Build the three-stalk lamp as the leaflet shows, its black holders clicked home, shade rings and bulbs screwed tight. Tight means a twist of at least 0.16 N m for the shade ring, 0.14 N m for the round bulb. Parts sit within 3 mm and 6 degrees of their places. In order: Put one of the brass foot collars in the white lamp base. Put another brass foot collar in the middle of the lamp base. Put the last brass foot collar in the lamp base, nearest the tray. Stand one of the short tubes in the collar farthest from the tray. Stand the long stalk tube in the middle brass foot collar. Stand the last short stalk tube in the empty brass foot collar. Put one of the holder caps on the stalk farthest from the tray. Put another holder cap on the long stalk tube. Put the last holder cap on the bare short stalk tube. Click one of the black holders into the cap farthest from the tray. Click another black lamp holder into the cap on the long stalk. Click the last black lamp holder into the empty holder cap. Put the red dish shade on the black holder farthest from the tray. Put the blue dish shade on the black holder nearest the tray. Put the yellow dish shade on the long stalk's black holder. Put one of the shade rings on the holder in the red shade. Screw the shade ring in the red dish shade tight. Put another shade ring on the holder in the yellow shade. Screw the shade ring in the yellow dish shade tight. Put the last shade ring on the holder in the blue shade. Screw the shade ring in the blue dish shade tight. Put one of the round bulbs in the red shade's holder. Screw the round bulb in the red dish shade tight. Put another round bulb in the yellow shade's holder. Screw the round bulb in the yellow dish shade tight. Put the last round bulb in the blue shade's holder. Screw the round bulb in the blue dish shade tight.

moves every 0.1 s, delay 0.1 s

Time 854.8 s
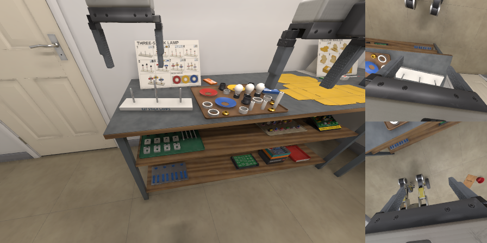C537 R555521310500600500600500504110e598476253 L467515328500600500400500496110e422473273 E498537

hold
R500498500 L500498500
R500494500e500494500 L500494500e500494500
R500488500e500487500 L500488500e500487500
R500482500e500481500 L500482500e500481500
R500477500e499479500 L500477500e501479500
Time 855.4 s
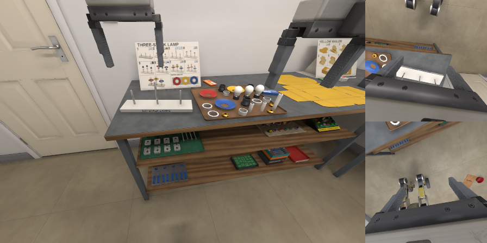C537 R555521310500600500600500504110e598476253 L467515328500600500400500496110e422474273 E498537

R500473500e499478500 L500474500e501479500
R500476500e499479500 L500476500e501479500
R500480500e500479500 L500479500e500479500
R500481500e500479500 L500480500e500479500
R500479500e500479500 L500479500e500479500
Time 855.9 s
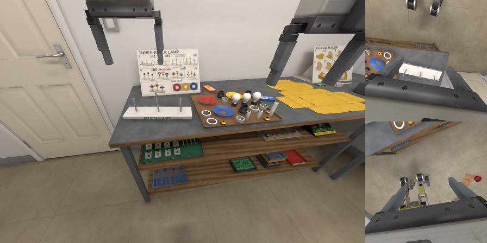C537 R555519310500600500600500504110e597476253 L467513328500600500400500496110e423474273 E498537

R500479500e500479500 L500479500e500479500
R500479500e500479500 L500479500e500479500
R500479500e500479500 L500479500e500479500
R500479500e500479500 L500480500e500479500
R500479500e500479500 L500479500e500479500
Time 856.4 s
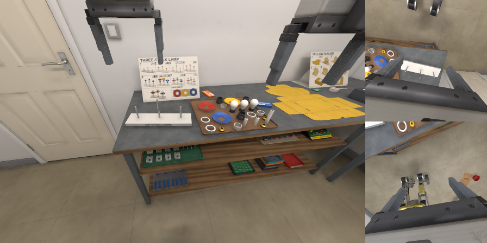C537 R555519310500600500600500504110e597476253 L467513328500600500400500496110e423474273 E498537

R500480500e500479500 L500479500e500479500
R500480500e500479500 L500479500e500479500
R500480500e500479500 L500480500e499479500
R500481500e501480500 L500482500e499479500
R500486500e502481501 L500486500e498480500
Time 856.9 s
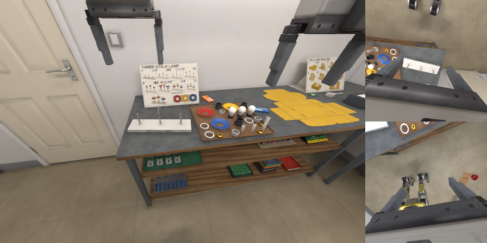C537 R555519310500600500600500504110e597476253 L467514328500600500400500496110e423474273 E498537

R500492500e502488500 L500492500e498488500
hold
hold
hold
hold
hold
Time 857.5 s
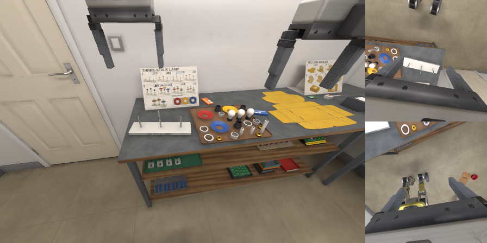C537 R555521310500600500600500504110e598476253 L467515328500600500400500496110e422473274 E498537

B500500498
B500500492
B500500483
B500500473
L501500500 B500500464
R501500499 B500500455
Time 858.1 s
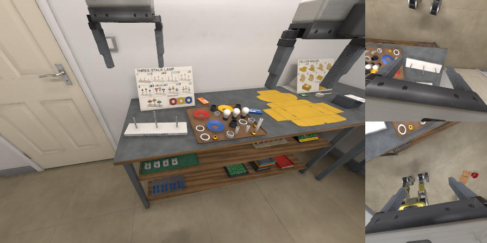C537 R555521310500600500600500504110e598476252 L467515328500600500400500496110e423473274 E498537

B500500447
L501500500 B500500440
B500500434
B500500428
B500500424
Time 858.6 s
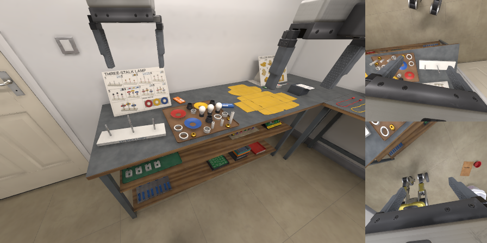C537 R555521310500600500600500504110e598476253 L468515328500600500400500496110e422473274 E498537

R501500500 B500500421
B500500419
B500500417
B500500418
B500500420
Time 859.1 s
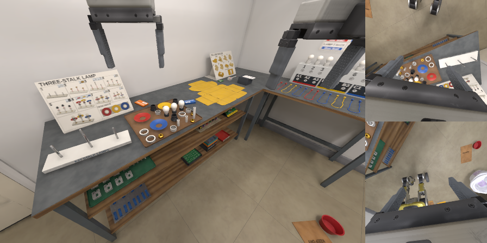C537 R556521310500600500600500504110e598476253 L468515328500600500400500496110e422473274 E498537

B500500423
B500500426
B500500431
B500500437
B500500444
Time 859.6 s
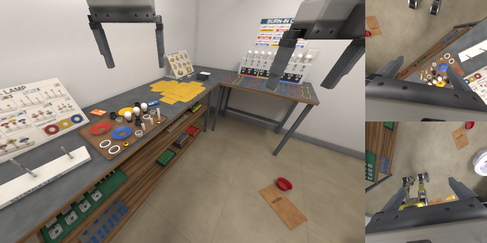C537 R556521310500600500600500504110e598476253 L468515328500600500400500496110e422473274 E498537

B500500451
R499500500 B500500460
B500500469
L499500500 B500500478
B500500488
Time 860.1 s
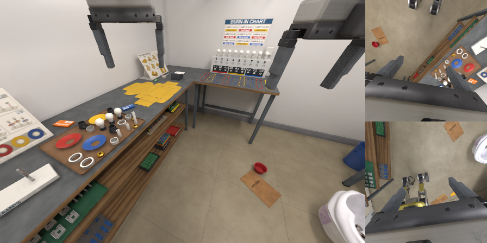C537 R555521310500600500600500504110e598476253 L468515328500600500400500496110e422473274 E498537

R499500501 L499500500 B502500496
B507500500
L499500501 B516500500
R500500501 B526500500
B535500499
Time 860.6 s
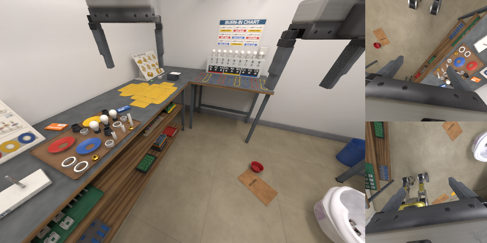C537 R555521310500600500600500504110e598476253 L467515328500600500400500496110e422474274 E498537

B542500499
B549500499
B555500499
B561500499
B565500499
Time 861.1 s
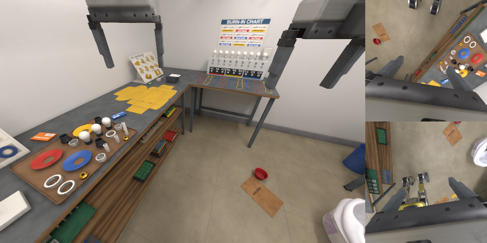C537 R555521310500600500600500504110e598476253 L467515328500600500400500496110e422474274 E498537

B568500499
B570500499
B571500499
L500500500 B570500499
B568500499
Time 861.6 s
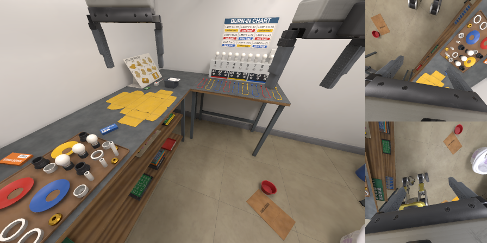C537 R555521310500600500600500504110e598476257 L467515328500600500400500496110e422474277 E498537

B565500499
B561500499
B556500500
B549500500
B542500499
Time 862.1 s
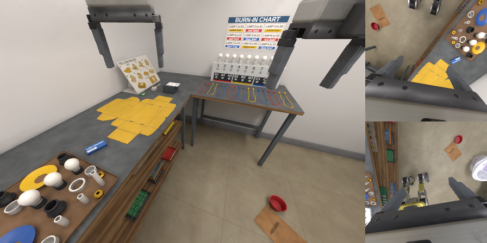C537 R555521310500600500600500504110e598476253 L467515328500600500400500496110e422473273 E498537

B535500499
B527500500
B518500500
B508500500
B502500505
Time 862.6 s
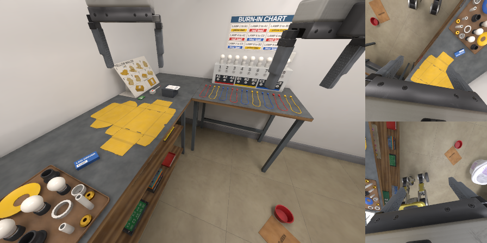C538 R555521310500600500600500504110e598475252 L467515328500600500400500496110e422473273 E498537

B499500517
B500500532
R499500501 B500500547
R499500501 L498500500 B501500558
B500500566
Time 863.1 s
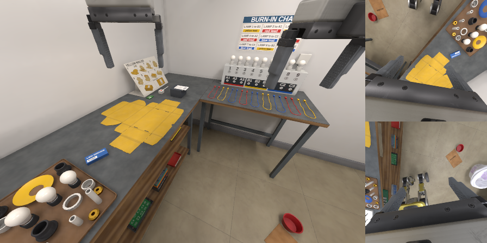C537 R555521310500600500600500504110e598476253 L467515328500600500400500496110e422473273 E498537

R499500500 B500500571
B500500572
R499500500 B501500569
B500500563
B500500553
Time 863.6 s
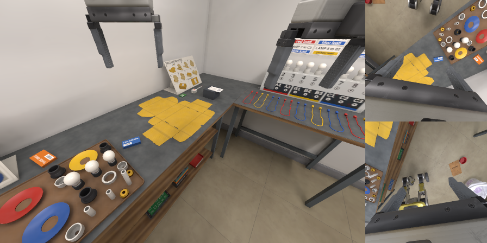C537 R555521311500600500600500504110e597475253 L467515328500600500400500496110e422473273 E498537

B500500541
R501500500 L501500500 B500500526
R502500500 B500500511
R502500499 L502500500
hold
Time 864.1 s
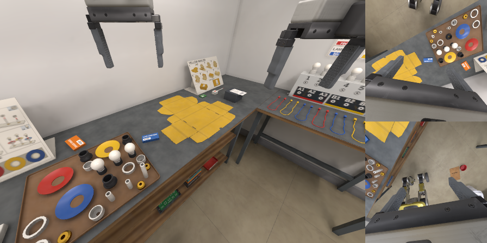C537 R555521311500600500600500504110e598475253 L467515328500600500400500496110e422473273 E498537

hold
hold
E502500
E517502
E544506
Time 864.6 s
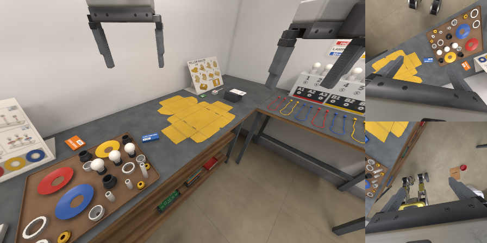C537 R556521310500600500600500503110e598476252 L468515328500600500400500497110e422473274 E498537

E579511
E610515
E631517
E639518
E632517
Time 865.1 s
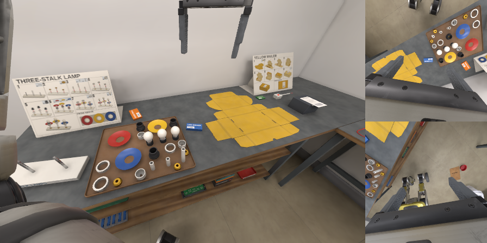C541 R587519273500600500590500456110e598474202 L518514330500600500410500544110e453472304 E526541

E611515
E578510
hold
hold
hold
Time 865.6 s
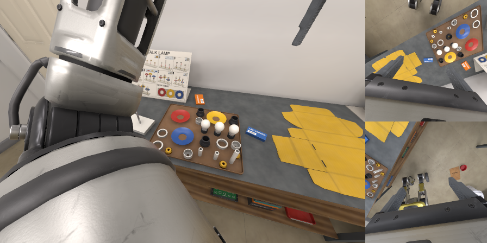C545 R598518227500600500560500420110e574473160 L562512310500600500440500580110e492471316 E553545

hold
hold
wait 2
R500504496 L498506500500498500500
R499509491 L495513499500496500500
R497517484 L491525499500493500500
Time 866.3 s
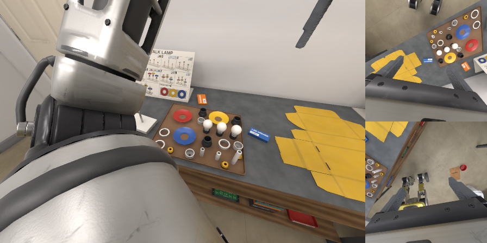C545 R597519224500600500558500419110e573473157 L564514308500600500440500580110e493471316 E555545

R497524477 L487536499500490500460
R496531471 L484544499500488500460
R496534467 L482547499500486500460
R495535465 L482549499500486500472
R495535465 L482550499500486500500e492515519
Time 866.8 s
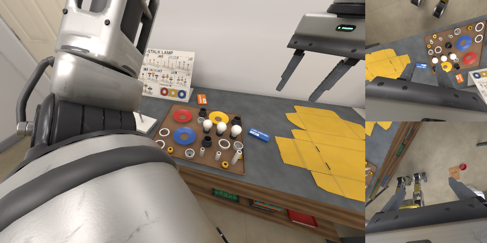C545 R596534210500600500558500419110e574484143 L556535308500600500425500566042e486473323 E555545

R496536466 L482550499500486500500e494519521
R496534468 L482547499500487500500e496519519
R496525476 L486536499500490500500e497517515
R498515486 L491524499500493500500e499512510
R499510490 L493519499499494500500e500509507
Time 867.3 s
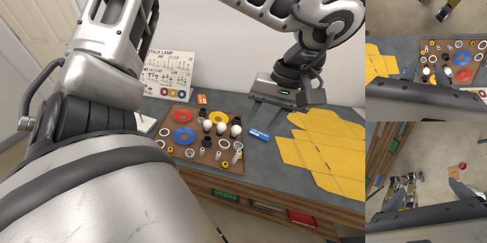C545 R593550195500600501558501419110e575514128 L547559307500600500412500548042e483482333 E555545

R499509491 L493518499500494500500e500510507
R499510491e501528500 L493519500500495500500e500512508
R499509491e495518497 L490528500500493500500e500516511
R498510490e492512494 L486540499500489500500e501527516
R499507493e493507495 L486545499500489500500e502534518
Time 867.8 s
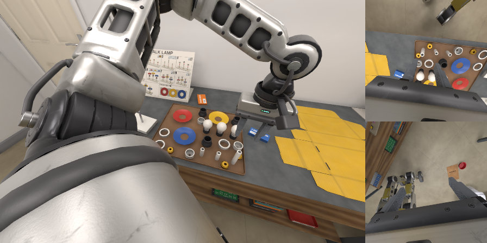C545 R593555190500600500558500419110e576531127 L543571307500600500407500537042e483488337 E555545

R500504496e496503497 L488543499500491500500e503532515
R500501498 L493534500500494500500e503527511
L497523500e504519506
L499513500
L500506500
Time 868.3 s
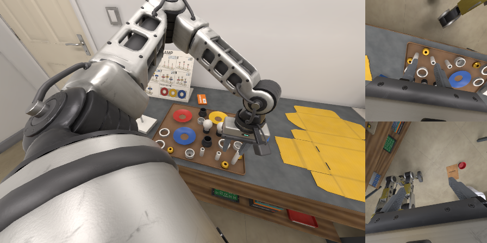C545 R592557188500600500558500419110e574533126 L538589306500600500403500525042e485503344 E555545

L500503500
hold
hold
L500506500
L500514500500500499500
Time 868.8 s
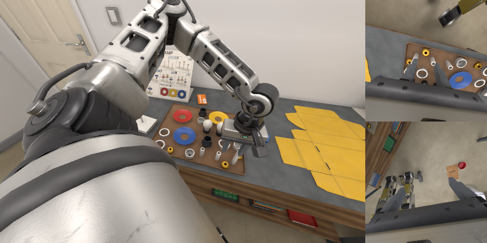C545 R592557188500600500558500419110e574533126 L538591306500600500403500525042e486504344 E555545

L500526500e505521504
L500535500e509529504
L501540500
L501538500e510526501
L500530500e504526502
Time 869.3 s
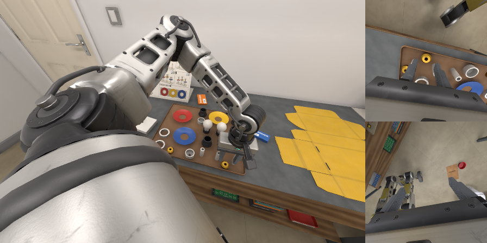C545 R593557188500600500558500419110e574533126 L539608306500600500403500525042e490515346 E555545

L500520500e502520501
L500512500e500512501
L500506500e502505499
hold
L500500500
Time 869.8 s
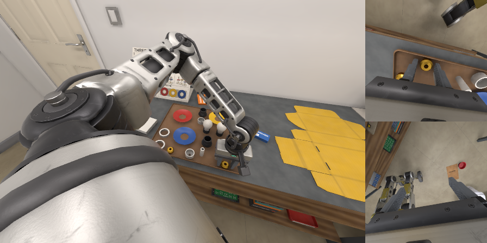C545 R592557188500600500558500419110e574533126 L539616306500600500403500525042e491523346 E555545

hold
hold
L500500500500500500484
hold
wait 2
L500496500
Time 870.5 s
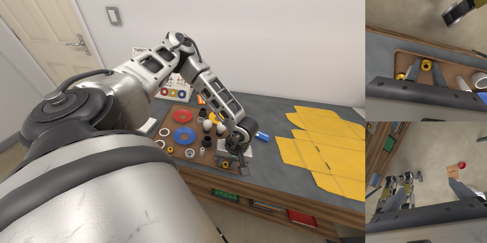C545 R592557188500600500558500419110e574533126 L539616306501600500403501525030e491523346 E555545

L499490500
L496478502500499500500
L491466504500497500500
L481460507500494500500
L470462512500491501500
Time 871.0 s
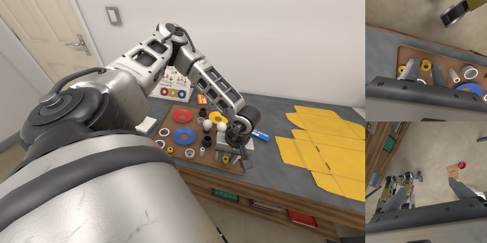C545 R592557188500600500558500419110e574533126 L536605308501600500403501522030e486519347 E555545

L460468516500488501500
L454476518500487500500
L451484519500486500500e427514498
L449489521500485501500
L448492522500484501500
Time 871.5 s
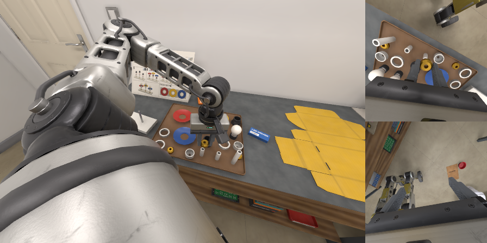C545 R593557188500600500558500419110e574533126 L513591316501600500400501500030e454517349 E555545

L449493524500484501500
L450494524500485501500
L450494524500485501500
L448494522500485501500e448537448
L447494519500485501500e457529446
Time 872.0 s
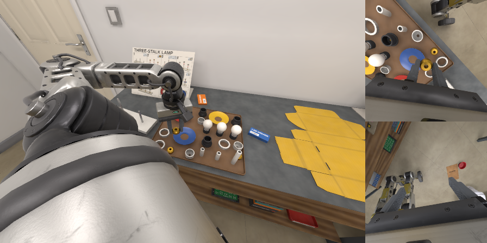C545 R592557188500600500558500419110e574533126 L486587329502600500404501472030e416534332 E555545

L447494519500485501500e464512448
L446494521500484502500e469493452
L447493524500484502500e477487459
L449492526501484501500e483484465
L451493528501485501500
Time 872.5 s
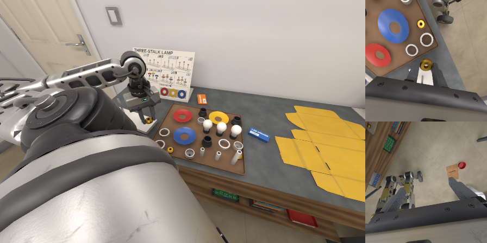C545 R593557188500600500558500419110e574533126 L459583340501600499416501446030e398539305 E555545

L451493529500485501500
L452493530500485501500e494486486
L453493531500485501500
L454493532501485501500
L454493533501484500500
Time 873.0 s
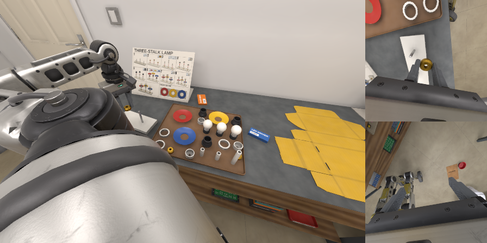C545 R593557188500600500558500419110e574533126 L433579355501600499434500425030e394532295 E555545

L454493533500484501500e503497511
L454493533500485501500e504497514
L455493533501485501500e505497516
L455493532501485501500e507495520
L455494533500485501500e510494524
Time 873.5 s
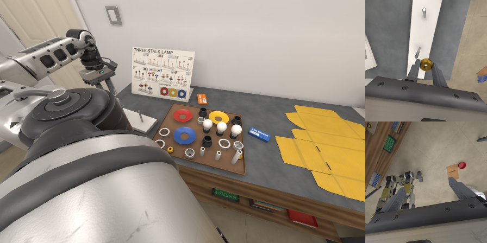C545 R592556188500600500558500419110e574533126 L409575372501600500458500409030e395529301 E555545

L454496533500485501500e514495531
L458505530500486501500
L466516525501489501500
L477522517501492501500
L489521509
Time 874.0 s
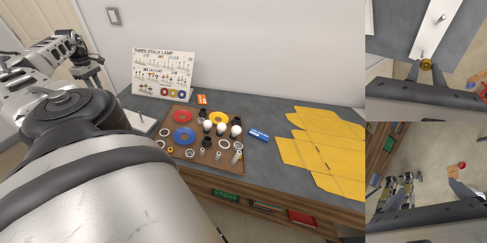C545 R593557188500600500558500419110e574533126 L388579387501600500481500402030e402528315 E555545

L496516504
L499509502
L501504501
hold
hold
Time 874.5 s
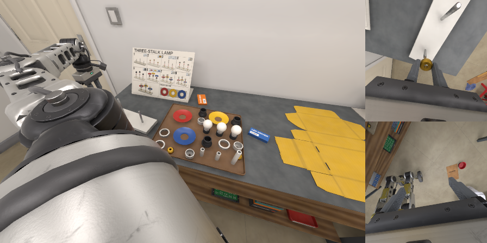C545 R592557188500600500558500419110e574533126 L386585388501600500483500401030e404530318 E555545

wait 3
L501505501
L502512502
L503517502500500501500
L503518502
L502516501
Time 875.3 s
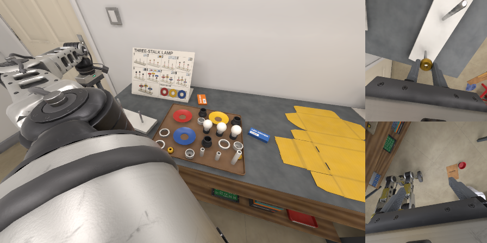C545 R592557188500600500558500419110e574533126 L387589389500600500483500401030e404531319 E555545

L500515501
L499521500e502509503
L500529500e504512504
L500532500e505512505
L500531500e506510506
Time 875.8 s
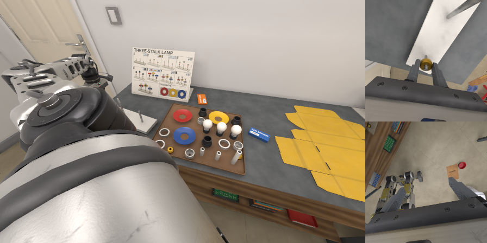C545 R592557188500600500558500419110e574533126 L387601389500600500483500401030e406535320 E555545

L500524500e505509505
L499514500
L499506500
hold
hold
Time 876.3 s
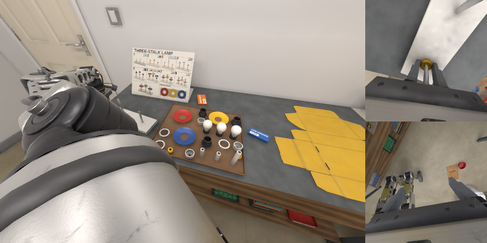C545 R592558188500600500558500419110e574534126 L387612389500600500483500401030e408539322 E555545

hold
L500500500500500500512
hold
hold
hold
L500496500
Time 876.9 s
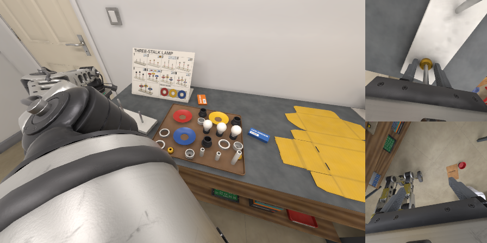C545 R592558188500600500558500419110e574534126 L387612389500600500483500401042e408539322 E555545

L501490500
L506481500500498500500
L514471502500496500500
L527468505500492500495
L541475507499489500500e499494500
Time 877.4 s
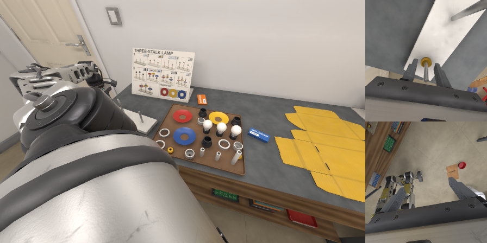C545 R593558188500600500558500419110e574534126 L390604390500600500486500401042e406535320 E555545

L550485508499486500500
L554494509500485500500
L555499505500484500500
L555501499500484500500
L553501491500483499500e502502503
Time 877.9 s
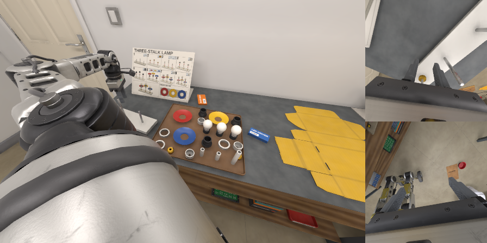C545 R592557188500600500558500419110e574533126 L416596393499600500511500401037e407532322 E555545

L552500482500482499500e499504499
L548500474500482500500e496502495
L543501467500482500500e494502492
L539501462500483499500
L535501458500484499500
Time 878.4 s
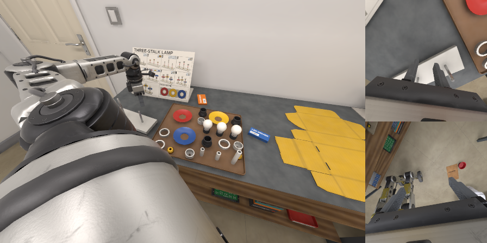C545 R592557188500600500558500419110e574533126 L442596383499600500541501409037e406533321 E555545

L532501455500484499500e492502488
L531501454500484499500e495504491
L531501454499485500500e496500495
L531501455499485500500
L531501455499485500500e501500503
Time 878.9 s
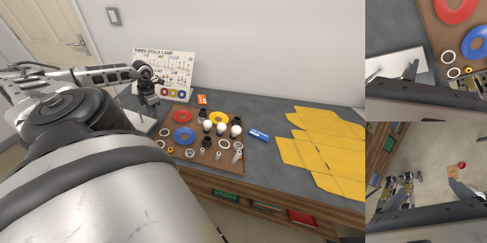C545 R592557188500600500558500419110e574533126 L460597359499600501566501425037e403533316 E555545

L531501454500485499500e506502507
L531501455500485499500e509500512
L531503455499484500500e514498520
L527506463499486500500
L520513475499490500500
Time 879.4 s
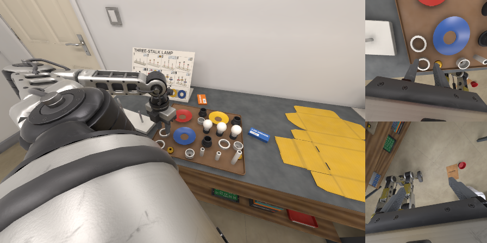C545 R592557188500600500558500419110e574533126 L477597335500600501584501446037e407533322 E555545

L512515485499494499500
L505514490
L501510494500499500500
L500506498
L500503500
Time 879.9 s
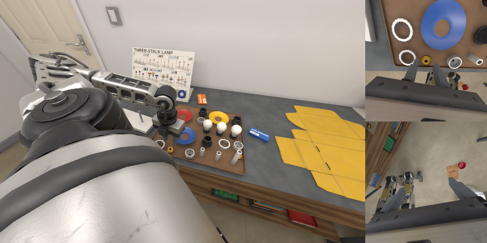C545 R592557188500600500558500419110e574533126 L483604326500600500589500454037e413531329 E555545

hold
hold
L500500500
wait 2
L499505498
L499511497
L499518495
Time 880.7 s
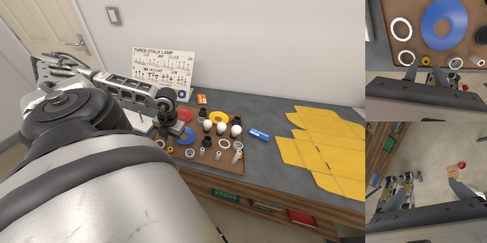C545 R592557188500600500558500419110e574533126 L483605326500600500589500454037e413531329 E555545

L498522494500500499500
L498519496
L499513498
L500508500
L500504500
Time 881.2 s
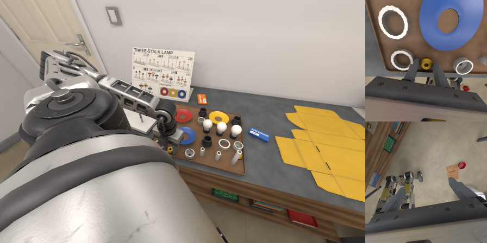C545 R592557188500600500558500419110e574533126 L482614324500600500589500454037e416530332 E555545

hold
L500500500e503497503
Le503497503
hold
hold
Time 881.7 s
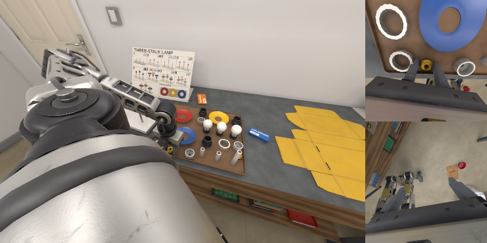C545 R592557188500600500558500419110e574533126 L482616324500600500589500454037e417529333 E555545

hold
L500500500500500500489
hold
hold
hold
L500497500
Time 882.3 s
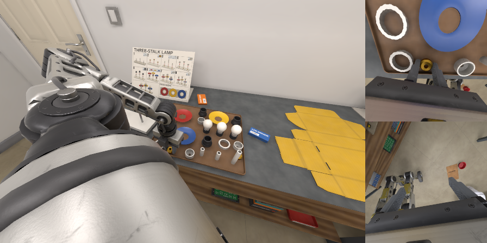C545 R592557188500600500558500419110e574533126 L482615324500600500589500454031e417529333 E555545

L500491500
L497481504
L491471511500499500500
L481467517500498500500
L471468521500498500500
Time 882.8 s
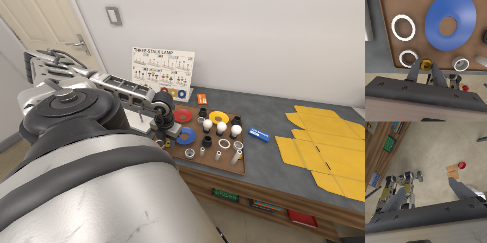C545 R592557188500600500558500419110e574533126 L479606327501600500589499455031e412529328 E555545

L464471525500498500500e471501457
L462475528500497501500e476504461
L462478530500497501500e482503468
L461479531500497501500e487500474
L461478530500497500500e491499479
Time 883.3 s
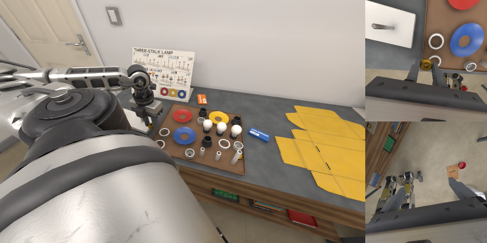C545 R592557188500600500558500419110e574533126 L460591341500600500591500460031e398529307 E555545

L462478530501497500500e494500484
L461479530500497501500e497499492
L461479531500497501500e498498496
L462479531500497501500e500499501
L462479531501497500500e502497505
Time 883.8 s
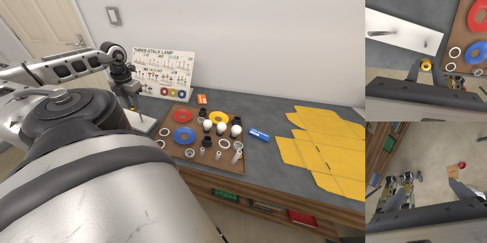C545 R592557188500600500558500419110e574533126 L439580357501600500594499465031e395529300 E555545

L462480530500497500500e502495507
L462480530500497501500e503494511
L465484529501498501500e505496513
L469491526501498501500e504498512
L477501519
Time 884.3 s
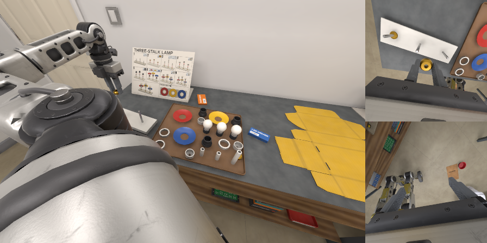C545 R593557188500600500558500419110e574533126 L419571373501600500595499469031e396527305 E555545

L488509510
L496511504
L499507501
L500504500500499500500
hold
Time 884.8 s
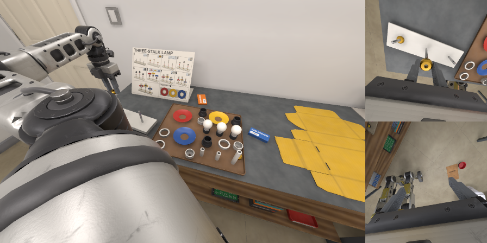C545 R592557188500600500558500419110e574533126 L414574377500600500595500470031e398527307 E555545

hold
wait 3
L500506500
L500513500
L500517500
L500518500
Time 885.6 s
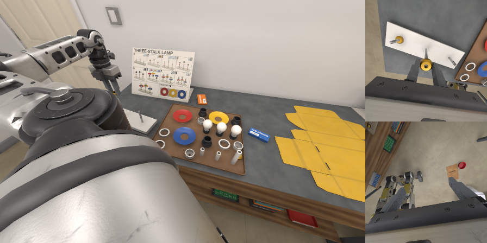C545 R592557188500600500558500419110e574533126 L415577377500600500596500471031e398528307 E555545

L500517499
L500515500
L500514500e500507499
L501515500501500500500
L501513500505500499500
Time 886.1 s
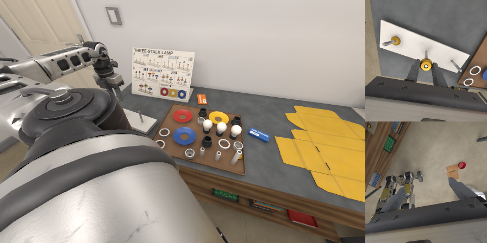C545 R592557188500600500558500419110e574533126 L415586377500600500596500471031e397529307 E555545

L500510500508500498500
L499510500511500496500
L500512500513500495500
L500514500514500495500
L500514500514500496500
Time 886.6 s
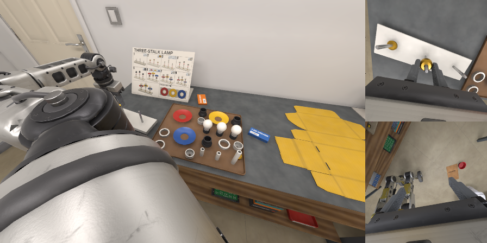C545 R592557188500600500558500419110e574533126 L415592377505599516596500471031e394533298 E555545

L500512500512500497500
L500510499510500497500
L500512499e500512489
L500516499502501499500
L500523499
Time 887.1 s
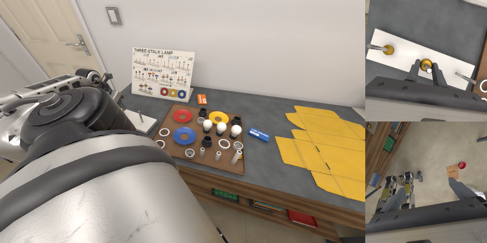C545 R593557188500600500558500419110e574533126 L415599377510593536596500471031e393540288 E555545

L500527499499500500500e500496506
L500522499e500493508
L500514499
L500506499
hold
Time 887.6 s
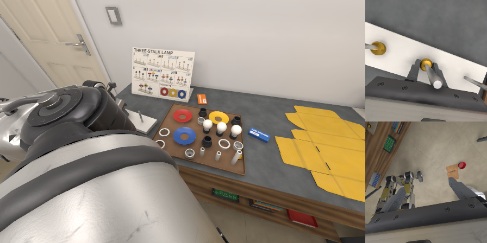C545 R593557188500600500558500419110e574533126 L415610377511593536596500471031e393540289 E555545

hold
L500500499500500500512
hold
hold
hold
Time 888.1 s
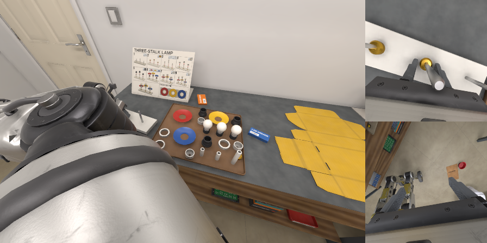C545 R592557188500600500558500419110e574533126 L415610377511593536596500471043e393540289 E555545

L500499501
L500493501
L500486500
L500480499
L499477500499500500500
L500482500497500501500
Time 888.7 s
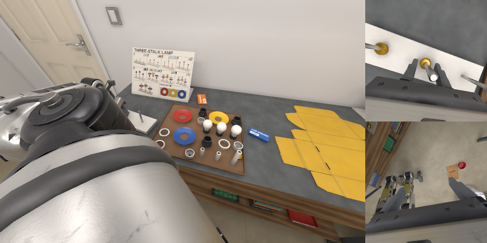C545 R592557188500600500558500419110e574533126 L415605377511593536596500471043e393538289 E555545

L500489500495500502500
L500490500490500503500e503493518
L499487500486500504500
L500484501484500505500
L500485500484500505500
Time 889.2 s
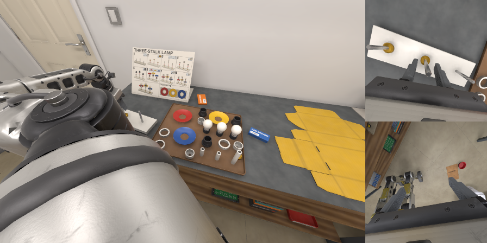C545 R592557188500600500558500419110e574533126 L415597377507597523596500470043e394533295 E555545

L501487499486500504500
L501488499489500503500
L500484500494500502500
L500478500498500501495
L501466498e499496497
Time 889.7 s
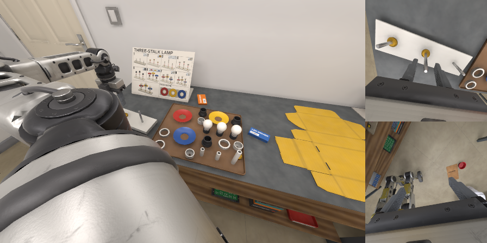C545 R592557188500600500558500419110e574533126 L415589377501600501596500471043e397527306 E555545

L502455495500501500500e499494497
L505449490500502500500e498493495
L509449485499503501500e498485493
L514455476500505500500e497472486
L519464467500507500500e495472477
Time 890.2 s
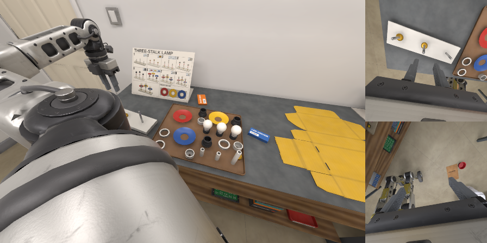C545 R593557188500600500558500419110e574533126 L417566373500600501595500468038e397523304 E555545

L524478459500508500500e494484474
L527493455499509500500e493498474
L529504454499510499500
L531510455499510499500
L535513458499510499500
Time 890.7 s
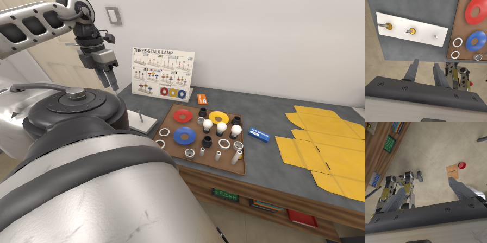C545 R592557188500600500558500419110e574533126 L430556352500600501589501454038e393516291 E555545

L539514461499511500500e498507495
L542515466499511500500
L545515471500511499500
L549515482500511499500
L551514493499510499500
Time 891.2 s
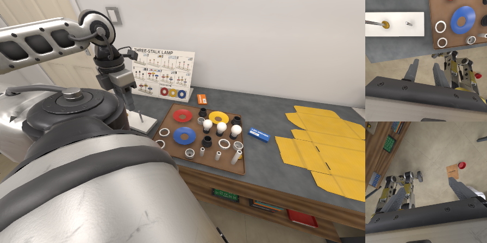C545 R593557188500600500558500419110e574533126 L450563333499600501578501437038e393517290 E555545

L553514499499510499500
L554513499499510499500
L554513494500509499500
L553513489500509499500
L551513483500509499500
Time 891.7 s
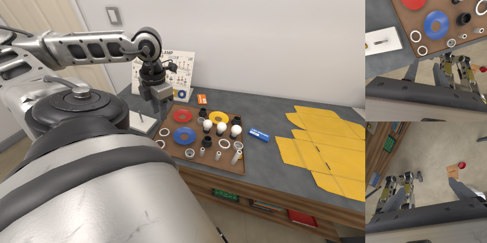C545 R592557188500600500558500419110e574533126 L478570330499600500565501424038e407518321 E555545

L550513480500510500500
L551513482500510500500
L552514487500510499500e566523531
L553514490500510499500e562517523
L553513493500510499500e561515515
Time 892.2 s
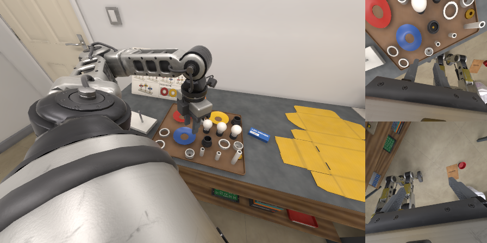C545 R593557188500600500558500419110e574533126 L506578321499600500551500414038e438531345 E555545

L554513493500510500500
L554513494500510500500
L554513494500510499500
L552513494500510499500
L549513495500509499500
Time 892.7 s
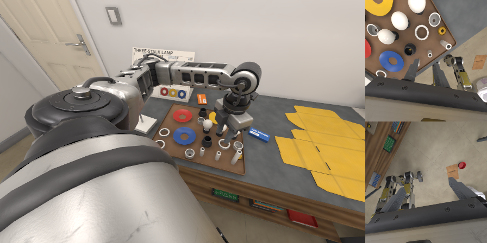C545 R592557188500600500558500419110e574533126 L534585318499600500534500406038e471539349 E555545

L544513496500508499500
L530513497500506499500
L516513499
L505510501
L501506501
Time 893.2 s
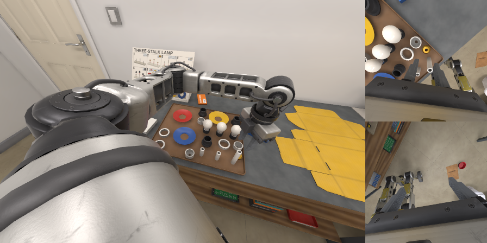C545 R592557188500600500558500419110e574533126 L553592315500600500523500403038e488543345 E555545

hold
hold
hold
L499506501500499500500
L498514501500497500500
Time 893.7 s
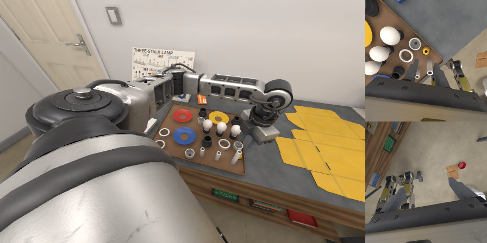C545 R592557188500600500558500419110e574533126 L554593315500600500523500403038e488544345 E555545

L498526501
L499535500
L499538500500499500500
L500535500
L500527500
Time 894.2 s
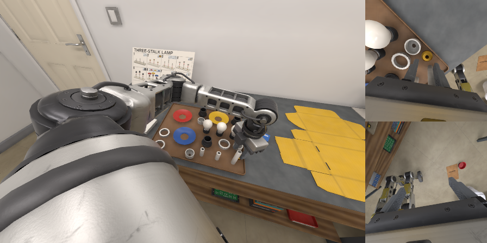C545 R592557188500600500558500419110e574533126 L553609316500600500526500404038e487550344 E555545

L502518501
L503509501
L503503501
L502500500
hold
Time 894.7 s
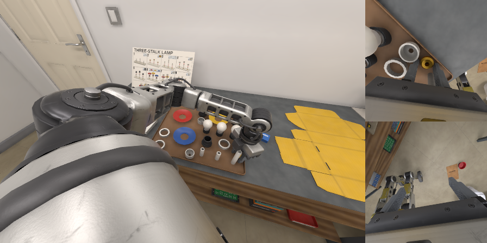C545 R592557188500600500558500419110e574533126 L554616316500600500526500404038e487554342 E555545

hold
hold
L500500500500500500489
hold
hold
hold
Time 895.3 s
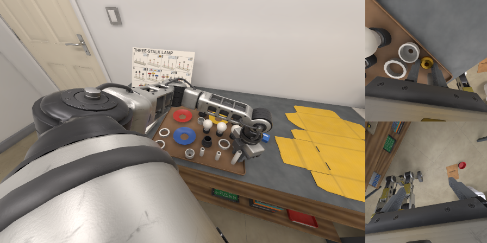C545 R592557188500600500558500419110e574533126 L554616316500600500526500404029e487554342 E555545

L500499500
L500494500
L500487500
L498475502
L496463505
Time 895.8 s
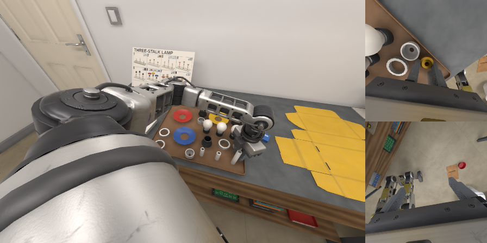C545 R592557188500600500558500419110e574533126 L554612316500600500526500404029e487553343 E555545

L492456511500498500500
L487455517500497500500
L480461525500496501500
L474469532500496501500
L470479537500495500500
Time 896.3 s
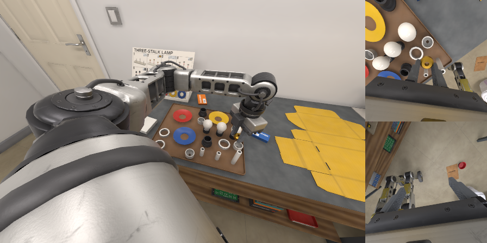C545 R592557188500600500558500419110e574533126 L547591325500600500531500405029e480543347 E555545

L468488539500494500500
L464493537500494501500
L460495533500494501500
L456495528500493500500
L453495523500493500500
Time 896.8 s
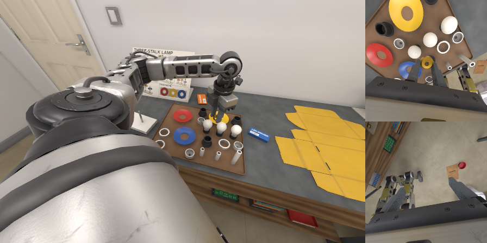C545 R592557188500600500558500419110e574533126 L527585344500600500541500409029e458537350 E555545

L451494519500494500500
L450495516500494500500
L449495514500494500500
L448495512500494501500
L448495510500493501500
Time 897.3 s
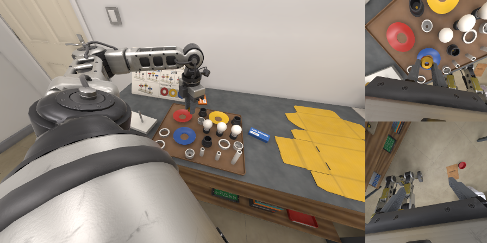C545 R592557188500600500558500419110e574533126 L501582353500600500552500414029e432529343 E555545

L448495509500493500500
L448495509500494500500e463484468
L448495509500494500500
L448495510500494500500
L448495509500494501500
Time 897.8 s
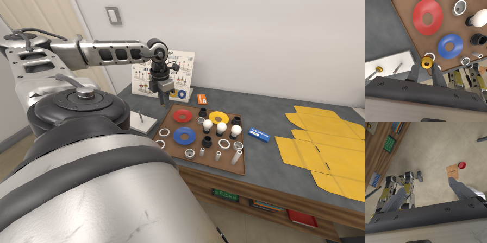C545 R593557188500600500558500419110e574533126 L473579358501600500561500421029e411520326 E555545

L448495509500494501500
L449497509500494500500e483495471
L453502509500494500500
L460508507500495501500
L474512505500497501500
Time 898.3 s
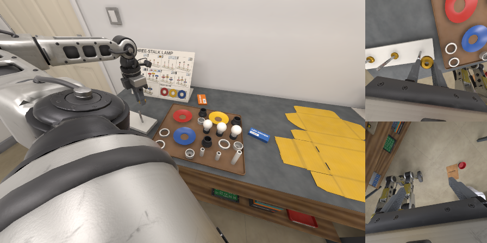C545 R593557188500600500558500419110e574533126 L446579363500600500570500428029e400515310 E555545

L489514502
L497511501
L499506500
hold
hold
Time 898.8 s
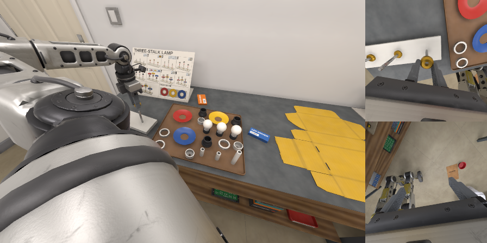C545 R592557188500600500558500419110e574533126 L441584364500600500571500429029e399515307 E555545

hold
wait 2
L500506500
L500512499
L500518498
L500519498500500499500
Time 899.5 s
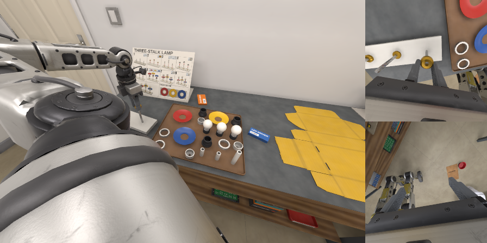C545 R592557188500600500558500419110e574533126 L441588364500600500571500430029e399515308 E555545

L499517499
L499515500500500500500
L500521500e502506506
L501529500
L501533501
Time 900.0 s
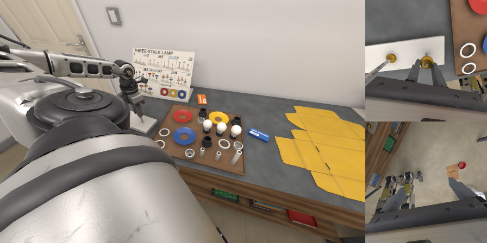C545 R592557188500600500558500419110e574533126 L441599363500600500571500430029e400516310 E555545

L501532501
L501524500
L501515500
hold
hold
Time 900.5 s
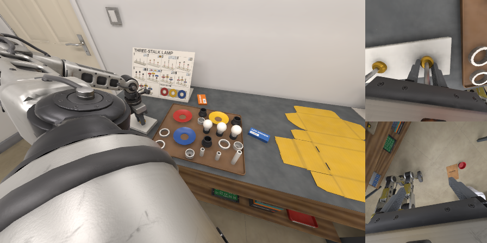C545 R593557188500600500558500419110e574533126 L441612363500600500571500430029e403518315 E555545

L501500501
hold
L501500500500500500513
hold
L500500500
hold
L499499500
L500493500
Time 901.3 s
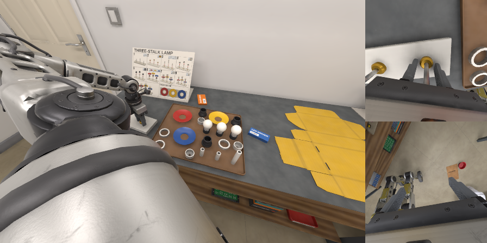C545 R592557188500600500558500419110e574533126 L441612363500600500571500430042e403518316 E555545

L500485500e495500492
L501472500
L501460500500500500487
L504451499500501500500
L507448498500502500500e495495488
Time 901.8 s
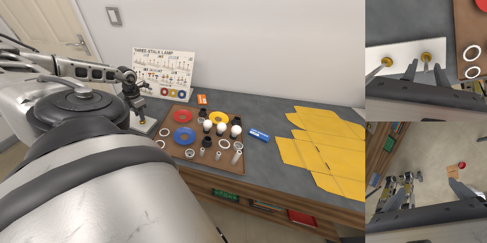C545 R592557188500600500558500419110e574533126 L441600363500600500571500429030e400517311 E555545

L512448498500504500500e497497493
L518452497499505500500e501500502
L528466495499507500500
L536483493499510500500
L543498489500512500500
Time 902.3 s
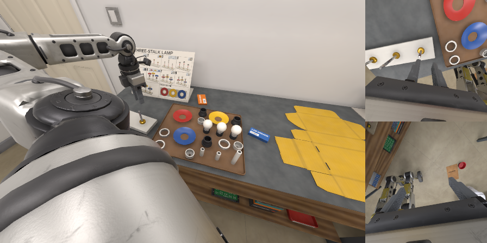C545 R593557188500600500558500419110e574533126 L450575362500600500565500424029e400515310 E555545

L548507484500513500500
L549511478500514500500
L547511474500515500500
L545511472500515500500
L544511470499514499500
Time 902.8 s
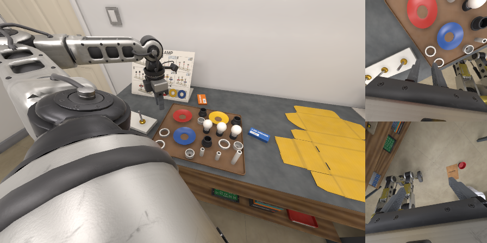C545 R592557188500600500558500419110e574533126 L474578352500600501544501410029e408518323 E555545

L543511467499514499500
L542511466500514500500
L541511466500514500500
L541511466500514499500
L541510466500514499500
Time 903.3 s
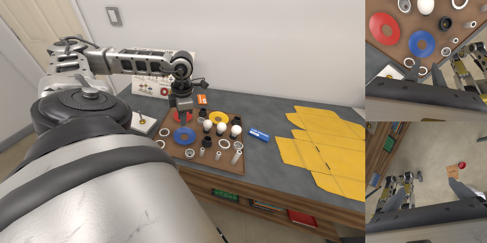C545 R592557188500600500558500419110e574533126 L497584335500600500519500402029e425527339 E555545

L540511467500514500500e554521521
L533515473500511500500
L524518481500508500500
L512519489
L504516495500502499500
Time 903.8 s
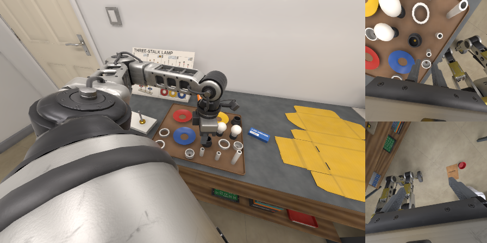C545 R592557188500600500558500419110e574533126 L515591320500600500498500400029e449537348 E555545

L501511499
L500506500
hold
hold
hold
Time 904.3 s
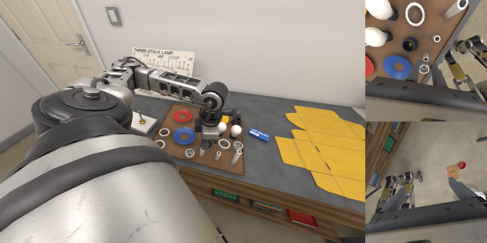C545 R592557188500600500558500419110e574533126 L517596319501600500496500400029e451540348 E555545

L500507500
L499515500499500501500
L498526500
L498532500
L499529500
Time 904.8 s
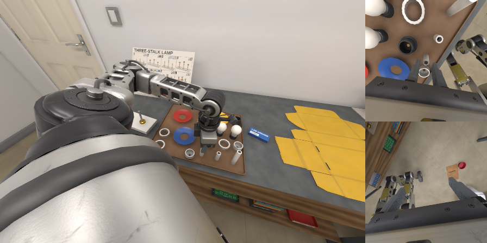C545 R592557188500600500558500419110e574533126 L516604319500600499496499400029e451542348 E555545

L500521500
L500512500
L500506500
hold
hold
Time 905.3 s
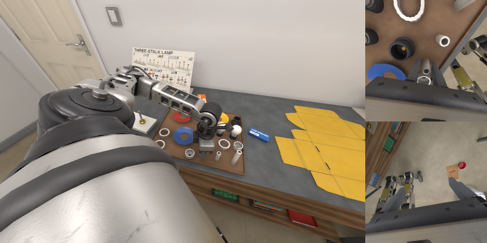C545 R592557188500600500558500419110e574533126 L516613319500600500496500400029e451545347 E555545

hold
L500500500500500500481
hold
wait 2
L500497500
L500490500
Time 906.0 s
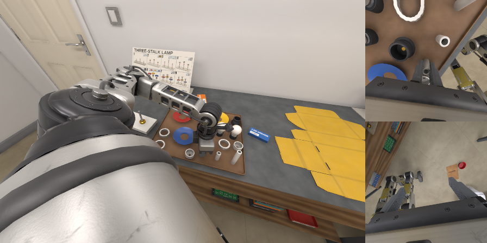C545 R592557188500600500558500419110e574533126 L516613319500600500496500400016e451545347 E555545

L498480501
L495468502500499500500
L486465506500496500500
R500500500 L472468512500491500500
L460476517500488501500
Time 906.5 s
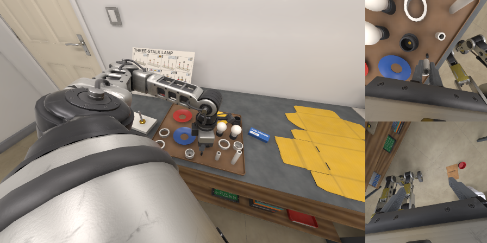C545 R592557188500600500558500419110e574533126 L513600320500600500498500400016e446540347 E555545

L454485520500486501500
L452491521500486500500
L450492521500486500500
L450492521500485501500e454470460
L450492521500485501500e461475457
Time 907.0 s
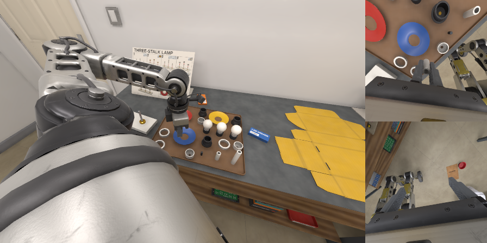C545 R593557188500600500558500419110e574533126 L489592330500600500523500403016e418523334 E555545

L451493521500486500500e466477455
L451493521500486500500e472479456
L450492522500485500500e479484459
L450492522500485501500e483487463
L451492521500486501500e488491469
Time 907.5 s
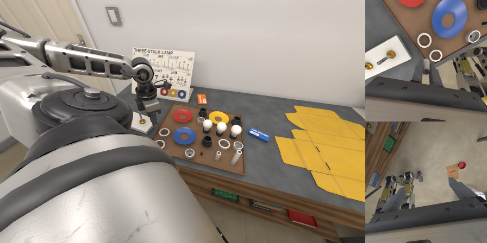C545 R593557188500600500558500419110e574533126 L463588341500600499549499413016e401511310 E555545

L451492521500486501500
L451492522501485500500
L451493523501485500500
L452493525500485501500e497501491
L453492527500485501500
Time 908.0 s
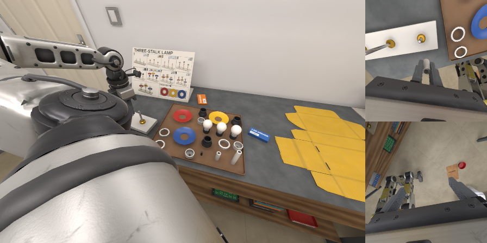C545 R593557188500600500558500419110e574533126 L436584353500600500570500429016e397507297 E555545

L454492528500486501500
L455493529500486501500
L457493531500485500500
L458493533501485500500e504509519
L458492534501486501500e506511523
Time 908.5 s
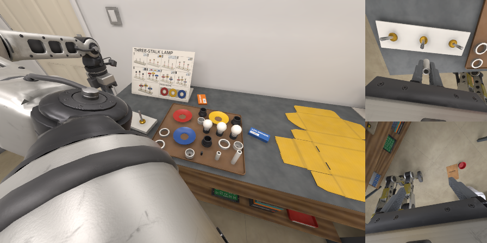C545 R593557188500600500558500419110e574533126 L412579368500600499587499451016e397508300 E555545

L459493535500486501500
L462497534500486501500
L467503531501488501500
L475509522501491501500
L487514512
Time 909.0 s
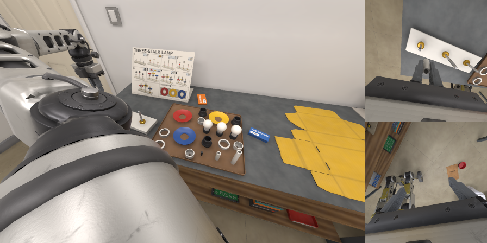C545 R593557188500600500558500419110e574533126 L391577386501600499597499474016e403514316 E555545

L496513505500498501500
L499508501
L500504500
hold
hold
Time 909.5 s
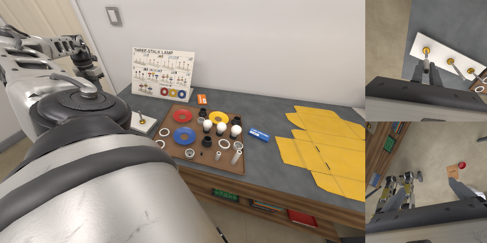C545 R593557188500600500558500419110e574533126 L387582389500600499598500479016e406518320 E555545

hold
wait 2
L501505501
L501510501501500500500
L501514501
L500514501
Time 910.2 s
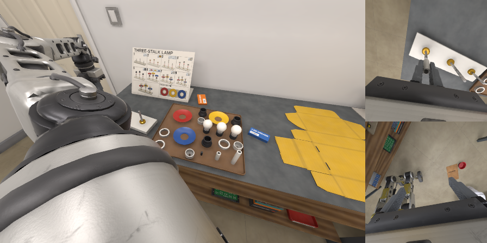C545 R593557188500600500558500419110e574533126 L388585389500600500598500479016e406518320 E555545

L500513501
L500513500
L500518500
L500525500
L500528500
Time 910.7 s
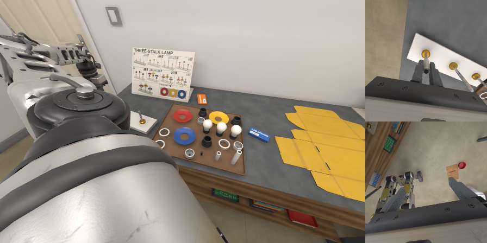C545 R593557188500600500558500419110e574533126 L387593389500600500598500479016e407521322 E555545

L500526500
L500519501
L500512501
L500506500
Le498504499
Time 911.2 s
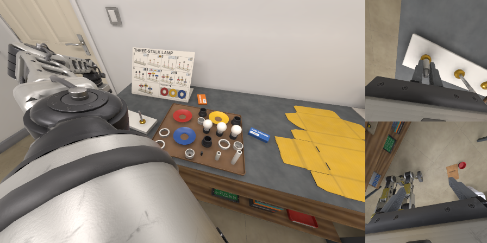C545 R593557188500600500558500419110e574533126 L387604389500600500598500479016e409525325 E555545

hold
hold
L500499500500500500513
hold
hold
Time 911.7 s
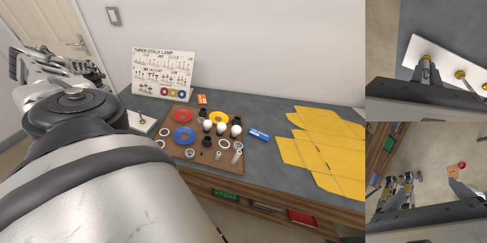C545 R593557188500600500558500419110e574533126 L388605389500600500598500479029e409526325 E555545

hold
hold
L500494500
L500486500
L501473499500501500500
L503462498
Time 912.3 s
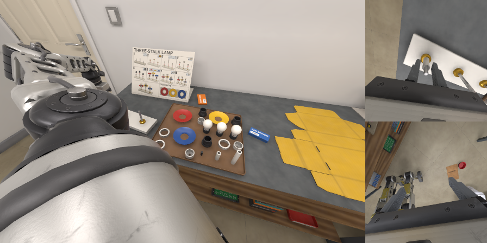C545 R593557188500600500558500419110e574533126 L388600389500600500598500479029e408525324 E555545

L504453497500501500500
L507450496500502499500
L512450494500504499500
L518452491500506500500e493481485
L526456487500508500500e492484481
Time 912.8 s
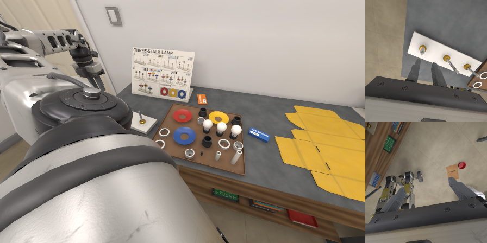C545 R593557188500600500558500419110e574533126 L392575387500600501597500474029e404514317 E555545

L532463483500510500500
L539475480499512500500
L545486478499514499500
L548498476499515499500
L548505475499515499500e495498488
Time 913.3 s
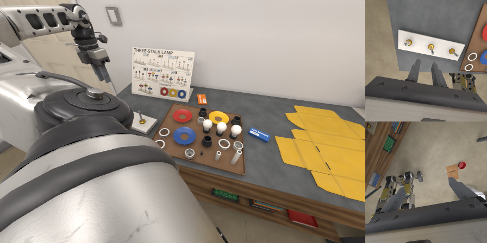C545 R593557188500600500558500419110e574533126 L411560377499600501589501454029e401506306 E555545

L549508476499515499500e496502492
L549508476500515499500e498501496
L549508476500515499500e499502499
L548508475499515499500e501502504
L548509476499515499500e503503509
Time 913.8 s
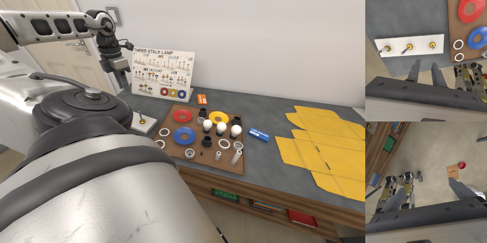C545 R593557188500600500558500419110e574533126 L437564365499600501573501431029e399506302 E555545

L548509476499515499500e504503512
L548508476500514500500e506505517
L548508476500514500500e509507522
L548508476499515499500e512509526
L547508476499515499500e514512529
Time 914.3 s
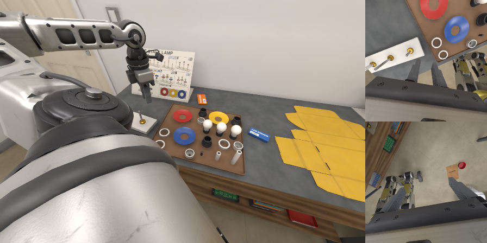C545 R593557188500600500558500419110e574533126 L462569352499600501552501414029e402508310 E555545

L547507476500515500500
L547507476500515500500
L547508477499515500500
L547508477499515499500
L548507476500514499500
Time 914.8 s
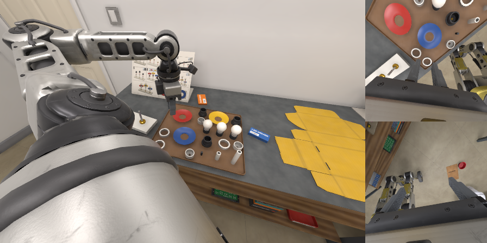C545 R593557188500600500558500419110e574533126 L488572339499600500526500403029e414517329 E555545

L548507476500514500500
L548508476500515500500
L548508477500515500500e560534523
L547508476500515500500
L547507476500515500500e560519510
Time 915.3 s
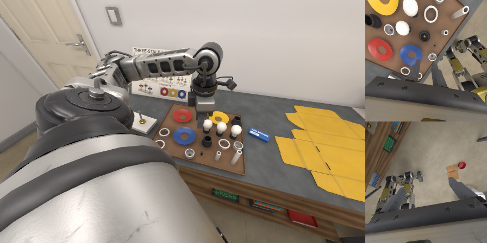C545 R593557188500600500558500419110e574533126 L513576326500600501499501400029e443536347 E555545

L547507475500515499500e558507505
L547507476500515499500e556500501
L547507477500515500500e554495498
L544508478500514500500e550496494
L535512482500511499500e537503492
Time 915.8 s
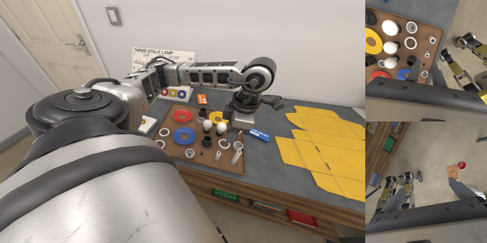C545 R593557188500600500558500419110e574533126 L538580314499600501471501404029e475541349 E555545

L525517487500507499500e525508492
L513518494499504499500
L505516498
L500511500
L500506500
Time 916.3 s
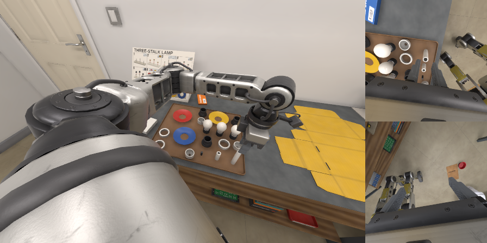C545 R593557188500600500558500419110e574533126 L548589309500600500462500407029e486543346 E555545

hold
hold
hold
L500506501
L500514501
L500525501
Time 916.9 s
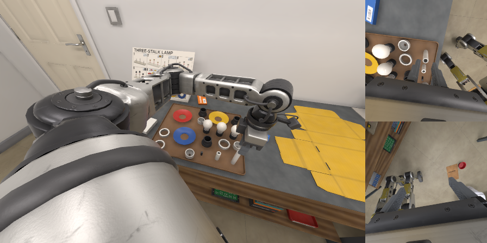C545 R593557188500600500558500419110e574533126 L548590309500600500462500407029e486544346 E555545

L500531501
L500528501
L500520500
L500512500
L500506500
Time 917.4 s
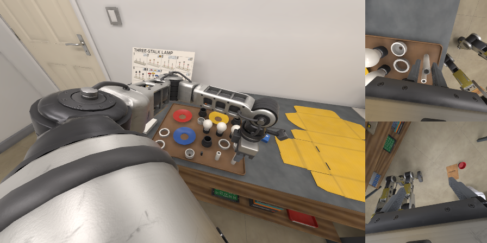C545 R593557188500600500558500419110e574533126 L548603310500600500462500407029e484550344 E555545

hold
L500500500
hold
hold
L500500500500500500481
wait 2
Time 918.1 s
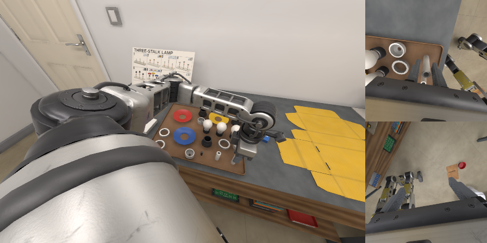C545 R593557188500600500558500419110e574533126 L548605310500600500462500407024e484551344 E555545

hold
L500496500
L500490500
L498479501
L495467502500499500500
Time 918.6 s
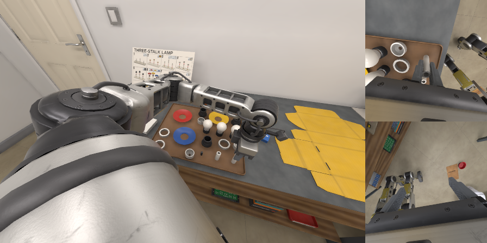C545 R593557188500600500558500419110e574533126 L548602310500600500462500407016e484550344 E555545

L486463507500496501500
L473466514500491501500
L461474520500488500500
L454482523500486500500
L452487524500486501500
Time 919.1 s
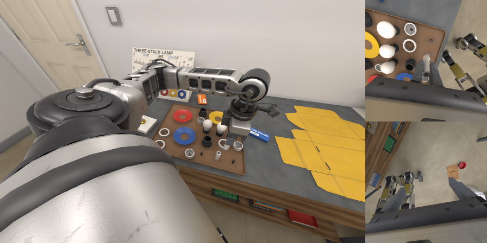C545 R593557188500600500558500419110e574533126 L534585316501600501475501403016e474542349 E555545

L452489524500486501500
L451490525500485501500
L451489525500485500500
L452489524500486500500
L452489524500486501500
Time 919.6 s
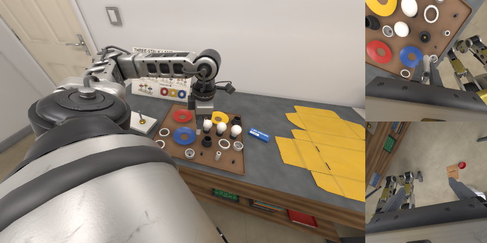C545 R593557188500600500558500419110e574533126 L508579329501600501502501400016e441533346 E555545

L452489525499485501500
L452489525500485500500
L452489525500486500500e457482463
L452488524500486500500
L452488525500485500500
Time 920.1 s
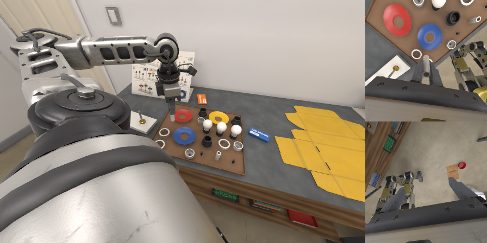C545 R593557188500600500558500419110e574533126 L483573343500600500529500404016e414521329 E555545

L451489525500485501500
L452489524500486501500
L452489524500486501500e484495473
L452489525500485500500e488499478
L452489525501485500500
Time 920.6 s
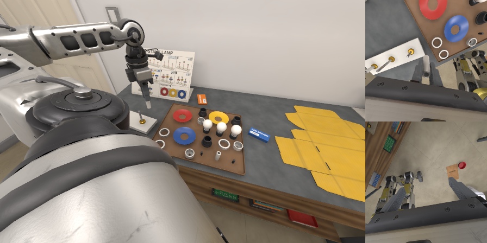C545 R593557188500600500558500419110e574533126 L456567356500600500554500416016e401515312 E555545

L452489524501486501500
L452489524500486501500
L452488525500485501500
L452489525500485501500e500500500
L454493523501487501500
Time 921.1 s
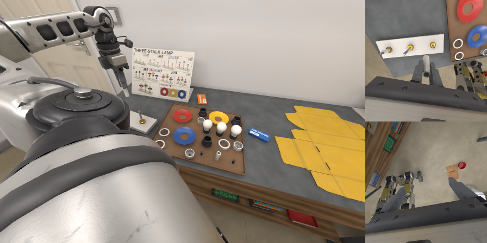C545 R593557188500600500558500419110e574533126 L431561369500600500575500434016e398513305 E555545

L460500521500488500500
L471506516500491500500
L485512509501495501500
L494513503
L499508501
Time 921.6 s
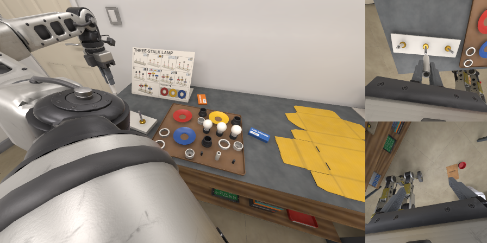C545 R593557188500600500558500419110e574533126 L415563377500600500584500447016e399514306 E555545

L500504500
hold
hold
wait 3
L501505500499500500500
L501511500
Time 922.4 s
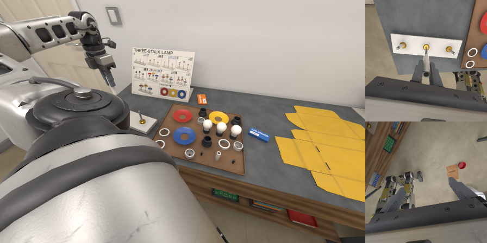C545 R593557188500600500558500419110e574533126 L415565377500600501584501446016e398514306 E555545

L500515501
L500516501
L500515500
L501514500
L501520500500500499500e499508501
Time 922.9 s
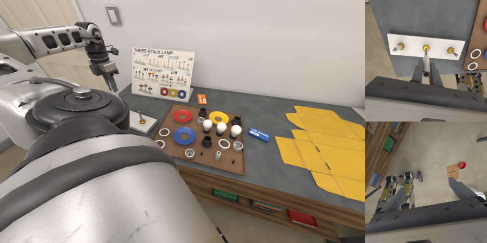C545 R593557188500600500558500419110e574533126 L415572377500600500584500446016e399515307 E555545

L500528500e499510501
L500534500e500509503
L501536500
L501534500
L501530500
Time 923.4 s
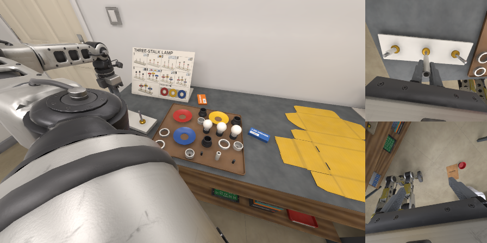C545 R593557188500600500558500419110e574533126 L415587377500600499584500446016e399519308 E555545

L501522500
L501513500
L501506500
hold
hold
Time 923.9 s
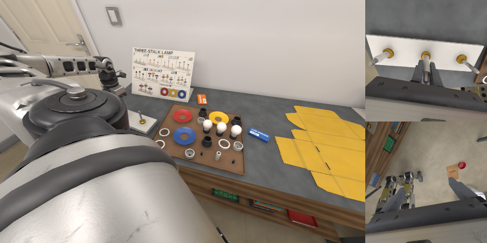C545 R593557188500600500558500419110e574533126 L415598377500600500585500447016e399520310 E555545

hold
L500500500500500500513
hold
hold
L500499500
L500496500
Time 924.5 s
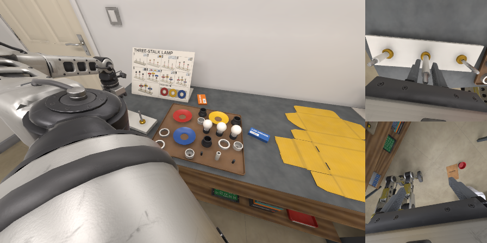C545 R593557188500600500558500419110e574533126 L415598377500600500584500446029e399521310 E555545

L500490500
L500479500e498499496
L501466500
L503455501500501500500
L506449501500502500500
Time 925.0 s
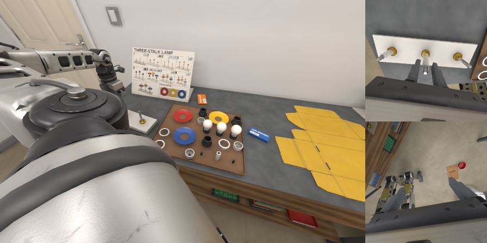C545 R593557188500600500558500419110e574533126 L415589377500600500585500447029e399519308 E555545

L510448502500503500500e502492502
L515448503499504500500e504494506
L521451505499505500500e507494511
L528456506500507500500
L537464507500509500500e514488520
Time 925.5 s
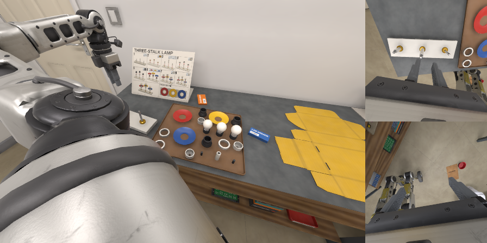C545 R593557188500600500558500419110e574533126 L422561378500600500581500441029e400514310 E555545

L545474509499511500500e518483522
L551486509499513500500e520489525
L554495507500514500500e520496525
L554499503500515499500e519503524
L554500497500515499500e519514525
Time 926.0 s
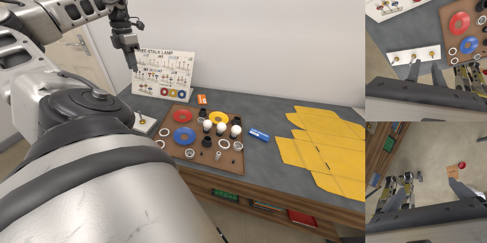C545 R593557188500600500558500419110e574533126 L445549382500600500567500426029e409509322 E555545

L553500489500515499500e518521524
L551500482500515500500
L548500476500515500500
L544500470500515500500
L535500472500512499500
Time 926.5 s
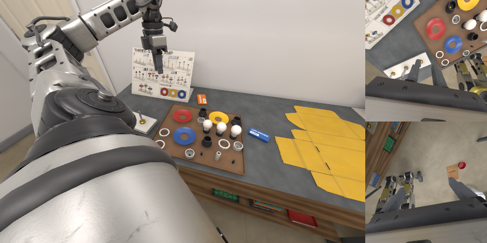C545 R593557188500600500558500419110e574533126 L473549375500600500543500410029e419519334 E555545

L521500481500507499500
L511500489500504500500
L508500491499504500500
L509500491499503500500
L509500491500503500500
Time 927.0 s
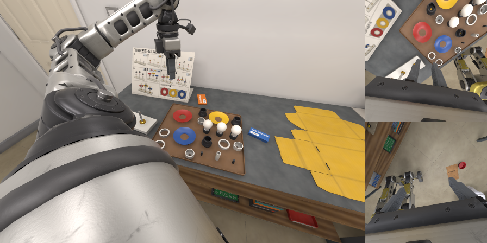C545 R593557188500600500558500419110e574533126 L485549366500600500530500405029e425524338 E555545

L509500491500503499500
L508500491500503499500
L509500490500504500500e507504503
L515500484500506500500
L522500476500508500500
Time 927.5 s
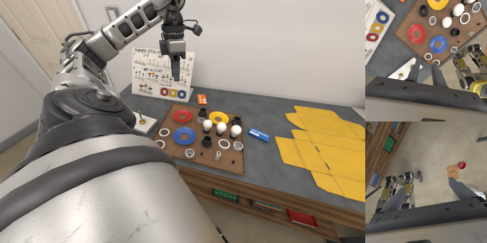C545 R593557188500600500558500419110e574533126 L489549361500600500524500403029e428526340 E555545

Re501500500 L526500472500509500500e517495509
Re501500500 L530499467500511500500e523494511
L534499463499513500500e531499513
L537500460499514500500e538500513
L537501460500513500500e540494511
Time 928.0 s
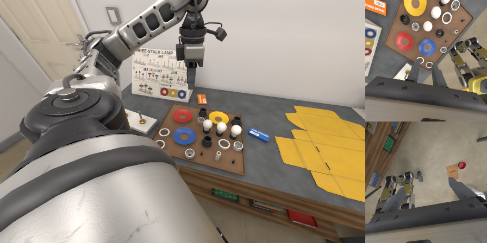C545 R592557188500600500558500419110e574533126 L504549345500600500506500400029e439526346 E555545

L536506460500513500500e539489508
L535513462499513500500e536490506
L531524466499512499500
L528534470500510499500
L522543476500508499500
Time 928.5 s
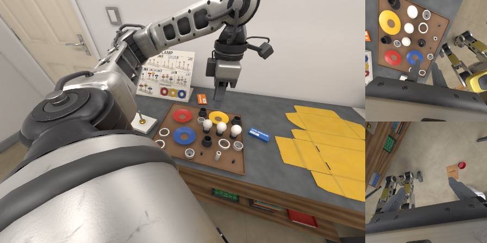C545 R593557188500600500558500419110e574533126 L523554324500600500482500402029e460522350 E555545

L517548482499506500500
L511551488499504500500
L508552492500503499500
L505549494500502499500
L503544497
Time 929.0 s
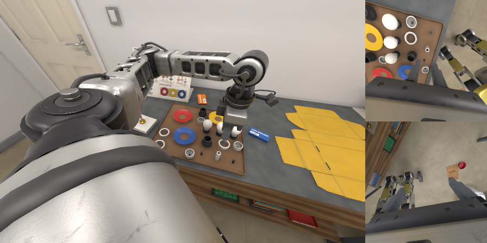C545 R593557188500600500558500419110e574533126 L531580315500600500471500404029e469533350 E555545

L501533499e498511499
L500522500e499505499
L500511500
L500505500
L500502500
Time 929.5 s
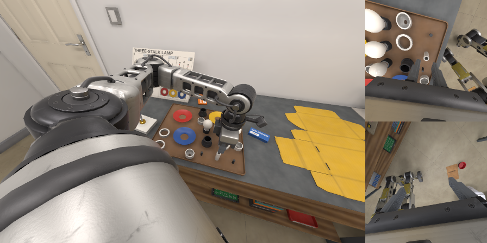C545 R593557188500600500558500419110e574533126 L532596314500600500471500404029e469539350 E555545

hold
hold
hold
L500506500
L499514500501501500500
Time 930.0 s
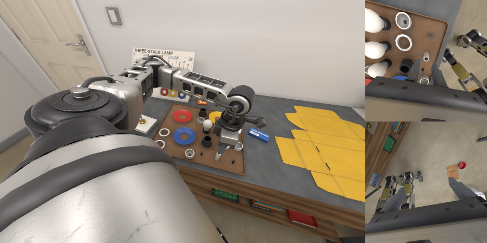C545 R593557188500600500558500419110e574533126 L532597314500600500471500404029e469539350 E555545

L499526500
L500533499
L500529499
L500520500
L500512500
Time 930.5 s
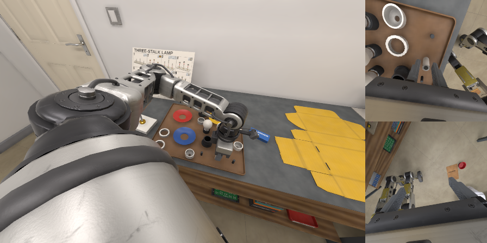C545 R593557188500600500558500419110e574533126 L532610314500600500470500405029e470544348 E555545

L499506500
L500502501
hold
L500500500
hold
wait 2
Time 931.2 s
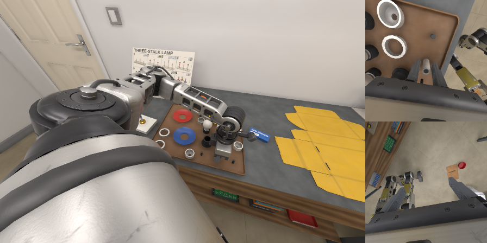C545 R593557188500600500558500419110e574533126 L532613314500600500470500405029e469546348 E555545

L500500500500500500480
hold
hold
hold
L500496500
L500490500
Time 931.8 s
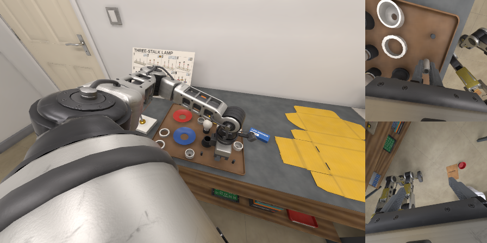C545 R593557188500600500558500419110e574533126 L532613314500600500470500405016e469546348 E555545

L499479501500499500504
L495467503500498500500
L486463508500496500500
L473467516500492500500
L461475522500488500500
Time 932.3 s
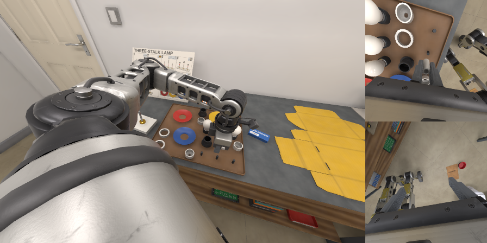C545 R593557188500600500558500419110e574533126 L527598317501600501474501403016e465540350 E555545

L455482525499486500500
L454487526499486501500
L453489526500486501500
L453490526500485501500
L453489527500485500500
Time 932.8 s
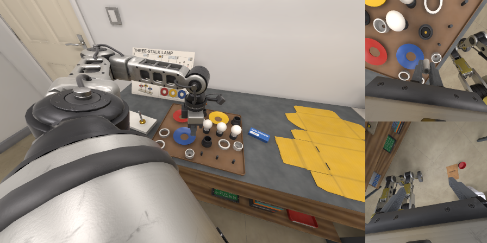C545 R593557188500600500558500419110e574533126 L503589330501600500500500400016e435531344 E555545

L453489527500485500500e452485467
L453489527500486501500e459489466
L453490527500486501500e464491465
L453490527500486500500e469492465
L453489527500485500500
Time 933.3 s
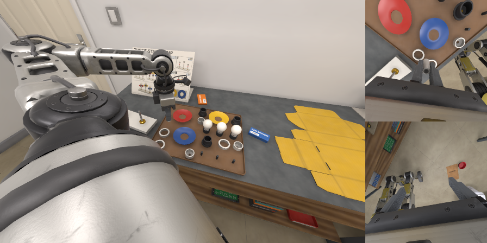C545 R593557188500600500558500419110e574533126 L481584343500600500524500403016e411523326 E555545

L453489527501485501500
L453489527501486501500
L453489527500486500500
L455493525500486500500e492499484
L460500523500488501500
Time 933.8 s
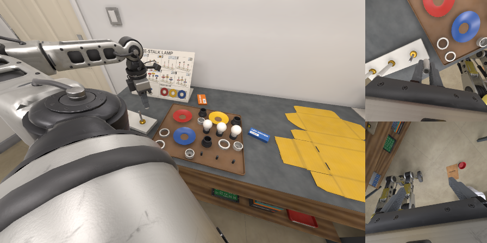C545 R593557188500600500558500419110e574533126 L453578359501600500552500414016e400519311 E555545

L471507517500491501500
L484513509500495501500
L494513503501498500500
L499508501
L501503500
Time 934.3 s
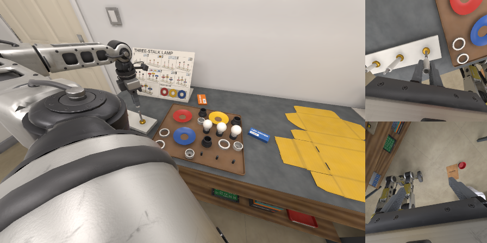C545 R593557188500600500558500419110e574533126 L442583365500600500561500421016e398519308 E555545

L501501500
hold
hold
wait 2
L500505499
L499510499
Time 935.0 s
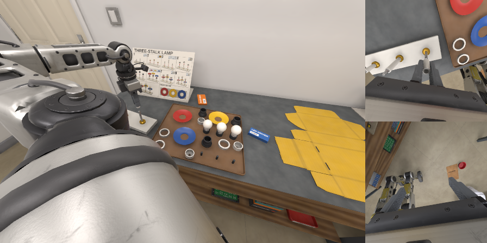C545 R593557188500600500558500419110e574533126 L442583365500600501561500421016e398519308 E555545

L499513499499500501500
L499514499
L500514499500500500500
L500513500e500504501
L500518500e501506503
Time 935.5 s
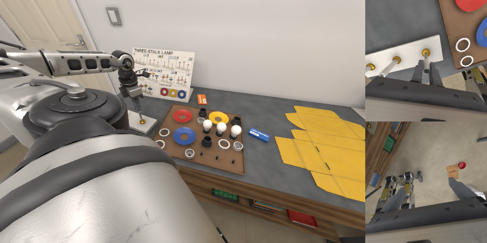C545 R593557188500600500558500419110e574533126 L442590364500600500561500421016e399519309 E555545

L500524500
L500527500
L500526500
L500520500
L500512500
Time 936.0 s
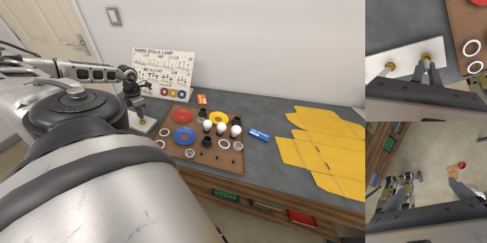C545 R593557188500600500558500419110e574533126 L442603364500600500561500421016e400521312 E555545

L500505500
L500502500
hold
hold
L500499500500500500513
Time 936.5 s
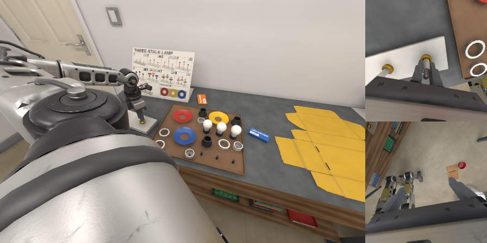C545 R593557188500600500558500419110e574533126 L442605364500600500561500421016e401521313 E555545

hold
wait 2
L500499500
L500494500
L500486500
L501473499e496500492
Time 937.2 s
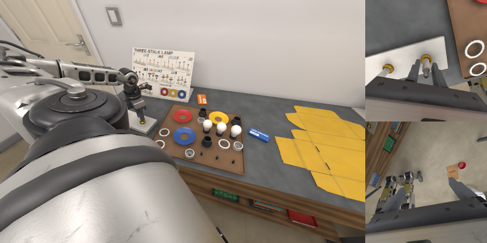C545 R593557188500600500558500419110e574533126 L442604364500600500561500421029e401521312 E555545

L502461499e495499490
L505453499500499500500e497497493
L509451498500498500521e499497497
L517458496500496500500e501499502
L524469494500495500500
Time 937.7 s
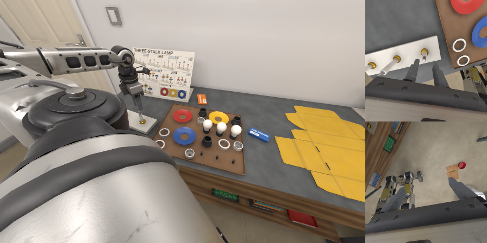C545 R593557188500600500558500419110e574533126 L444583364500600500562500422050e399520308 E555545

L533487491499493500500
L539502487499492500500
L542512481500490500500
L543515475500489500500
L542516470500489500500
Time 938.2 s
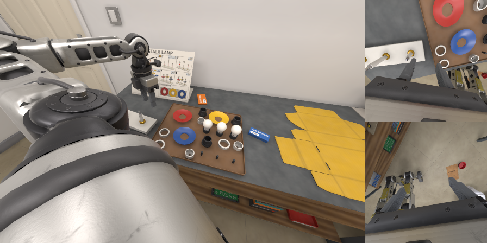C545 R593557188500600500558500419110e574533126 L462577358500600500572500431050e403519316 E555545

L540515467500489500500e516506522
L538515465500489499500e517509522
L537515464500489499500
L536515463499490500500
L535516462499490500500
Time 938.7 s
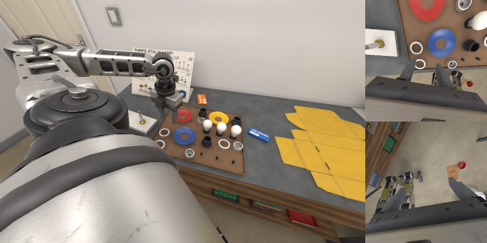C545 R593557188500600500558500419110e574533126 L483586340500600501585501447050e412523328 E555545

L535515463500489499500
L534515464500489499500
L528518469500491500500
L520522477500494500500
L510520487500496500500
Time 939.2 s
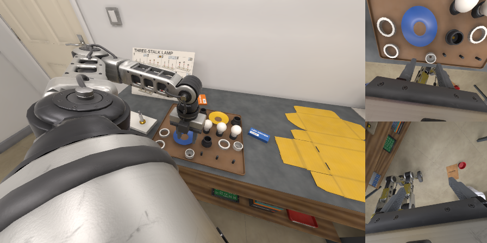C545 R592557188500600500558500419110e574533126 L501595321500600500593501463050e433531343 E555545

L504516495
L501511499
L500506501
hold
hold
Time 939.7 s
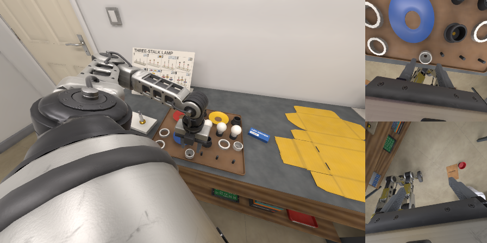C545 R593557188500600500558500419110e574533126 L504603318499600500594501466050e439535345 E555545

hold
L500505500500500499500
L499512500
L498520501
L499524501
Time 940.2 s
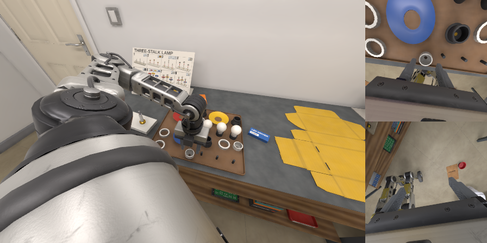C545 R593557188500600500558500419110e574533126 L503606318500600500594500466050e438535345 E555545

L499521501
L500515500
L500508500
L500504500
hold
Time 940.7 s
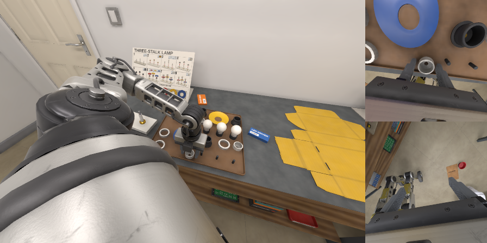C545 R593557188500600500558500419110e574533126 L503614318500600500594500466050e439538345 E555545

L500501500
hold
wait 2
L500500500500500500482
hold
hold
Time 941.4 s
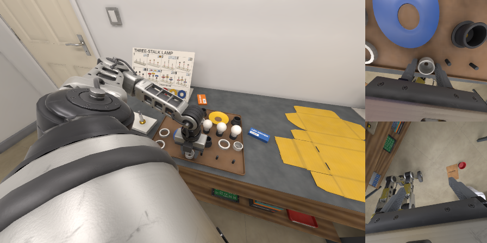C545 R593557188500600500558500419110e574533126 L503615318500600500594500466038e440538345 E555545

hold
L500496500
L500490500
L494481503
L485472508500499500500
L474469514499497500500
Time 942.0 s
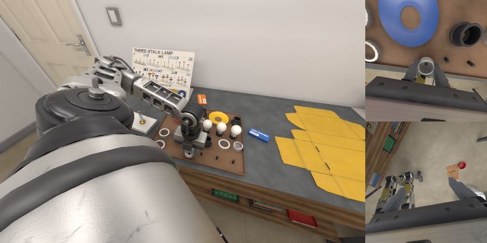C545 R593557188500600500558500419110e574533126 L502611319500600500594500466038e437536345 E555545

L464474520499496500500
L457480523500496500500e449473465
L453485522500495500500
L452487521500495500500
L450488521500495501500
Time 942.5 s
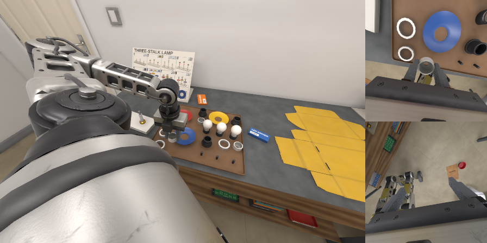C545 R593557188500600500558500419110e574533126 L485598327501600500596499472038e413522329 E555545

L451488522500495501500
L452488523500495501500e477486457
L452488523500495500500e483490460
L452488523500495500500e487493465
L452487523500496501500e491494472
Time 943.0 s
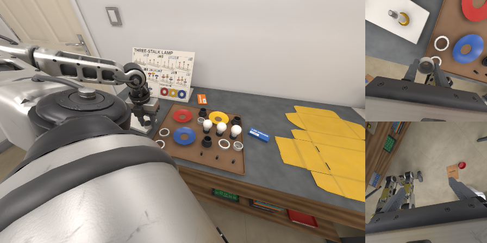C545 R593557188500600500558500419110e574533126 L457591340501600499598499482038e398512305 E555545

L453487524500496501500e494495479
L453488525500495500500e496499485
L454488526501495500500e498500491
L454488526501495501500e499500496
L455487528500495501500e500501502
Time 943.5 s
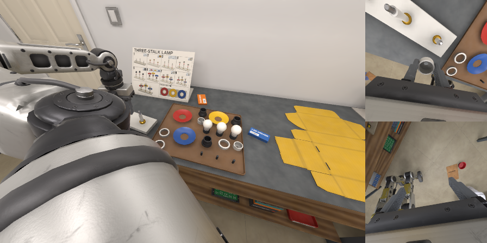C545 R593557188500600500558500419110e574533126 L431584353501600500600499491038e395511294 E555545

L456488530500495500500e502502509
L458488531500495501500e503504513
L459488532500495501500
L460488535500496501500
L461489537501495501500
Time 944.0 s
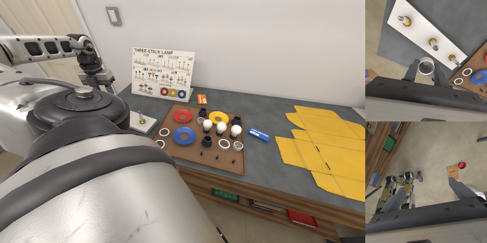C545 R592557188500600500558500419110e574533126 L410578367501600499600499499038e396512299 E555545

L462492538501495501500
L466501534500496501500
L474514527500497501500
L483521518501498501500
L492520509501499501500
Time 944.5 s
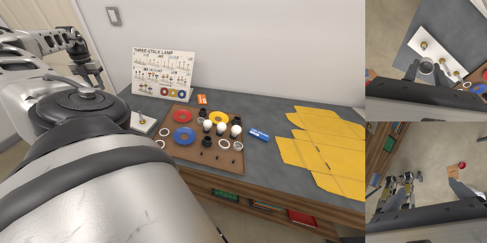C545 R593557188500600500558500419110e574533126 L389576387501600499600499508038e404517317 E555545

L498515503
L500509501
hold
L500501500
hold
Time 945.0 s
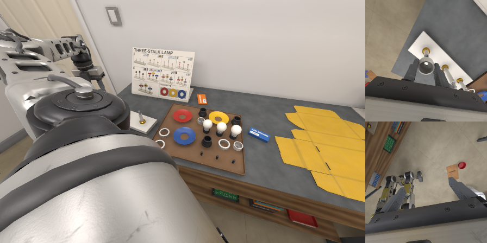C545 R593557188500600500558500419110e574533126 L387583389500600500600500509038e406519320 E555545

hold
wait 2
L500506500
L501512500
L501517500
L501518500
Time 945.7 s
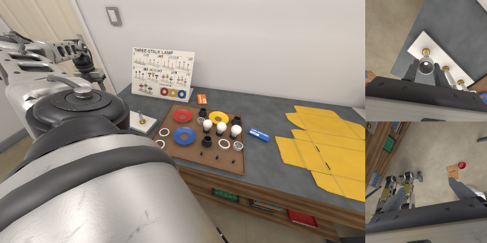C545 R593557188500600500558500419110e574533126 L387587389500600500600500509038e406520320 E555545

L501517501e501509502
L501514501
L500512500
L500510500
L500506500
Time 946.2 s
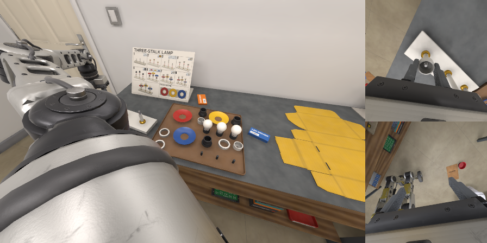C545 R593557188500600500558500419110e574533126 L388595389500600500600500509038e406524322 E555545

hold
hold
L500500500500500500512
hold
hold
hold
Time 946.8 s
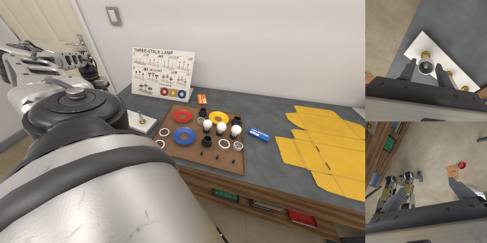C545 R593557188500600500558500419110e574533126 L388596389500600500600500509050e407524322 E555545

L500499500
L500494500
L501487500
L507478499
L516474499500502500500
L530482500500504500500
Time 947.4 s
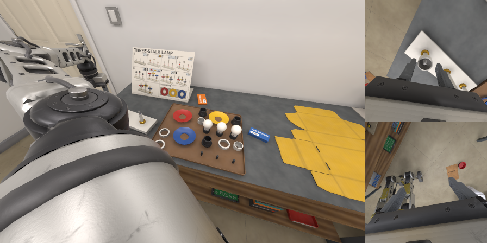C545 R593557188500600500558500419110e574533126 L389590389500600500600500509050e406522320 E555545

L542493500500506500500
L550499500500507500500e498498497
L552500499500507500500
L554501499500507500500
L554502499499508500500
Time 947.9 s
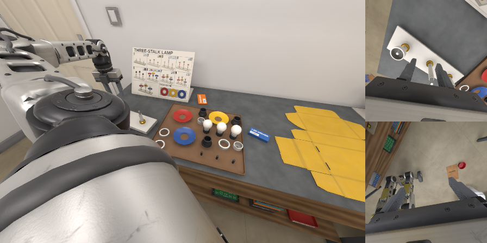C545 R593557188500600500558500419110e574533126 L411586389500600501600500498050e404518318 E555545

L554502499499508499500
L554502498500507499500
L553501496500507500500
L553501495500508500500e511508514
L553502494500508500500e514510517
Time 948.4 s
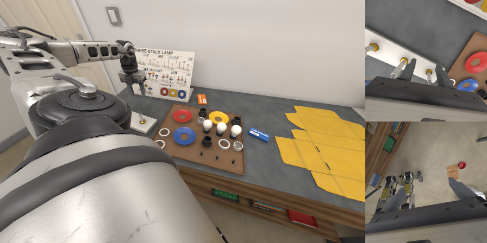C545 R593557188500600500558500419110e574533126 L440586388500600500599500484050e409519324 E555545

L554502493500507499500e515508516
L553501490500507499500e517507517
L552501489500508500500e519510518
L553501488500508500500
L553502487500507500500
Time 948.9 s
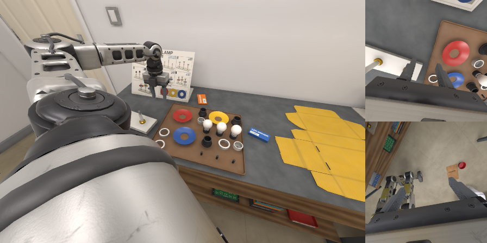C545 R593557188500600500558500419110e574533126 L468587384500600500595500470050e417524333 E555545

L552502485500507500500
L551501485500507500500
L551501484500508499500
L551501484499508499500
L551501484500507500500
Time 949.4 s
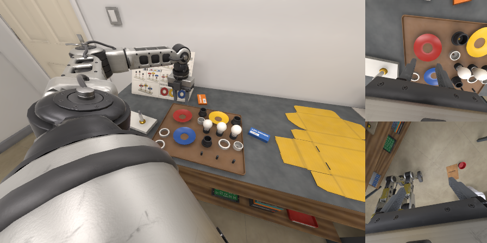C545 R593557188500600500558500419110e574533126 L496588376500600500590500457050e432530343 E555545

L549503485500507500500
L540508487500506500500e532506509
L529513491500504500500
L516515495
L506516497500501499500
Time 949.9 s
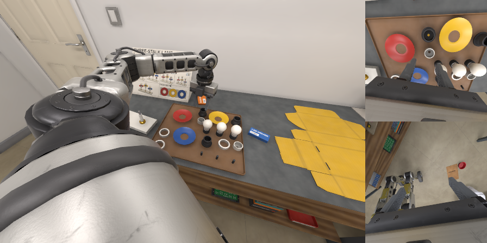C545 R593557188500600500558500419110e574533126 L519591369500600500585500447050e450535349 E555545

L501511500
L500506500
L500502500500500500500
hold
hold
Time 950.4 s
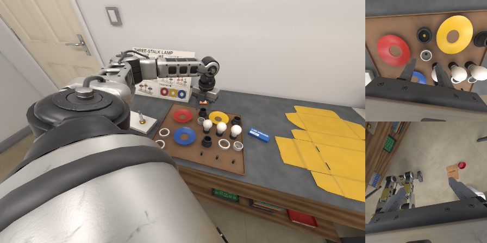C545 R593557188500600500558500419110e574533126 L521596368500600500585500447050e451536349 E555545

L500504500
L500511500
L500521500
L501528500
L501530500
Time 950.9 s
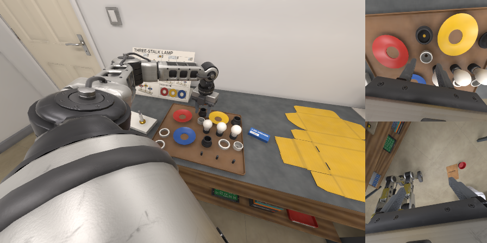C545 R593557188500600500558500419110e574533126 L521602368500600500585500447050e452538349 E555545

L500529500
L500522499
L500513500
L500507500
hold
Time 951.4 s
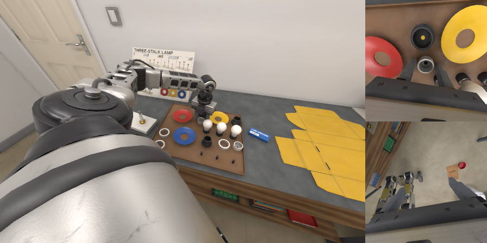C545 R593557188500600500558500419110e574533126 L521614368500600500585500447050e454542348 E555545

L500501500
hold
hold
L500500500500500500482
hold
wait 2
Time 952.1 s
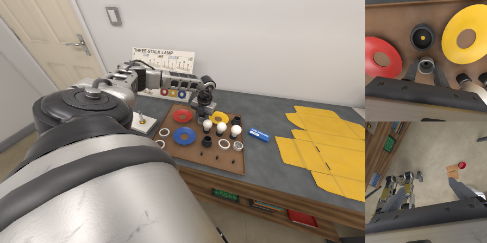C545 R593557188500600500558500419110e574533126 L521614368500600500585500447038e454542348 E555545

L500497500
L499491500
L495482502
L487472504500499500500
L476468507500498500500
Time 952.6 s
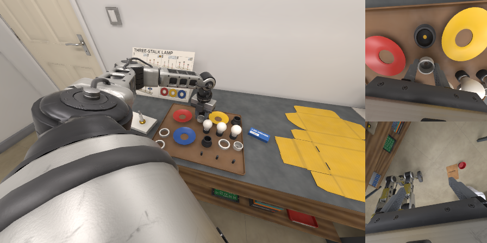C545 R593557188500600500558500419110e574533126 L519609369500600500585500447038e452541348 E555545

L465470509500497501500
L458475512500497500500
L454479513499497500500
L452482512499497500500
L452483512500497501500
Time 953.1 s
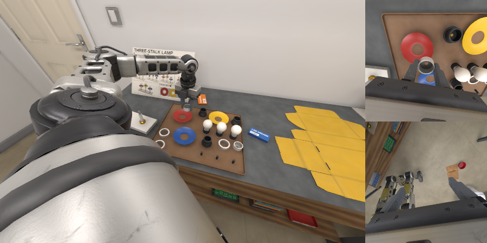C545 R593557188500600500558500419110e574533126 L499595374500600500587500451038e436532344 E555545

L452483510500496501500
L451482509500496500500
L451482508500497500500
L451483506500497500500
L451483505500496500500e475491477
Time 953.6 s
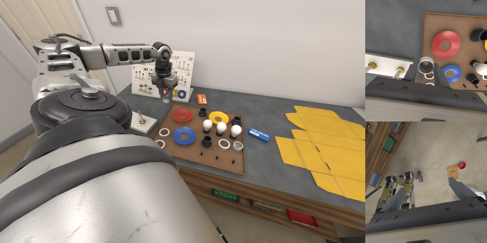C545 R593557188500600500558500419110e574533126 L475586379500600500590500456038e419524334 E555545

L451483503500496500500
L451483501500497501500
L450483500500497501500
L451482499500496500500
L451482497500496500500
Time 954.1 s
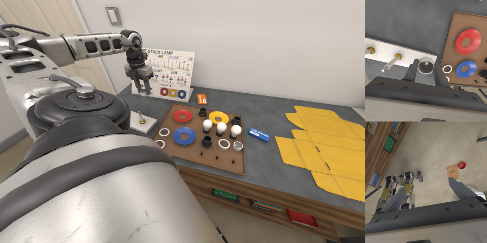C545 R593557188500600500558500419110e574533126 L446576380500600501593500463038e407518321 E555545

L451483496499497500500e486497477
L451484495500497501500
L454489496500497501500
L460496496500497500500
L472504497500498500500
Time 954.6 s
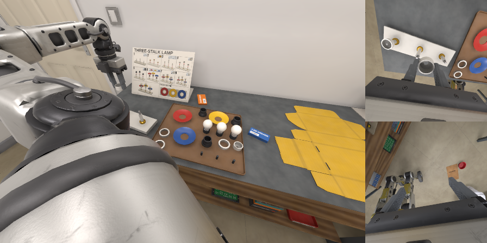C545 R593557188500600500558500419110e574533126 L421568378500600500595500469038e400515309 E555545

L485510499
L495510500
L499507500
L500503500
L500501500500499500500
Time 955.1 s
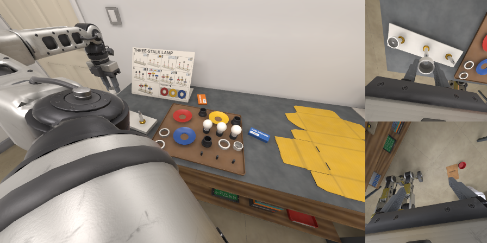C545 R593557188500600500558500419110e574533126 L415572377500600500595500470038e398515307 E555545

hold
hold
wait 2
L501507500
L501514499
L501519499e499508501
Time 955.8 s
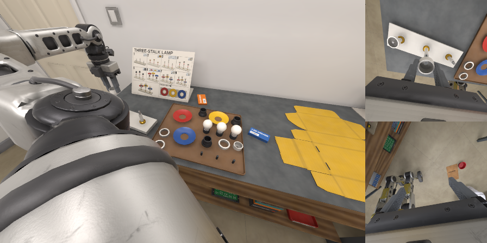C545 R593557188500600500558500419110e574533126 L415573377500600500596500471038e398515307 E555545

L500520499e499508501
L500518499
L500514500
L501513500
L501511500
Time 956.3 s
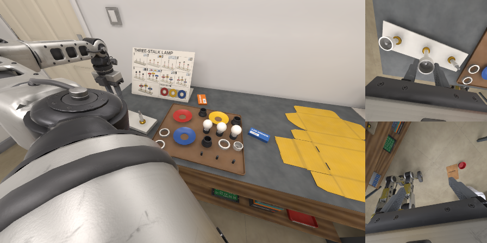C545 R593557188500600500558500419110e574533126 L415583377500600501596501471038e398518307 E555545

L500507500
hold
hold
hold
L501501500499500500512
hold
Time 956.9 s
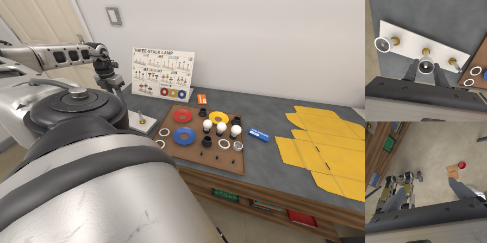C545 R593557188500600500558500419110e574533126 L415586377500600500596500471038e398518308 E555545

hold
hold
L499496500
L499491500
L503483499500501500500
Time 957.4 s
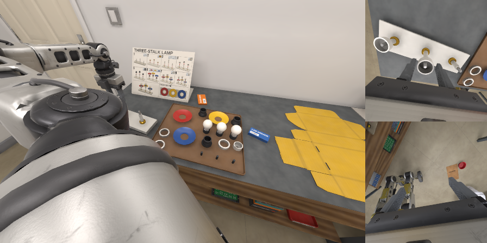C545 R593557188500600500558500419110e574533126 L415586377500600500596500470050e399518308 E555545

L508475497500503500500
L517477494500506500497
L528488490500510500500
L538498487500514500500e500503501
L545502484500516500500
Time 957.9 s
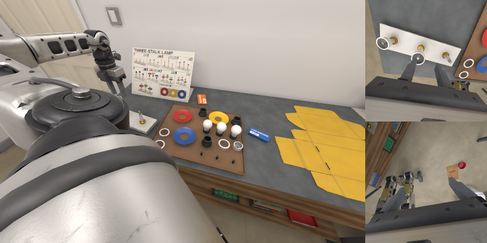C545 R593557188500600500558500419110e574533126 L422576374500600500593500462047e398515307 E555545

L548504483500517500500
L550504483499518499500
L550504483499518499500
L550504483500518500500e509505518
L550504483500518500500e511507521
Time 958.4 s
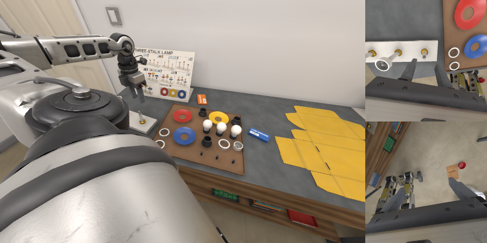C545 R593557188500600500558500419110e574533126 L448578365500600500576500435047e401516311 E555545

L550504483500518499500e516508525
L550504482499518499500e518509527
L549504482500518500500
L549504483500518500500
L550504483500518500500
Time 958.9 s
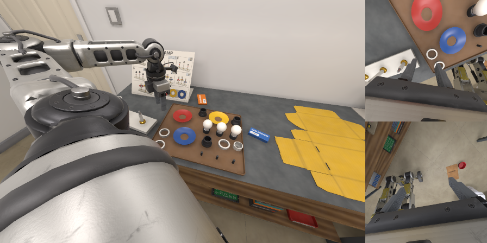C545 R593557188500600500558500419110e574533126 L474580356500600500550500413047e410521325 E555545

L550503483500518499500
L549504482499518499500
L549504483500517500500
L550504483500517500500
L550504483500518500500
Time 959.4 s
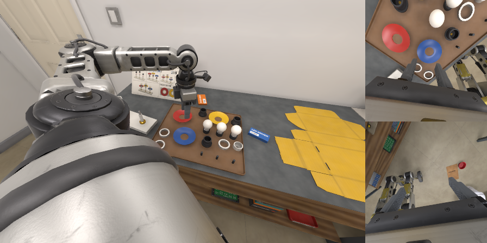C545 R593557188500600500558500419110e574533126 L501582347500600500519500402047e429528341 E555545

L550504483500518500500
L550503483500518499500
L550503482500518499500e553509508
L549504482500518500500e551506505
L549504483500518500500
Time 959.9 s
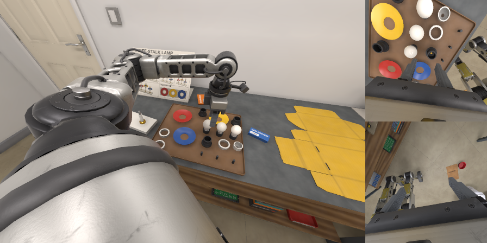C545 R593557188500600500558500419110e574533126 L528584338500600500485500401047e457536350 E555545

L549504483500517499500
L548503483500517499500
L540507486500514499500
L529513490500510499500
L517516494500507500500
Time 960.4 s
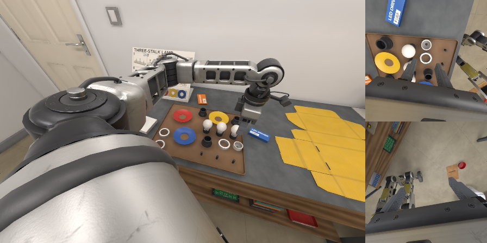C545 R593557188500600500558500419110e574533126 L553586329500600500456500410047e484538348 E555545

L508516497
L503513500
L500508501
L499504500
hold
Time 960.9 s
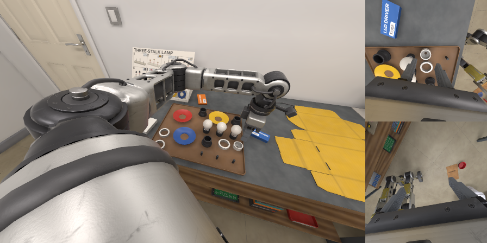C545 R593557188500600500558500419110e574533126 L558593327499600500450500413047e489541346 E555545

L500500500
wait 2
L500505500
L500512501501499499500
L500523501500498499500
L500530501500498500500
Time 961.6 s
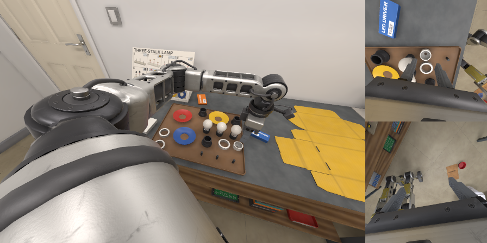C545 R593557188500600500558500419110e574533126 L558596327500600500451500413047e488542346 E555545

L500534500500498500500
L500532500500498499500
L500524501
L500515501
L500509500
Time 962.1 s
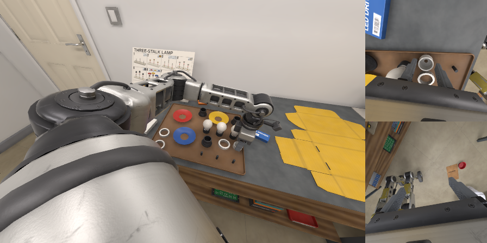C545 R593557188500600500558500419110e574533126 L558611328500600500454500411047e488549344 E555545

L500505500
hold
hold
hold
L500500499500500500485
hold
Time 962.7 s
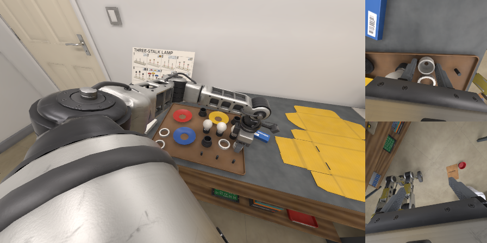C545 R593557188500600500558500419110e574533126 L558614328501600500454500411047e488550344 E555545

L500500500
hold
L500496500
L500491500
L495482500500498500500
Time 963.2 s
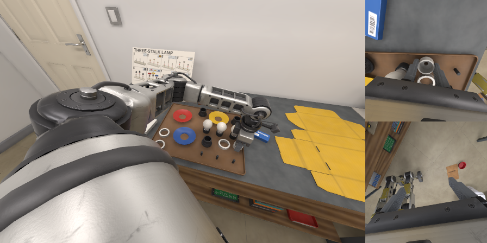C545 R593557188500600500558500419110e574533126 L558613328501600500454500411038e488550344 E555545

L486472501500496500500
L474470502500493500500
L462475502500490501500
L453481503500488501500
L449486504499487501500
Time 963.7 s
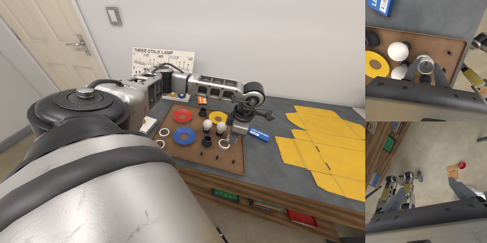C545 R593557188500600500558500419110e574533126 L545600328501600501465501406038e477544348 E555545

L448489506499486501500
L449490508500486501500
L449489510500486500500
L450489512499486500500
L451489515499486501500
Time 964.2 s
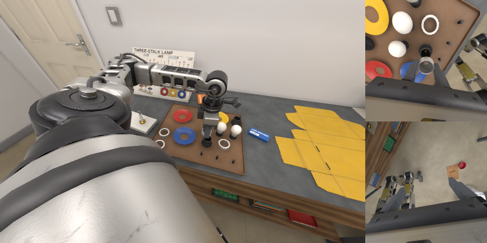C545 R593557188500600500558500419110e574533126 L518594332501600500490501401038e450537348 E555545

L451489517500486501500
L452489518500486500500
L452489520500486500500
L453489521500487501500
L454489521500487501500e462482468
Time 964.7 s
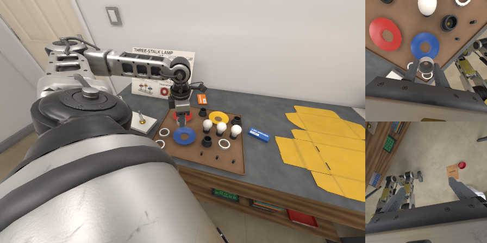C545 R593557188500600500558500419110e574533126 L492588342501600500516500401038e422525337 E555545

L453488521500486500500e467486466
L453488522500486500500
L453489522500487500500
L454489521500487501500
L453489521500486501500
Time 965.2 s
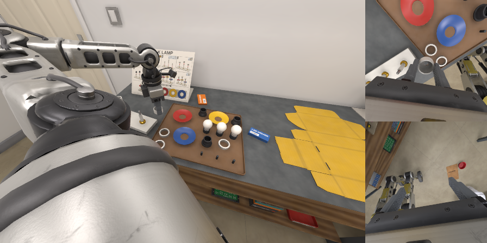C545 R593557188500600500558500419110e574533126 L466581353501600500540500408038e405517319 E555545

L453489521500486500500e487495476
L457494520500488500500e491500483
L463501517500489500500
L474508512500492501500
L487512506
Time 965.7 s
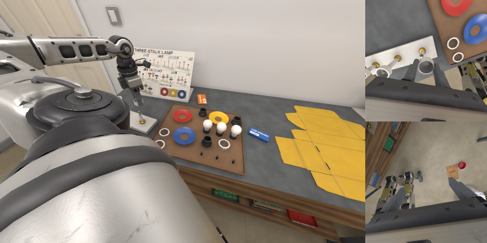C545 R593557188500600500558500419110e574533126 L444579363501600500560499420038e399515308 E555545

L496511502
L499508501
hold
hold
hold
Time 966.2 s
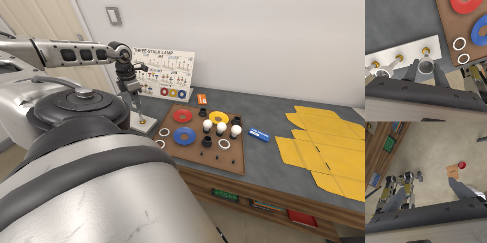C545 R593557188500600500558500419110e574533126 L442583365500600500561500421038e399514308 E555545

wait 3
L500506500500499500500
L500513499
L500518499
L500519500
L500517500
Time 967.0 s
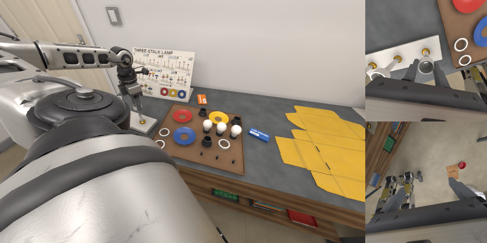C545 R593557188500600500558500419110e574533126 L442588364500600500561500421038e400515309 E555545

L500514500
L500512499
L500511500
L500507500
hold
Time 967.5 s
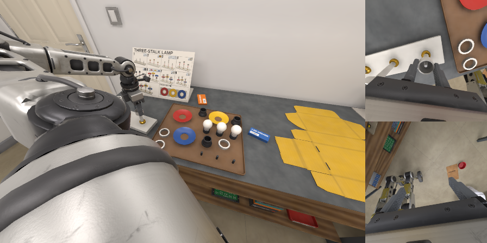C545 R593557188500600500558500419110e574533126 L442595364500600500561500421038e400515311 E555545

hold
L500501500500500500512
hold
hold
hold
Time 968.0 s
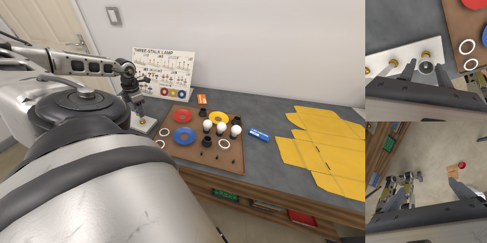C545 R593557188500600500558500419110e574533126 L442596364500600500561500421050e401515311 E555545

L500496500e499504499
L501490500
L505482503500501500500
L512475508500502500500
L524479516499503500500
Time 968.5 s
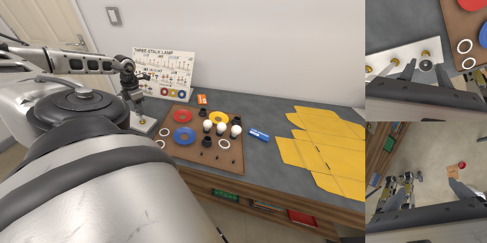C545 R593557188500600500558500419110e574533126 L443592365500600501561500421050e400516310 E555545

L536489523500505500500
L545498525500506500500
L549502522500506500500
L552503518500507500500
L554503515500507500500
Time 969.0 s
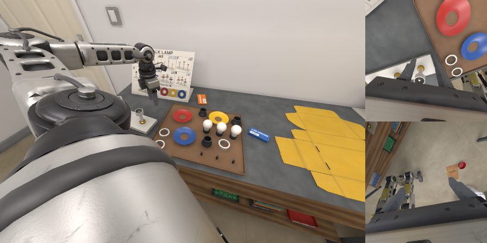C545 R593557188500600500558500419110e574533126 L462586376500600500554500416050e411520326 E555545

L554503512501507500500
L554503509501506500500
L555503506500506500500
L556502505500506500500
L555503504501506500500e544511518
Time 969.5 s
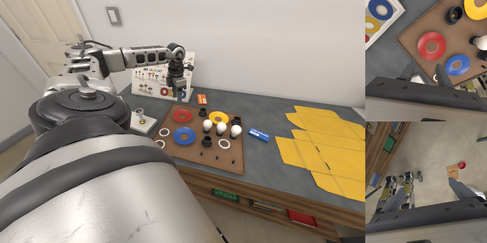C545 R593557188500600500558500419110e574533126 L491588381500600500543500410050e431529342 E555545

L555503504501507499500
L552506504500506499500
L547512503500505500500
L535516502501504500500
L519516501
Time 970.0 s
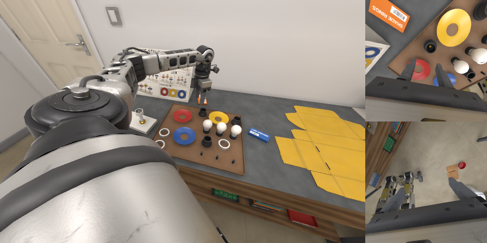C545 R593557188500600500558500419110e574533126 L520591383500600499533499405050e456535350 E555545

L506514501
L501509501
L500504500500501500500
hold
hold
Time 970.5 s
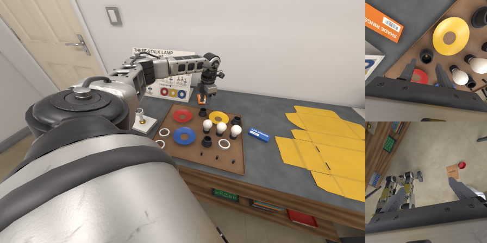C545 R593557188500600500558500419110e574533126 L525597384500600500530500405050e461538350 E555545

hold
L499507500
L499514499
L499525499
L500532499
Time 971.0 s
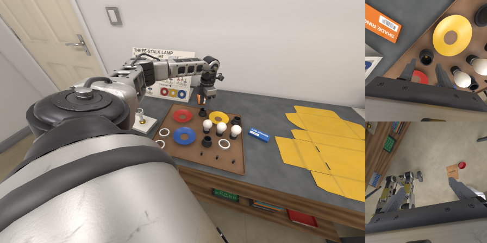C545 R593557188500600500558500419110e574533126 L525601384500600500530500405050e461539350 E555545

L500529499
L500520499
L500511500
L500506500
L500502500
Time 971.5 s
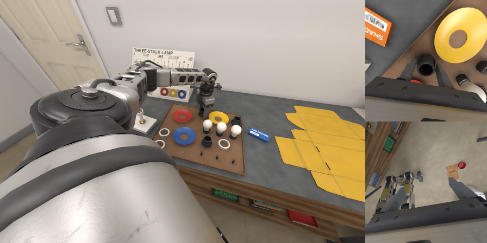C545 R593557188500600500558500419110e574533126 L525612383500600500530500405050e463543349 E555545

hold
hold
L500500500500500500460
L500500500500500500460
L500500500500500500460
hold
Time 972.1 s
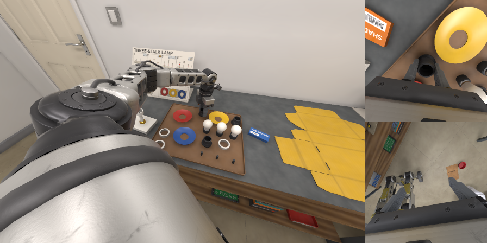C545 R593557188500600500558500419110e574533126 L524613383500600500530500405037e463543349 E555545

L500496500
L500490500
L494481501500498500500
L484472503500495500500
L472470504500492500500
L460476506500489500500
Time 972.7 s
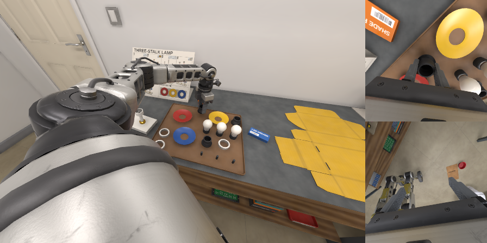C545 R593557188500600500558500419110e574533126 L521605384500600500533500406037e459540349 E555545

L451484507499487500500
L448488507499486500500
L448490507500486500500
L448491508500486500500
L448491508500486500500
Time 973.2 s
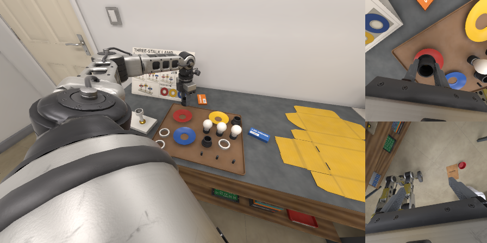C545 R593557188500600500558500419110e574533126 L497596387500600500554500416037e438533345 E555545

L448491508500486500500
L448490507500486500500
L448490507499486501500
L448490508499486501500
L448491508500485500500
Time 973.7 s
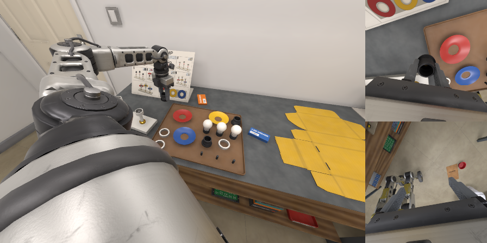C545 R593557188500600500558500419110e574533126 L471592391501600501573500431037e422525337 E555545

L447491507500485500500e481493484
L447491505500486500500
L448490504500486500500
L447490502500486501500
L447490500500486501500
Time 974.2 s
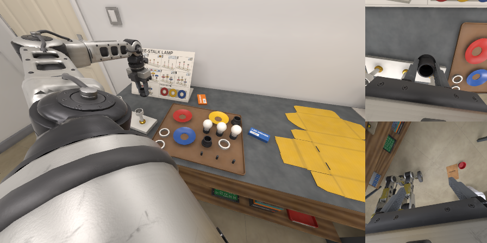C545 R593557188500600500558500419110e574533126 L440586395501600500590499455037e413521328 E555545

L447491498500485500500
L447491497500485500500
L448491495500486501500e491498488
L448491493500486501500
L448491491500486500500
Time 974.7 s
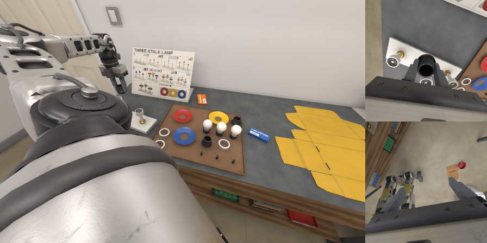C545 R593557188500600500558500419110e574533126 L412581393500600500598500481037e407518322 E555545

L451495490500487500500
L458502491500488501500
L470508495500491501500
L484512498
L495512499500499500500
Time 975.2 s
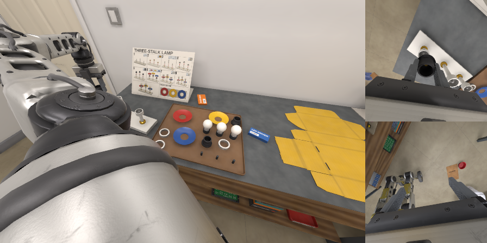C545 R593557188500600500558500419110e574533126 L388580389500600500600500504037e405518319 E555545

L500508500
hold
L501501500
hold
hold
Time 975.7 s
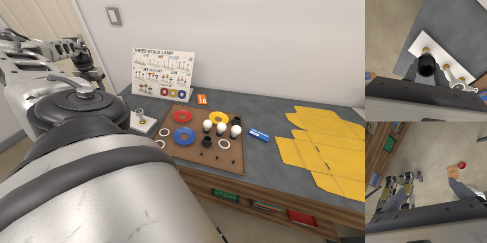C545 R593557188500600500558500419110e574533126 L387584389500600500600500505037e405519320 E555545

hold
L500506501
L501512502
L502514502
L501512500
L500511500
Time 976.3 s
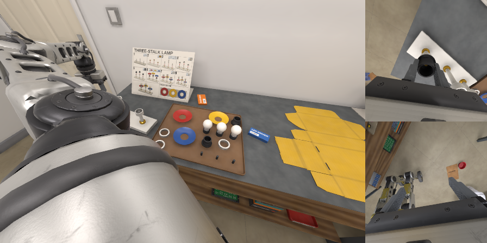C545 R593557188500600500558500419110e574533126 L388588389500600500600500505037e406520321 E555545

L500511500e500507501
L500510500
L500513500
L501513500
hold
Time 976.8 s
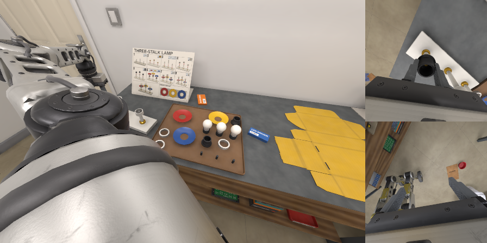C545 R592557188500600500558500419110e573533126 L387591390500600501600500505037e406522322 E555545

hold
L501509500
L501505500
L501501500
L501497500
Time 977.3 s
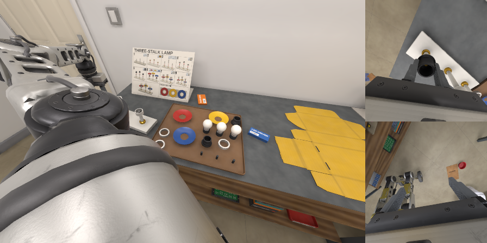C545 R592557188500600500558500419110e574533126 L387590389500600501600500505037e406522321 E555545

hold
hold
hold
L501497500500500500513
hold
hold
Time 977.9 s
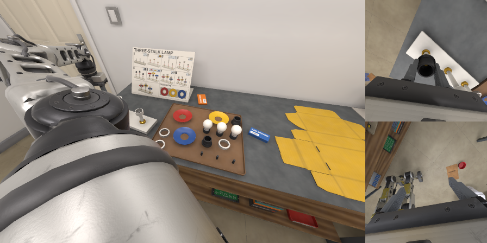C545 R593557188500600500558500419110e574533126 L388590389500600501600500505050e406521320 E555545

hold
L499497499
L500490499
L501478499
L502465499500501500500
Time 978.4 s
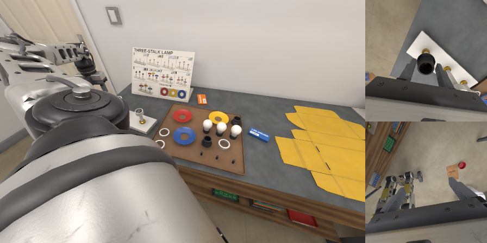C545 R593557188500600500558500419110e574533126 L388588389500600500600500505050e406520320 E555545

L505456496500502500500
L510451492500504500500e494485488
L518452487500506499500
L526458482500509499500
L534469476499511500500
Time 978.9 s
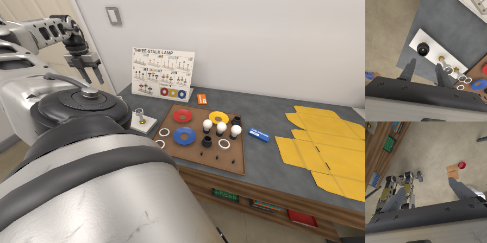C545 R593557188500600500558500419110e574533126 L392565386500600501600500499050e403513314 E555545

L540483471499513500500
L544496469500515500500
L545506469500516499500
L546512471499515499500e493503483
L548515473499515499500e495507491
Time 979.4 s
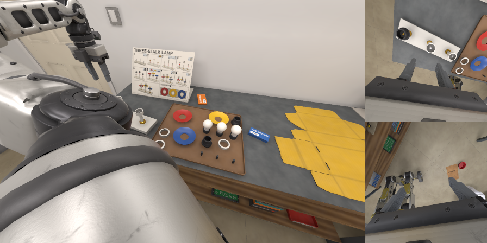C545 R593557188500600500558500419110e574533126 L413557371499600501597501475050e398506300 E555545

L550516476499515499500
L550516479499515499500
L551516481499515499500
L551515482500515499500
L551515483500515499500
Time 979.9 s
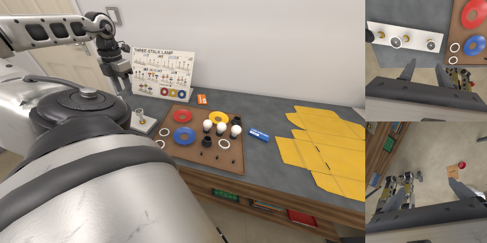C545 R593557188500600500558500419110e574533126 L439565359499600500586501449050e397508300 E555545

L551515484500515499500e509509526
L552515484500515499500e513513532
L551514485500515500500
L551514485500515500500
L551515484500515500500
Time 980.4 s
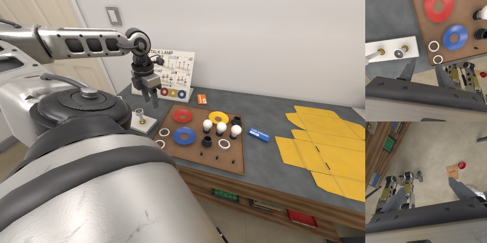C545 R593557188500600500558500419110e574533126 L466573350500600501569501427050e404513315 E555545

L551515484500515499500
L551515485499515499500
L551514485499515500500
L550514485500514500500
L550514485500514499500
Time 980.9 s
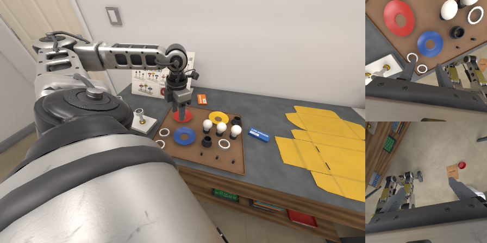C545 R593557188500600500558500419110e574533126 L494581342500600500546500411050e422524337 E555545

L550515484500515499500
L548518485500514500500
L542522487501512500500
L530522491501509500500
L515519495500505499500
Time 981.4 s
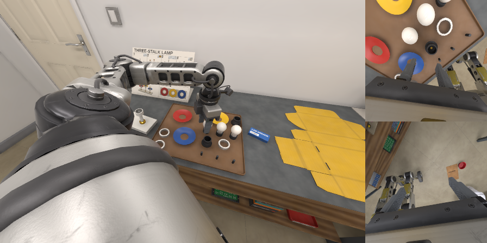C545 R592557188500600500558500419110e574533126 L519590334500600500522500402050e448540347 E555545

L505514499e503502500
L500509500
hold
L500501500
hold
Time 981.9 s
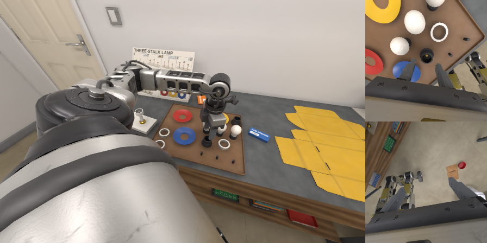C545 R593557188500600500558500419110e574533126 L523597333500600500518500402050e452543348 E555545

hold
hold
L500507500
L500515499500500501500
L500525499
L500531499
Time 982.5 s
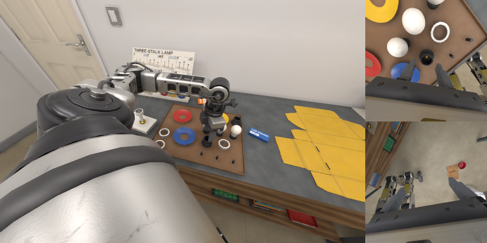C545 R593557188500600500558500419110e574533126 L523601333500600500518500402050e453544348 E555545

L500529499
L500520499
L500512500
L500506500
hold
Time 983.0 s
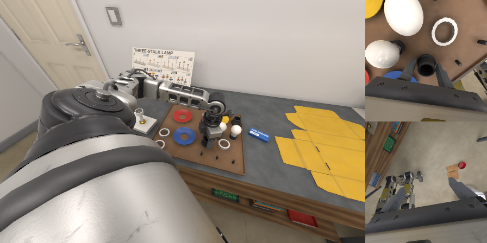C545 R593557188500600500558500419110e574533126 L523613333500600500518500402050e453548347 E555545

hold
hold
L500500500500500500460
L500500500500500500460
L500500500500500500463
hold
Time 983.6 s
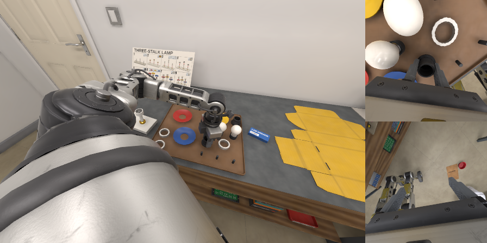C545 R593557188500600500558500419110e574533126 L523613333500600500518500402037e453548347 E555545

L500496500
L500490500
L495480503500498500500
L485470506500495500500
L473467511500492500500
L462472515500489500500
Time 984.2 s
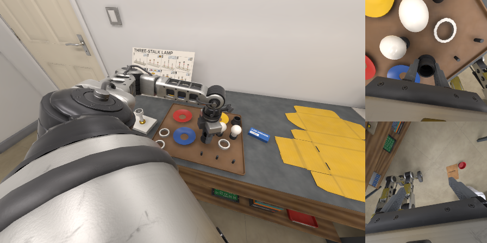C545 R593557188500600500558500419110e574533126 L520605334500600500521500402037e450544347 E555545

L455478518499487500500
L452482520499486501500
L451483520500485501500
L451484520500485500500
L451484520500485500500
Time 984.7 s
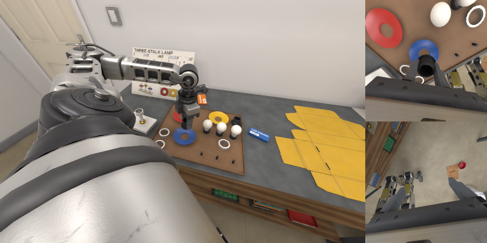C545 R593557188500600500558500419110e574533126 L497593343500600500544500410037e426528339 E555545

L450484520500485501500e465472467
L451484520500485501500e470478467
L451484520500486500500
L451484520500486500500
L451484521500485500500
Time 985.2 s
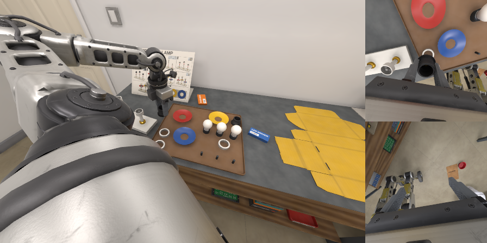C545 R593557188500600500558500419110e574533126 L471584354500600500567500425037e408513322 E555545

L451484521500485501500
L451484520500485501500e489493478
L451484520500485500500e491496481
L451484520500486500500e494496485
L451484520500486501500e496496489
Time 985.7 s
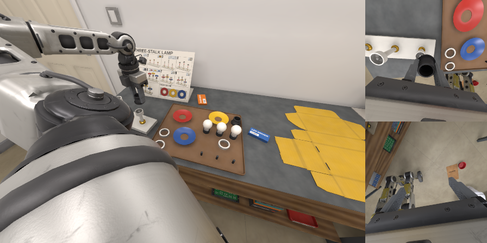C545 R593557188500600500558500419110e574533126 L444575365500600500585500447037e401507309 E555545

L451484520500485501500e498497494
L454488519501486501500e499499498
L459496517501488501500
L470504512500491501500
L484511506500495500500
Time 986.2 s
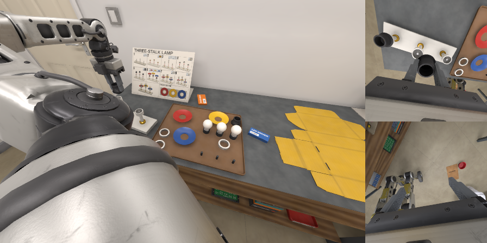C545 R593557188500600500558500419110e574533126 L419569375500600500595500470037e400506306 E555545

L494512503
L499508501
L500504500
hold
hold
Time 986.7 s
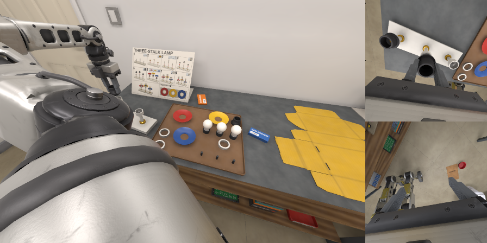C545 R593557188500600500558500419110e574533126 L415573377500600500597500474037e400507307 E555545

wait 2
L500504500
L500509500
L500513500
L500513500
L500512500
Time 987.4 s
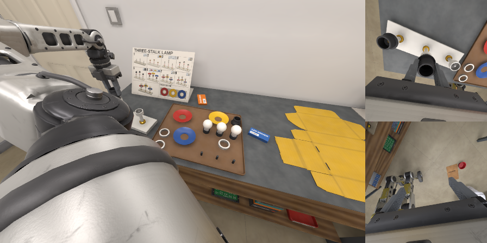C545 R593557188500600500558500419110e574533126 L415577377500600500597500474037e400508307 E555545

L500510500
L500509500
L500508500
L500511500
L500514500
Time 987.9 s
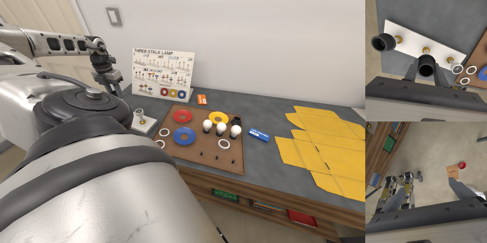C545 R593557188500600500558500419110e574533126 L415581377500600501597500474037e400509309 E555545

hold
hold
hold
L501509499
L501505499
L501501499
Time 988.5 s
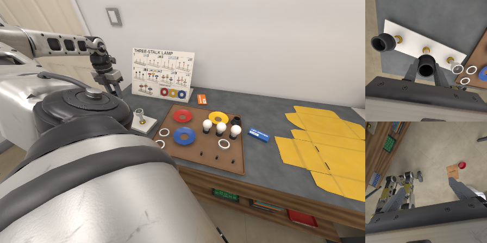C545 R592558188500600500558500419110e574533126 L415581377500600501597500474037e401509309 E555545

L501497499
hold
hold
hold
L501497499499500500513
hold
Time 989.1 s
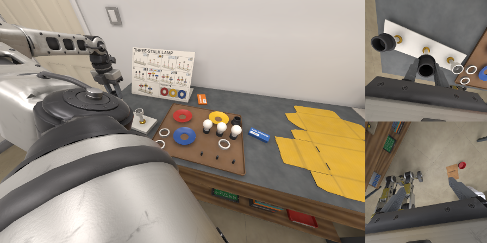C545 R593557188500600500558500419110e574533125 L415581377500600500597500474037e401508308 E555545

L500498500
hold
L500499500e499503499
L500493500
L500485500
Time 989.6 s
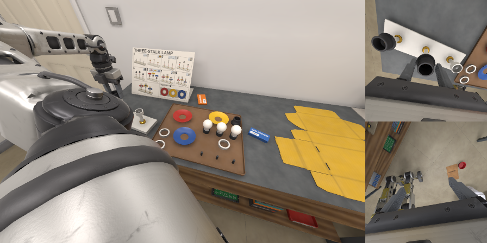C545 R593557188500600500558500419110e574533126 L415580377500600500597500474050e401509308 E555545

L501472501
L505460503
L511453506500502500500
L517454510500505500500
L528464517500507500500e512499521
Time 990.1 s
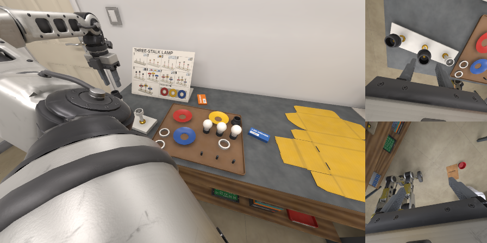C545 R593557188500600500558500419110e574533126 L417563378500600500596500473050e402505308 E555545

L537476523500509500500e516506530
L544493527500510500500
L546506528500511500500
L548513527500512500500
L548515524500512500500
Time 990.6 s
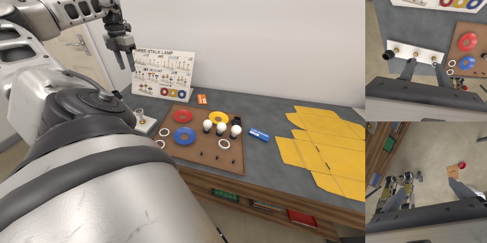C545 R593557188500600500558500419110e574533126 L437553390500600500590500457050e411508323 E555545

L549516519500512500500
L551516515500512500500
L552516510501512500500
L552517505501512500500
L553515499500512500500
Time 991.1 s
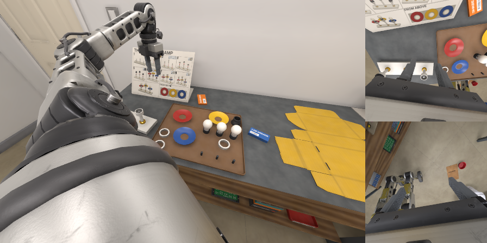C545 R593557188500600500558500419110e574533126 L463561399500600500579500438050e428528340 E555545

L553515493500512500500e530516512
L551516488500512500500e522509507
L550516485501511500500e521508506
L550517483500511500500e522509505
L550516482500511499500e524509505
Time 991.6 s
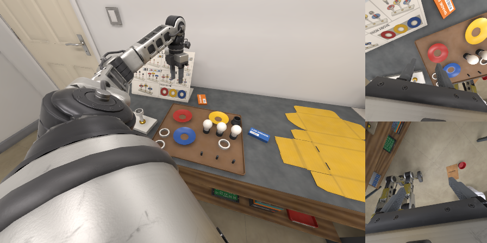C545 R593557188500600500558500419110e574533126 L491570395499600500563501423050e444538347 E555545

L549515481500511499500e525508504
L549515481500511500500e529506504
L549516481500511500500e532509502
L549516481500511500500
L549516481500511499500
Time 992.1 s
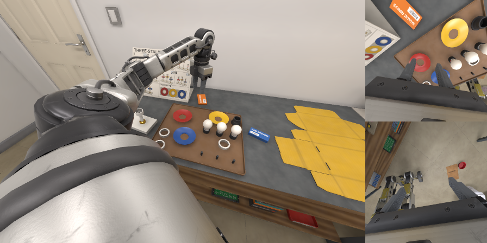C545 R593557188500600500558500419110e574533126 L518578385499600500546501411050e459543349 E555545

L549515481500511499500
L549516481500511500500
L549516481500511500500
L550515481500511499500
L549515481500511500500
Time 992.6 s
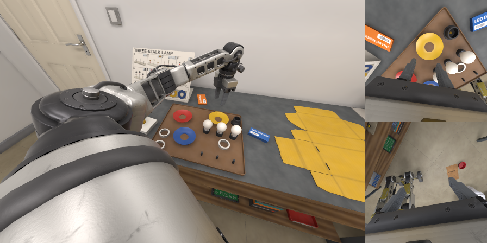C545 R593557188500600500558500419110e574533126 L544587375499600500527500404050e480547346 E555545

L546515483500510500500
L540515485500509499500
L526515490500506499500
L513513495501503500500
L504509499
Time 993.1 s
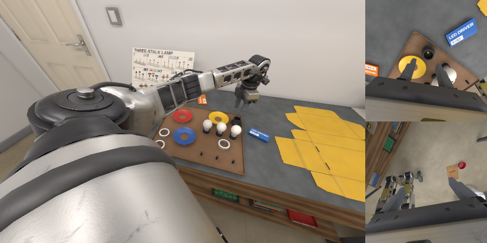C545 R593557188500600500558500419110e574533126 L566595367500600500510500401050e500547339 E555545

L501506500
L500503500
hold
hold
hold
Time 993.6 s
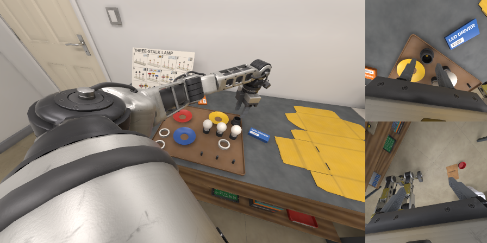C545 R593557188500600500558500419110e574533126 L567598366499600500509501400050e501548338 E555545

L500506499499500499500
L500514499
L500524499
L500531498
L500528498
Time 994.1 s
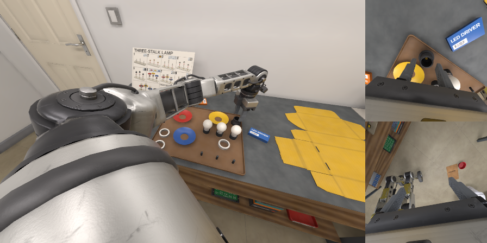C545 R593557188500600500558500419110e574533126 L567605366500600499509499400050e501550338 E555545

L500520500
L501510500
L500505500
L500502500
L500501500
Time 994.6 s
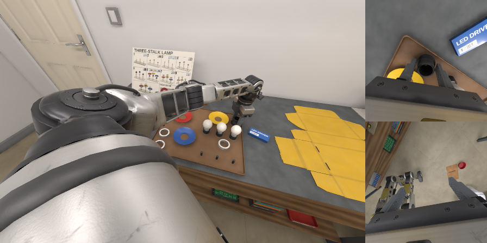C545 R593557188500600500558500419110e574533126 L567613366500600500509500400050e502554336 E555545

hold
hold
L500500500500500500460
L500500500500500500460
L500500500500500500460
L500500500500500500490
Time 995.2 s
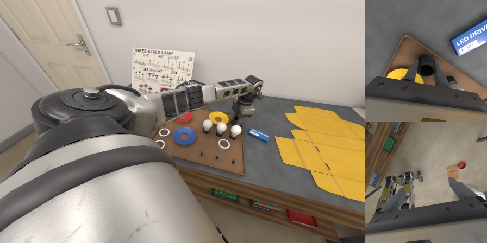C545 R593557188500600500558500419110e574533126 L567613366500600500509500400037e502554336 E555545

L500496500500500500490
L500491500500500500490
L494482501500499500500
L484472502500497500500
L472470505500494500500
L460475507500492500500e458501517
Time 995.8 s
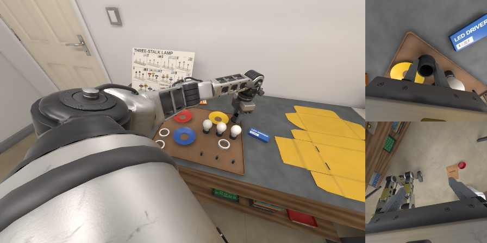C545 R593557188500600500558500419110e574533126 L564606366500600500511500401037e497552339 E555545

L452483507499491500500e452504515
L448487508499490500500e450502512
L448489508499489501500
L448490508499489501500
L447491507500490500500
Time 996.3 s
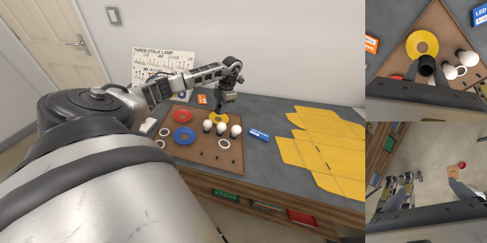C545 R593557188500600500558500419110e574533126 L540595370501600500528500404037e472552346 E555545

L447490506500490500500
L448490505499489500500
L448490503499489501500
L447490501499490501500
L448490500500490500500
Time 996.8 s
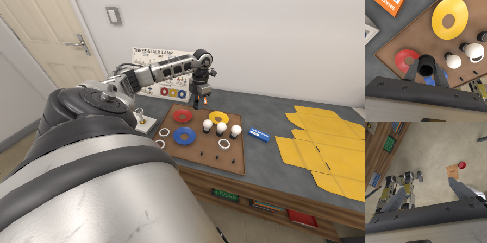C545 R593557188500600500558500419110e574533126 L511590372501600500546500411037e445544346 E555545

L448489499500489500500
L448489497500489500500
L448489495499490500500
L448490493499490500500
L448490493500490500500
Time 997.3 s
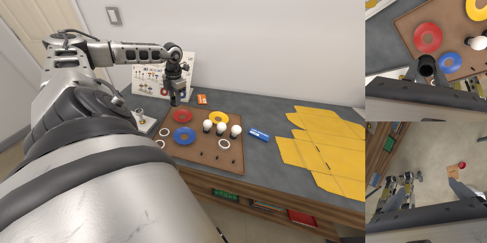C545 R593557188500600500558500419110e574533126 L484585371501600500562500422037e421519336 E555545

L448489493500490500500e478462465
L448489492500489500500
L448490491499489501500
L451494492499491501500
L458501493500492500500
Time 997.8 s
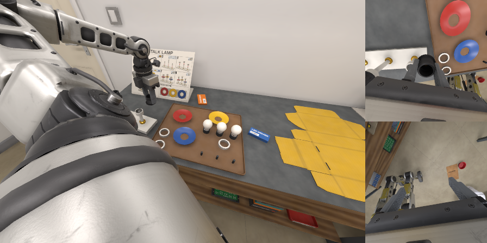C545 R593557188500600500558500419110e574533126 L456579367501600500577499436037e410498317 E555545

L469508495500494500500
L484512497500497501500
L495512500
L499508500
L500504500
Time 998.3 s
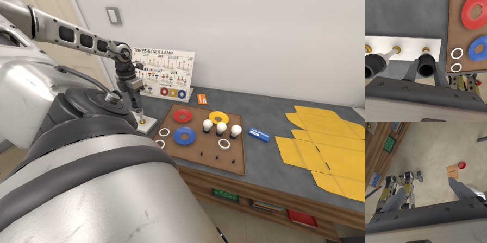C545 R593557188500600500558500419110e574533126 L442583365500600500582500443037e408495311 E555545

hold
hold
hold
L500505499
L500511499
L500514499
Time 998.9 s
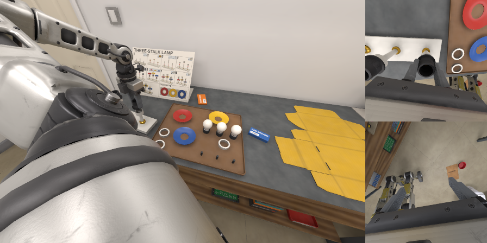C545 R593557188500600500558500419110e574533126 L442585365500600500582500443037e408495311 E555545

L500513500
L500511500
L500510500
L500511500
L500514500
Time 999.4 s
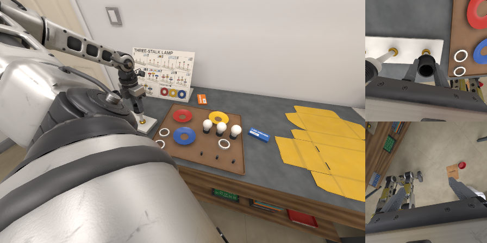C545 R593557188500600500558500419110e574533126 L442590365500600500582500443037e408497314 E555545

hold
hold
hold
L500509499
L500505499
L500501499e498502498
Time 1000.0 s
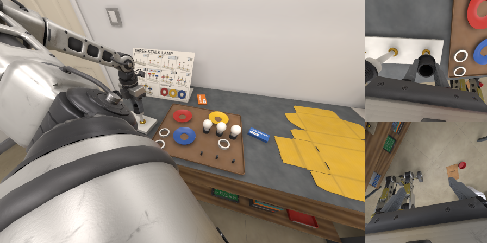C545 R592557188500600500558500419110e574533126 L442590365500600500582500443037e408497314 E555545

L500497499
L500496499
hold
hold
L500496499500500500513
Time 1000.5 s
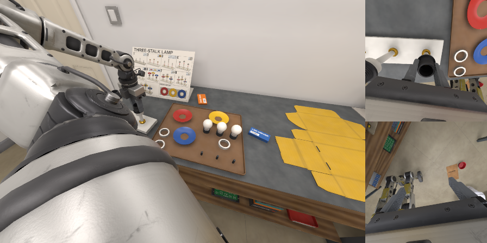C545 R593556188500600500558500419110e574533125 L442590364500600500582500443037e408497313 E555545

hold
hold
hold
L501500501
L501495500
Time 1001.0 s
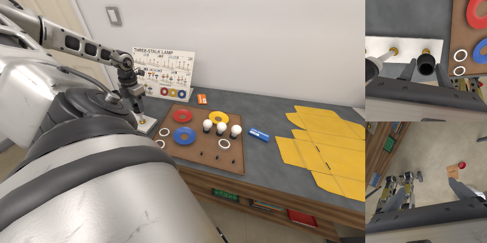C545 R593557188500600500558500419110e574533126 L442589364500600500582500443050e408497312 E555545

L500488500
L502477503
L505470506500502500500
L510475512500504500500
L516487517500506500540
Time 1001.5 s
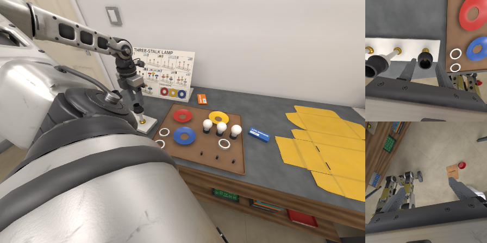C545 R593557188500600500558500419110e574533126 L444579366500600500581500441050e408495310 E555545

L526503521499509500540
L533514521500511500540
L540520517500512500520
L544521511500512500500
L545522506500513500500
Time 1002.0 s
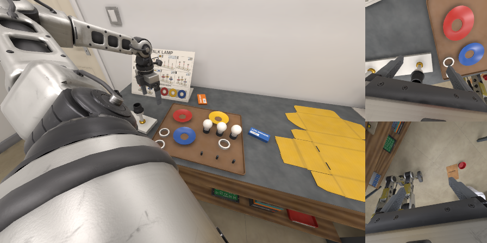C545 R593557188500600500558500419110e574533126 L460583376500600499569499427110e413503324 E555545

L545521503501513500500
L546522501501512500500
L545523500501511500500
L537525499500509499500
L527525499500507499500
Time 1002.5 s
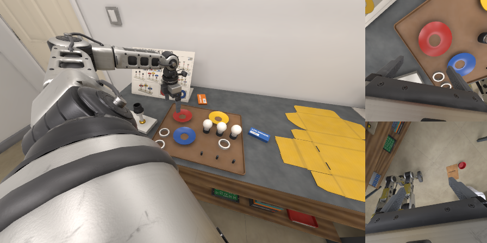C545 R593557188500600500558500419110e574533126 L484595377500600500551500414110e424523338 E555545

L515521499
L505515500
L500509500
L500505500500501500500
hold
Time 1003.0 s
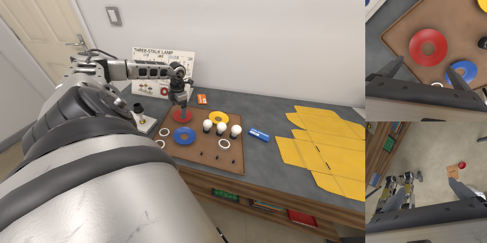C545 R593557188500600500558500419110e574533126 L490603377500600500547500412110e429533341 E555545

L500501500500500500500
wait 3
L500504500
L500509500
L500518500
L500523500
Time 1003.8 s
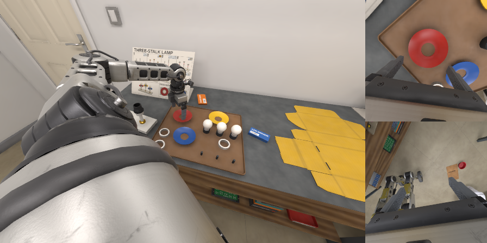C545 R593557188500600500558500419110e574533126 L490606377500600500546500411110e429534341 E555545

L500521500
L500516500
L503509501
L505503503
L505500503e505502502
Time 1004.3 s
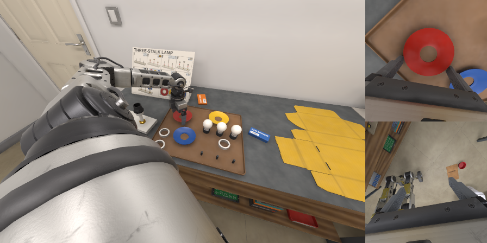C545 R593557188500600500558500419110e574533126 L490615377500600500546500411110e431538341 E555545

L503500501e504500502
hold
L500500500
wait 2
L500500500500500501492
hold
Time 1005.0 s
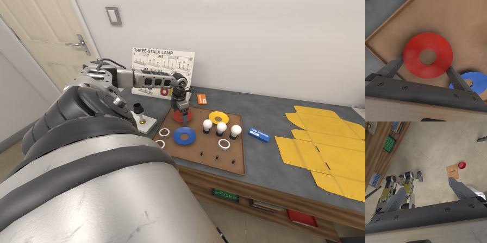C545 R593557188500600500558500419110e574533126 L491615378500600500546500411110e432539342 E555545

hold
hold
L500497500
L500491500
L498481501
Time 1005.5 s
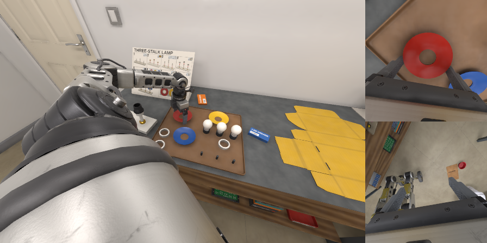C545 R593557188500600500558500419110e574533126 L491615378499600500546500411107e433539342 E555545

L494469503500498499500
L485462505500496500500
L476460508500494500500
L467463511500492500500
L461469514500490500500
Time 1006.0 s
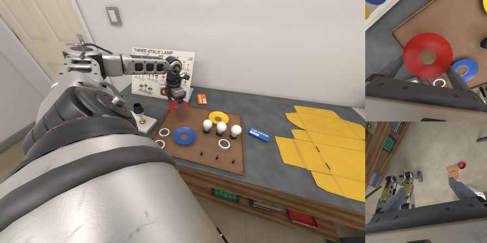C545 R593557188500600500558500419110e574533126 L484597380500600500552500415107e427529340 E555545

L457475515500488500500
L455480516500488500500
L454483516500488500500
L453485516500488500500
L452486517500488501500e492489490
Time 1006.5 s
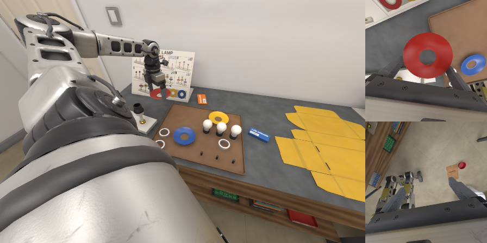C545 R593557188500600500558500419110e574533126 L460585388500600500570500428107e419513333 E555545

L452487516500488501500e493494492
L452487515500488500500
L451486513500487500500
L450486510500487501500
L450486506500487501500
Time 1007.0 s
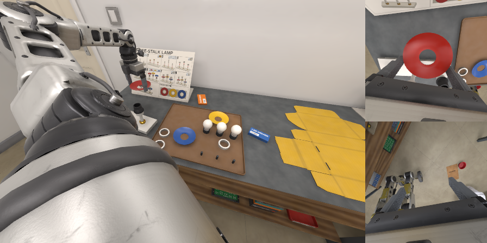C545 R593557188500600500558500419110e574533126 L434578396500600500584500446107e415509328 E555545

L451486501500487500500
L450486496501487500500
L451487491501487501500
L452487486500487501500
L454489482500487500500
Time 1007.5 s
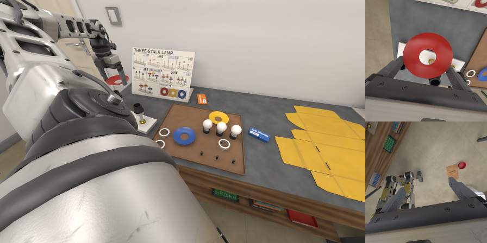C545 R593557188500600500558500419110e574533126 L407570395500600501595500468107e412505324 E555545

L455494478500488500500
L462503479500490500500
L472515485499492500500
L484521492499495501500e494511497
L493520497e496510499
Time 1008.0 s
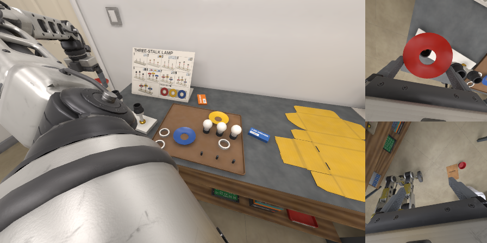C545 R593557188500600500558500419110e574533126 L388572385500600500599500487107e408504317 E555545

L498513499e498506501
L500507500e500502501
hold
L500501500
hold
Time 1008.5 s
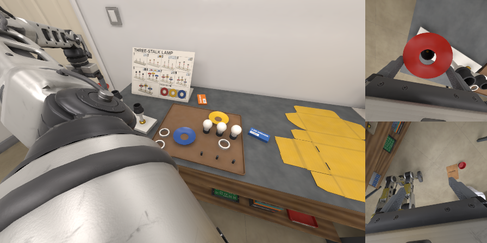C545 R593557188500600500558500419110e574533126 L387578385499600500599501487107e406507317 E555545

hold
hold
L501505500501500499500
L501511501
L500514501500500499500
L500514501
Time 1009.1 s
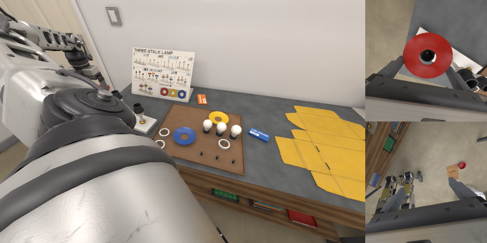C545 R593557188500600500558500419110e574533126 L387581385500600501599500487107e406508317 E555545

L500516500
L500517500
L500516500
L500512500
L500506500
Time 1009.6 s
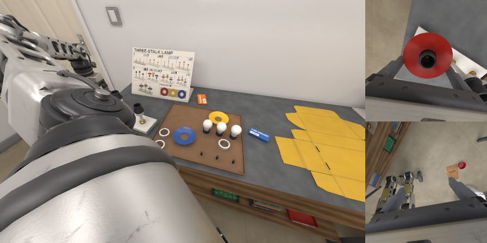C545 R593557188500600500558500419110e574533126 L387589385501600500599499487107e407511319 E555545

hold
hold
L500500500500500500510
hold
L500500499
L500500495
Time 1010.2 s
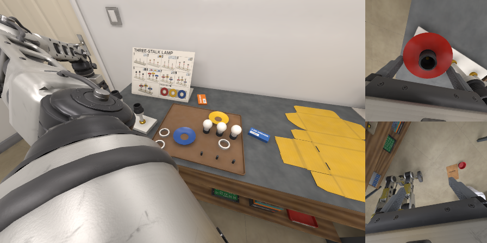C545 R593557188500600500558500419110e574533126 L387590385501600500599499487110e407512319 E555545

L499497492
L499488493
L501478496
L507467496500502500500
L514459494500505500500
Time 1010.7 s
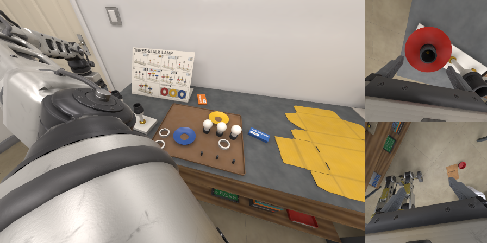C545 R593557188500600500558500419110e574533126 L387585382501600500599500487110e405508316 E555545

L524459490500508500500
L535466486500511500500
L543476484500514500500e499480479
L547485482500515499500
L549494481499516499500
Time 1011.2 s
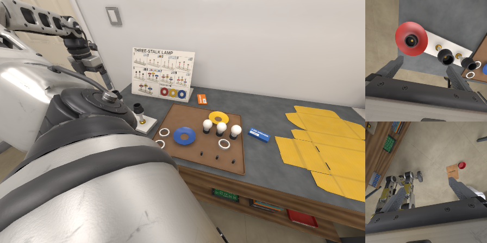C545 R592557188500600500558500419110e574533126 L402566377500600501596501471110e405495306 E555545

L550500481499516500500
L550505481500516499500
L550508481500516499500
L549510481500516499500
L549511481500516499500
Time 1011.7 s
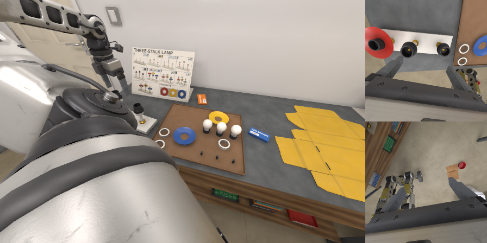C545 R593557188500600500558500419110e574533126 L428566366500600501583501444110e406489301 E555545

L549512481500515500500e502503510
L549512481500515500500
L549511481499516499500
L549511481499516499500
L548513482500515500500
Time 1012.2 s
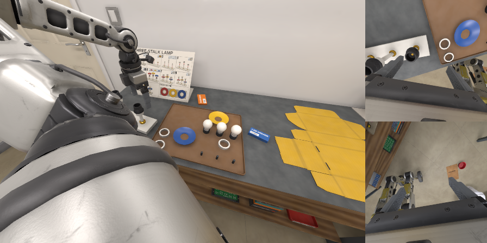C545 R593557188500600500558500419110e574533126 L455573356500600501563500422110e408491307 E555545

L548515482500515500500
L547519482500515499500
L544523483500514499500
L540529485500513500500
L535535487500511500500
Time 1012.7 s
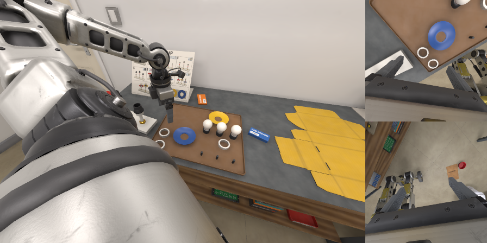C545 R593557188500600500558500419110e574533126 L480582346500600501539500408110e416500325 E555545

L526540490500508499500
L516539494500505499500
L507530497
L502520499500501500500
L500511500
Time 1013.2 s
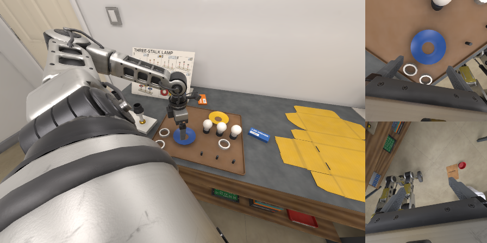C545 R593557188500600500558500419110e574533126 L492600342501600500527500404110e424521338 E555545

L500505500
hold
hold
L500500500
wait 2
L500505500
L500510500
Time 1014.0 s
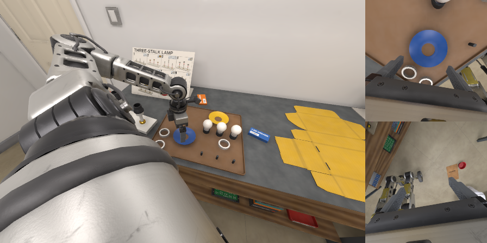C545 R593557188500600500558500419110e574533126 L492604342501600500526500403110e424523338 E555545

L499518499
L499523499500500501500
L499522499
L500517500
L503509501
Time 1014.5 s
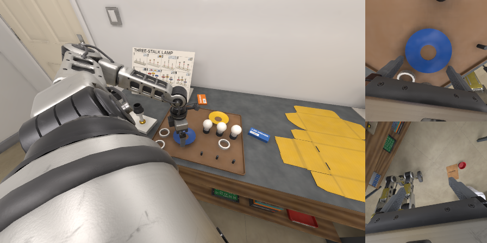C545 R593557188500600500558500419110e574533126 L492613342500600500526500403110e426529339 E555545

L506504502
L506500502
hold
L501500500
hold
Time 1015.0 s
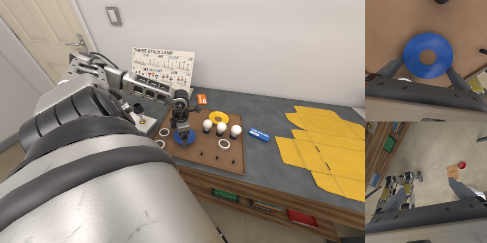C545 R593557188500600500558500419110e574533126 L493615342500600500526500403110e427533340 E555545

hold
hold
L500500500500500500492
hold
hold
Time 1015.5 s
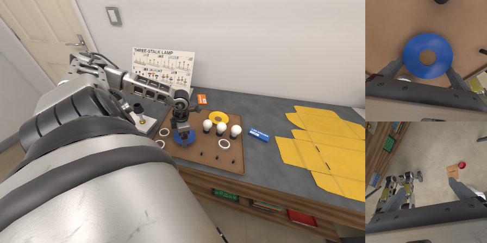C545 R593557188500600500558500419110e574533126 L494616342500600500526500403106e427533340 E555545

hold
L500496500
L500490500
L498479501500499500500
L494467502500498500500
L488459504500497500500
L480456507500495500500
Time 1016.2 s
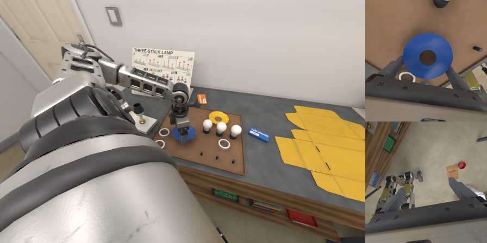C545 R593557188500600500558500419110e574533126 L492607343500600500528501404106e425526339 E555545

L472457510500492500500e483444475
L465461512499490500500e481448467
L461467514499489500500
L457472516500488500500
L455475516500488500500
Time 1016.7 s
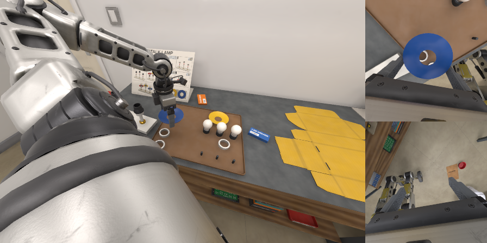C545 R593557188500600500558500419110e574533126 L477586348500600500542500409106e416499325 E555545

L453478517500488500500
L452482517500487501500
L452484517500486501500
L455489516500488501500
L460497514500489500500
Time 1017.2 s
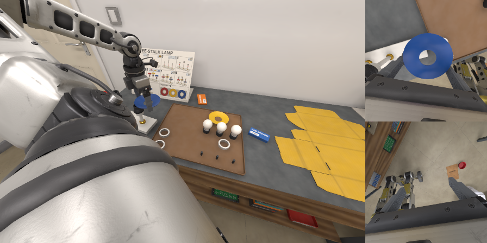C545 R593557188500600500558500419110e574533126 L452574357500600500562500422106e410488307 E555545

L472505510500492500500
L485511506500496501500
L495511502
L499508501
hold
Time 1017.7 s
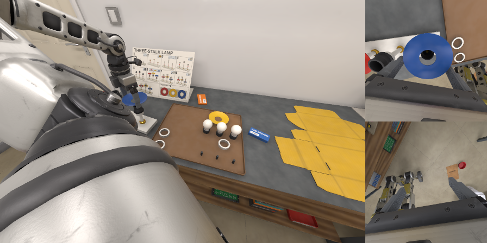C545 R593557188500600500558500419110e574533126 L439577362500600500571500429106e408489305 E555545

hold
hold
hold
L500506500
L500512499
L500515499
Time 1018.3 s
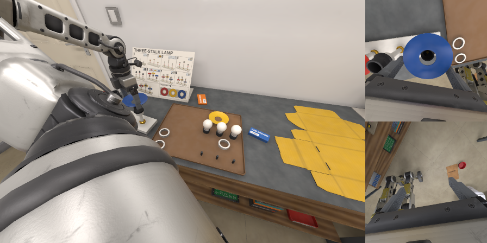C545 R593557188500600500558500419110e574533126 L439578362500600500571500429106e408489306 E555545

L500514500
L500515500
L500517500
L500516500
L500512501
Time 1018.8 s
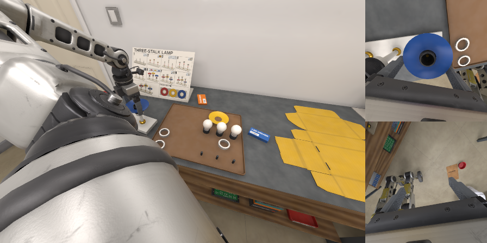C545 R593557188500600500558500419110e574533126 L439587361500600500571500429106e409492310 E555545

L500507500
hold
hold
L500500500500500499510
hold
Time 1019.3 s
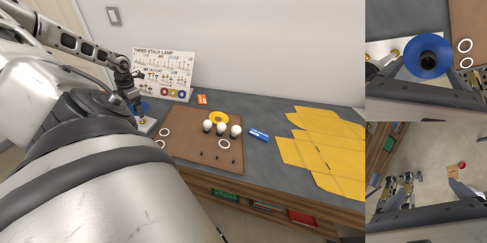C545 R593557188500600500558500419110e574533126 L439590361500600500571500429106e409493311 E555545

L498500498
L495500495e496500494
L496494495
L500485498
L512479503500501500500
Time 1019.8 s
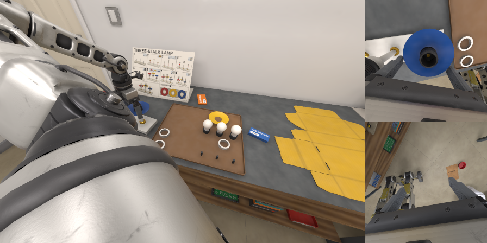C545 R593557188500600500558500419110e574533126 L438590360501600500571500429110e408493309 E555545

L527478508500502500500
L540484512500504500500
L547492515500504500500
L551498516500504500500
L552501515500504500500
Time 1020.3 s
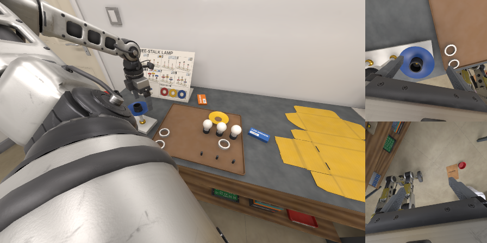C545 R593557188500600500558500419110e574533126 L453580365501600501567500426110e412493315 E555545

L552502513500505500500
L551502512500505500500e517540535
L551501510500504500500
L549501509500504500500
L546502507500504500500
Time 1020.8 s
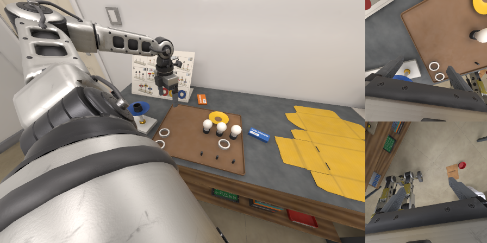C545 R593557188500600500558500419110e574533126 L481581371500600500561500421110e421512334 E555545

L548503505500504499500e542578522
L553502503501504499500e552561517
L556501501501505500500e556536515
L555502498500505500500e552516512
L554503497501505500500e549506509
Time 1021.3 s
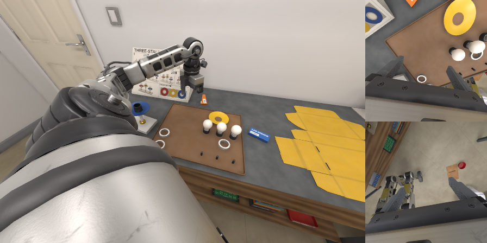C545 R593557188500600500558500419110e574533126 L508582374500600500555500416110e444545345 E555545

L552507496501505500500e546502506
L550515496500504500500e544505502
L545522497500504499500
L534530498501503499500
L521533499
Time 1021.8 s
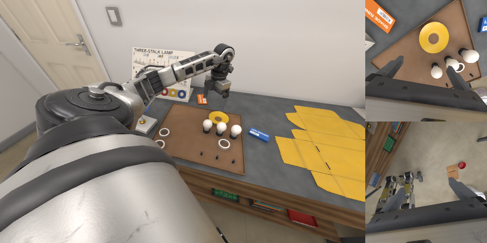C545 R592557188500600500558500419110e574533126 L535588372500600500548500412110e469548348 E555545

L509527499500501500500
L503518500
L500510500
L500505500
L500502500
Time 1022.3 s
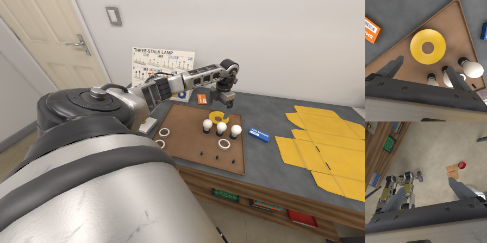C545 R593557188500600500558500419110e574533126 L540600372500600500546500411110e474552346 E555545

hold
hold
L500505500
L499512500
L499522500
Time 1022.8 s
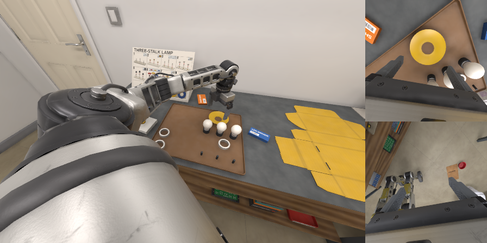C545 R593557188500600500558500419110e574533126 L541601372500600500546500411110e474553346 E555545

L500529500500500499500
L500528499
L500522500
L503513502
L505506503
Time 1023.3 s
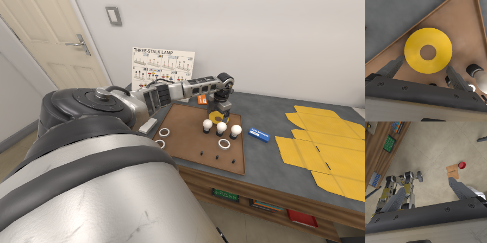C545 R593557188500600500558500419110e574533126 L540614372501600500546500411110e473557344 E555545

L505501502
L503500502
L502500501
hold
hold
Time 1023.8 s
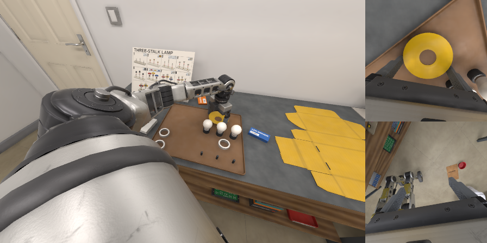C545 R593557188500600500558500419110e574533126 L542615373501600500546500411110e476558343 E555545

hold
L500500500500500500492
hold
hold
hold
L500497500
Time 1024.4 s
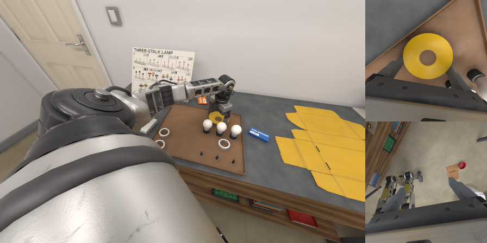C545 R593557188500600500558500419110e574533126 L542615373501600500546500411106e476558343 E555545

L499491500
L495481502500499500500
L487471504500497500500
L476467506500495500500
L464471509500492500500
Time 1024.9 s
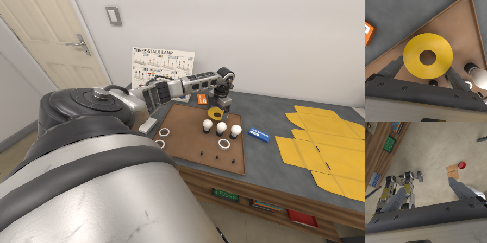C545 R593557188500600500558500419110e574533126 L539606374501600501549500413106e473555345 E555545

L456477511499490500500
L453481511499490500500
L452483509500490501500
L451483507500489501500
L450483506499489500500
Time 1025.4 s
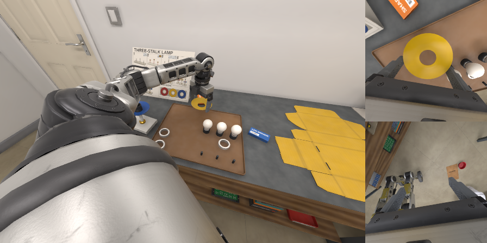C545 R593557188500600500558500419110e574533126 L515594379500600501564500423106e452547347 E555545

L450484504499489500500
L450484502500489500500
L450483501500490500500
L450482499500490500500
L451483497499489500500
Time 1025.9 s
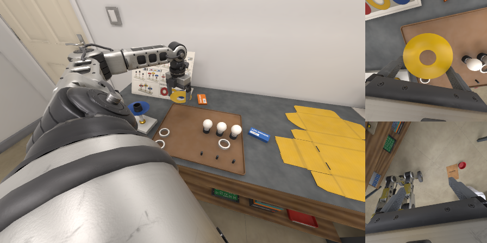C545 R593557188500600500558500419110e574533126 L488585380501600501578500437106e429531341 E555545

L451483495499489500500
L450483495500490500500
L450483495500490500500
L450483494500489500500
L450483494500489501500
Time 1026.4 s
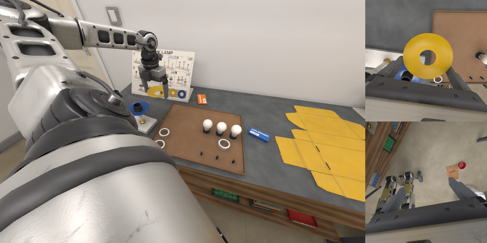C545 R593557188500600500558500419110e574533126 L461576378501600501589499454106e415507327 E555545

L450483495500490501500
L450484495499490500500
L451484495499489500500e487490473
L451483494500489501500e489492475
L450484494500490501500e491493477
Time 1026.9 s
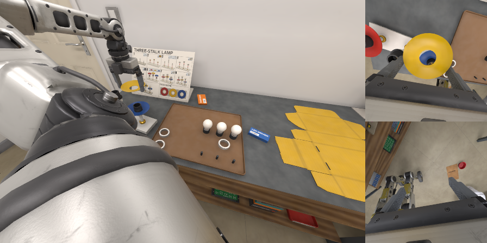C545 R593557188500600500558500419110e574533126 L434568375501600500596499473106e407497311 E555545

L454489495500491500500
L461497496500492500500
L472504497500494501500
L486510499500496501500
L495511500
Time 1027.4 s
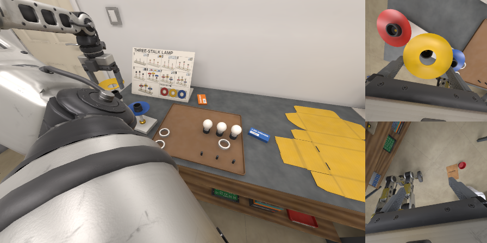C545 R593557188500600500558500419110e574533126 L414565372500600501599500487106e403495302 E555545

L499508500
hold
L501501500
hold
hold
hold
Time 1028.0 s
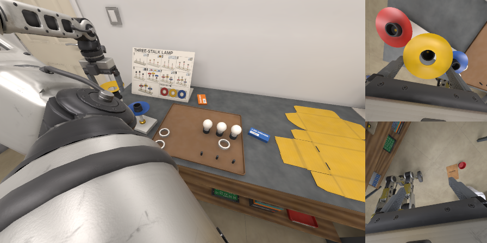C545 R593557188500600500558500419110e574533126 L414568372500600501599500487106e403496303 E555545

L501505500
L501510501
L501513501
L501513501
L501515500
L500517500
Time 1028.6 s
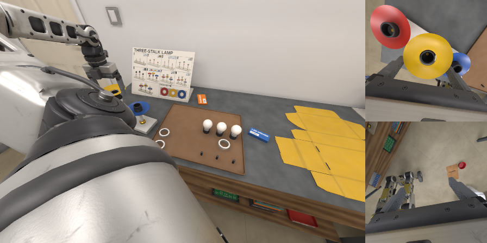C545 R593557188500600500558500419110e574533126 L414573373500600500599500488106e403497304 E555545

L500515500
L500511500
L500506499
L500502500
hold
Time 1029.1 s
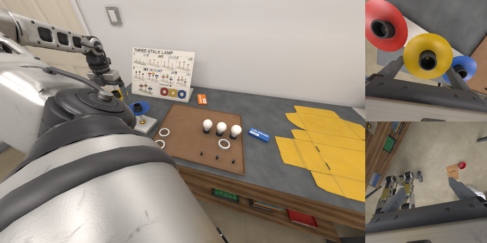C545 R593557188500600500558500419110e574533126 L414580373500600500599500488106e403499306 E555545

L500500500499500500500
hold
hold
L500500500500500500510
hold
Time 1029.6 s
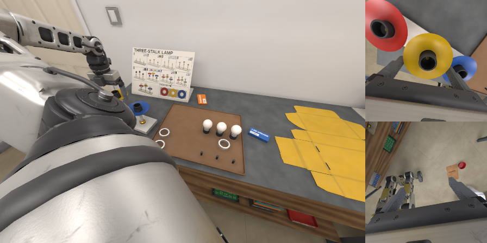C545 R593557188500600500558500419110e574533126 L414580373500600500599500488107e403499306 E555545

L500500499
L499500495
L499498492
L501489493
L504480496500499500500e498495491
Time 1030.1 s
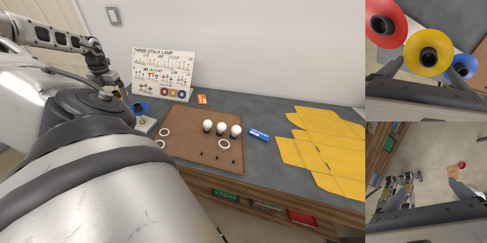C545 R593557188500600500558500419110e574533126 L414579370500600500599500487110e403498305 E555545

L514476494500495500500
L525478490500491500460
L537489486500487500460
L545502483500485499460
L548512482499484499487
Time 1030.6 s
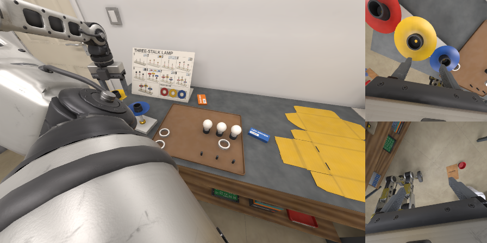C545 R593557188500600500558500419110e574533126 L427571365500600500600500503070e404493301 E555545

L548515482499484500500
L548517482500484500500
L547518482500483500500e511499518
L546520483500483499500e511504523
L545523483500484499500
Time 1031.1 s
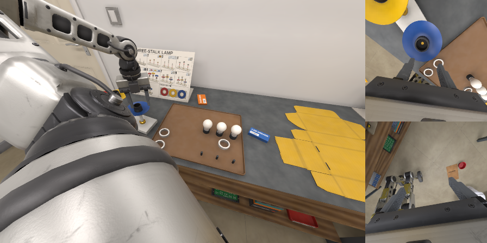C545 R592557188500600500558500419110e574533126 L452579356500600500595500532058e410488308 E555545

L541528484500486500500
L537534486500487500500
L528537490500490499500
L518537493500493499500
L508529497
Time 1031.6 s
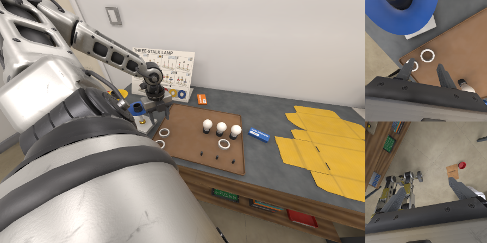C545 R593557188500600500558500419110e574533126 L471596348500600500585500552058e418496324 E555545

L503520499
L500511500
L500505500
hold
hold
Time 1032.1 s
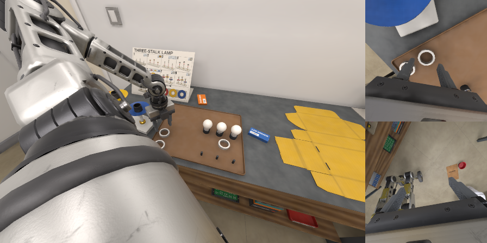C545 R593557188500600500558500419110e574533126 L473604348500600500584500554058e420503330 E555545

hold
Le495505498
Le492511497
Le491514497
Le491514497
Le492514497
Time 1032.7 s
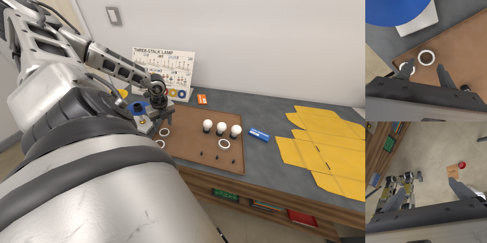C545 R593557188500600500558500419110e574533126 L473604348500600500584500554058e417507329 E555545

Le492514497
Le493513497
Le493513497
Le494513497
Le494511497
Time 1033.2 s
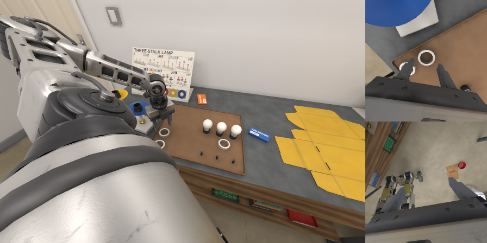C545 R593557188500600500558500419110e574533126 L473604348500600500584500554058e413514327 E555545

Le495512497
Le495512497
Le496514497
Le496512497
Le496512497
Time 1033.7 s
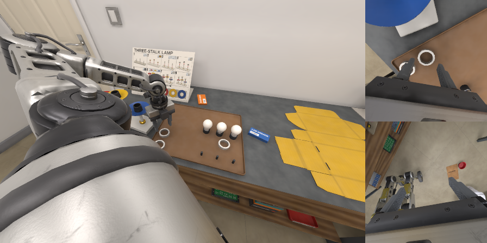C545 R593557188500600500558500419110e574533126 L473604348500600500584500554058e410520326 E555545

Le496512497
Le496512497
hold
hold
hold
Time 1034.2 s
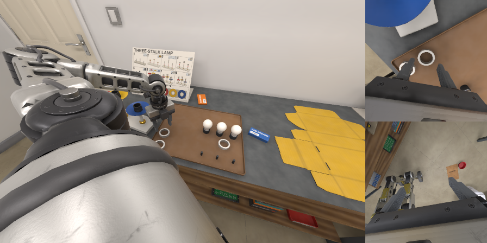C545 R593557188500600500558500419110e574533126 L473604348500600500584500554058e408526324 E555545

L500501500
L500505500
L500510500
L500517500
L500521501
L500519501
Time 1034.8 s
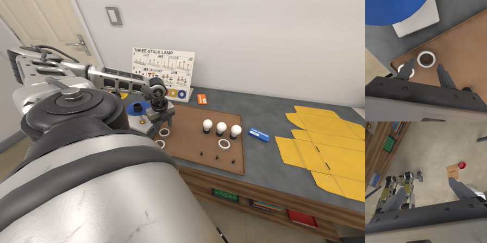C545 R593557188500600500558500419110e574533126 L473608348500600500584500554058e410526325 E555545

L500513501
L500507500
L500503500
L500501500
hold
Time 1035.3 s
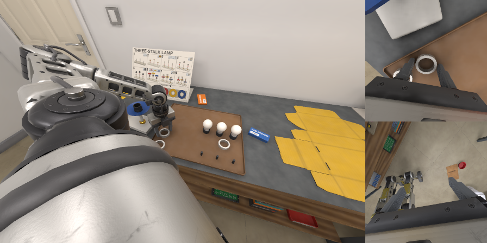C545 R593557188500600500558500419110e574533126 L473614348500600500584500554058e412526328 E555545

hold
L500500500500500501487
hold
hold
L500500500
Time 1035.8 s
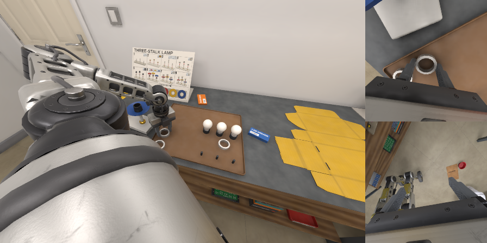C545 R593557188500600500558500419110e574533126 L473615348499600500584501554051e412526328 E555545

L500497500
L500490500
L499478500
L498464500500499500500e487501486
L494454501500498500500
L490449503500497500500
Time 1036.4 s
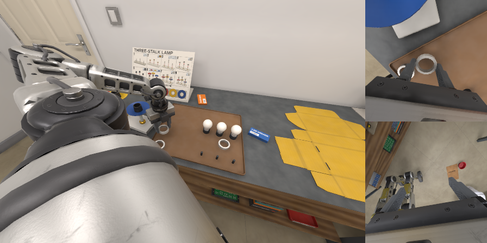C545 R593557188500600500558500419110e574533126 L472605348500600500584500554051e409526324 E555545

L483449504500496500500
L476451506500494500500e485504477
L469456507499492500500
L462462509499490500500
L456469511500488500500
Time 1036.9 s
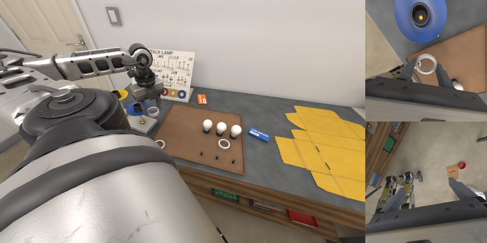C545 R593557188500600500558500419110e574533126 L462579351500600500578499562051e400527313 E555545

L451477512500486500500
L448484514500486501500e491489476
L448489516500486501500
L449491519500486501500
L450492523500485500500
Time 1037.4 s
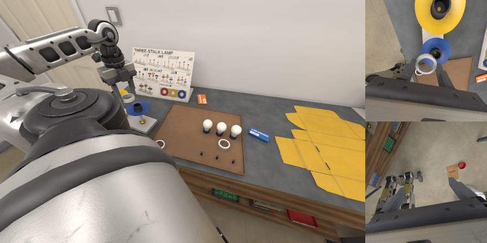C545 R593557188500600500558500419110e574533126 L436568358500600500561500579051e395524299 E555545

L451492526500485500500
L453493529500485501500
L455493531500486501500
L456493533501486501500e509490520
L456497534501486501500
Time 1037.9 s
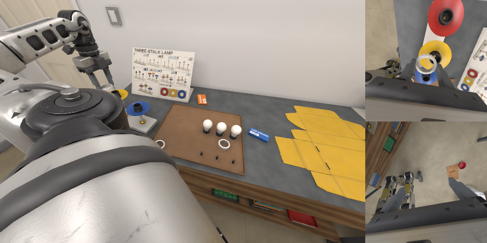C545 R593557188500600500558500419110e574533126 L410563372501600499537501593051e396520302 E555545

L457504535501486501500
L463516531501488501500
L472528523501491501500
L483531514500494501500
L493525507500497501500
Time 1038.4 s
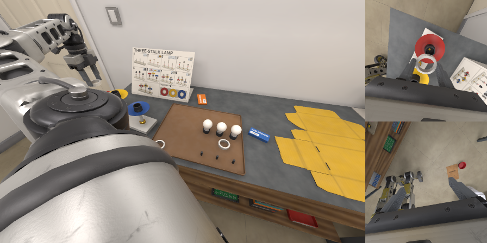C545 R593557188500600500558500419110e574533126 L389569387501600500515500599051e403520317 E555545

L499517503
L500510501
hold
L501501500
hold
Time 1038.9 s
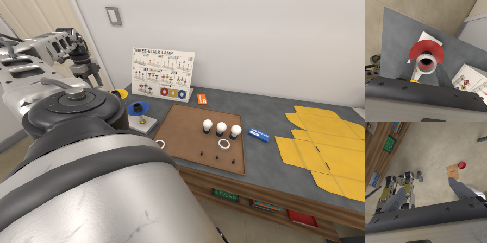C545 R593557188500600500558500419110e574533126 L387577389500600500513500599051e405522319 E555545

hold
hold
L501506500
L501512501
L501514501
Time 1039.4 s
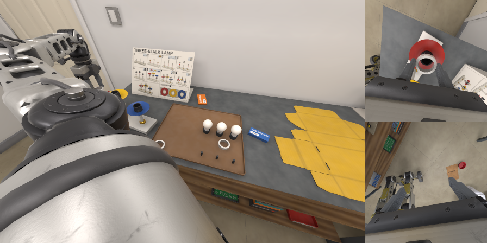C545 R593557188500600500558500419110e574533126 L388579389500600500513500599051e405522319 E555545

L500513501
L500514500e500506499
L500515500e499509499
L499514501e500507500
L499514501
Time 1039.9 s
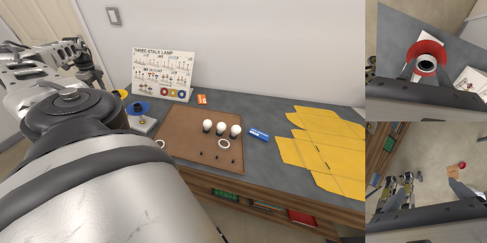C545 R593558188500600500558500419110e574534126 L388584390500600501512499599051e404525320 E555545

L499514500
hold
hold
hold
L499504500
L499498500
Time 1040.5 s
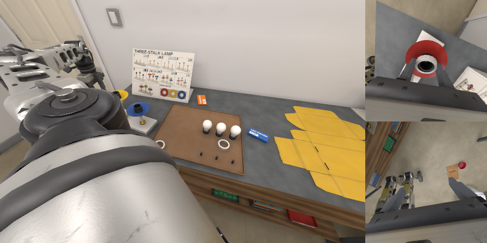C545 R592558188500600500558500419110e573534126 L388586390500600501512499599051e404526320 E555545

L500491499500500500500
L500486499500498499500
L500487499500495498500
L500495500500492496500
L500498501500489494500
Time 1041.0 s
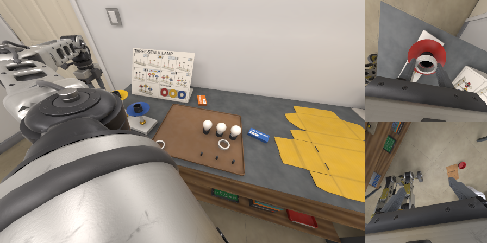C545 R593558188500600500558500419110e574534126 L388582389502600500509500600051e404525319 E555545

L501498500500486493500
L501498501500485493500
L500498501501485493500
L501499501501486493500
L500499500501486493500
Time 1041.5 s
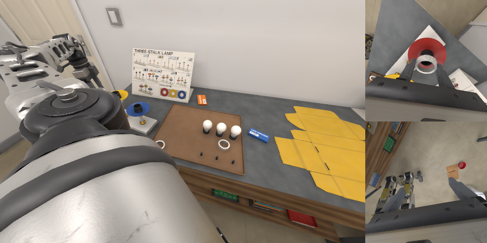C545 R593558188500600500558500419110e574534126 L388581389514599503484500599051e405526320 E555545

L500500499502485493500
L499501499502485493500
L499501500502487494500
L500500501503489495500
L500500500502492497500
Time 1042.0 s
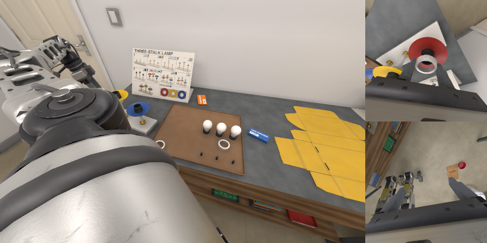C545 R593558188500600500558500419110e574534126 L388581389524596511459500591051e403527317 E555545

L500500500501495498500
L500500501501497498500
hold
hold
hold
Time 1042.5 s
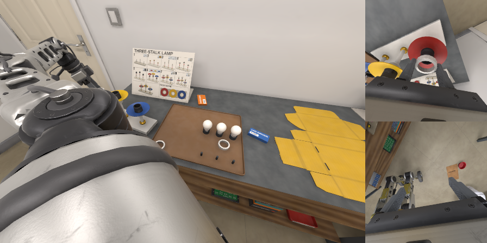C545 R593558188500600500558500419110e574534126 L388581390527595516451500587051e402528315 E555545

hold
L500503500499500501500
L500507500499500502500e500504501
L500509500e500506500
L499508500
L499507500
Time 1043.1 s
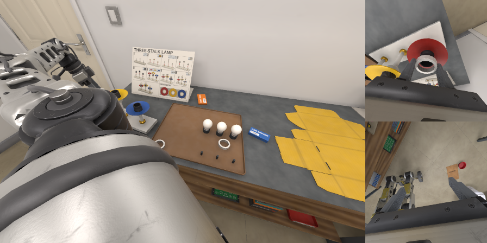C545 R592557188500600500558500419110e574533126 L388583390525596515451500587051e402528315 E555545

L500508500
L501508500
L500507500
L500505500
hold
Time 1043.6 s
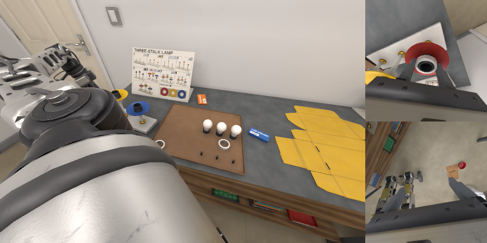C545 R593557188500600500558500419110e574533126 L388587389525596515451500587051e402530315 E555545

L500500500
hold
L500500500499500500511
L500500500
hold
hold
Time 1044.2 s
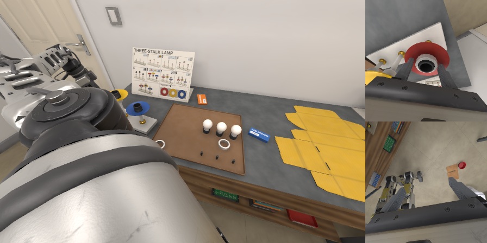C545 R593557188500600500558500419110e574533126 L388587390526596514451500587062e402530316 E555545

hold
L499500500499500502500
L499500500498500505500
L500500500496500508500
L500499499494500511500
L499499499493500512500
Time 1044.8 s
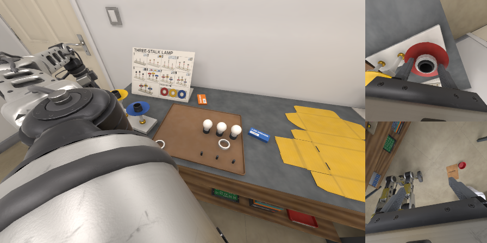C545 R593557188500600500558500419110e574533126 L388587389519598511451500587062e403529316 E555545

L499499500494500511500
L500499500495500509500
L500499499496500506500
L500499500498500504500
L500500500
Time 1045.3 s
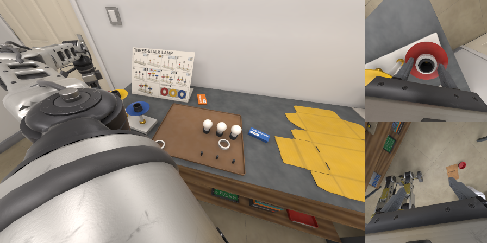C545 R593557188500600500558500419110e574533126 L387586389502600501451500587062e405525319 E555545

hold
hold
hold
L500500500500500500483
hold
hold
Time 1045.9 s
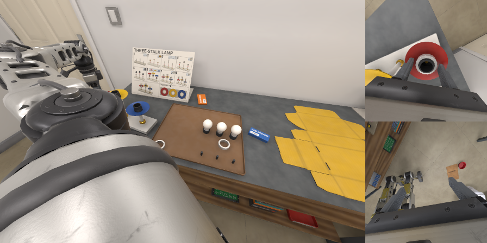C545 R593557188500600500558500419110e574533126 L387586389500600500451500587060e405524319 E555545

hold
hold
L500502499
L500503499
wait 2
L500503499499523500500
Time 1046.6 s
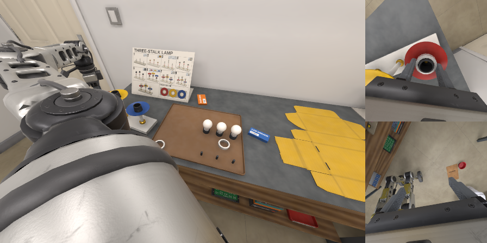C545 R593557188500600500558500419110e574533126 L387587389500600501451499587051e405525319 E555545

L500503499499546500500e499506500
L500503499499556500500
L500503499499557500500
L500503499499557500500
L500502499499557500500
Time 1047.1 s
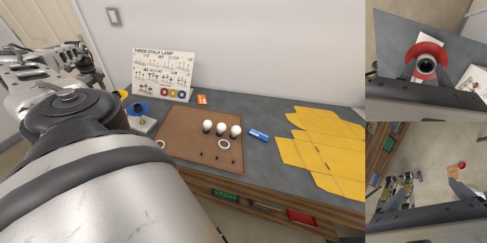C545 R593558188500600500558500419110e574533126 L387587389500600501532499595051e405526319 E555545

L500502499499557500500e500503500
L500502499499557501500
L500502499499558501500
L500502499499558501500
L500502499499557501500e499504501
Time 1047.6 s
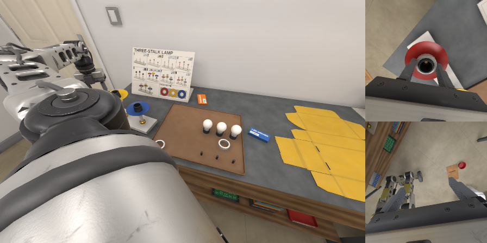C545 R593557188500600500558500419110e574533126 L387587389500600501598500520051e405526319 E555545

L500502499499557501500
L500502499499557501500
L500502499499557501500
L500502499500557501500e499501499
L500502499500558500500
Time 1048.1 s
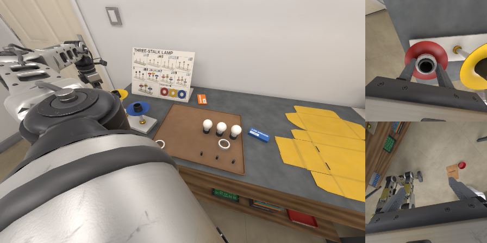C545 R593557188500600500558500419110e574533126 L387587389500600500567500426051e405526319 E555545

L500502499500558500500
L500502499499557500500e499502500
L500502499499557500500
L500502499499557500500
L500502499499557500500
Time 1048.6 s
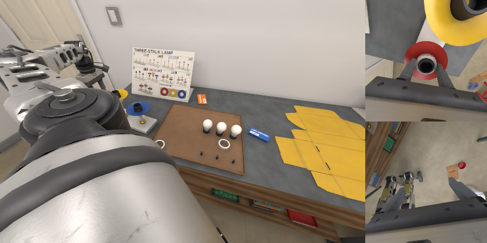C545 R593557188500600500558500419110e574533126 L387587389500600501469500405051e405527319 E555545

L500502499499556500500e499503500
L500502499499547500500
L500502499499535500500
L500502499499520500500
hold
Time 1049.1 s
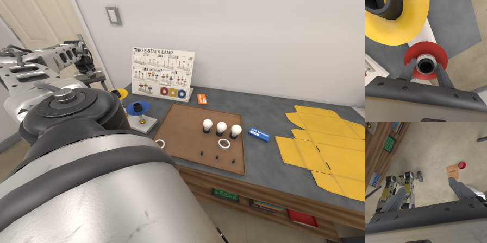C545 R593557188500600500558500419110e574533126 L387587389500600501410500457051e405527319 E555545

hold
hold
L500501499499500500511
hold
hold
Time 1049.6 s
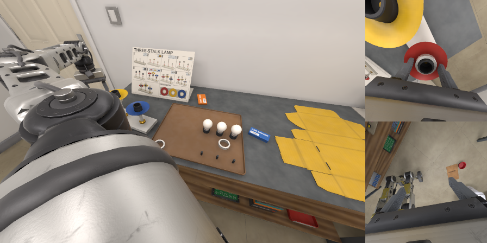C545 R593557188500600500558500419110e574533126 L387587389500600500409500459062e405527319 E555545

hold
L500500500500488501500
L500500500500466501500
Re500501500 L500500500501449500500e499502499
L500500500501444500500
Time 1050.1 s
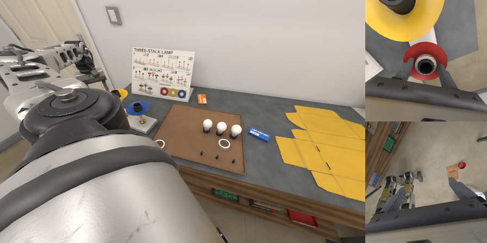C545 R593557188500600500558500419110e574533126 L387587389499600500426499432062e405526319 E555545

L500500500500444500500
L500499500500444500500
Re500500501 L500499500501443500500e500501500
L500500500501443500500
L500500500500444500500
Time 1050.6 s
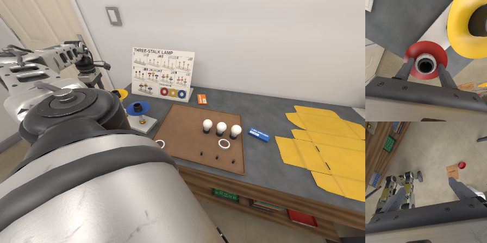C545 R593557188500600500558500419110e574534126 L387587389500600500522500402062e405527319 E555545

L500500500500444500500
L500500500500444500500e500501500
L500500500500444500500
L500500500500443500500
L500500500501443500500e498500499
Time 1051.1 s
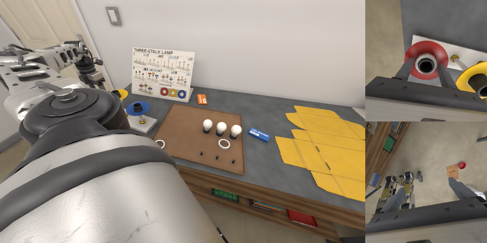C545 R592557188500600500558500419110e574534126 L387587389500600499595500469062e405526320 E555545

L500500500501444500500
L500500500500444500500
L500500500500444500500e500499501
L500500500500443500500
L500500500500443500500
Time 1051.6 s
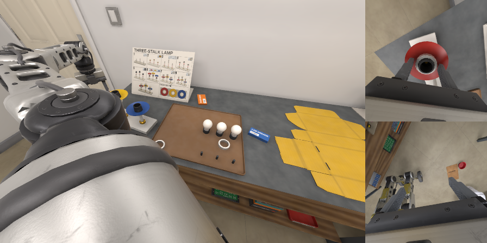C545 R592557188500600500558500419110e574534126 L387587389500600500575500567062e405526319 E555545

L500500500500444500500e500500501
L500500500500444500500
L500500500500444500500
L500500500500444500500e500500500
L501500500500443500500
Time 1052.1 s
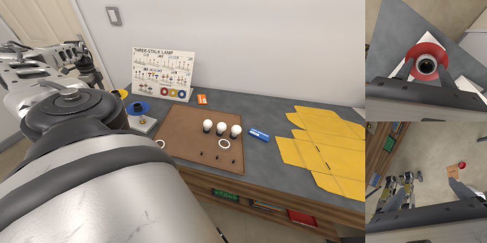C545 R593557188500600500558500419110e574534126 L387587389500600500480500598062e405525319 E555545

L500500500500449500500
L500500500500459500500
L500500500500473500500
L500500500500488500500
hold
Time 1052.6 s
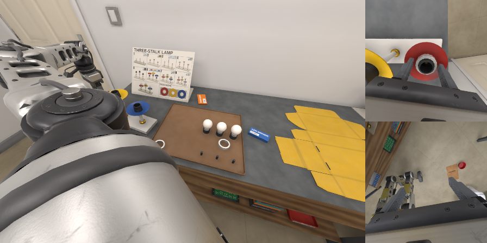C545 R593557188500600500558500419110e574534126 L387587389500600500420500559062e405524319 E555545

hold
L500500500500500500483
hold
hold
hold
L500500499500513500500e498505499
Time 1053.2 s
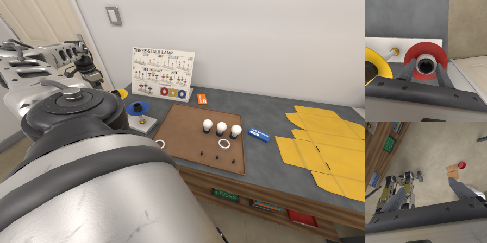C545 R593557188500600500558500419110e574534126 L387587389500600500419500559051e405524320 E555545

L500500499500535500500
L500500499500551500500
L500500499499556500500
L500500499499556500500
L500500499500556500500e499502498
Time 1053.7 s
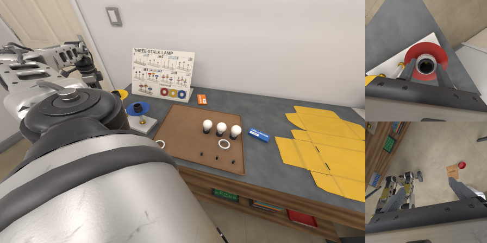C545 R593557188500600500558500419110e574534126 L387587389500600500471500596051e405525319 E555545

L500500499500557500500
L500500499499557500500
L500500499499556500500e500504500
L500500499500556500500
L500500499499557500500
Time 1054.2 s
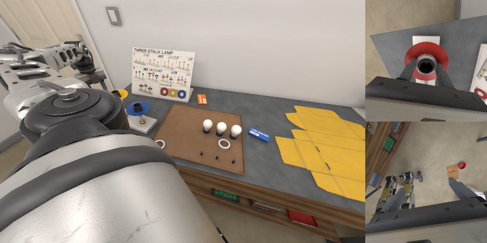C545 R593557188500600500558500419110e574534126 L387587389500600500568500574051e405526319 E555545

L500500499499557500500
L500500499500556500500
L500500499500556500500e498503499
L500500499500556501500
L500500499500556501500
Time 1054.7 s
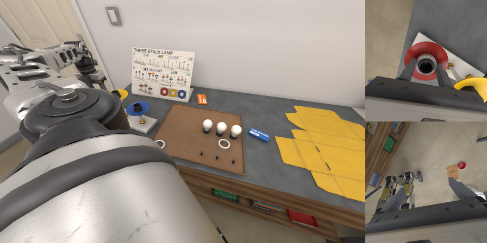C545 R593557188500600500558500419110e574534126 L387587389500600500598500479051e405526319 E555545

L500500499499557501500
L500500499500557501500e499502500
L500500499500556500500
L500500499500556500500
L500500499500557500500
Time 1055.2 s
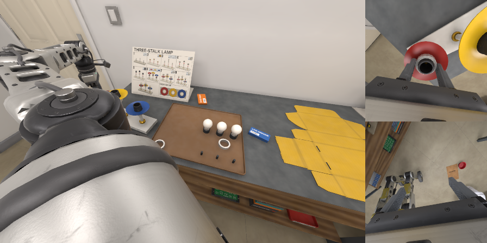C545 R592556188500600500558500419110e574533126 L387587389500600500531500405051e405526319 E555545

L500500499499557500500e499502500
L500500499499556500500
L500500499499556500500
L500500499499551500500
L500500499499541500500e500503500
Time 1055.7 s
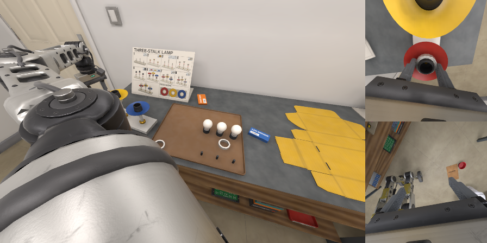C545 R593557188500600500558500419110e574533126 L387587389500600500433500425051e405527319 E555545

L500500499499527500500
L500500499500512500500
L500500499500503500500
hold
hold
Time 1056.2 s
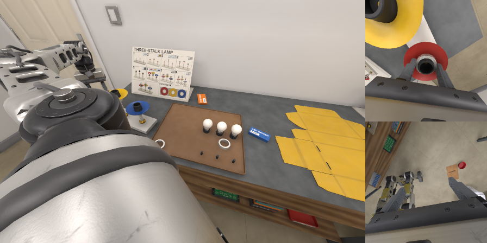C545 R593556188500600500558500419110e574533126 L387587389500600501408500460051e404527319 E555545

L500500500499500500512
hold
L500500500
hold
L500500500500487500500
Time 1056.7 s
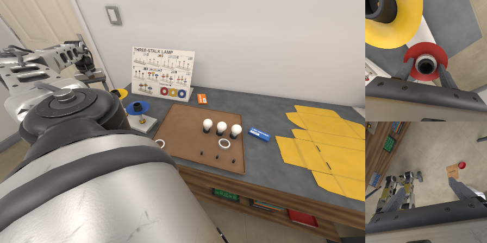C545 R593556188500600500558500419110e574533126 L387587389500600500408500460063e405527319 E555545

L500500500500465500500
L500500500501449500500
Re500500501 L500500500501444500500e499501499
Re499496500 L500500500500444500500
L501500500500444500500
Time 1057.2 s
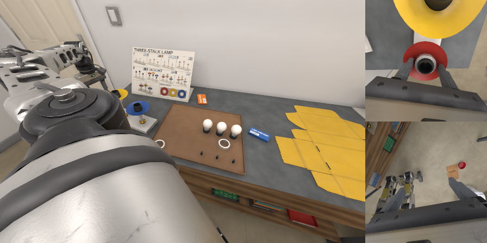C545 R593557188500600500558500419110e574534126 L387588389500600500460500408063e404527319 E555545

L500500500500444500500
L500499500500443500500
L500500500500443500500e499501500
L500500500500444500500
L500500500500444500500
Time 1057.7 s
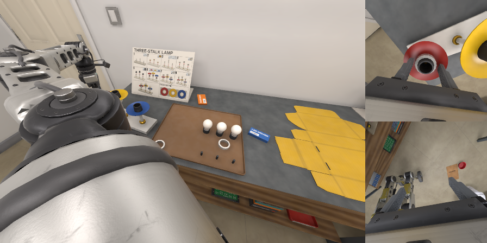C545 R592557188500600500558500419110e574533126 L387588389500600500559500419063e405527319 E555545

L500500500500444501500e499500500
L500500500500443501500
L500500500501443500500
L500500500501444500500
L500500500500444500500e500501500
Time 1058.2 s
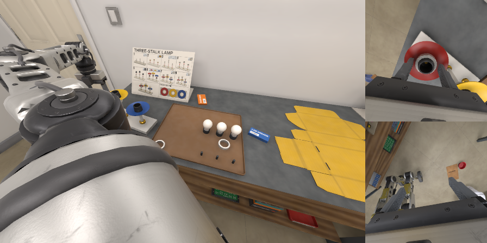C545 R593557188500600500558500419110e574533126 L387588389500600500599500511063e405526319 E555545

L500500500500444500500
L500501500500444500500
L500500500500443500500
L500500500500443500500e500501500
L500500500500444500500
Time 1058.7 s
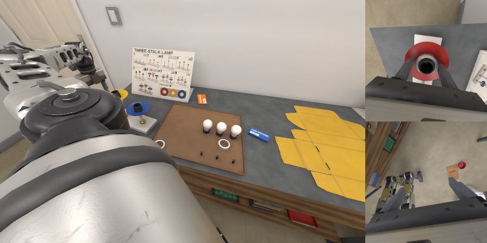C545 R593557188500600500558500419110e574533126 L387588389500600500541500591063e405525319 E555545

L500500500500444500500
L500500500500452500500
L500500500500468500500
L500500500500483500500
hold
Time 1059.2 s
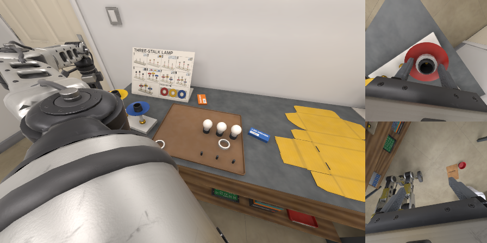C545 R593557188500600500558500419110e574533126 L387588389500600500463500593063e405525320 E555545

hold
L500500500500500500500
L500500500500500500482
hold
hold
hold
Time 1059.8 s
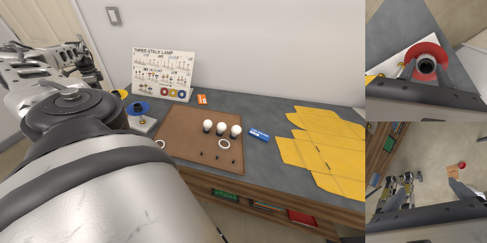C545 R593557188500600500558500419110e574533126 L387588389500600500460500592051e405525320 E555545

L500500499500512500500e498505499
L500500499500534500500
L500500499500551500500
L500500499500557500500
L500500499500557500500
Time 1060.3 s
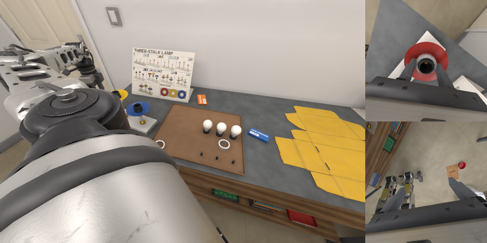C545 R593558188500600500558500419110e574534126 L387588389500600500501500600051e405526319 E555545

L500500499500557500500e499503500
L500500499500557500500
L500500499500557500500
L500500499499557500500
L500500499499557500500e500503500
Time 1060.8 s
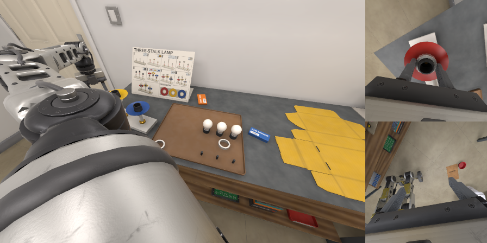C545 R592557188500600500558500419110e574533126 L387588389500600500587500549051e405526319 E555545

L500500499500556500500
L500500499500556500500
L500500499500557500500
L500500499499557500500e499502500
L500500499499557500500
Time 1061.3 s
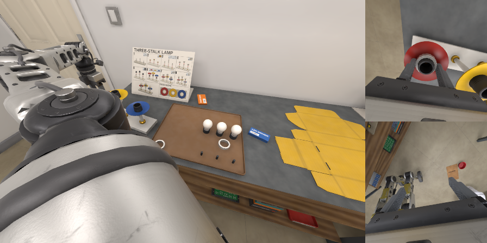C545 R593557188500600500558500419110e574533126 L387588389500600500586500449051e405526319 E555545

L500500499500557500500
L500500499500557500500e499501500
L500500499499556500500
L500500499500556500500
Re500501500 L500500499500556500500e500502500
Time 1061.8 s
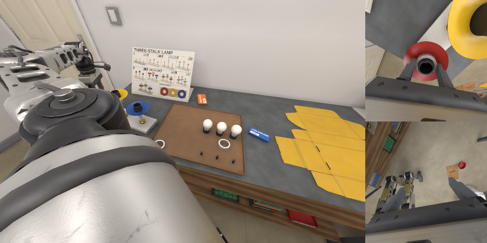C545 R592557188500600500558500419110e574533126 L387588389500600500499500400051e405527319 E555545

L500500499499557500500
L500500499499557500500
L500500499499548500500
L500500499499532500500e501502500
L500500499500517501500
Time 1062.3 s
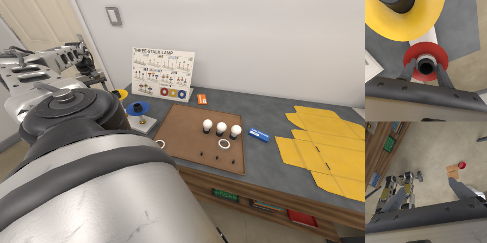C545 R593557188500600500558500419110e574534126 L387588389500600500416500446051e405527319 E555545

L500500499500507501500
hold
hold
L500500499499499500512
hold
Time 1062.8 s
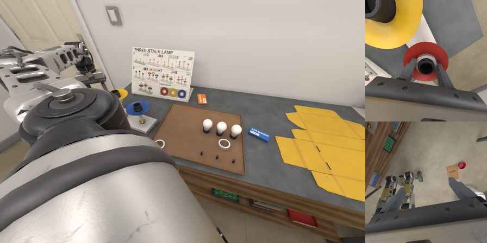C545 R593556188500600500558500419110e574533126 L387588389500600501408500461051e404527319 E555545

hold
hold
hold
hold
L500500500500496500500
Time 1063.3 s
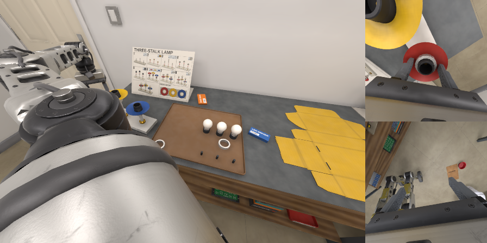C545 R593557188500600500558500419110e574533126 L387588389500600500408500460063e405527319 E555545

L500500500500477500500
L500500500500456500500
Re500501500 L500500500500446500500e500501500
L501500501500444500500
L500500500500443500500
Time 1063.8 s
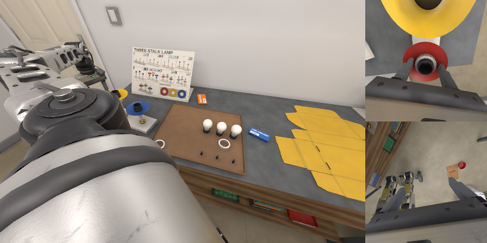C545 R593557188500600500558500419110e574534126 L387588389500600500450500413063e405527319 E555545

L500500500500443501500e499499500
L500500500500444500500
L500500500501444500500
L500500500500443500500e498500499
L500500500500443500500
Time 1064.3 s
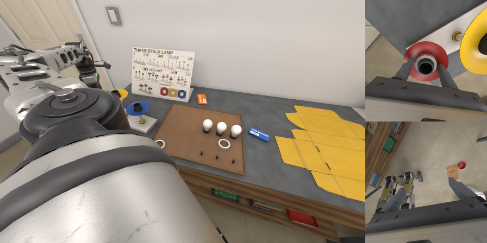C545 R593557188500600500558500419110e574534126 L387588389500600500550500413063e405526319 E555545

L500500500500444500500
L500500500500444500500e499500499
L500500500501444500500
L500500500500444501500
L500500500500444500500e499501500
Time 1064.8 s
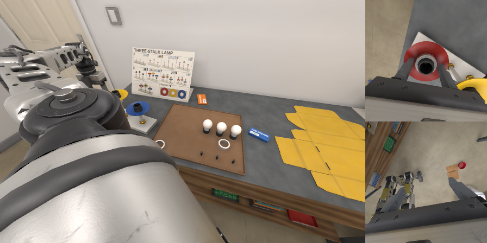C545 R593557188500600500558500419110e574534126 L387588389500600500600500499063e405527319 E555545

L500500501500443500500
L499500500500443500500
L500500500500444500500
L500500500500444500500e500500499
L500500500500443500500
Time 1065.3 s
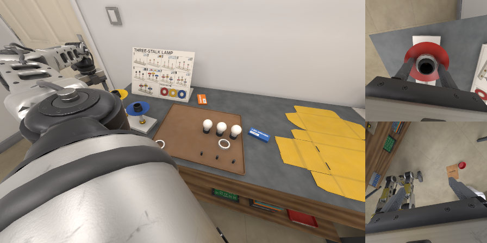C545 R593557188500600500558500419110e574534126 L387588389500600500551500586063e405526320 E555545

L500500500500443500500
L500500500500447501500e500499500
L500500500500460501500
L500500500500476500500
L500500500500489500500
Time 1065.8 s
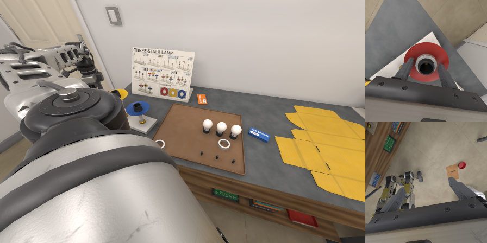C545 R593557188500600500558500419110e574534126 L387588389499600500466500594063e405525320 E555545

hold
hold
L500500500500500500482
hold
hold
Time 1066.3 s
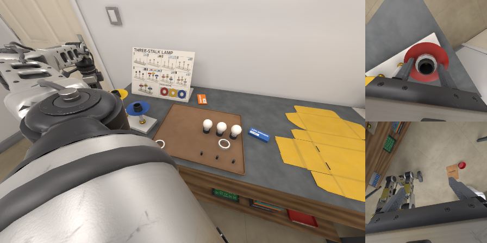C545 R593557188500600500558500419110e574534126 L387588389499600500460500592051e405525320 E555545

hold
L500500499500504500500
L500500499500523500500
L500500499500544500500
L500500499500555500500e498503499
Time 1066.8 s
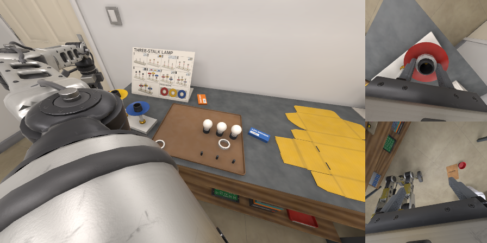C545 R593557188500600500558500419110e574534126 L387588389499600500481500598051e405525320 E555545

L500500499500557500500
L500500499499557500500
L500500499499557500500
L500500499499557500500e499504500
L500500499499557500500
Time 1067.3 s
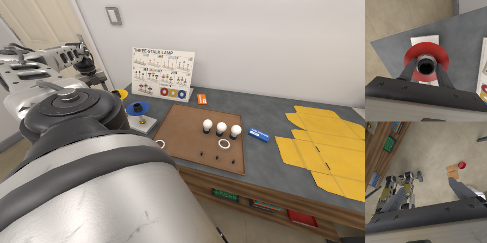C545 R593557188500600500558500419110e574534126 L387589389500600500575500566051e405526319 E555545

L500500499499556500500
L500500499499556500500
L500500499499557500500e500502500
L500500499500557500500
L500500499500556500500
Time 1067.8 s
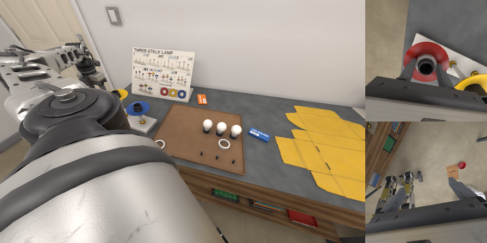C545 R593557188500600500558500419110e574534126 L387588389500600500595500468051e405527319 E555545

L500500499499556500500
L500500499499557500500e500502501
L500500499500557500500
L500500499500556500500
L500500499499556500500e500501501
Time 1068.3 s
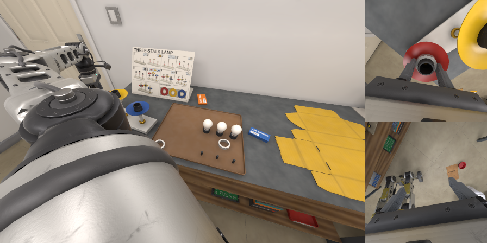C545 R593557188500600500558500419110e574534126 L387588389500600500520500402051e405527319 E555545

L500500499499556500500
L500500499500553500500
L500500499500536500500
L500500499499517500500
hold
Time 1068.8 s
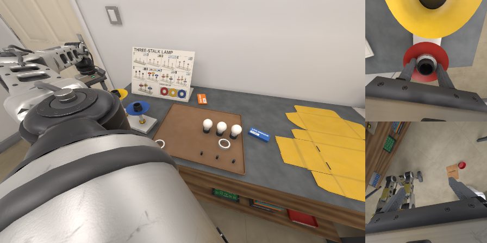C545 R593556188500600500558500419110e574533126 L387588389500600501443501418052e405527319 E555545

hold
L500500499500502501500
hold
hold
L500500499499502500511
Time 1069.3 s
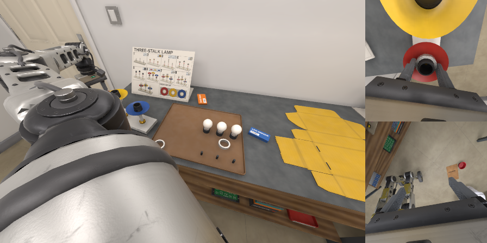C545 R593556188500600500558500419110e574533126 L387588389500600500441500419051e405527319 E555545

hold
hold
L500500501
L500499501
L500493500
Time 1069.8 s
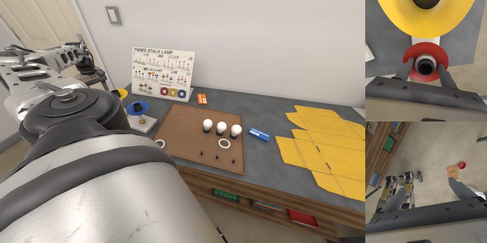C545 R593556188500600500558500419110e574533126 L387588389500600500439500420062e405527320 E555545

L501486499e497499496
L505474497500498500500e496497493
L512464494500496500500
L523462489500493500500
L533467483500490500500
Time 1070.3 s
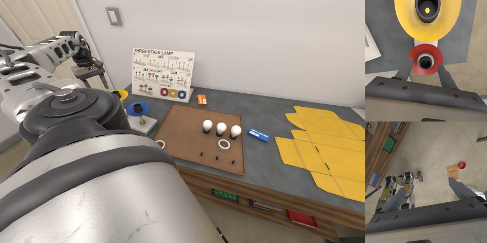C545 R593558188500600500558500419110e574534126 L391577387500600500443500418062e403526317 E555545

L541478478500487500500
L546488476500485500500
L549496475500484499500e492501483
L550502475499484499500e495503489
L550506475499484499500e496504491
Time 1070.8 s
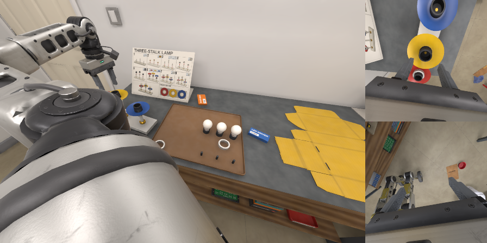C545 R593557188500600500558500419110e574534126 L414568376499600501465500406062e397522306 E555545

L549509475499484499500e498503496
L549510475500484499500e499501498
L549511475500485499500e502501504
L549511475499485499500e503501507
L550510477499485499500e506502514
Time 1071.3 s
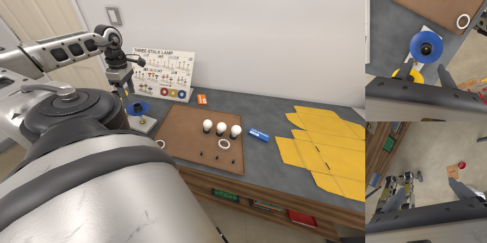C545 R593557188500600500558500419110e574534126 L440572363499600501493501400062e397523304 E555545

L550510478500484499500
L551510479500484499500
L551511480499485499500
L551510482499485500500
L551510483500484500500
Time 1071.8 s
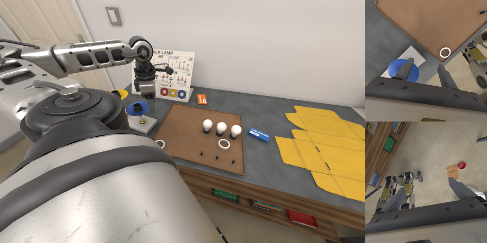C545 R593557188500600500558500419110e574534126 L467578351499600500521500402062e402523315 E555545

L551510484500484499500
L551510486500485499500
L552510487500485500500
L552509488500484500500
L552509487500484499500
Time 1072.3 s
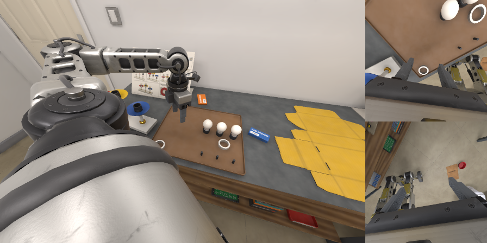C545 R593557188500600500558500419110e574534126 L494583343499600500548500412062e420526335 E555545

L552509488500484499500
L552510488500485500500e554508522
L552510488500485500500
L552510488501485499500
L551513487500485499500
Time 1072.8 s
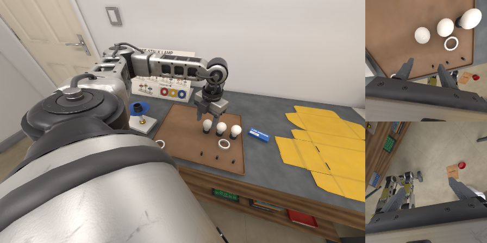C545 R593557188500600500558500419110e574534126 L519588338499600500569500427062e449531349 E555545

L548517488500486500500
L539524491500488500500
L529530493501491499500
L515527496
L505520499500499499500
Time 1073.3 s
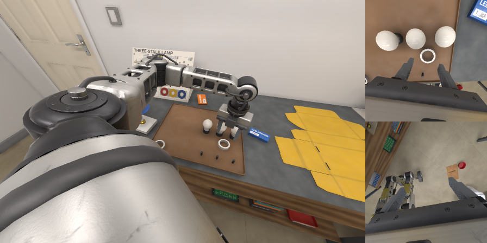C545 R593557188500600500558500419110e574534126 L543600332499600500584501446062e473538349 E555545

L501512501
L500506500500500500500
hold
hold
hold
L500504500
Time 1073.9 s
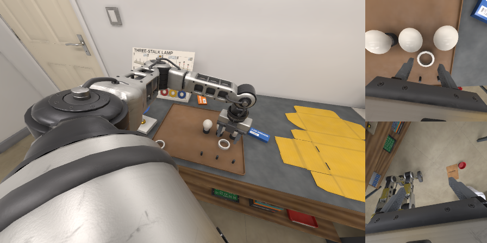C545 R593557188500600500558500419110e574534126 L544605332499600500584500446062e475541349 E555545

L499510500
L499517499
L499520499500500499500
L499517499e501504499
L499512500
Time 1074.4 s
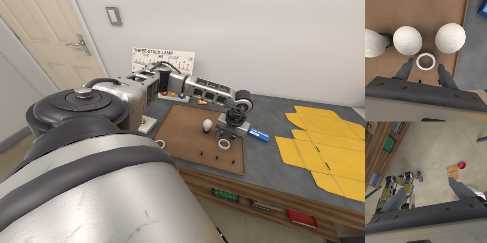C545 R593557188500600500558500419110e574534126 L544611331500600500584500446062e475543348 E555545

L500506500
L500503500
L500501500
hold
hold
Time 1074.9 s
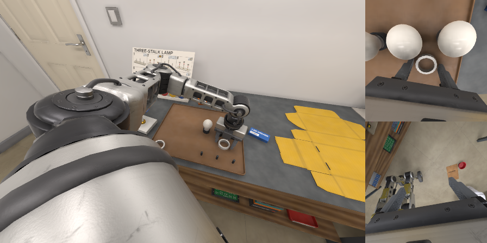C545 R593557188500600500558500419110e574534126 L543614331500600500584500446062e475544348 E555545

hold
L500500500500500500483
hold
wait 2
L500496500
L500490500
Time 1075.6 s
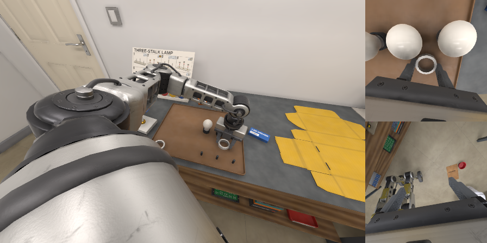C545 R593557188500600500558500419110e574534126 L543615331500600500584500446050e475544348 E555545

L494481498500498500500
L484471495500496500500
L473469490500493500500
L462474487500490501500
L453480484500488501500
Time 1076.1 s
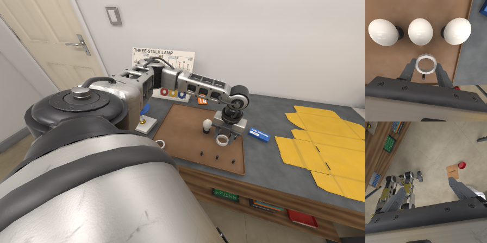C545 R593557188500600500558500419110e574534126 L537603329501600500587499451050e468539350 E555545

L450484483500487501500
L449486485499487501500
L449487488499487500500
L449486495499486500500
L452485505499485501500
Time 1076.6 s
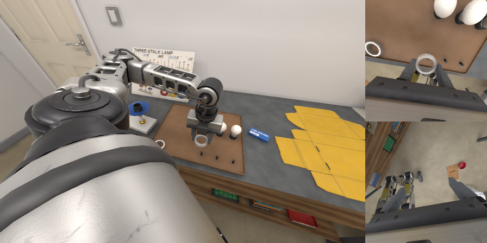C545 R593557188500600500558500419110e574534126 L511594321501600501596499473050e443533347 E555545

L455485515500486501500
L455485522500486501500
L453485523500486500500e448486457
L451484519500487500500
L451484516500487500500
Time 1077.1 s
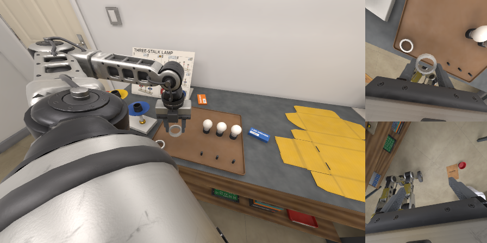C545 R593557188500600500558500419110e574534126 L486586329501600500600499499050e414524330 E555545

L452484517500486501500
L454484522500486501500e477496458
L457484528500487501500e483500467
L458484531500487500500
L458484533500487500500
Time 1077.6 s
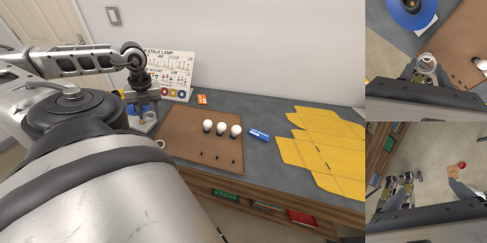C545 R593557188500600500558500419110e574534126 L461577340501600500597499524050e397521305 E555545

L459484533500487501500
L459485532500487501500e498498494
L459485532500487501500e499500498
L459485533500488501500e501498503
L460484533501488501500e503496507
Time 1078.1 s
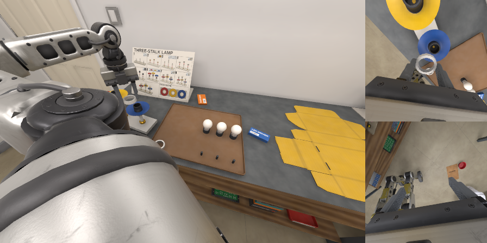C545 R593557188500600500558500419110e574534126 L438569357501600500588500547050e395519300 E555545

L460485533501487501500e504497510
L462489531500488500500e505498512
L466496527500489500500e506499515
L475504521501492501500
L487511512501496501500
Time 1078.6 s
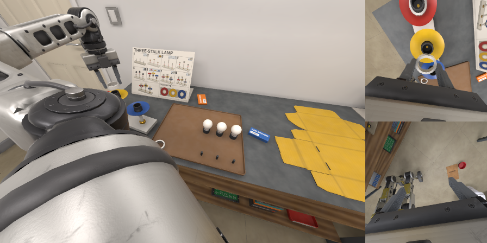C545 R593557188500600500558500419110e574534126 L418562373501600499576499565050e397518305 E555545

L496512505
L500509501
hold
hold
L500500500
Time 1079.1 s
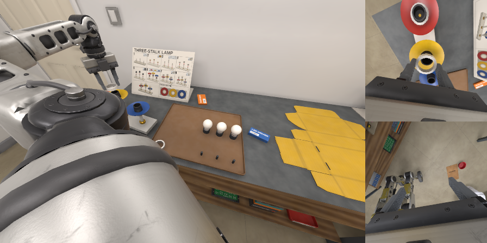C545 R593557188500600500558500419110e574534126 L414567376500600500574500568050e398519306 E555545

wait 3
L501506501
L502512501
L502514501500500501500
L501513500
L501513500
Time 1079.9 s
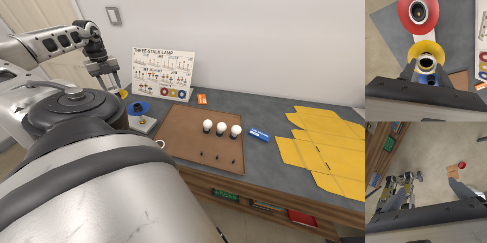C545 R593557188500600500558500419110e574534126 L415571377500600500574500568050e398519307 E555545

L500514500
L500512500
L500508500
L500504500
hold
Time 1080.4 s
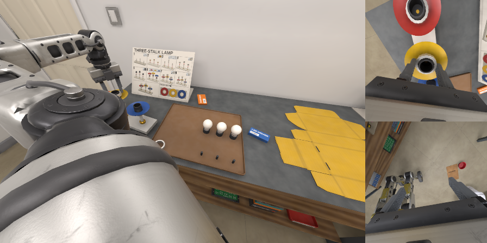C545 R593557188500600500558500419110e574534126 L415576377500600501574500568050e398520307 E555545

hold
L500504500499523500500e500504501
L500504500499546500500e500505501
L500503500499556500500e500505501
L500503500499557500500
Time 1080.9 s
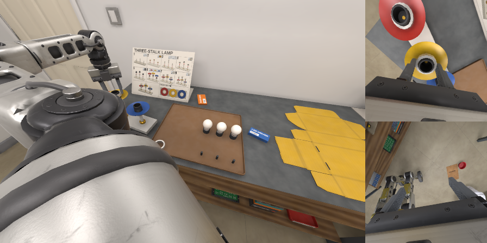C545 R592557188500600500558500419110e574534126 L415576377500600500595500531050e398521307 E555545

L500503500499557500500
L500503500500557500500e500502501
L500502500500557500500
L500502500499558500500e500503500
L500502500500558501500
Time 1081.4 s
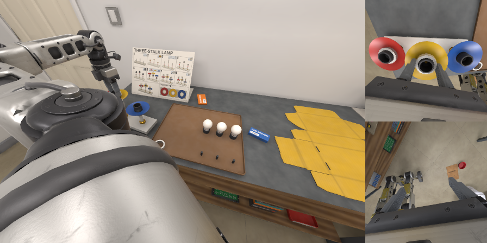C545 R593557188500600500558500419110e574534126 L415577377500600500575500434050e398522307 E555545

L501502500500557500500e500503501
L501502500499557500500
L501502500500557500500e500504501
L501502500500557500500
L500502500499558500500
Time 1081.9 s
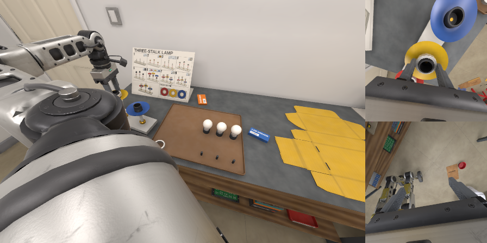C545 R593557188500600500558500419110e574534126 L415577377500600500481500402050e398523307 E555545

L501502500500558500500e500503501
L501502500500557501500
L501502500499557501500
L500502500499555500500e500502500
L500502500499545500500
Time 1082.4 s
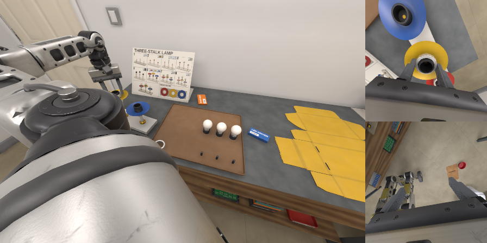C545 R593557188500600500558500419110e574534126 L415577377500600500406500467050e398523307 E555545

L500502499500533501500
L500502499500518501500
hold
hold
L500502500499500501512
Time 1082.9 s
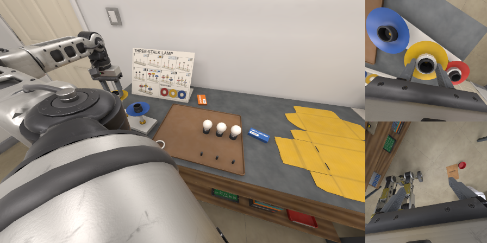C545 R593558188500600500558500419110e574534126 L415578377500600501400500506050e397524307 E555545

hold
hold
hold
L500499499500497500500
L500499500500477500500
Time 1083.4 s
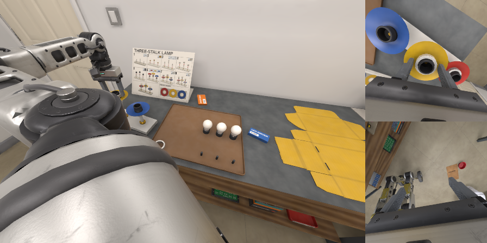C545 R593558188500600500558500419110e574534126 L415578377500600500400500506062e398524307 E555545

L500499500500456500500e500502500
L500500500500446500500
L500500500501444500500
L500499500501443500500e500498500
L500499500500443500500
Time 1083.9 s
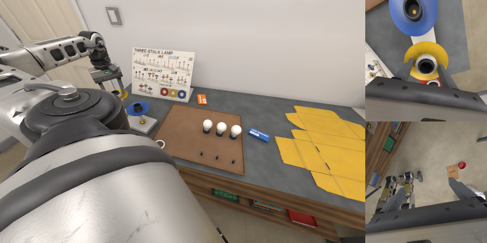C545 R593557188500600500558500419110e574534126 L415577377500600500429500429062e398523307 E555545

L500500500500444500500e500501500
L500500500500444500500
L500500500500444500500
L500500500500444500500e500500500
L500500500501444500500
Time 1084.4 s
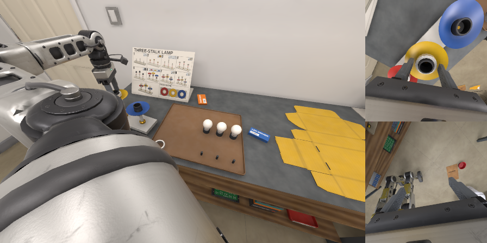C545 R593557188500600500558500419110e574534126 L415577377500600500525500403062e398522307 E555545

L500500500501443500500
L500500499500443500500e500499500
L501500500500444500500
L500500500500444500500e500500500
L500500500500443500500
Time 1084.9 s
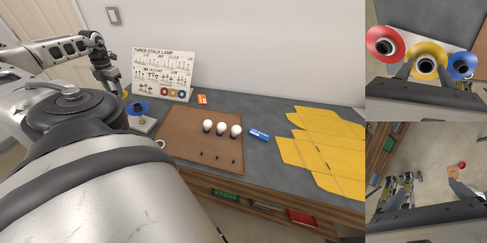C545 R593557188500600500558500419110e574534126 L415577377500600500596500473062e398521307 E555545

L500500500500443500500e500500500
L500500500500444500500
L500500500500444500500
L499500500500444500500e500499500
L500500500500444500500
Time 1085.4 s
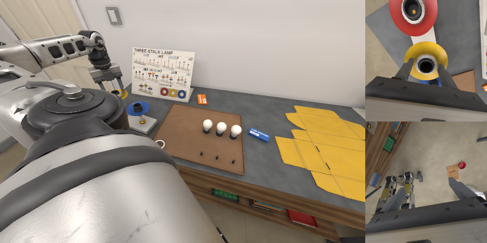C545 R593557188500600500558500419110e574534126 L415577377500600500572500570062e398520307 E555545

L500500500500443500500
L500500500500443501500e500498499
L500500500500445501500
L501500500500454500500
L500500500500466500500
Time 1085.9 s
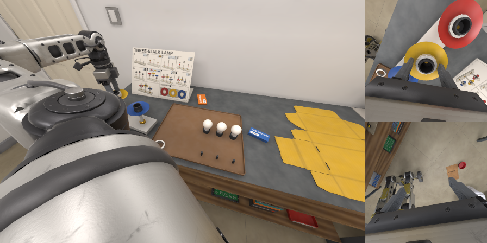C545 R593557188500600500558500419110e574534126 L415577377499600500478500598062e398520307 E555545

L500500500500481500500e500503501
hold
hold
L500500500500500500483
hold
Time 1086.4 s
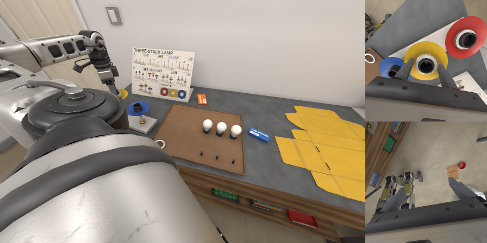C545 R593557188500600500558500419110e574534126 L415577377500600500456500590062e398520307 E555545

hold
hold
L500500500500504500500
L500500500500524500500
L500500500500544500500
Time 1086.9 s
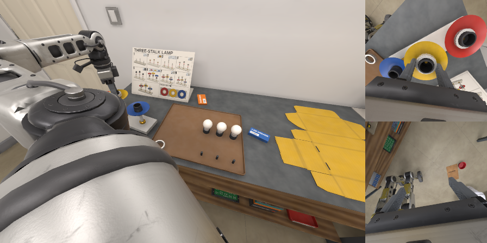C545 R593557188500600500558500419110e574534126 L415577377500600500461500592050e398520307 E555545

L500500500500554500500e499503498
L500500500500556500500
L500500500500557500500
L500500500500557500500e500503501
L500500500500556500500
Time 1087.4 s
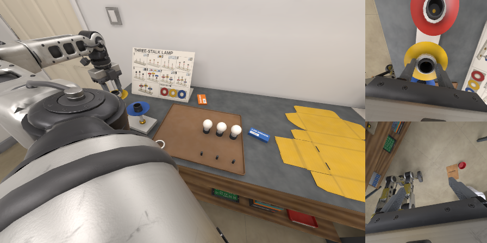C545 R593557188500600500558500419110e574534126 L415577377500600500557500582050e398520307 E555545

L500500500500556500500
L500500500499557500500e500502500
L500500500499557500500
L500500500500556500500e500503501
L500500500500556500500
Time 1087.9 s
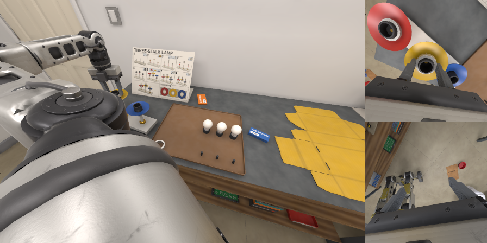C545 R593557188500600500558500419110e574534126 L415577377500600500600500493050e398521307 E555545

L500500500500557500500e500503501
L501500500500557500500
L501500500500556500500e500503501
L501500500499556500500
L501500500500557500500e500501500
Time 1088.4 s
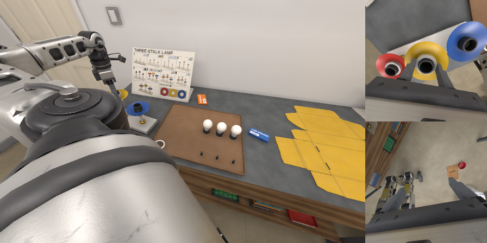C545 R593557188500600500558500419110e574534126 L415577377500600500545500410050e398523307 E555545

L501500500500557500500
L501500500499557500500e500504500
L501500500500557500500
L501500500499556500500
L501500499499556500500e500502500
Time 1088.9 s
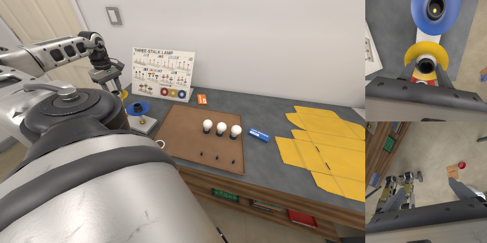C545 R593557188500600500558500419110e574534126 L415578377500600500445500417050e398523307 E555545

L501500499500557500500
L501500499500555501500
L501500499500546501500e500500500
L501500499499536500500
L500500499499520501500
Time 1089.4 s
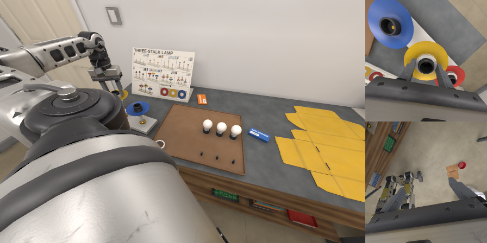C545 R593557188500600500558500419110e574534126 L415578377500600501400500495050e398523306 E555545

L500500499500507501500
hold
hold
L500500499500500501512
hold
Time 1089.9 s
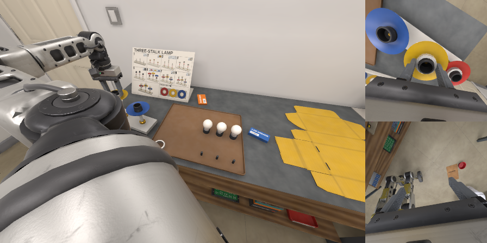C545 R593557188500600500558500419110e574534126 L415578377500600500400500508050e398524307 E555545

hold
L500500500500499500500
L500500500500487500500
L500500500500465500500e500501500
L500500500500449500500
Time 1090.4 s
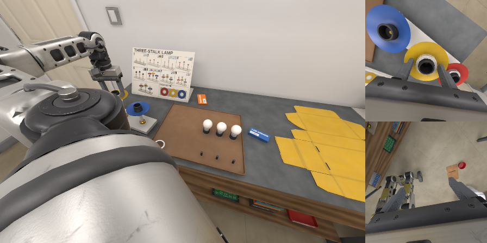C545 R593557188500600500558500419110e574534126 L415578377500600500400500494062e398523307 E555545

L500500500500444500500e500501500
L500500500500444500500
L500500500500444500500e500500500
L500500501500444500500
L500500501500443500500e500499499
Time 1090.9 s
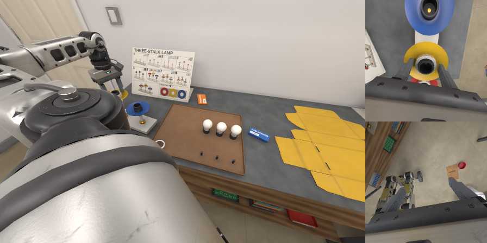C545 R593557188500600500558500419110e574534126 L415578377500600500454500411062e398523307 E555545

L500500500501443500500
L500500499501444500500e499501498
L500500499500444500500
L500500500500444500500
L500500501500443500500e500498499
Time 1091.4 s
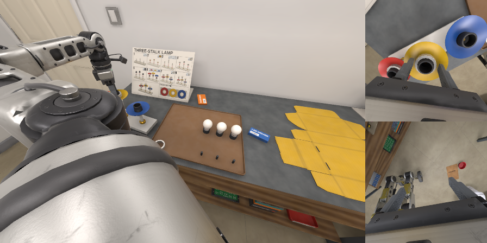C545 R593557188500600500558500419110e574534126 L415578377500600500553500415062e398523307 E555545

L500500500500443500500
L500500500500444500500e500501500
L500500500501444500500
L500500500501444500500
L500500500500444500500e500500500
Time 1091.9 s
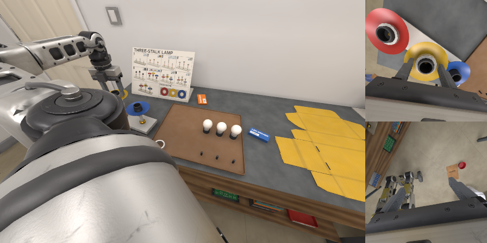C545 R593557188500600500558500419110e574534126 L415578377500600500600500493062e398522307 E555545

L500500500500443500500
L500500500500443500500
L500500500500444500500e500498499
L500500500500444500500
L500500500500444500500e500500500
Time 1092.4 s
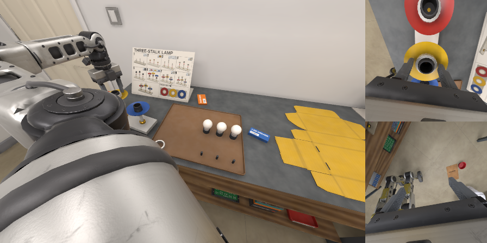C545 R592557188500600500558500419110e574534126 L415578377500600500548500588062e398520307 E555545

L500500500500443500500
L500500500500449500500
L500500500500459500500
L500500500500473500500e500501500
L500500500500488500500
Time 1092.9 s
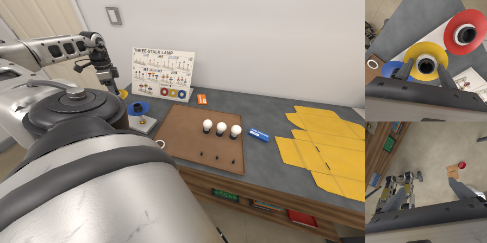C545 R593557188500600500558500419110e574534126 L415578377500600500462500592062e398519307 E555545

hold
hold
L500500500500500500483
hold
hold
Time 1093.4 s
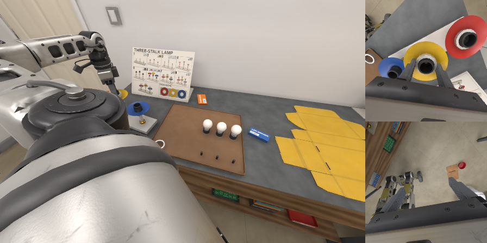C545 R593557188500600500558500419110e574534126 L415577377500600500456500590050e398519307 E555545

hold
L500500500500513500500
L500500500500535500500
L500500500500551500500e500503501
L500500500500556500500
L500500500500556500500
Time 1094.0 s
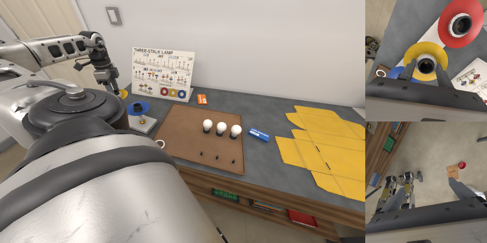C545 R593557188500600500558500419110e574534126 L415577377500600500498500600050e398520307 E555545

L500500500500556500500e499504499
L500500500500556500500
L500500500500557500500
L500500500500557500500e500502500
L500500500500556500500
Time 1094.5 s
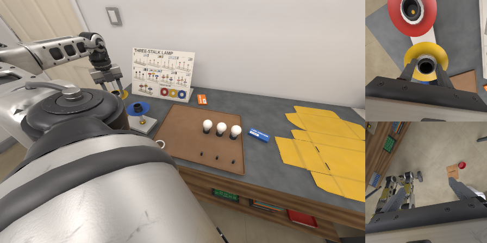C545 R593557188500600500558500419110e574534126 L415578377500600500579500561050e398521307 E555545

L500500500500556500500e500504501
L500500500500557500500
L500500500500557500500
L501500500500556500500e500503501
L501500500500556500500
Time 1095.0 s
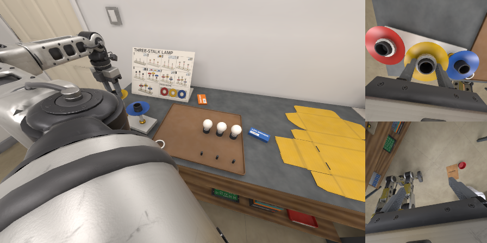C545 R593557188500600500558500419110e574534126 L415578377500600500588500452050e398521307 E555545

L501500500500557500500
L501500500500557500500e500502500
L501500500500557501500
L501500500500557501500e500502500
L501500500500556500500
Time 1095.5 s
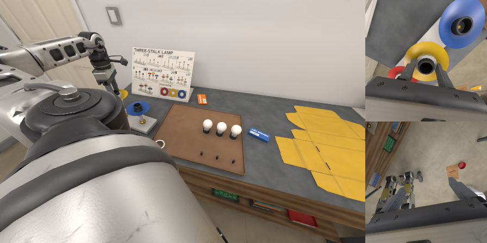C545 R593557188500600500558500419110e574534126 L415578377500600500503500400050e398523307 E555545

L501500500499556500500e500504500
L501500500499557500500
L501500499500557500500
L501500499500556500500e500502501
L501500499499551500500
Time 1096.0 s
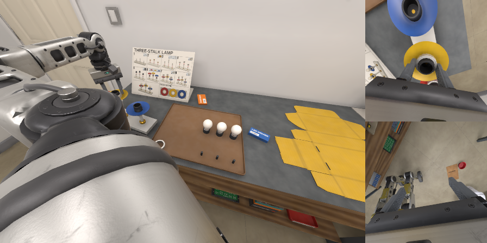C545 R593557188500600500558500419110e574534126 L415578377500600501415500447050e398523307 E555545

L501500499499541500500
L500500499500526500500
L500500499500512500500
hold
hold
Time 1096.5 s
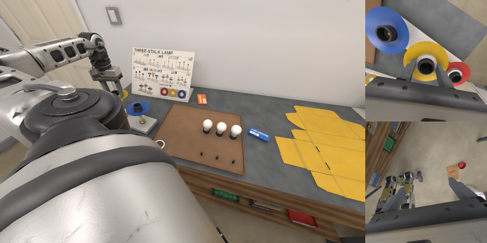C545 R593557188500600500558500419110e574534126 L415578377500600501400500507050e397524306 E555545

L500500499499499501512
hold
hold
L500500500500500500500
L500500500500496500500
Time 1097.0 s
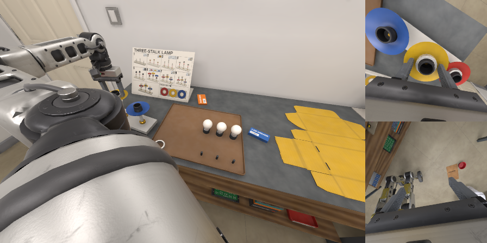C545 R593557188500600500558500419110e574534126 L415578377500600500400500507062e398523307 E555545

L500500500500477500500e500501500
L500500500500456500500
L500500501501445500500e500502501
L500500500501444500500
L500500500500444500500
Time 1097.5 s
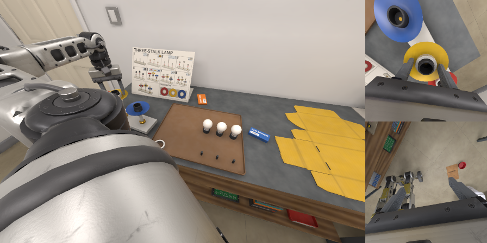C545 R593557188500600500558500419110e574534126 L415578377500600500411500454062e398524307 E555545

L500500500500443500500e500500500
L500500500500443500500
L500500500500444500500
L499500500500444500500e500500500
L500500500501444500500
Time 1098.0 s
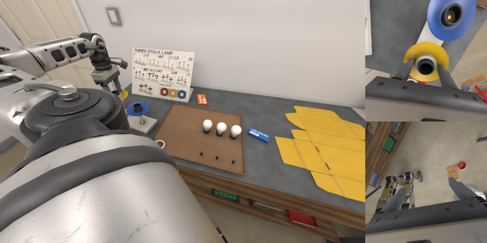C545 R593557188500600500558500419110e574534126 L415579377500600500494500400062e398523307 E555545

L500500500501443500500
L500500500500443500500e500500500
L500500500500444500500
L500500500500444500500
L500500500500444500500e500497499
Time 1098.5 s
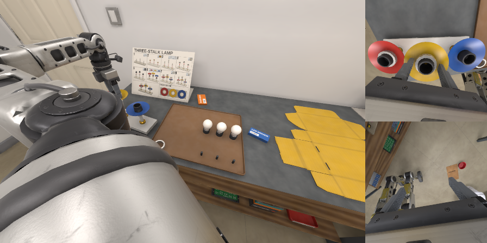C545 R593557188500600500558500419110e574534126 L415578377500600500583500445062e398523307 E555545

L501500500500444500500
L501500500500443500500e500500500
L500500500500443500500
L500500500500444500500e500500500
L500500500500444501500
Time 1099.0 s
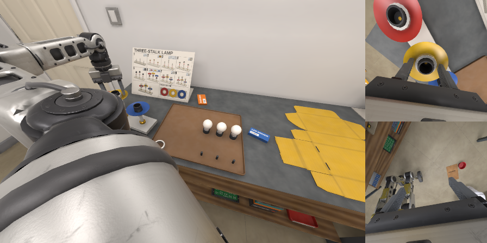C545 R593557188500600500558500419110e574534126 L415579377500600500590500545062e398521307 E555545

L500500500500444501500e500498499
L500500500500444500500
L500500500501443500500e500498500
L500500500500445500500
L500500500500454500500e500500500
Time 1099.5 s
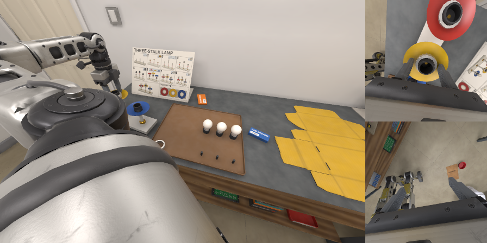C545 R593557188500600500558500419110e574534126 L415578377500600500507500600062e398520307 E555545

L500500500500465500500
L500500500500481500500
hold
hold
L500500500500500500483
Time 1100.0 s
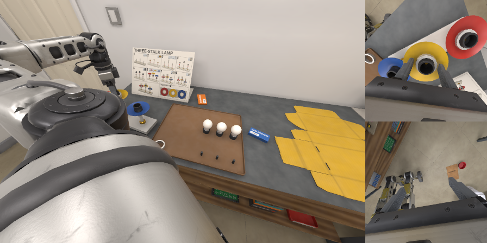C545 R593557188500600500558500419110e574534126 L415578377500600500456500590062e398520307 E555545

hold
hold
hold
L500500500500504500500
L500500500500523500500
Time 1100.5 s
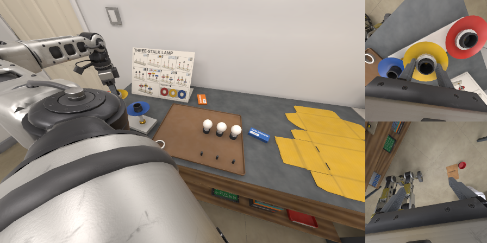C545 R593557188500600500558500419110e574534126 L415578377500600500456500590050e398520307 E555545

L500500500500544500500e499504498
L500500500500554500500
L500500500500556500500
L500500500500557500500e500503501
L500500500500557500500
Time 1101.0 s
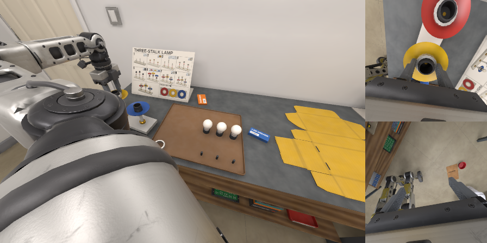C545 R593557188500600500558500419110e574534126 L415578377500600500538500593050e398520307 E555545

L500500500500556500500
L500500500500556500500e500502501
L500500500500557500500
L500500500500557500500e500504501
L500500500499556500500
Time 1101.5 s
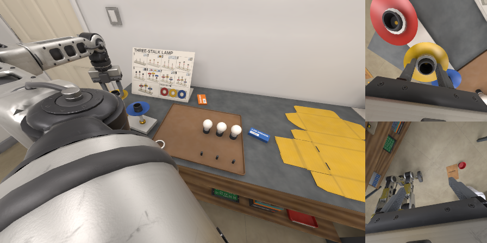C545 R593557188500600500558500419110e574534126 L415578377500600500599500514050e398521307 E555545

L500500500499556500500
L500500500500557500500e500502501
L500500500500557500500
L501500500500556500500e500504501
L501500500500556500500
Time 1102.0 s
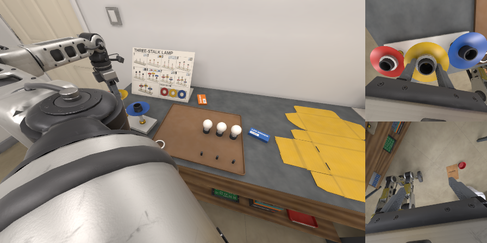C545 R593557188500600500558500419110e574534126 L415579377500600500562500421050e398523307 E555545

L501500500500557500500
L501500500500557500500e500501500
L501500500500557500500
L501500500500556500500e500504501
L501500500500554500500
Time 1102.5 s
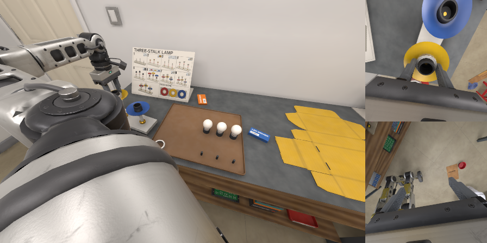C545 R593557188500600500558500419110e574534126 L415579377500600500463500407050e398523307 E555545

L501500500500549500500
L501500500500531500500
L500500500500513501500
L500500500
L500500500500503500500
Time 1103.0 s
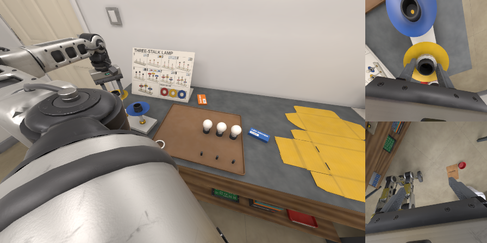C545 R593557188500600500558500419110e574534126 L415579377500600500420500440051e398523307 E555545

hold
L500500500500502500512
hold
hold
hold
L500499500
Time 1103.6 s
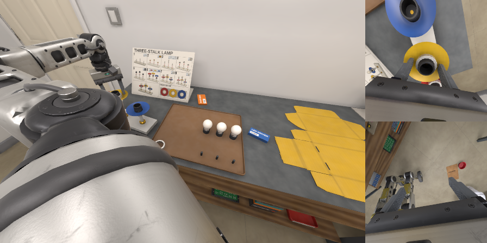C545 R593557188500600500558500419110e574534126 L415579377500600500419500441063e398523307 E555545

L500494499
L502488498500501500500e500500500
L510482491500503500500e498499495
L519480484500506500495e497498493
L529488475500509500500e495499488
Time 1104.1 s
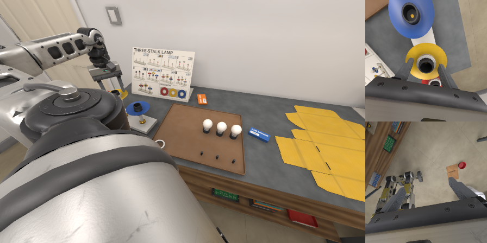C545 R592557188500600500558500419110e574534126 L417574375500600500418500443063e397523306 E555545

L537500468499511500500e495500487
L540507465499512500500e496501489
L541509465500512500500e496503490
L541510466500512499500e498504495
L541512465499512499500e500503500
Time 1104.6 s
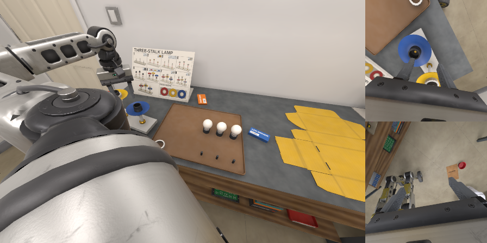C545 R593557188500600500558500419110e574534126 L435573359499600501408499460058e395523300 E555545

L540513466499512499500e501501503
L539516466499512499500e503502508
L538520467499512500500
L537525470500511500500
L533533474500509499500
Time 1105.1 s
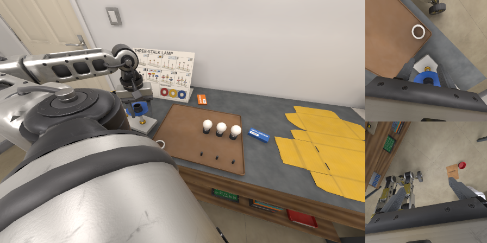C545 R593558188500600500558500419110e574534126 L456582341499600500402499482058e396524303 E555545

L527537480500508499500e512502525
L518537486499506500500e512503524
L510533491e509502518
L504524494500501499500
L501515496
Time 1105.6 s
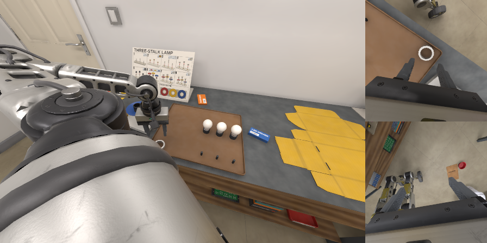C545 R592557188500600500558500419110e574534126 L469599331499600500400499494058e402524315 E555545

L500509498
L500505500
hold
hold
L500500500
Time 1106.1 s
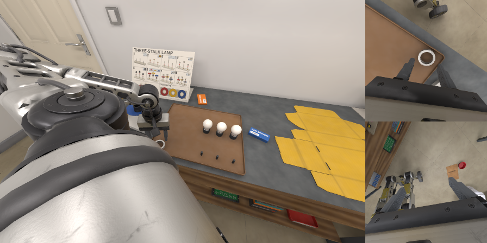C545 R593557188500600500558500419110e574534126 L469604330500600500400500494058e403524317 E555545

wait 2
L500504500
L499510500
L499517499
L499520499
L500517499
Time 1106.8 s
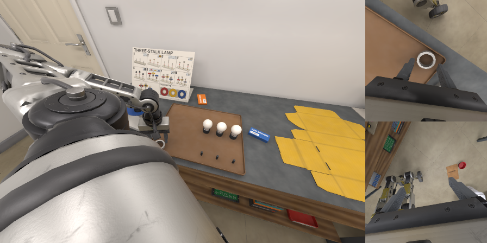C545 R593557188500600500558500419110e574534126 L469610330500600500400500494058e404524318 E555545

L500512499
L500507500
hold
L500501500
hold
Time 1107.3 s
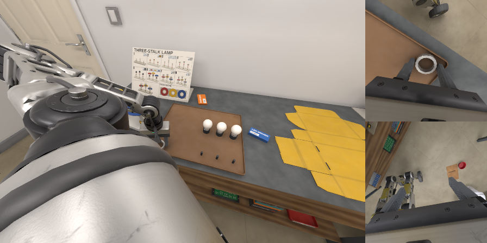C545 R593557188500600500558500419110e574534126 L469614330500600500400500494058e406524321 E555545

hold
hold
L500500500500500500487
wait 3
L500496501
L500491501
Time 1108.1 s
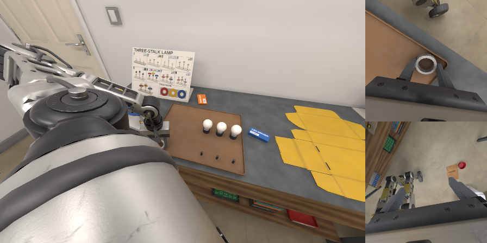C545 R593557188500600500558500419110e574534126 L469614330500600500400500494051e406524321 E555545

L502484505500497500500
L505478513500492500500e496503495
L507477521500487500500e500507499
L509480527500483500500
L510483530500482501500
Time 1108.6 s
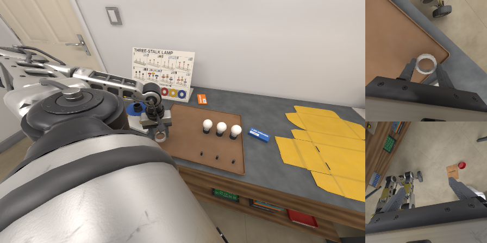C545 R593557188500600500558500419110e574534126 L471604336500600500402500480051e405525319 E555545

L511484531500482501500
L510485530500482500500
L509484530500481500500
L507484528501481500500
L504484525501482500500
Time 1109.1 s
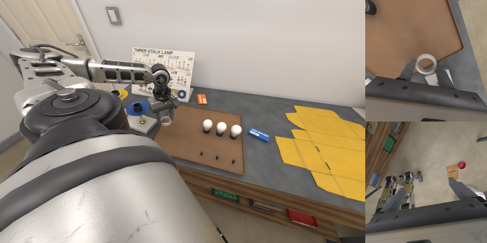C545 R593557188500600500558500419110e574534126 L476596353500600499415499448051e410527326 E555545

L500484522500482500500
L496485520500482500500
L492485516500481500500
L487484513501481500500
L483484510501482500500e492503492
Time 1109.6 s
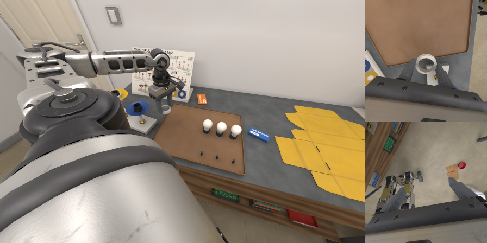C545 R593557188500600500558500419110e574534126 L474587363500600500437500422051e412527328 E555545

L479484507500482500500e490503489
L475484504500481500500e489503485
L472484501500481500500e486502483
L469485499500482500500e486502481
L468485498500482501500
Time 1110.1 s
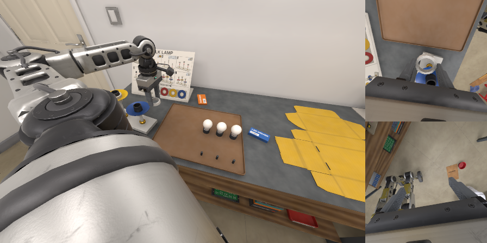C545 R593557188500600500558500419110e574534126 L462579366500600500468500405051e406528321 E555545

L468485498500482501500
L469486497500482500500
L472490498500484500500
L477498499500487500500
L484506499500491500500
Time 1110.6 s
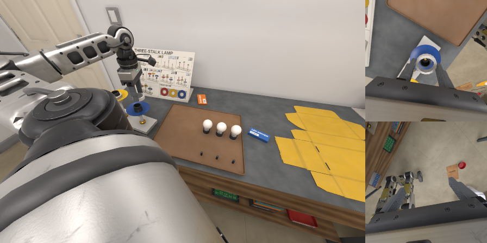C545 R593557188500600500558500419110e574534126 L445572365500600500499500400051e400528311 E555545

L492511500500495501500e497505494
L497511500e499504498
L500508500500500500500
hold
L500501500
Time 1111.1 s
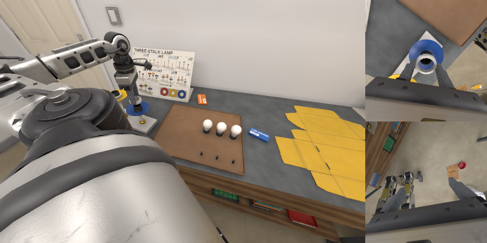C545 R593557188500600500558500419110e574534126 L442577364500600500506500400051e398529308 E555545

hold
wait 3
L500506500
L499512500
L499514500
L500514500
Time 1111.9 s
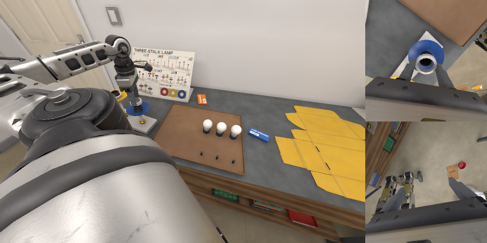C545 R593557188500600500558500419110e574534126 L442579364500600500505500400051e398529308 E555545

L500514500
L500514500
L500512500
L500508500
L500504500
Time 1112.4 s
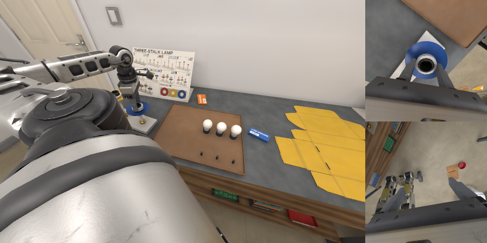C545 R593557188500600500558500419110e574534126 L442586364500600500506500400051e398529307 E555545

hold
hold
L500504500500523500500e499504498
L500504500500546500500e499503498
L500503500500556500500
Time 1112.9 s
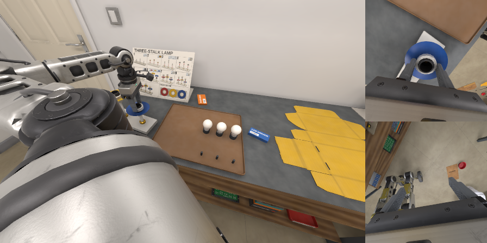C545 R593557188500600500558500419110e574534126 L442587365500600500483500401051e398530308 E555545

L500503500500557500500e500499500
L500503500500557500500
L500502500500557500500e501500501
L500502500500558500500
L500502500500558500500e500499500
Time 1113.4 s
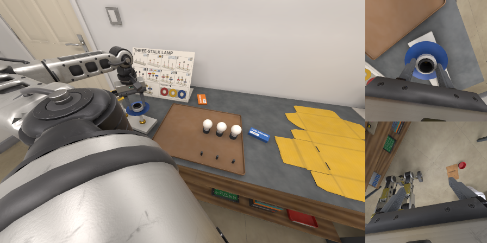C545 R593557188500600500558500419110e574534126 L442587365500600500407500464051e398529308 E555545

L500502500500557500500
L500502500500553500500e501501501
L500502500500536500500
L500501500500516500500
L500501500500505500500
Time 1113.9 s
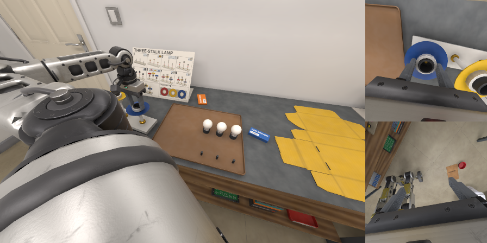C545 R593557188500600500558500419110e574534126 L442587365500600500411500545051e398528307 E555545

hold
hold
L500501500500500500511
hold
L500501500
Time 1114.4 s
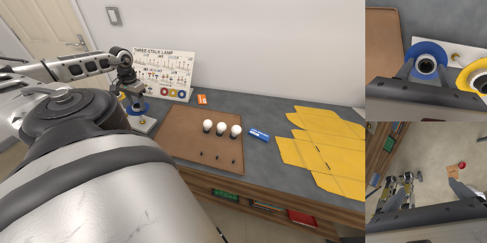C545 R593557188500600500558500419110e574534126 L442587364500600500412500547062e398528307 E555545

hold
L500500500500496500500
L500500500500477500500
L500499500500456500500e501502501
L500499500500446500500
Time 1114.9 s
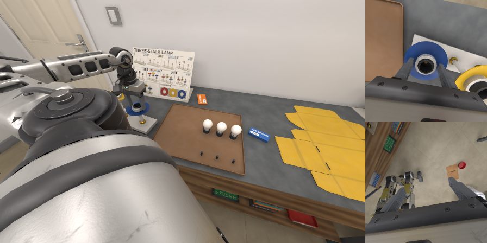C545 R593557188500600500558500419110e574534126 L442587364500600500403500525062e398528307 E555545

L500500500500444500500e501504501
L500500500500444500500
L500500500500444500500
L500499500500443500500e500500500
L500499500500443500500
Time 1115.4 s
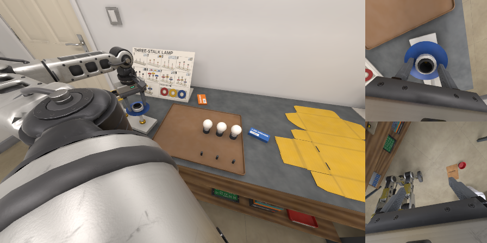C545 R593557188500600500558500419110e574534126 L442587364500600500429500430062e398529307 E555545

L500500500500444500500e501504501
L500500500500444500500
L500500500500444500500e500501500
L500500500500443500500
L500500500500443500500e499503498
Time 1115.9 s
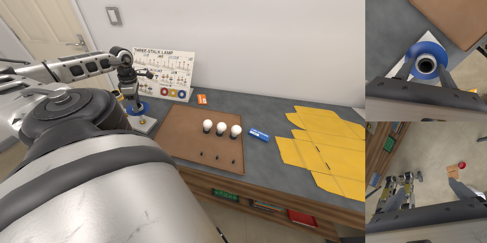C545 R593557188500600500558500419110e574534126 L442587364500600500525500403062e398529308 E555545

L500500500500444500500
L500500500500444500500e500502500
L500500500500444500500
L500500500500444500500e499503498
L500500500500443500500
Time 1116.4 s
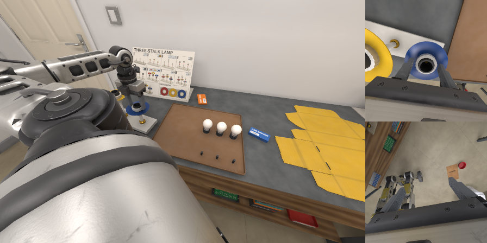C545 R592557188500600500558500419110e574534126 L442586364500600500596500472062e398530307 E555545

L500501500500443501500e500503500
L500500500500444501500
L501500500500444500500e500502500
L500500500500444500500
L500500500500443500500e501503501
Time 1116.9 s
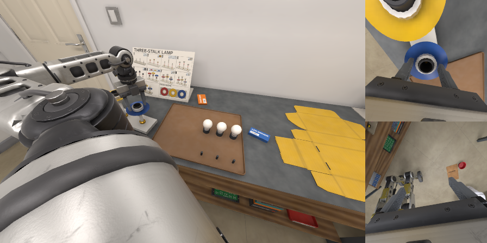C545 R593557188500600500558500419110e574534126 L442586364500600500572500569062e398531307 E555545

L500500500500443500500
L500500500500444500500e501503501
L500500500500445500500
L500500500500448500500e501503501
L500500500500455500500
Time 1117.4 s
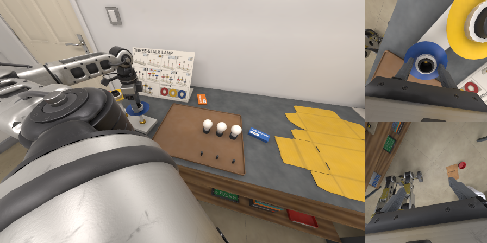C545 R593557188500600500558500419110e574534126 L442587364500600500478500597062e398532307 E555545

L500500500500473500500
L500500500500490500500
hold
L500500500500500500483
hold
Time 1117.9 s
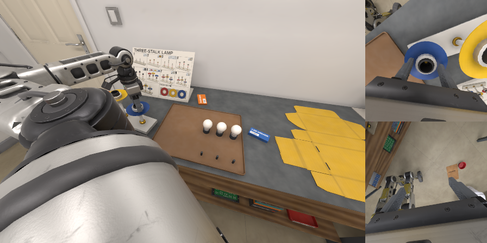C545 R593557188500600500558500419110e574534126 L442587364500600500447500585062e398532307 E555545

hold
hold
L500500500500504500500
L500500500500523500500e500501500
L500500500500544500500
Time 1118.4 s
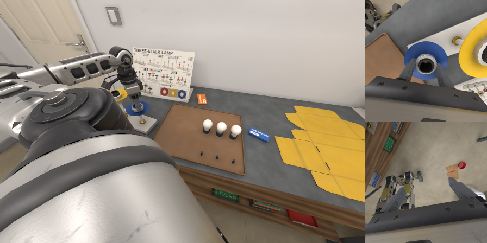C545 R593557188500600500558500419110e574534126 L442587364500600500452500588051e398532307 E555545

L500500500500555500500e500499500
L500500500500557500500
L500500500500556500500e500499500
L500500500500556500500
L500500500500557500500e500499500
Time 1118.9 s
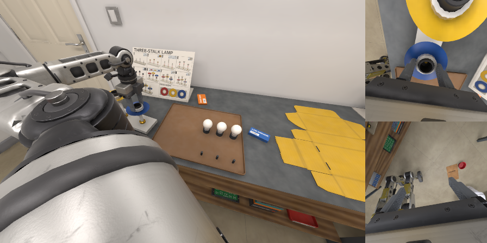C545 R593557188500600500558500419110e574534126 L442586365500600500548500588051e398531307 E555545

L500500500500557500500
L500500500500556500500e501501501
L500500500500556500500
L500500500500556500500e500499500
L500500500500557500500
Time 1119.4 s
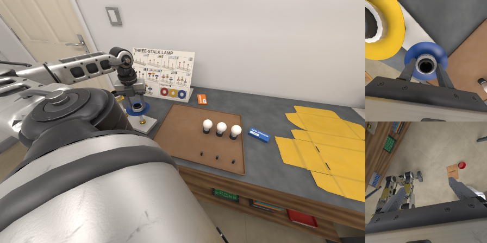C545 R593557188500600500558500419110e574534126 L442587365500600500600500503051e398531307 E555545

L500500500500557500500e500499500
L500500500500556500500
L500500500500556500500e501501501
L500500500500557500500
L500500500500557500500e500500500
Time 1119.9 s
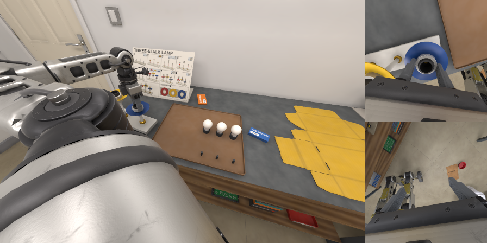C545 R593557188500600500558500419110e574534126 L442587365500600500553500415051e398530308 E555545

L500500500500556500500
L500500500500556500500e500500500
L500500500500557500500
L500500500500557500500e500499500
L500500500500556500500
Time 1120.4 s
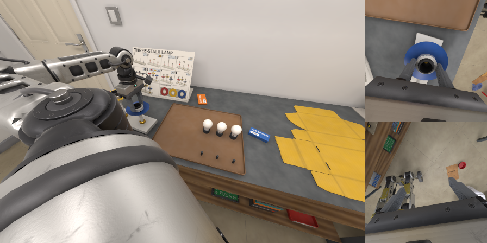C545 R593557188500600500558500419110e574534126 L442587364500600500453500412051e398529307 E555545

L500500500500556500500e501500501
L500500500500557500500
L500500500500557500500e500499500
L500500500500556500500
L500500500500552500500e501501501
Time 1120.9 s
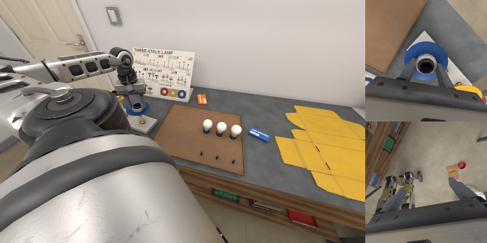C545 R592557188500600500558500419110e574534126 L442587364500600500400500496051e398528307 E555545

L500500500500545500500
L500500500500527500500
hold
hold
L500500500500500500500
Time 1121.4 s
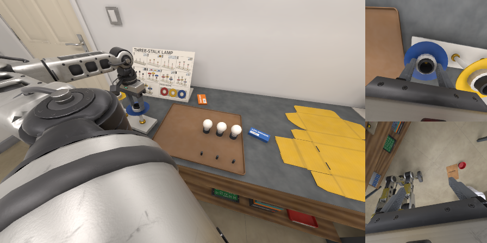C545 R593557188500600500558500419110e574534126 L442587364500600500411500547051e398528308 E555545

L500500500500500500511
hold
L500500500500496500500
L500500500500477500500e501503501
L500500500500456500500
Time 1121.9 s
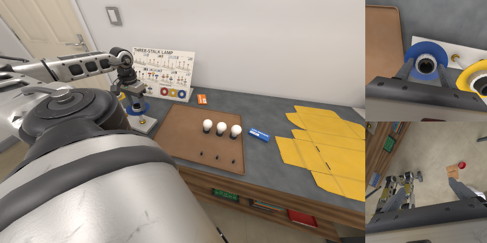C545 R593557188500600500558500419110e574534126 L442587364500600500409500541062e398528308 E555545

L500500500500446500500e501502501
L500500500500444500500
L500500500500444500500e500501500
L500500500500444500500
L500500500500443500500e499503498
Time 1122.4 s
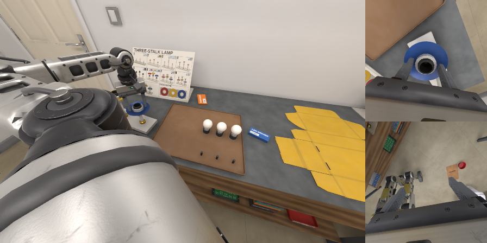C545 R592557188500600500558500419110e574534126 L442587364500600500416500446062e398528308 E555545

L500500500500443500500
L500500500500444500500e499503498
L500500500500444500500
L500500500500443500500e500501500
L500500500500443500500e501503501
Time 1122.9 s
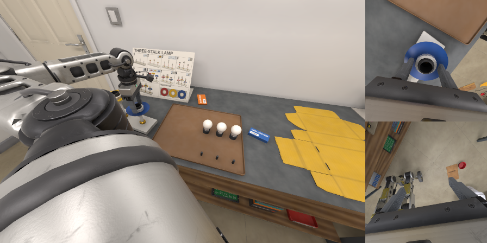C545 R593557188500600500558500419110e574534126 L442588364500600500504500400062e398530307 E555545

L500500500500444500500
L499500500500444500500e501501501
L500500500500444501500
L500500500500444500500e501503501
L500500500500444500500
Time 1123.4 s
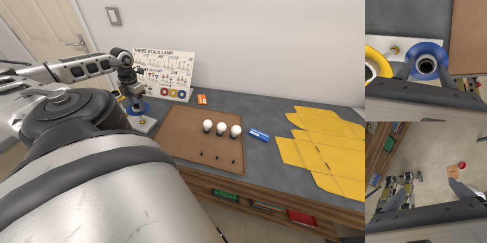C545 R593557188500600500558500419110e574534126 L442587365500600500588500453062e398530308 E555545

L500500500500443500500e500502500
L501500500500443500500
L500500500500444500500e501503501
L500500500500444500500
L500500500500443500500e501503501
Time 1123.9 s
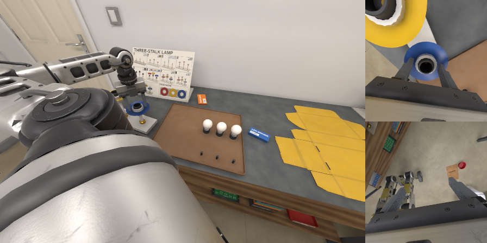C545 R593557188500600500558500419110e574534126 L442587365500600500585500553062e398531307 E555545

L500500500500444500500
L500500500500444500500e501503501
L500500499500444500500
L500500500500444500500e501503501
L500500500500448500500
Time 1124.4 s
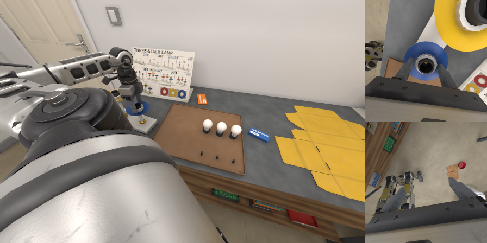C545 R593557188500600500558500419110e574534126 L442587364500600500497500600062e398532307 E555545

L500500500500455500500e501503501
L500500500500473500500
L500500500500490500500
hold
L500500500500500500483
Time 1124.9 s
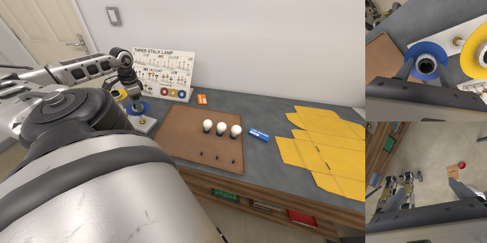C545 R593557188500600500558500419110e574534126 L442587364500600500446500584062e398533307 E555545

hold
hold
hold
L500500500500504500500
L500500500500523500500
L500500500500544500500e500499500
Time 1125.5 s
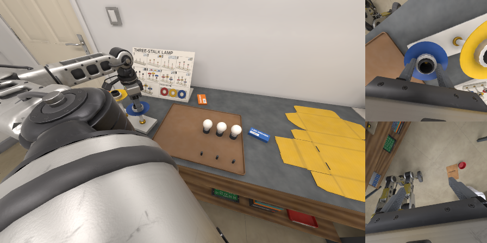C545 R593557188500600500558500419110e574534126 L442587364500600500448500586051e398533307 E555545

L500500500500555500500
L500500500500556500500e500499500
L500500500500556500500
L500500500500557500500e500499500
L500500500500557500500
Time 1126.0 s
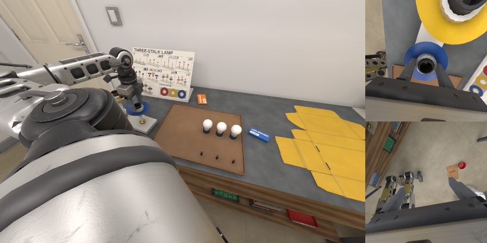C545 R593557188500600500558500419110e574534126 L442587364500600500538500593051e398531307 E555545

L500500500500556500500e500500500
L500500500500556500500
L500500500500557500500e500500500
L500500500500557500500
L500500500500556500500e500500500
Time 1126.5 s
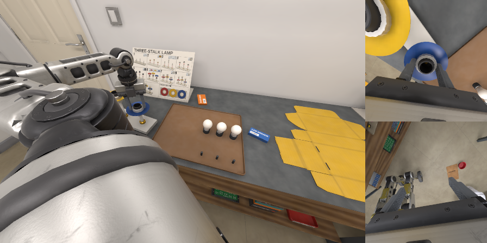C545 R593557188500600500558500419110e574534126 L442588365500600500599500513051e398531307 E555545

L500500500500556500500
L500500500500557500500e500500500
L500500500500557500500
L500500500500556500500
L500500500500556500500e500500500
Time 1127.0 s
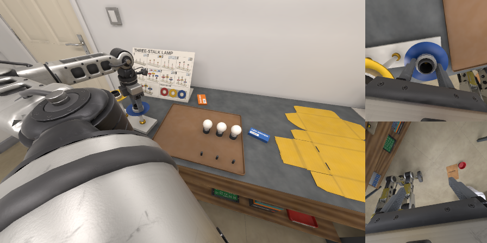C545 R593557188500600500558500419110e574534126 L442588364500600500561500421051e398530308 E555545

L500500500500557500500
L500500500500557500500e500499500
L500500500500556500500
L500500500500556500500e500499500
L500500500500557500500
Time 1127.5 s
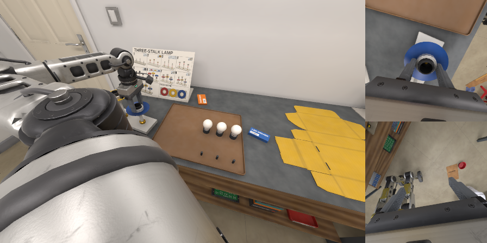C545 R593557188500600500558500419110e574534126 L442588364500600500463500407051e398529308 E555545

L500500500500557500500e499501498
L500500500500556500500
L500500500500556500500e500499500
L500500500500556500500
L500500500500553500500e501501501
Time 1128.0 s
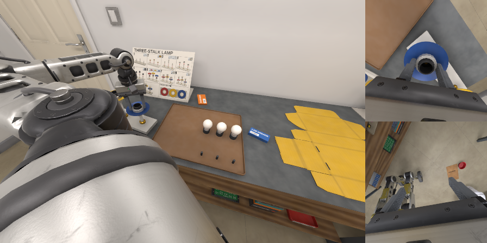C545 R593557188500600500558500419110e574534126 L442588364500600500401500485051e398528308 E555545

L500500500500545500500
L500500500500527500500
L500500500500510500500
hold
hold
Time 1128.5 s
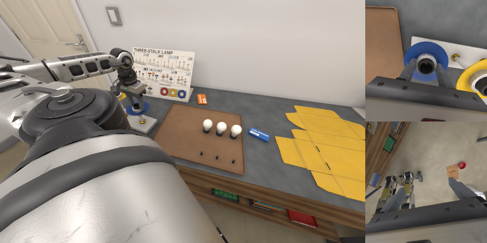C545 R593557188500600500558500419110e574534126 L442588364500600500412500547051e398528307 E555545

L500500500500500500511
hold
hold
hold
L500500500500496500500
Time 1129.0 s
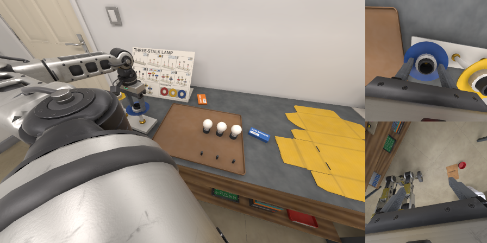C545 R593557188500600500558500419110e574534126 L442588364500600500412500547062e398528307 E555545

L500500500500477500500e501503501
L500500500500456500500
L500500500500446500500e501502501
L500500500500444500500
L500500500500443500500e500501500
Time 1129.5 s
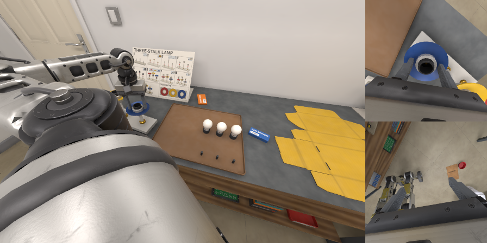C545 R593557188500600500558500419110e574534126 L442588364500600500401500485062e398529308 E555545

L500500500500443500500
L500500500500444500500e499503498
L500500500500444500500
L500500500500444500500e500502500
L500500500500444500500
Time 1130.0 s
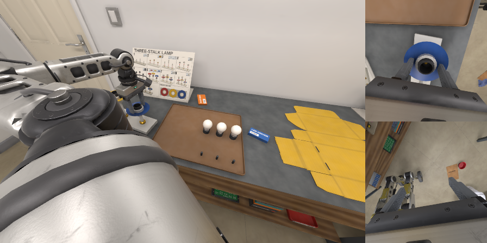C545 R593557188500600500558500419110e574534126 L442588364500600500463500407062e398529308 E555545

L500500500501443500500e499503498
L500500500500443500500
L500500500500444500500e501503501
L500500500500444500500
L500500500500444500500e500501500
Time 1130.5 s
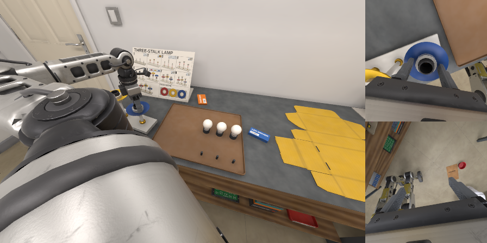C545 R593557188500600500558500419110e574534126 L442588365500600500562500421062e398530308 E555545

L500500500500443500500
L500500500500443500500e499503498
L500500500500444500500
L500500500500444500500e501503501
L500500500500444500500
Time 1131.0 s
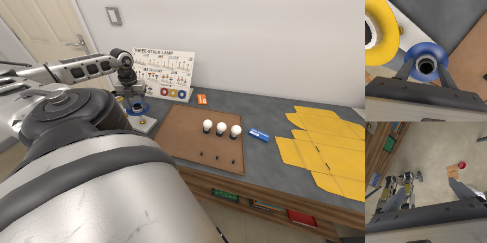C545 R593557188500600500558500419110e574534126 L442588365500600500599500514062e398531307 E555545

L500500500500444500500e501503501
L500500500500443500500
L500500500500443500500e501503501
L500500499500444500500
L500500500500444500500e501503501
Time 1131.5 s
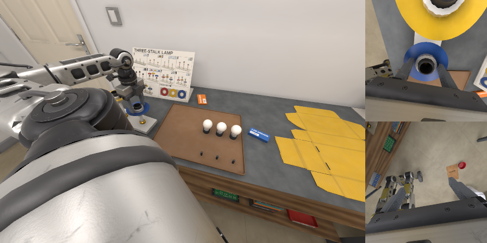C545 R593557188500600500558500419110e574534126 L442588364500600500538500593062e398532307 E555545

L500500500500444500500
L500500500500448500500e501503501
L500500500500455500500
L500500500500473500500
L500500500499490500500
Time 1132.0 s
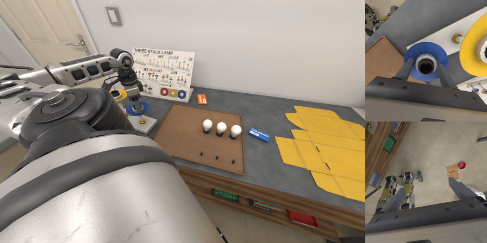C545 R593557188500600500558500419110e574534126 L442588364500600500450500587062e398533307 E555545

hold
L500500500500500500483
hold
hold
hold
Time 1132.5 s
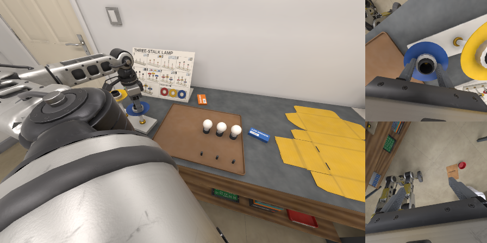C545 R593557188500600500558500419110e574534126 L442588364500600500447500585051e398533307 E555545

L500500500500504500500
L500500500500524500500e500501500
L500500500500544500500
L500500500500554500500e500500500
L500500500500556500500
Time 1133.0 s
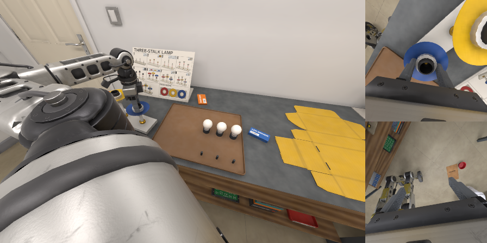C545 R592557188500600500558500419110e574534126 L442588364500600500487500599051e398532307 E555545

L500500500500557500500e500500500
L500500500500557500500
L500500500500556500500
L500500500500556500500e500499500
L500500500500557500500
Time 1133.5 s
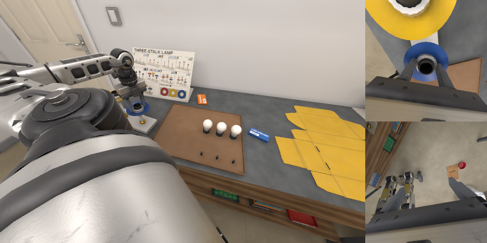C545 R593557188500600500558500419110e574534126 L442588365500600500579500561051e398531308 E555545

L500500500500557500500e500500500
L500500500500556500500
L500500500500556500500e500498500
L500500500500557500500
L500500500500557500500e500499500
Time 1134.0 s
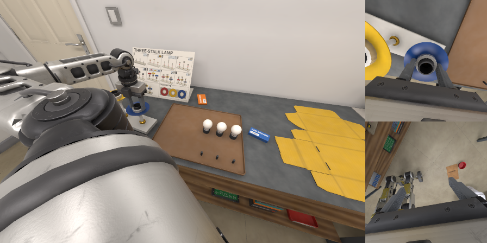C545 R593557188500600500558500419110e574534126 L442588364500600500593500462051e398530308 E555545

L500500500500556500500
L500500500500556500500e501501501
L500500500500557500500
L500500500500557500500e500499500
L500500500500556500500
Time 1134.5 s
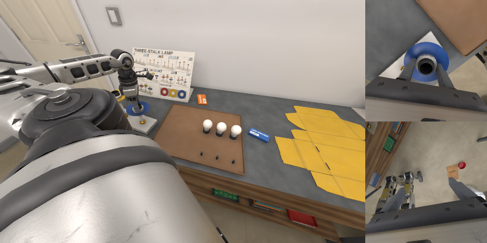C545 R593557188500600500558500419110e574534126 L442589364500600500514500401051e398530307 E555545

L500500500500556500500e501501501
L500500500500557500500
L500500500500557500500e500500500
L500500500500556500500
L500500500500555500500e500499500
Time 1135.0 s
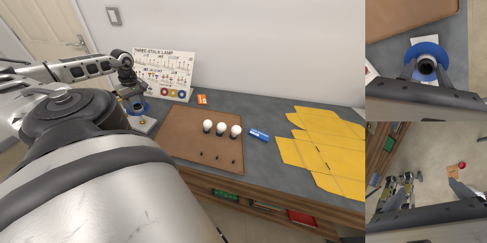C545 R592557188500600500558500419110e574534126 L442588364500600500421500438051e398529307 E555545

L500500500500552500500
L500500500500545500500e501501501
L500500500500528500500
hold
hold
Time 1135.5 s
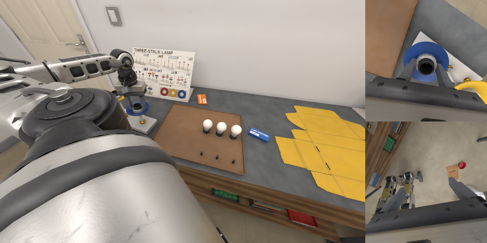C545 R593557188500600500558500419110e574534126 L442589365500600500400500505051e398529307 E555545

hold
L500500500500510500500
L500500500500517500500
L500500500500513500500
L500500500500506500492
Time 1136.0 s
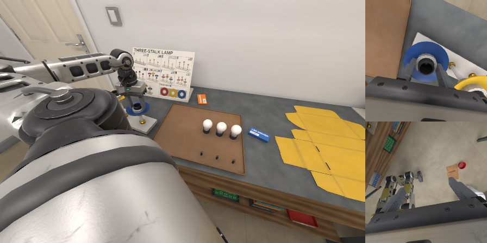C545 R593557188500600500558500419110e574534126 L442588365500600500402500518051e398528307 E555545

hold
L500500499500503501504
hold
hold
L500500500500502500512
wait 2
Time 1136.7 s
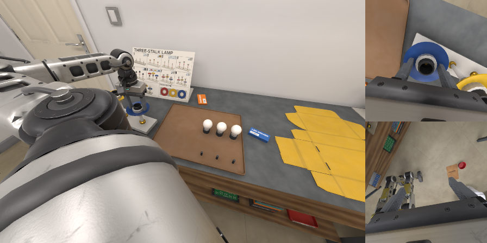C545 R593557188500600500558500419110e574534126 L442589364500600500402500521062e398528308 E555545

hold
L500497500
L500491500
L507483498500498500500
L518477497500495500500e504503508
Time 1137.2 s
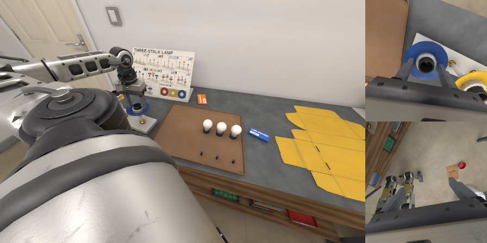C545 R593557188500600500558500419110e574534126 L442586364500600500402500521062e398528307 E555545

L531479496500491500500
L544488494500487500500
L551497492499485501494
L554502492499484500500
L554503492500484500500
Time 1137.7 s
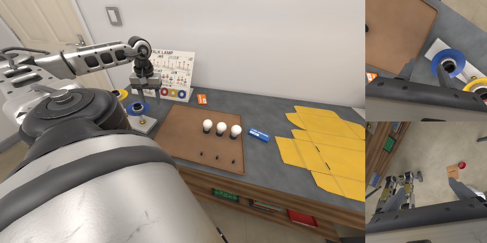C545 R593557188500600500558500419110e574534126 L460579362500600500400500504056e404528318 E555545

L553504492500484500500
L553503492500484499500
L553503492500483499500
L553503492500483499500
L553504492500484500500
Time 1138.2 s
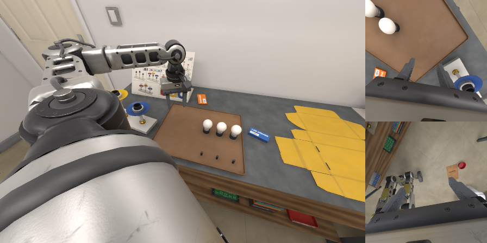C545 R593557188500600500558500419110e574534126 L492581357500600500404500471056e420527336 E555545

L553503493500484500500
L553503492501484499500e548499521
L550507492501485499500e545499516
L544513494500487499500e542500513
L531516496500490500500e530505506
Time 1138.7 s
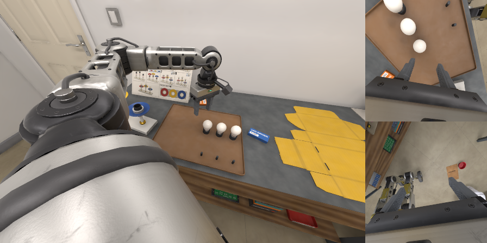C545 R593558188500600500558500419110e574534126 L519585353500600500416500445056e445528348 E555545

L516515498e515505503
L505513499
L500508500500500499500
L500504500
hold
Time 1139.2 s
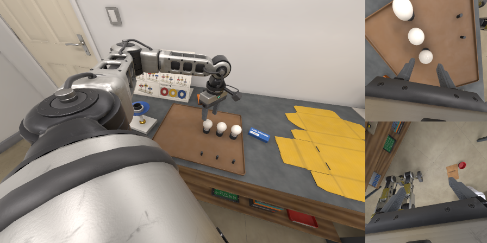C545 R593557188500600500558500419110e574534126 L526590352500600500420500440056e454529350 E555545

hold
hold
L500506500
L500514500
L500524501
L500530501
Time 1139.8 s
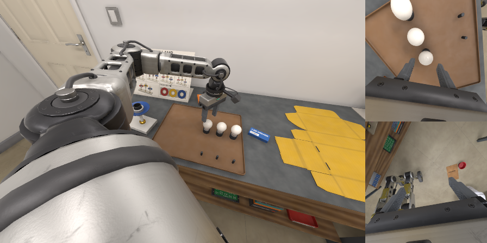C545 R593557188500600500558500419110e574534126 L526593352500600500420500440056e454530350 E555545

L500528500
L500519499
L500510500
L500505500
L500502500
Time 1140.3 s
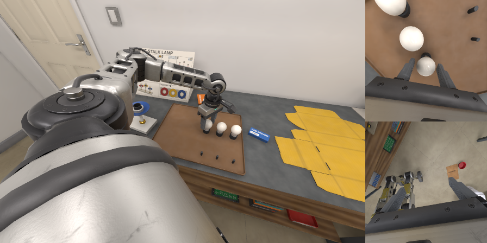C545 R593557188500600500558500419110e574534126 L526605352500600500420500440056e456534350 E555545

L500501500
hold
hold
L500500500500500500481
hold
hold
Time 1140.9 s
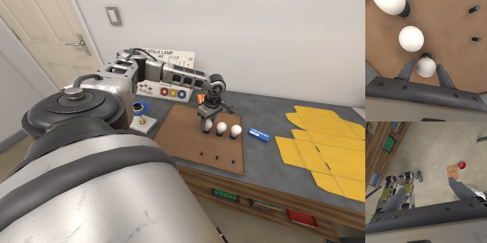C545 R593557188500600500558500419110e574534126 L526606352500600500420500440045e456534350 E555545

hold
L500499500
L500494500
L500486500
L498474501500499500500
L493464503500497500500
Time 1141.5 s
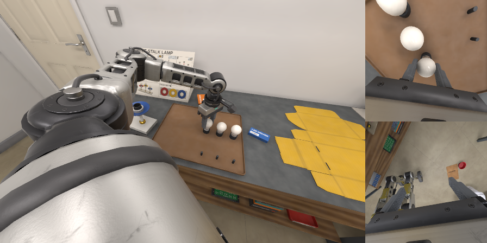C545 R593557188500600500558500419110e574534126 L526603352500600500420500440043e455533350 E555545

L481463507500493501500
L469467512500488501500
L459475515500484500500
L454482517500482500500
L452486518500481500500
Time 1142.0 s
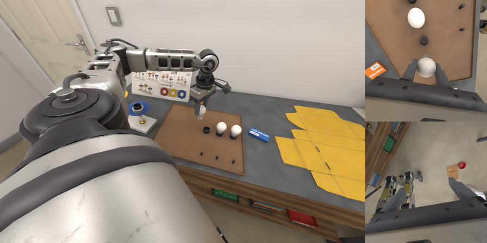C545 R593557188500600500558500419110e574534126 L514586357500600501431501427043e442528347 E555545

L452486518500482500500
L452486518500482501500
L452486518500481501500
L452487518500481500500
L452486518500482500500e475502481
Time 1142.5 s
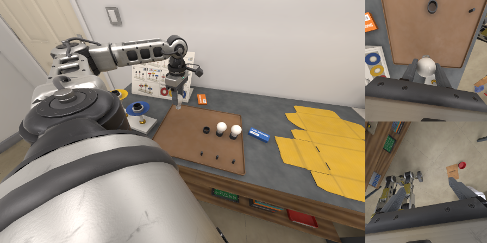C545 R593557188500600500558500419110e574534126 L488578366500600500460500408043e422527337 E555545

L452486518500482501500e478503482
L453486518500481501500e481503483
L453486518500481500500e485501484
L452487518500482500500e489503486
L452487518500482501500
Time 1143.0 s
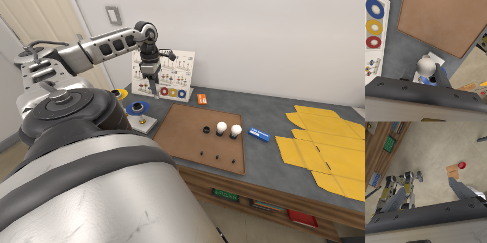C545 R593557188500600500558500419110e574533126 L462570376500600500494500400043e411527327 E555545

L452487517500481501500
L452486515500481500500
Re500499500 L451486513500482500500e492489490
L451487511500482501500e493481489
L451487509500481501500e494478489
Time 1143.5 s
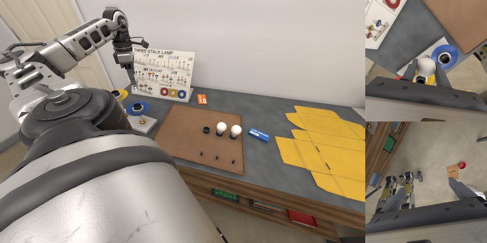C545 R593557188500600500558500419110e574534126 L436563384501600499528499404043e406526321 E555545

L450486508501481500500e496481492
L450486506501482500500e498483495
L450487504500482501500e500487496
L449490503500482501500e502489500
L450497502500482501500e503496502
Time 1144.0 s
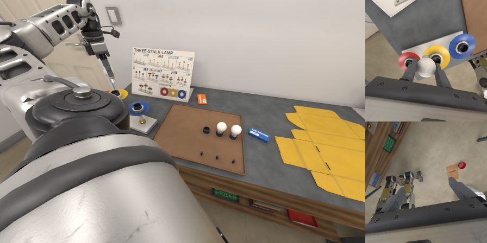C545 R593557188500600500558500419110e574534126 L409556388500600500559500420043e405517318 E555545

L454507501500483501500
L465519501500487501500
L477528501501492501500
L490526501
L497518501500499500500
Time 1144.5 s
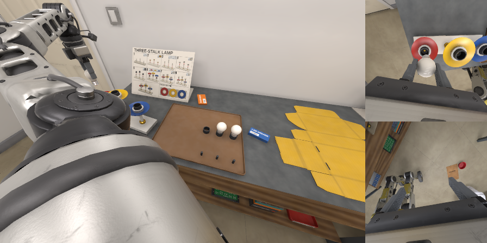C545 R593557188500600500558500419110e574534126 L388562389500600500578500438043e406517319 E555545

L500510500
L501506500
hold
hold
hold
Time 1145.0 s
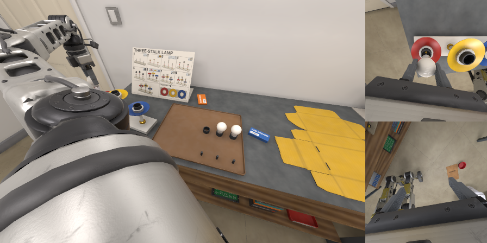C545 R593557188500600500558500419110e574534126 L387568389500600500579500439043e405519319 E555545

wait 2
L500505501
L500511501
L501514501
L501513501
L500513501
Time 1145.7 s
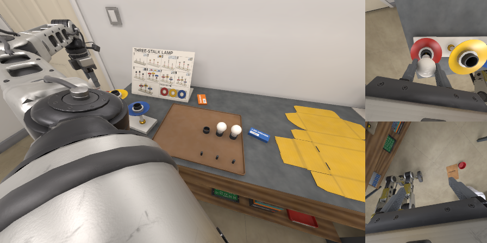C545 R593557188500600500558500419110e574534126 L387572389500600500579500439043e405520319 E555545

L500512500
L500510500
L500507500
L500504500
hold
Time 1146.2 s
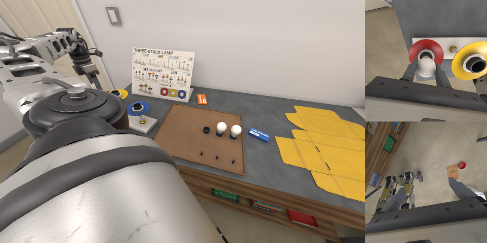C545 R593557188500600500558500419110e574534126 L387577389500600500579500439043e405521320 E555545

L500504500500500500500
hold
L500504500500504500500
L500504500500523500500
L500503500500544500500e499504500
L500503500500555500500
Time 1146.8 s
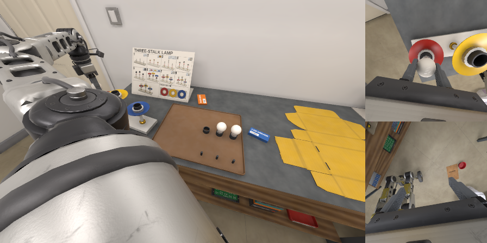C545 R592557188500600500558500419110e574534126 L387577389500600500563500423043e405521319 E555545

L500503500500557500500
L500503500500557500500
L500502500500557500500e500502500
L500502500500557500500
L500502500500557500500
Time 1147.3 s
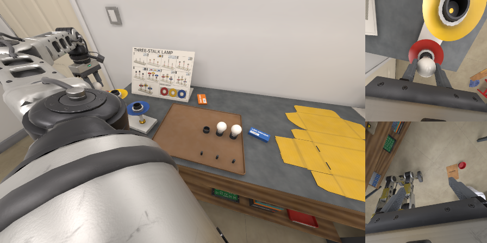C545 R592556188500600500558500419110e574533126 L387576389500600500466500406043e405521319 E555545

L500502500500556500500
L500502500500551500500e499504499
L500502500500532500500
L500501500500512500500
hold
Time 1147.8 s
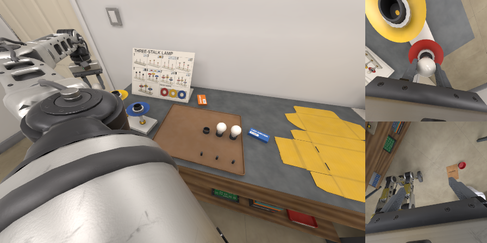C545 R593558188500600500558500419110e574534126 L387578389500600500409500458043e405524319 E555545

hold
L500501500500500500512
hold
hold
hold
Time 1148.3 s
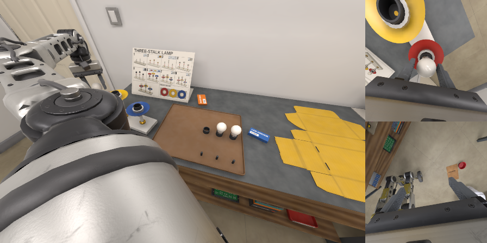C545 R593558188500600500558500419110e574534126 L387578389500600500409500459055e405524319 E555545

L500500500500496500500
L500500500500477500500
L500500500500456500500
L500499500500446500500
L500499500500444500500e500501500
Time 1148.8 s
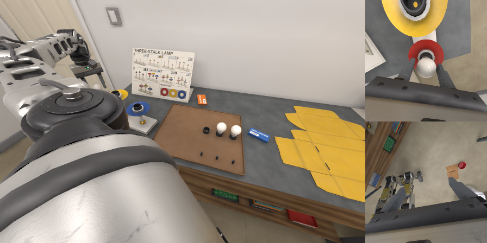C545 R593558188500600500558500419110e574534126 L387578389500600500434500425055e405523319 E555545

L500500500500443500500
L500500500500443500500
L499499500500444500500
L500500500500444500500e500500499
L500500500500444500500
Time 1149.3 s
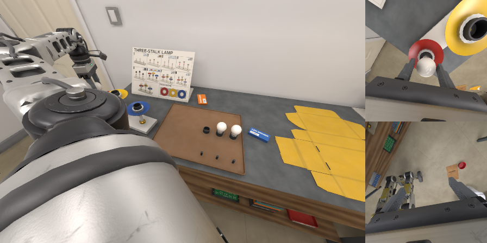C545 R593557188500600500558500419110e574534126 L387577389500600500532500405055e405522319 E555545

L500500500500444500500
L500500500500443500500
L500500500500443500500e500500499
L500500500500444500500
L500500501500444500500
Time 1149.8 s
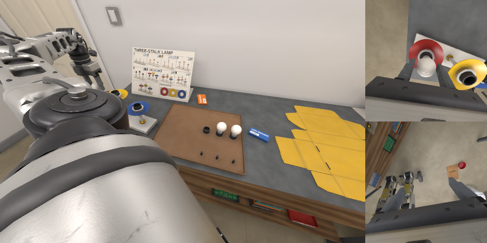C545 R592557188500600500558500419110e574533126 L387577389500600500598500480055e405521319 E555545

L500500500500444500500e500500500
L500500500500444500500
L500500500500443500500
L500500500500443500500e499501500
L500500500500444500500
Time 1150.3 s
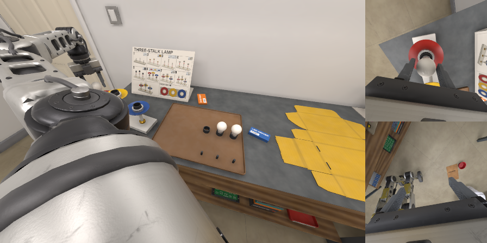C545 R593556188500600500558500419110e574533126 L387576389500600500566500575055e405520319 E555545

L500500500500444500500
L500501500500444500500
L500500500500443500500
L500500500500443500500e500500500
L500500500500444500500
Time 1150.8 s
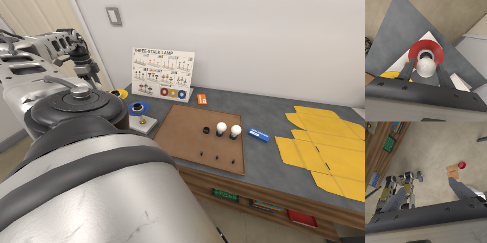C545 R593557188500600500558500419110e574534126 L387577389500600501469499595055e405520319 E555545

L500500500500444499500
L500500500500444499500
L500500500500448500500e500500501
L500500500499455500500
L501500500500473500500
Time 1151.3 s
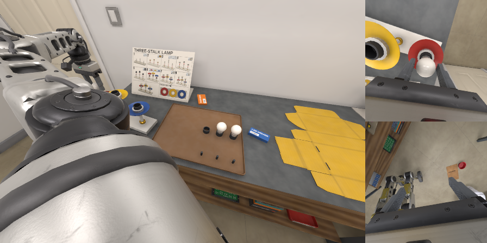C545 R593557188500600500558500419110e574534126 L387577389500600501406500534055e405519319 E555545

L500500500500490500500
hold
L500500500500500500483
hold
hold
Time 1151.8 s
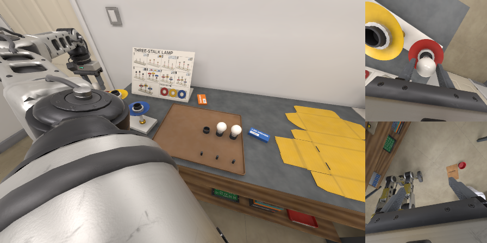C545 R593557188500600500558500419110e574534126 L387577389500600500400500510043e405519319 E555545

hold
L500500500500504500500
L500500500500524500500
L500500500500545500500
L500500500500554500500
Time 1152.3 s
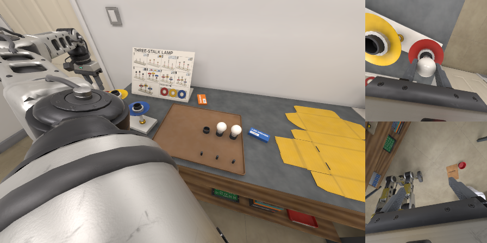C545 R593557188500600500558500419110e574534126 L387577389500600500406500533043e405519319 E555545

L500500500500556500500e500503500
L500500500500556500500
L500500500500556500500
L500500500500557500500e499504500
L499500500500557500500
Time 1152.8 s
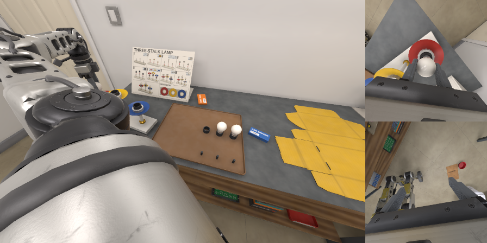C545 R593557188500600500558500419110e574533126 L387577389500600500480500598043e405520319 E555545

L499500500500556500500
L499500500500556500500
L500500500500557500500
L500500500501557500500e499502499
L500500500501556500500
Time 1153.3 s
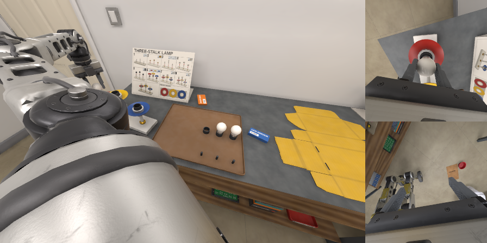C545 R593557188500600500558500419110e574534126 L387578389500600500575500567043e405521319 E555545

L500500501500556500500
L500500501500557500500e500504500
L500500501501557500500
L500500501501556500500
L500500501500556500500
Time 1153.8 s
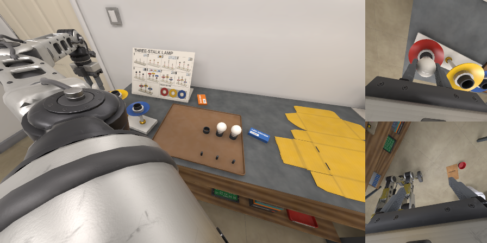C545 R593557188500600500558500419110e574534126 L387578389500600500595500469043e405522319 E555545

L500500501500557500500
L500500500501557500500e498504499
L500500500500557500500
L500500500500556500500
L500500500500556500500
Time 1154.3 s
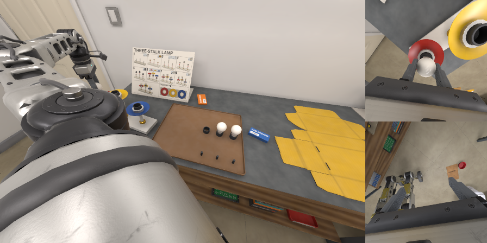C545 R593557188500600500558500419110e574534126 L387578389500600500521500402043e405523319 E555545

L500500500500557500500
L500500500500557500500e500502499
L500500500500556500500
L500500500500552500500
L500500500500545500500
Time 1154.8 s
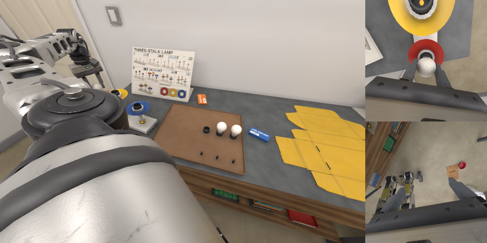C545 R592557188500600500558500419110e574533126 L387577389500600500427500432043e405522319 E555545

L500500500500528500500
hold
hold
hold
L500500500500500500512
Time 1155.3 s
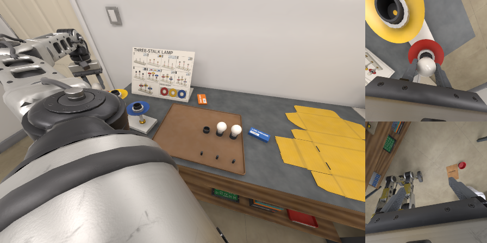C545 R593557188500600500558500419110e574533126 L387577389500600500409500460043e405522319 E555545

hold
hold
hold
L500500500500487500500
L500500500500465500500e500502499
L500500500500450500500
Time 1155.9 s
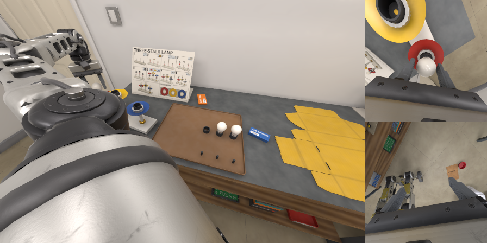C545 R593557188500600500558500419110e574533126 L387577389500600500412500453055e405522319 E555545

L500500500500445500500
L500500500500444500500e500499499
L500500500500443500500
L500500500500443500500
L500500500500444500500e500500499
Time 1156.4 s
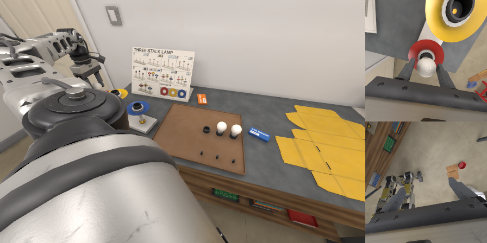C545 R593556188500600500558500419110e574533126 L387577389500600500490500400055e405522319 E555545

L500500500501444500500
L500500500500443500500
L500500500500443500500e500500501
L501500500500444500500
L500500500500444500500
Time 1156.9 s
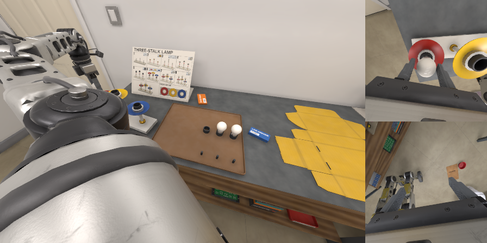C545 R593556188500600500558500419110e574533126 L387577389500600500581500442055e405521319 E555545

L499500500500444500500e500501500
L500500500500444500500
L500500500500443500500
L500500500500443500500
L500500500500444500500e500501499
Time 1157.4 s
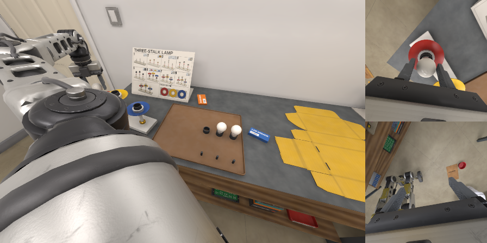C545 R593557188500600500558500419110e574534126 L387578389500600500591500541055e405522319 E555545

L500500500500444500500
L500500500500444500500
L500499500500443500500
L500500500500443500500
L500500500500444500500e500499500
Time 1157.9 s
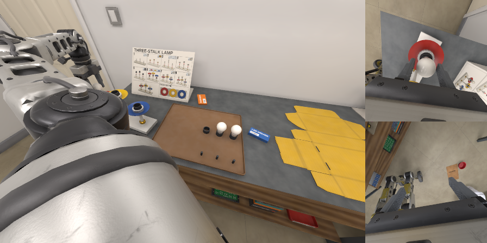C545 R593557188500600500558500419110e574534126 L387578389500600500511500599055e405521319 E555545

L500500500500444500500
L500500500500444500500
L500500500500444500500e500500500
L500500500500446500500
L501500500500450499500
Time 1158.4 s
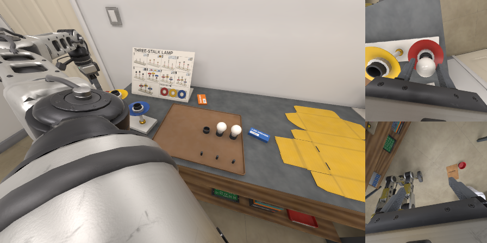C545 R593557188500600500558500419110e574534126 L387578389500600500420500560055e405520319 E555545

L500500500500463500500
L500500500500482500500
hold
hold
L500500500500500500483
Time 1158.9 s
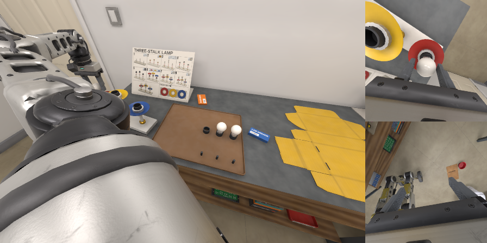C545 R593557188500600500558500419110e574534126 L387578389500600500401500510055e405519320 E555545

hold
hold
hold
L500500500500513500500
L500500500500535500500e499505499
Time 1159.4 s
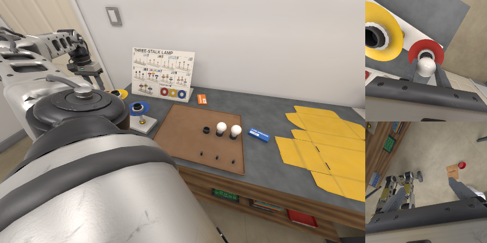C545 R593557188500600500558500419110e574534126 L387578389500600500401500512043e405519320 E555545

L500500500500551500500
L500500500500556500500
L500500500500556500500
L500500500500556500500
L499500500501556500500e499503499
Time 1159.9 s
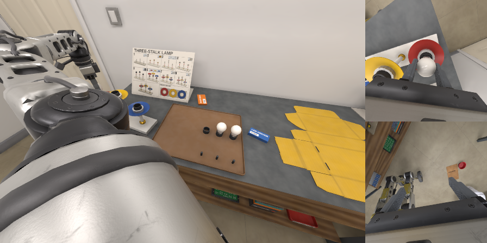C545 R593558188500600500558500419110e574534126 L387578389500600500451500587043e405520320 E555545

L499500500501557500500
L499500500500557501500
L499500500501556501500
L499500500501556500500e498504499
L500500501500557500500
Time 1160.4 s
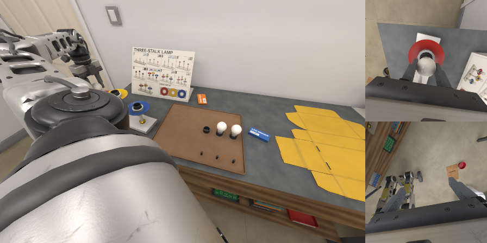C545 R593556188500600500558500419110e574533126 L387578389500600500551500586043e405520319 E555545

L500500501501557500500
L500500501501556500500
L500500501500556500500
L500500501500557500500e500505500
L500500501500557500500
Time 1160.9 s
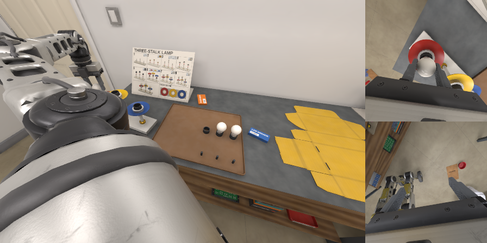C545 R593557188500600500558500419110e574534126 L387578389500600500599500510043e405521319 E555545

L500500501500556500500
L500500501500556500500
L500500501500557500500
L500500501500557500500e500504499
L500500500500556500500
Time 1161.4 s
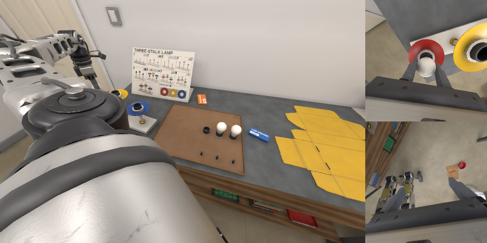C545 R593557188500600500558500419110e574534126 L387578389500600500550500413043e405522319 E555545

L500500500500556500500
L500500500500557500500
L501500500500557500500
L501500500500557500500e499504500
L500500500500554500500
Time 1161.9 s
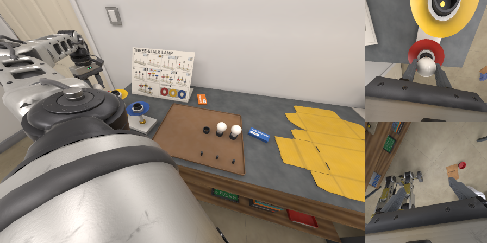C545 R593557188500600500558500419110e574534126 L387579389500600500450500413043e405523319 E555545

L500500500500549500500
L500500500500536500500
L500500500500518500500
hold
hold
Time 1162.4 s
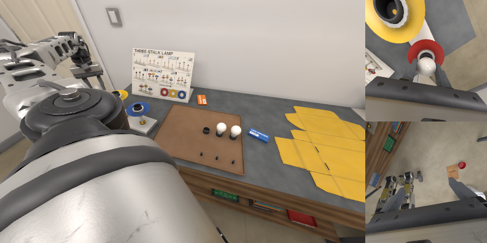C545 R593558188500600500558500419110e574534126 L387580389500600501409500459043e405524319 E555545

L500500500500500500512
hold
hold
hold
L500500500500496500500
L500500500500476500500
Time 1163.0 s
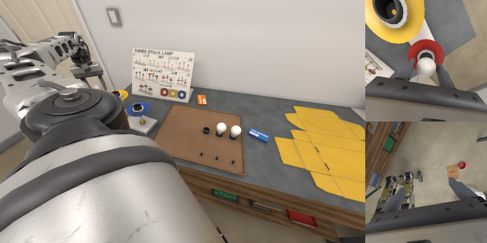C545 R593558188500600500558500419110e574534126 L387580389500600501409500460055e405524319 E555545

L500500500500456500500
L500500500500446500500e500502500
L500500500500444500500
L500500500500443499500
L500500500500443500500
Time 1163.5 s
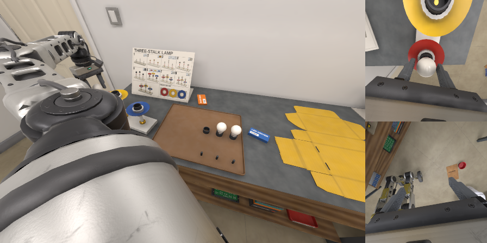C545 R593557188500600500558500419110e574534126 L387579389500600500460500408055e405524319 E555545

L500500500500444500500
L500500500500444500500e500501500
L500500500500444500500
L500500500500444500500
L500500500500443500500
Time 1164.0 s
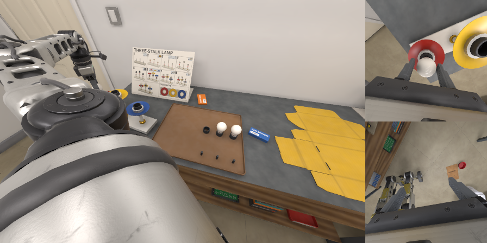C545 R592557188500600500558500419110e574534126 L387579389500600500551500414055e405523319 E555545

L500500500500443500500e500501499
L500500500500444500500
L500500500500444500500
L500500500500443500500
L500500500500443500500e500501499
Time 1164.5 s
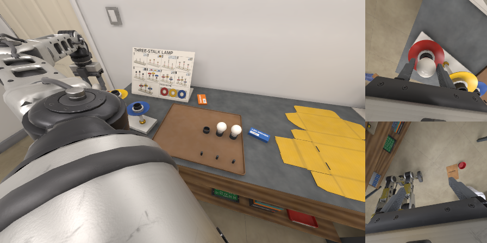C545 R593557188500600500558500419110e574534126 L387579389500600500600500500055e405522320 E555545

L500500500500444500500
L500500500500444500500
L500500500500444500500
L500500500500444500500e500499499
L500500500500443500500
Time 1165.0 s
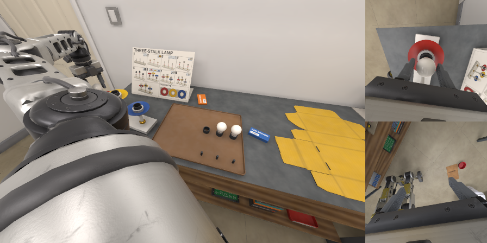C545 R593557188500600500558500419110e574534126 L387579389500600500541500591055e405521320 E555545

L500500500500443500500
L500500500500444500500e500500499
L500500500500444500500
L500500500500444500500
L500500500500444500500
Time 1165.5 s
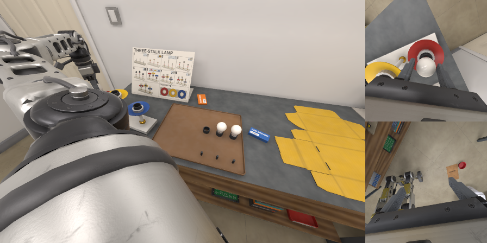C545 R592557188500600500558500419110e574534126 L387579389500600500442500581055e405521319 E555545

L500500500500448499500e500501500
L500500500500455500500
L500500500500473500500
L500500499500490500500
hold
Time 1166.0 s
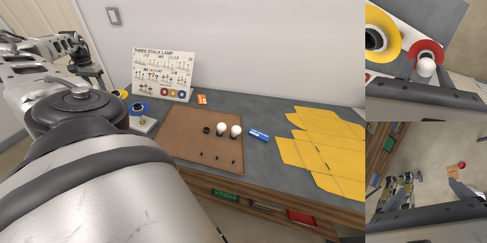C545 R593557188500600500558500419110e574534126 L387579389500600500401500512055e405520319 E555545

L500500500500500500483
hold
hold
hold
L500500500500504500500
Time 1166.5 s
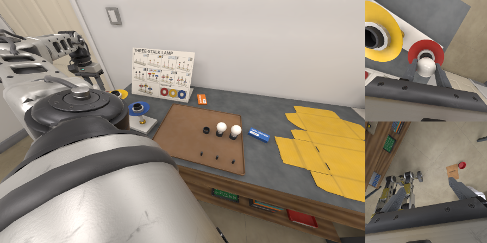C545 R593557188500600500558500419110e574534126 L387579389500600500400500510043e405520319 E555545

L500500500500524500500
L500500500500544500500
L500500500500554500500
L500500500500556500500e500503500
L500500500500557500500
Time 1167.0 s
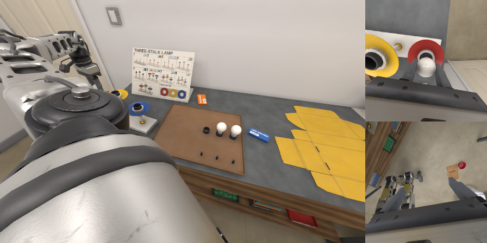C545 R593557188500600500558500419110e574534126 L387579389500600500420500560043e405520319 E555545

L500500500500557500500
L500500500500556500500e500502500
L500500500500556500500
L500500500500557500500
L500500500500557500500e500502499
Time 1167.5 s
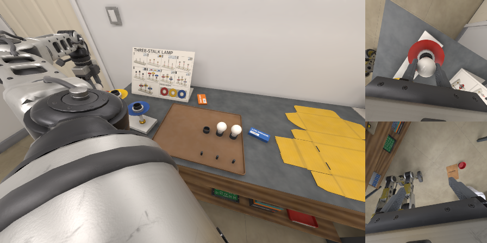C545 R593557188500600500558500419110e574533126 L387579389500600500511500599043e405521319 E555545

L500500500500556500500
L500500500500556500500
L500500500501557500500e499502499
L500500500501557500500
L500500500500556500500
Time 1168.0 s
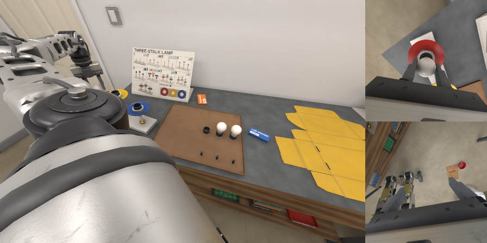C545 R592557188500600500558500419110e574534126 L387579389500600500592500540043e405521319 E555545

L500500500500556500500e499504500
L500500500500557500500
L500500500500557500500
L500500500500556500500
L500500500500556500500
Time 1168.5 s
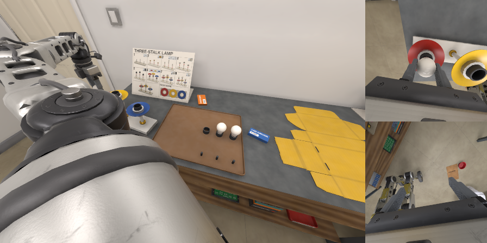C545 R593558188500600500558500419110e574534126 L387580389500600500581500441043e405523319 E555545

L500500500500557500500e500503499
L500500500500557500500
L500500500500556500500
L500500500500556500500
L500500500500555500500e500502501
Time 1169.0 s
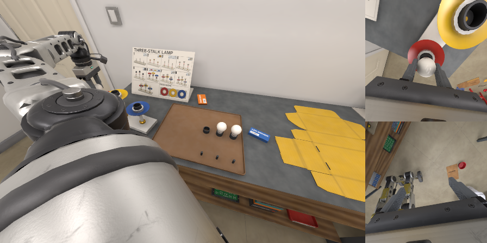C545 R593557188500600500558500419110e574534126 L387579389500600500490500400043e405523319 E555545

L500500500500550500500
L500500500500531500500
L500500500500512500500
hold
hold
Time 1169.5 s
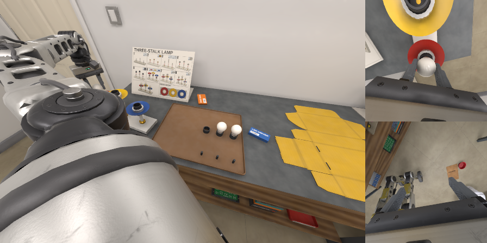C545 R593557188500600500558500419110e574533126 L387579389500600500431500428042e405523319 E555545

L500500500500502500513
hold
hold
hold
L500499500
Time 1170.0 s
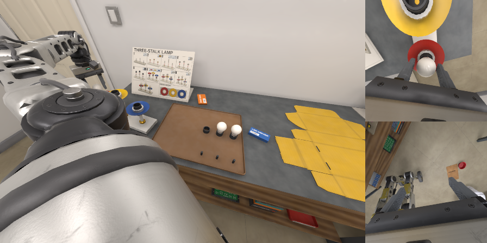C545 R593557188500600500558500419110e574533126 L387579389500600500429500429055e405523319 E555545

L500493500
L501485499
L504472498500498500500
L510462495500497500500
L521459489500495500500e492490487
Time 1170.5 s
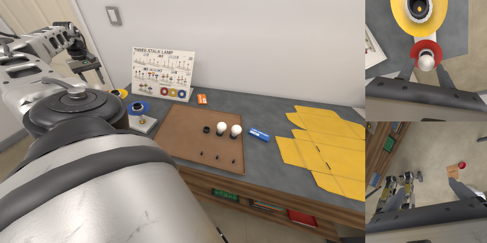C545 R593557188500600500558500419110e574533126 L389570389500600500431500428055e405521319 E555545

L531464484500492500500e490493483
L540476480500489500500e489490478
L546489476500487500500e489488476
L549499475500486499500
L550507475499486499500
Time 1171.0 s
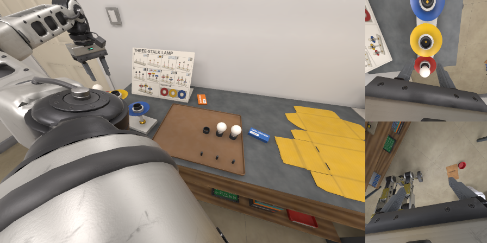C545 R593557188500600500558500419110e574534126 L408557379499600501444501417055e400516309 E555545

L551510477499487499500
L552511479499487499500
L553512481499486499500
L554512483500486499500e504504510
L554511486500487499500
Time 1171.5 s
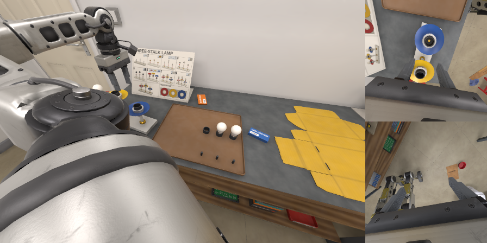C545 R593557188500600500558500419110e574534126 L435563368499600500467500406055e398514306 E555545

L553510488500487499500
L553511488499487499500
L554511489500486499500
L554511490500486499500
L554511491500487500500
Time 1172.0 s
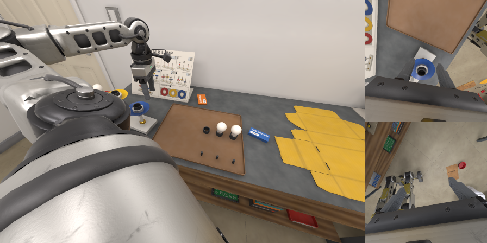C545 R593557188500600500558500419110e574534126 L464568362500600501491501400055e404516317 E555545

L554510491500487500500
L553510490500487500500
L553510490500487499500
L553511491500486499500
L554511491500486499500
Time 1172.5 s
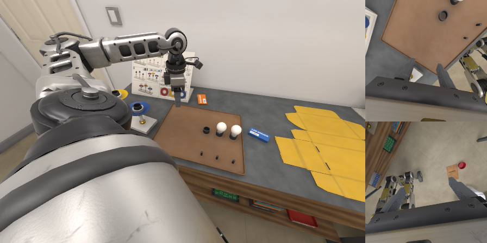C545 R593557188500600500558500419110e574534126 L493574356500600500515500401055e421524336 E555545

L554510491500487500500e548519525
L554510491500487500500
L554509491501487500500
L553511490500487499500
L552511490500487499500
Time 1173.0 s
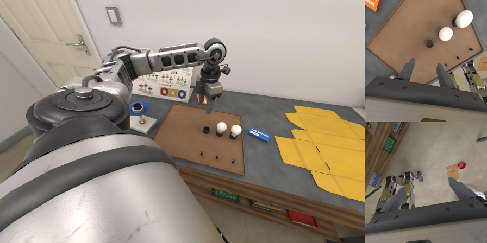C545 R593557188500600500558500419110e574534126 L522579351500600500539500408055e448534348 E555545

L547516492500488500500
L540520493500490500500
L525520496500494499500
L510517498
L502512500
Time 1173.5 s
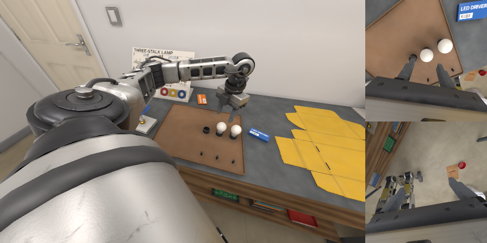C545 R593557188500600500558500419110e574534126 L542588348500600500554500416055e470541349 E555545

L500507500
hold
hold
hold
L499506500501500500500
L499514500
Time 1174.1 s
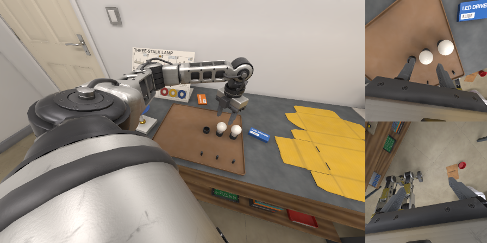C545 R593557188500600500558500419110e574534126 L542591348500600500554500416055e470542349 E555545

L499524500
L500531500
L500528500
L500519499
L500510500
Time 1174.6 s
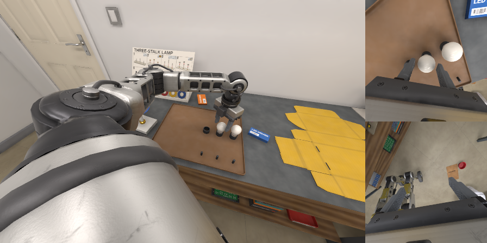C545 R593557188500600500558500419110e574534126 L542603348500600501554500416055e469546348 E555545

L500505500
L500502500
hold
hold
L500500500500500501482
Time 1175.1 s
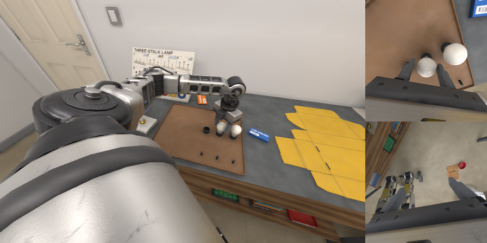C545 R593557188500600500558500419110e574534126 L542606348500600501554500416055e469547348 E555545

hold
hold
hold
L500497500
L500491500
L499479500500499499500
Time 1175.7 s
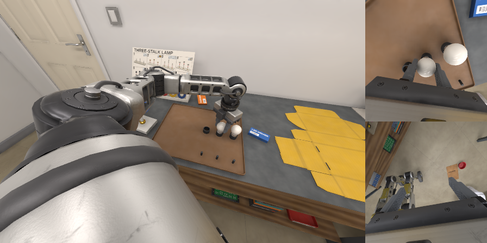C545 R593557188500600500558500419110e574534126 L542605348499600501554501416042e470547348 E555545

L496467501500498500500
L486462503500496500500
L472464506500492500500
L460470509499489500500
L453478511499487501500
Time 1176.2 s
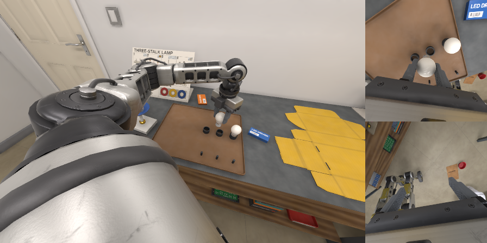C545 R593557188500600500558500419110e574534126 L535589349500600501559501419042e463541349 E555545

L450483511500487501500
L449485511500486500500
L449485512500486500500
L450485512500486500500
L450485511499486501500
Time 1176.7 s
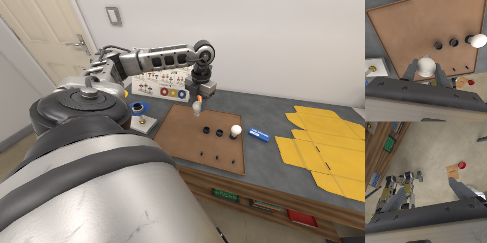C545 R593557188500600500558500419110e574534126 L509579355500600501577500437042e438532345 E555545

L450485511499486501500
L450485512500486500500
L450485512500487500500e465484472
L450485511500487500500
L450485511500486500500
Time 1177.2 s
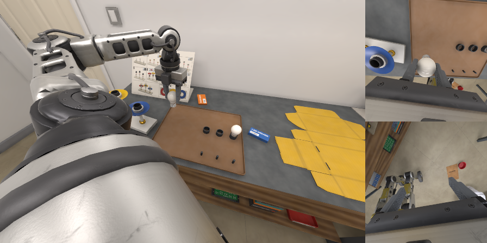C545 R593557188500600500558500419110e574534126 L482571361500600501591500459042e416522332 E555545

L449485512500486501500
L449485512500486501500
L450485512500486500500
L450485512500486500500e486495477
L450485511500486501500e489497481
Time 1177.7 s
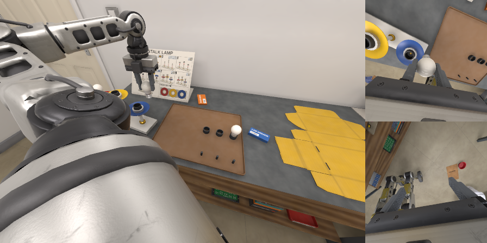C545 R593557188500600500558500419110e574534126 L455563367500600500599500483042e404515316 E555545

L450485511500486501500e491497483
L449485512500486500500
L449485512500486500500
L453489511500487501500
L459497509500489501500
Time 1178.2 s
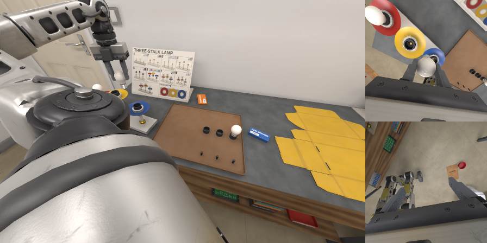C545 R593557188500600500558500419110e574534126 L428555373501600500600499510042e400513308 E555545

L471505507501492501500
L485511504
L495512501500499500500
L499508500
L500503500
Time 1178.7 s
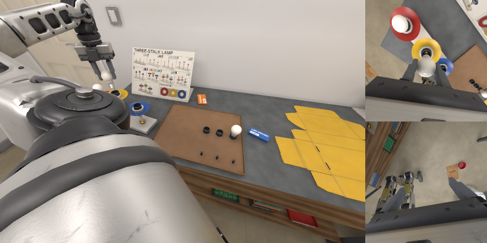C545 R593557188500600500558500419110e574534126 L415558376500600500598500522042e399513306 E555545

hold
hold
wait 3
L500505501
L501510502e499507500
L501513502
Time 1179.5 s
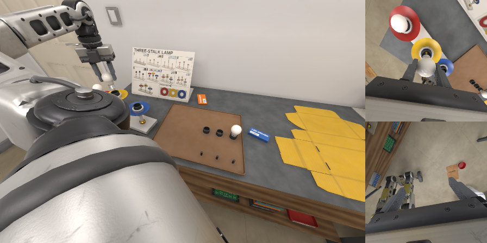C545 R593557188500600500558500419110e574534126 L415559376500600500598500522042e399513306 E555545

L500512501
L500512500
L500512500
L500510500
L500507500
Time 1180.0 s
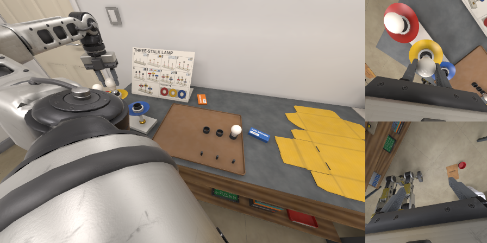C545 R593557188500600500558500419110e574534126 L415566377500600500598500522042e398515307 E555545

hold
hold
L500504500500523500500
L500504500500546500500
L500504500500556500500e499507501
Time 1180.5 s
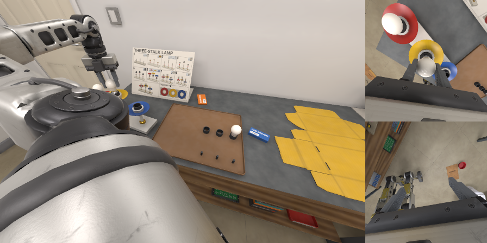C545 R593557188500600500558500419110e574534126 L415567377500600501600500510042e398515307 E555545

L500503500499557500500
L500503500499557501500
L501503500500557501500e500502501
L500502500500557500500
L500502500500557501500e500504502
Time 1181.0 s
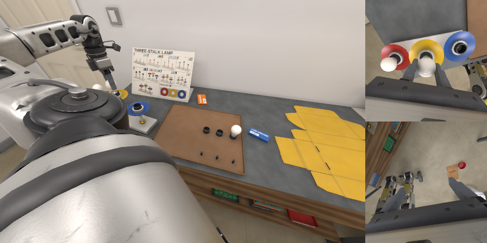C545 R593557188500600500558500419110e574534126 L415567377500600501560500420042e398517307 E555545

L500502500500557501500
L500502500500557500500
L501502500500557500500e500503501
L501502500500557501500
L500502500500558500500e499505499
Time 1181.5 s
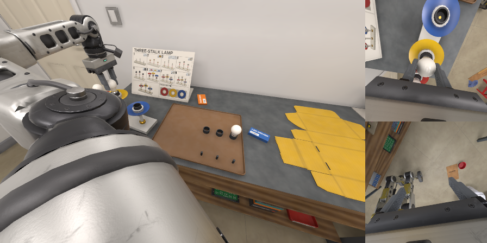C545 R593557188500600500558500419110e574534126 L415567377500600500461500408042e398518307 E555545

L500502500500558500500
L500502500500557500500
L500502500500554500500e500504501
L500502500500538501500
L500502500500521501500
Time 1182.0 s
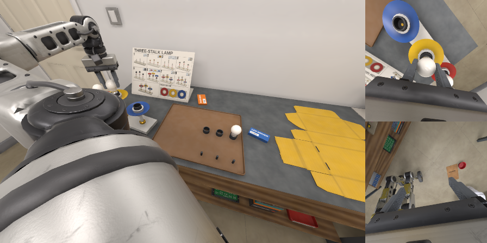C545 R592557188500600500558500419110e574534126 L415567377500600501401500486042e398520307 E555545

L500502500500509500500
hold
hold
L500502500499500500513
hold
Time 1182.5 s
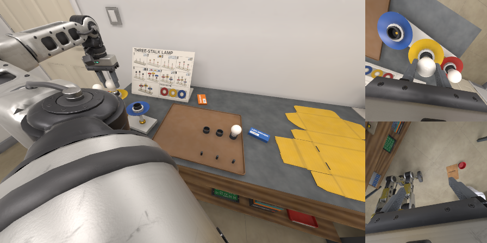C545 R593557188500600500558500419110e574534126 L415567377500600501400500505042e398520307 E555545

hold
hold
L500499500500496501500
L500499500500477500500
L500500500500456500500e500500500
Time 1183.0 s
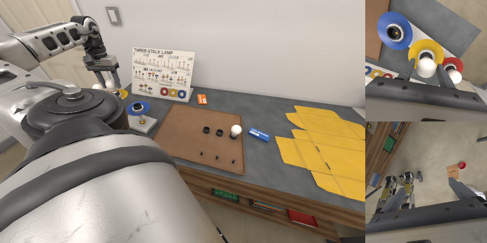C545 R593557188500600500558500419110e574534126 L415567377500600500400500504055e398520307 E555545

L500500500500446500500
L500500500501444500500
L500499500501444500500e500498500
L500499500500444500500
L501500500500443499500
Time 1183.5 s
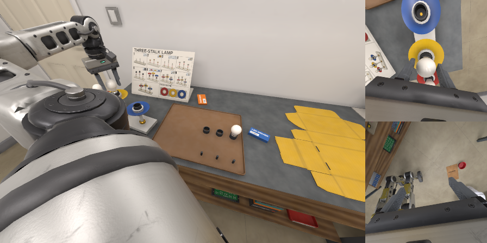C545 R593557188500600500558500419110e574534126 L415567377499600501438500422055e398519307 E555545

L500500500500443499500e500499500
L500499500501444500500
L500500500500444500500
L500500500500443500500e500498499
L500500500500443500500
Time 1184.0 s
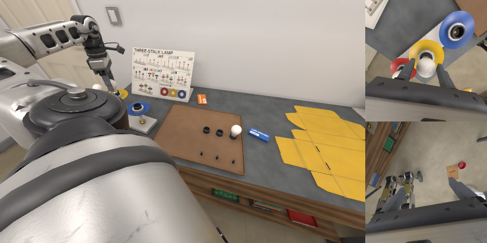C545 R593557188500600500558500419110e574534126 L415567377500600500536500407055e398517307 E555545

L500500500500444500500
L500500500500444500500e500498499
L500500500501444500500
L500501500501444500500
L500500500500443500500e501497501
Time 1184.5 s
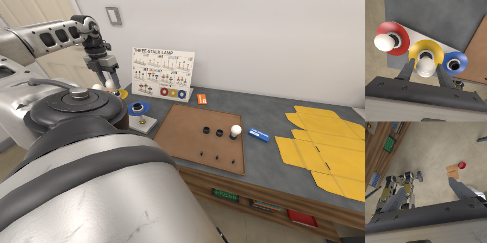C545 R593557188500600500558500419110e574534126 L415567377500600500599500485055e398516307 E555545

L500500500500443500500
L500500500500444500500
L500500499500444499500e500497499
L500500500501444500500
L499500500500443500500
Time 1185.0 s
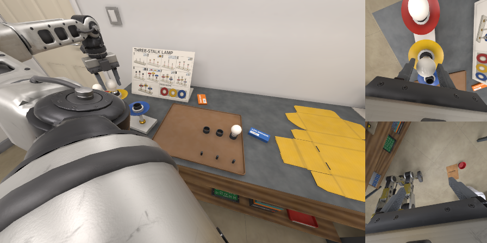C545 R593557188500600500558500419110e574534126 L415567377500600500563500578055e399514306 E555545

L500500500500443500500e501496500
L500500500500444500500
L500500500500444500500
L500499500500444500500e501496500
L500500500501448499500
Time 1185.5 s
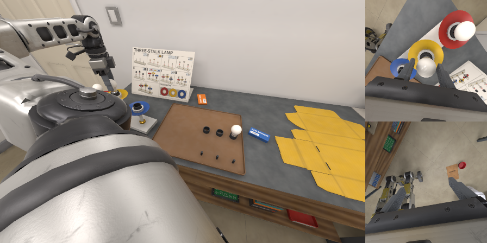C545 R593557188500600500558500419110e574534126 L415567377499600500465500594055e399510306 E555545

L500500500501455500500
L500500500500473500500
hold
hold
L500500500500500500482
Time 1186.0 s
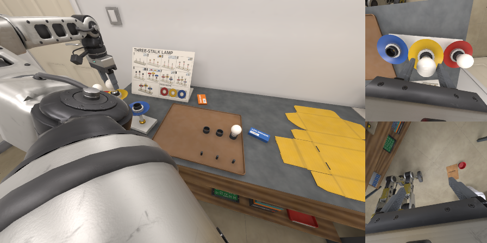C545 R593557188500600500558500419110e574534126 L415567377500600501416499554055e400509306 E555545

hold
hold
hold
hold
hold
L500501500500504500500
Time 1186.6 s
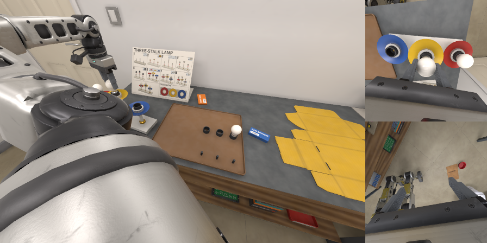C545 R593557188500600500558500419110e574534126 L415567377500600501416499554042e400509306 E555545

L500501500500523500500e499504501
L500501500499544500500
L500501500499554500500e498509500
L500501500500556500500
L500501500500557500500
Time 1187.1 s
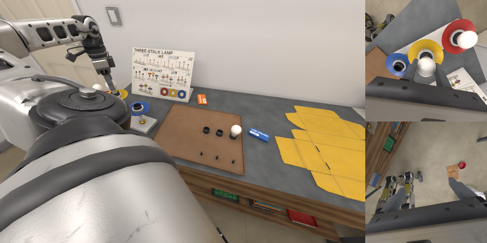C545 R593557188500600500558500419110e574534126 L415567377500600500465500594042e399511306 E555545

L500501500500557500500e499505500
L500501500500556500500
L500501500500556501500
L500501500500556501500e499506501
L500501500500557500500
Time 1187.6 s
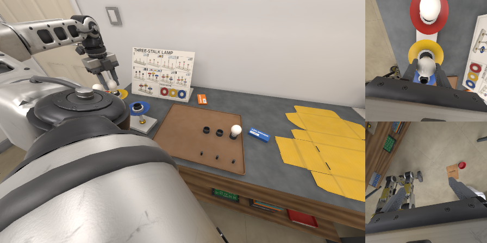C545 R593557188500600500558500419110e574534126 L415567377500600501563500577042e399513306 E555545

L500501500499557500500
L500501500499556501500e500505502
L500501500500556501500
L500501500500557501500
L500501500500557501500e500503501
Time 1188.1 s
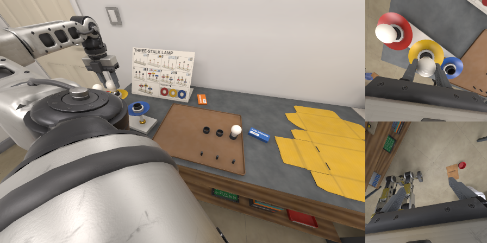C545 R593557188500600500558500419110e574534126 L415568377500600501599500484042e398516306 E555545

L500501500500556501500
L500501500500556501500
L500501500500557501500e500504502
L500501500500557501500
L501501500500557501500
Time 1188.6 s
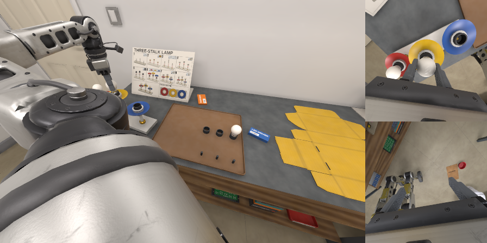C545 R593557188500600500558500419110e574534126 L415568377501600500536500407042e398518307 E555545

L501501500501556501500e500502501
L501501500501556500500
L501501500500557500500e499506499
L501501500500557500500
L501501500500557500500
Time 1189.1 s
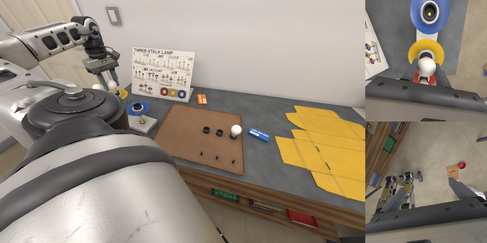C545 R593557188500600500558500419110e574534126 L415568377500600500438500422042e398519307 E555545

L501501500500556500500e499504498
L500501500500553500500
L500501500500546500500
L500501500500528500500
hold
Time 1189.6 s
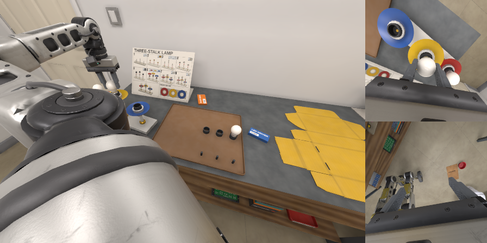C545 R593557188500600500558500419110e574534126 L415568377500600500400500503042e398520307 E555545

L500500500500502500500
hold
hold
L500500500500499500513
hold
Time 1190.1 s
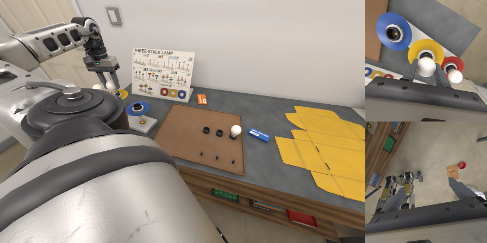C545 R593557188500600500558500419110e574534126 L415568377500600500400500507042e398520307 E555545

hold
hold
L500500500500497500500
L500500500500477500500e500502500
L500500500500456500500
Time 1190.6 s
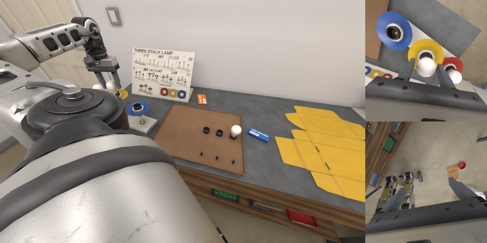C545 R593557188500600500558500419110e574534126 L415568377500600500400500501055e398520307 E555545

L500500500500446500500
L500500500501444500500e500498500
L500500500501443500500
L500500500500443499500
L500500500500444499500e500499500
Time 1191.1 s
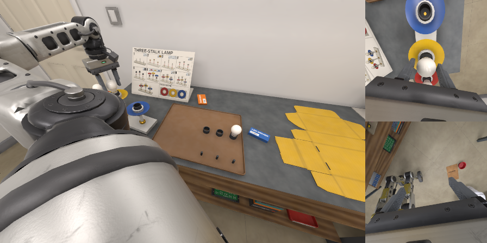C545 R593557188500600500558500419110e574534126 L415568377499600500446500416055e398519307 E555545

L500500500501444500500
L500500500500444500500e500500500
L500500500500443500500
L501500500500443500500
L500500500501444500500e500498500
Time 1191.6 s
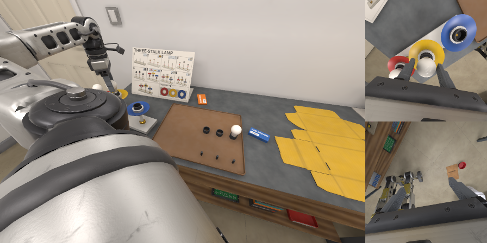C545 R593557188500600500558500419110e574534126 L415568377500600500545500411055e398518307 E555545

L500500500501444500500
L500500500500444500500
L500500500500444500500e500498499
L500500500501443499500
L500500500501443499500
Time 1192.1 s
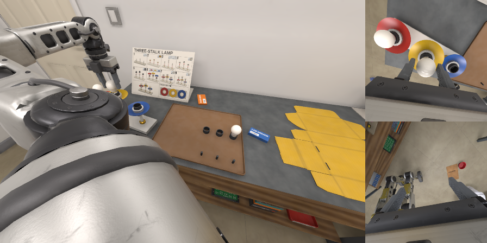C545 R593557188500600500558500419110e574534126 L415568377500600500600500494055e398517307 E555545

L500500500500444500500e501496500
L500500500500444500500
L500500500500444500500
L500500500500443500500e500498499
L500500500500443500500
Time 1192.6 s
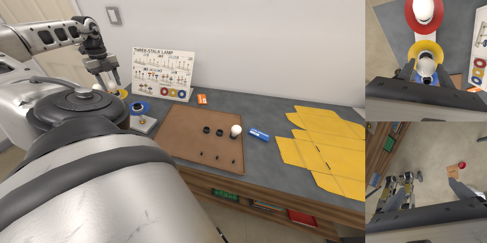C545 R593557188500600500558500419110e574534126 L415568377499600501556500583055e399514306 E555545

L500500500500444499500
L500500499500446500500
L500500500500454500500e501497501
L500500500500465500500
L500500500500481500500
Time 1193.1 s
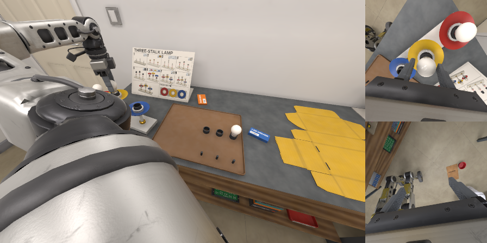C545 R593557188500600500558500419110e574534126 L415568377500600500466500594055e399512306 E555545

L500500500500493500500
hold
L500500500500500500482
L500500500500501500500
hold
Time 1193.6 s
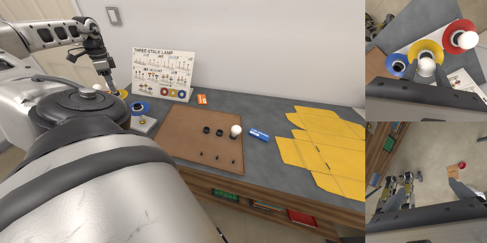C545 R593557188500600500558500419110e574534126 L415568377500600500455499589042e399511306 E555545

hold
L500500500500504500500
L500500500500523500500
L500500500500544500500e499506501
L500500500500554500500
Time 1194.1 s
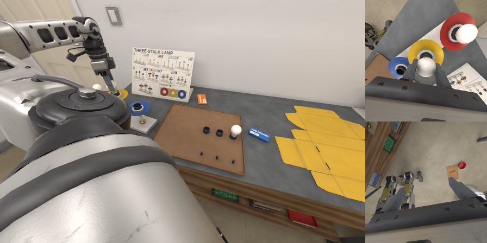C545 R593557188500600500558500419110e574534126 L415568377500600500477500597042e399512306 E555545

L500500500500556500500
L500500500500557500500e499505500
L500500500500557500500
L500500500500556500500
L500500500500556501500e499505500
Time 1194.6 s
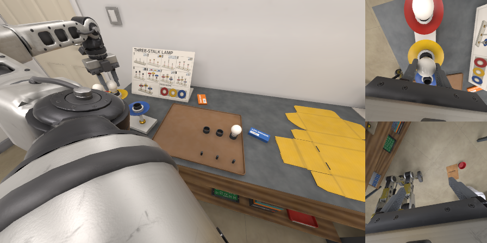C545 R593557188500600500558500419110e574534126 L415568377500600501572500569042e399514306 E555545

L500500500500556501500
L500500500500557501500
L500500500500557501500e500504502
L500500500499557501500
L500500500500556501500
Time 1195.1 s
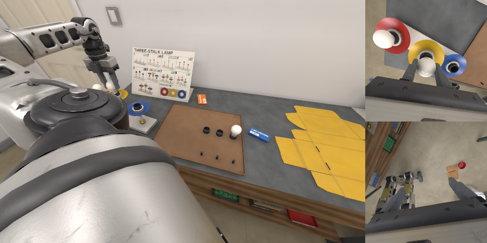C545 R593557188500600500558500419110e574534126 L415568377500600501596500472042e398516306 E555545

L500500501500556501500e500504501
L500500501500557501500
L501500500500557501500
L501500500501556501500e499504499
L501500500501556500500
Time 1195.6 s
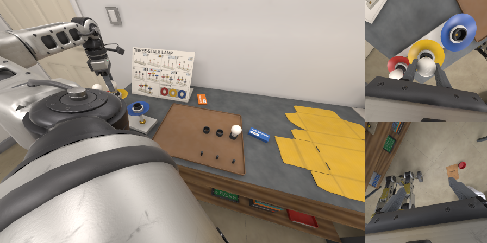C545 R593557188500600500558500419110e574534126 L415568377500600500525500403042e398518307 E555545

L501500500501557500500
L501500500500557500500e500503501
L501500500500557500500
L501500500500557500500
L501500500500556500500e499504498
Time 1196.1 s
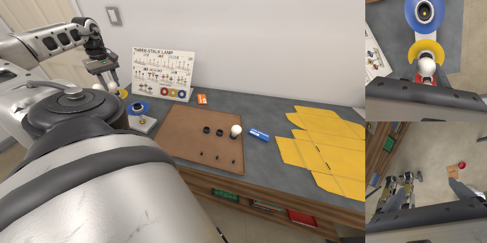C545 R593557188500600500558500419110e574533126 L415568377500600500428500430042e398519307 E555545

L501500500500554500500
L501500500500546500500
L500500500500535500500
L500500500500519500500
hold
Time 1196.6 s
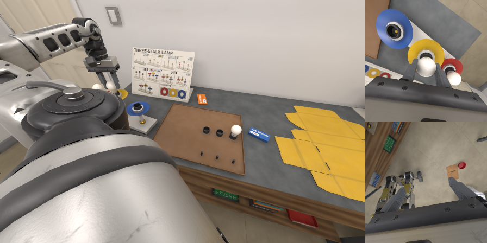C545 R593557188500600500558500419110e574534126 L415569377500600500400500504042e398520307 E555545

L500500499500501500500
hold
L500500500500500500513
hold
hold
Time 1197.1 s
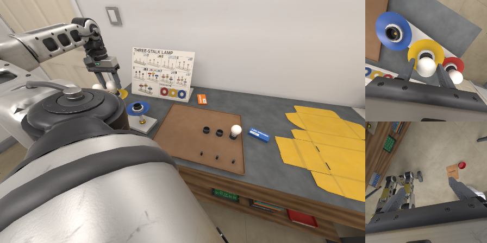C545 R593557188500600500558500419110e574534126 L415569377500600500400500506055e398520307 E555545

hold
L500500500500496500500
L500500500500477500500e500501500
L500500500500456500500
L500500500500446500500e500501500
L500500500500444500500
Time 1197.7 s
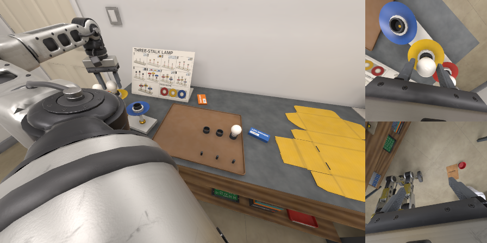C545 R593557188500600500558500419110e574534126 L415569377500600500404500473055e398520307 E555545

L500500500501443500500
L500500500501443500500e500497500
L500500499500444499500
L500500500500444499500e500500500
L500500500500444500500
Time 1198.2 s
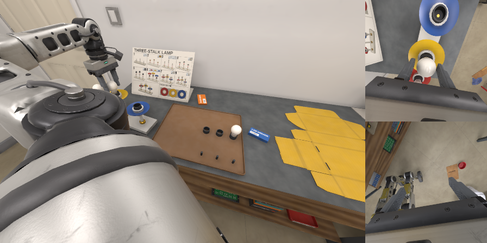C545 R593557188500600500558500419110e574534126 L415569377500600500474500403055e398519307 E555545

L501500500500444500500
L500500500500443500500e500498499
L500500500501443500500
L500500500501444500500
L500500500500444500500e500498499
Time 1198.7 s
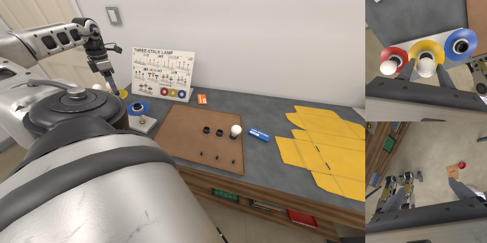C545 R593557188500600500558500419110e574534126 L415569377500600500571500429055e398518307 E555545

L500500500500443500500
L500500500500443500500
L500500500500444500500e500498499
L500500500501444500500
L500500500501444500500
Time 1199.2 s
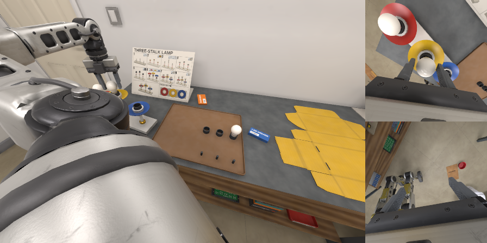C545 R593557188500600500558500419110e574534126 L415569377500600500597500525055e398516307 E555545

L500500500500444500500e501497501
L500500500500443499500
L500500500500443499500
L499499500500444500500e501495500
L500499500500446500500
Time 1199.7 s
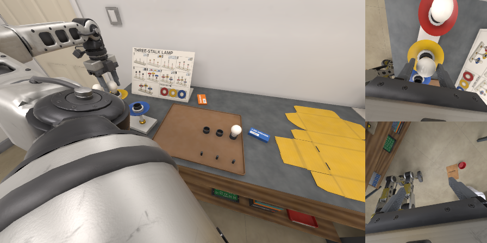C545 R593557188500600500558500419110e574534126 L415569377500600500527500596055e399513306 E555545

L500500500500454500500
L500501500500465500500e500500500
L500500500500481500500
L500500500500493500500
L500500500500499500500
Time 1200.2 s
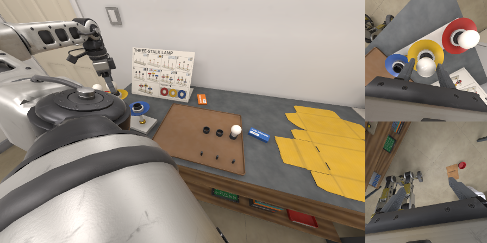C545 R593557188500600500558500419110e574534126 L415569377500600500456500590055e399512306 E555545

L500500500500501500482
hold
L500500500500500500500
hold
L500500500500504500500
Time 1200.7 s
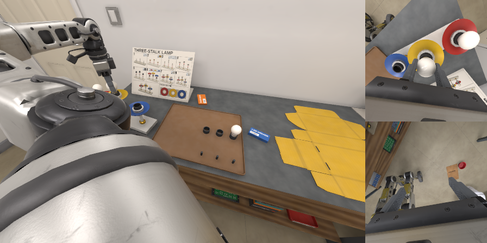C545 R593557188500600500558500419110e574534126 L415569377500600500455500590042e399512306 E555545

L500500500500523500500
L500500500500544500500
L500500500500554500500e499506501
L500501500500556500500
L500501500500557500500
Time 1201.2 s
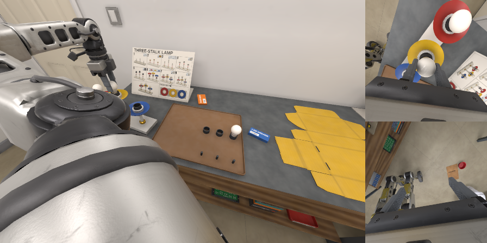C545 R593557188500600500558500419110e574534126 L415569377500600500507500600042e399513306 E555545

L500501500500557500500e499505500
L500501500500556500500
L500501500500556501500
L500501500500557501500e500504502
L500501500500557500500
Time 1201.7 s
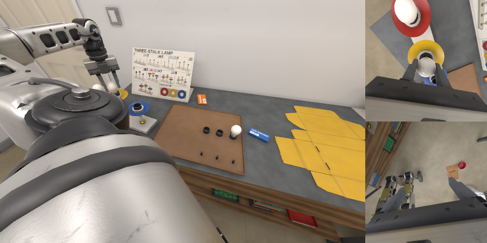C545 R593557188500600500558500419110e574534126 L415569377500600501590500544042e398515306 E555545

L500500500499556501500e500505501
L500500500500556501500
L500500500500557501500
L500501500500557501500e500504502
L500501500500556501500
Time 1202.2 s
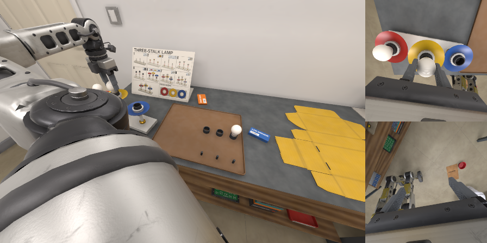C545 R593557188500600500558500419110e574534126 L415569377500600501589500454042e398517306 E555545

L500500500500556501500
L500501500500557501500e500503501
L500501500500557501500
L500501500500556500500
L500500500500556500500e499503498
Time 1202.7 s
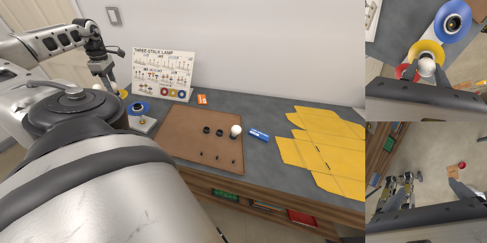C545 R593557188500600500558500419110e574534126 L415569377500600500494500400042e398519307 E555545

L500500500500555500500
L501500500500549500500
L501500500500531500500
hold
L500500500
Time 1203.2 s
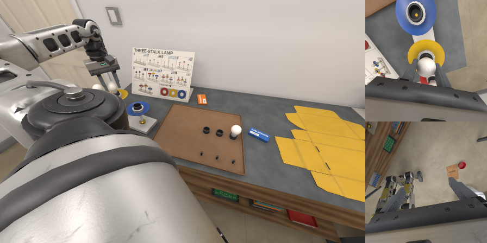C545 R593557188500600500558500419110e574534126 L415569377500600500421500439043e398519307 E555545

hold
L500500500500503500513
hold
hold
hold
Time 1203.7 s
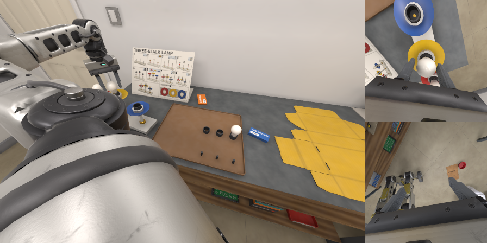C545 R593557188500600500558500419110e574534126 L415569377500600500419500441055e398519307 E555545

L500499500
L500494500e500504501
L501486500e500502500
L503473498500499500500e501494500
L506463495500497500500e502480498
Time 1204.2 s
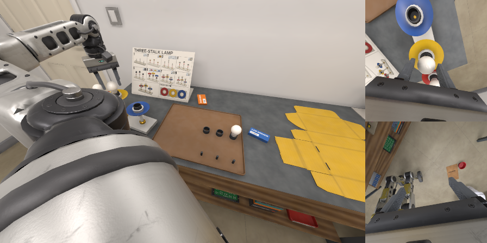C545 R593557188500600500558500419110e574534126 L415565377500600500419500442055e398520307 E555545

L514464488500494500500e502473494
L523473482500492500500e500478490
L532489475500489500500e498487488
L539503471500486500500e496495487
L543510469500485499500
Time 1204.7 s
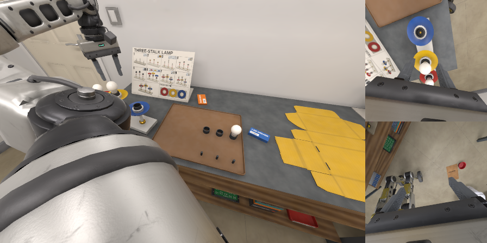C545 R593557188500600500558500419110e574534126 L427552368499600500428500430055e398510303 E555545

L544511470500484499500
L545512472500484499500
L547513475500484499500
L549513479499484499500
L550513482499484499500e512503528
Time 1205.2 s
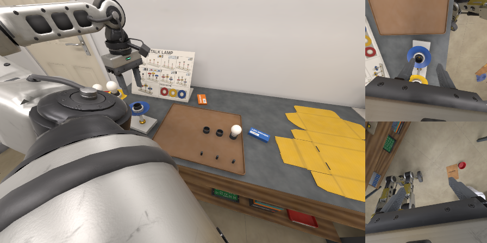C545 R593557188500600500558500419110e574534126 L451558353499600501452500413055e398508302 E555545

L551514486500484499500e516508535
L552513489500484500500
L553513492500484500500
L553513495500485499500
L553512497500485499500
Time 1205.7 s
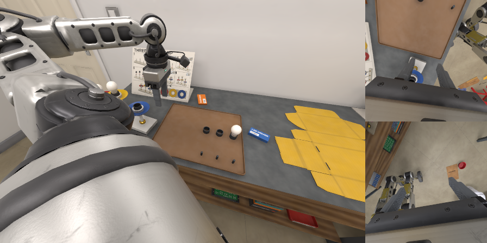C545 R593557188500600500558500419110e574534126 L479565346499600500479500402055e409512322 E555545

L553512498500484499500
L553513498500484499500
L553513498500484500500
L553512498500485500500
L554512498501485499500
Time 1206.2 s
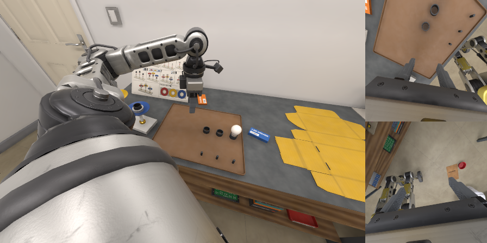C545 R593557188500600500558500419110e574534126 L507572345499600500507500400055e434532343 E555545

L554513498501485500500e556520511
L553513498500485500500e553509507
L553512498500485499500e549501504
L553512498501485499500e547500501
L552512498501485499500e550505496
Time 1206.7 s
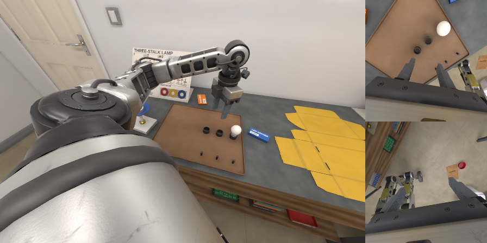C545 R593557188500600500558500419110e574534126 L533578344499600500532500405055e463542349 E555545

L550513498500486499500e548508492
L541516499500488499500e538508491
L530519500501491499500e527507492
L516520500e513506495
L506518500500498500500
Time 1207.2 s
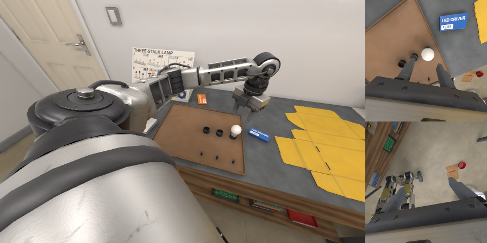C545 R592557188500600500558500419110e574534126 L557587344499600500554501416055e486545346 E555545

L501511501
L500506501
hold
hold
hold
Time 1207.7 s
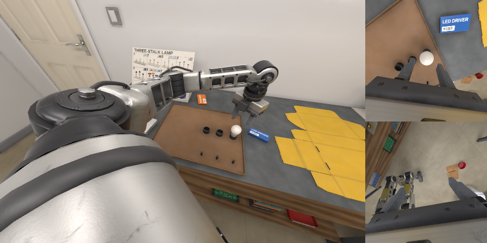C545 R593557188500600500558500419110e574534126 L558591344499600500555501417055e487547345 E555545

L499506499500500499500
L499513498
L499523498
L500529498
L500527499
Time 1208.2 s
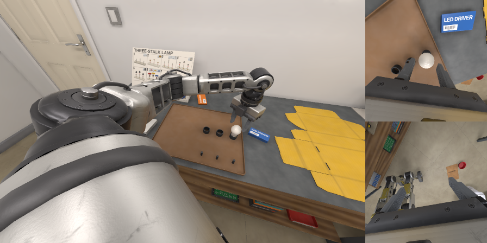C545 R593557188500600500558500419110e574534126 L557599343500600500555500417055e486549344 E555545

L500518500
L500510500
L500505500
L500502500
L500501500
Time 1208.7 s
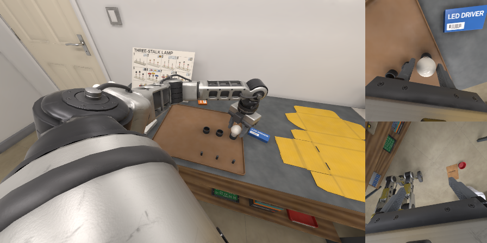C545 R593557188500600500558500419110e574534126 L557606343500600500555500417055e485553343 E555545

hold
hold
L500500500500500500482
hold
hold
hold
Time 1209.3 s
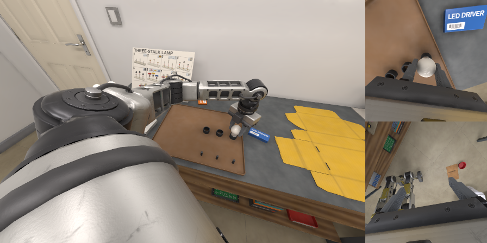C545 R593557188500600500558500419110e574534126 L557606343500600500555500417042e485553343 E555545

L500499500
L500494500
L499486500
L497474501
L493465502500498500500
L480463503499494500500
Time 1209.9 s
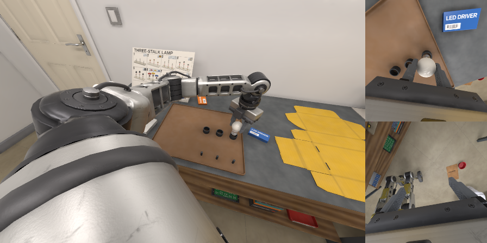C545 R593557188500600500558500419110e574534126 L557598343500600501555500417042e485550344 E555545

L466468506500491500500
L456476509500488500500
L452483509499486500500
L450487509499486501500
L449488510499486501500
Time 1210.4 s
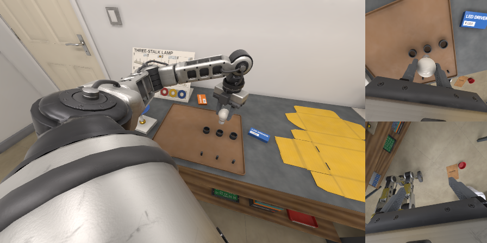C545 R593557188500600500558500419110e574534126 L536584347501600500571499429042e468544349 E555545

L449489510499485501500
L449488510500485500500
L449488509500486500500
L449488509500486500500
L449488510499486501500
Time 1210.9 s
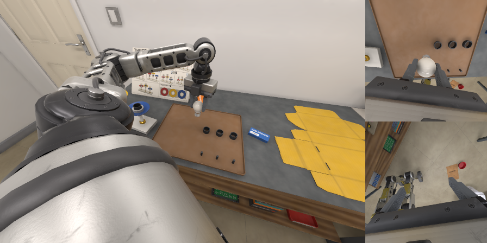C545 R593557188500600500558500419110e574534126 L509578352501600501587499451042e440535346 E555545

L450487510499486501500
L450487510500486500500
L449488510500486500500
L449488510500486500500e466476466
L450488510500486500500
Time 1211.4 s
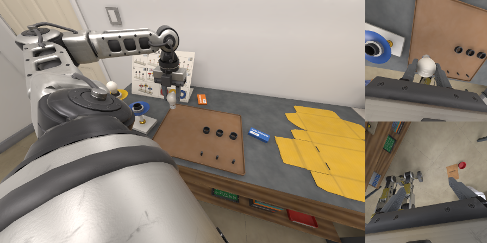C545 R593557188500600500558500419110e574534126 L482571357501600500597499475042e416519332 E555545

L450488509500485501500
L450487509500485501500
L450487510500486500500
L450490510499486500500
L456496508499488501500
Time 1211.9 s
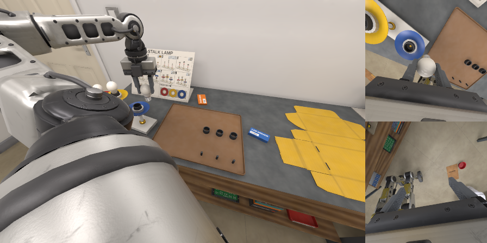C545 R593557188500600500558500419110e574534126 L455564362501600500600499502042e403509313 E555545

L465504507500490501500
L479510505
L491512502500498500500
L498510500500499500500e499504500
L500506500
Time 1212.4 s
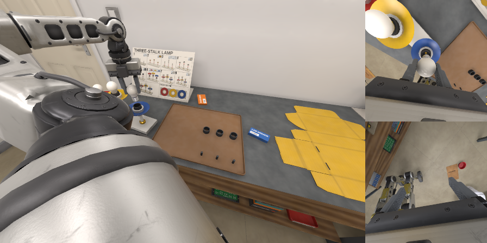C545 R593557188500600500558500419110e574534126 L442567365501600500599499514042e400507306 E555545

hold
hold
hold
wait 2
L500505499
L501510498501500501500
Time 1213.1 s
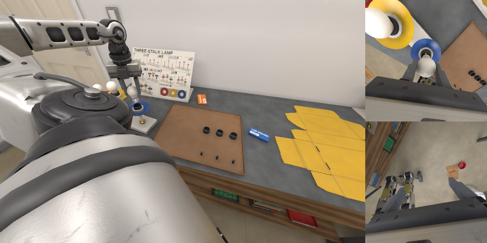C545 R593557188500600500558500419110e574534126 L442569365501600500599499514042e400508306 E555545

L500512499
L500511500
L500512500
L500512500
L500510500
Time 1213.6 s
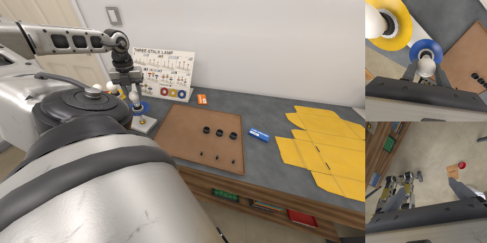C545 R593557188500600500558500419110e574534126 L442575364500600501599500514042e400508307 E555545

L500507500
hold
hold
hold
L501504500499523500500
L500503500499546500500e498507500
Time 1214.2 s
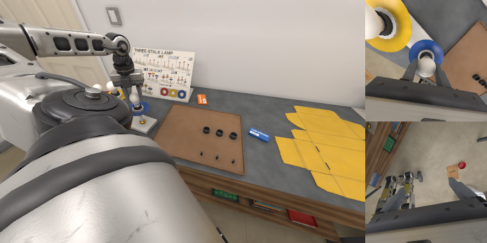C545 R593557188500600500558500419110e574534126 L442577365500600501599500514042e400508307 E555545

L500503500499556500500
L500503500500557500500
L500502500500558500500e498505499
L500502500500558501500
L500502500500557501500e499507501
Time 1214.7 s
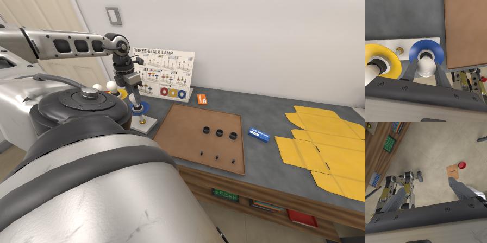C545 R593557188500600500558500419110e574534126 L442577365500600501569500428042e399511307 E555545

L500501500500557501500
L500501500500557501500
L500501500500557501500e499504500
L500501500500557500500
L501501500500557500500e498506499
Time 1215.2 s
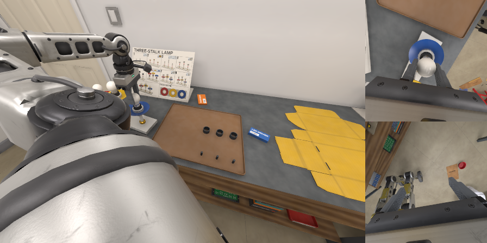C545 R593557188500600500558500419110e574534126 L442577365500600500473500404042e399513307 E555545

L500501500500557500500
L500501500500557500500
L500501500500556500500e500504501
L500501500500556501500
L500501500500556501500
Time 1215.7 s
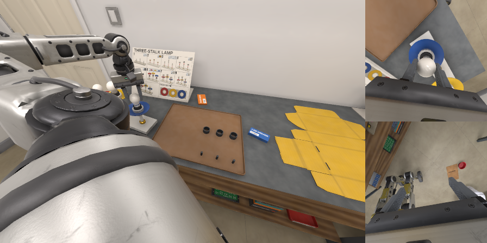C545 R593557188500600500558500419110e574534126 L442577365500600501403500476042e399515307 E555545

L500501500500552500500e500504501
L500501500500533501500
L500501500500513501500
hold
hold
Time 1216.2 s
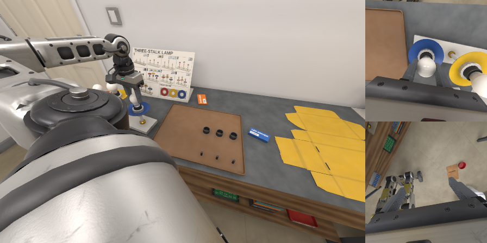C545 R593557188500600500558500419110e574534126 L442578365500600501411500545042e398517307 E555545

L500501500500499501513
hold
hold
hold
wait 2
L500500500500496500500
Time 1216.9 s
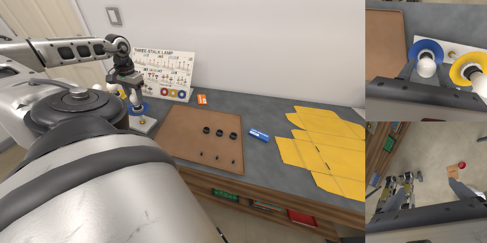C545 R593557188500600500558500419110e574534126 L442578365500600500411500545055e398517307 E555545

L500500500500477500500
L500499500500456500500e501499501
L500499500500445500500
L500499500500444500500
L500500500500444500500e499497498
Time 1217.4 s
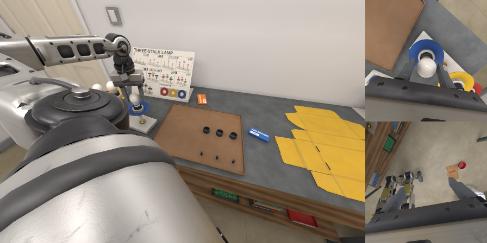C545 R593557188500600500558500419110e574534126 L442577365500600500402500482055e399516307 E555545

L500500500501443499500
L500500500501443500500
L500499500500444500500e501497501
L500500500500444499500
L500500500500443499500
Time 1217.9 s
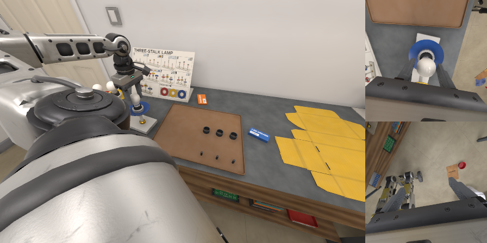C545 R593557188500600500558500419110e574534126 L442577365500600500465500406055e399514307 E555545

L500500500500443500500e500497499
L500500500500444500500
L500500500500444500500
L500500500500444500500e501496500
L500500500500444500500
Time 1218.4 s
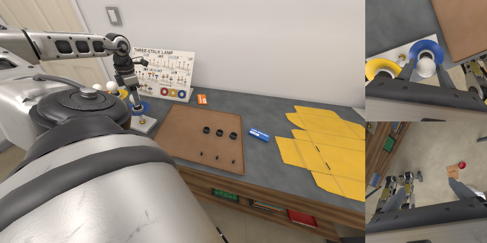C545 R593557188500600500558500419110e574534126 L442577364500600500564500423055e400511307 E555545

L500500500501443500500
L500500500501443500500e501496500
L500500499500444500500
L500500500500444500500
L500500500500443500500e502493500
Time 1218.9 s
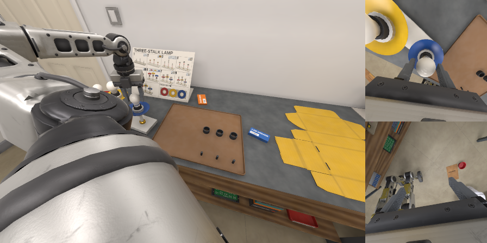C545 R593557188500600500558500419110e574534126 L442577364500600501600500506055e400509307 E555545

L500500500500443499500
L500500500500444499500e501497500
L500500500500444500500
L500500500500446500500
L500500500500454500500
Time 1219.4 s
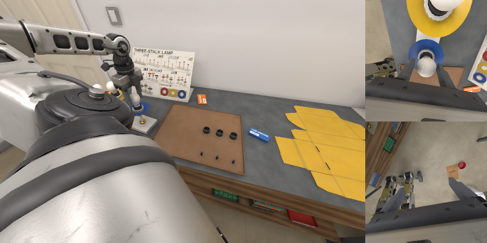C545 R593557188500600500558500419110e574534126 L442577364500600500536500593055e401506307 E555545

L500500500500465500500e501497500
L500500500500481500500
L500500500500494500500
L500500500500499500500
L500500500500500500482
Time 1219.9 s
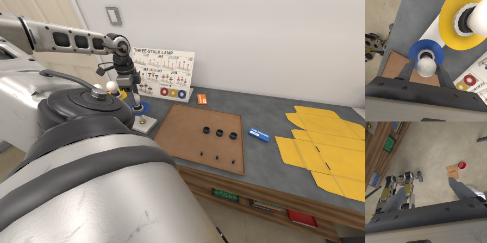C545 R593557188500600500558500419110e574534126 L442577364500600500494500600055e402504307 E555545

hold
hold
hold
L500500500500504500500
L500500500500523500500
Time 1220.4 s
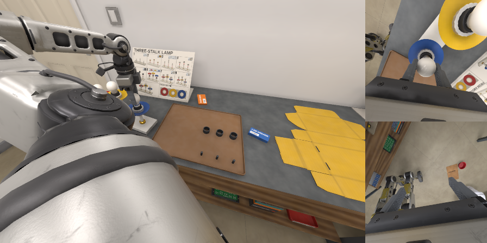C545 R593557188500600500558500419110e574534126 L442577364500600500494500600042e402504307 E555545

L500500500500544500500
L500500500500554500500e497507499
L500500500500556500500
L500500500500557501500e497509500
L500500500500557501500
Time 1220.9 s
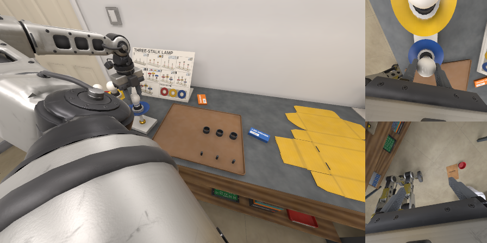C545 R593557188500600500558500419110e574534126 L442577364500600500571500571042e401506307 E555545

L500500500500556500500
L500500500500556500500e499507501
L500500500500557501500
L500500500500557501500
L500500500500556501500e499506501
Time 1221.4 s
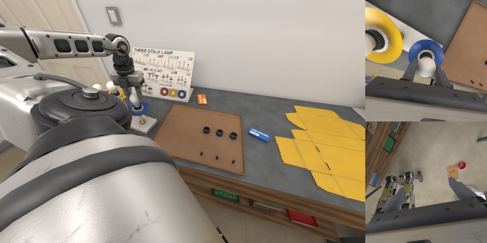C545 R593557188500600500558500419110e574534126 L442577364500600501597500474042e400510307 E555545

L500500500500556501500
L501500500500557501500
L501500500500557501500e500505502
L501500500500557501500
L501500500501556500500
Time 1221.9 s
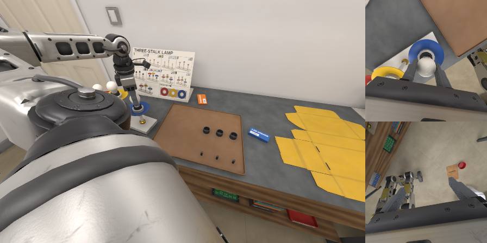C545 R593557188500600500558500419110e574534126 L442578364500600500526500404042e399512307 E555545

L501500500501556500500e498505498
L501500500500557500500
L501500500500557500500
L501500500500557500500e499504500
L501500499500557500500
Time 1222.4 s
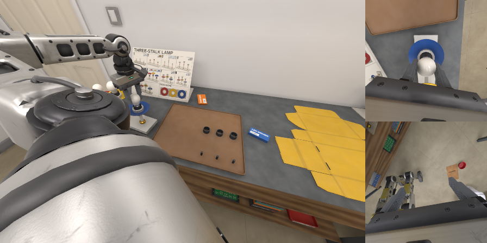C545 R593557188500600500558500419110e574534126 L442578365500600500430500429042e399514307 E555545

L501500499500556500500
L501500499500556500500e499503499
L501500499500555500500
L501500499500547500500e500505501
L500500499500536500500
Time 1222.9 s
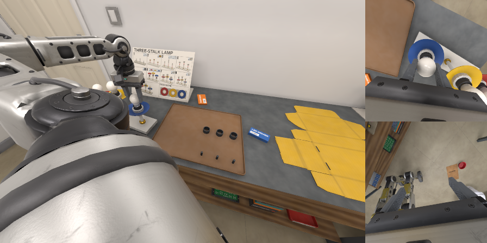C545 R593557188500600500558500419110e574534126 L442578365500600501402500522042e399516307 E555545

L500500499500520500500
hold
hold
L500500499500500500513
hold
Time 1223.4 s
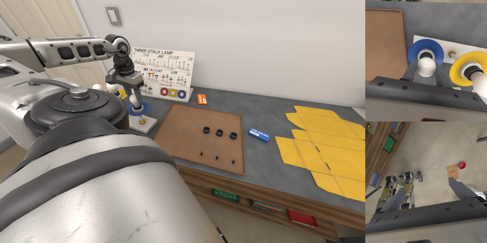C545 R593557188500600500558500419110e574534126 L442578365500600501411500546042e398517307 E555545

hold
hold
L500500500500495500500
L500500500500476500500
L500500500500456500500e501498501
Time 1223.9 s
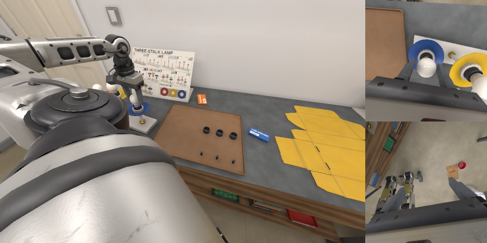C545 R593557188500600500558500419110e574534126 L442578364500600501408500540055e398517307 E555545

L500500501500446500500
L500500501500444500500e501500502
L500500500500444499500
L500500500500444499500
L500500500500443500500
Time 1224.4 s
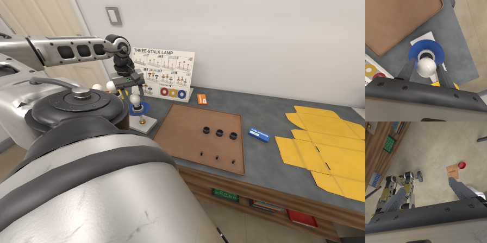C545 R593557188500600500558500419110e574534126 L442578364500600500417500445055e399516307 E555545

L500500500500443500500e500497499
L500500499500444500500
L500500500500444500500
L500500500501444500500e500497499
L500500500501443500500
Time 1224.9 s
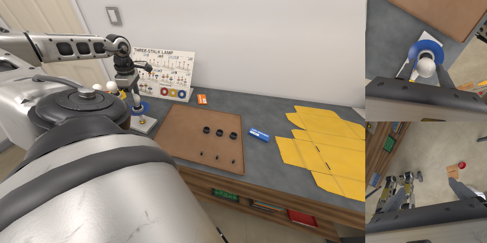C545 R593557188500600500558500419110e574534126 L442578365500600500506500400055e399513307 E555545

L500500500500443500500
L500500500500444500500e501496500
L500500500500444499500
L500500500501443499500
L500499500500443500500e501495500
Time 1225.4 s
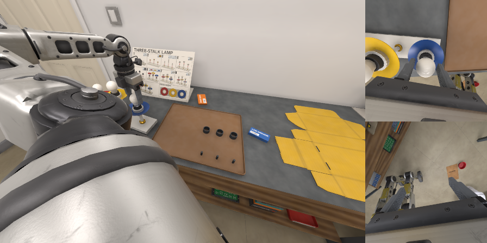C545 R592557188500600500558500419110e574534126 L442578364500600500589500455055e400511307 E555545

L500500500500444500500
L500500500500444500500e501497501
L500500500500444500500
L500500500500444500500
L500500500500443500500e502495500
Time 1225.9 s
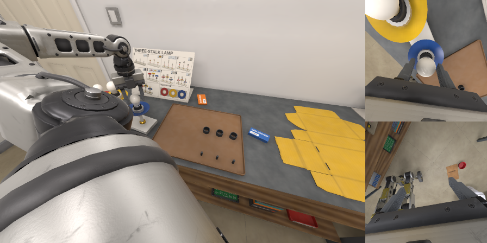C545 R593557188500600500558500419110e574534126 L442578364500600500584500554055e400508307 E555545

L500500500500443500500
L500500500500446500500
L500500500500454500500e501495500
L500500500500465500500
L500500500500481500500
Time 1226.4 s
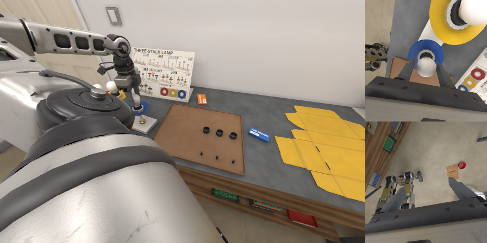C545 R593557188500600500558500419110e574534126 L442578364500600500512500599055e402505308 E555545

hold
hold
L500500500500500500482
hold
hold
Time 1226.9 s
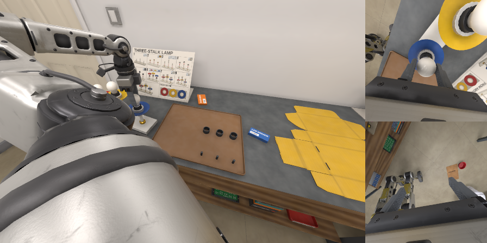C545 R593557188500600500558500419110e574534126 L442578364500600500495500600047e402504308 E555545

hold
L500500500500504500500
L500500500500523500500
L500501500500544500500e497507499
L500501500500554500500
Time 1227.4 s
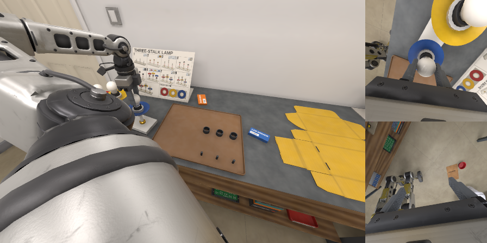C545 R593557188500600500558500419110e574534126 L442578364500600500517500598043e402505308 E555545

L500501500500556500500
L500501500500557500500e498508500
L500501500500557500500
L500501500500557500500
L500501500500556500500
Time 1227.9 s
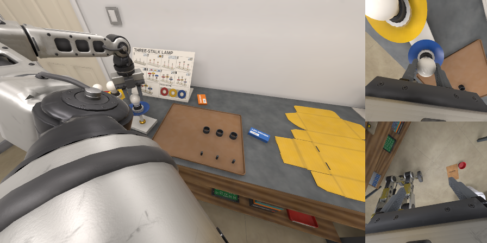C545 R593557188500600500558500419110e574534126 L442578364500600500594500535043e400508307 E555545

L500501500500556500500e498507500
L500501500500557500500
L500501500500557500500
L500501500500556501500e499507501
L501501500500556501500
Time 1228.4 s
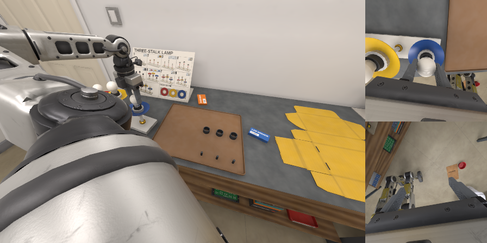C545 R593557188500600500558500419110e574534126 L442578364500600500577500437043e400511307 E555545

L501501500500557500500
L501501500500557500500
L501501500500556500500e499505500
L501501500500556500500
L501501500500557500500
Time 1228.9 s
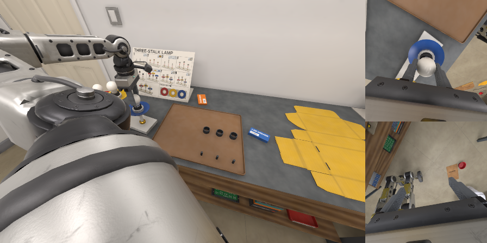C545 R593557188500600500558500419110e574534126 L442578365500600500485500401043e399513307 E555545

L501501500500557500500e499505500
L501501500500557500500
L501501499500557500500
L501501499500556500500e500504501
L501501499500556500500
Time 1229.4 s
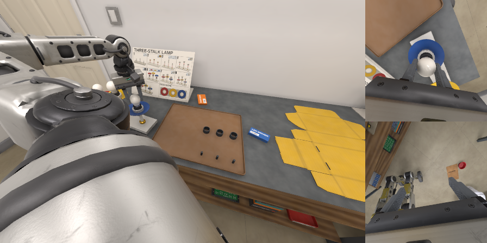C545 R593557188500600500558500419110e574534126 L442578365500600500407500464043e399515307 E555545

L501501499500555500500
L500501499500547500500e499503499
L500501499500536500500
L500500499500520500500
hold
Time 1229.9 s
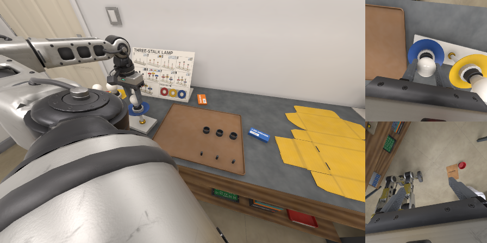C545 R593557188500600500558500419110e574534126 L442579365500600501410500544043e398517307 E555545

hold
L500500499500500500513
hold
hold
hold
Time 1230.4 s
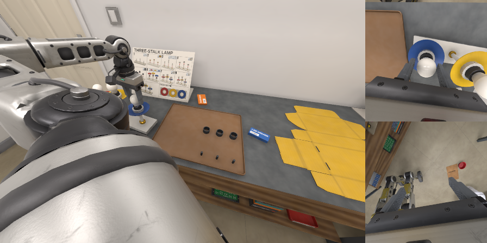C545 R593557188500600500558500419110e574534126 L442579364500600501412500547055e398517307 E555545

L500500501500496500500
L500500501500476500500
L500500500500456500500e500500500
L500500500500446500500
L500500500500444500500
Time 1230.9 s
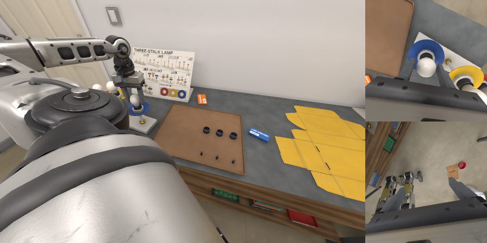C545 R593557188500600500558500419110e574534126 L442579364500600501400500505055e398516307 E555545

L500500500500443500500e501497501
L500500500500443500500
L500500500500444499500
L500500500500444499500e500498499
L500500500500443500500
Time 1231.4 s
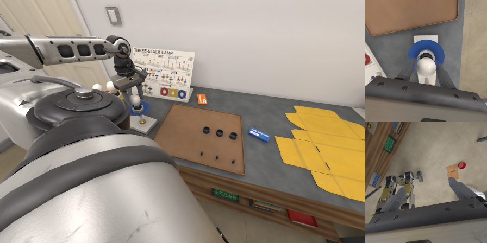C545 R593557188500600500558500419110e574534126 L442579364500600500445500416055e399514307 E555545

L500500500500443500500
L500500500501444500500e500497499
L500500500501444500500
L500500500500444500500
L500500500500444500500e501498501
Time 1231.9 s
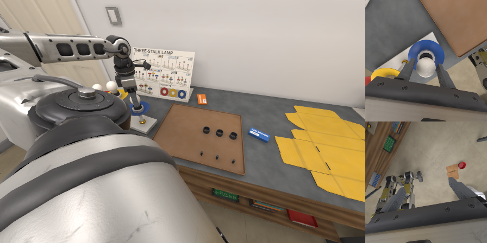C545 R593557188500600500558500419110e574534126 L442579364500600501535501406055e399512307 E555545

L500500500500443500500
L500500500500443499500
L500500500500444500500
L500500500500444500500e501496500
L500500500501444500500
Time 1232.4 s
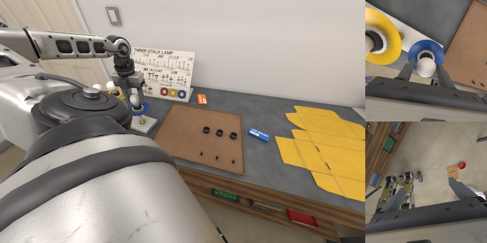C545 R593557188500600500558500419110e574534126 L442579364500600500600500494055e400510308 E555545

L500500500501443500500
L500500500500443500500e501496500
L500500500500444499500
L500500500500444500500
L500500500500445500500e502495501
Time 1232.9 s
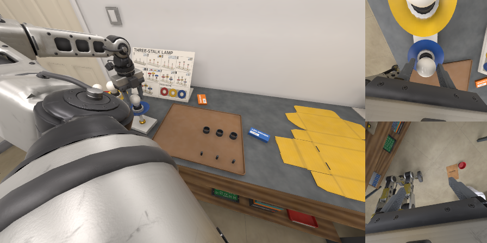C545 R593557188500600500558500419110e574534126 L442579364500600501556499583055e401507307 E555545

L501500500500454500500
L500500500500466500500
L500500500500481500500
hold
L500500500500499500500
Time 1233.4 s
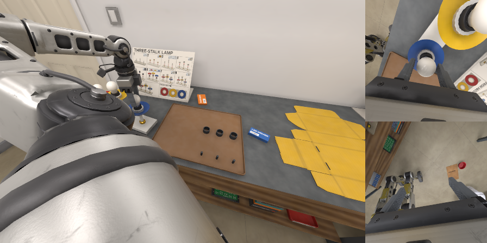C545 R593557188500600500558500419110e574534126 L442579365500600500496500600055e402505308 E555545

L499500500500500500482
hold
hold
hold
L500500500500504500500
L500500500500523500500
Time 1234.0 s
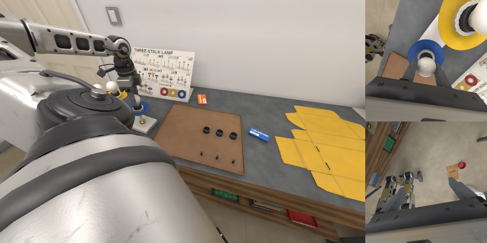C545 R593557188500600500558500419110e574534126 L442579365500600500496499600043e402505308 E555545

L500500500500544500500e497507499
L500500500500555500500
L500500500500556500500
L500500500500556500500e498507500
L500500500500557501500
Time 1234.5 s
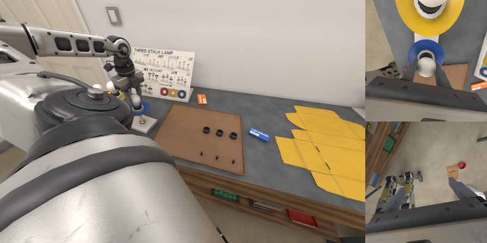C545 R593557188500600500558500419110e574534126 L442579364500600501565500576043e401507307 E555545

L500500500500557501500
L500500500500556501500e499506501
L500500500499556501500
L500500500499557501500
L500500500500557501500e500506502
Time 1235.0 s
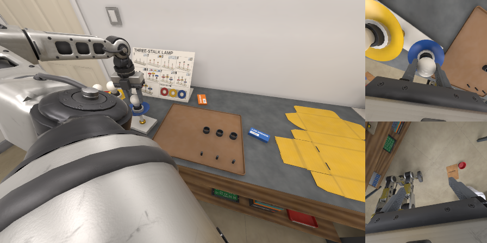C545 R593557188500600500558500419110e574534126 L442579364500600500599500483043e400510307 E555545

L500500500500557501500
L501500500500556501500
L501500500501556501500e499505500
L501500500501557500500
L501500500501557500500
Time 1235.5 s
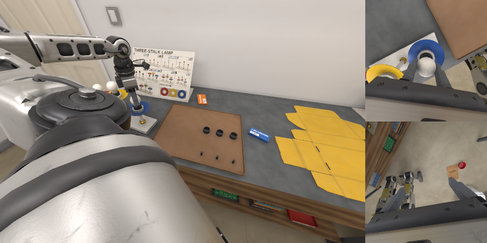C545 R593557188500600500558500419110e574534126 L442579364500600500535500406043e399513307 E555545

L501500500501557500500e499503499
L501500500501557500500
L501500500501556500500e499506500
L501500500500556500500
L501500499500557500500
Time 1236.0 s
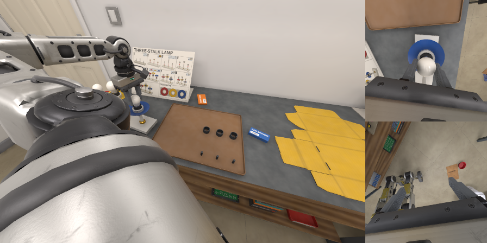C545 R593557188500600500558500419110e574534126 L442579365500600500437500423043e399515307 E555545

L501500499500554500500e499503499
L501500499500542500500
L501500499500527500500
L501500499500514500500
L500500500
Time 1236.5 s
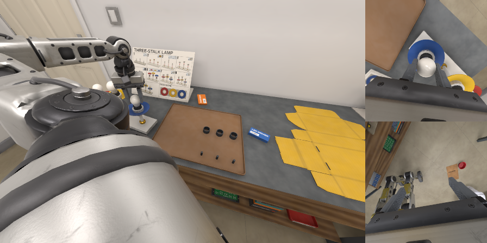C545 R593557188500600500558500419110e574534126 L442579364500600500400500493043e399516307 E555545

hold
hold
L500500501500502500513
hold
L500500500
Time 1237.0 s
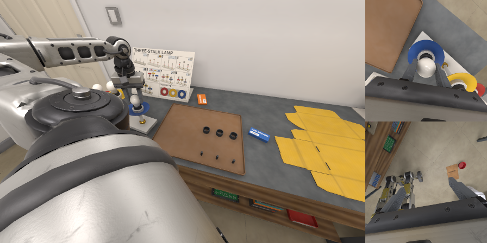C545 R593557188500600500558500419110e574534126 L442579364500600500400500496055e399516307 E555545

hold
L500497500
L500492500
L500482500
L500470500e499500498
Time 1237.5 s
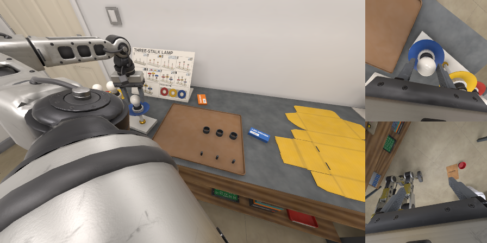C545 R593557188500600500558500419110e574534126 L442578364500600500400500498055e399516307 E555545

L504465498
L512467495
L524474490
L536482485
L544488482
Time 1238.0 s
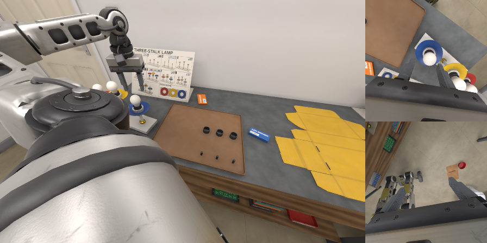C545 R593557188500600500558500419110e574534126 L446563363500600501400500498055e400515309 E555545

L547491481
L544492482e516507527
L539492484e517510527
L531494487
L521496491
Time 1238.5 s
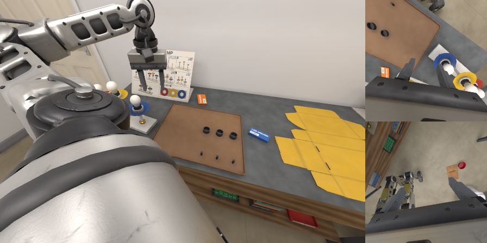C545 R593557188500600500558500419110e574534126 L470556353499600501400499498055e407517322 E555545

L512498495
L506499498
L503500499
hold
hold
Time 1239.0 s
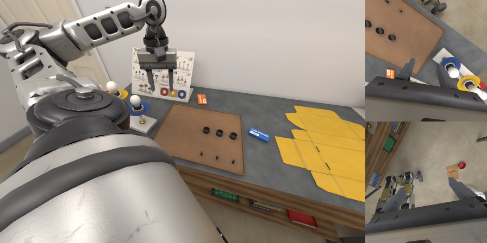C545 R593557188500600500558500419110e574534126 L477555350500600500400500498055e411519327 E555545

hold
hold
hold
hold
hold
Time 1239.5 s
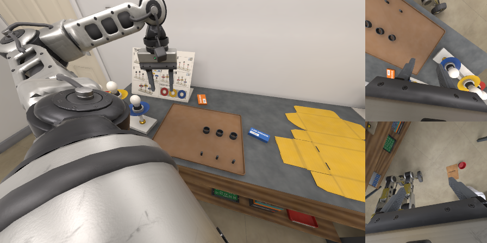C545 R593557188500600500558500419110e574534126 L477555350500600500400500498055e411519327 E555545

hold
hold
hold
hold
hold
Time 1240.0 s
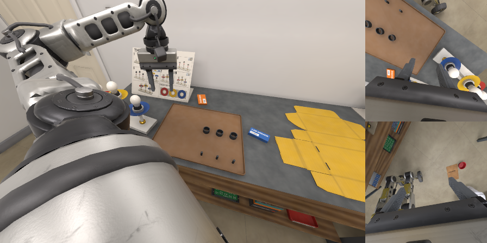C545 R593557188500600500558500419110e574534126 L477555350500600500400500498055e411519327 E555545

done
